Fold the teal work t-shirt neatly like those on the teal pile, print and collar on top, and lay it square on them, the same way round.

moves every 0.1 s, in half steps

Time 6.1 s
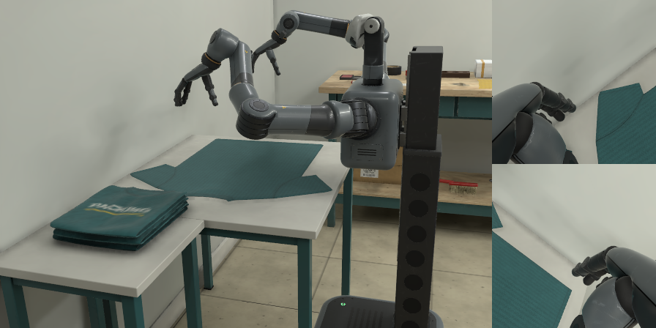C517 R515573796500600500405500532096t517487622i529606624m506607625r482607621e625545790 L456581692500600499595500468096t517513622i529394623m506393625r482393621e502578607

hold
B496500500
B485500500
B470500500
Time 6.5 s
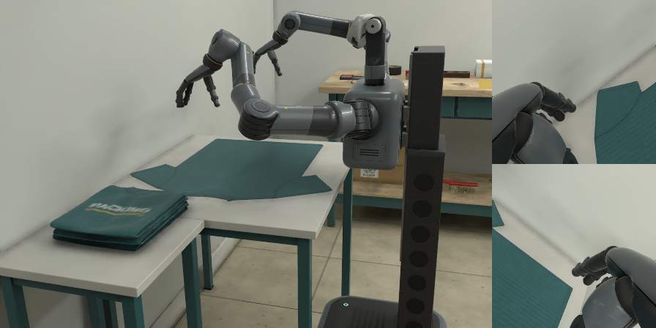C517 R518574795500600500405500532096t517487622i529606623m506607625r482607621e627545789 L459582690500600499595500468096t517513622i529394623m506393625r482393621e504578606

B457500500
B448500499
B443500499
B443500499
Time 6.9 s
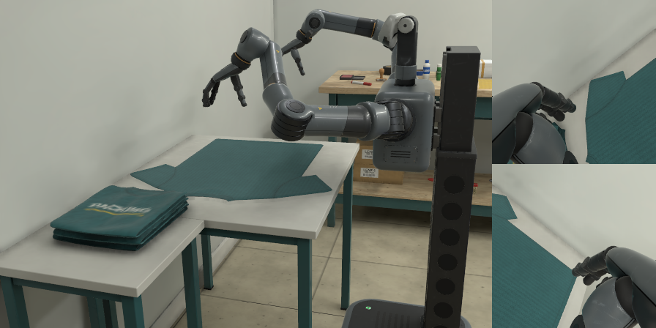C517 R539573788500600501405500533096t517487622i529606623m506607625r482607621e648545781 L480581684499600499595500468096t517513622i529394623m506393625r482393621e525578599

B447500500
B454500500
B465500500
B478500500
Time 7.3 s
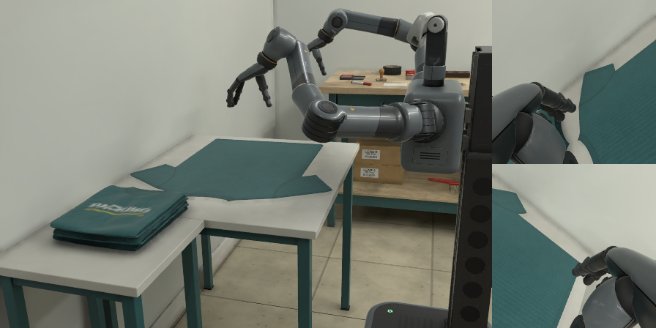C517 R559572781499600501405499533096t517487622i529606623m506607625r482607621e667545775 L500580677499600500595501468096t517513622i529394623m506393625r482393621e544578593

hold
hold
hold
hold
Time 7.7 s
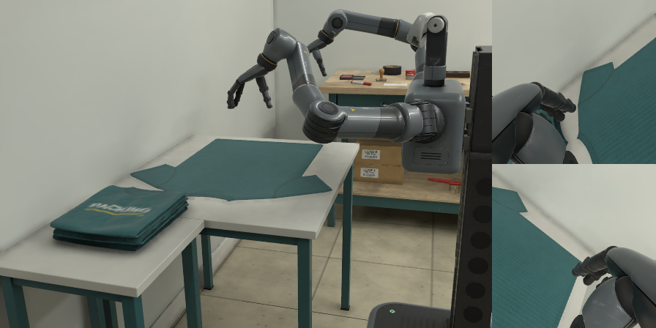C517 R559574781500600500405500533096t517487622i529606623m506607625r482607621e669546774 L500582677500600499595500468096t517513622i529394623m506393625r482393621e546578592

hold
hold
hold
hold
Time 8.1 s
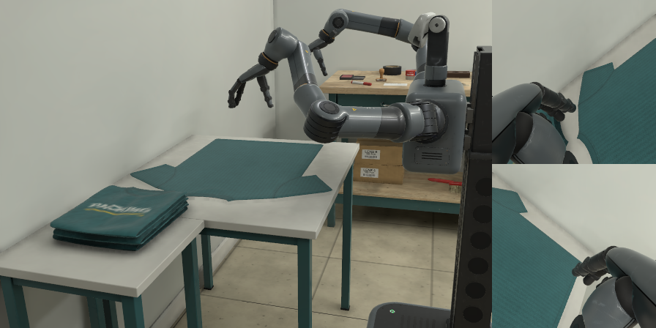C517 R559573781500600501405500533096t517487622i529606623m506607625r482607621e669545774 L501581676500600499595500468096t517513622i529394623m506393625r482393621e546578592

hold
hold
R502498499 L502498499
R500490500e500490500 L500490500e500490500
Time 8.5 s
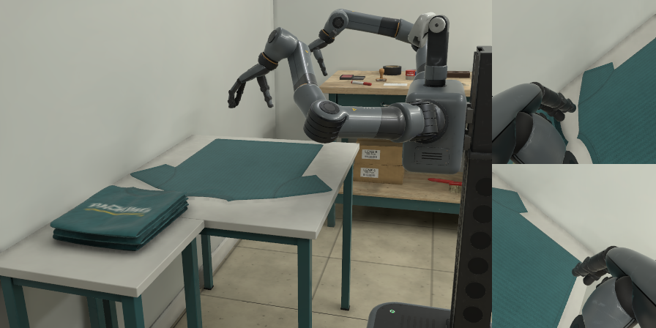C517 R560573781500600500405500533096t517487622i529606623m506607625r482607621e669545774 L501581676500600499595500468096t517513622i529394623m506393625r482393621e546578592

R500476500e500476500 L500476500e500476500
R500462500e500462500 L500462500e500464500
R502452499e499456498 L502452499e499456503
R502448499e498454496 L502448499e499454503
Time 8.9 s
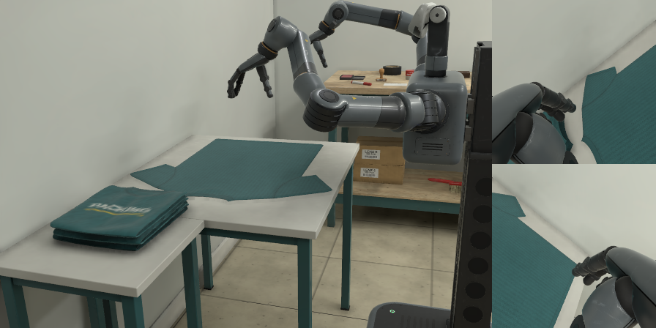C517 R560564781500600501405500533096t517487622i529606623m506607625r482607621e669538774 L501571676500600499595500468096t517513622i529394623m506393625r482393621e546570592

R500452500e499456498 L500452500e499456503
R500458500e500458500 L500460500e500458500
R500460500e500458500 L500460500e500458500
R500458500e500458500 L500458500e500458500
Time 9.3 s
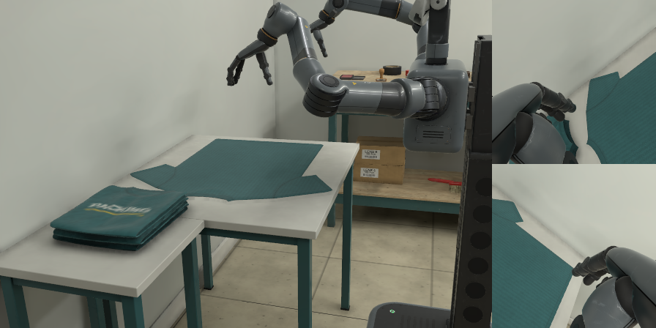C517 R559554781500600500405500533096t517487622i529606623m506607625r482607621e669528774 L501562676500600499595500468096t517513622i529394623m506393625r482393621e546561592

R500458500e500458500 L500458500e500458500
R500458500e500458500 L500460500e500460500
R500460500e500460500 L500460500e500460500
R500466500e501464502 L500466500e501462497
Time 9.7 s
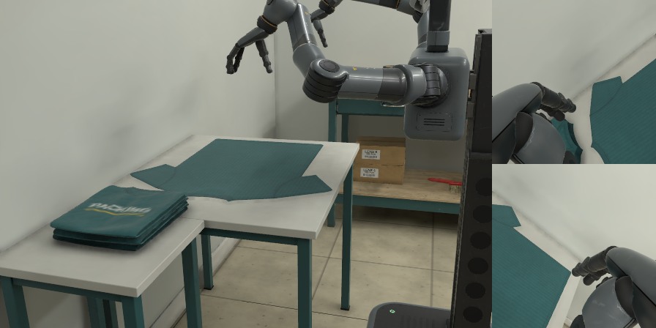C517 R559545781500600501405500533096t517487622i529606623m506607625r482607621e669519774 L501553676500600499595500468096t517513622i529394623m506393625r482393621e546551592

R500478500e503472505 L500478500e502470495
hold
hold
hold
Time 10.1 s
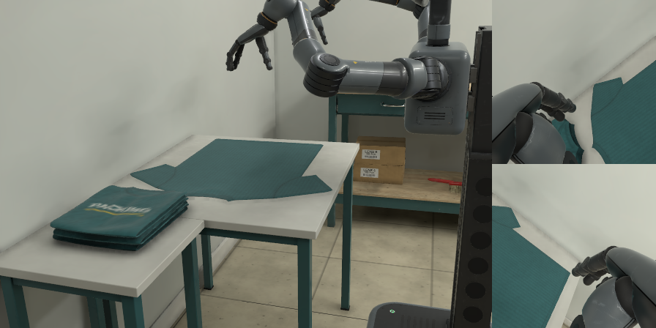C517 R559543781500600500405500533096t517487622i529606623m506607625r482607621e669516774 L501551676500600499595500468096t517513622i529394623m506393625r482393621e546548592

hold
hold
hold
R498502496498500501500
R493508490495500503500
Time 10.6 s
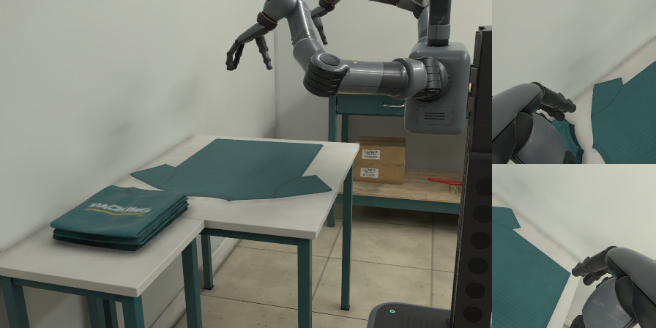C517 R559544780499600499405499533096t517487622i529606623m506607625r482607621e669516774 L501551676500600499595500468096t517513622i529394623m506393625r482393621e546548592

R486512485490500507500
R480516476485500510500
R476522467480500514500
R472526460475500517500
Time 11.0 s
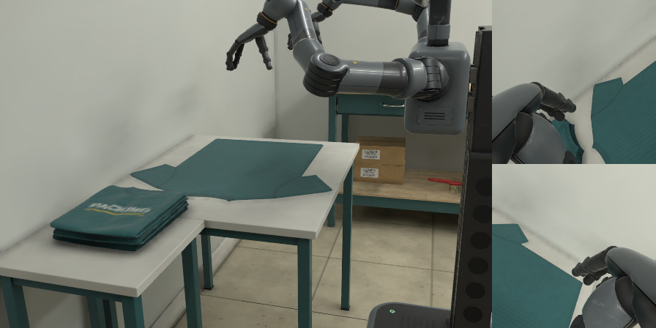C517 R555547775492599489406496533096t517487622i529606623m506607625r482607621e669518776 L501551676500600499595500468096t517513622i529394623m506393625r482393621e546547592

R469526453467502518500e502518513
R468526447460504519500e502520513
R467522440453508522500e501528517
R466520439447512523500
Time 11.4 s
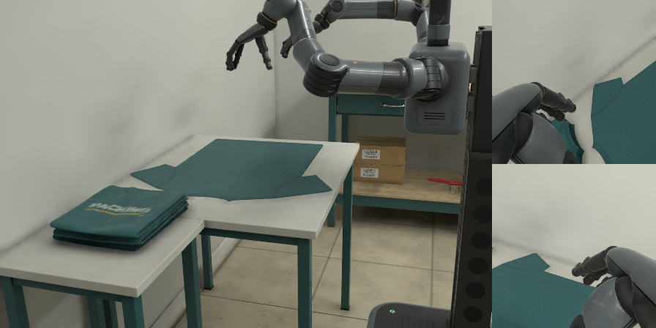C517 R546553761475587458408492539096t517487622i529606623m506607625r482607621e669522779 L501551676500600499595500468096t517513622i529394623m506393625r482393621e546547592

R470514441440514524500
R473508444434518525500
R477500451428524521500
R480496463423528519500
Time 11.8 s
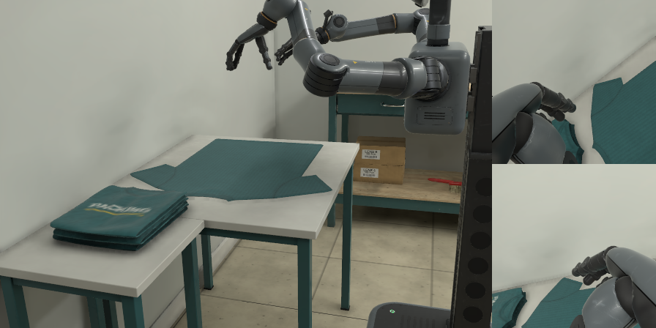C517 R539553749454551428416501555096t517487622i529606623m506607625r482607621e670530783 L501551677500600499595500468096t517513622i529394623m506393625r482393621e546547592

R486496480417534517500
R491496500414540514500
R497498521409546513500
R504504547401552510500e520556508
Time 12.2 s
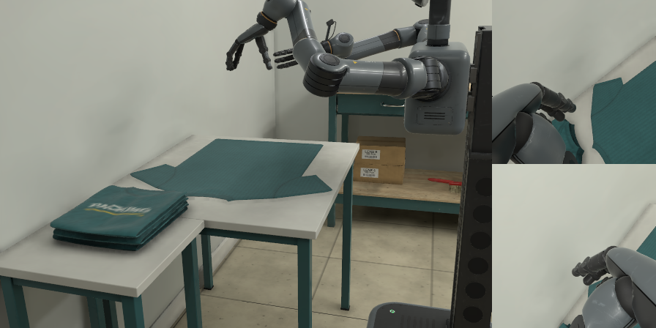C517 R536550751427494432435535567096t517487622i529606623m506607625r482607621e673541786 L501551677500600499595500468096t517513622i529394623m506393625r482393621e546547592

R514512575390558506500e523568507
R523524609376568506500e527570505
R534536637367574510500e525572501
R543548646366572515500e521574497
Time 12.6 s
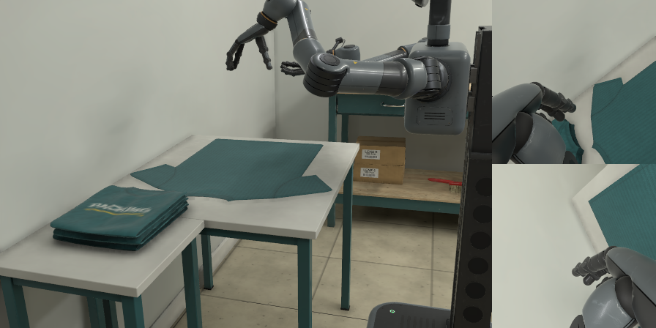C517 R542556779411454506458584534096t517487622i529606623m506607625r482607621e678556787 L501551676500600499595500468096t517513622i529394623m506393625r482393621e546548592

R547558640370568520500e513572494
R549564627375566526500e507568492
R549570607381564530500e500564491
R547576589387562532500e498560490
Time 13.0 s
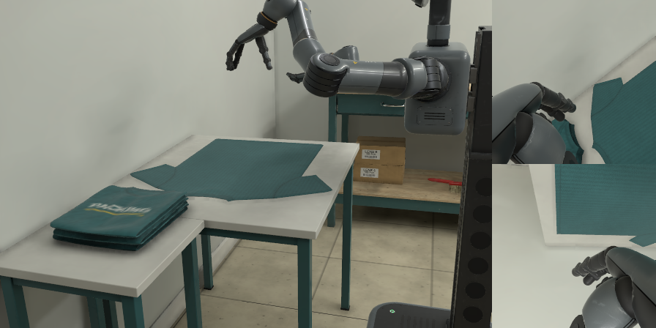C517 R555572808442481579441577476096t517487622i529606623m506607625r482607621e681572785 L501551676500600499595500468096t517513622i529394623m506393625r482393621e546548592

R541576567392560534500e492560488
R538580546398560533500e489562485
R533580527403558533500e488560484
R526576512408556530500e485556483
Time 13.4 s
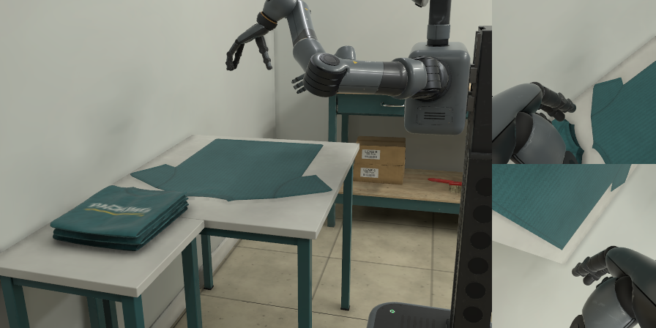C517 R564592817480539590412532466096t517487622i529606623m506607625r482607621e679585781 L501551676500600499595500468096t517513622i529394623m506393625r482393621e546547592

R521572501415552525500e482552482
R517566490420550523500e482548482
R511558481427548519500e484544481
R507550477433544517500e482542480
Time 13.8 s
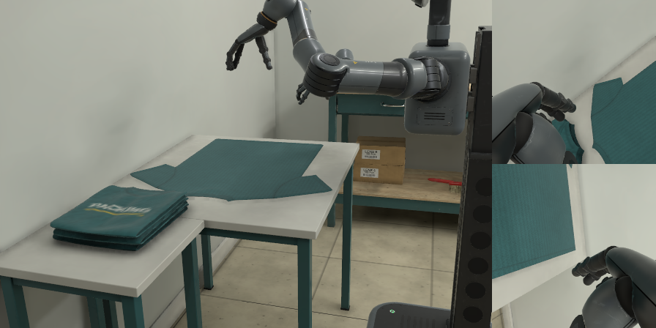C517 R568608813498583556400502493096t517487622i529606623m506607625r482607621e675596777 L501551677500600499595500468096t517513622i529394623m506393625r482393621e546548592

R505544473440540513500e483538479
R502538472447536510500e484534481
R499530474452532507500e485528483
R500524476459526506500
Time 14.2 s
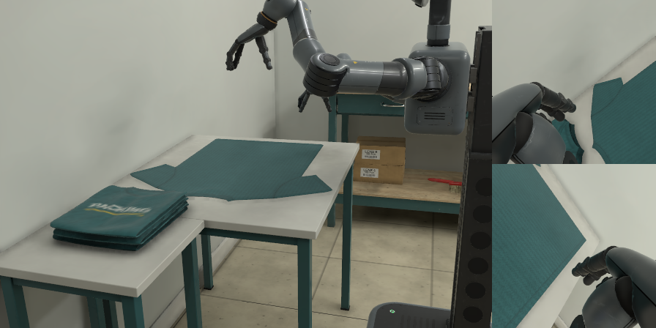C517 R569616806501598519402497520096t517487622i529606623m506607625r482607621e672604773 L501551676500600499595500468096t517513622i529394623m506393625r482393621e546547592

R499518479467522505500
R499516483475518503500
R498510487483512501500
R498506492489506501500
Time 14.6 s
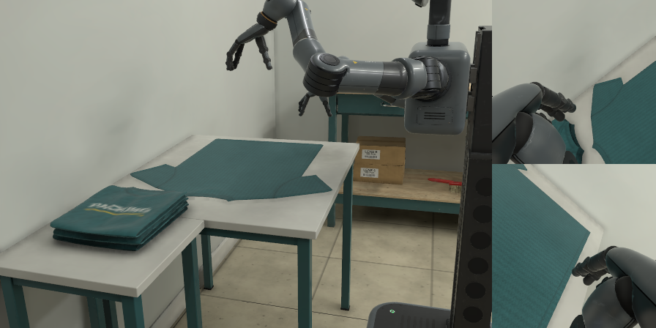C517 R568619802500600502405499532096t517487622i529606623m506607625r482607621e670608770 L501551676500600499595500468096t517513622i529394623m506393625r482393621e546547592

R500502496494502501500
hold
R500500500
hold
Lm500501500r500501500
R500502500t500506502i499494501m500494500r501494500 L508510498t500495502i499506501m500506500r501506500
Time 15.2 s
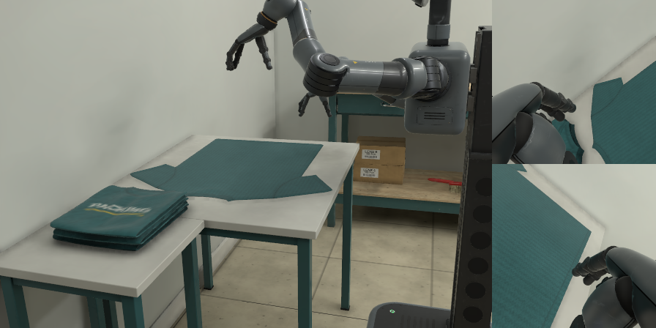C517 R568620801500600500405500532096t517487622i529606623m506607625r482607621e669608770 L501551676500600499595500468096t517513622i529394623m506393625r482393621e546547592

R500506500t500511502i499489501m500488500r501488500 L517526499t500489502i499511501m500512500r501511500
R502508499t500512501i499489501m500488500r501488500 L526540499i499511500m500512500r501512500
R502510499t500511500i499488500m500488500r501489500 L530548499t500489500i499512500m500512500r501512500
R500512500t500510500i499488500m500488500r501488500 L533556500t500490500i499513500m500512500r501512500
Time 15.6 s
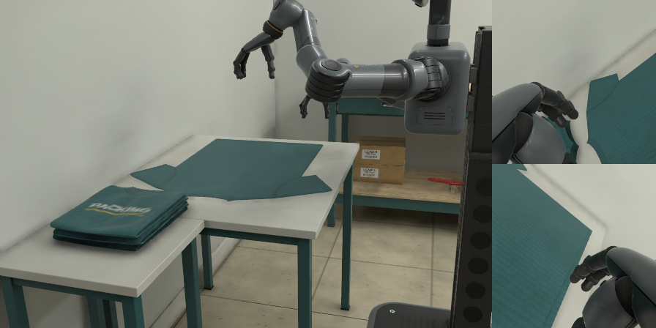C517 R568622801500600500405500532075t517501624i528592625m506593625r483593621e670609769 L506559676499600499595501468076t517500624i528408624m506408625r483408621e547551588

R500512500t500511500i499489500m500488500r501489500 L537560498t500490499i499506500m500511500r501511500
R500514500t500507500i500498500m500499500r500495500 L541566498t500491500i500505500m500505500r500505500
R500514500t501520498i499491499m500496499r500497500 L544570499t500496500i500503500m500504500r500503500
R500514500t500502500i500498500m500497500r500498500 L546574498t500499500i500501500m500501500r500502500
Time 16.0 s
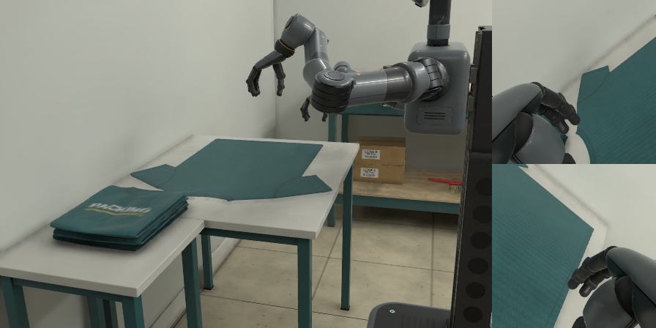C517 R568625802500600500405500532052t517514624i527582625m506585624r484583621e671609768 L515573676499600500595501468056t517490624i527417625m506417625r484417621e549558583

R500516500t500507500i500494500m500495500 L548578499t500493500i500504500m500503500
R500518500t499493500i500502500m500499500 L550580498t500498500i500501500m500501500
R500518500i500502500 L553584499t500495500i500504500m500502500e513530485
R500518500 L553584499t500502500i500499500m500499500e513530485
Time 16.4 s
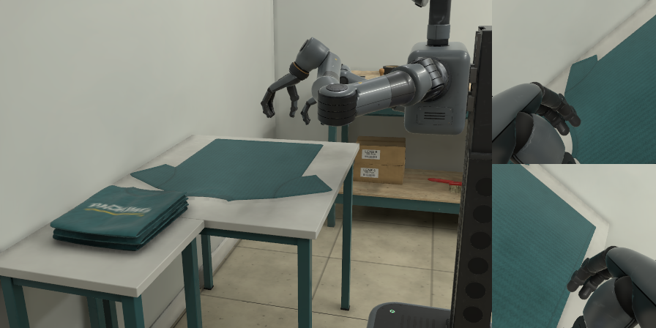C517 R568628802500600500405500532047t517516624i526579625m506581624r484581621e671610767 L524589676499600500595501467050t517486624i527420625m506419625r484419621e552565579

R500518500t500498500 L551582500i500499500m500499500e512534488
R500516500 L551582500e514556493
R500516500 L549580501e529616506
R500516500 L547576500e551650518
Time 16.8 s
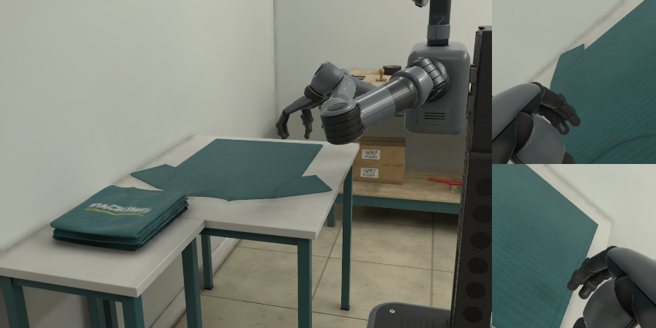C517 R568632802500600500405500532052t517512623i527580625m506581624r484581621e672611766 L537609676499600500594501467052t517487624i527419625m506419625r484419621e556580578

R500514500 L546574498e558624515
R502514499 L546572498500500500500e549576501
R502516499 L544568499e536542492
R500514500 L538562500
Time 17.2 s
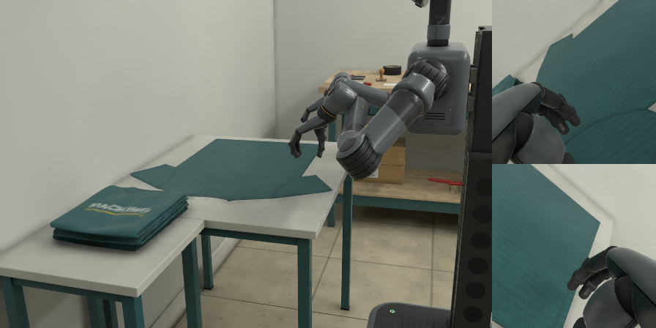C517 R568635802500600500405500532052t517512623i527580625m506581624r484581621e672612765 L546623675499600500595501467052t517488624i527419625m506419625r484419621e567600579

R499512498 L533558500
R499510498 L530550499
R500508500 L528544498
R501506502 L521532499
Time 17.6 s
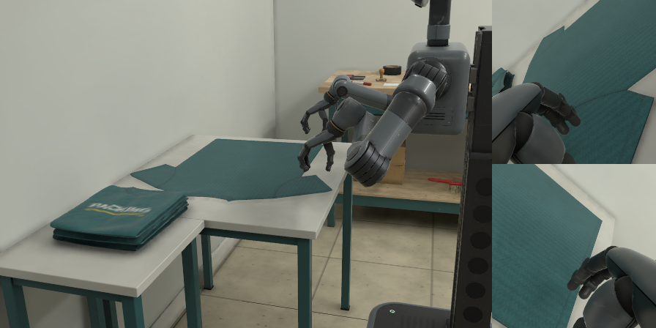C517 R568638801500600500405500532052t517512623i527580625m506581624r484581621e672613764 L554636675499600500595501467052t517488624i527419625m506419625r484419621e572604577

hold
hold
hold
hold
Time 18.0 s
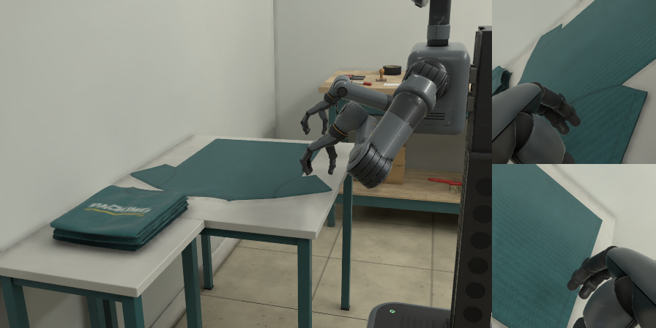C517 R568639802500600500405500532052t517512623i527580625m506581624r484581621e673613764 L555638675500600500595500467052t517488624i527419625m506419625r484419621e573604577

R498508501 L500508500
R496516502 L497518499
R495522503 L497524499
R495526503 L497526499
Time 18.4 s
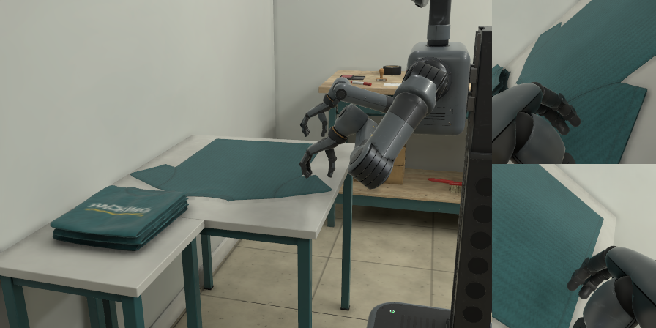C517 R568642802500600500405500532052t517512623i527580625m506581624r484581621e672613764 L555641675500600500594500467052t517488624i527419625m506419625r484419621e573605577

R495530503 L497530499
R495532503 L498530501
R495530503 L497530499e501498497
R495528503 L497528499
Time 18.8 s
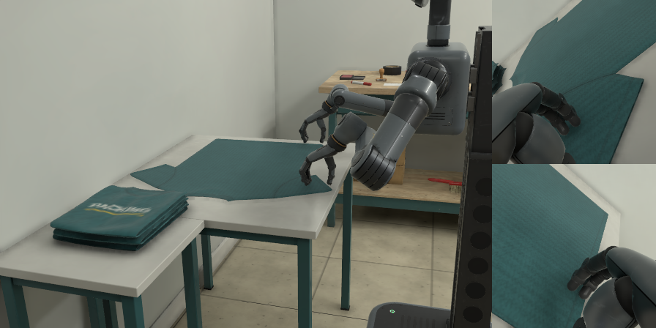C517 R567648803500600500405500532052t517512623i527580625m506581624r484581621e671615762 L554648675500600500594500467052t517488624i527419625m506419625r484419621e575605576

R495522503 L497524499
R496518502 L500520500
R498510501 L500512500
Lt500499500
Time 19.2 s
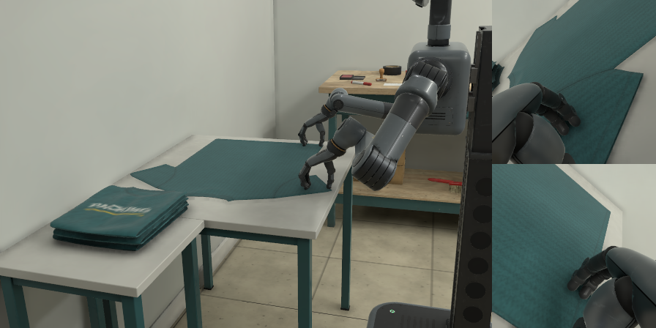C517 R566652803499600500405499532052t517512623i527580625m506581624r484581621e670615762 L554651675499600500595501467052t517488624i527419625m506419624r484419621e575606576

Rm500500501
hold
Rt500503500i500497500m500498500r500497500 Lt500497500i500503500m500502500r500503500
R496506502t500505500i500495500m500495500r500495500 L497508499t500495500i500505500m500505500r500505500
R495506503t500505500r500495500 L496504500r500505500
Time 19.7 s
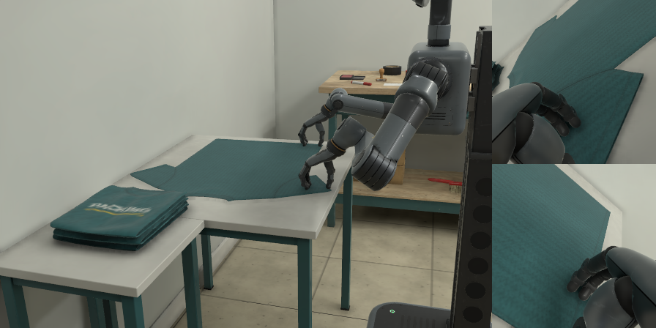C517 R565652803499600500405499532048t517514623i526578625m506579624r485579621e670615762 L553651675499600500595501467050t516487624i526421625m506421624r485422621e575606576

R494506501t500505500i500495500m500495500r500495500 L494504501t500495500i500505500m500505500r500505500
R494506501t500504500i500495500m500495500r500495500 L494504501t500495500i500505500m500504500r500505500
R496506502t500504500i500495500m500495500r500495500 L494504501i500505500m500504500r500505500
R496506502t500504500i500495500m500495500r500495500 L494504501t500496500i500505500m500504500r500505500
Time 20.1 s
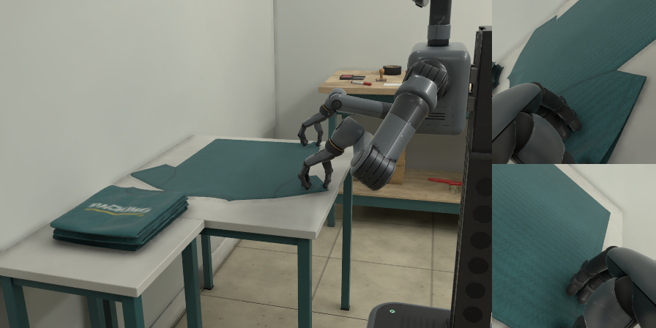C517 R564652804499600500405499532037t516518624i526572625m506572624r485572621e669615762 L552651675499600500594501467038t516482624i526427625m506427624r485429621e575606576

R495506503t500504500i500495500m500495500r500495500 L495504503t500496500i500505500m500504500r500505500
R495506503t500505500i499495500m500496500r500495500 L493504503t501495500i500505500m500504500r500505500
R495506503t500505500i499495500m500496500r500494500 L492504502t501495500i500505500m500504500r500505500
R495506503t500505500i499494500m500496500r500494500 L494504501t501495500i500505500m500504500r500505500
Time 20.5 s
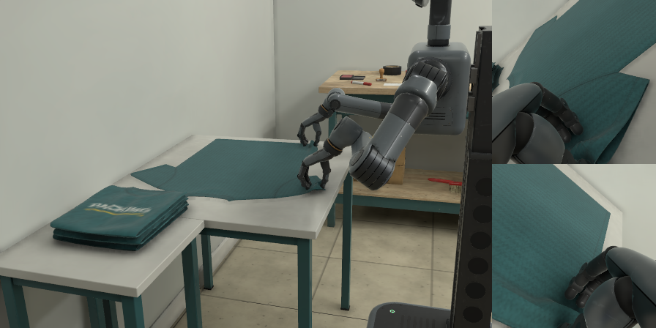C517 R563652804499600500405499532027t516523624i525566625m506566624r486565621e668615763 L551651676499600500594501467029t517478624i525433625m506432624r486435621e574606577

R495506503t501505500i499494500m500496500r501494500 L494504501t500495500i500505500m500504501r500505500
R496506502t501505500i499494500m500496501r501494500 L494504501t500495500i500505500m500504501r500505500
R496506502t500505500i499494500m500496501r501494500 L495504503t500495500i499505500m500505500r500505500
R495506503t500505500i499493500m500495500r501494500 L495504503t500495500i499506500m500505500r500506500
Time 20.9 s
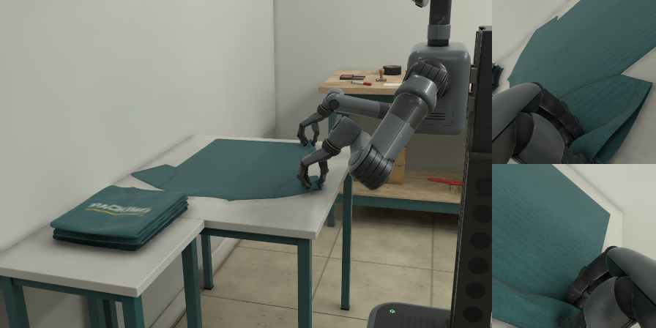C517 R561652805499600500405499532015t517528624i525559625m506561625r487557621e667615763 L550651676499600500594501467018t517472624i525439625m506438625r486441621e574605577

R495508503t500505500i499493500m500494500r501494500 L494504501t500495500i499506500m500505500r500506500
R496508502t500506500i499493499m500495500r501494500 L494504501t500494500i499506500m500505500r501506500
R496508502t500506500i499492499m500495500r501494499 L494506501t500494500i499507500m500505500r501506500
R496508502t500506500i499493499m500495500r500495499 L495506503t500494500i499507500m500505500r501506500
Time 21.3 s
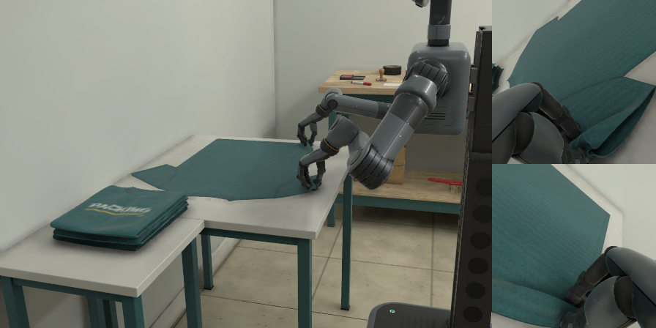C517 R560652805499600500405499532004t517533624i524552625m506554625r487549621e665615763 L548651677499600501594501467004t517466624i524446626m506444625r487449622e573605578

Rt500507500m500495500 Lt500494500i499507499m500505500
Rt500503499m500494500 Lt500494500m500505500
R501508502t501512497i499494498m500497499 Lm500506500
Rt503529489i499484493m500492495 Lt501496499i500502500m500504500
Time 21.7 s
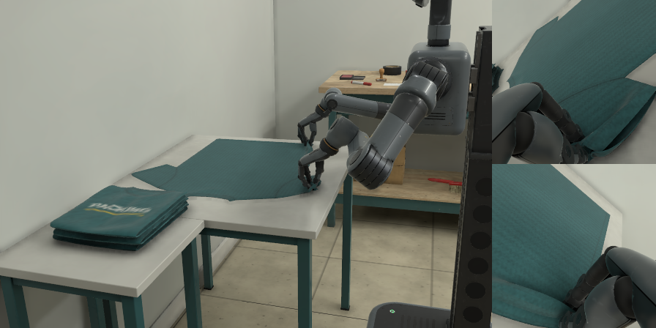C517 R560652805499600500405499532001t517533625i524550625m506551625r487547621e665615764 L548651677499600500594501467000t516464625i524449625m506449626r487452621e573605578

Rt506542479i498477488m500489493 L499506498t502480493i499512496m500505497
Rt507546475i498473485m500487492 Lt505465484i498521490m500509494
Lt507454474i498526486m500513492
Rm500487493
Rt507544476 Lt508456475
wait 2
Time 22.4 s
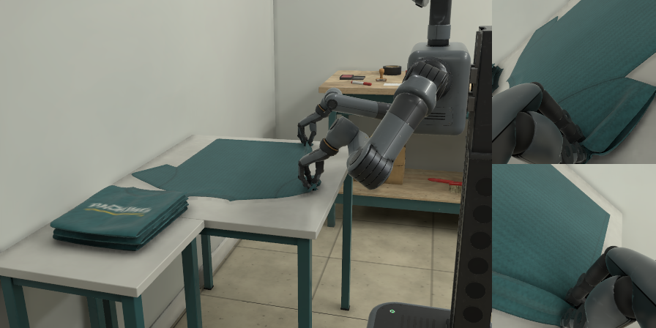C517 R560652805499600500405499532000t516535624i524551625m506552625r487547621e665615764 L548651677499600500594501467000t515462624i524450625m506449625r487452621e573605578

hold
R496502502498502496500 L490486502499500498500
R495496503497502495500 L481468507
R493490503497500495500 L476460509499500498500
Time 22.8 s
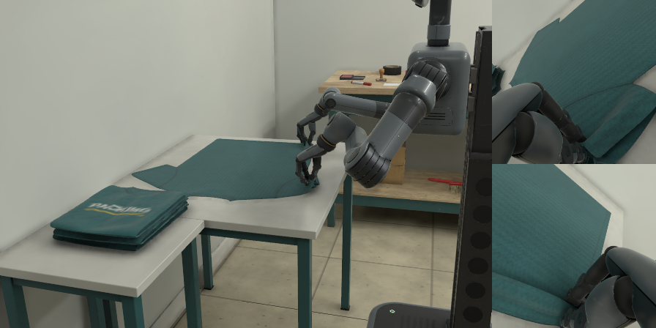C517 R559651805502600499406502533000t515535624i524551625m506552625r487547621e664615764 L545646678500600500594500467000t515462624i524450625m506449625r487452621e572605579

R493486503497500495500 L476458509e475482512
R493484503499500494500i498473486 L475458508499500498500
R491484504500500496500 L473458508499500498500
R491486504498500496500 L471460509
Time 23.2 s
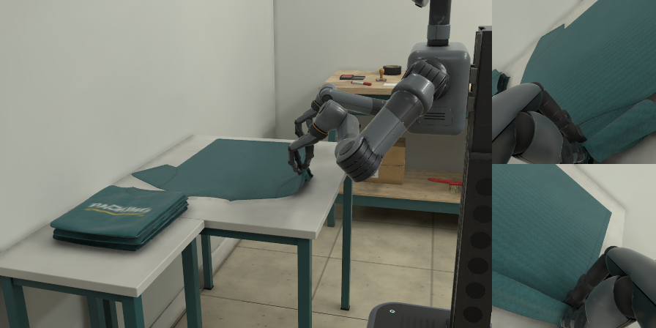C517 R558648806506600498406506533000t514535624i524550625m506552625r487547621e660613767 L540637680502600499594498467000t515462624i524450625m506449625r487452621e567601581

R491486504497500495500t509545475m500486492 L470462512499500498500
R491488504499500494500 L470464512
R490488502500500496500 L468466511499500498500
R490488502498500496500 L465468510
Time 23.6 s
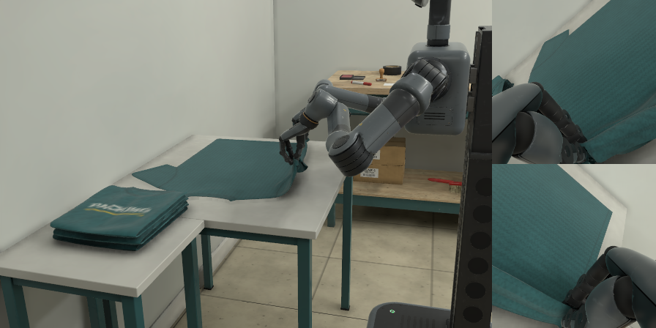C517 R556645807510599497406510533000t514535624i524550625m506552625r487547621e656611769 L533629682503600499594497467000t515462624i524450625m506449625r487452621e562599585

R489488505497500495500 L465468510
R489490505497500495500 L464470513500500500500
R488490503498500496500 L464474513499500498500
R488492503500500496500 L464476513
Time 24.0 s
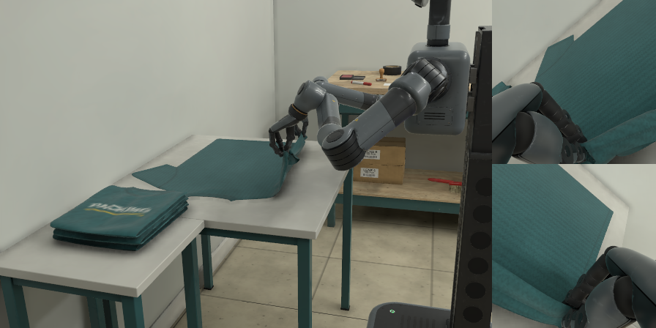C517 R553643808513599495407514533000t514535624i524550625m506552625r487547621e652610771 L525623685504600498594495467000t515462624i524450625m506449625r487452621e558596589

R489492505499500494500 L462478514e482482518
R489492505497500495500 L460482513499500498500e482482518
R489494505498500496500 L461484512e484486518
R487494504500500496500 L462486514e486488518
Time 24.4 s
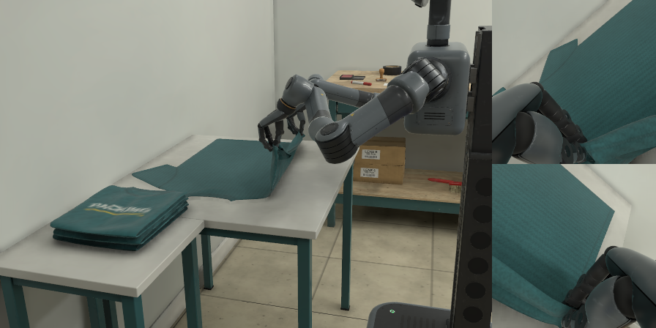C517 R551641809517598494407518533000t514535624i524550625m506552625r487547621e647608772 L516619688505600498594494467000t515462624i524450625m506449625r487452621e554592594

R488494503499500494500 L460488514502500499500
R488494503497500495500 L460492513
R487498506498500496500 L460496513499500498500
R487498506500500496500 L460500513
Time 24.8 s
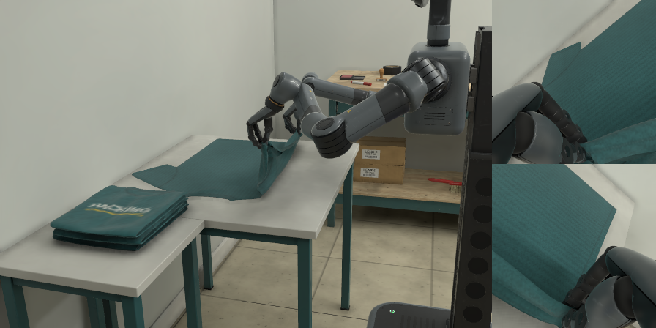C517 R548641810521598493408522532000t514535624i524549625m506552625r487547621e642606773 L507618691507600497594493467000t515462624i524450625m506449625r487452621e552590598

R488498503499500494500 L459500515
R489500505497500495500 L460504514500500500500
R487502504498498496500 L461508512
R488502503498498496500 L461510512500500500500
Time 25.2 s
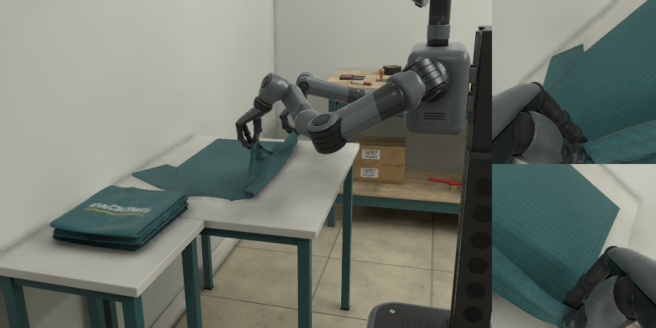C517 R546641811525597491409526531000t514535624i524549625m506552625r487547621e637604774 L498619694508600497594492467000t515462624i524450625m506449625r487452621e550589603

R491502504498500496500 L464510513499500498500
R493500503 L479508508
hold
hold
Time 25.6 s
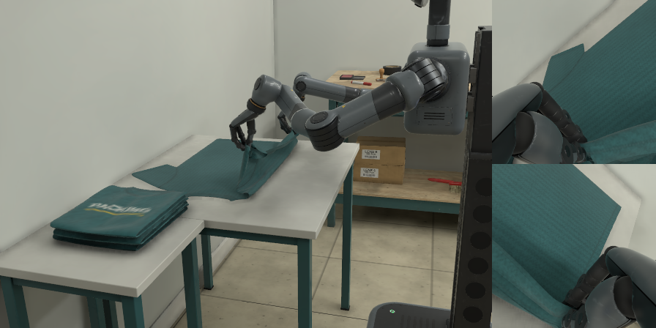C517 R544641811526596491409528531000t514535624i524550625m506552625r487547621e635602774 L494621696509600496594491467000t515462624i524450625m506449625r487452621e549588607

hold
R502500499
hold
hold
hold
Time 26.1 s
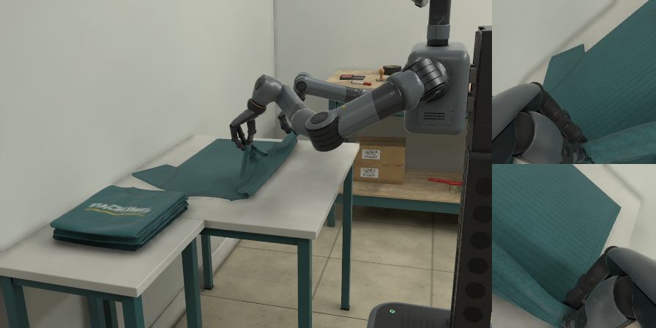C517 R545641811526596491409527531000t514535624i524550625m506552625r487547621e635603774 L494621696508600497594491467000t515462624i524450625m506449625r487452621e549588607

hold
hold
R496502502499500498500 L487510504
R495506503 L475520508
R492506502501500497500 L471524509
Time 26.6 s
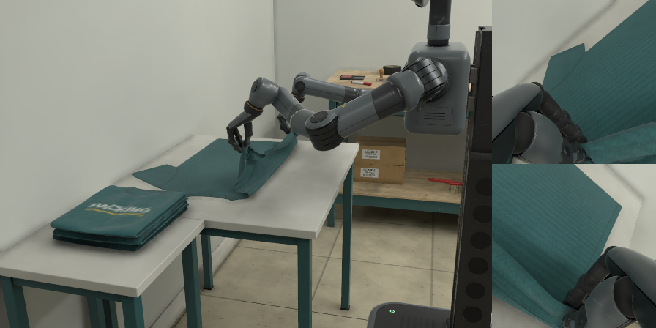C517 R544642812527596491409528531000t514535624i524550625m506552625r487547621e634602774 L491623697509600497594491467000t515462624i524450625m506449625r487452621e549588609

R493506503500500496500 L474524510
R495506503 L473524508
R494504501 L473522508500500500500
R494504501499500498500 L473522508
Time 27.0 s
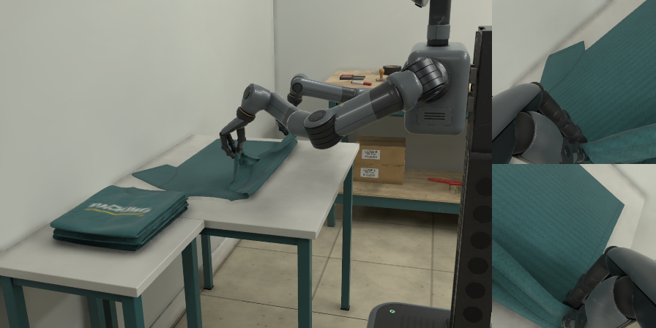C517 R542643812529595490410530531000t514535624i524550625m506552625r487547621e631601774 L485629699509600496594490467000t515462624i524450625m506449625r487452621e549588613

R493506503 L474524510
R493506503499500498500 L475526508
R493504503 L479528508500500500500
R495506503499500498500 L478528506
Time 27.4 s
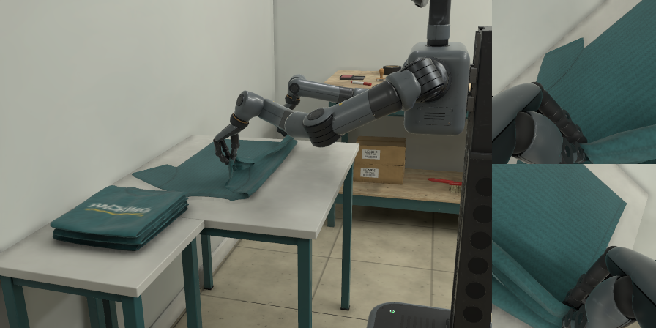C517 R541644813530595489410532531000t514535624i524550625m506552625r487547621e629600773 L479635701510599496594489467000t515462624i524450625m506449625r487452621e549588618

R495506503 L479526508
R495504503501500497500 L479528508
R495504503 L479528508
R493506503499500498500 L478528506
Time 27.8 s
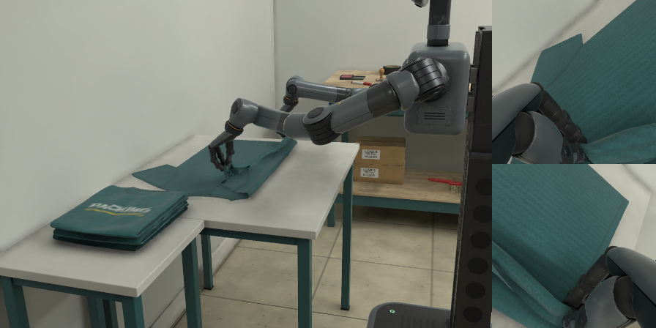C517 R540645813532594489411533531000t514535624i524550625m506552625r487547621e626599773 L475641703510599496594489467000t515462624i524450625m506449625r487452621e549588624

R493504503499500498500 L480526505
R496502502 L488516503
hold
hold
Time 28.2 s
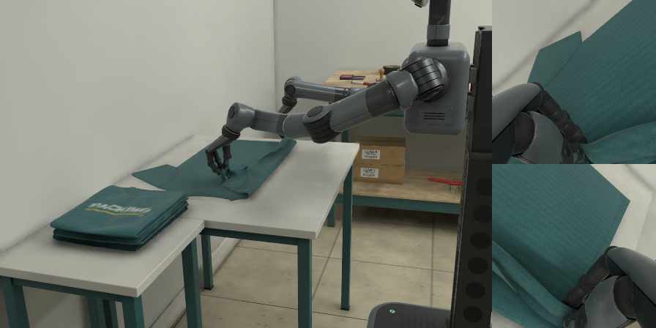C517 R539646814532594489411534531000t514535624i524550625m506552625r487547621e624599773 L473644703510599496594490467000t515462624i524450625m506449625r487452621e550588628

hold
hold
hold
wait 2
R502502499502500504500t508542478i498477488m500488494r500502501 L500504500t507460478i498523488m500511494r500499500
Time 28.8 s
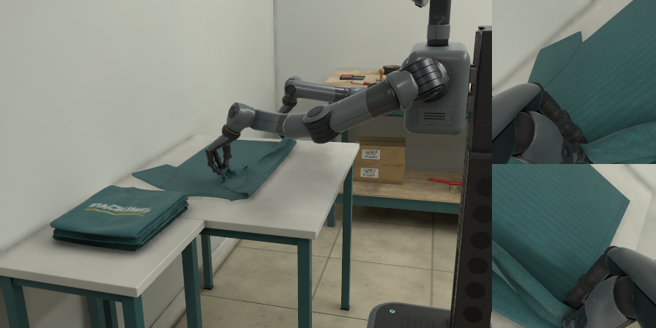C517 R539646814532594489411534531000t514535624i524550625m506552625r487547621e625599773 L473644703509599496594490467000t515462624i524450625m506449625r487452621e550588628

R504504498502500508500t505523490i500496498m500502498r499510502 L500508500t504480490i500505497m500498498r499488501
R504504498502500508500t503493499i502518501m500517500r498526502 L500510500t502511499i502481501m500481500r498478501
R504504498502500508500t503476500i503528500m500528500r498528501 L500510500t501527500i503472500m500476500r497469501e498496501
R502502499503500507500t502471501i502525499m500524500r498518499 L498508501t501532501i503472499m500480500r498479499
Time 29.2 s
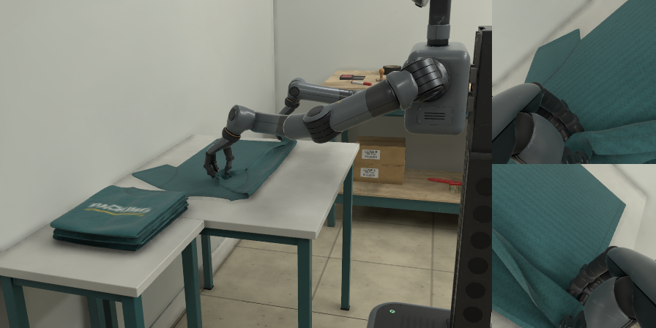C517 R540647813526596491409528532033t517523624i526571626m506574625r485574623e629601773 L472646703509599496594490467032t517477624i526428626m506428625r485425623e550588628

R498500501503500505500t500482500i502517499r499509498 L496500500501500502500t500518500i502484499m500486500r499489498
R496498502501500506500t500495499i501506499m500504499r499505498 L496498502i500495500m500493500
R496498500501500506500 L496500502501500502500
R496498500503500505500m500499500r500502500 L496500502502500504500i500501500
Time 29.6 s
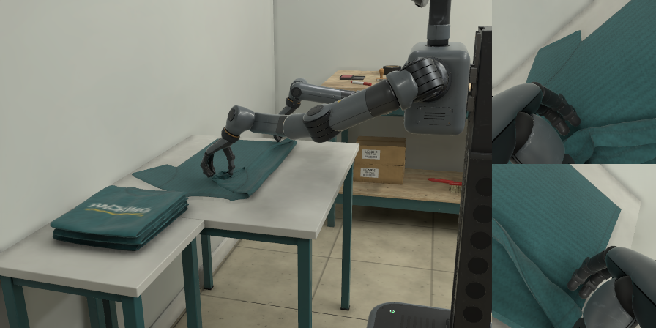C517 R538647814522597492408523532052t517512623i527581624m506582624r484581621e630602772 L471646704508600497594491467053t517488623i527418625m506419625r484419621e550588629

R498498501503500505500 L497498499
R498498501503500505500 L496498500
R496498502501500506500 L496498502501500502500t500499500
R496498502501500506500 L496498502502500504500
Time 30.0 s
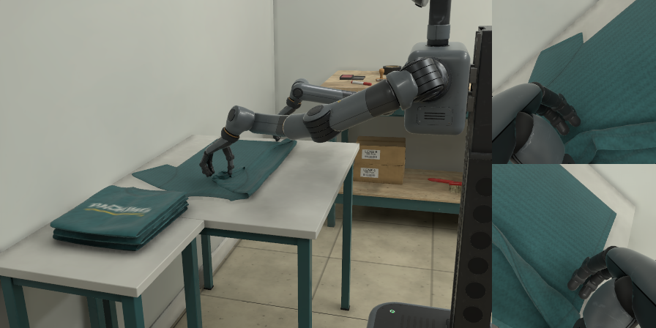C517 R538647814518598494407519532052t517512623i527581624m506581624r484581621e632603772 L471646704507600497594493467052t517488623i527419625m506419625r484419621e550588629

R497500499503500505500 L496500500
R497498499503500505500 L496500502501500502500
R498498501501500506500 L498498501501500502500
R498500501 L498498501
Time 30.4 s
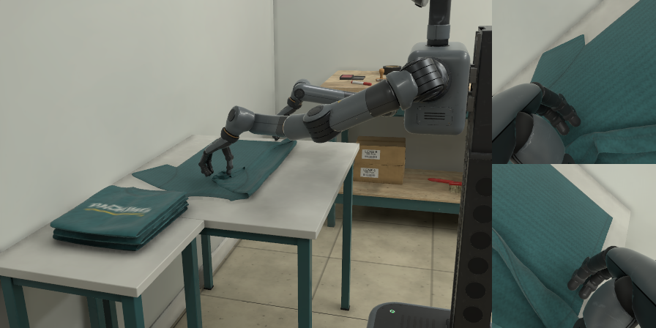C517 R537646814513599495406514533052t517512623i527581624m506581624r484581621e633604772 L470646704505600498594495467052t517488623i527419625m506419625r484419621e550588629

hold
L500500500
hold
R500498500501500502500 L502500499501500502500
R502500499503500507500 L506500499502500508500
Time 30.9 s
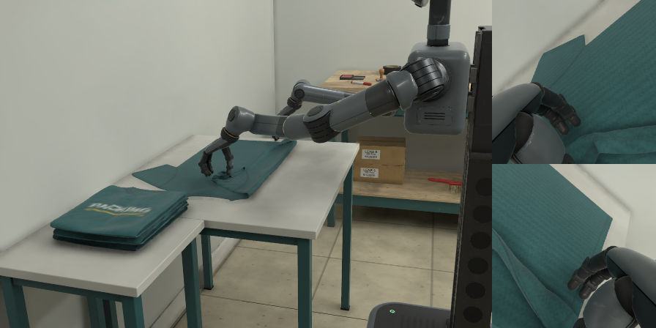C517 R537646814513599495406513532052t517512623i527581624m506581624r484581621e634605772 L470646704505600499594495467052t517488623i527419625m506419625r484419621e550588629

R504500498504500513500 L514502498504500513500
R505500496506500517500 L519502498505500515500
R503500496506500517500 L519502498505500515500
R503502496506500517500 L518502500507500514500
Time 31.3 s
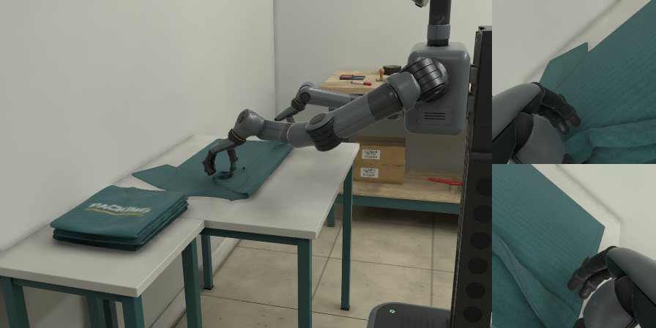C517 R537647814501600500406501533052t517512623i527581624m506581624r484581621e640608770 L473646704493600502594507467052t517488623i527419625m506419625r484419621e552593621

R502502499506500517500 L513504500506500513500
R496502502503500512500 L500502504502500510500
R490502502502500508500 L486498507502500508500
R487504504501500506500 L478498510503500505500
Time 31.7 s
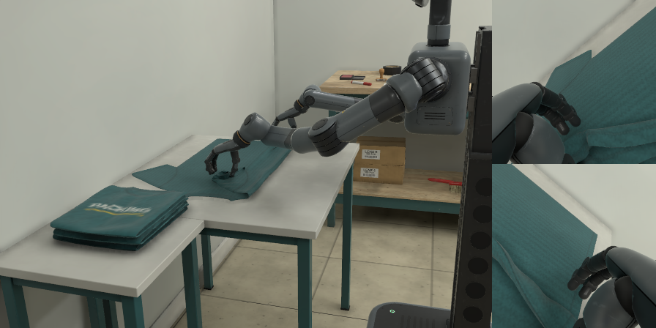C517 R536647814491600503406491533052t517512623i527581624m506581624r484581621e643611769 L473646705485599505593516467052t517488623i527419625m506419625r484419621e553595619

R487504504503500505500 L477500511502500504500
R487502504503500505500 L477498511502500504500
R487500504503500505500 L477498509503500505500
R485500505502500504500 L478498510503500505500
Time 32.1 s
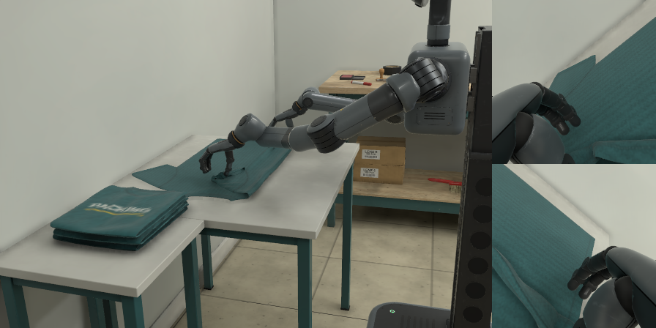C517 R532647815487599505406487532052t517512623i527581624m506581624r484581621e641611768 L467646707482598506593519468052t517488623i527419625m506419625r484419621e553594624

R482500504502500504500 L477498511501500506500
R480500505 L477498511501500506500
R479500508502500504500 L477500509503500505500
R479498508 L478498510503500505500
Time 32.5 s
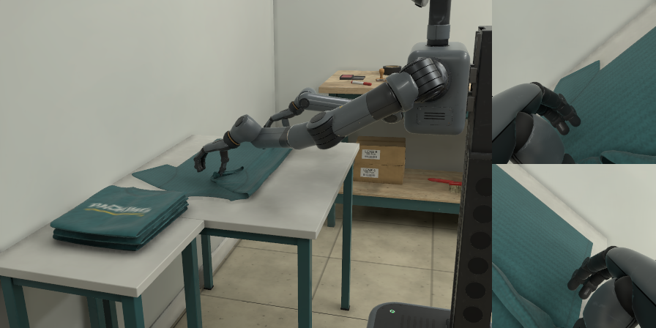C517 R528648817485599505407484532052t517512623i527581624m506581624r484581621e638610768 L462646710478597508592523468052t517488623i527419625m506419625r484419621e553593630

R480498505502500504500 L476498509503500505500
R478498506 L477498511503500505500
R479498508499500503500 L478498510
R479498508500500504500 L478498510502500504500
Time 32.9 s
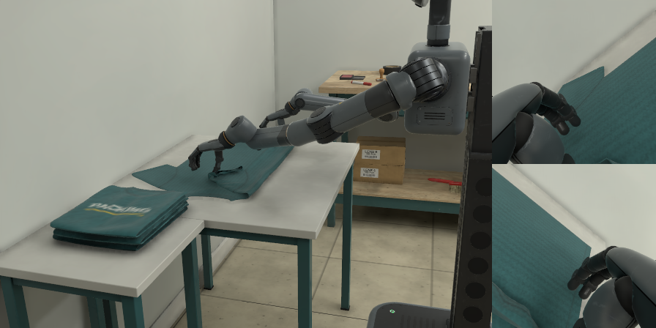C517 R523647818483598506407482532052t517512623i527581624m506581624r484581621e633609768 L457646712475596509591526468052t517488623i527419625m506419625r484419621e554591637

R481498507502500504500 L478500510503500505500
R481498507 L479508512e520478566
R480498505502500504500 L480498509501500506500e529474579
R488500503 L484486503e522482551
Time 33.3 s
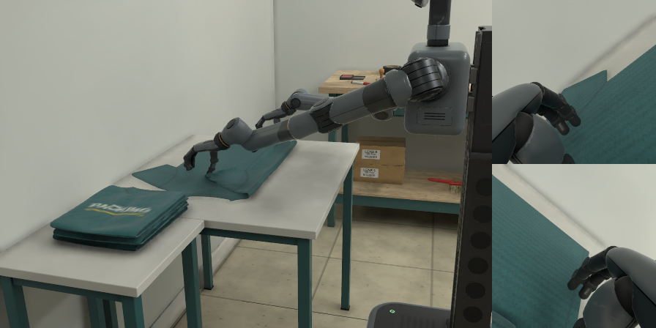C517 R519647820481598507407480532052t517512623i527581624m506581624r484581621e629607767 L452646715472595510590530468052t517488623i527419625m506419625r484419621e558586651

hold
hold
R499498498 L499500498
hold
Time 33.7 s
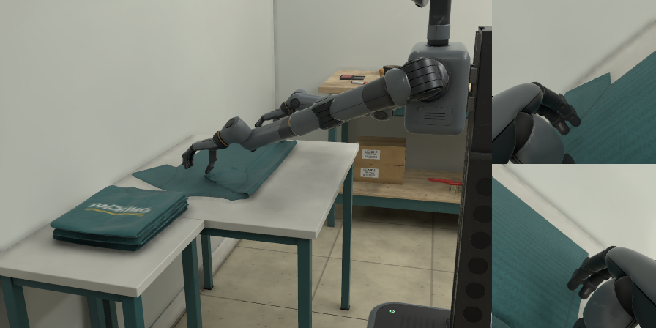C517 R518647820480598507408479532052t517512623i527581624m506581624r484581621e628607767 L451645715471595510590531468052t517488623i527419625m506419625r484419621e559585653

hold
R506488499t500503500i500497500m500498500r500497500 L511502504498500496500t500497500i500503500m500503500r500503500
R513476498t500504500m500499500r500496500 L511484499t500496500i500502500m500501500r500504500e481516456
R517472499t501516499i499492500m500496500 L506466495501500497500t501484498i499508499m500504499e473524438
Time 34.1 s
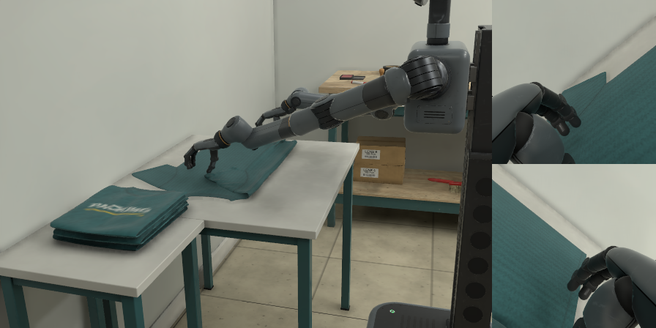C517 R519644820480598507408479532048t517514623i526579624m506580624r485579621e630607768 L454646716473596509590528467048t517485623i526421625m506420625r485422621e558586650

R518478496t500501500i500499500m500500501 L496452487499498498500t500498500i500502500m500501500e479514450
R523484493t500510499i499493500m500496500 L504466494498500496500t500489499i499507499m500505499e486500471
R535498490t499495501i500501500m500499500 L507476497498500496500t499506501i500498500m500501500e490500478
R539502488 L508474498498500496500e491498482
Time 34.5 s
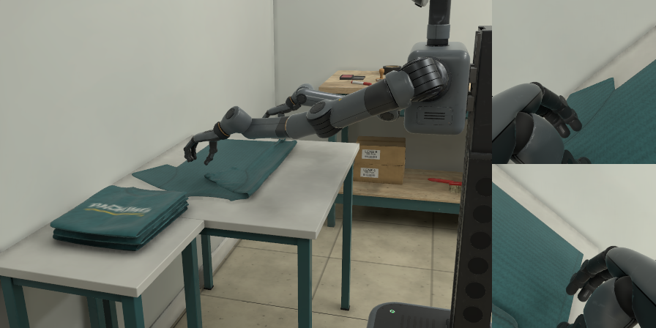C517 R524641819480598507408479532036t517523623i526573624m506577625r485577621e636609769 L453638714475596509591527468034t517476623i526427624m506424624r485423621e554588641

R535504490 L508474498499500494500t500507501m500499501e492496484
R519512493 L510482498
R504522498i500501500 L513490496498500496500
R496526502 L515496495498500496500
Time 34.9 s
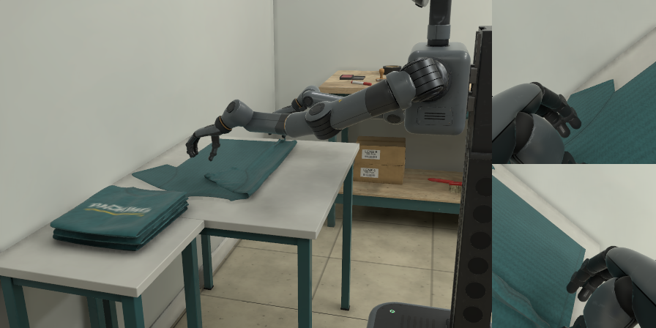C517 R530644817480598507408479532043t516517624i526576624m506577625r485577621e641611768 L456633713478597508592523468044t517483624i526423624m506423625r485423621e553588637

R494524501 L517494494498500496500
R487514502 L521494492497500495500
R483506506 L523490491497500495500
R481504507 L525490492499500494500
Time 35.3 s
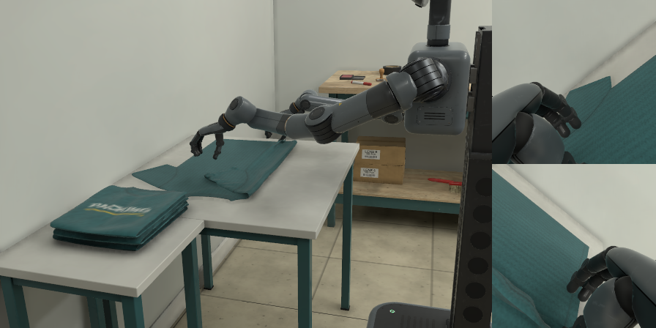C517 R527648818480598507408479532043t516517624i526577624m506577625r485577621e638611767 L460631711481598506593520468044t517483624i526423624m506423625r485423621e552590633

R480504505 L525492492499500494500
R477502507 L527490492497500495500
R477500509 L529490491497500493500
R479498508 L529490491497500493500
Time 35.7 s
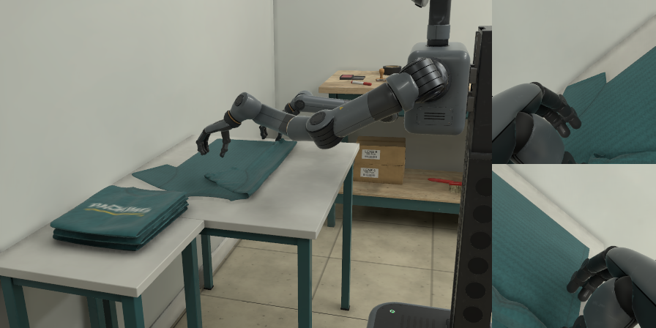C517 R522648820480598507408479532043t516517624i526577624m506577625r485577621e633609767 L467629709485599505593515468044t517483624i526423624m506423625r485423621e552592628

R478500506 L529490491499502494500
R477500507 L531488490499502494500
R478494506500500500500 L529488491497500493500
R488476503499500494500 L529490491497500493500
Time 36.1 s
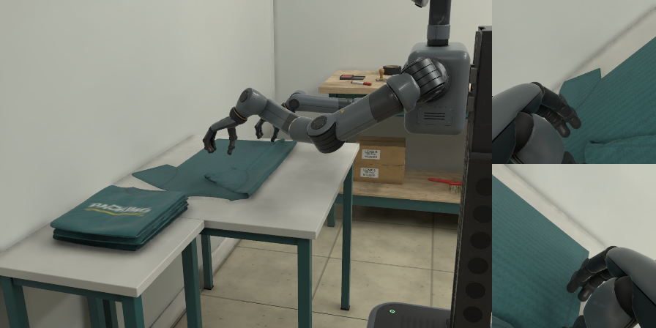C517 R517648821480598507407479532043t516517624i526577624m506577625r485577621e627606767 L473627707490599503594511467044t517483624i526423624m506423625r485423621e552594624

R501458502497500488500 L529490491497500493500
R506448499497500488500 L529488491497500493500
R508448498497500488500 L527490492499500494500
R518456491497500488500 L525492492499500494500
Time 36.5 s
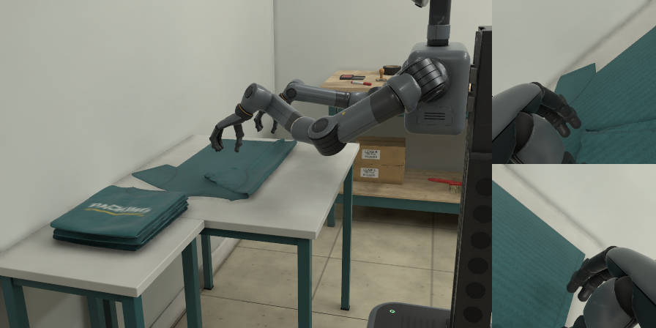C517 R518638821489599504406488532043t516517624i526577624m506577625r485577621e625602770 L480624705495600502594506467044t517483624i526423624m506423625r485423621e553596621

R533464485496500491500 L523492491497500495500e497498488
R547462482496500491500 L521490492497500495500
R552456480498500490500 L520490495
R549458481498500490500 L518494496498500496500
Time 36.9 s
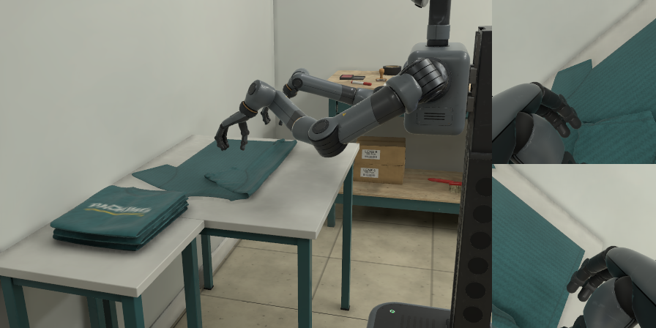C517 R527629817496600502406495533043t516517624i526577624m506577625r485577621e632602773 L485623703498600501594502467044t517483624i526423624m506423625r485423621e553596618

R541468483496500491500 L513496496498500496500
R522482490 L507498497
R507496497
hold
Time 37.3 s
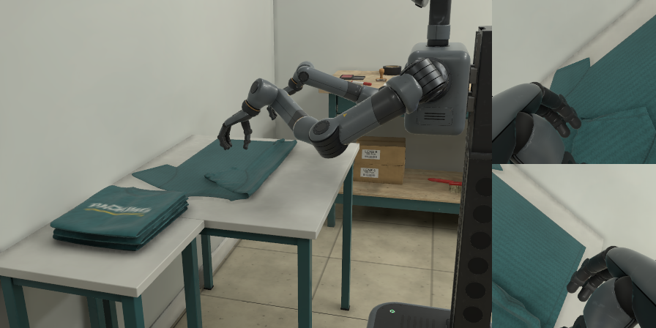C517 R533625815499600500405499533043t516517624i526577624m506577625r485577621e635602774 L487622703500600500594500467044t517483624i526423624m506423625r485423621e553596618

hold
hold
B506500500
B516500500
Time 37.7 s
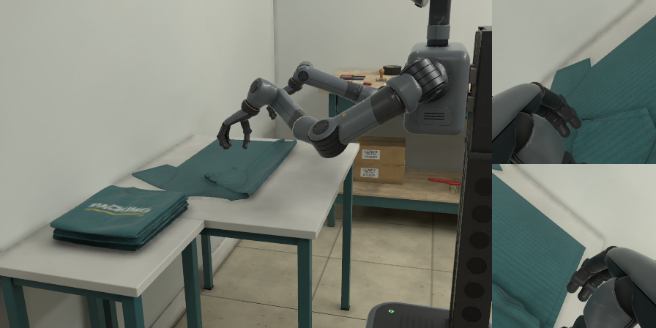C517 R532624815499600500405499533043t516517624i526577624m506577625r485577621e634602775 L486621703499600500594501467044t517483624i526423624m506423625r485423621e552596618

B528500500
B539500500
B547500500
B553500501
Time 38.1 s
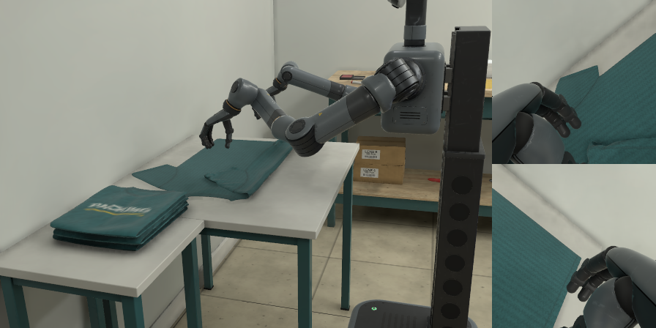C517 R514625821500600500405500533043t516517624i526577624m506577625r485577621e619602780 L468622709500600500594500467044t517483624i526423624m506423625r485423621e537596623

B559500501
B561500500
B560500500
B558500500
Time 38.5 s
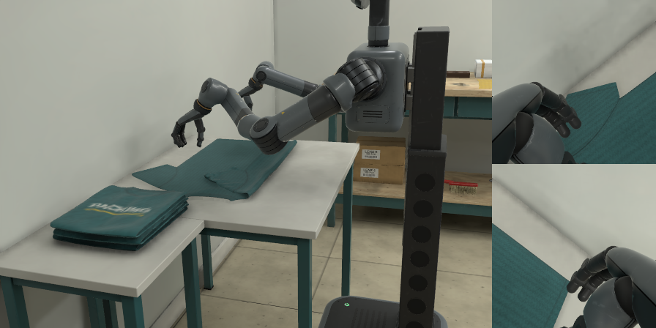C517 R489625830500600500405500532043t516517624i526577624m506577625r485577621e594602789 L442622718500600500594500467044t517483624i526423624m506423625r485423621e512596632

B554500500
B547500500
B539500500
B529500500
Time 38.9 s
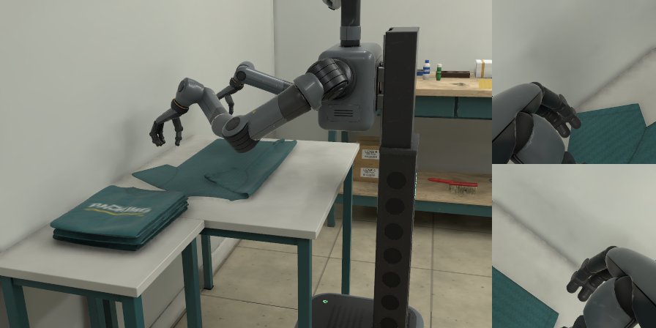C517 R470625836500600500405500532043t516517624i526577624m506577625r485577621e574602796 L423623725500600500594500467044t517483624i526423624m506423625r485423621e492596639

B518500500
hold
R505494497
hold
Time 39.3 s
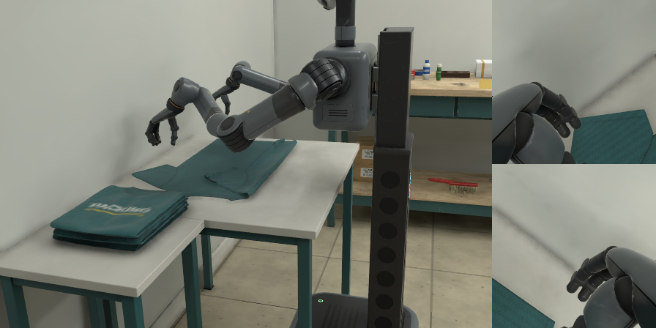C517 R468624837500600500405500532043t516517624i526577624m506577625r485577621e569602797 L421622725500600500594500467044t517483624i526423624m506423625r485423621e488596640

hold
hold
hold
hold
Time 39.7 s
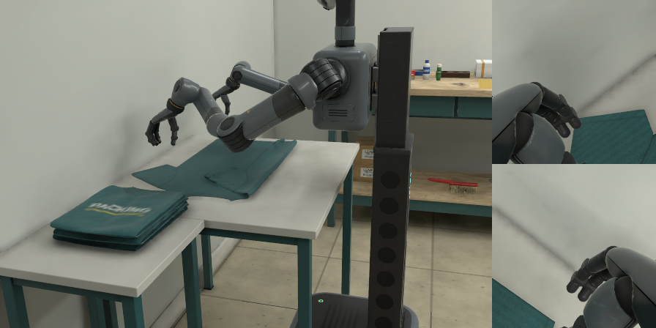C517 R467625837500600500405500532043t516517624i526577624m506577625r485577621e570602797 L421622725500600500594500467044t517483624i526423624m506423625r485423621e488596640

hold
hold
hold
R498508501 L490510502
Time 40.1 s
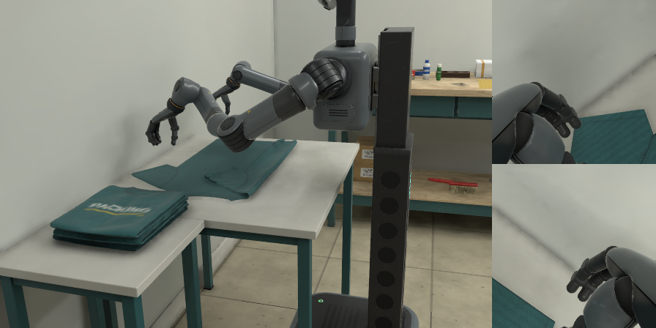C517 R468625837500600500405500532043t516517624i526577624m506577625r485577621e570602797 L421622725500600500594500467044t517483624i526423624m506423625r485423621e488596640

R496516502 L481518507
R496524502 L474524510
R494526501 L470530512
R494530501 L466534512
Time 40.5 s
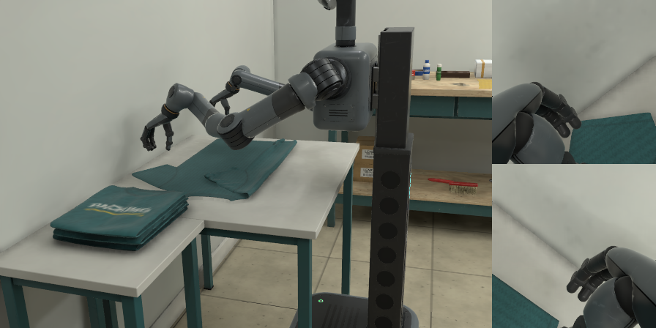C517 R467630838500600500405500533043t516517624i526577624m506577625r485577621e569603796 L415629728500600500594500467044t517483624i526423624m506423625r485423621e488595644

R492532502 L464536513
R493532503 L461536512
R495532503 L462536514
R494530501 L464534513
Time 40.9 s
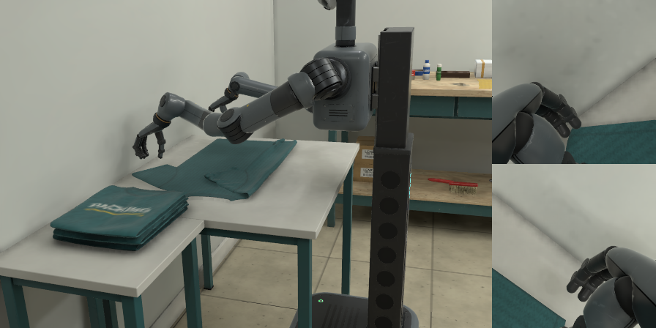C517 R465638838500600500405500532043t516517624i526577624m506577625r485577621e568604795 L406637731500600500594499467044t517483624i526423624m506423625r485423621e487593652

R494528501 L468532511
R495522503 L471526509
R496518502 L479520508
R498510501 L489510505
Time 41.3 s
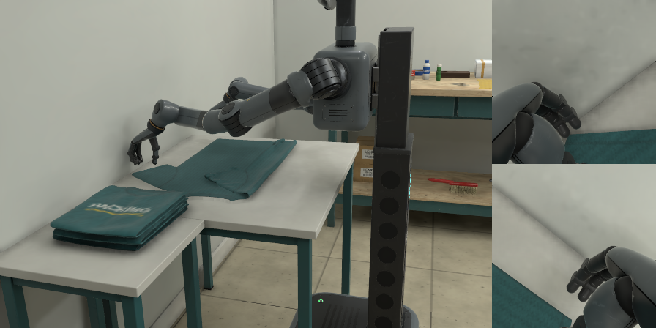C517 R464642839500600500405500533043t516517624i526577624m506577625r485577621e567605794 L401642733500600500594500467044t517483624i526423624m506423625r485423621e488589660

hold
hold
hold
R504508498 L499508498
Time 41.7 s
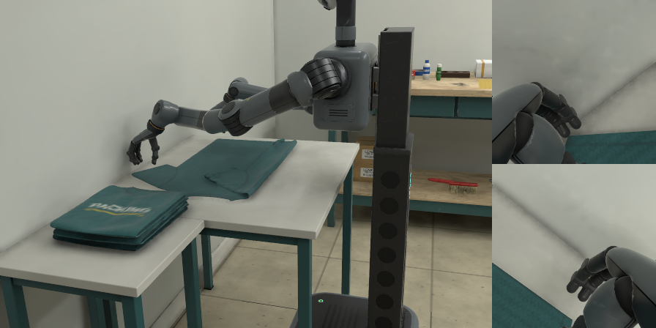C517 R464642839500600500405500533043t516517624i526577624m506577625r485577621e567605793 L401642733500600500594500467044t517483624i526423624m506423625r485423621e488589661

R504516500 L500516500
R504522500 L503520501
R506526499 L502524499
R508528498 L499526498
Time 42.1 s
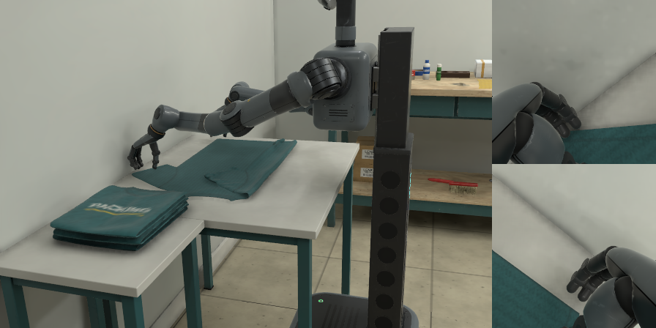C517 R465648838500600500405500532043t516517624i526577624m506577625r485577621e568607793 L401648733500600500594500467044t517483624i526423624m506423625r485423621e489590662

R508528498 L499524498
R506524499 L500520500
R504518500 L502518499
R502510499
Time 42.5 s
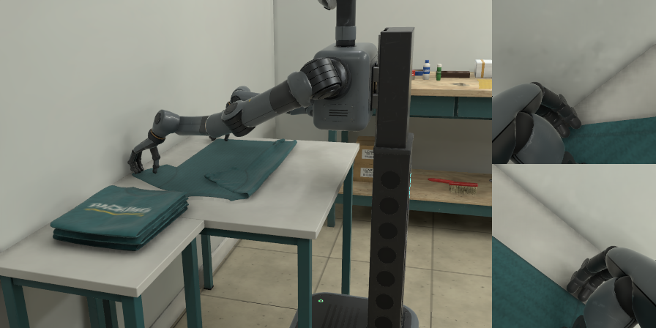C517 R466652838500600500405500532043t517517624i526577624m506577625r485577621e569608792 L401651733500600500594500467044t517483624i526423624m506423625r485423621e490590664

hold
hold
R504506500t501503500i500498500m500497500r500497500 L503506501t500496500i500502501m500503500r500503500
R506506499t501505500i500496500m500495500r500495500 L504506500t500494500i500504500m500505500r500505500
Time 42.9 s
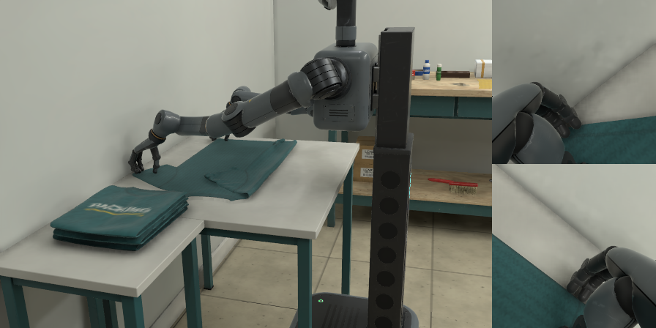C517 R467652838500600500405500532039t517520624i526576624m506575625r485576621e569608792 L401651733499600500594501467041t517482624i526424625m506425625r485425621e490591664

R506506499i500496500m500495500r500495500 L505506497t500494500i500505500m500505500
R505506497t500504500i500496500m500495500r500495500 L505506496t500495500i499506500m500505500r500505500
R505506497t500504500i500496500m500495500r500495500 L505506497t500495500m500505500r500505500
R505506497t500503500i500496500m500495500r500495500 L505506497t500495500i500505500m500505500r500505500
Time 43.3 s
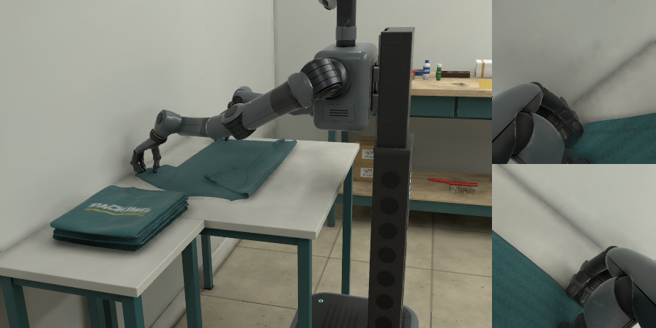C517 R468652838500600500405500532028t516525623i526570624m506569625r485569621e571609792 L403651732499600500594501467029t516476624i526430625m506431625r485431621e490592662

R506506499t500503500i500496500m500495500r500495500 L505506497t500495500i499506500m500505500r500505500
R506506499t500503500i500496500m500495500r500495500 L505506497t500495500i499506500m500505500r500505500
R506506499t500503500i500496500m500495500r500495500 L505506497t500495500i499506500m500505500r500505500
R506506499t500503500i500496500m500495500r500495500 L505506496t500494500i499506500m500505500r500505500
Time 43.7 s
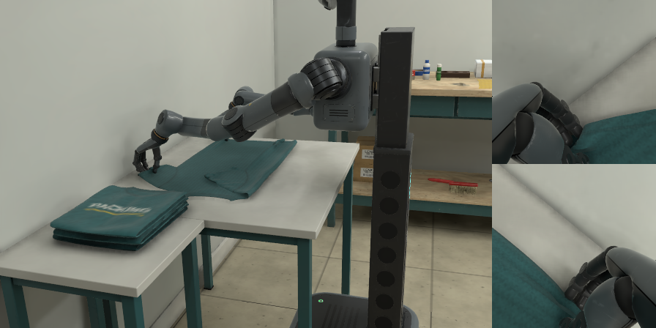C517 R469652837500600500405500532018t516529623i525566624m506563625r486563621e572609792 L404651732499600500594501467017t516471624i525437625m506437625r486437621e490593660

R506506499t500502500i500496500m500495500r500495500 L505506497t501494500i499506500m500505500r500505500
R506506499t500502501i500496500m500495500r500495500 L505506497t500494500i499506500m500505500r500505500
R506506499t500502501i500496500m500495500r500495500 L505506497t500494500i499506500m500505500r500505500
R506506499t500502501i500496500m500495500r500495500 L505506497t500493500i499506500m500505500r500505500
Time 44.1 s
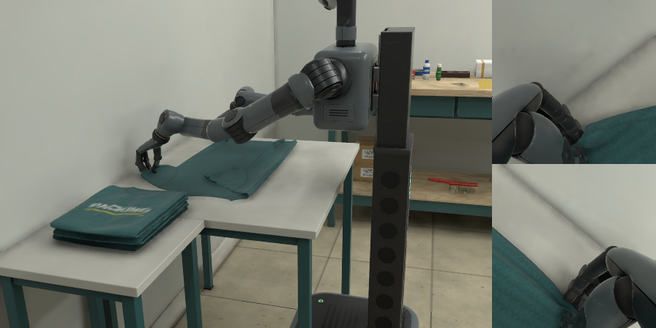C517 R471652837499600500405499532009t516534623i525561625m506557625r487556621e574610791 L405651732499600500594501467004t516464624i524444625m506444625r487444621e490595658

R506506499t500504500i500495500m500494500r500495500 L505506496t500493499i499507499m500505500r500505500
R506506499t500504500i500495500m500494499r500494500 L505508496t500492499i499507499m500506500r500505500
Rt500505500i499495500m500493499r501494500 L504508498t501494499i499507498m500506499r500505500
Rt500505500i499494500m500493499 Lt501496499i500503499m500507499r500505500
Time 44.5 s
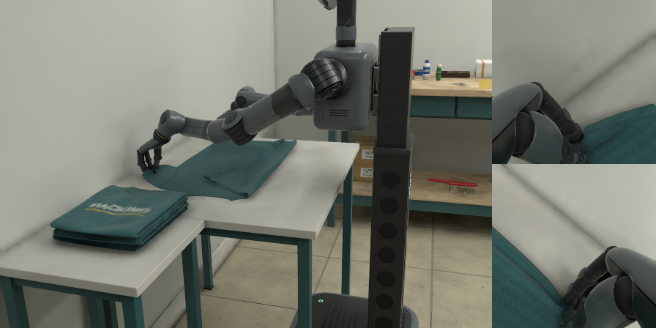C517 R471652836499600500405499532003t516536624i524557625m506553626r487550621e575610791 L406651731499600500594501467000t516463625i524447626m506447626r487450621e491595657

Rt500501500i499494500m500498499 Lt501488497i499507498m500504498
Ri499493499 Lt502482494i499510496m500504497
Rt501507498i500496498m500495498r500499500 Lt503477492i499513495m500505496
Rt502514496i500494497m500493497 Lm500506497
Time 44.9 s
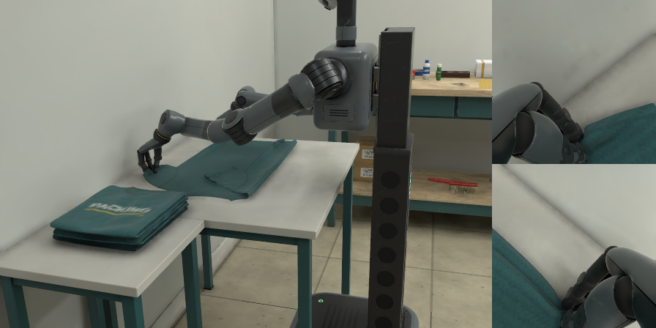C517 R471651836499600500405499532002t516534625i524553625m506552626r487548621e575610791 L406651731499600500594501467000t516463625i524447626m506447625r487452621e491595657

Rt502520494i499492496m500492497
Rt502521493i499490496m500492496
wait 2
R504502500 L509490496
R508496498501500502500 L516474492500500500500e494506463
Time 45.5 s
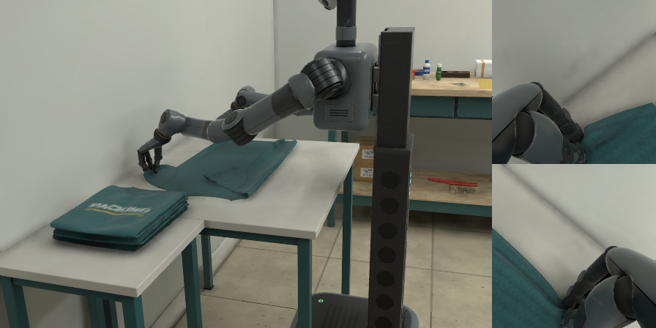C517 R472651836499600500405499532000t516536624i524553625m506552626r487548621e575610791 L407650731500600500594500467000t516463625i524447626m506447625r487452621e491596656

R511492499 L520464491501500502500
R510488498502500504500 L523462491501500502500
R510486498 L523460493501500502500
R510484498500500504500 L525462492
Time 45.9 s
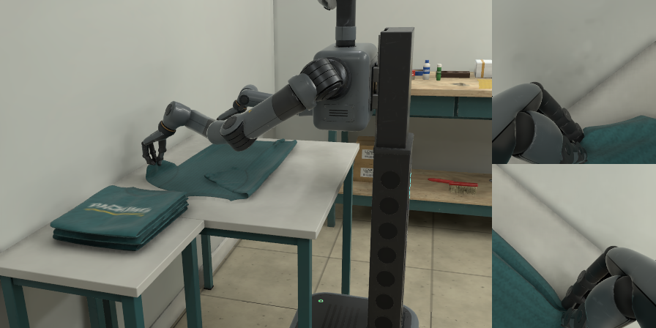C517 R473649836497600501405497532000t516537624i524553625m506552626r487548621e579611791 L411642729498600501594503467000t516463625i524447626m506447625r487452621e490598648

R510486498500500504500 L524464491501500502500
R510486498502500504500 L526466490
R512486497502500504500 L528466489501500502500
R512488497502500504500 L529466491
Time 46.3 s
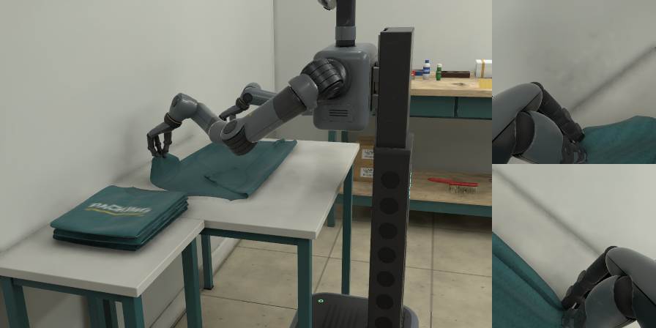C517 R476646835494600502406494532000t516537624i524553625m506552626r487548621e582612791 L417634727496600502594505467000t516463625i524447626m506447625r487452621e490599642

R510488498502500504500 L531470490
R512490497502500504500 L531472490501500502500
R512490497500500504500 L532472489
R512490497500500504500 L532474489499500503500
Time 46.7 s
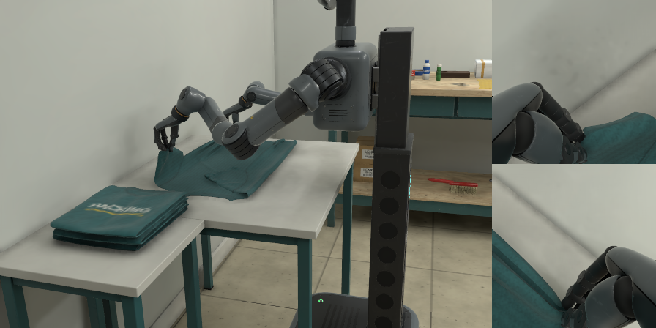C517 R478644834491600503406490532000t516537624i524553625m506552626r487548621e586612791 L424627725494600503594506467000t516463625i524447626m506447625r487452621e491601637

R513490496502500504500 L532476489
R513490496502500504500 L534480488500500500500e503502479
R513492496502500504500 L534480488501500502500
R512492497502500504500 L536482487
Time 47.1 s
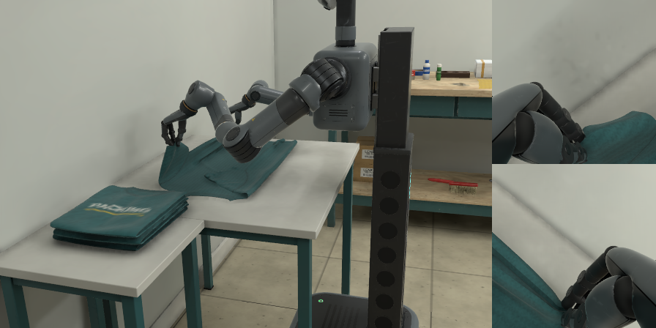C517 R480642834488599504406488532000t516537624i524553625m506552626r487548621e590613790 L430623722493600503594508467000t516462625i524447626m506447625r487452621e492602632

R513494496500500504500 L536486487501500502500
R512494497500500504500 L532488489
R507498497 L521494492
hold
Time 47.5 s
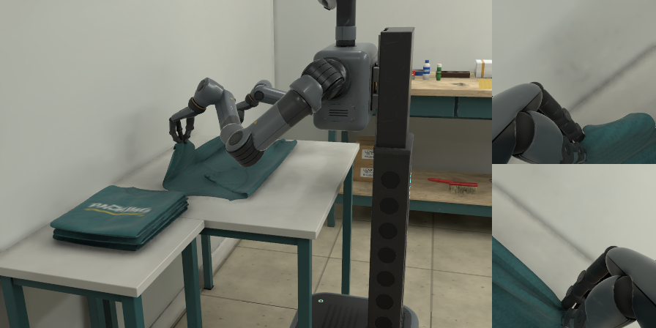C517 R483640833485599505407485532000t516537624i524553625m506552626r487548621e593614789 L438620720491600503594510467000t516462625i524447626m506447625r487452621e494604629

R500500500
hold
hold
hold
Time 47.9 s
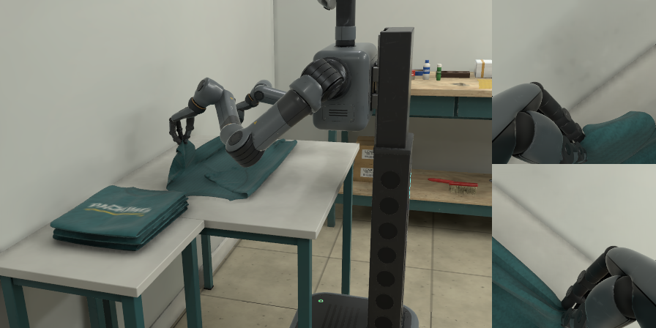C517 R483640833486599505407485532000t516537624i524553625m506552626r487548621e593614789 L438620720491600503594509467000t516462625i524447626m506447625r487452621e494604629

hold
hold
hold
R506498499501500502500 L517496494501500502500
R512496497502500504500 L532494489
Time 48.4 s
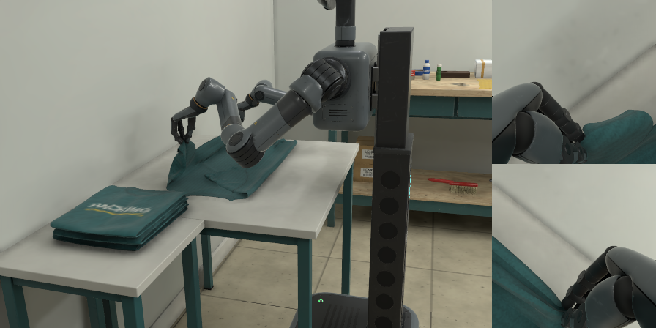C517 R483640833485599505407484532000t516537624i524553625m506552626r487548621e594614789 L440619719491600503594510467000t516462625i524447626m506447625r487452621e495604628

R515496495503500505500 L540494486501500502500
R515496495 L540496486501500502500
R513498496502500504500 L538502486499500503500
R512500497502500504500 L536504487
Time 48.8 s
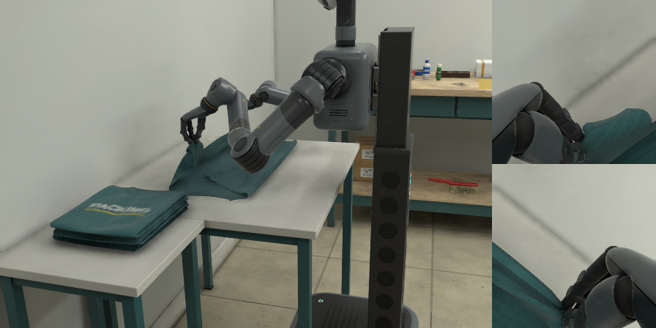C517 R486639832482598507407480532000t516537624i524553625m506552626r487548621e598615787 L449619716489599504594512467000t516462625i524447626m506447625r487452621e498607624

R513502496502500504500 L535504485501500502500e512506479
R513500496500500504500 L536508487
R513500496500500504500 L536510487501500502500
R513502496502500504500 L534512488501500502500
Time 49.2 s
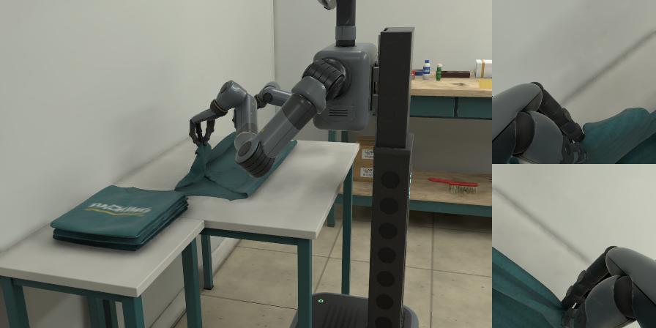C517 R489640831479597507408477532000t516537624i524553625m506552626r487548621e602616785 L457621713487599505594514468000t516462625i524447626m506447625r487452621e501609620

R513504496502500504500 L534516488499500503500
R512506497502500504500 L534520488499500503500
R512504497502500504500 L532520489501500502500
R512506497500500504500 L532522489
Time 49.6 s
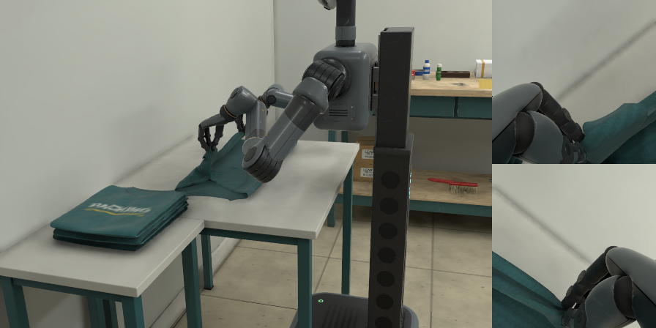C517 R492641830476597509409474531000t516537624i524553625m506552626r487548621e605617783 L464625710485599505593516468000t516462625i524447626m506447625r487452621e506612616

R512506497500500504500 L532524487501500502500
R512508497502500504500 L531526490
R511506495502500504500 L529528491501500502500
R509508496502500504500 L527530492501500502500e518504478
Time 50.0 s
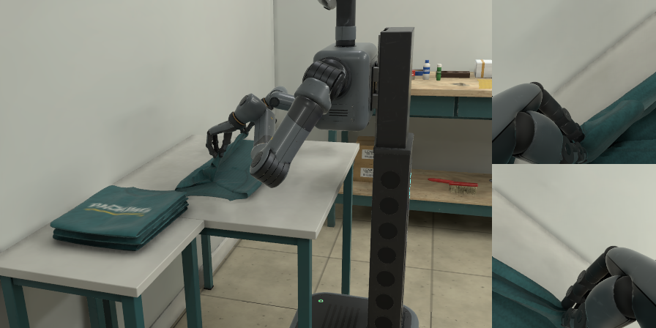C517 R494642829473596509409471531000t516537624i524553625m506552626r487548621e608617781 L470631708484598506593517468000t516462625i524447626m506447625r487452621e511614612

R510510498502500504500 L526530490501500502500e517502479
R510510498502500504500 L526532490501500502500
R510510498502500504500 L525534492501500502500
R508510498500500504500 L523534491501500502500
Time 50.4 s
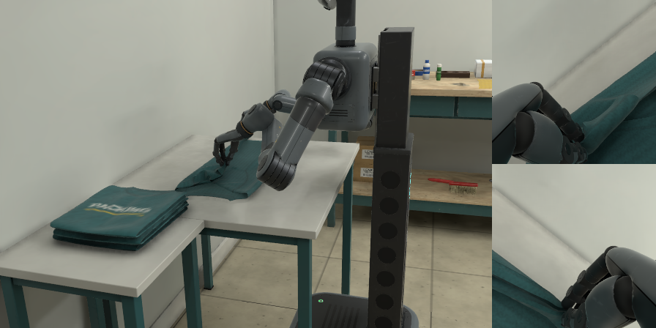C517 R496644829470595511410468531000t516537624i524553625m506552626r487548621e611618778 L476638706482598507593519468000t516462625i524447626m506447625r487452621e515615607

R508510498500500504500 L521534492501500502500
R507510497502500504500 L519532493501500502500
L512520497
R500502500501500502500 L504506498
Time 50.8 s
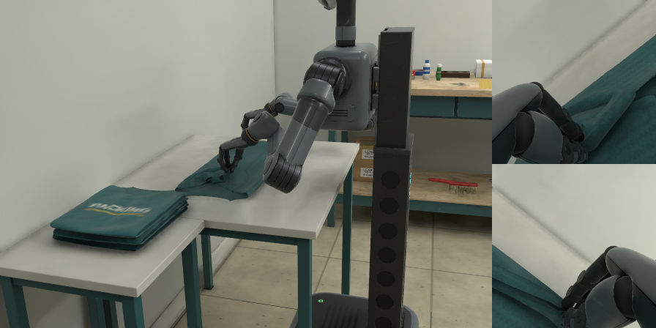C517 R497646828468594511411466531000t516537624i524553625m506552626r487548621e613619776 L479643705481598507593520468000t516462625i524447626m506447625r487452621e519616605

hold
R500500500
hold
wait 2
R498502501498500496500i499491496m500492496r500501500 L500504500499500498500t502479493i499512496m500506497r500499500
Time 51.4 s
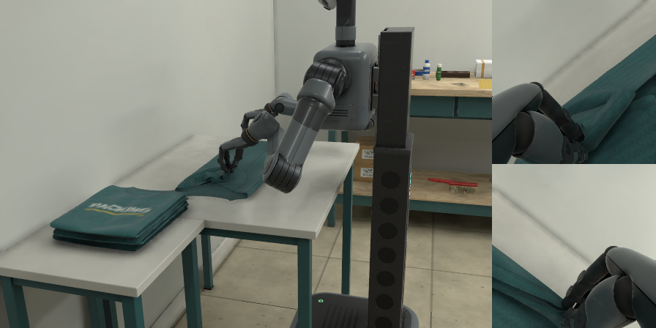C517 R497646828468594511411466531000t516537624i524553625m506552626r487548621e613619776 L479643705481598507593520468000t516462625i524447626m506447625r487452621e519616605

R498504501497500493500t502507497i500501499m500502498r499510501 L502506499498500496500t501491496i500502499m500497499r499491501
R496504502498500490500t501488500i502517501m500518500r498524502 L502506499497500495500t501512499i502484500m500487499r498475502
R496504502498500490500t501476500i502525501m500522500r497530500 L502506499497500493500t501525499i503474499m500475500r498473501
R500502500498500492500t500475500i502522500m500523499 L502504499497500493500t500527500i502475499m500480500r498477499
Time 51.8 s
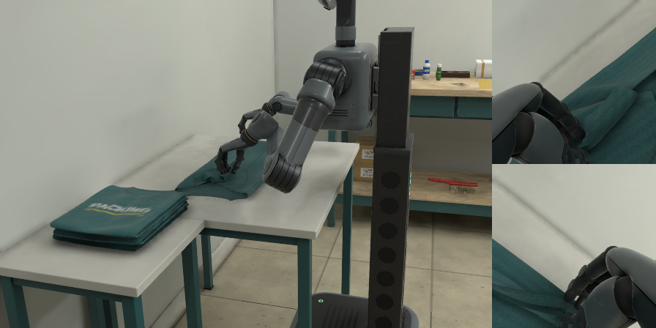C517 R497647828474596509409472531024t517527624i525568626m506568626r485570623e611618778 L480645705485599505593516468022t517472624i525433626m506434625r485431623e519617605

R502498499498500492500i501513499r499511498 L502500499497500495500t500516500m500485500
R502498499497500493500 L502498499499500494500t500505499
R502498499497500493500t500498500 L502498499499500494500i500499500
R504498498498500490500 L504500498497500495500
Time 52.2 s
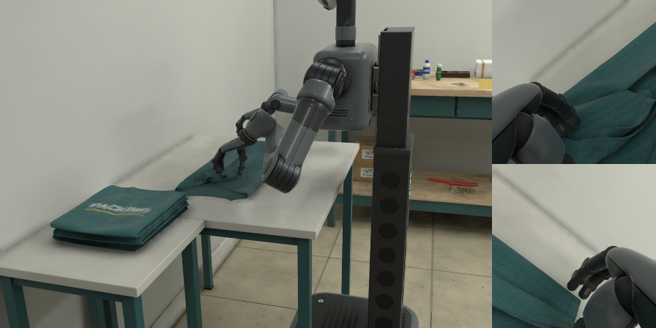C517 R497647828479598507408478532052t517512623i527581625m506581624r484581621e610617781 L480645704490599504594511468052t517487623i527419625m506419625r484419621e519617606

R502498499498500490500 L504500498497500495500e490496502
R502498499496500491500 L502500499498500492500e490496502
R502500499496500491500 L502500499497500493500
R502500499498500492500 L504498498497500495500
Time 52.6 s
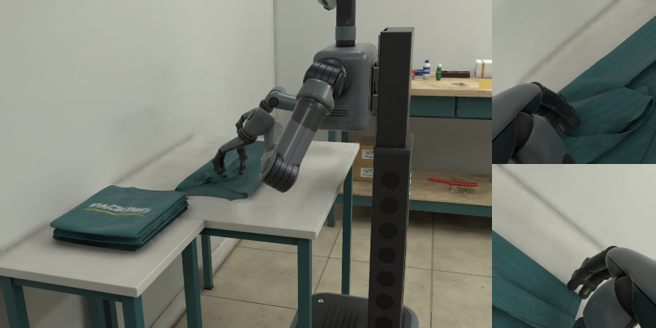C517 R498647828487599504406486532052t517512624i527581625m506581624r484581621e608616783 L481645704495600502594505467052t517487623i527419625m506419625r484418621e517616607

R504498498498500492500 L504498498499500494500
R504498498498500492500 L502500499499500494500
R502498499497500493500 L503500501497500495500
R500500500497500495500
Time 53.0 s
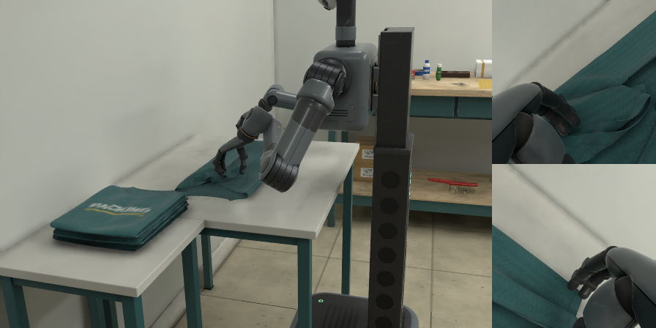C517 R499647828492600503406492533052t517512624i527581625m506581624r484581621e607615785 L482645704499600500595501467052t517487623i527419625m506419625r484418621e517617608

L500500500499500498500
hold
hold
R501500497497500493500 L497502499497500493500
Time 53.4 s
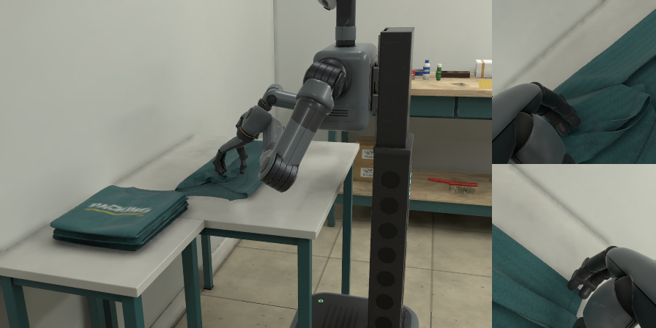C517 R499647828494600502406493533052t517512624i527581625m506581624r484581621e606615786 L482645704500600500595500467052t517487623i527419625m506419625r484418621e517617608

R501502497495500485500 L494504501495500485500
R501504497494500483500 L489504501494500483500
R503504496494500483500 L491502500495500485500
R502502495494500483500 L505500497498500490500
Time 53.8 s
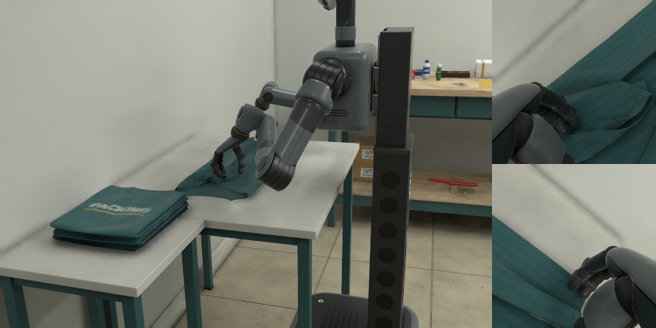C517 R500647827506600498406506533052t517512624i527581625m506581624r484581621e602612789 L480646704512599496594487468052t517487623i527419625m506419625r484418621e515617611

R505502496495500485500 L516498492498500496500
R509500496497500488500 L522500490499500498500
R513500494 L522500490499500498500
R513500494499500498500 L523500491499500498500
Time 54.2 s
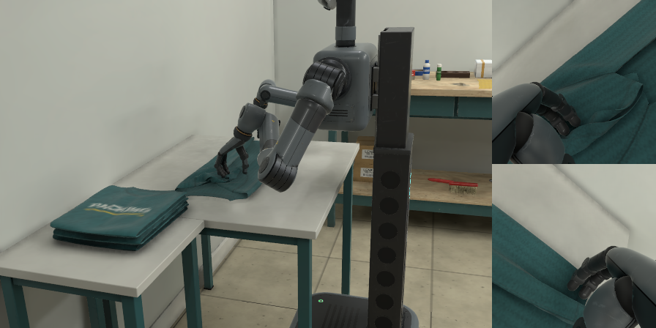C517 R502648826514599495407515533052t517512624i527581625m506581624r484581621e601611791 L485646702514599495593485468052t517487623i527419625m506419625r484418621e516617610

R515502495498500496500 L523500491499500498500
R515502495 L522500490499500498500
R515502495499500498500 L522500490499500498500
R517502494499500498500 L523500491498500496500
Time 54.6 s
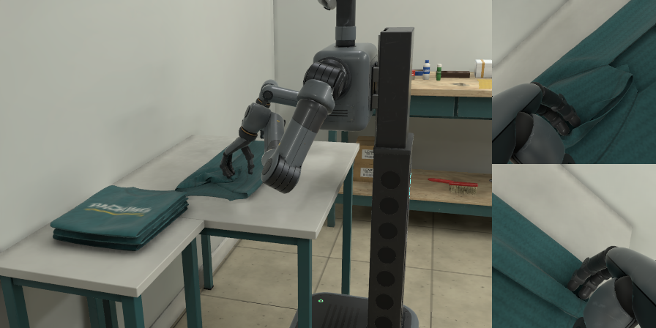C517 R505648824516599494407517532052t517512624i527581625m506581624r484581621e603611790 L489646700515599495593484468052t517487623i527419625m506419625r484418621e519618608

R519500493 L521500492
R522500494499500498500 L521500492
R521500492 L522500490499500498500
R519500493501500497500 L522498490e504496489
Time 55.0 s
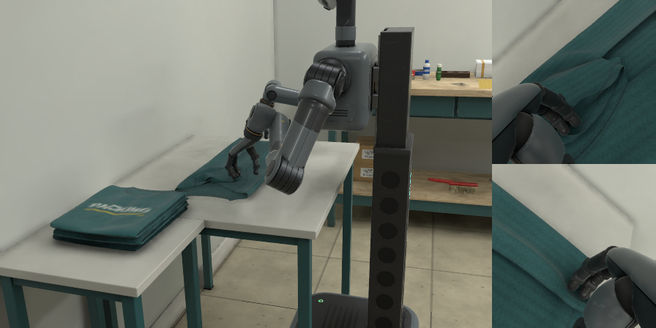C517 R510648823517598494407518532052t517512624i527581625m506581624r484581621e607611789 L494646698517598494593482468052t517487623i527419625m506419625r484418621e521618606

R519500493500500496500 L522500490499500498500
R521500492 L521500492498500496500
R522500494 L521500492
R520500495499500498500 L523500491
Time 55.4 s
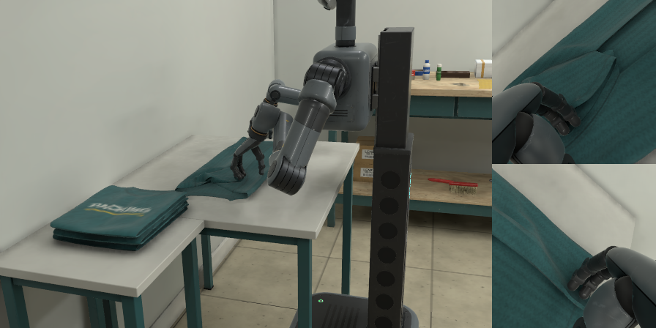C517 R514648821519598494407520532053t517512624i527581625m506581624r484581621e611611788 L499646696519598493593480468052t517487623i527419625m506419625r484418621e522618604

R517500494 L520500491501500497500
R511500495 L511500495
L504500498
hold
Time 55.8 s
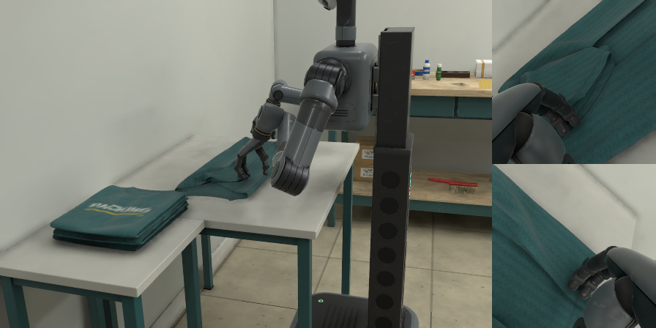C517 R517648820519598494408520532053t517512624i527581625m506581624r484581621e613610787 L502646695520598494592479468052t517487623i527419625m506419625r484418621e524618603

hold
hold
R500492500e499490503 L500492500e496492502
R500478500e501476502 L500478500e498478501
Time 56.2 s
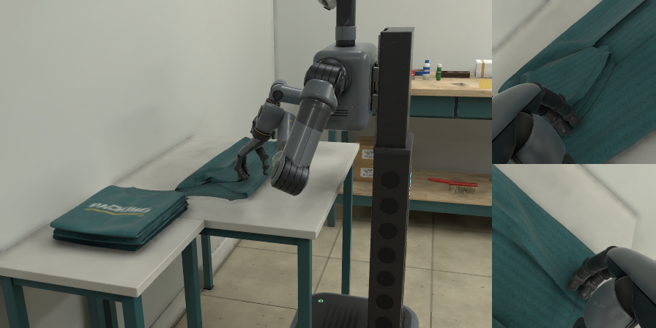C517 R516648820520598494408521532053t517512624i527581625m506581624r484581621e613610788 L502645695520598494592479468052t517487623i527419625m506419625r484418621e524617603

R500462500e500464500 L500464500e498464501
R502452499e498458501 L500454500e499460503
R502450499e499458503 L500450500e497460504
R500456500e499458503 L500454500e499460503
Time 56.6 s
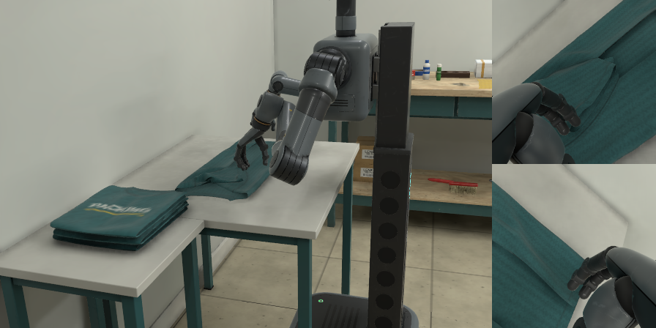C517 R517638820519598494408521532053t517512624i527581625m506581624r484581621e613601788 L502635695520598494592479468052t517487623i527419625m506419625r484418621e523609603

R500468500e499460498 L500466500e502460499
R500482500e499470498 L500482500e503468496
Re499488498
hold
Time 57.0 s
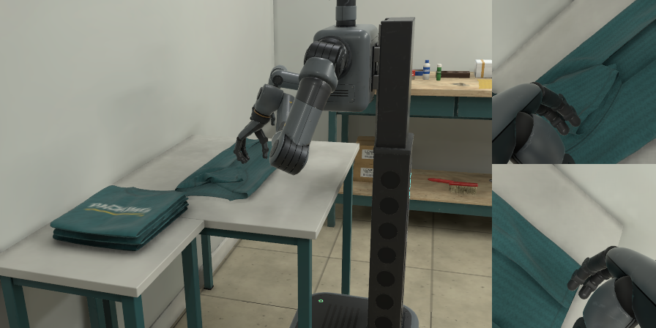C517 R517633820520598494408521532053t517512624i527581625m506581624r484581621e613595788 L502631695520598494592479468052t517487623i527419625m506419625r484418621e524603603

hold
hold
hold
B497500506
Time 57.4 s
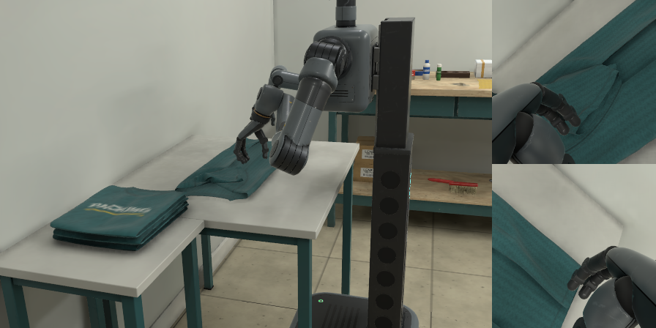C517 R517633820520598494408521532053t517512624i527581625m506581624r484581621e613595788 L502631695520598494592479468052t517487623i527419625m506419625r484418621e524603603

B491500521
L501500497 B484499539
R501496497 B479499549
R500496496500498500500 L504498494 B480499545
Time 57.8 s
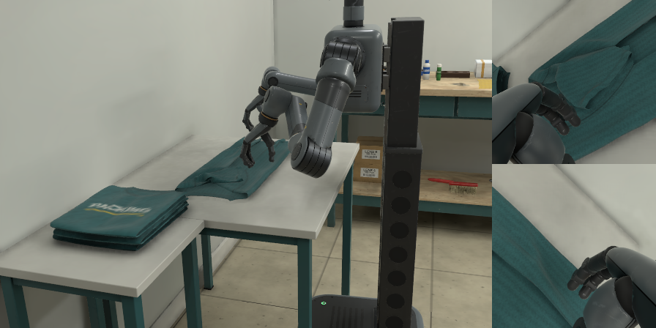C517 R508633809520598496404521521053t517512624i527581625m506581624r484581621e608595788 L508631682521598496596479479052t517487623i527419625m506419625r484418621e538603595

B486500531
R499502503 L497500504 B494500513
R498504505 L494502507
R498504505
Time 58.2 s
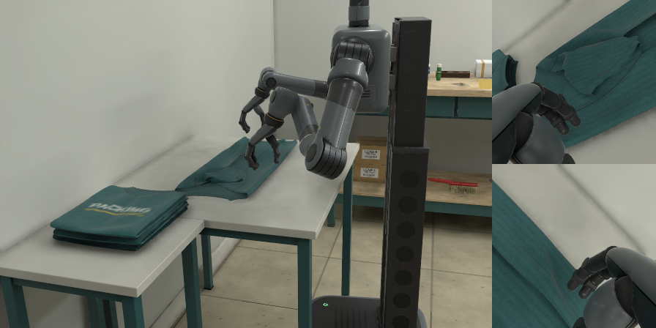C517 R505633805521598497404521516053t517512624i527581625m506581624r484581621e606595788 L510631678521598497596479483052t517487623i527419625m506419625r484418621e547603591

R500500500500502500500
hold
hold
hold
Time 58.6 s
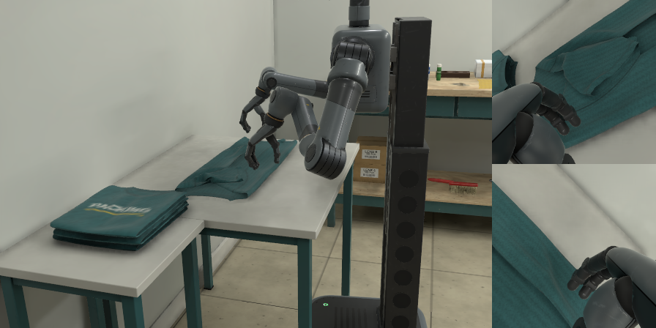C517 R506633805521598497404521518053t517512624i527581625m506581624r484581621e606595788 L511631678521598497596479483052t517487623i527419625m506419625r484418621e546603591

hold
hold
hold
R490494487500496500500t500504500i500497500m500497500r500497500 L499500498500506500500t500497501i500503500m500503500r500503500
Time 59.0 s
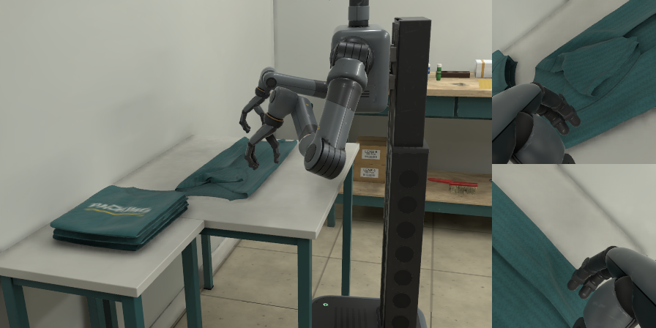C517 R506633805521598496404521518053t517512624i527581625m506581624r484581621e606595788 L511631679521598497596479483052t517487623i527419625m506419625r484418621e546603591

R477490475498492501500t500505500i500498500m500499500 L496500497501510502500t500495500i500502500m500502500
R471488467499488503500t500502500i500498500m500498500r500498500 L493502494503514501500t500498500i500502500m500502500
R470488465499486503500t500503500i500498500 L493502494503516501500t500496500i500503500m500502500
R469488462499486503500t501509499i500495500m500497500 L495500494503516501500t500501500i500501500m500501500
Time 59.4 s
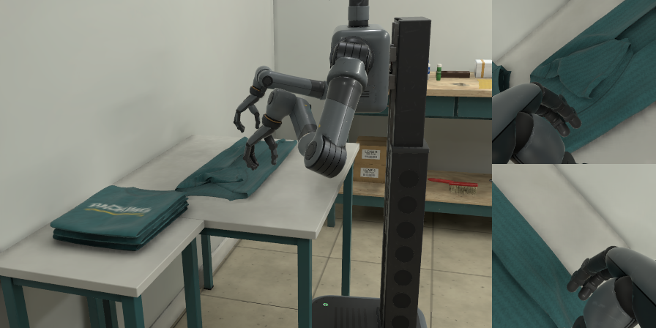C517 R498630798519598498402519508045t517517624i526578625m506579624r485578621e601595789 L509631678519598496594480471044t517483624i526423625m506422625r485421621e546600588

R467490458498486501500t500499500i500499500m500499500 L495502494503516501500
R466490456498486501500t500497500i500501500 L493502494503518501500
R464490453499484503500 L490502494503520501500
R464490448499482503500 L491502491503520501500
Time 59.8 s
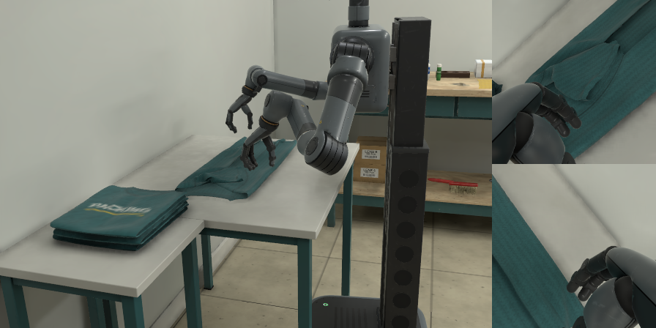C517 R492629789519598499402519498045t517516623i526577625m506578624r485578621e594596789 L508631677518598495589481459046t517485624i526422625m506422625r485421621e546597583

R463490447497482504500 L491502491504522503500
R463492445497482504500 L492502493504522503500
R463492440497480504500 L490502494504524503500
R462494438497480504500 L489502492504524503500
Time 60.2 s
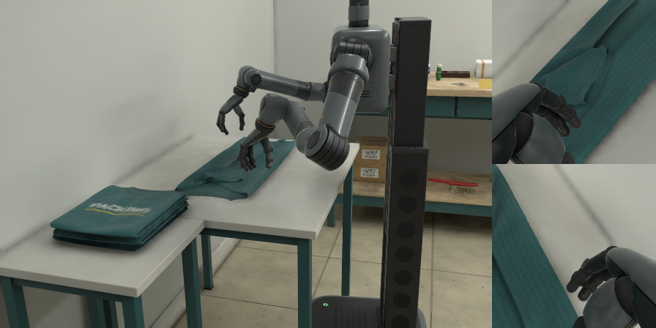C517 R482627775516599500403516481045t517516623i526578625m506578624r485578621e585596789 L505632675515599494580484442046t517485624i526422625m506422625r485421621e546592578

R461494437499480503500 L489504490503524501500
R460494435500478504500 L489502492503526501500
R460496435498478505500 L489502492504526503500
R461498432497478504500 L489502490505528502500
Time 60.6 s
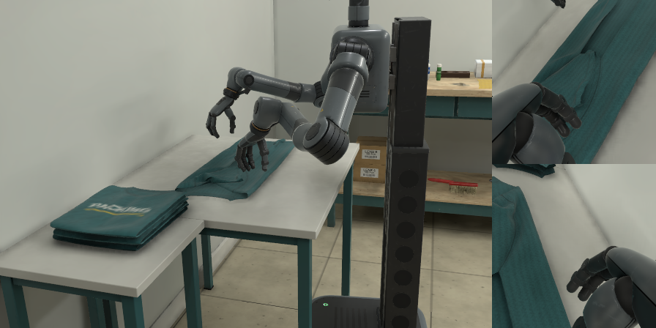C517 R473626761514599502407514465045t517516623i526578625m506578624r485578621e574597786 L503633673512599493566487427046t517485624i526422625m506422625r485421621e545586574

R460498430497476504500 L489502490505528502500
R460498430497476504500 L489502490504528503500
R461498428497478504500 L489502490504528503500
R462500429498478505500 L489502490504528503500
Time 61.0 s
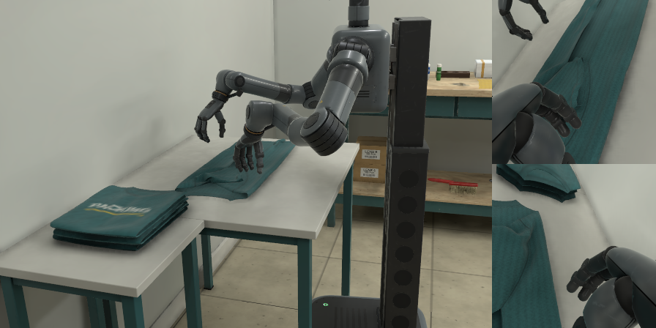C517 R465626747512599502414511451045t517516623i526578625m506578624r485578621e562596781 L501633671510599493551489415046t517485624i526422625m506422625r485421621e543579570

R464502429498476505500 L489502490504526503500
R466502428497476504500 L489504492503526501500
R466502428497478504500 L488504493504528500500
R465504430497478504500 L489502492505528502500
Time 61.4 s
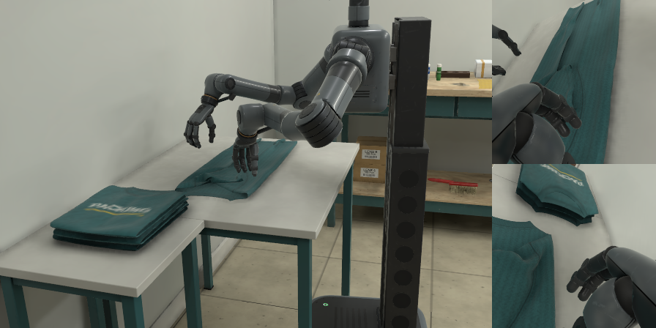C517 R455627729508600503425508434045t517516623i526578625m506578624r485578621e551595775 L498634669507600495529493405046t517485624i526422625m506422625r485421621e539574569

R467506431497478504500 L489502490504526503500
R470506432498478505500 L489502492504526503500
R471506434498480505500 L489502492504526503500
R474508435497480504500 L489502492503524501500
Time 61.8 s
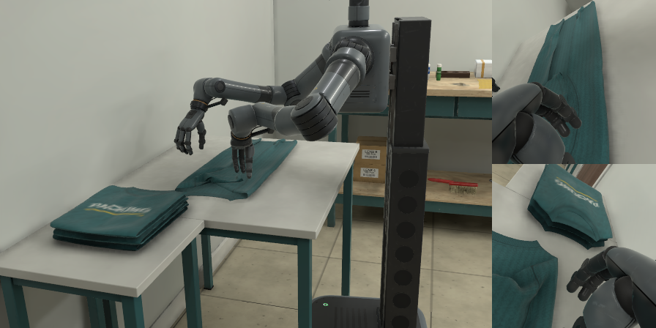C517 R448628714505600502437505423045t517516623i526578625m506578624r485578621e541592767 L495635667504600496509496401046t517485624i526422625m506422625r485421621e536570568

R474510437497480504500 L489502492503524501500
R475510439497480504500 L492502493503524501500
R479510441499482503500 L492502493503522501500
R480508445500484504500 L492500493503520501500
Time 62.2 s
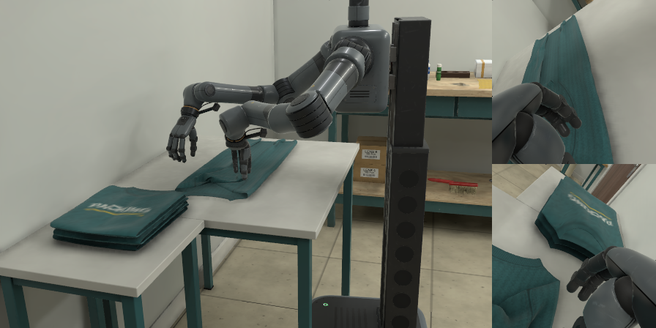C517 R443631701503600502449503414045t517516623i526578625m506578624r485578621e533589757 L493635665502600498492498400046t517485624i526422625m506422625r485421621e534568569

R483510446497484504500 L492502493501520502500
R484512448497484504500 L493502494502520504500
R484510452499486503500 L493502494503518501500
R488510457499486503500 L493502494503516501500
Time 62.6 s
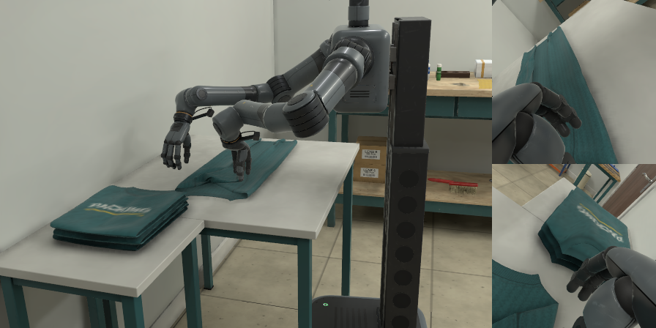C517 R439633689501600501459501409045t517516623i526578625m506578624r485578621e527584748 L491636664501600499477499403046t517485624i526422625m506422625r485421621e532568571

R489512459499488503500 L493500494501514502500e489494505
R491512462499490503500 L494500496501514502500
R493510468499490503500 L494500496501512502500
R496508482
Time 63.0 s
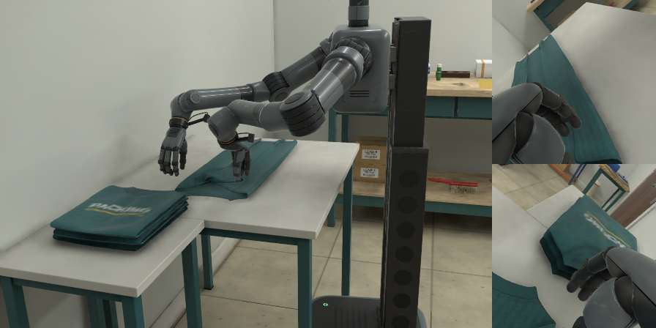C517 R437636682500600500467500406045t517516623i526578625m506578624r485578621e524580739 L490636663500600500468500405046t517485624i526422625m506422625r485421621e530567572

R499502494 L500500500500502500500
hold
hold
hold
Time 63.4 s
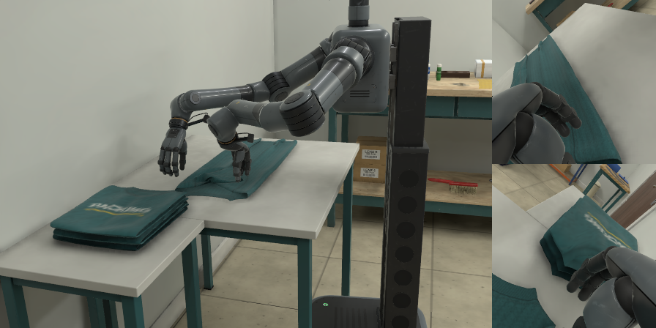C517 R437636682500600500467500406045t517516623i526578625m506578624r485578621e524580738 L490636663500600500467500406046t517485624i526422625m506422625r485421621e530568572

hold
R503510501 L500508500502500499500
R504520503 L502518499
R505526502502500499500 L504526498502500499500
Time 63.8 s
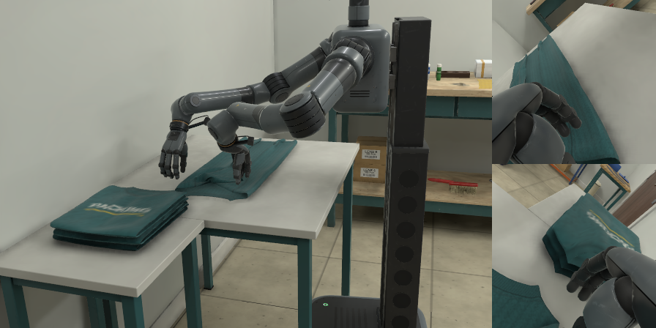C517 R437639682500600500467500406045t517516623i526578625m506578624r485578621e524580738 L490638663500600501467501406046t517485624i526422625m506422625r485421621e530569572

R505530502 L501532497502500499500
R508534503502498499500 L501534497502500499500
R508536503 L502534499504500498500
R506536504502500499500 L502534499
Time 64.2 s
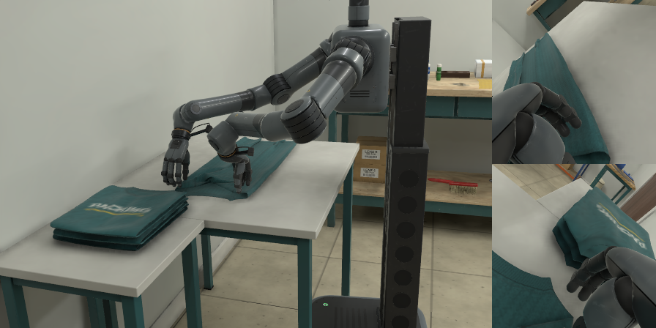C517 R439647683501600502467502405045t517516623i526578625m506578624r485578621e525581736 L491646663502600503467503406046t517485624i526422625m506422625r485421621e531572573

R506532504 L504532498503500501500
R506528504503500501500 L504528498503500501500
R505522502 L501520497502500499500
R503512501502500499500 L499510498
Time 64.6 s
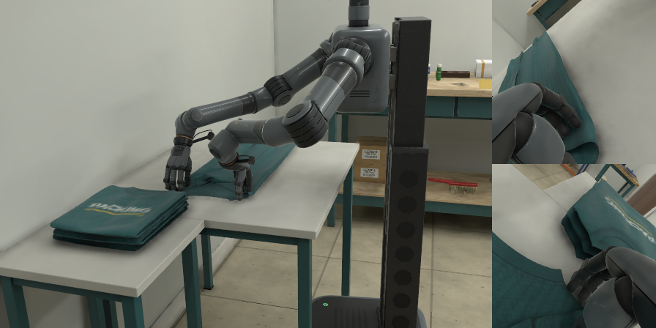C517 R440652683500600503467503406045t517516623i526578625m506578624r485578621e526583735 L491651662502600505467505406046t517484623i526422625m506422625r485421621e532575574

hold
L500506500
hold
Rt500503500i500497500m500497500r500497500 Lt500497500i500503500m500503500r500503500
R500504504t500505500i500495500m500495500r500495500 L501506502t500495500i499505500m500505500r500506500
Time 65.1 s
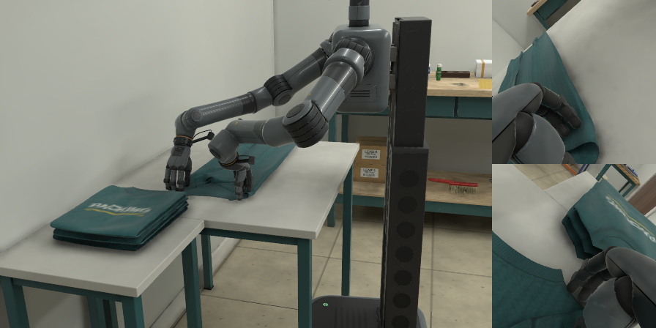C517 R440652683501600504468504405043t516517623i526576625m506576624r485577621e525582734 L491651663502600505467505406045t517484623i526423625m506423625r485423621e531575574

R501504506i499495500r500495500 L502506504m500505500
R501504506t500504500i499495500m500495500r500495500 L502506504i499506500m500505500r501506499
R501504506t500504500i499495500m500495500r500495500 L500506504t500496500i499506500m500505500r501506499
R501504506t500504500i499494500m500495500r500495500 L500506504t500496500i499506500m500505500r500505500
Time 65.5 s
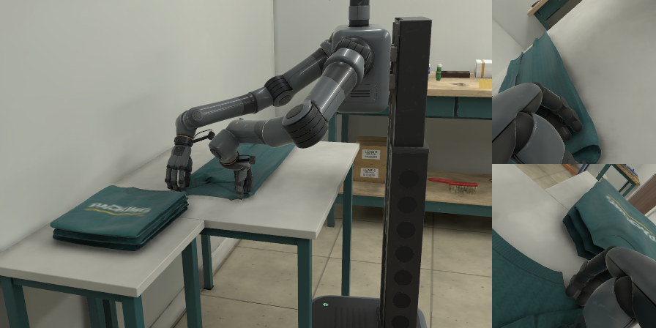C517 R441652684501600504467504406032t516521623i526570625m506570624r485570621e526583735 L492651664502600505467505406034t517480624i526429625m506429625r485431621e531576575

R501504506t500504500i499494500m500495500r500495500 L502506504t500496500i499506500m500505500r500504500
R502504508t500504500i499494500m500495500r500495500 L502506504t500496500i499506500m500505500r500505500
R502504508t500504500i499494500m500495500r500495500 L500506504t500496500i499507500m500505500r500505500
R501506506t501504500i499494499m500495500r500495500 L500506504t500495500i499507500m500505500r500505500
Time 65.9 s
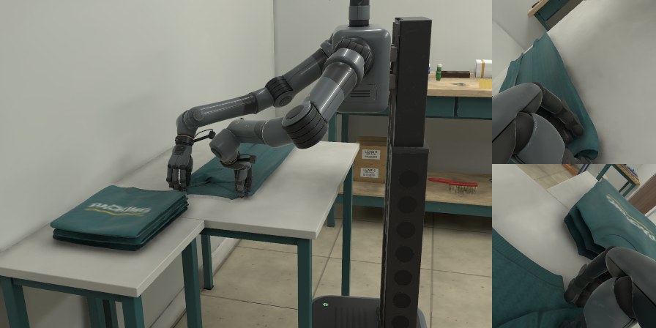C517 R441652685501600504468504405023t516525623i525564625m506564625r486565621e526584737 L492651665502600505467506406026t517476624i525434625m506434625r486436621e531576575

R499506507t501504500i499493499m500495500r500495500 L502508504t500495500i499507499m500505500r500505500
R500506509t501505500m500495500r500495500 L501508502t500495500i499508499m500505500r500505500
R502506508i500496500m500495500r500495500 L501508502t500495500i499507499m500505500r500505500
R502506508t500505500i500496500m500495500r500495500 L501508502t500494500i499506500m500505500r500505500
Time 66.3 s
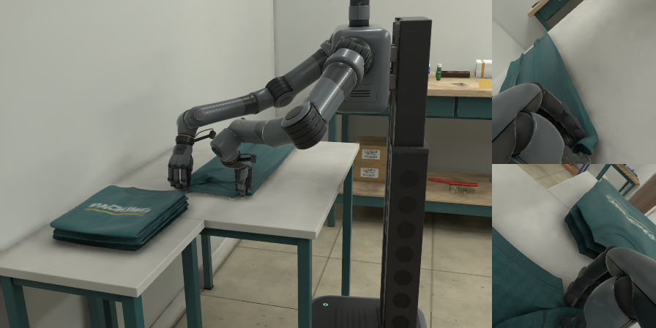C517 R442652687501600504467504406012t517529624i524558625m506558625r486558621e527584738 L493651667502600505467506406013t517471624i524442625m506441625r487443621e531576575

R502506508t500505500i500495500m500494500r500495500 L499508503t500494500i500501500m500505500r500505500
R500506509t500506500i499495500m500494499r500494500 L499508503t500493500m500506500r500505500
R500508509t500507500i499494500m500493499r500494500 L502508504t500493500m500506500r500505500
R500508509t500507499i499493499m500493499r501494500 L502508504t501492499m500506499r500505500
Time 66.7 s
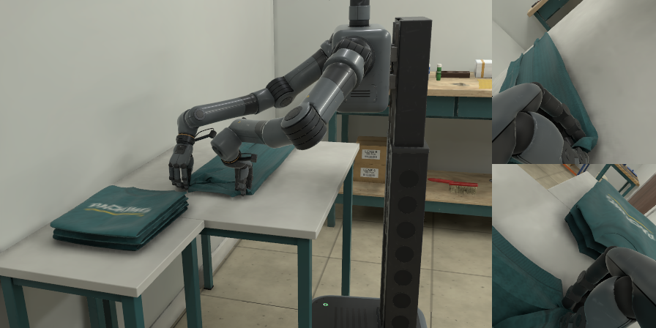C517 R442651687501600503468503405004t517533625i524554626m506553626r487550621e527585739 L493651668501600505467505406006t516467625i524443625m506446626r487449621e531577576

R502508508t500503499i499493498m500493499 Lt501494499i500501500m500502499r500503500
R502508508t501511497i499493498m500496498 L501508502t502487496i499506498m500504498r500502500
R499508507t502519494i499490496m500495496 Lt503480493i499510497m500506497
Rt503525492i499488495m500493496 L500508500t504476491i499512496m500507497
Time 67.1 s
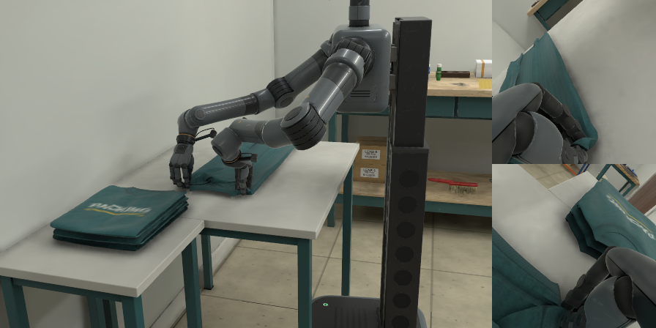C517 R442651688501600503468504405000t516534624i524549624m506551625r487547621e528586740 L493651668501600505467505406002t515464624i524445624m506446625r487451621e530577576

Ri499488495
Li499510496
Rt503524491m500492496
R499506503i499488495 L499506498
R498496501496500502500 L500496496494500501500
R497484499492500502500 L500484496490500502500
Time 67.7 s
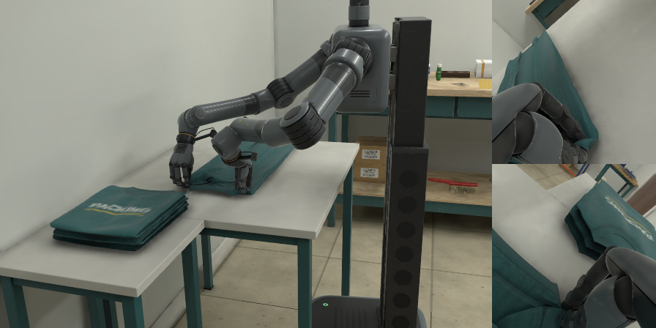C517 R442651688500600502467502405000t516535624i524549624m506550625r487547621e528586741 L493650667501600502467502406001t515464624i524446624m506446625r487451622e530577576

R498474496 L498474496492500502500m500508497
R500468496 L498468496r500501499
R499466494 L499466494
R497464493 L498466492i499510496
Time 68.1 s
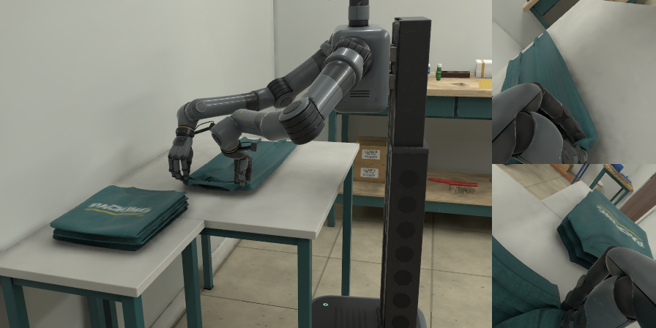C517 R441644687500600500467500405000t516535624i524549624m506550625r487547621e528586743 L492643666500600500467500406001t515464624i524446624m506447625r487451621e529573574

R497460493 L498462492r500501500
R497458493 L497458493
R498456492 L498456492
R498458492 L498458492
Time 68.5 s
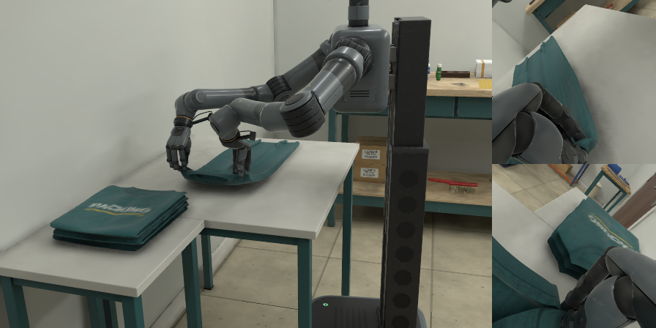C517 R441634685500600500467500405000t516535624i524549624m506550625r487547621e527584744 L492634664500600500467500406001t515464624i524446624m506447625r487451621e530568572

R499474494 L499474494
hold
hold
hold
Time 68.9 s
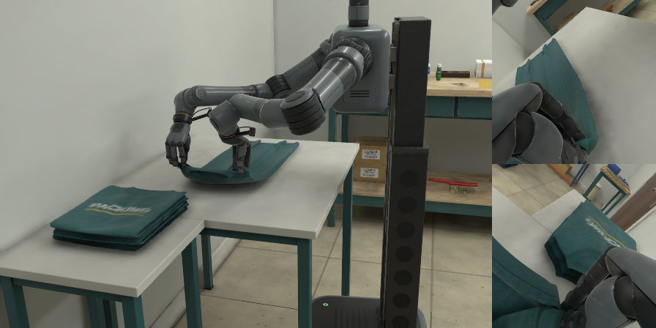C517 R440632684500600500467500405000t516535624i524549624m506550625r487547621e526583744 L492632664500600500467500406001t515464624i524446624m506447625r487451621e530566571

hold
L500500500
hold
R499488498 L498486496
R499466494e491488509 L497466493e500474491
R498452490e485476516 L498454490
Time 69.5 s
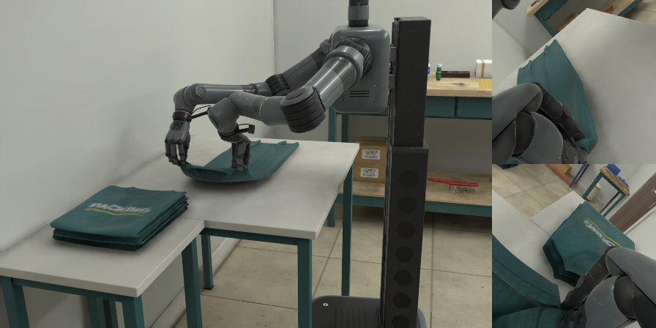C517 R440629684500600500468500405000t516535624i524549624m506550625r487547621e526582745 L491628663500600500467500406001t515464624i524446624m506447625r487451621e530564570

R498450490e484474512 L498450490
R497450488e487478504 L498448490
R498450490 L497450488
R498450490 L495452489
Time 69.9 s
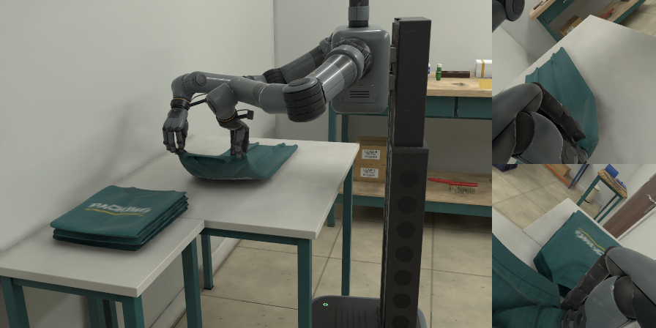C517 R439619682500600500467500405000t516535624i524549624m506550625r487547621e523577746 L491618661500600500467500406001t515464624i524446624m506447625r487452621e530558568

R498450490e486468509 L497450493
R498452492e485464511 L498450492
R497452495 L498452492
R499456494 L499456494
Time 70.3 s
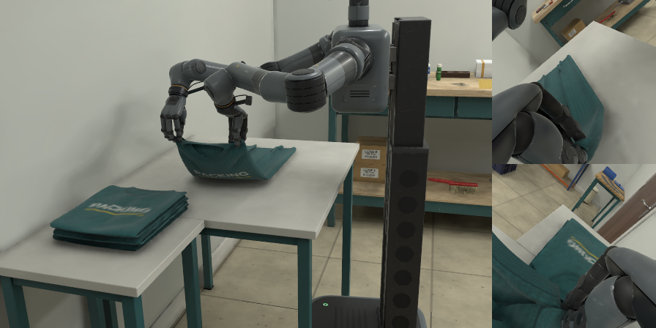C517 R439607680500600500467500405000t516535624i524549624m506550625r487547621e520571748 L490606659500600500467500406001t515464624i524446624m506447625r487452621e531552567

R499458494 L497458495
R497460495 L497460495
R497462495 L497460495
R498464496 L498464496
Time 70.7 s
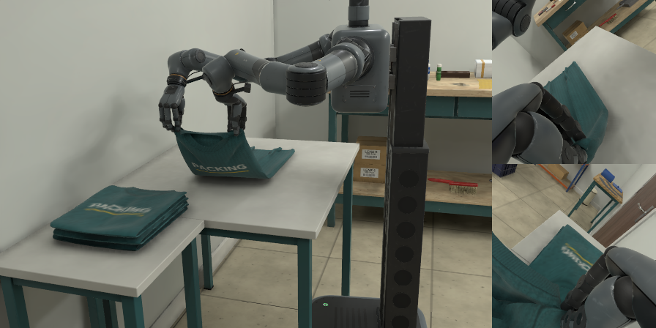C517 R438598678500600500467500405000t516535624i524549624m506550625r487547621e518567747 L489597658500600500467500406001t515464624i524446624m506447625r487452621e531548566

R500466496 L500468496
R501472497 L500472496
R501474497 L498474496
R499482498 L499482498
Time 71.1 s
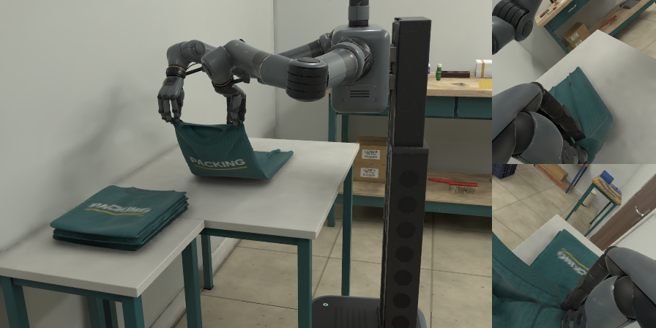C517 R438591677500600500467500405000t516535624i524549624m506550625r487547621e517564746 L489590657500600500467500406001t515464624i524446624m506447625r487452621e532545566

hold
hold
hold
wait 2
R500488500 L500486500
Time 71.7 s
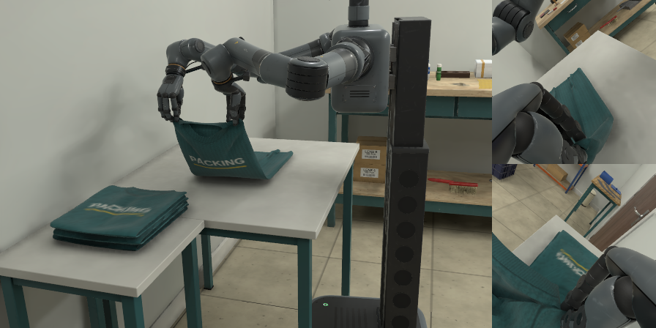C517 R438590677500600500467500405000t516535624i524549624m506550625r487547621e517563746 L489590657500600499467500406001t515464624i524446624m506447625r487452621e532545566

R500476500 L501474502
R502470504 L502470504
R504470509 L503472507
R506474517e496494506 L507474514e493490503
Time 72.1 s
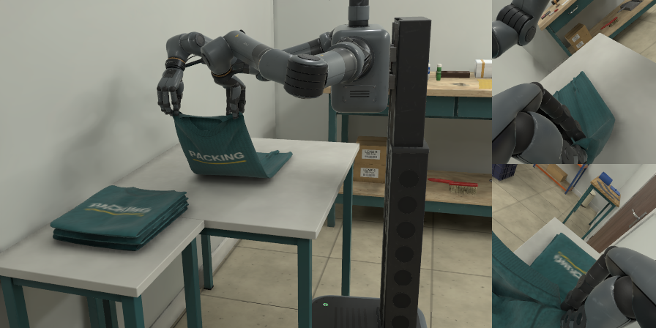C517 R438585678500600500468500405000t516535624i524549624m506550625r487547621e516561747 L489584658500600499467499406001t515464624i524446624m506447625r487452621e531544566

R510478526e503498525 L511478523502500499500
R515486537 L515486535
R518494547 L517494545
R519498553 L520496552
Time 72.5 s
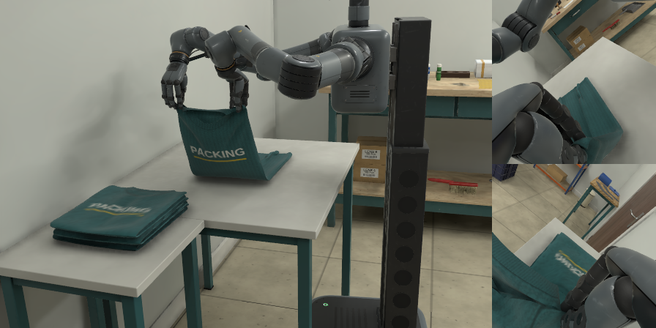C517 R441581686500600500467500405000t516535624i524549624m506550625r487547621e518563754 L492581665500600500467500405001t515464624i524446624m506447625r487452621e527545569

R520500557 L522500556
R522500556502500499500 L522502556
R524502555 L523502553500500500500
R521504554 L522502551
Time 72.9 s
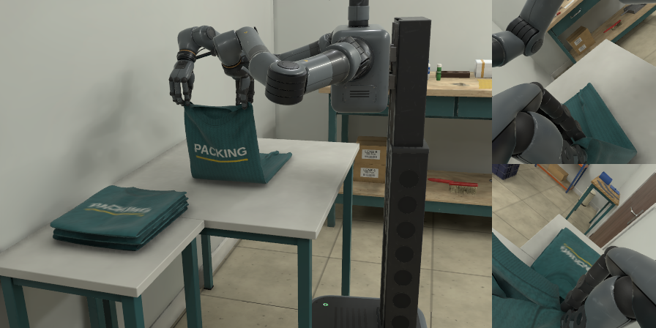C517 R446582698499600500467500406000t516535624i524549624m506550625r487547621e522567764 L497581677500600500467500405001t515464624i524446624m506447625r487452621e519549575

R520506552 L522504551e468506531
R521506550 L523506549
R521508548 L521510545
R520514546 L521514543
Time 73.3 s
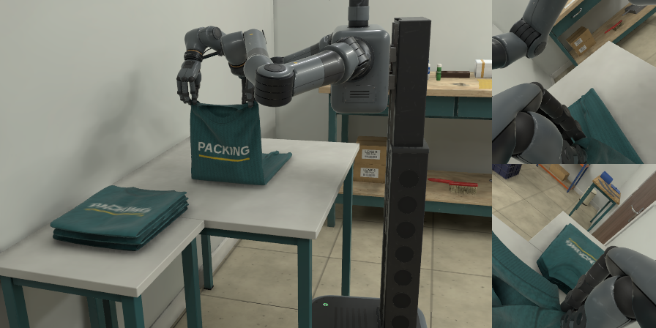C517 R451583708500600500467500405000t516535624i524549624m506550625r487547621e528570772 L501582686500600500467500405001t515464624i524446624m506447625r487452621e513551581

R519518544 L520518542
R517522541 L517520541
R514524540 L516524539
R514526538 L515526535500500500500
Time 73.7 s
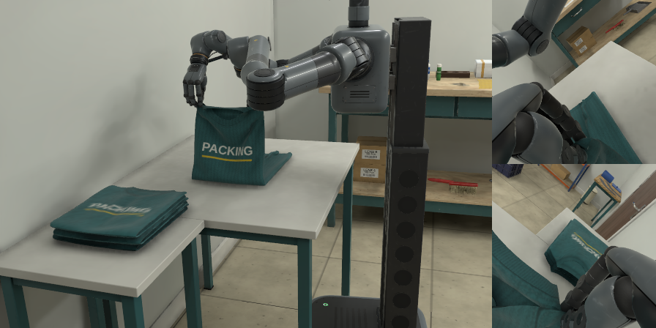C517 R455588719500600500467500405000t516535624i524549624m506550625r487547621e534574778 L505587697500600500467500405001t515464624i524446624m506447625r487452621e508555588

R515526535 L514528533
R513526532 L515528531
R512526530 L514526529
R512526525 L510524526
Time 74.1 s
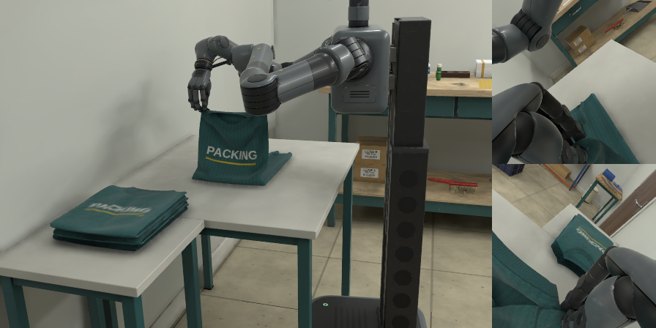C517 R458594726500600500467500405000t516535624i524549624m506550625r487547621e539577782 L508593704500600500467500405001t515464624i524446624m506447625r487452621e505559594

R509524524 L511522523
R509520523 L509520520
R509518518 L508518516
R504510509 L504510509
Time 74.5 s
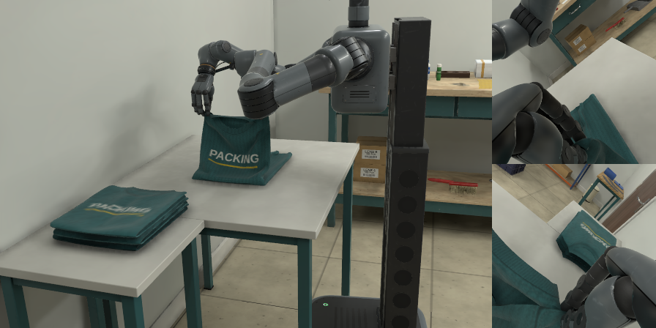C517 R460599731500600500467500405000t516535624i524549624m506550625r487547621e543579784 L510598709500600500467500405001t515464624i524446624m506447625r487452621e504562598

hold
L502500499
hold
L500500500
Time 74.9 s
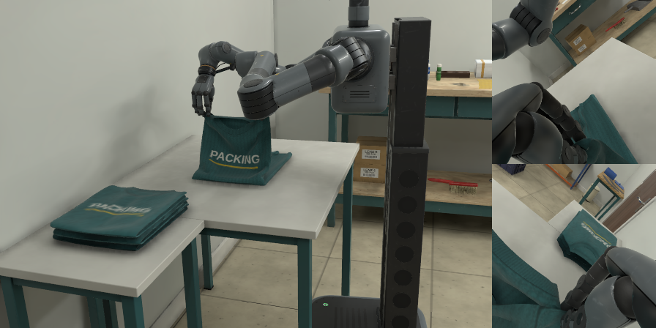C517 R460599731500600500467500405000t516535624i524549624m506550625r487547621e543579784 L511598709500600500468500405001t515464624i524446624m506447625r487452621e504563599

hold
hold
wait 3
R506504513 L505504511
R509508524 L509508524
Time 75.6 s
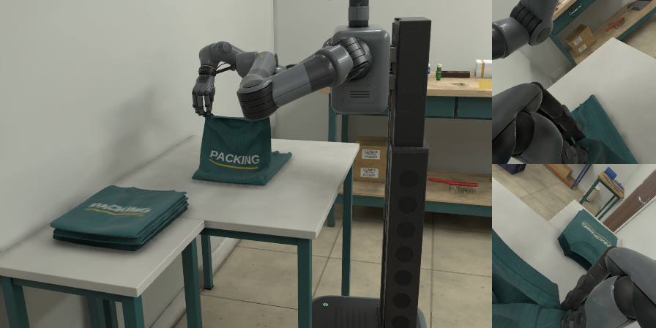C517 R461600733500600501467501405000t516535624i524549624m506550625r487547621e544579785 L511599710500600500468500405001t515464624i524446624m506447625r487452621e503563600

R511510532 L513510532
R513512536 L515510535
R514514540 L516514539
R516516539 L517516541
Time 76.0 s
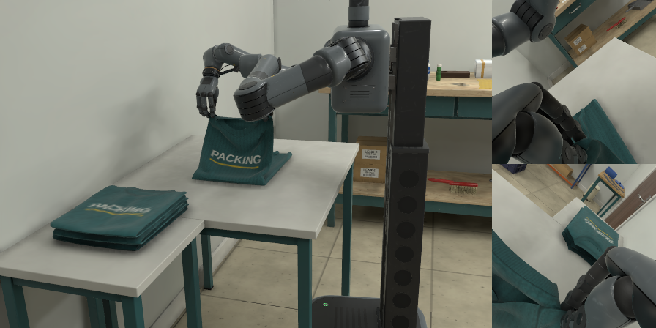C517 R464603741500600500467500405000t516535624i524549624m506550625r487547621e549580788 L514602719501600500467500405001t515464624i524446624m506447625r487452621e501566607

R517520541 L518520542
R517524545 L518524542
R517530545 L518530542
R517534545 L519534544
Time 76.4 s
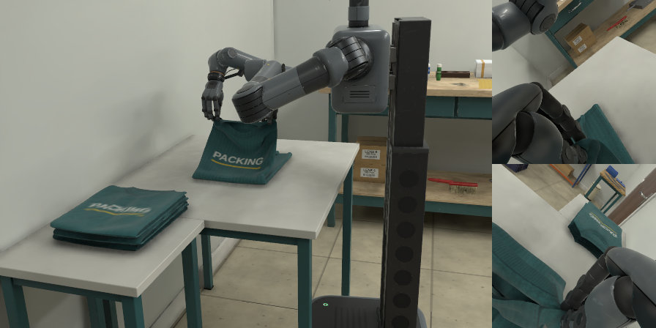C517 R468609750500600500467500405000t516535624i524549624m506550625r487547621e556581792 L518608728501600500468500405001t515464624i524446624m506447625r487452621e500569617

R516538543 L518538542
R516542543 L517542541
R515544541 L517544541
R514546540 L516546539
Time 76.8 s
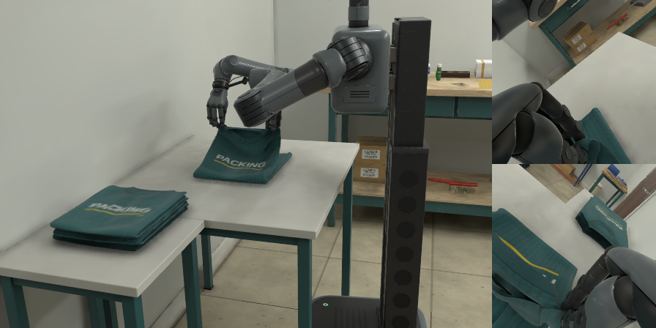C517 R471617759500600500467500405000t516535624i524549624m506550625r487547621e562583794 L522616737501600500468500405001t515464624i524446624m506447625r487452621e501574626

R514546538 L515546537
R515546535 L515546537
R515544535 L515544535501500502500
R512542534 L513542532
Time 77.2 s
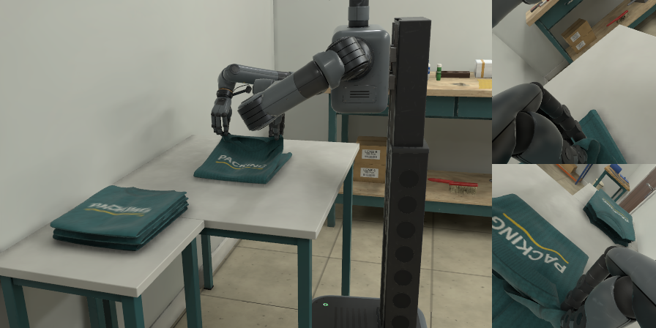C517 R475628768500600500467500405000t516535624i524549624m506550625r487547621e567585794 L525628746500600500467500405001t515464624i524446624m506447625r487452621e504579634

R511538532 L512538530500500500500
R511536528 L511536528
R510532526 L510534526
R509530523 L509528524
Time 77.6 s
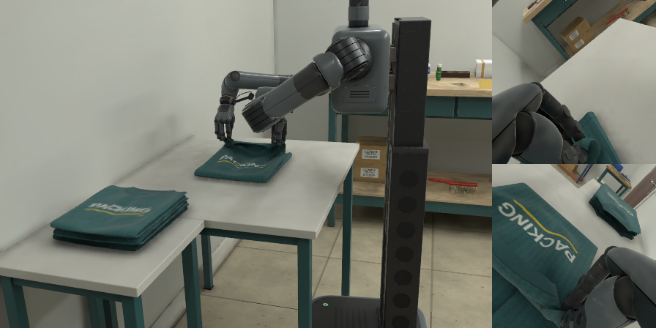C517 R477636774500600500467500405000t516535624i524549624m506550625r487547621e569586794 L527635752500600500467500405001t515464624i524446624m506447625r487452621e507582641

R508526521 L508524521
R506522517 L508522516
R504512509 L504512509
hold
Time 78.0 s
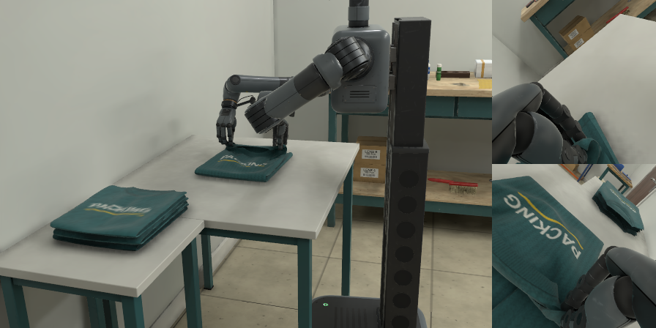C517 R478640777500600500467500405000t516535624i524549624m506550625r487547621e570587794 L529639755500600500467500405001t515464624i524446624m506447625r487452621e509584645

R500498500 L500500500
hold
hold
hold
R501506502 L501506502
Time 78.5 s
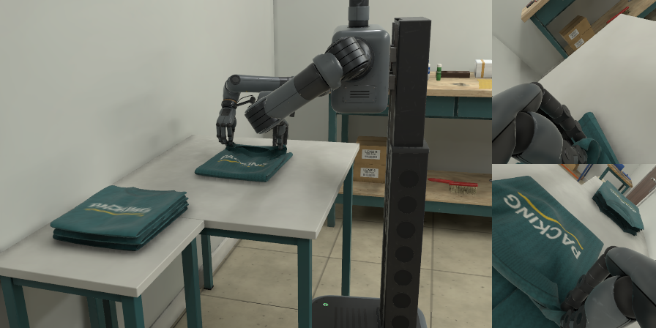C517 R478640777500600501467500405000t516535624i524549624m506550625r487547621e570587794 L529639755500600500467500405001t515464624i524446624m506447625r487452621e509584645

R501512502 L503512505
R502516504 L503514507
R502516504 L505514506
R502516504 L503516507
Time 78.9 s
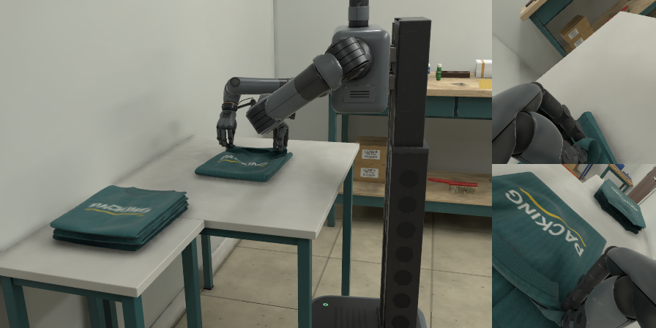C517 R479643778500600500467500405000t516535624i524549624m506550625r487547621e570588794 L529642756500600500467500405001t515464624i524446624m506447625r487452621e510585646

R502514504 L503514505
L502508504
R500502500
hold
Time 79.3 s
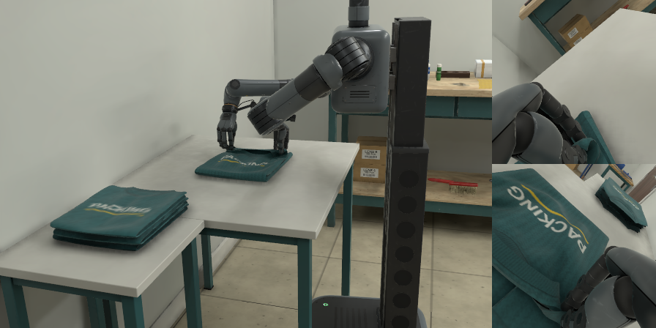C517 R479645778500600500467500405000t516535624i524549624m506550625r487547621e570588793 L530644757500600500467500405001t515464624i524446624m506447625r487452621e511586647

hold
R501500502t503523492i499489496m500494497r500501500 Lt504478492i499509496m500507497
Rt502511496i500501500m500504499r499509501 L501500502502500499500t503489496i500500499m500498499r499491501
R502500504t501491499i502519502m500516500r498524502 L502500504t502510500i502484501m500487500r498481501
R502500504502500499500t501478500i502526501m500525500r497530500 L502500504502500499500t502523500i502476501m500474500r498473500
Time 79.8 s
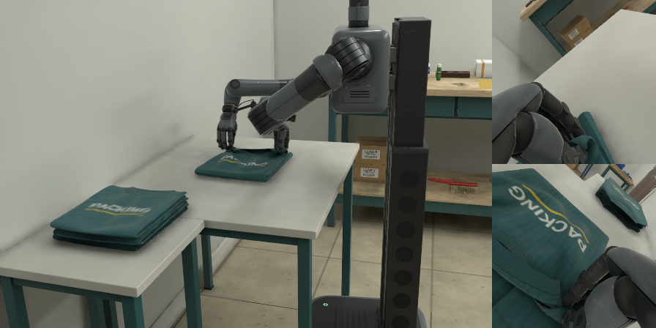C517 R479645779500600501467501405011t517533623i525560626m506561625r486564623e570588793 L530644758501600501467501405014t517467624i525436625m506438625r486438622e511586647

Rt501474500i503528498r498523499 Lt501526500i502477500m500478499r498481499
R501498502502500499500t500484500i502517498m500516499r499511498 L501498502503500501500t500516499i501487499m500486499r499490499
Rt500494500i501507499r500504499 L501498502t500506499i500496499r499493499
R501500502502500499500t500499500m500504500 L501500502502500499500t500501500
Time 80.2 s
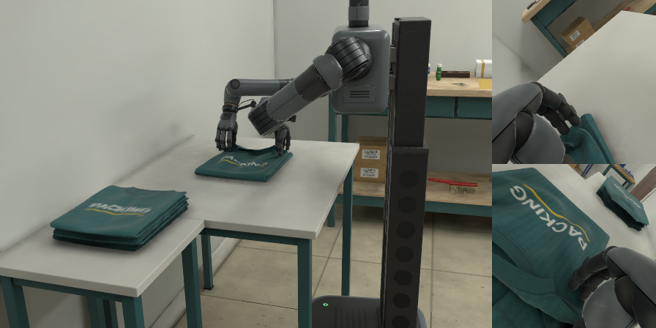C517 R479645779500600502467502405053t517512624i527581624m506581624r484581621e570588794 L530644758501600502467502406052t517488623i527419624m506419625r485421621e511586647

R502500504 L502500504
R500500504502500499500 L502500504502500499500
R502500504
R501498502502500499500 L501500502502500499500
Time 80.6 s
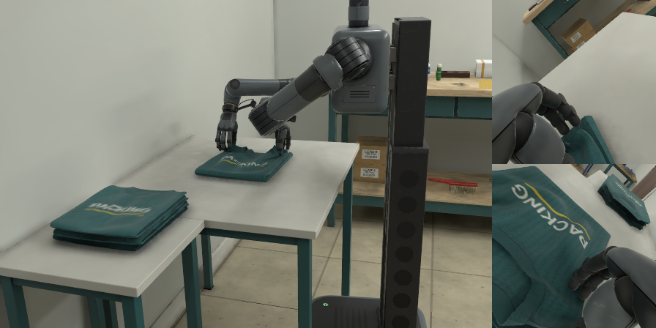C517 R479645780501600503467503406053t517512623i527581625m506581625r484581621e570588794 L530644759501600503467504406052t517488624i527419624m506419625r484419621e511587647

R501498502
R501500502503500501500 L502498504502500499500
R502500504
R502500504502500499500 L501500502502500499500
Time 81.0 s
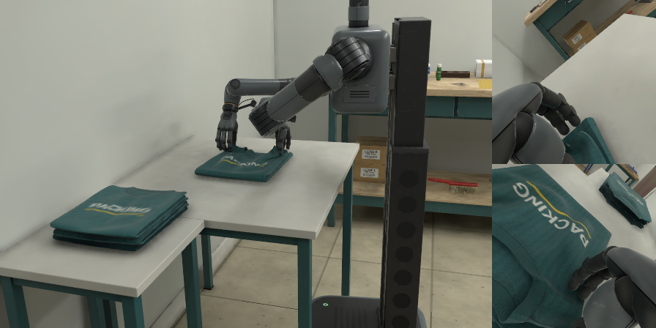C517 R480645781501600505467505406053t517512623i527581625m506581625r484581621e571587794 L531644760502600504467505406052t517488624i527419624m506419625r484419621e511587648

hold
L500500500
L500500500
hold
L501500502
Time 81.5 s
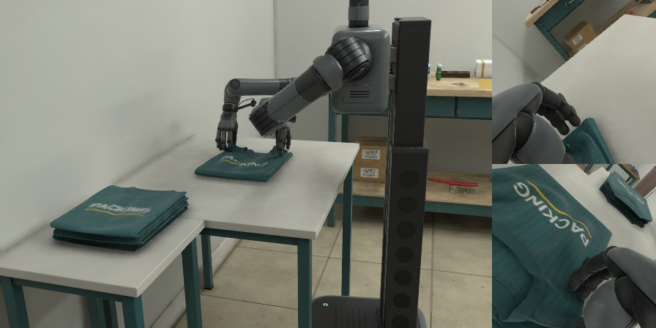C517 R480645781501600505467505406053t517512623i527581625m506581625r484581621e570587794 L531644760502600505467505406052t517488624i527419624m506419625r484419621e512587648

R503500507502500499500 L503500507502500499500
R505500515504500498500 L506500513504500498500
R507502519504500498500 L508502516504500500500
R504502518504500498500 L509502518504500500500
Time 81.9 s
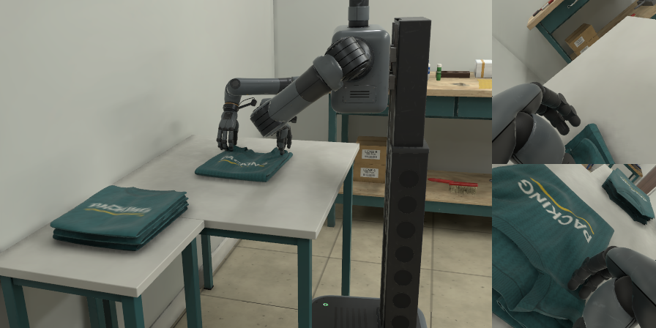C517 R481645785503600507468508406053t517512623i527581625m506581625r484581621e571586795 L532644763503600507467508406052t517488624i527419624m506419625r484419621e513588649

R504502518506500499500 L508500516504500498500
R504500518506500499500 L505500515505500497500
R507500519504500498500 L508500516
R507500519504500498500 L508502516504500500500
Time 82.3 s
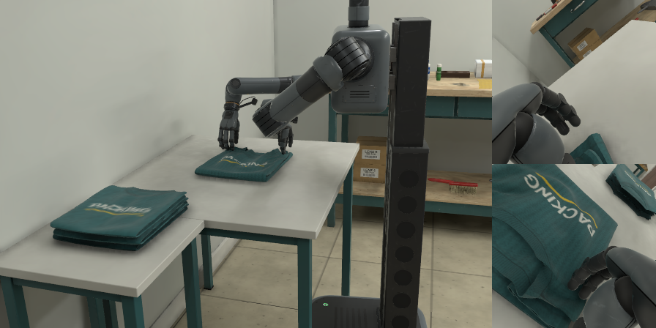C517 R482645789503599511468511406053t517512623i527581625m506581625r484581621e571585796 L534644767504599510467511406052t517488624i527419624m506419625r484419621e514588652

R504502518504500498500 L508502516506500499500
R505500515504500498500 L508498516
R502484510500500500500 L502482510500500500500
R502468504496500502500 L500468504496500502500
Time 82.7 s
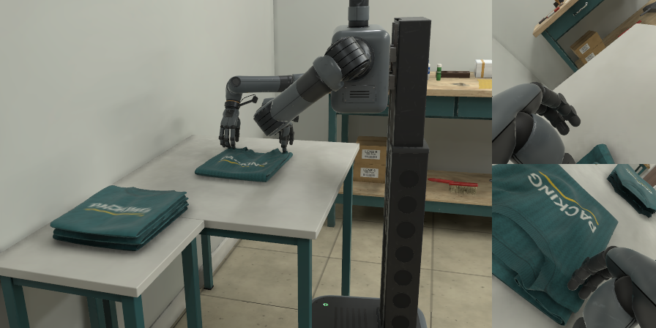C517 R483643792504599512468512406053t517512623i527581625m506581625r484581621e572584796 L535642770504599512467513406052t517488624i527419624m506419625r484419621e515588654

R501460502495500503500 L498462501495500503500e485476510
R501462502495500503500 L500462500494500501500
R500478500 L500476500
L498492501498500501500
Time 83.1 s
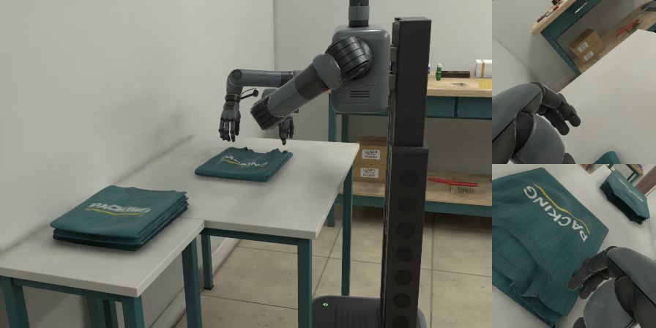C517 R483637792502600509468509406053t517512623i527581625m506581625r484581621e573582798 L535636770503600509467509406052t517488624i527419624m506419625r484419621e513584655

R500498500
L500500500
hold
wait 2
L502500499
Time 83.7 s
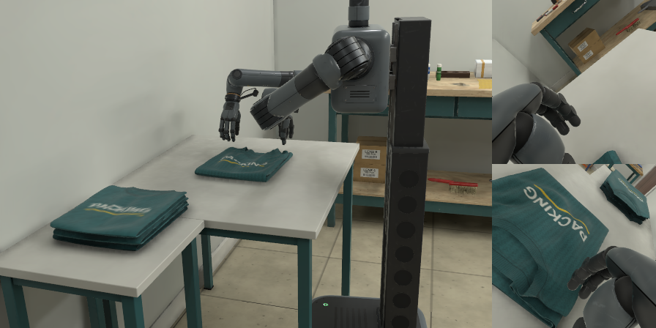C517 R483637792502600509468509406053t517512623i527581625m506581625r484581621e573582798 L534636770503600508467509406052t517488624i527419624m506419625r484419621e513584656

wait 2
L500500500
hold
R497496495497502499500t500503500i500499500m500499500r500498500 L497494495t500497500i500501500m500501500r500502500
R495486489496506500500t500508500i500496500m500498500 L493486486498502501500t500492499i500504500m500502499
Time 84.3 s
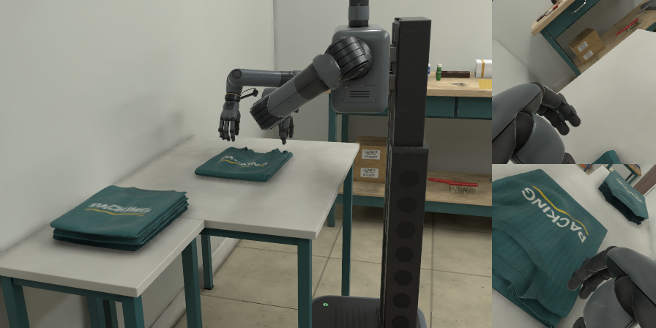C517 R482636791503600507467508406051t517514623i527581625m506581625r484580621e573582798 L534635769503600508467509406050t517486624i527420624m506419625r484420621e513584655

R493478481498508501500t500502500i500499500m500499500 L489480477496504502500t500497500i500501500m500501500
R490476474t500507500i500496500m500497500 L488476470t500493499i500504500m500503500
R486474467t500498500i500499500m500499500e492492502 L486474467t500503500i500499500m500501500
R486474460i500500501 L482474462i500499500
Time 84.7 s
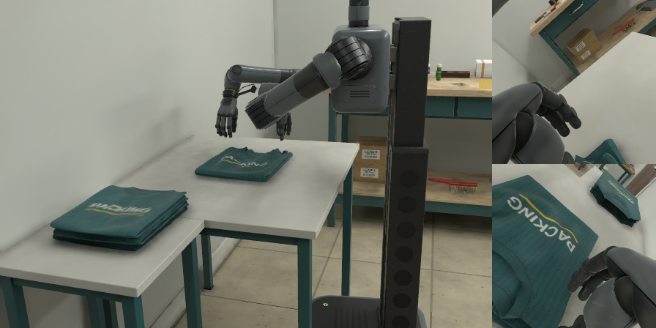C517 R480630785503600507464508407044t517518624i526578625m506578625r485579621e572582798 L531630762502600507466507406044t517483623i526422624m506422624r485421621e509582650

R484476457i500501500 L482476458
R481478451t500498500 L482478453
R480482448 L478482449
R477484442 L475486443
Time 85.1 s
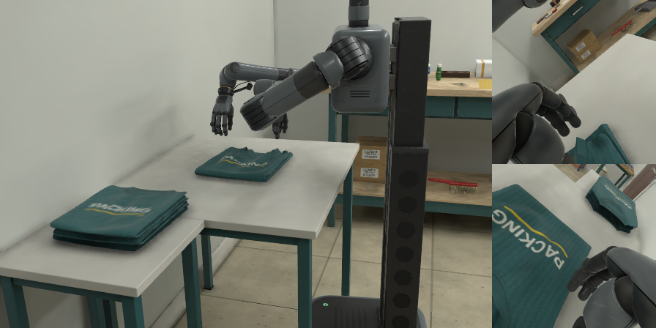C517 R475626774503600507464508407047t517515624i526578625m506579625r485579621e568582797 L526625751502600507466507406048t517485623i526421624m506421624r485421621e505580639

R477490438 L475492439
R475496434 L476496436499500498500
R474500432 L474500435
R474502432 L473504433
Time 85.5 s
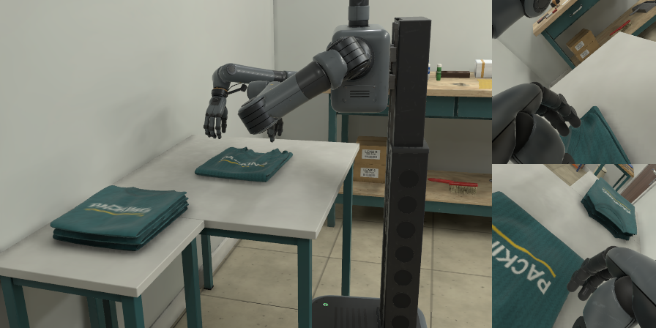C517 R470626760503600507464508407047t517515624i526579625m506579625r485579621e561584793 L521625737503600507466507406048t517485623i526421624m506421624r485421621e504579625

R474506432 L473508433
R475508434 L474510435
R476510436 L474512435
R477512438499500503500 L475514439
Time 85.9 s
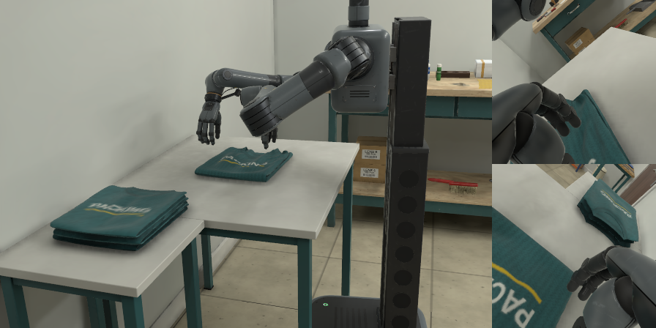C517 R464628745503600507464508407047t517515624i526579625m506579625r485579621e554586787 L515627723503600507466507406048t517485623i526421624m506421624r485421621e505577610

R478514440 L475514443
R478514444 L476514445
R480512448 L478514449
R482512453 L479514452
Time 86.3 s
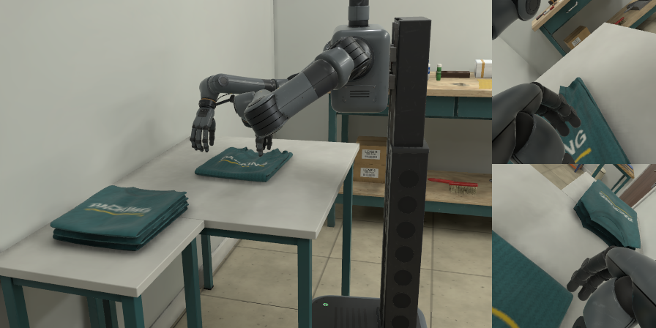C517 R459631733502600507464507407047t517515624i526579625m506579625r485579621e548588780 L509630711503600507465507406048t517485623i526421624m506421624r485421621e508574599

R484514457 L482514458
R483512459 L484512461
R485510465 L484510466
R488508470 L485510469
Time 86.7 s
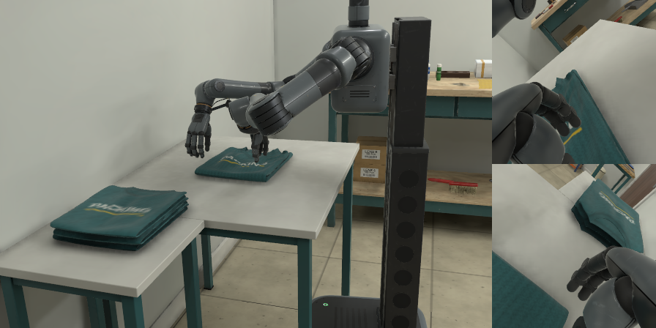C517 R455634725503600507464507407047t517515624i526579625m506579625r485579621e543589775 L506633702503600507465507406048t517485623i526421624m506421624r485421621e511572593

R491506477 L490508478500498500500
L496504491
L499500498
R501500502
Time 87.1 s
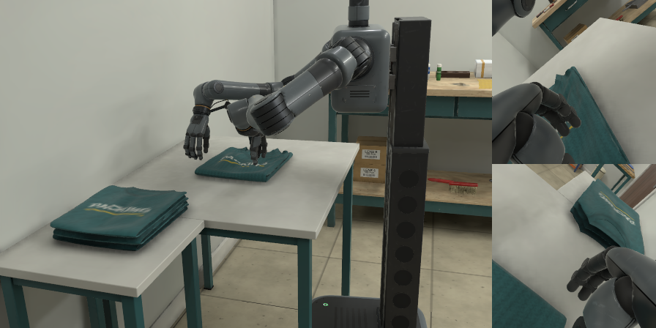C517 R454634723502600507464507407047t517515624i526579625m506579625r485579621e542589773 L505633700503600507466507406048t517485623i526421624m506421624r485421621e512571590

hold
hold
R502510499 L502510499
R502520499 L502522499
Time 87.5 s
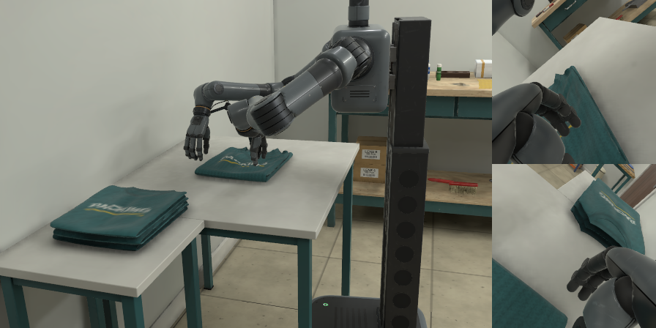C517 R454636722502600507464507407047t517515624i526579625m506579625r485579621e542589773 L505635700503600507466507406048t517485623i526421624m506421624r485421621e512572590

R502530499 L504530498
R500534500 L504532498
R500538500502500499500 L504536498502500499500e502508504
R501538497 L504540498e503512505
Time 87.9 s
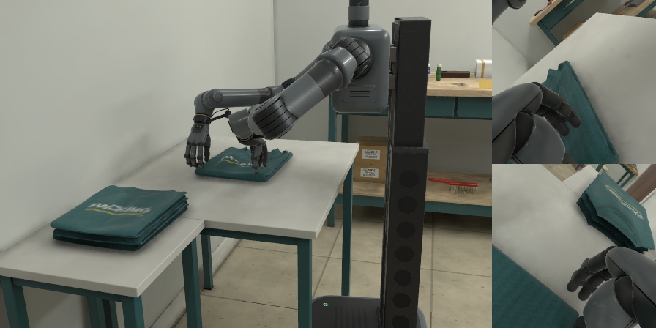C517 R455644723503600508464508407047t517515624i526579625m506579625r485579621e543591771 L506643700503600507466508406048t517485623i526421624m506421624r485421621e513574591

R501538497 L502538499
R502536499 L504536498
R502530499 L502530499
R502522499502500499500 L503524501503500501500
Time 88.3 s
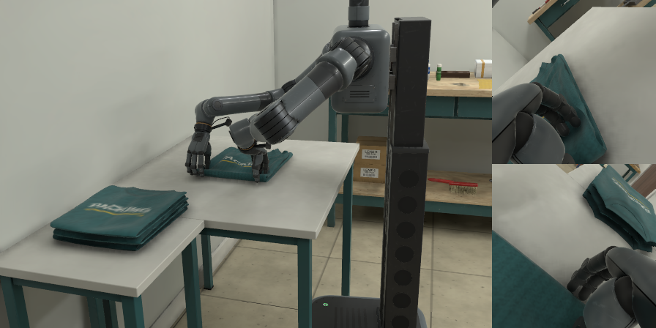C517 R455651722503600508464508407047t517515624i526579625m506579625r485579621e543592769 L506650700503600508466508406047t517485623i526421624m506421624r485421621e514578592

R502512499 L502512499
R500506500 L501506497m500499501
L502506499497500499500i500500501
hold
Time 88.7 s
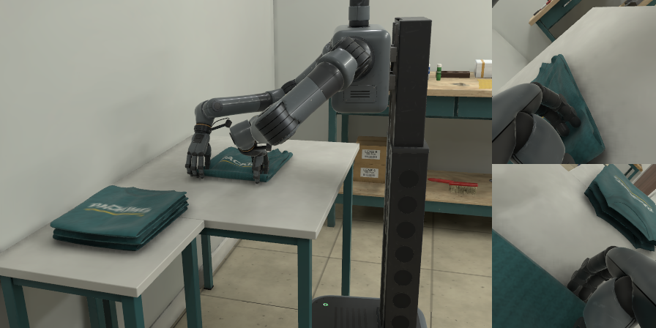C517 R455651722503600509464509407048t516514623i526579625m506579625r485579621e543592768 L506650700503600509466509406047t517485623i526422625m506422624r485421621e515578592

hold
R502506504t500502500i500498500m500498500r500498500 L502506499t500498500i500502500m500501500r500501500
R503506505t500506500i500495500m500495500r500495500 L502506504t500495500i499505500m500505500r500505500
R503504507m500495500 L503506505i499505500
R502506510i500495500m500495500r500495500 L502506504t500496500i499505500m500504500r500505500
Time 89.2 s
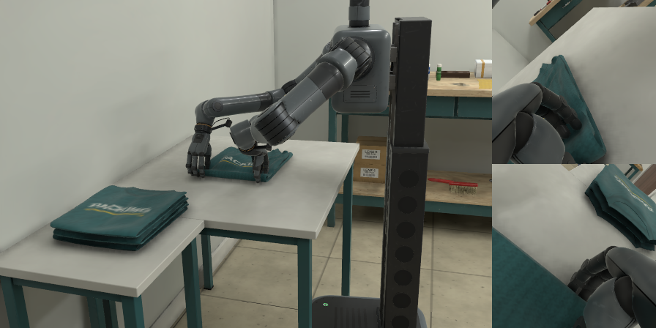C517 R455651723503600509464510407041t516517623i526575625m506574625r485575621e543593769 L507650701503600509466510406040t517482623i526426625m506426624r485425621e515579593

R502506508t501504500i500495500m500495500r500495500 L502508504t500497500i499505500m500504500r500505500
R503506507t500504500i500495500m500494500r500495500 L502508504t500497500i499505500m500504500
R503506507t500504500i500495500m500494500r500495500 L502508504t500496500i500505500m500504500r500504500
R502506508t500504500i500495500m500494500r500495500 L502508504i499505500m500504501r500504500
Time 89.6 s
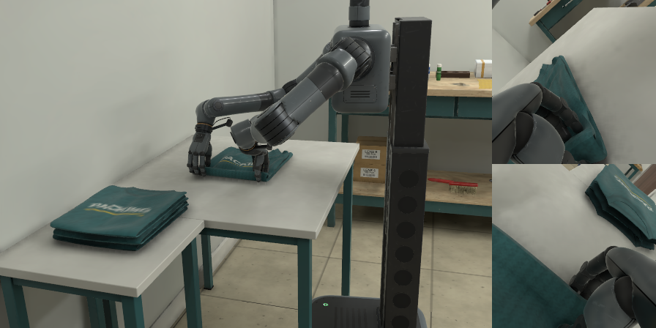C517 R456651724503600509464510407030t516522623i525569625m506568625r485569621e544593770 L507650702503600509466510406032t517479623i526431625m506431624r485430621e514579594

R502508508t501504500i500495500m500494500r500495500 L501508502t500496500i499505500m500504501r500504500
R502508508t501504500i500495500m500494500r500495500 L501508502t500496500i499505500m500504500r500504500
R502508508i500495500m500494500r500495500 L502510504t500495500i499506500m500505500r500504500
R502508508t500503501i500495500m500494500r500495500 L502510504t500495500i499506500m500505500r500504500
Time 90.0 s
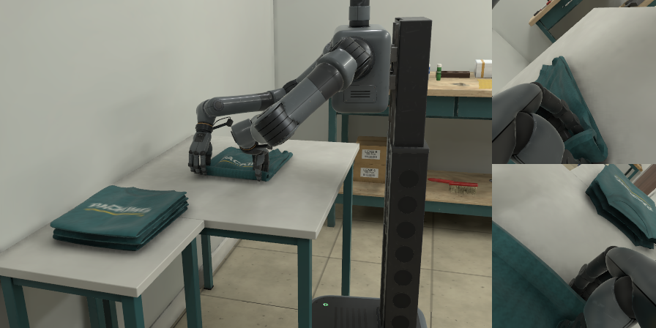C517 R456651725503600509464509407020t517526623i525563625m506561625r486564621e544593770 L507650703503600509466510406026t516477624i525435625m506435625r486434621e514580595

R502508510t500504501i499494500m500494500r500495500 L501510502t501494500i499506500m500505500r500504500
R502508510t500505500i499494500m500493499r500495500 L501510502t501494500i499507500m500505500r500504500
R502510510t500507500i499493500m500492499r500494500 L502510504t501494500i499507499m500505500r500504500
R502510510t500507499i499492499m500492498r501494500 Lt500493500i500503499m500505500r500504500
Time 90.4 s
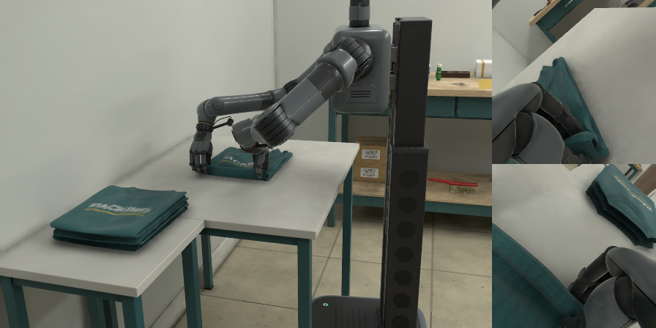C517 R456651726503600509464509407012t516528624i524558626m506556626r487556621e545593771 L508650705503600509466510406015t516473624i524442626m506441625r486440621e514580596

Rt500502499i499491498m500497498r501494500 L500512500t500497499m500506500r500504500
Rt501505499m500496498r501494499 Lm500506499r500504500
R501510506t501515497i499491497m500494498r500495499 Lt501490498i500505499m500502499r501507500
R501510506t502525493i499487495m500492497 L499512498t502479495i499510497m500504497
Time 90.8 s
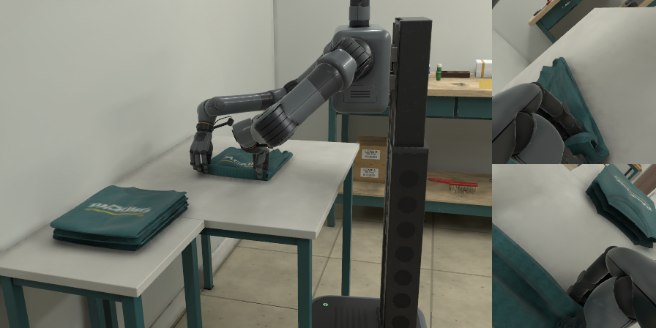C517 R456651727503600509464509407009t517528624i524554625m506553625r487550621e545593771 L508650705503600509466509407014t516474624i524443625m506444625r487446621e514580596

Rt503532488i499483492m500490495 Lt503470490i499514494m500506496
Rr500498500 Lt504472490i499515494m500507497
R500510500t503529489
Lt504475490
Lt504474490i499514494m500508497r500502500
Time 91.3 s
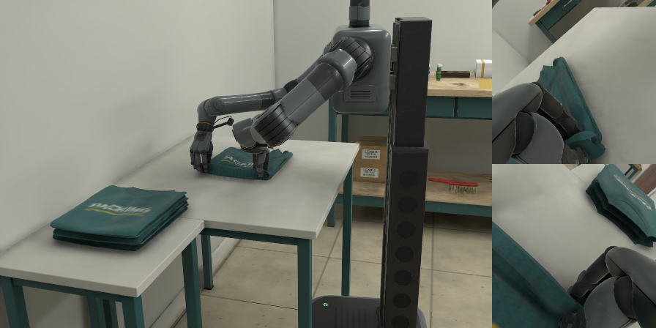C517 R457651727503600509464509407003t517532624i524552625m506552625r487549622e545593771 L508650705503600509466509407004t516466623i524446624m506445624r487448622e514580596

Ri499484493 Lr500503500
L498510496
R500500500497500499500 L499502498i499515494
R501488502496500500500m500491496 L500490500496500500500
R502478504 L501478502t504474490
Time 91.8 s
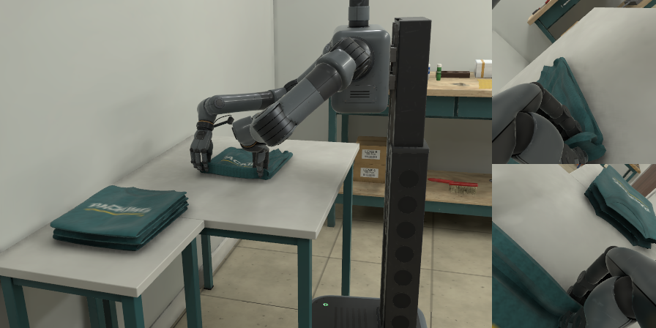C517 R457649727503600507464508407003t517533624i524553625m506552625r487549622e545593772 L508648705503600507466508406004t516466623i524446624m506445624r487449622e513580596

R503468505496500502500 L502468504m500508497r500503499
R503462507m500490495 L503462507496500502500t504474490
R503460507498500501500t503528489i499483493 L504460509i499515494
R503458512496500502500 L505458511496500502500t504473489m500508496
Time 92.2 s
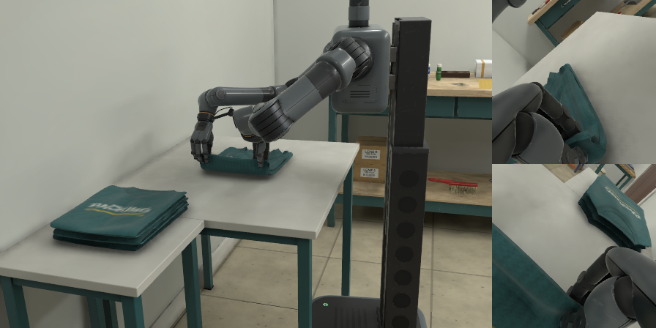C517 R457641728501600505464506407003t517533624i524553625m506551625r487548622e546591775 L509640707502600505466506406003t516466623i524446625m506446624r487449622e512577596

R503456516 L504456513i499516493r500503499
R507456519497500499500t503529489 L507456519497500499500
R506454522i499483493 L509454520497500499500
R509454524498500501500 L509452524496500502500
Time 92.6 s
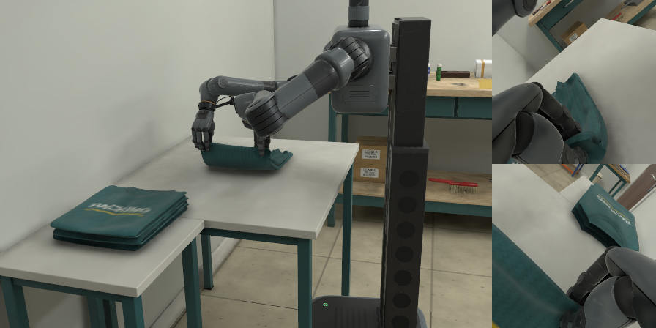C517 R459631733501600504464504407003t517533624i524553625m506551625r487548622e548589779 L510630711501600503466503406003t516466623i524446625m506446624r487450622e509574599

R509452529496500502500i499482492m500490495 L511452528
R511454532 L511452532497500499500
R512454534497500499500 L513454536497500499500
R507470523 L508470525498500501500
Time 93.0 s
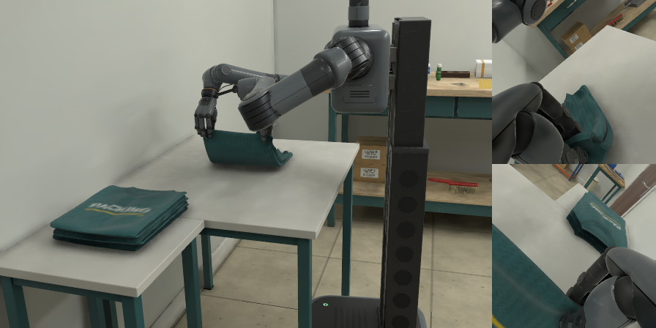C517 R461620740500600501464501407003t517532624i524552625m506551625r487548622e551586784 L512620718501600501466501406003t516466623i524446625m506446624r487450622e504572606

R502490510
hold
L501500497
hold
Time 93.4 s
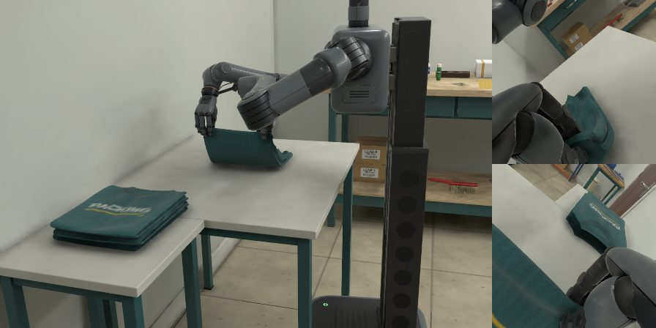C517 R461620740501600501464501407003t517532624i524552625m506551625r487548622e551586785 L513619718501600501466501406003t516466623i524446625m506446624r487450622e504572607

hold
hold
R506480517498500501500 L506480517498500501500
R511460532 L512462534
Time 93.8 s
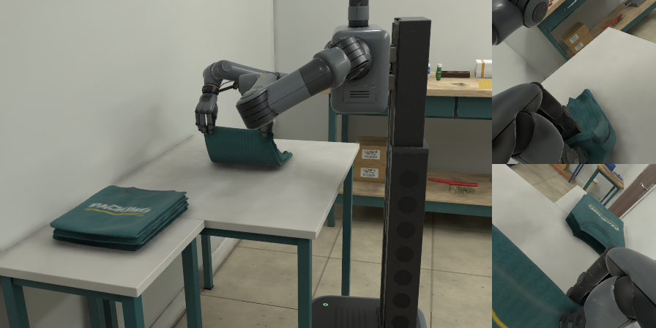C517 R462617742500600501464501407003t517532624i524552625m506551625r487548622e552585786 L513616720500600501466501406003t516466623i524446625m506446624r487450622e503571608

R514456542 L515456541
R517458545 L516456543
R516458543 L515458541
R514460542 L514460540
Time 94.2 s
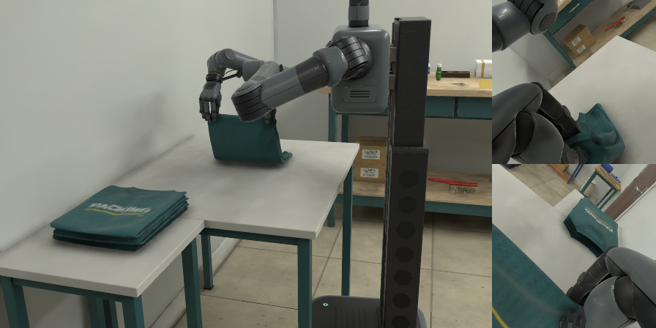C517 R465608752500600500464500407003t517532624i524552625m506551625r487548622e555582791 L517607730500600500466500406003t516466623i524446625m506446624r487450622e499569618

R513462540 L514462540
R513464540 L515464541500500500500e487478548
R514468542 L515466541
R514468542 L515468541
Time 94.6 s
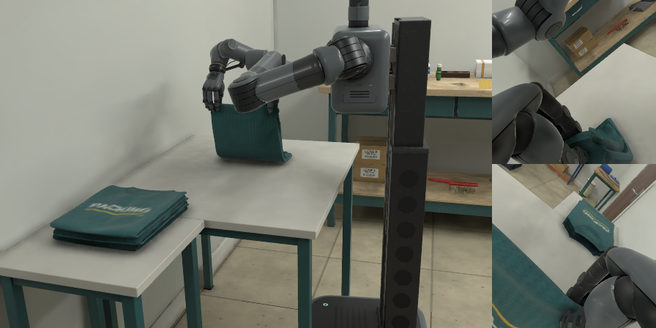C517 R468600761500600500464500407003t517532624i524552625m506551625r487548622e557578795 L520599739500600500466500406003t516466623i524446625m506446624r487450622e497564628

R514470540 L514470538
R513474536 L515472535
R512476534 L514474533
R509476533 L511476532
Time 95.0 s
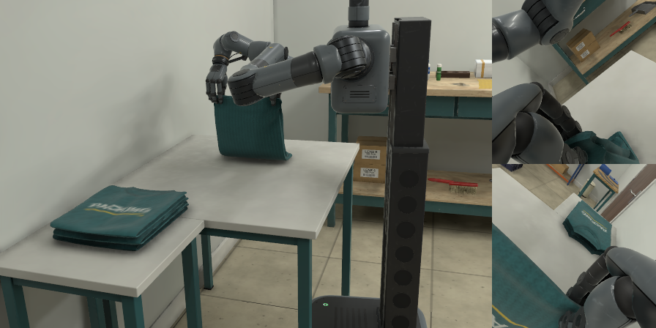C517 R471594769500600500464500407003t517532624i524552625m506551625r487548622e560575798 L523593747500600500466500406003t516466623i524446625m506446624r487450622e496561638

R510478531 L510478531
R509480529 L509480529
R509484524 L509482524
R508484521e506486508 L509484520
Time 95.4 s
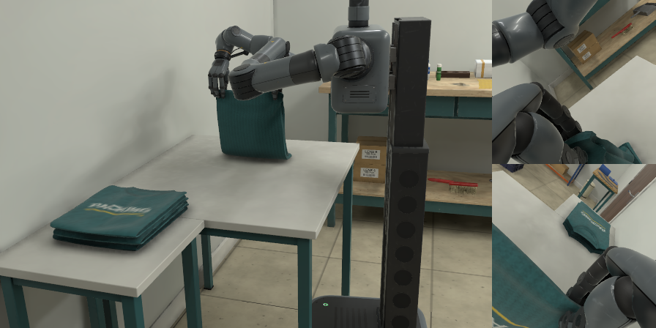C517 R473590775500600500464500407003t517532624i524552625m506551625r487548622e561573799 L525589753500600500466500406003t516466623i524446625m506446624r487450622e497559645

R503490512e503486507 L505492511
Re501494502
hold
hold
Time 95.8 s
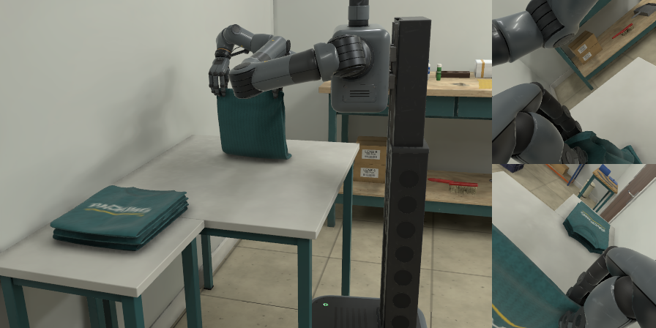C517 R474589776500600500464500407003t517532624i524552625m506551625r487548622e562571800 L525589754500600500466500406003t516466623i524446625m506446624r487450622e497558646

hold
L502498499
hold
L500496500
hold
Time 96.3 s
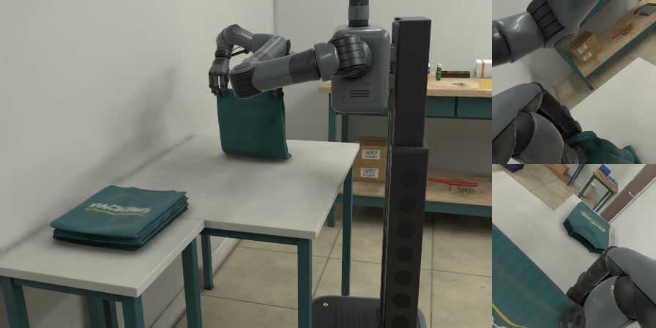C517 R474589776500600500464500407003t517532624i524552625m506551625r487548622e562571800 L525588754500600500466500406003t516466623i524446625m506446624r487450622e497558646

hold
L502500499
hold
R500498500
R500490500e500492500 L500492500e500490500
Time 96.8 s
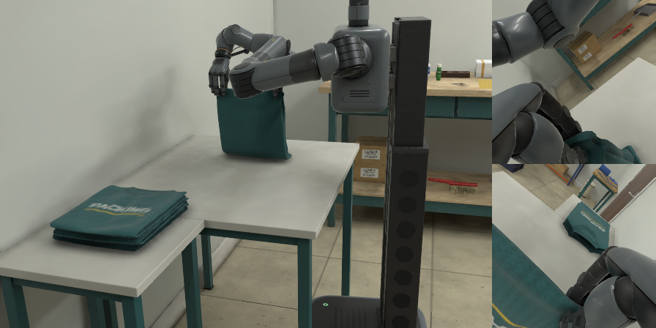C517 R474589776500600500464500407003t517532624i524552625m506551625r487548622e562571800 L525588754500600500466500406003t516466623i524446625m506446624r487450622e497558646

R500478500e500480500 L500478500e500478500
R502466499e500466500 L501466497e500466500
R502456499e500458500 L501456497e500458500
R502446499e498452501 L502446499e499450503
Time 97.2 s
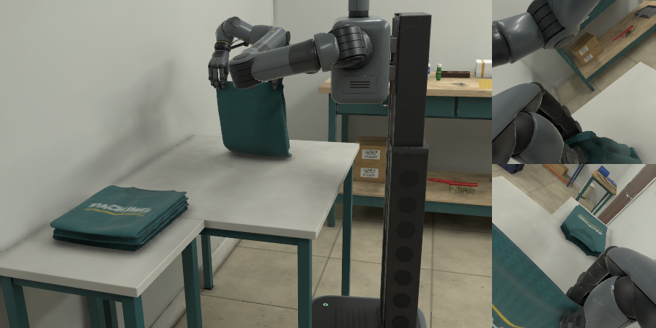C517 R474581776500600500464500407003t517532624i524552625m506551625r487548622e562564800 L525580754500600500466500406003t516466623i524446625m506446624r487450622e497551646

R500446500e496452502 L502444499e499450503
R500452500e498456501 L500452500e499456503
R500462500e500462500 L500462500e501462502
R500464500e500462500 L500464500e500462500
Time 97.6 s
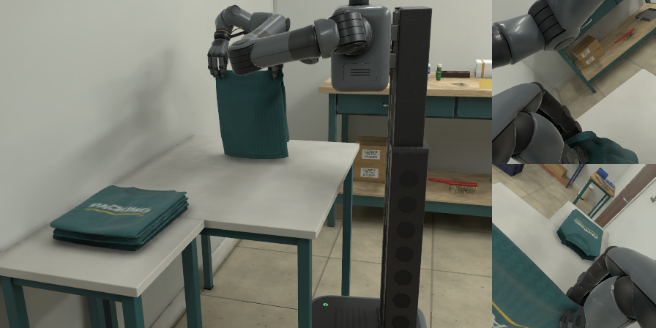C517 R474571776500600500464500407003t517532624i524552625m506551625r487548622e561555800 L525569754500600500466500406003t516466623i524446625m506446624r487450622e497541647

R500462500e500462500 L502462499e500462500
R500460500e500462500 L501460497e500462500
R499462498e500462500 L502462499e500462500
R499462498e500462500 L500464500e501462502
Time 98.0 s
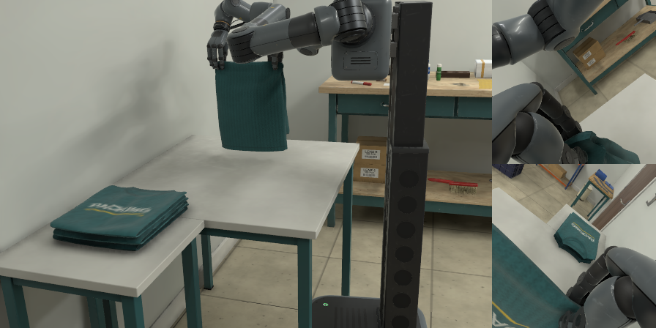C517 R474562776500600500464500407003t517532624i524552625m506551625r487548622e561546800 L525561754500600500466500406003t516466623i524446625m506446624r487450622e497532646

R500462500e500462500 L500462500e501462502
R500462500e500462500 L502462499e500462500
R502468499e502464499 L502466499e500464500
R502478499e504472498 L499478498e502474499
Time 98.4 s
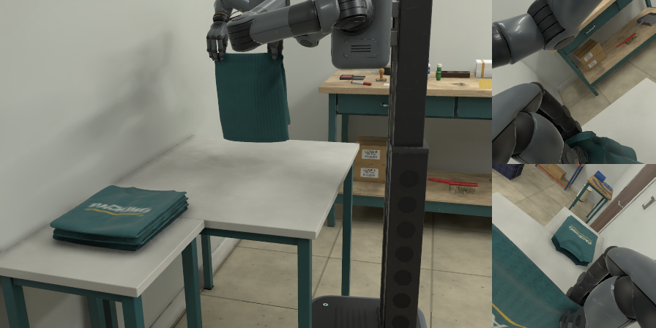C517 R474555776500600500464500407003t517532624i524552625m506551625r487548622e562538800 L525553754500600500466500406003t516466623i524446625m506446624r487450622e497524646

hold
L502500499
hold
hold
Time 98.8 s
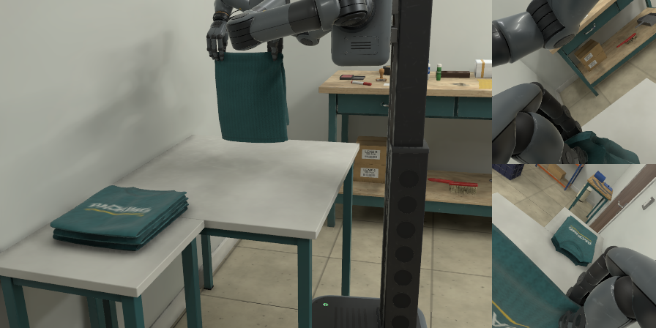C517 R474554776500600500464500407003t517532624i524552625m506551625r487548622e562536800 L525553754500600500466500406003t516466623i524446625m506446624r487450622e497523646

hold
hold
hold
hold
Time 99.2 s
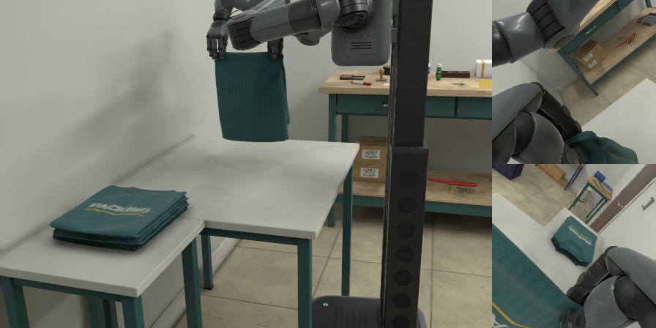C517 R474554776500600500464500407003t517532624i524552625m506551625r487548622e562536800 L525553754500600500466500406003t516466623i524446625m506446624r487450622e497523646

hold
hold
hold
hold
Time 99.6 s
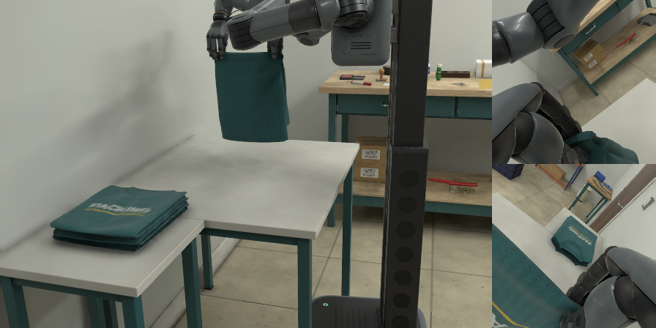C517 R474554776500600500464500407003t517532624i524552625m506551625r487548622e562536800 L525553754500600500466500406003t516466623i524446625m506446624r487450622e497523646

hold
hold
hold
R497496504500498500500 L499496507500498500500
R494494507500496500500 L498494514500496500500
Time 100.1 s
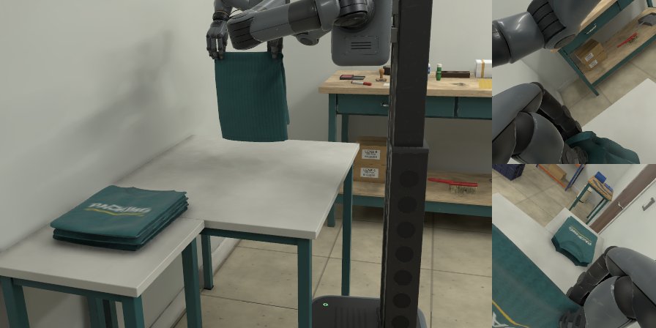C517 R473554777500600500465500406003t517532624i524552625m506551625r487548622e562536800 L525553755500600500467500406003t516466623i524446625m506446624r487450622e497523647

R494492510500494500500 L496492520500494500500
R492490511500494500500 L496492524500494500500
R488490512500492500500 L495490527500492500500
R489490514500492500500 L494490529500492500500
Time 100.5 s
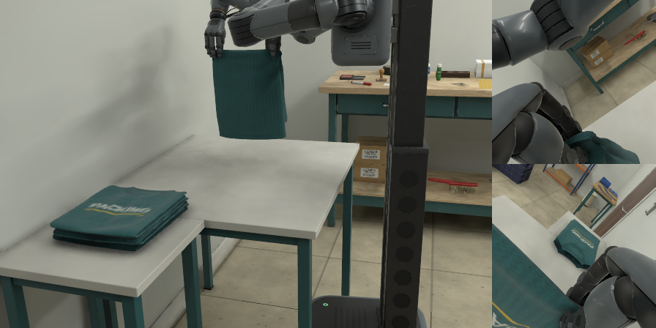C517 R472552779500600500469500405003t517532624i524552625m506551625r487548622e558534799 L524551760500600500471500404003t516466623i524446625m506446624r487450622e498521651

R489488514500492500500 L493488532500492500500
R489488514500490500500 L493488532501490502500
R487488515501490502500 L493488532501490502500
R487488515503492501500 L495490531500492500500
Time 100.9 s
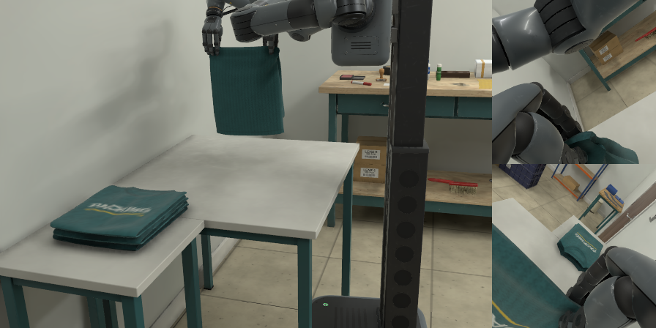C517 R469550783499600500477500403003t517532624i524552625m506551625r487548622e554532798 L522549768500600500478500402003t516466623i524446625m506446624r487450622e500519658

R489488514502492499500 L495488531500492500500
R491490513500492500500 L494488529500492500500
R490490511500492500500 L495490527501492502500
R490490511500492500500e487476500 L496492524501492502500
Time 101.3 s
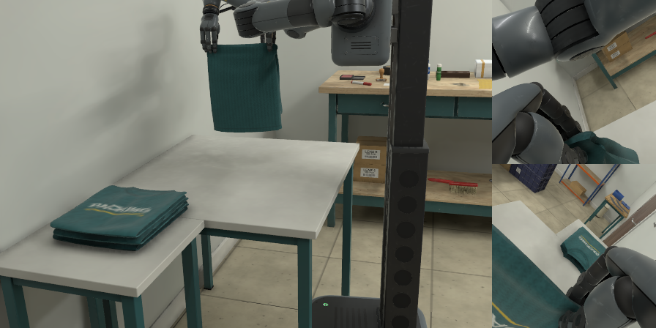C517 R467548785500600500482500402003t518532624i524552625m506551625r487548621e549529797 L521547774500600499483499401003t516466623i524446625m506446624r487450622e502516664

R491490509e490476502 L499492521500494500500
R495492509500496500500e494482501 L497492517500496500500
Re496490500
hold
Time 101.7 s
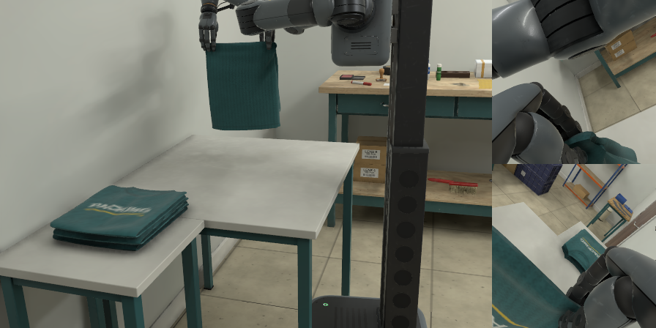C517 R465547787500600499485499401003t518533624i524552625m506551625r487548621e547524797 L520546778500600499486499401003t515466623i524446625m506446624r487450622e504514667

R499500498
hold
L500500500500498500500
B494500505
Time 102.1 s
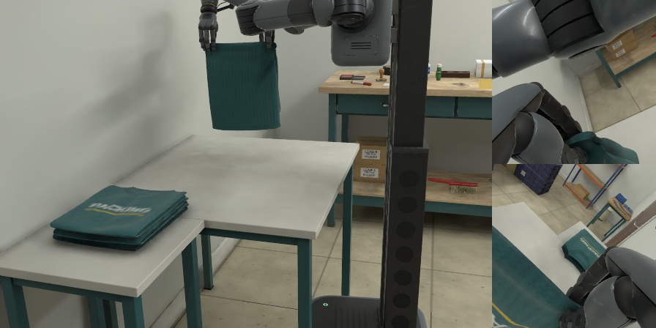C517 R465547787500600499485499401003t518533624i524552625m506551625r487548621e547524797 L520546778500600499487499401003t515466623i524446625m506446624r487450622e504515667

B483500516
L507496497 B471499530
R512490492 B461498543
R512488488 L512492488 B451498551
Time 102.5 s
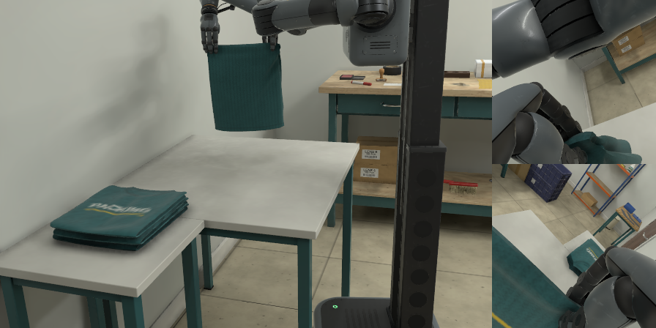C517 R469547772500600499495499400003t518533624i524552625m506551625r487548621e550524791 L524546768500600499497499400003t515466623i524447625m506446624r487450622e516515658

R506492488 L506494490 B444497556
B439496561
B437496564
B438496560
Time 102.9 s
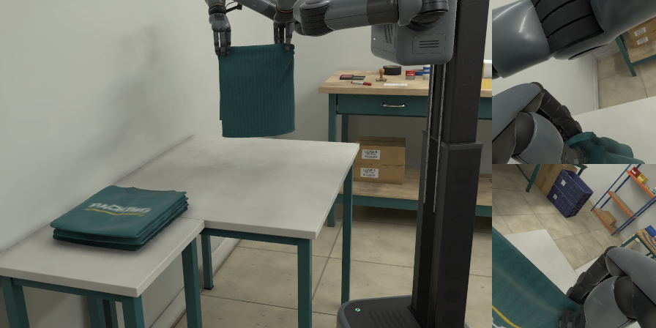C517 R481547743500600500514500401003t518533624i524552625m506551625r487548621e556524778 L537546750500600500516500401003t515466623i524447625m506446624r487450622e548515641

B441497556
B448497550
B457498542
Rm500490495 B467498532
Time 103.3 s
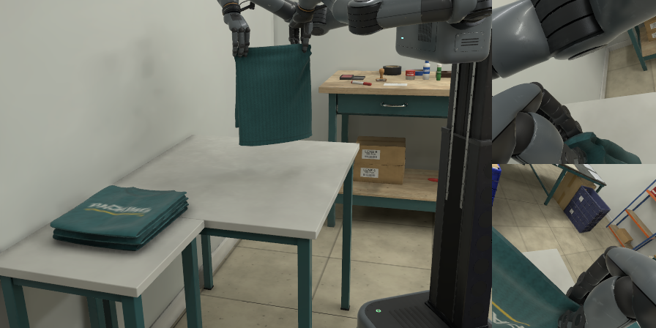C517 R496546723500600500528500404002t518533624i524552625m506551625r487548621e564524767 L550545737500600500530500405003t515466623i524447625m506446624r487450622e578515631

R491506504 L492504502 B478499520
B491499508
R493504503500500500500 B499499504
L495502503 B503499513
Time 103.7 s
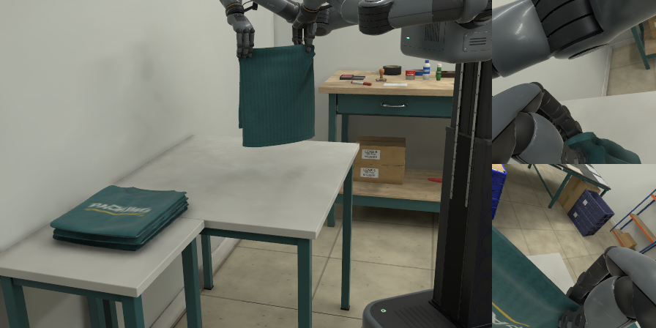C517 R497547720500600500531500405002t518533624i524552625m506551625r487548621e567525766 L551546736500600499533499406003t515466623i524447625m506446624r487450622e585515629

B506499526
L499498494 B508500539
R501496488 B509500549
B511500557
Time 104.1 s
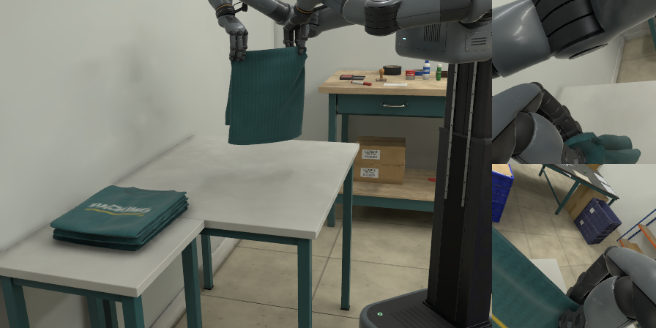C517 R491546698500600499542500409002t518533624i524552625m506551625r487548621e556525754 L542546721500600499544499410003t515466623i524447625m506446624r487450622e588515621

B512500563
B513500570
R500500500 B515501575
L503498496 B516501579
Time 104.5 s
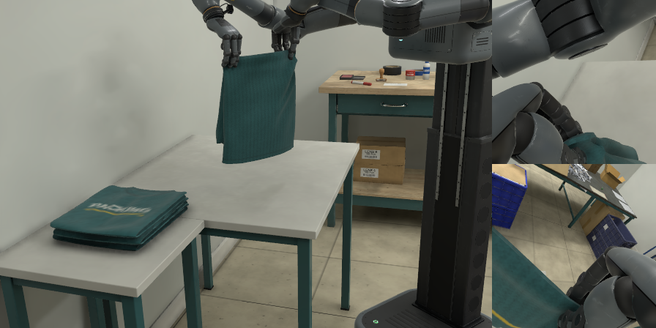C517 R485547660500600499560499420002t519533624i524552625m506551625r487548621e538524729 L531546693500600499562499421003t515466623i524447625m506446624r487450622e597515605

B516501581
R504498494 B516501582
B516501581
B515501579
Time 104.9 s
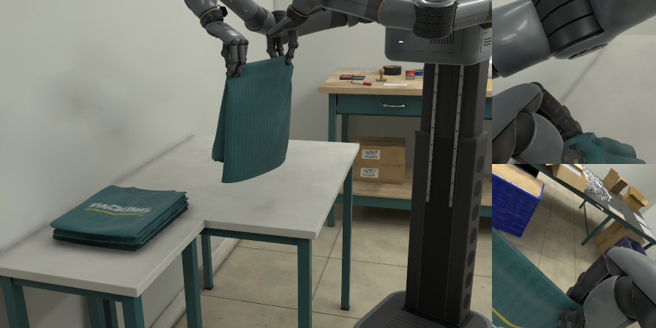C517 R490547614500600500577500437002t519533624i524552625m506551625r487548621e525524695 L526546657501600500579499438003t515466623i524447625m506446624r487450622e611515588

B514501574
R502498504 B513501568
Rt501529488 B512501561
L502498504 B511501552
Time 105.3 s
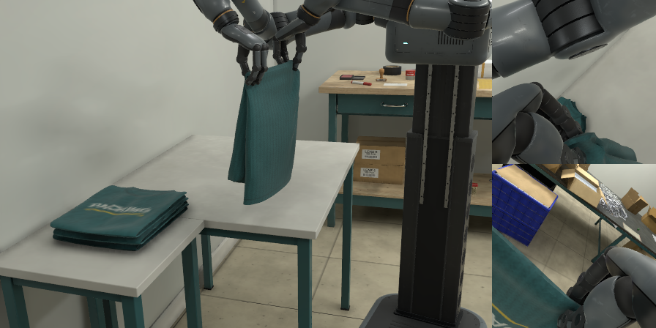C517 R500547583500600500587500452002t519533624i524552625m506551625r487548621e520524664 L528546631501600500588499453003t515466623i524447625m506446624r487450622e626515577

B509500543
R500498504 B507500532
R499498507 L499500507 B505500522
B502500510
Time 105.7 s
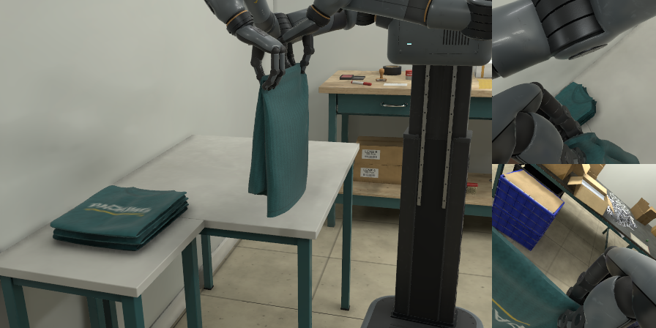C517 R509547565500600500592500462002t519533624i524552625m506551625r487548621e519525648 L532546616501600500593500463003t514466623i524447625m506446624r487450622e635515573

R496498506 B502500502
R498498505 B507500498
L499498503 B515500498
B523500499
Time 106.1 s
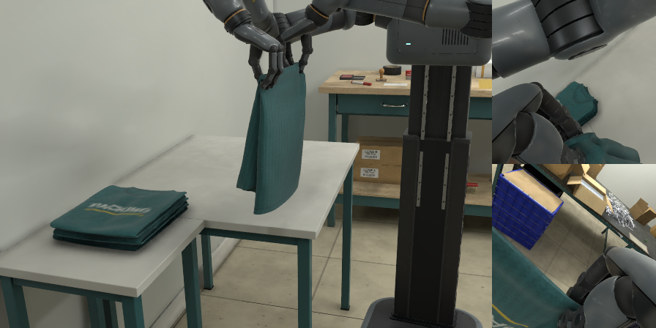C517 R507546563500600499592500461002t519533624i524552625m506551625r487548621e518525645 L530545614500600499593499463003t514466623i524447625m506446624r487449622e633515570

B530500501
B536500502
B541500502
B546500502
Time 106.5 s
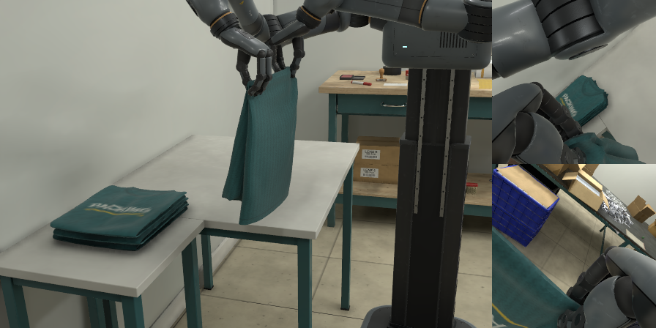C517 R500547547500600500592500461002t519533624i524552625m506551625r487548621e512525631 L522546598501600500593499463003t514466623i524447625m506446624r487449622e627515556

B551500501
B556500500
B560500500
B562500500
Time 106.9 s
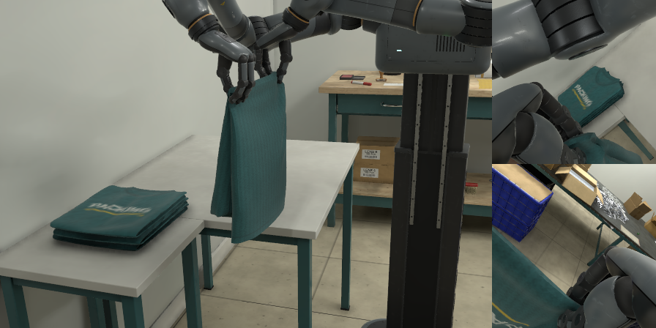C517 R489546524500600499592500461002t519533624i524552625m506551625r487548621e501525609 L512546575501600500593499463003t514466623i524447625m506446624r487449622e616515534

B562500500
B563500499
B563500499
B562500499
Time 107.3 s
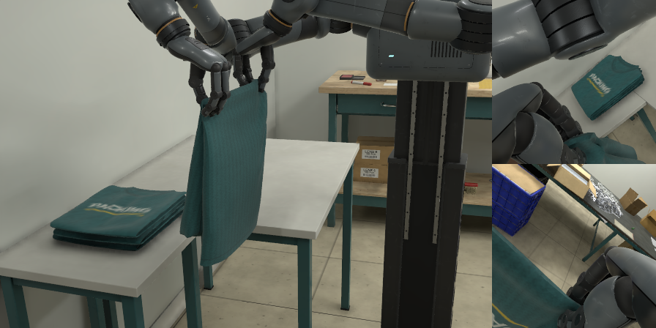C517 R477547498500600500592500461002t519533624i524552625m506551625r487548621e490525583 L500546549501600500593499463003t514466623i524447625m506446624r487449622e605515509

B560500499
B558500499
B554500499
B549500500
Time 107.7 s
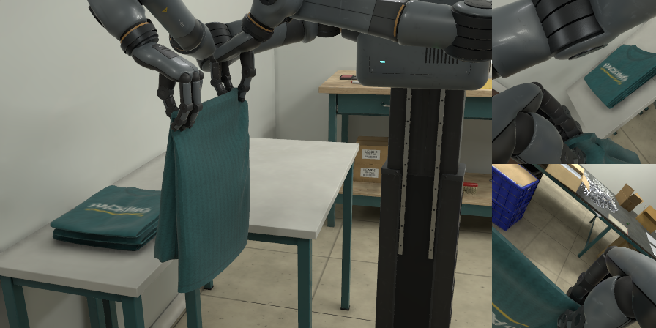C517 R466547475500600500592500461002t519533624i524552625m506551625r487548621e479525561 L489546526501600500593499462003t514466623i524447625m506446624r487449622e594515485

R503496505 B544500500
B538500500
B532500500
B525500500
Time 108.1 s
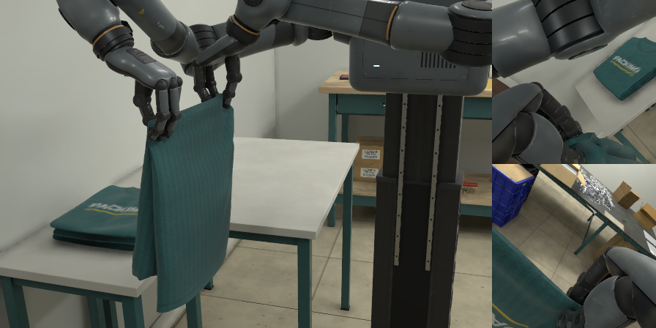C517 R460547462500600500592500461002t519533624i524552625m506551625r487548621e472525545 L483546513501600500593499462003t514466623i524447625m506446624r487449622e586515470

B519500500
B511500499
hold
hold
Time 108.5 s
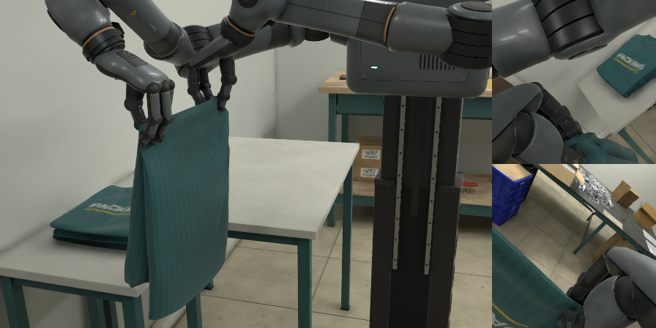C517 R458547457500600500592500461002t519533624i524552625m506551625r487548621e469525540 L481546508501600500593499463003t514466623i524447625m506446624r487449622e584515465

hold
hold
hold
hold
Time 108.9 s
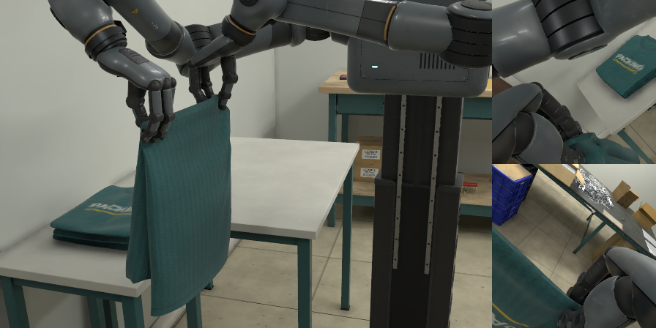C517 R458547458500600500592500461002t519533624i524552625m506551625r487548621e469525540 L481546509501600500593499462003t514466623i524447625m506446624r487449622e584515465

hold
hold
hold
hold
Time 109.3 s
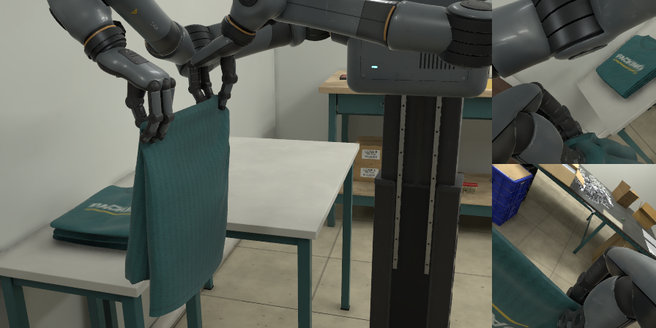C517 R458547458500600500592500461002t519533624i524552625m506551625r487548621e469525540 L481546509501600500593499462003t514466623i524447625m506446624r487449622e584515465

hold
hold
hold
hold
hold
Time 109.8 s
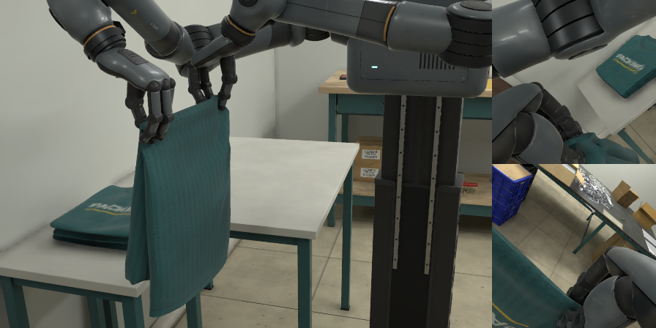C517 R458547458500600500592500461002t519533624i524552625m506551625r487548621e469525540 L481546509501600500593499462003t514466623i524447625m506446624r487449622e584515465

hold
hold
hold
hold
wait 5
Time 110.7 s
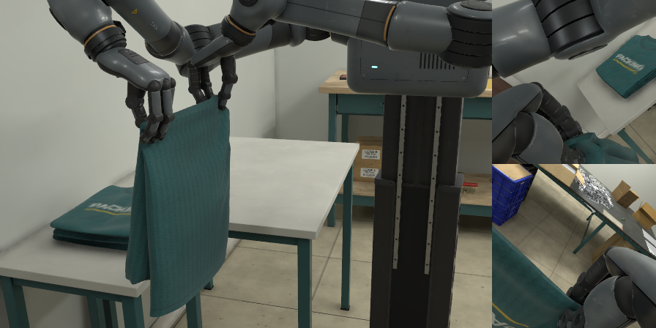C517 R458547458500600500592500461002t519533624i524552625m506551625r487548621e469525540 L481546509501600500593499462003t514466623i524447625m506446624r487449622e584515465

B501500498
B503500494
B506500486
B509500478
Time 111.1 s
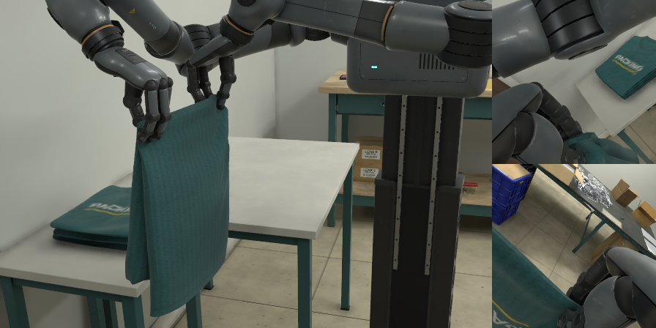C517 R456546460500600500591500459002t519533624i524552625m506551625r487548621e469525541 L480546510500600500592500461003t514466623i524447625m506446624r487449622e582515464

R496502502 B511500471
B514500466
L499500503 B518499460
L499500503 B520499453
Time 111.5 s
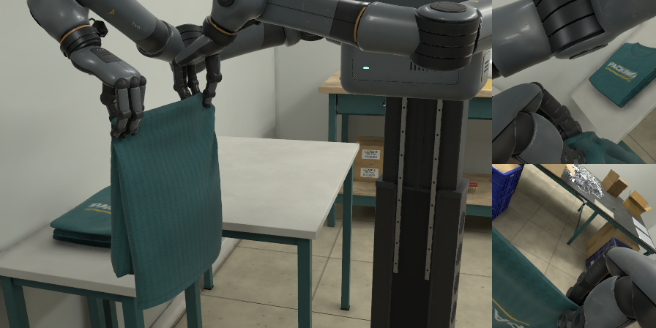C517 R443547470500600500586500450002t519533624i524552625m506551625r487548621e464525549 L473546517500600500587499451003t515466623i524447625m506446624r487449622e569515460

B522499448
R498498501 B525499444
B527498438
R498500501 B529498433
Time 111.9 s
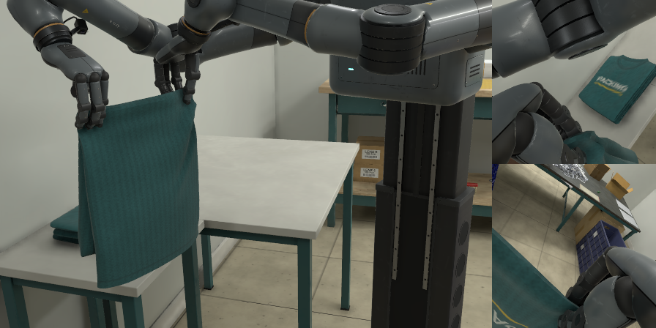C517 R424546488500600500576500435002t519533624i524553625m506551625r487548621e459524563 L462546530500600500577500437003t515466623i524447625m506446624r487450622e547515457

B530498430
R499500503 B531498428
B533498424
L502498504 B534497421
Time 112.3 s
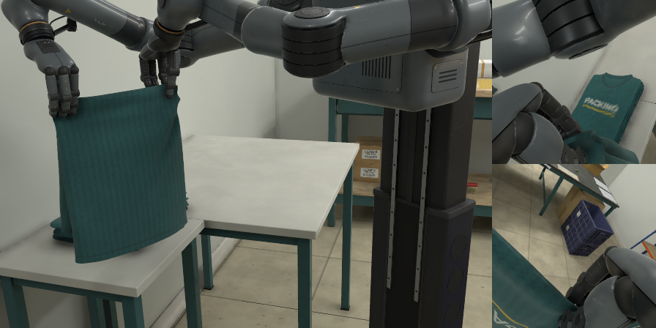C517 R405547516500600500560500420002t518533624i524553625m506551625r487548621e457525582 L451546549500600500561499421003t515466623i524447625m506446624r487450622e518515459

B535497419
B535497418
B535497419
B535497419
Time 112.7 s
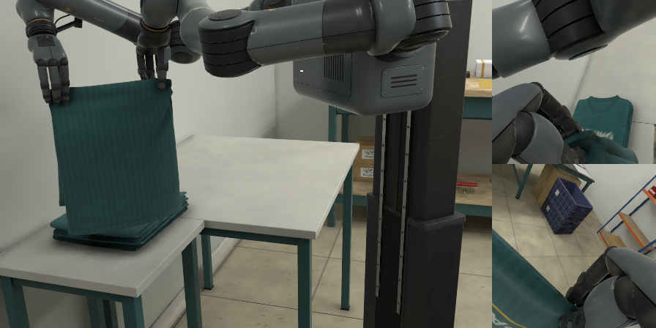C517 R392547553500600500538500407002t518533624i524553625m506551625r487548621e459525603 L445546572500600499539499408003t515466623i524447625m506446624r487450622e487514469

B536497420
R503498501m500490495 B535497420
B534497422
B532497426
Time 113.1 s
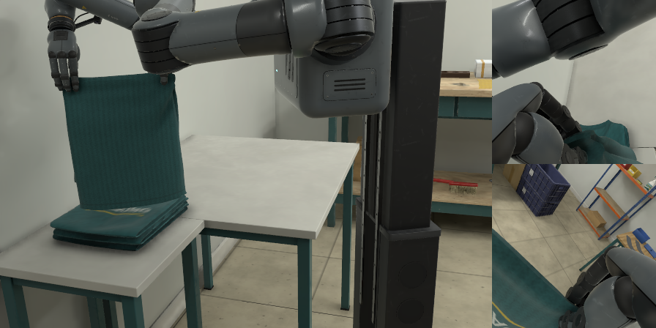C517 R389547590500600500513500401002t518533624i524553625m506551625r487548621e466525623 L444546596500600499515499401003t516466623i524447625m506446624r487450622e459514486

B531497429
L504498498 B530497432
B528498437
R501498497 B525498443
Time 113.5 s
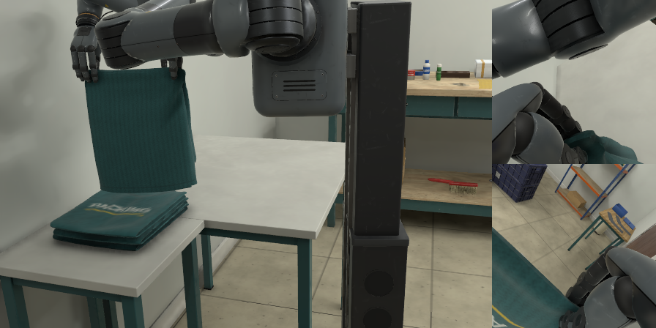C517 R394547623500600500492500400002t517533624i524553625m506551626r487548621e475525638 L449546617500600499494499400003t516466623i524446625m506446624r487450622e440514505

R500498496 B523498446
B521498451
B519498457
B516499463
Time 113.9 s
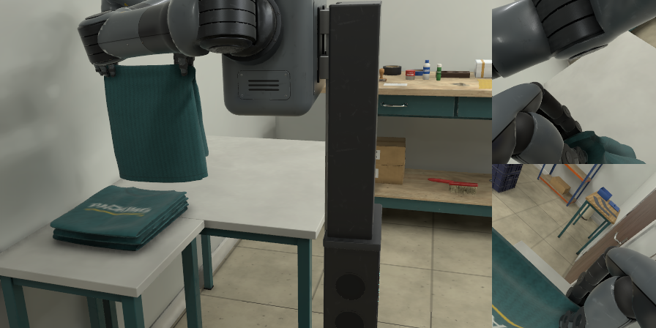C517 R401547645500600500477500403002t517533624i524552625m506551626r487548622e484525647 L455546630500600499478499402003t516466623i524446625m506446624r487450622e429514521

L501498497 B513499469
R500498496 L500498496 B511499475
B508499481
R498498496 B504499488
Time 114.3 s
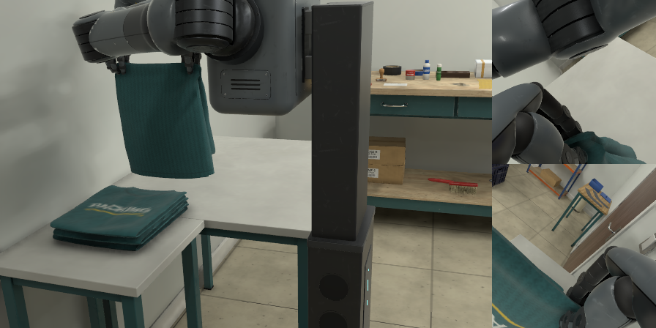C517 R406547655500600500469500405002t517533624i524552625m506551626r487548622e489525651 L458546637500600499471499404003t516466623i524446625m506446624r487450622e424514530

R498498496 L501498497 B502499494
B509499497
B523499497
L495502503 B535499501
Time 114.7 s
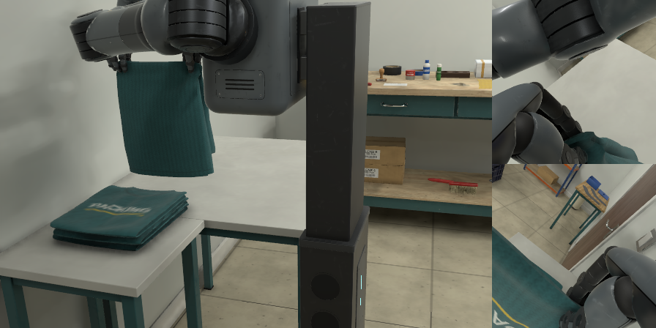C517 R406545658499600500467500406002t517533624i524552625m506551626r487548622e487525653 L458545639499600500468500405003t516466623i524446625m506446624r487450622e419515534

B538500508
B534500509
B521500508
hold
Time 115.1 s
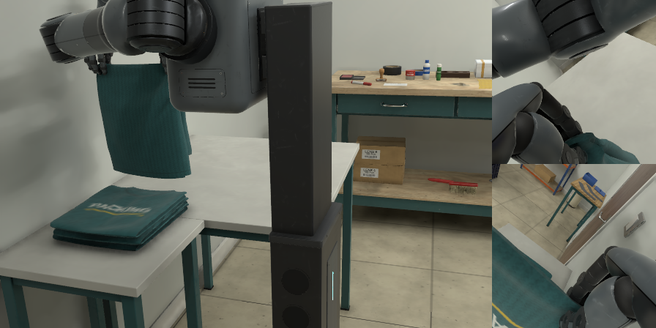C517 R387548665501600499467499405002t517533624i524552625m506551626r487548622e473525658 L439547646501600499469499405003t516466623i524446625m506446624r487450622e406515539

hold
hold
hold
hold
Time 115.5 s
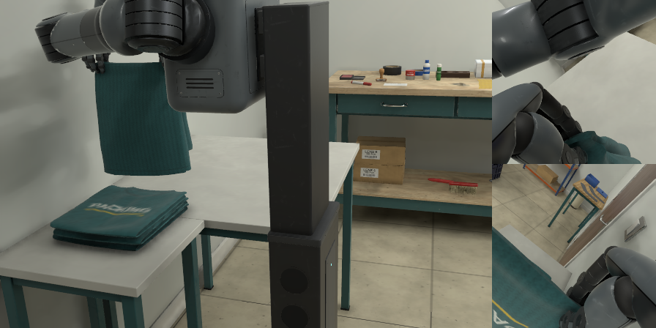C517 R390546662499600500469500405002t517533624i524552625m506551626r487548622e474525659 L443545643499600500470500405003t516466623i524446625m506446624r487450622e406514537

hold
hold
hold
hold
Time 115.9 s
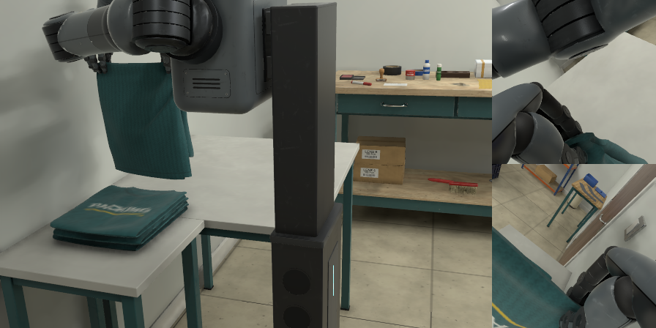C517 R389547664500600500468500405002t517533624i524552625m506551626r487549622e472525658 L441546644500600499470499405003t516466623i524446625m506446624r487450622e406515538

hold
R517490494 L517494494 B500500499
hold
hold
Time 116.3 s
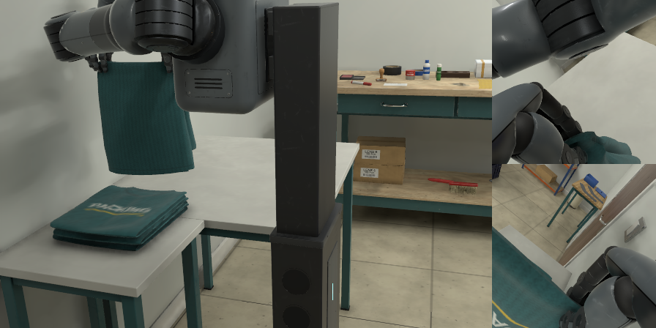C517 R391546663499600500468500405002t517533624i524552625m506551626r487549622e472525658 L443545644499600500469499405003t516466623i524446625m506446624r487450622e406515538

hold
hold
hold
hold
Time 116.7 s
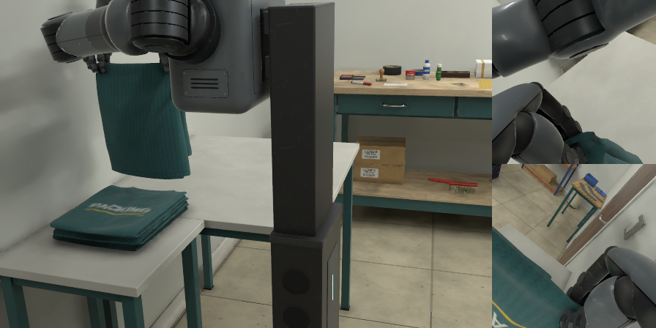C517 R389547664500600500468500405002t517533624i524552625m506551626r487549622e472525658 L441546645500600499469499405003t516466623i524446625m506446624r487450622e406515538

hold
hold
hold
hold
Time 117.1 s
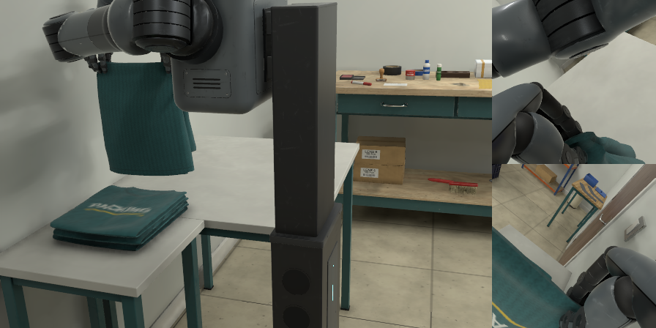C517 R390547663500600500468500405002t517533624i524552625m506551626r487549622e472525658 L442546644500600499469499405003t516466623i524446625m506446624r487450622e406515538

hold
hold
hold
hold
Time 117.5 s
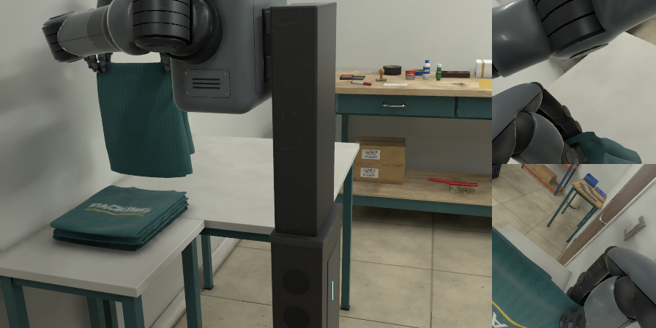C517 R390547663500600500468500405002t517533624i524552625m506551626r487549622e472525658 L442546644500600499469499405003t516466623i524446625m506446624r487450622e406515538

hold
R502500508 L503500505
R507500514 L508502512503502501500
R509500518 L510504517
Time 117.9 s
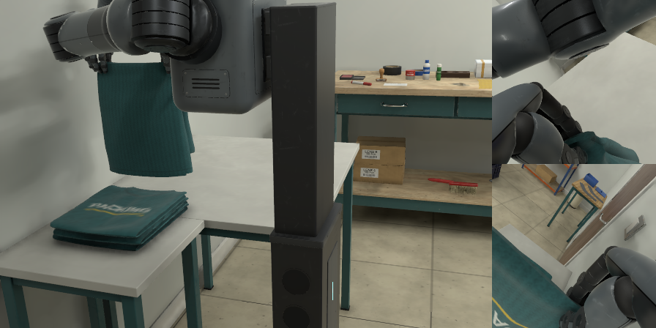C517 R390547665500600500468500405002t517533624i524552625m506551626r487549622e473524658 L442546645500600500469500405003t516466623i524446625m506446624r487450622e407515539

R509504520 L511504519e510486513
R509506523 L509506523e511478515
R508510525e507490506 L509508523e515478517
R507512523e511484508 L509514523e517478516
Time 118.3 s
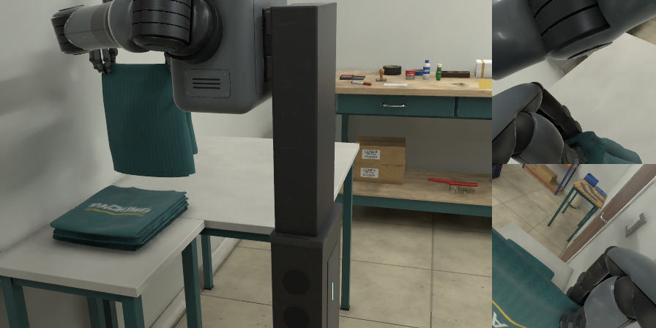C517 R392549670500600500468500405002t517533624i524552625m506551626r487549622e473523659 L445548650500600500468500405003t516466623i524446625m506446624r487450622e410511543

R507516523 L507516523e516476519
R508520521 L508520521e515476517
R507524514 L507524514e511480515
R504524509 L504524509e509490509
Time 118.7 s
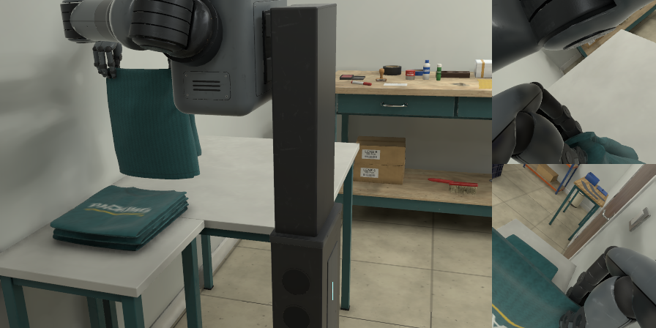C517 R394553675499600500468500405002t517533624i524552625m506551626r487549622e474523659 L446553655499600500468500405003t516466623i524446625m506446624r487450622e413506546

R500524504 L502524504e504496505
R500526500 L500524500e502492504
R500524496 L500524496e498492501
R497516495 L497516495e496494500
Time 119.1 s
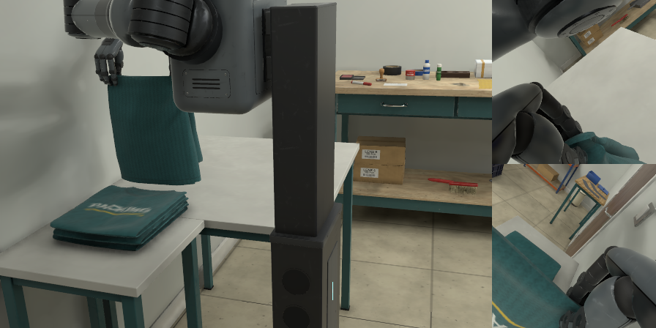C517 R394559675500600500468500405002t517533624i524552625m506551626r487549622e475524659 L446558656500600500468500405003t516466623i524446625m506446624r487450622e414504547

R497514495 L499514494e494496496
hold
hold
hold
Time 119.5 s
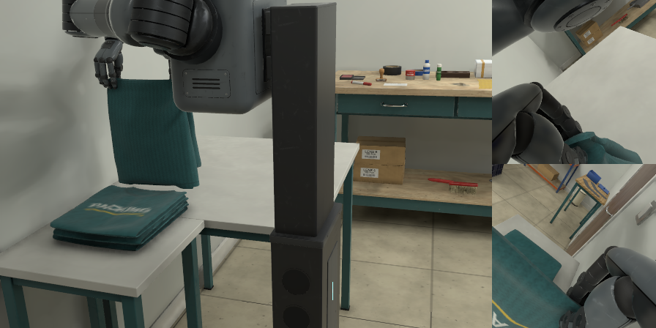C517 R394561674500600500468500405002t517533624i524552625m506551626r487549622e475525659 L446560655500600500468500405003t516466623i524446625m506446624r487450622e413504546

hold
hold
hold
hold
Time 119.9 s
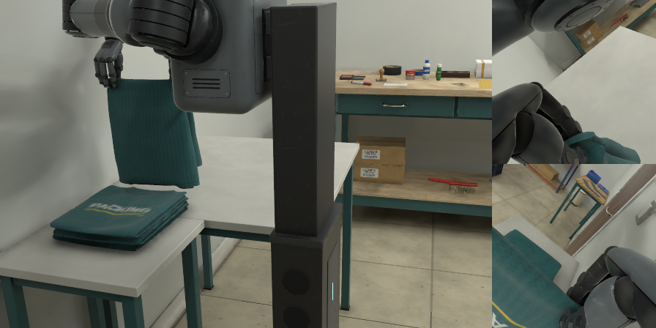C517 R394561674500600500468500405002t517533624i524552625m506551626r487549622e475525659 L446560655500600500468500405003t516466623i524446625m506446624r487450622e413504546

R501498497
hold
hold
hold
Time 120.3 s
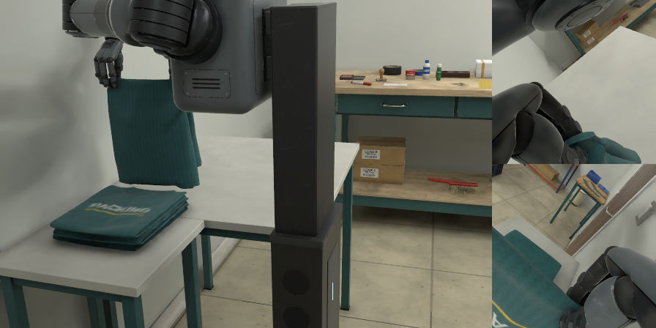C517 R394561674500600500468500405002t517533624i524552625m506551626r487548622e475525659 L446560655500600500468500405003t516466623i524446625m506446624r487450622e413504546

hold
hold
hold
hold
R494504492 L495504489e492492493
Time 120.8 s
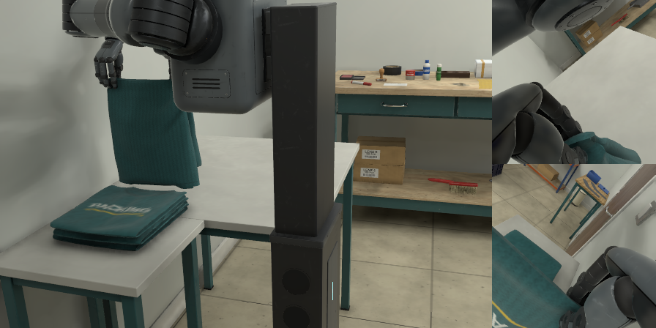C517 R394561674500600500468500405002t517533624i524552625m506551626r487548622e475525659 L446560655500600500468500405003t516466623i524446625m506446624r487450622e413504546

R488510484 L489508481e484488485
R486512476 L486510476e480494481
R488512470 L489510472e479498479
R490510469 L490512469
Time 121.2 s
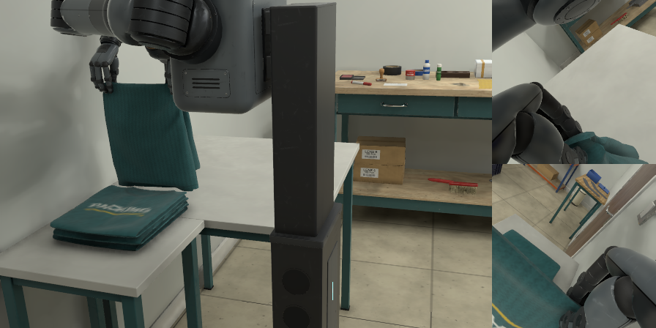C517 R391564669500600500468500405002t517533624i524552625m506551626r487549622e475527658 L443563649499600501468500405003t516466623i524446625m506446624r487450622e409502542

R490512469 L491512467
R491514467 L491512467
R489516463 L489516463
R486518462 L488518461
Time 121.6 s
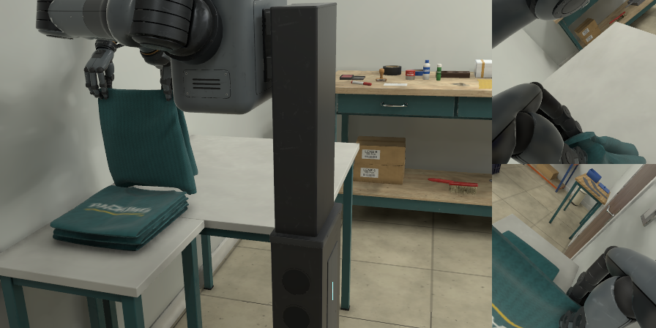C517 R388567662500600500468500405002t517533624i524552625m506551626r487549622e475530657 L441566642499600501468501405003t516466623i524446625m506446624r487450622e403503536

R487520460 L486520462
R487522460 L486524460
R487524460 L487526460
R486526458 L487526460e481502469
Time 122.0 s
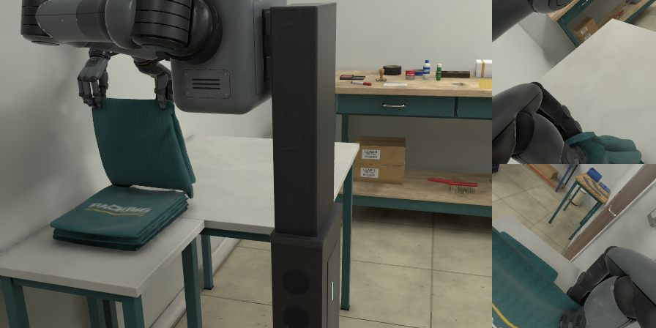C517 R385572653500600500468500405002t517533624i524552625m506551626r487548622e474534656 L437572633499600501469501405003t516466623i524446625m506446624r487450622e398505529

R487526460 L486526458
R486528458 L486530458
R486530458 L486532458
R487530460 L487532460
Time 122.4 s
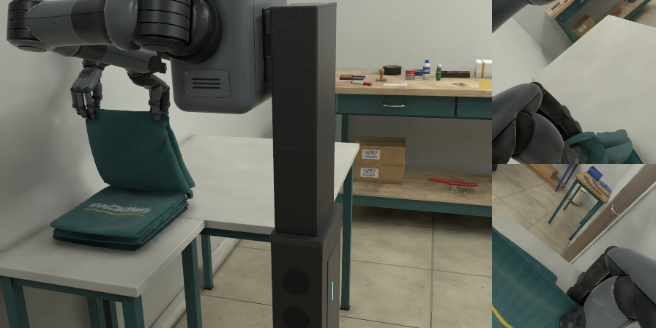C517 R382579643500600500468500405002t517533624i524552625m506551626r487548622e473538653 L434578624500600501469501405003t516466623i524446625m506446624r487450622e394507521

R487532460 L487532460
R486532462 L488532461
R489534463 L489534463
R490534465 L489534463
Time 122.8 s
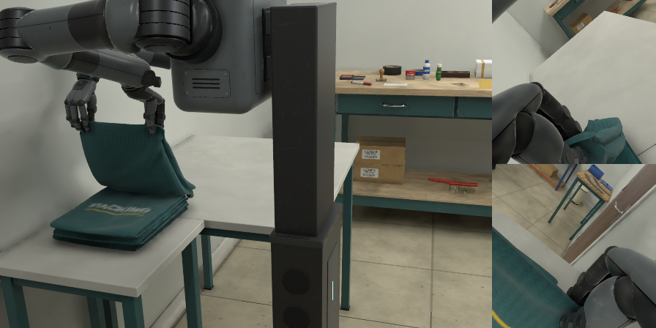C517 R379587635500600500468500405002t517533624i524552625m506551626r487548622e471542650 L432586616500600501469501405003t516466623i524446625m506446624r487450622e392512514

R488534466 L488536466
R489534468 L490534469
R491534471 L491534471
R492532473501502502500 L490532474e497512479
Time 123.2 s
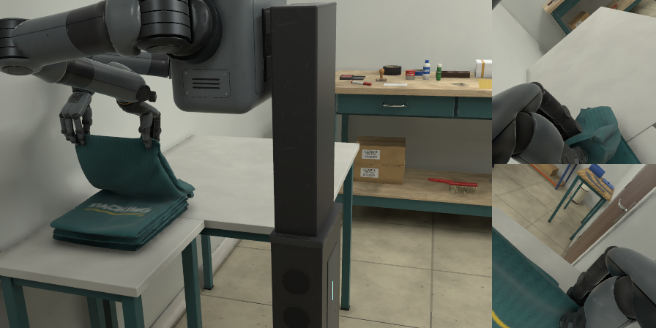C517 R377594629500600500467500405002t517533624i524552625m506551626r487548622e469545647 L429593609500600501469501405003t516466623i524446625m506446624r487450622e390516507

R492530475 L492532475e498512481
R493528477 L492530475
R494528478 L493528477
R493526481 L495528480
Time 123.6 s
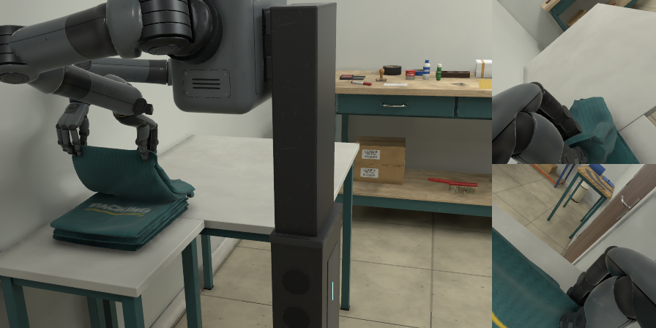C517 R375600624500600501467500406002t517533624i524552625m506551626r487548622e468548644 L428599604500600501468501405003t516466623i524446625m506446624r487450622e390519503

R493524481e492502493 L496526482
R495522485 L495522485
R497518488 L496518487
R498510492 L498510492
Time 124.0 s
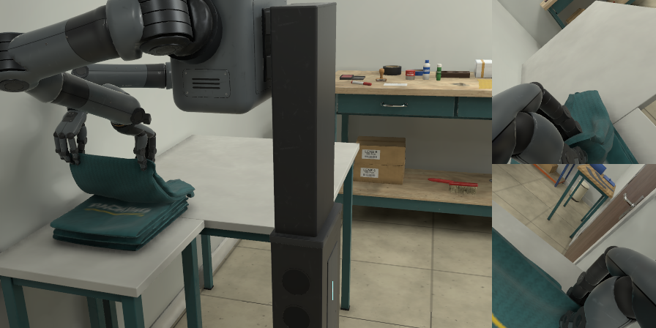C517 R374606621500600501467500406002t517533624i524552625m506551626r487548622e467549643 L426605601500600501468500405003t516466623i524446625m506446624r487450622e390522500

hold
hold
hold
R499506494 L499506494
R497514488 L497514488
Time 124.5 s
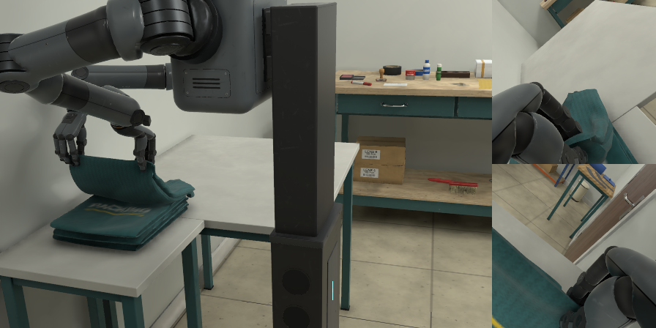C517 R374607620499600501467500406002t517533624i524552625m506551626r487548622e466549642 L426606600500600500468500405003t516466623i524446625m506446624r487450622e390523499

R495520485 L495520485
R493522481 L493522481
R492526479 L492526479
R492528479 L494528478
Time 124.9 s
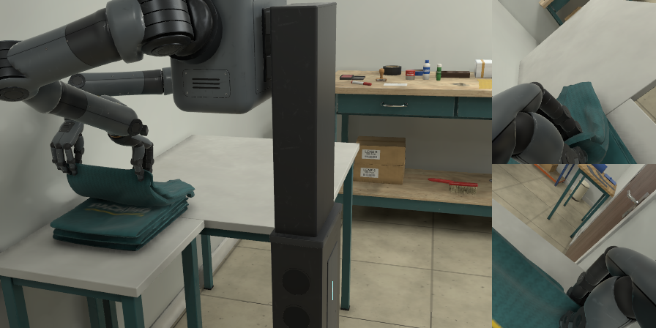C517 R372611616500600501467500406002t517533624i524552625m506551626r487548622e465551639 L425610596500600501469500405003t516466623i524446625m506446624r487450622e391526496

R494530478 L494530478
R491530477 L491532477
R491532477 L491534477
R492532479 L494534478
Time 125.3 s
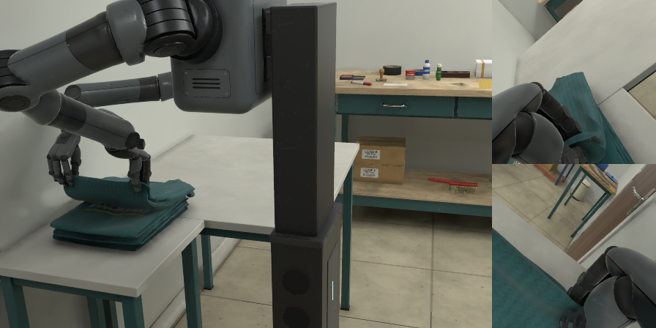C517 R371619611500600501467500406002t517533624i524552625m506551626r487548622e462553635 L423619591500600500469500405003t516466623i524446625m506446624r487450622e392530492

R494532478 L494532478
R495530480 L493530481
R494528483 L494530483
R495526485 L497526484
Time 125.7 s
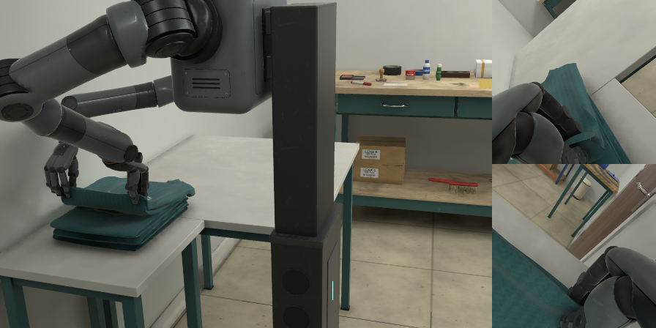C517 R369625607500600501467500406002t517533624i524552625m506551626r487549622e459555631 L422625588500600500468500405003t516466623i524446625m506446624r487450622e393534489

R496522487 L496522487
R498518490 L497518488
R499510494 L499510494
hold
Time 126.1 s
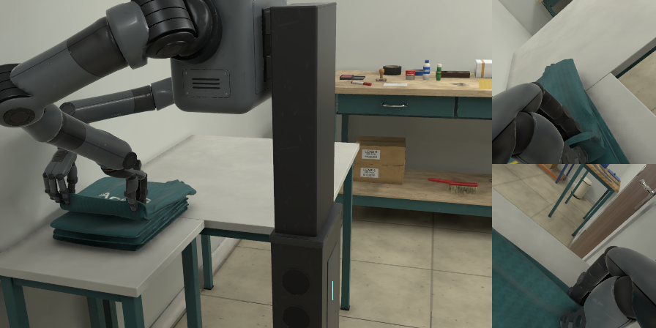C517 R369629605500600501467501406002t517533624i524552625m506551626r487549622e458555628 L421629585500600501468500405003t516466623i524446625m506446624r487450622e394536488

L500500500
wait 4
L499500498
hold
hold
hold
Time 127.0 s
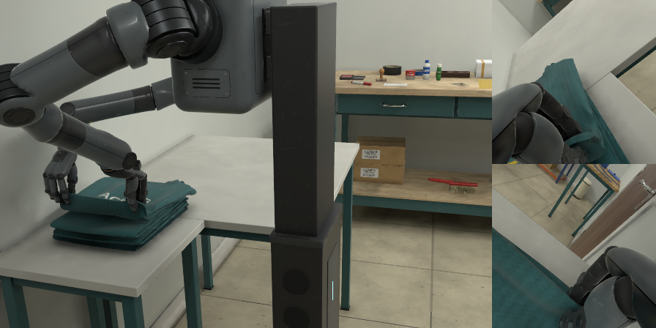C517 R369629605500600501467501406002t517533624i524552625m506551626r487549622e458556628 L421629585500600501468500405003t516466623i524446625m506446624r487450622e394536488

R497508493 L497508493
R494516487 L494518487
R492520484 L495522485
R493520486 L495522485
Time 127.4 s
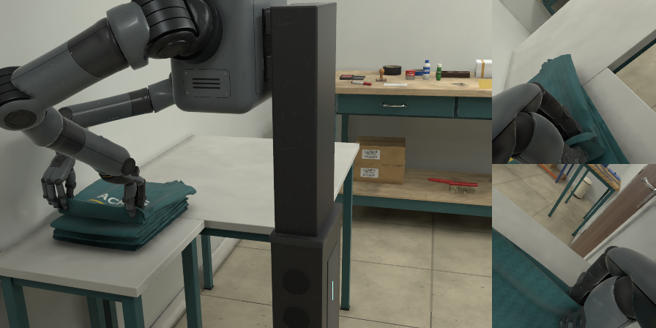C517 R368633603500600501467500406002t517533624i524553625m506551626r487549622e456556625 L420632583500600500469500405003t516466623i524447625m506446624r487450622e394537487

R495518485 L495520485
R497516488 L497516488
R498512492 L498510492
R499506498i498481492
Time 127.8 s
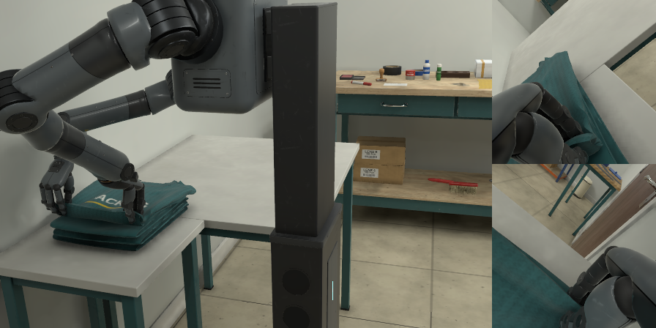C517 R367635601499600501467501406003t517533624i524553625m506552626r487549622e454556622 L419634581500600501468501405003t516466624i524447625m506446624r487450622e395538485

Lt504472489
hold
Rm500489494 Lm500508497
R499504498t502522492i499489495m500495496r500504500 L497506495t503480492i499509496m500502498r500497500
R498502496t501502498i501510501m500512500r498517501 L497506493t501499498i501492500m500488500r499486501
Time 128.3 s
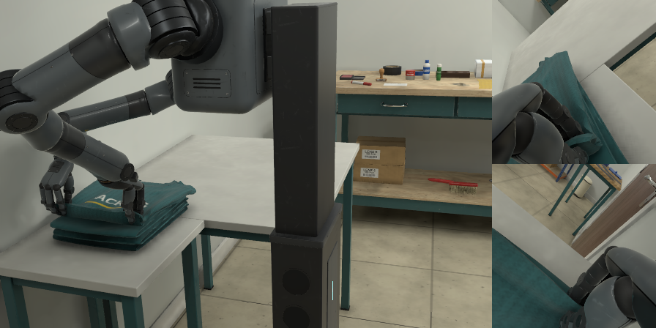C517 R367635600500600501467501406004t517533624i524553626m506554626r487552622e454556622 L419634581500600501468501405004t516466623i524446625m506445624r487447622e395538485

R497502495t500485499i502521500m500520499r498526500 L496506491t501516500i502482500m500477500r498476500
R497502493t500480500i502525500m500522499r498521499 L496504491t501520501i502477500m500481501r498476498
R497502493t500480500i502519498m500516498r499511498 L498502492t500520500i502477499m500482500r498482497
R497500495t500485499i501508498m500509499r499506499 L499502494t500508500i502482499m500487500r499489498
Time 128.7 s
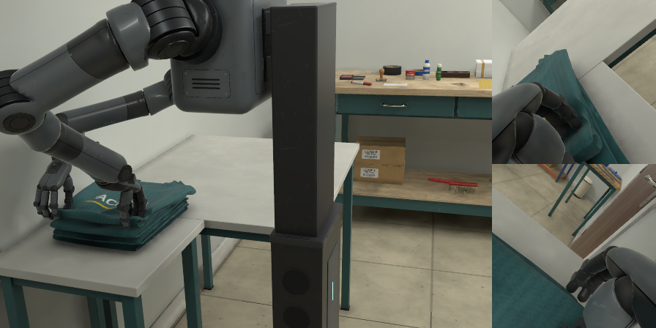C517 R366636598500600501467501406046t517516623i526579625m506577624r485576621e453556621 L418635579500600501469501405048t517486624i527421624m506422624r485421620e395538484

R500500496t500489500i500501499m500503500 L500500496t500502500i501489499m500490500r500497500
R500500496498498501500t500493500 L500500496t500499500r500501501
R498500496 L498500496i500498500m500497500
R497498495t500499500 L498500496i500501501m500499501r500502500
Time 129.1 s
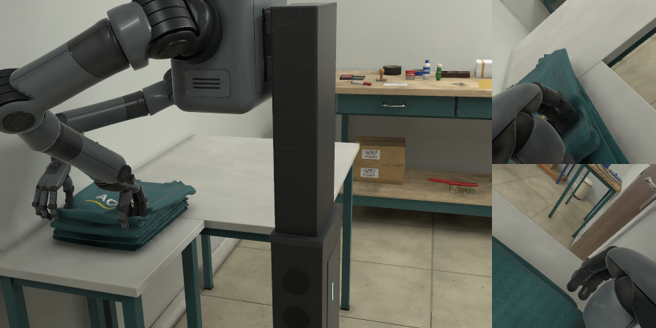C517 R366635597499600500468500405054t517508623i526579624m506579625r485579621e453556621 L418635578500600501469500405055t517486623i527414623m506415624r484420621e395537483

R497500495t500501500 L499500494i500502501m500501501r500501500
R497500495t500502501 L499500494i500504501m500502501
R497498495t500504501 L497500495i500505501m500504500
R499500494t500505501 L497500493i500505501m500504500
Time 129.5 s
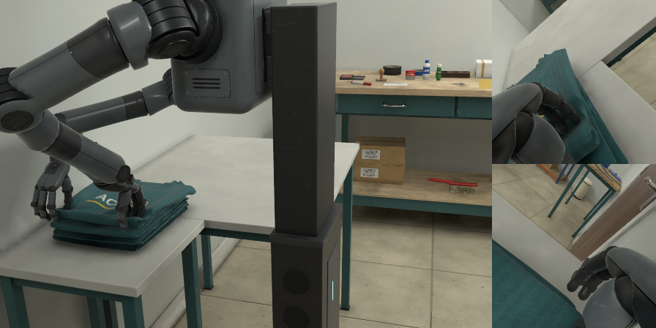C517 R365635597499600500467500405053t517510624i526579624m506579625r485579621e452555620 L418634577500600501468501405052t517486623i527418625m506417625r485421621e395537482

R498500492t500505500 L497502493i500504500m500504500
R498500492t500505500 L498502492i500504500m500504500
R497500493t500505500
R498500496 L498500496i500503500
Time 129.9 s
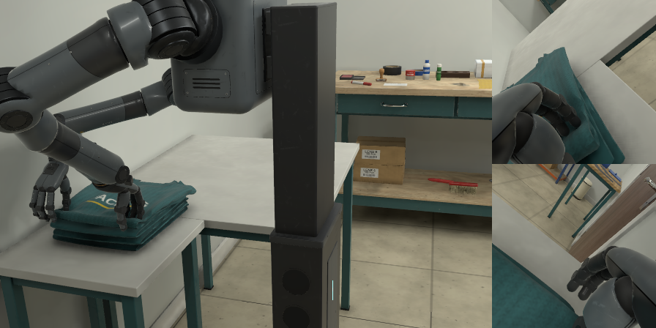C517 R365635595499600500468500405048t517514624i526579624m506579625r485579621e452555619 L417634576500600501468501405048t517486623i526421625m506421625r485421621e395536481

hold
Rt500502499
hold
L500502500
Rt499501500
R500502500
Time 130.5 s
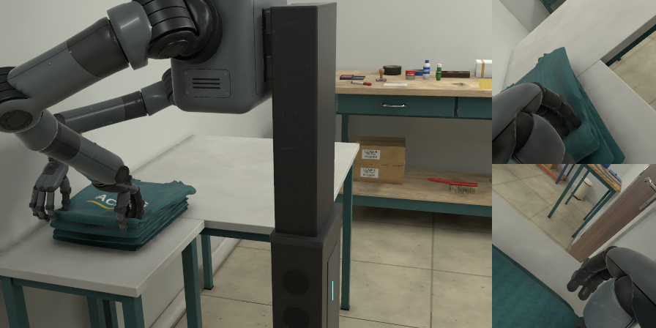C517 R365635595499600500468500405047t517516623i526579624m506579625r485579621e452555619 L417634576500600501468501405048t517486623i526421625m506421625r485421621e395536481

L500500500
Lm500501499
Rt500500501 Li500502499
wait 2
Lm500499500
R500496500t500499499 L499498498
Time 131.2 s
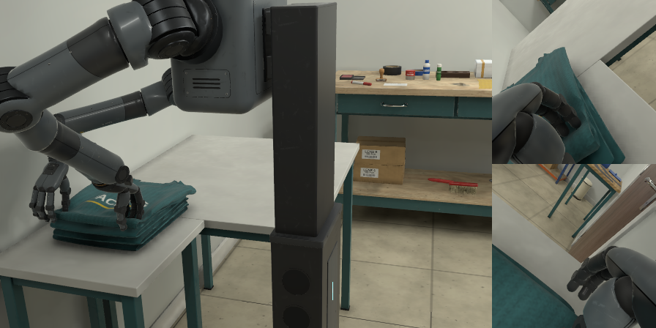C517 R365635595499600500468500405047t517515624i526579624m506579625r485579621e452555619 L417634576500600501469500405047t517486623i526422624m506421624r485421621e395536481

R501482497 L499488498
R501466497 L498478496i500500501m500500501
R502454504 L499470498
R502450510 L500464500i500499500
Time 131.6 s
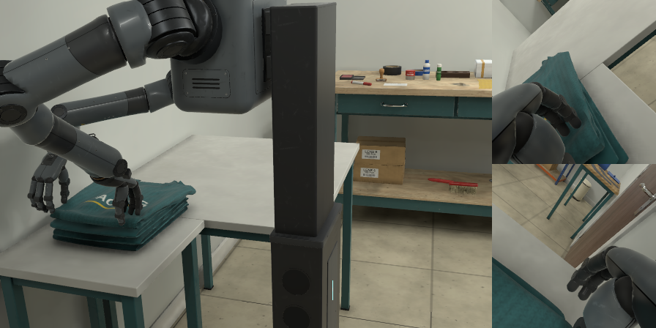C517 R365627595499600500468500405048t517515623i526579624m506579625r485579621e454556623 L417629575500600501469500405047t517486623i526422625m506421625r485421621e394533480

R506452522 L504460505e489470501
R510454535 L507460510i500499500e489470505
R513458551 L509460518
R516462566e519482544 L512458525
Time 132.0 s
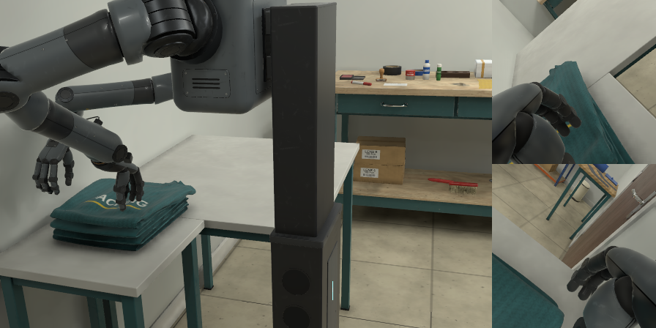C517 R367617604499600500468500405048t517514623i526579624m506579625r485579621e458554631 L418620578500600501469500405048t517486623i526421625m506421625r485421621e391527480

R518466575 L517460532
R519470582 L520462537
R520478584 L522466541
R522482583 L522472542
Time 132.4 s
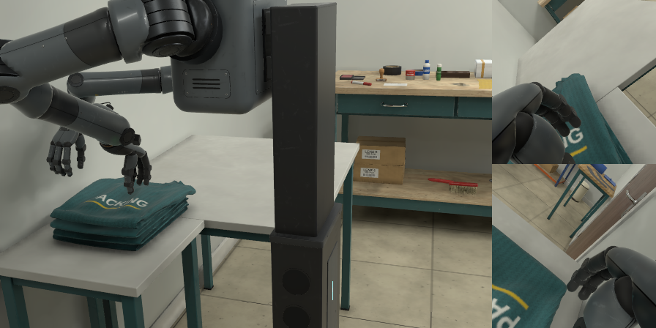C517 R372611622499600500468500405048t516514623i526579624m506579625r485579621e463550639 L423612586500600500468500405048t517486623i526421625m506421625r485421621e390525486

R521486581 L523478544
R520490579 L521482545
R518492575 L521486545
R518496571 L523490544
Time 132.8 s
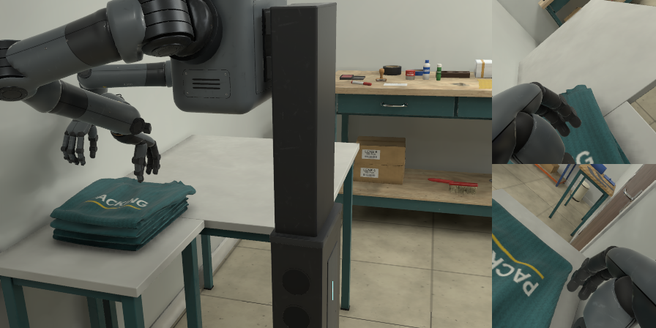C517 R376609638499600500468499405048t516514623i526579624m506579625r485579621e466547644 L427609595500600500469500405048t517486623i526421625m506421625r485421621e390526495

R518498565 L522494541
R516498561 L519494540
R513498556 L517494536
R512500549 L515496533
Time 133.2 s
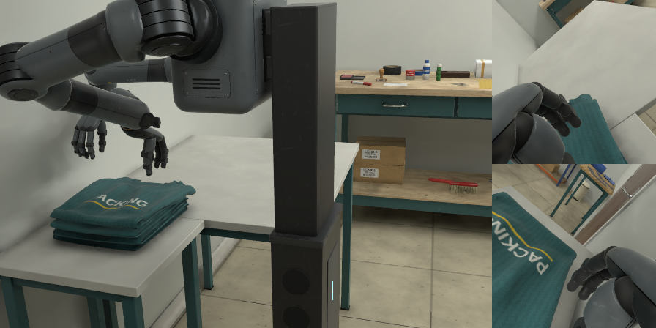C517 R380608653499600499468499405048t516514623i526579624m506579625r485579621e465544646 L432608604500600500469500405048t517486623i526421625m506421625r485421621e392527503

R512502543 L513498527e507502528
R507500534502500499500 L510498522e505498524
R504498518 L508500512
hold
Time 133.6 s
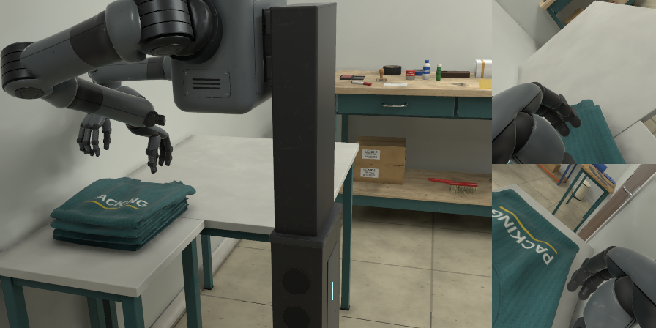C517 R382609659499600500468500405048t516514623i526579624m506579625r485579621e464542646 L434608609500600500469500405048t517486623i526421625m506421625r485421621e393528508

hold
hold
R506504495501512497500t500497500i500503500m500503500r500504500 L503502501500502500500
R514506491502524495500t500491500i501509500m500509500r499509500 L506504504500504500500
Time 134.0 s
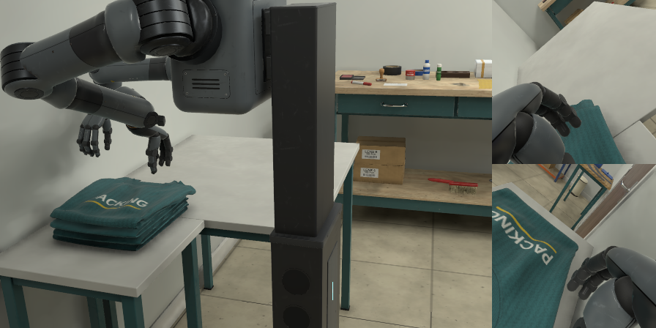C517 R383609658501600501462501408051t516513623i527581625m506581625r484581621e466543647 L434608609500600501468500405048t517486623i526421625m506421625r485421621e393528509

R517506490504528494500t500486500i501514500m500514500r499514500 L510506506500504500500
R516504488504528494500i501511500r499511500e546510518 L512506506500506500500
R515506486502526495500m500506500 L511508504500506500500
R514506487502526495500 L511508504500506500500
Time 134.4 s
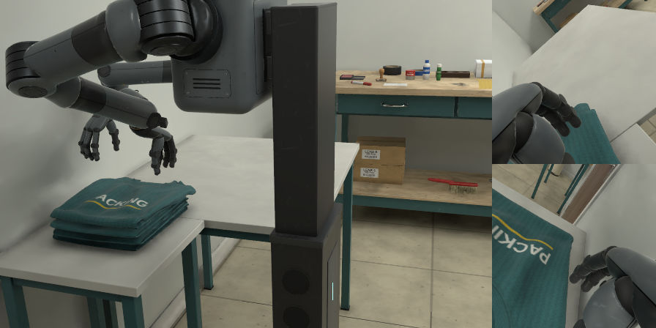C517 R386610656505600503446505416076t516501623i528593625m506593625r483594621e476546650 L436609610500600500464500407048t517486623i526421625m506421625r485421621e394528511

R512506488502526495500 L512508506500508500500
R512506488502526495500 L512508506500508500500
R511506490502528495500 L514510507500508500500
R511506490502528495500 L514512507500510500500
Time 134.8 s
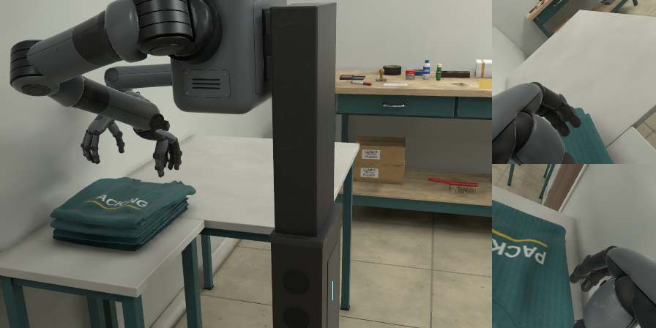C517 R389612653511599503428510432077t516500623i528593625m506594625r483594621e483548651 L439612611500600500458500409048t517486623i526421625m506421625r485421621e395527514

R509506491502526495500 L516510506500510500500
R506506493504526494500 L514510507500510500500
R503506492504526494500 L515512508500510500500
R503506492502526495500 L517512507500510500500
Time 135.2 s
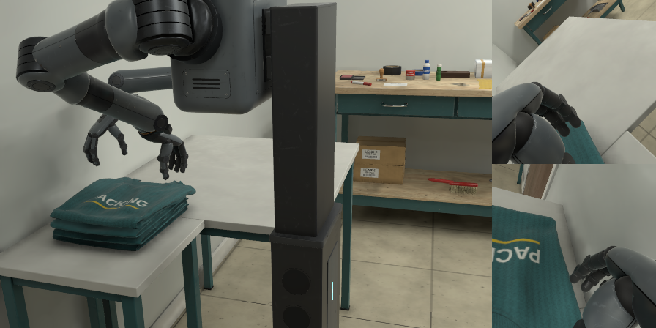C517 R390613651516599502416515448077t516500623i528593625m506594625r483594621e487549652 L443614613500600500451500413048t517486623i526421625m506421625r485421621e397526519

R501506493502526495500 L517512507500510500500
R499506494504526494500 L517512507500510500500
R497506495504526494500 L515512508501510502500
R495506494504526494500 L515510508501510502500
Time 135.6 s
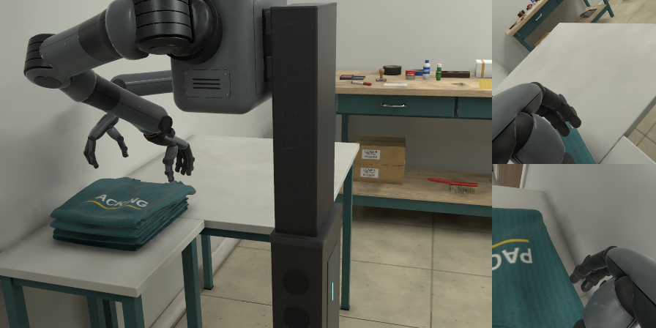C517 R390615650522598500408521467077t516500623i528593625m506594625r483594621e489550651 L447617615499600500444500417048t517486623i526421625m506421625r485421621e399525524

R493506494502526495500 L517510507500510500500
R492506497503526496500 L514512507502510499500
R490506498504526494500 L514512507502508499500
R488506497504526494500 L514510507500508500500
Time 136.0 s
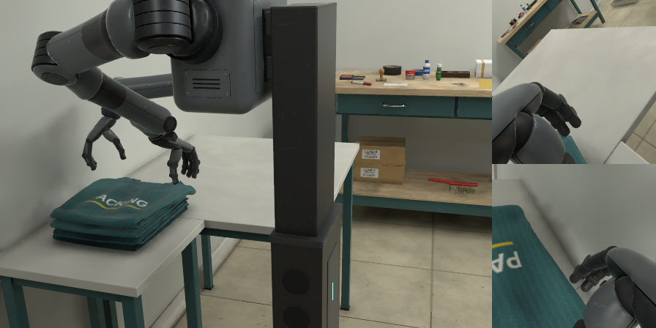C517 R388616649526597498404525486077t516500623i528593625m506594625r483594621e487552650 L450620616500600501438500422048t517486623i526421625m506421625r485421621e401525529

R486506498504526494500 L515508508500510500500
R487506500504526494500 L512510507500508500500
R485504501504526494500 L513510505500508500500e514494520
R483506501504526494500 L512508506500508500500e514494520
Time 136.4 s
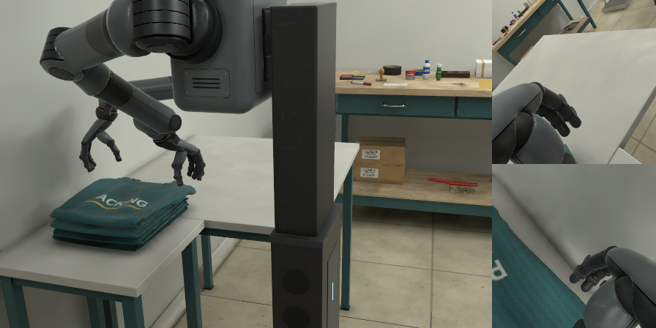C517 R385617649530595494405530507077t516500623i528593625m506594625r483594621e483554647 L453622618500600501433500426048t517486623i526421625m506421625r485421621e405523534

R482506500503526496500 L512506506500506500500e512496516
R482506500503526496500 L511506504500506500500e510500513
R482504500504526494500 L508506503500506500500
R482504500504524494500 L506506504500504500500
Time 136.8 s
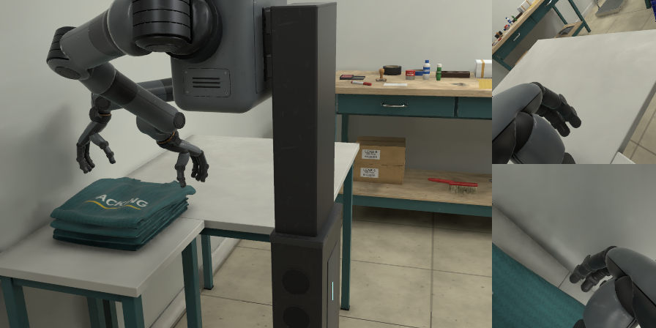C517 R381618649532594490410534526077t516500623i528593625m506594625r483594621e478554644 L455623619500600501429500429048t517486623i526421625m506421625r485421621e407523537

R488504499503516496500
L502500499
hold
hold
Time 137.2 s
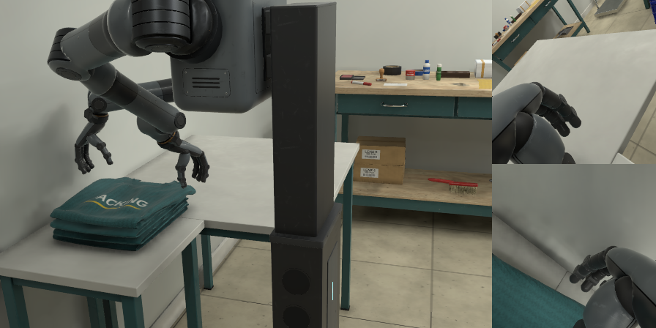C517 R380619649533594489411535531077t516500623i528593625m506594625r483594621e476555643 L455624619500600501429500429048t517486623i526421625m506421625r485421621e407524537

hold
hold
R500508500 L500508500
R500518500 L500518500e504526494
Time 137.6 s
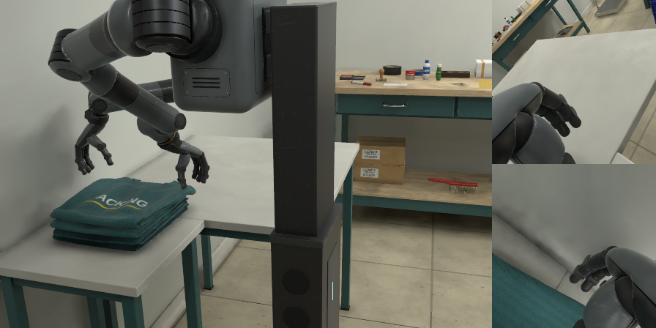C517 R380620649533594489411534531077t516500623i528593625m506594625r483594621e476555643 L455625619500600501429500429048t517486623i526421625m506421625r485421621e408524537

R500524500 L500526500e505542487
R500528500 L500530500e507546486
R497530499 L500532500e511548486
R500534500 L500534500e514546487
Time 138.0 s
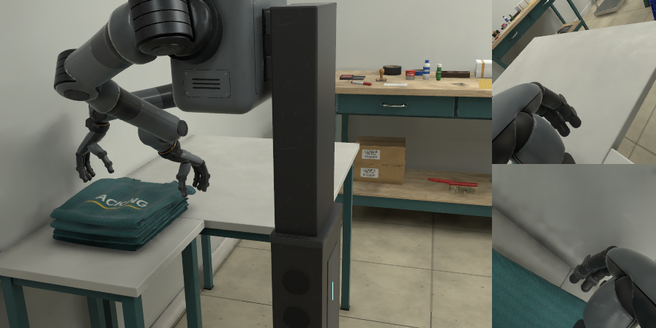C517 R380627649533594489411535531077t516500623i528593625m506594625r483594621e475557641 L455632619500600500429500429048t517486623i526421625m506421625r485421621e409534534

R500532500 L500534500e517546485
R500530500 L500530500e517546485
R497524499 L500526500e516536488
R500520500 L500520500e513526494
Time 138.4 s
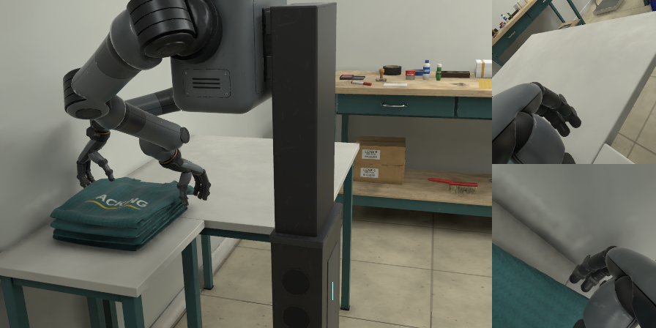C517 R380633650533594489411535531077t516500623i528593625m506594625r483594621e473558638 L455638619500600500429500429048t517486623i526421625m506421625r485421621e413543531

R504512498 L498512501e508518494
R505504497 L495504503e506514493
R507500497 L493498503e503512492
R510498498 L492498502e503512492
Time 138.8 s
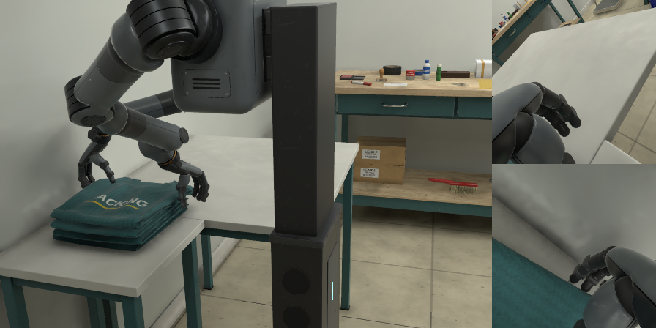C517 R381634649533594489411534531077t516500623i528593625m506594625r483594621e474559638 L454639619500600500429500429048t517486623i526421625m506421625r485421621e414547530

R510498498 L490500502e504512494
R510498498 L488500503e506510495
R510500498 L487500504e506510495
R509500496 L487500504e505510496
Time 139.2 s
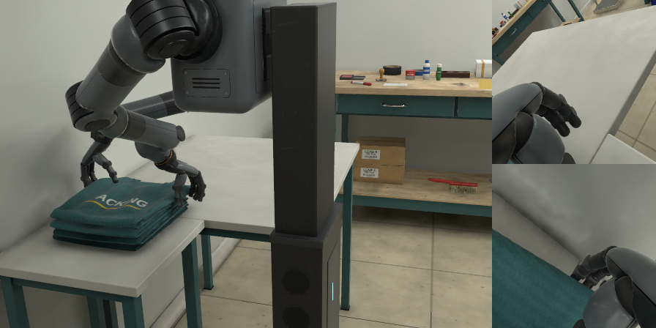C517 R383634649533594489411534531077t516500623i528593625m506594625r483594621e476559639 L452639620500600501429500429048t517486623i526421625m506421625r485421621e416549528

R509500496 L488500503e505512496
R510498498 L488498503e506510495
R510498498 L490498502e507510497
R509500496 L493500503e505508497
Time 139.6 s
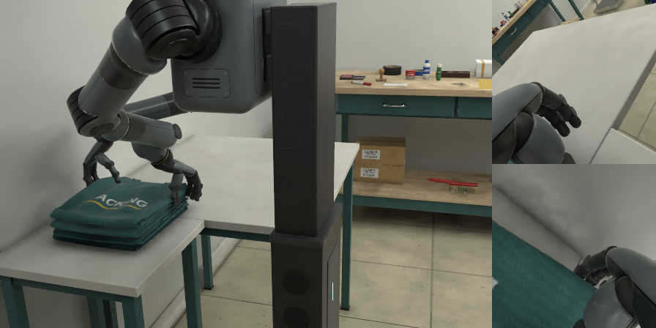C517 R386634648533594489411534531077t516500623i528593625m506594625r483594621e479559640 L449639621500600501429500429048t517486623i526421625m506421625r485421621e417551527

R507500497 L493500503e504506500
R506500499 L492500502
hold
hold
hold
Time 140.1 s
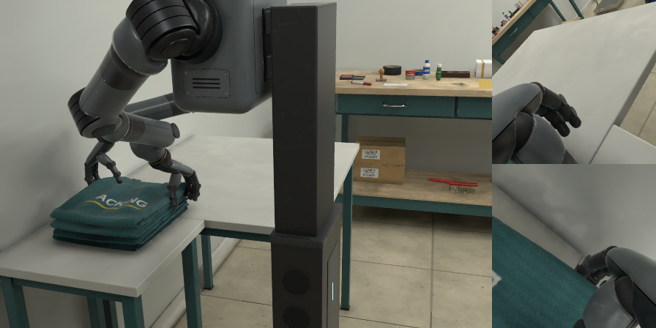C517 R386634647533594489411534531077t516500623i528593625m506594625r483594621e480560640 L448639621500600501429500429048t517486623i526421625m506421625r485421621e417552527

R496498500 L506498499
R492498502 L510498498
R488498503 L513500494
R487498504 L514500493
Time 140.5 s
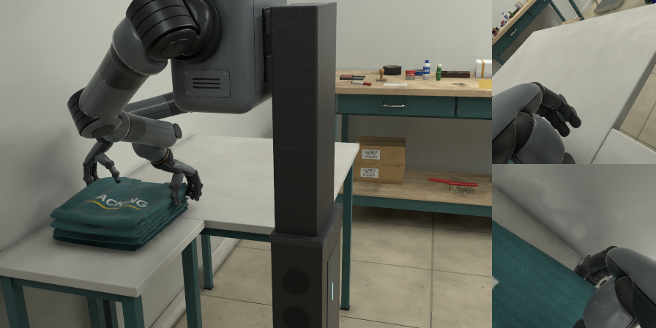C517 R385634648533594489411535531077t516500623i528593625m506594625r483594621e478559640 L450639621500600501429500429048t517486623i526421625m506421625r485421621e417552527

R487498504 L515498495
R487500504 L515498495
R487498502 L513498496
R490496502 L512496497
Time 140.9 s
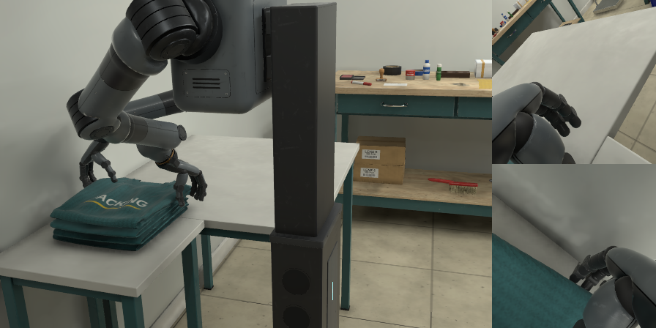C517 R382633649533594489411534531077t516500623i528593625m506594625r483594621e475559639 L453638620500600501429500429048t517486623i526421625m506421625r485421621e417553526

R495486503 L507486497
R498472501 L505472497
R500460500 L505460497
R502454499e509486520 L505452497
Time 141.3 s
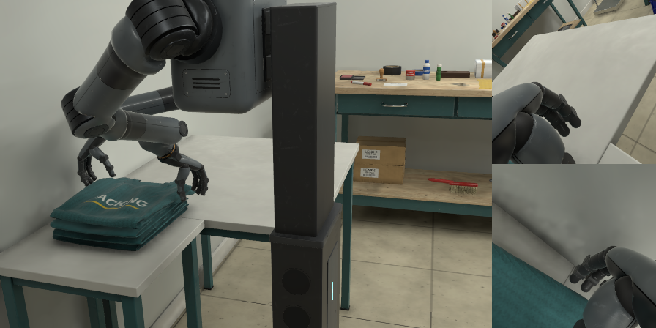C517 R381629649533594489411534531077t516500623i528593625m506594625r483594621e475557640 L454634619500600501429500429048t517486623i526421625m506421625r485421621e414551524

R502450499 L506450499
R500452500 L505452497
R500458500 L505458497
R500466500 L502466499
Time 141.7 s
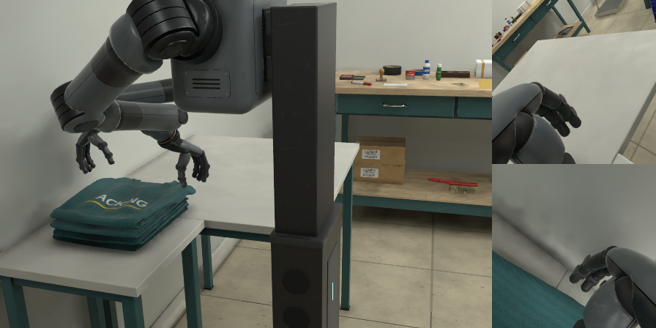C517 R381618649532594489411534531077t516500623i528593625m506594625r483594621e477555644 L455622619500600501429500429048t517486623i526421625m506421625r485421621e410548522

R500480500 L504480498
L502494499
R500500500
hold
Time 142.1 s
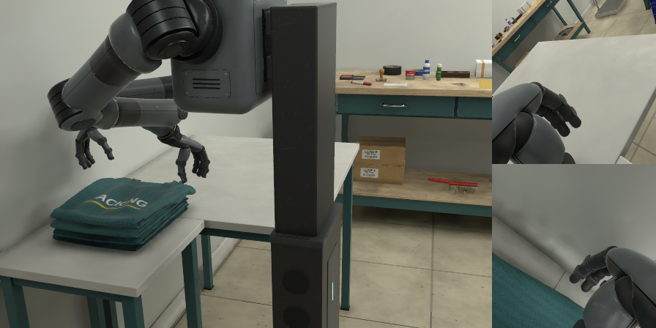C517 R381615649533594489411534531077t516500623i528593625m506594625r483594621e477554645 L456620619500600501429500429048t517486623i526421625m506421625r485421621e409547522

R500502500 L500502500
R500510500 L500510500
R499522498 L498522501
R499530498 L498530501
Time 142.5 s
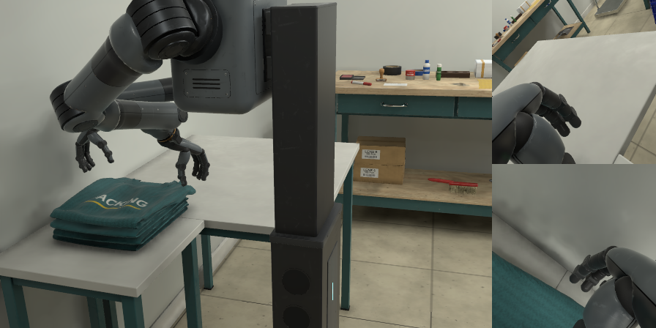C517 R381618649533594489411534531077t516500623i528593625m506594625r483594621e477555644 L455623619500600501429500429048t517486623i526421625m506421625r485421621e410548523

R498536501 L496536502
R498538501 L496540500
R500540500 L496542500e513508509
R500540500 L496540502
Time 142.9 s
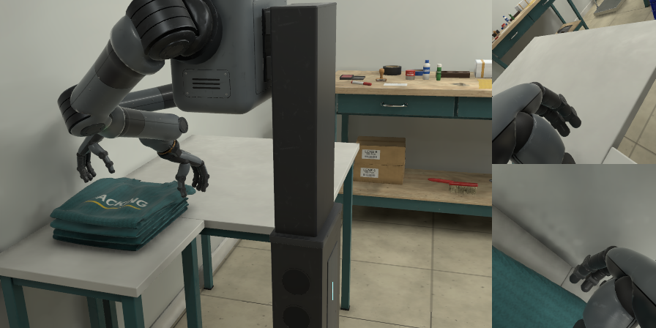C517 R381627649533594489411535531077t516500623i528593625m506594625r483594621e475556641 L454632619500600501429500429048t517486623i526421625m506421625r485421621e413550524

R499538498 L495538503
R498530501 L498532501
R500524500 L497524499
R504514498 L496514500
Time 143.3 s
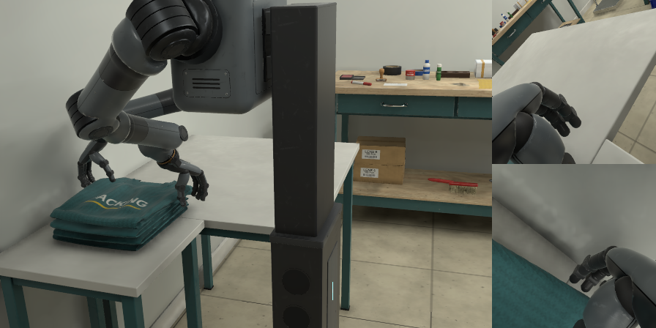C517 R381634649533594489411535531077t516500623i528593625m506594625r483594621e474558639 L454639619500600500429500429048t517486623i526421625m506421625r485421621e417553525

R505504497 L495504503
R507498497 L493498503
R510498498 L490496502
R512498497 L488498503
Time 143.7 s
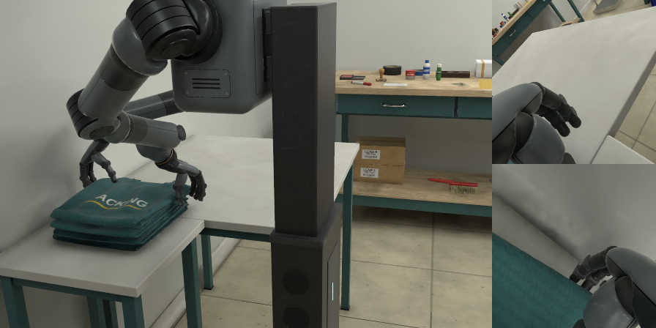C517 R383633649533594489411534531077t516500623i528593625m506594625r483594621e476559639 L452639620500600501429500429048t517486623i526421625m506421625r485421621e417553526

R512498497 L488498503
R512498497 L489496505
R513498494 L487498504
R513500496 L488498503
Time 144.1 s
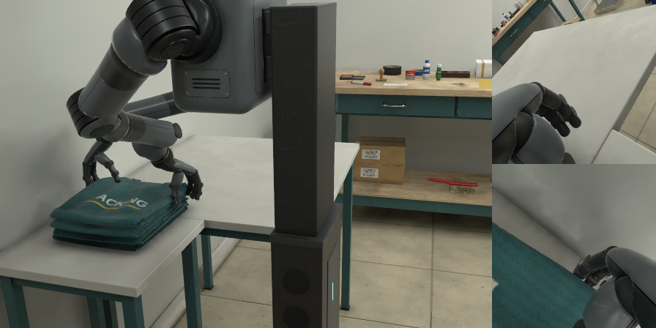C517 R385633648533594489411534531077t516500623i528593625m506594625r483594621e479559640 L449638621500600501429500429048t517486623i526421625m506421625r485421621e417552526

R513498496 L488498503
R513498496 L488498503
R513498494 L488498503
R512500497 L488498503
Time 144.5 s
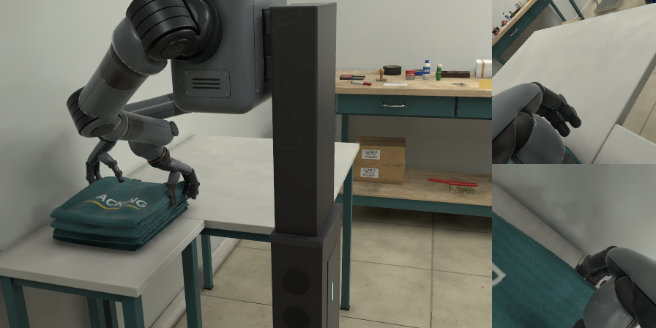C517 R388633647533594489411534531077t516500623i528593625m506594625r483594621e482560641 L447638622500600501429500429048t517486623i526421625m506421625r485421621e417552527

R508498498 L488498503
R508500498 L490498502
R507500497 L492498502
L495500503
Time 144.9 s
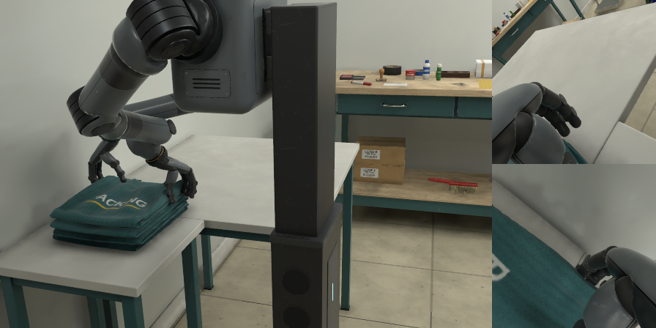C517 R390633646533594489411534531077t516500623i528594625m506594625r483594621e484560641 L445637622500600501429501429046t518484623i526421625m506421625r485421621e417551527

Lt498502500
Lt497502500
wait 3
Lt497503501
hold
Lt497503500
R496500502 L501502497r500501500
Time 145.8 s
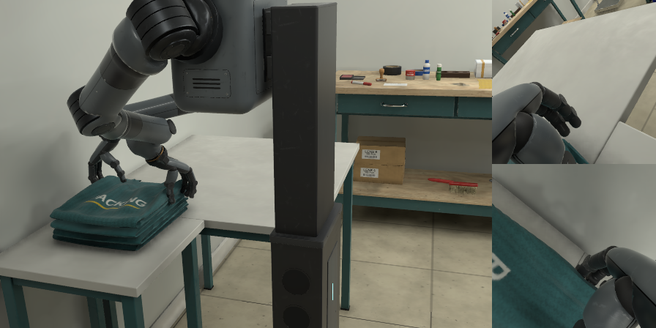C517 R390633646533594489411534531077t516500623i528594625m506594625r483594621e484560641 L445637623500600501429500429047t517485624i526421625m506421625r485421621e417551528

R488500503 L506502495
R483500506 L514500493
R480498505 L523498491
R478496506 L524498491t501499500
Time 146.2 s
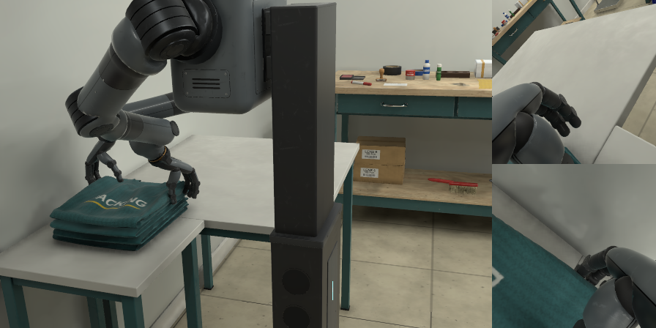C517 R386633647533594489411535531077t516500623i528594625m506594625r483594621e480559641 L448637621500600500429500429049t515487624i526421625m506421625r485421621e416552526

R481498507 L525498492t502498500r500499500
R481498507 L523500493
R485498505 L519500493e496496500
R490482502 L513482496
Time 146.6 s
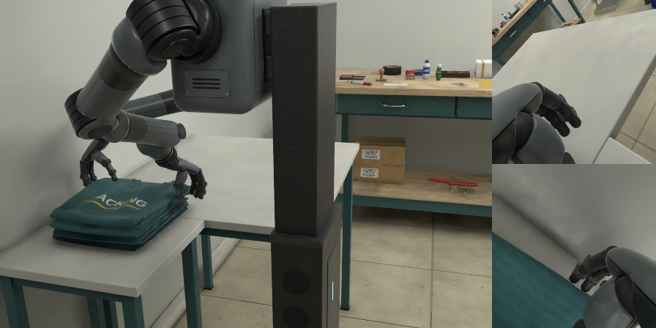C517 R382632649533594489411535531077t516500623i528594625m506594625r483594621e476559640 L453637620500600501429500429048t516486624i526421625m506421625r485421621e416552525

R496460502 L508458498
R500446500e508484521 L507448497
R502446499e508482521 L509446496
R502446499 L507446497
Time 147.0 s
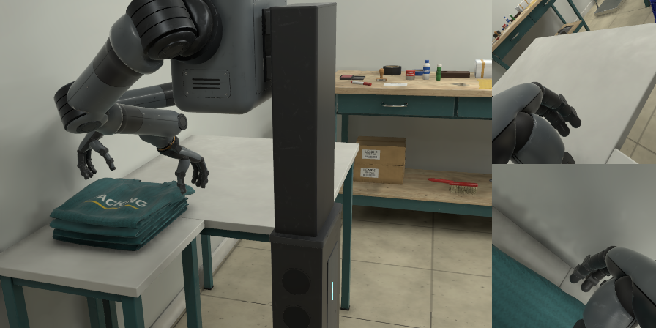C517 R382622649532594490411534531077t516500623i528594625m506594625r483594621e477556643 L455627619500600501429500429048t516485624i526421625m506421625r485421621e411548524

R500446500 L507446497
R500462500 L504462498
R500484500
hold
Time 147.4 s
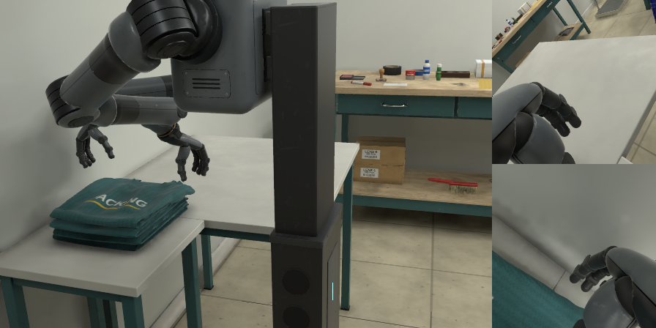C517 R382614649533594489411534531077t516500623i528594625m506594625r483594621e478554645 L455619619500600501429500429048t516485624i526421625m506421625r485421621e408546523

hold
hold
L502500499
R504498500t500497500i500503500m500503500r500502500 L500498496t500504500i500496500m500496500r500497500
R514494502499496503500t500492500i501508500m500508500r499508500 L495492489500492500500t500509500i501491500m500491500r499491500
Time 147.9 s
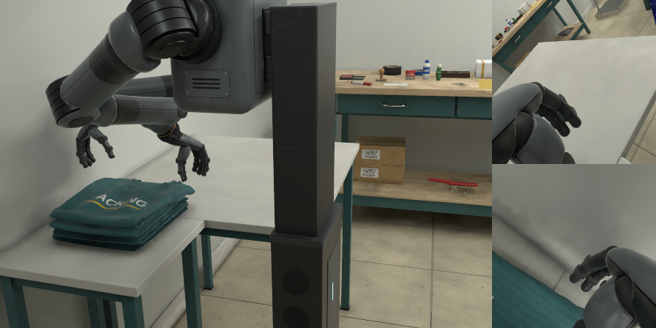C517 R382614649533594489411534531079t516499623i528594625m506595625r483594621e478554645 L456619618500600501429500429049t516486624i527420625m506420625r484420621e408546522

R524488504500492504500t501488499i501511499m500512500r499510500 L487486482500486500500t500514500i501486500m500486500r499486500
R530484503501490506500i501508499 L485482474500482500500t500517500i501484500m500484500r499485500
R535482503501490506500r499505500 L484480470500478500500t501517499i501487500m500483500r499485500
R539480503499490507500 L481478469500476500500t501513498i501491499m500486499r499487500
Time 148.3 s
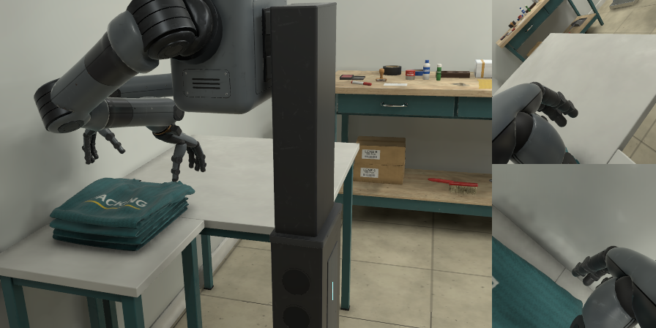C517 R388611650529595492408530525096t517488622i529606623m506606625r482605621e487553649 L452615613500600501440500420088t516506624i528401625m506401625r483401621e405547514

R543478506499488507500r500502500 L477476466500474500500i501493498
R546478509499486507500m500501500 L476474463500472500500t500503499
R550476507499486507500 L475472461498472501500m500499500
R552474506501484506500 L476470458497470499500i500499500
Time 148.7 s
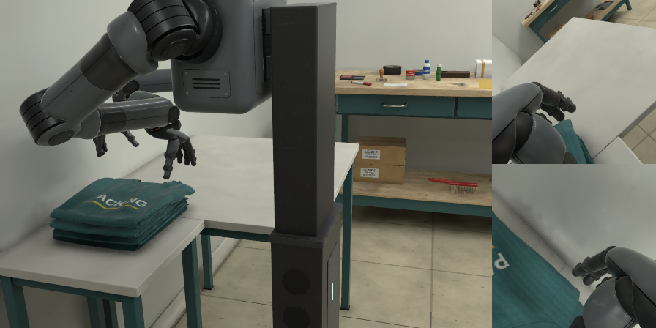C517 R398606651524597494404524515096t517487622i529606623m506607625r482607621e500550652 L447609605499600501458500409096t517513622i529394623m506393624r482393621e403549502

R552474506500484509500 L475470457499468498500
R554474507500484509500 L472470456500468500500
R557472508500484509500 L472468456500468500500
R555472509500484509500 L472468456498466501500
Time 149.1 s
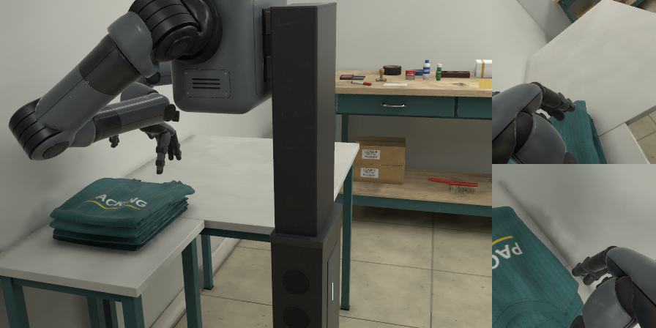C517 R410599653517599498401517502096t517487622i529606623m506607625r482607621e515544655 L440602595500600501482501402096t517513622i529394623m506393624r482393621e403552488

R554474507499484507500 L470470456498466501500
R554474507499484507500 L472470456498468501500
R553474508499484507500 L473470457498468501500
R551476509499486507500 L474472459500470500500
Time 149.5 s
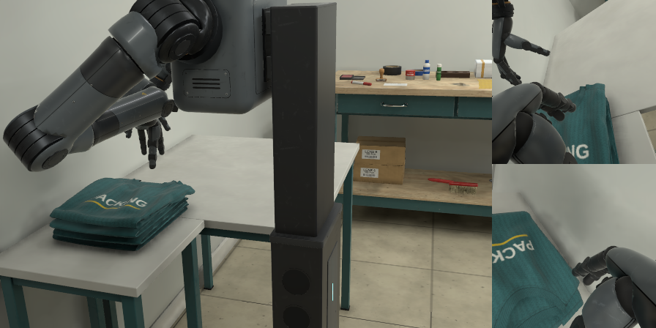C517 R422593655510599499401510490096t517487622i529606623m506607625r482607621e530535655 L434595586500600500508500400096t517513622i529394623m506393624r482393621e406553477

R548478508499486507500 L475472461500472500500e505494464
R545478507501486506500 L477474465498472501500
R542480509501488506500 L478478468498474501500
R539482508501490506500 L479480470498478501500
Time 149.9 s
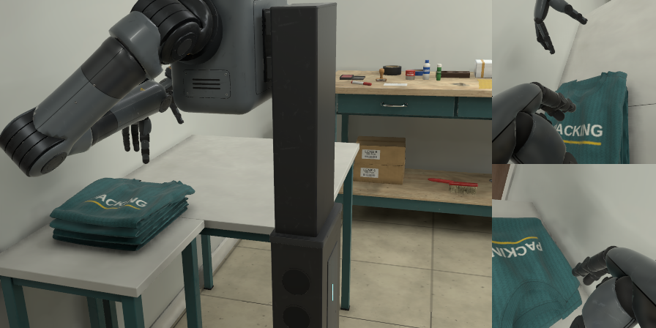C517 R432588656504600501402504480096t517487622i529606623m506607625r482607621e541529652 L429589578500600500530500405096t517513622i529394623m506393624r482393621e407553469

R536484505500490504500 L483480473498480501500
R530486503499490503500 L483482475500482500500
R522488505499494503500 L488486479500486500500
R512494503 L493494490498492501500
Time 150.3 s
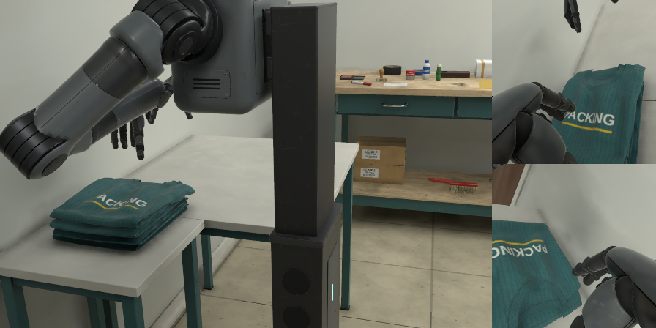C517 R438585657500600501404500473096t517487622i529606623m506607625r482607621e548528648 L425585572500600500543500410096t517513622i529394623m506393624r482393621e409552464

R503498501500498500500e503492501
L501500502500500500500
L500500500
hold
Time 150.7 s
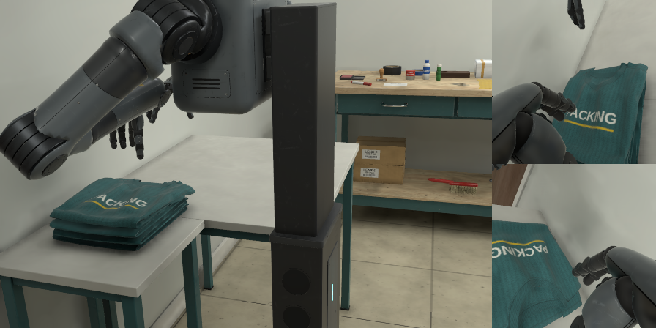C517 R439585657500600501404500472096t517487622i529606623m506607625r482607621e548527648 L425585572499600500544500410096t517513622i529394623m506393624r482393621e409552464

hold
hold
hold
hold
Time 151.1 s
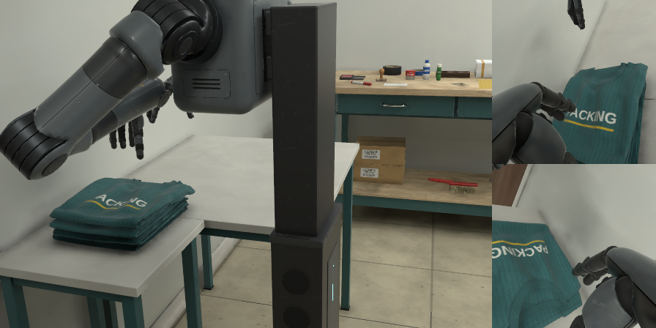C517 R439585657500600501404500472096t517487622i529606623m506607625r482607621e548527648 L425585572499600500544500410096t517513622i529394623m506393624r482393621e409552464

hold
hold
hold
hold
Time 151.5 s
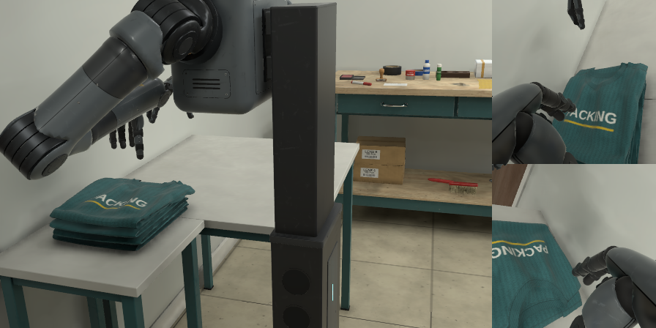C517 R439585657500600501404500472096t517487622i529606623m506607625r482607621e548527648 L425585572499600500544500410096t517513622i529394623m506393624r482393621e409552464

done
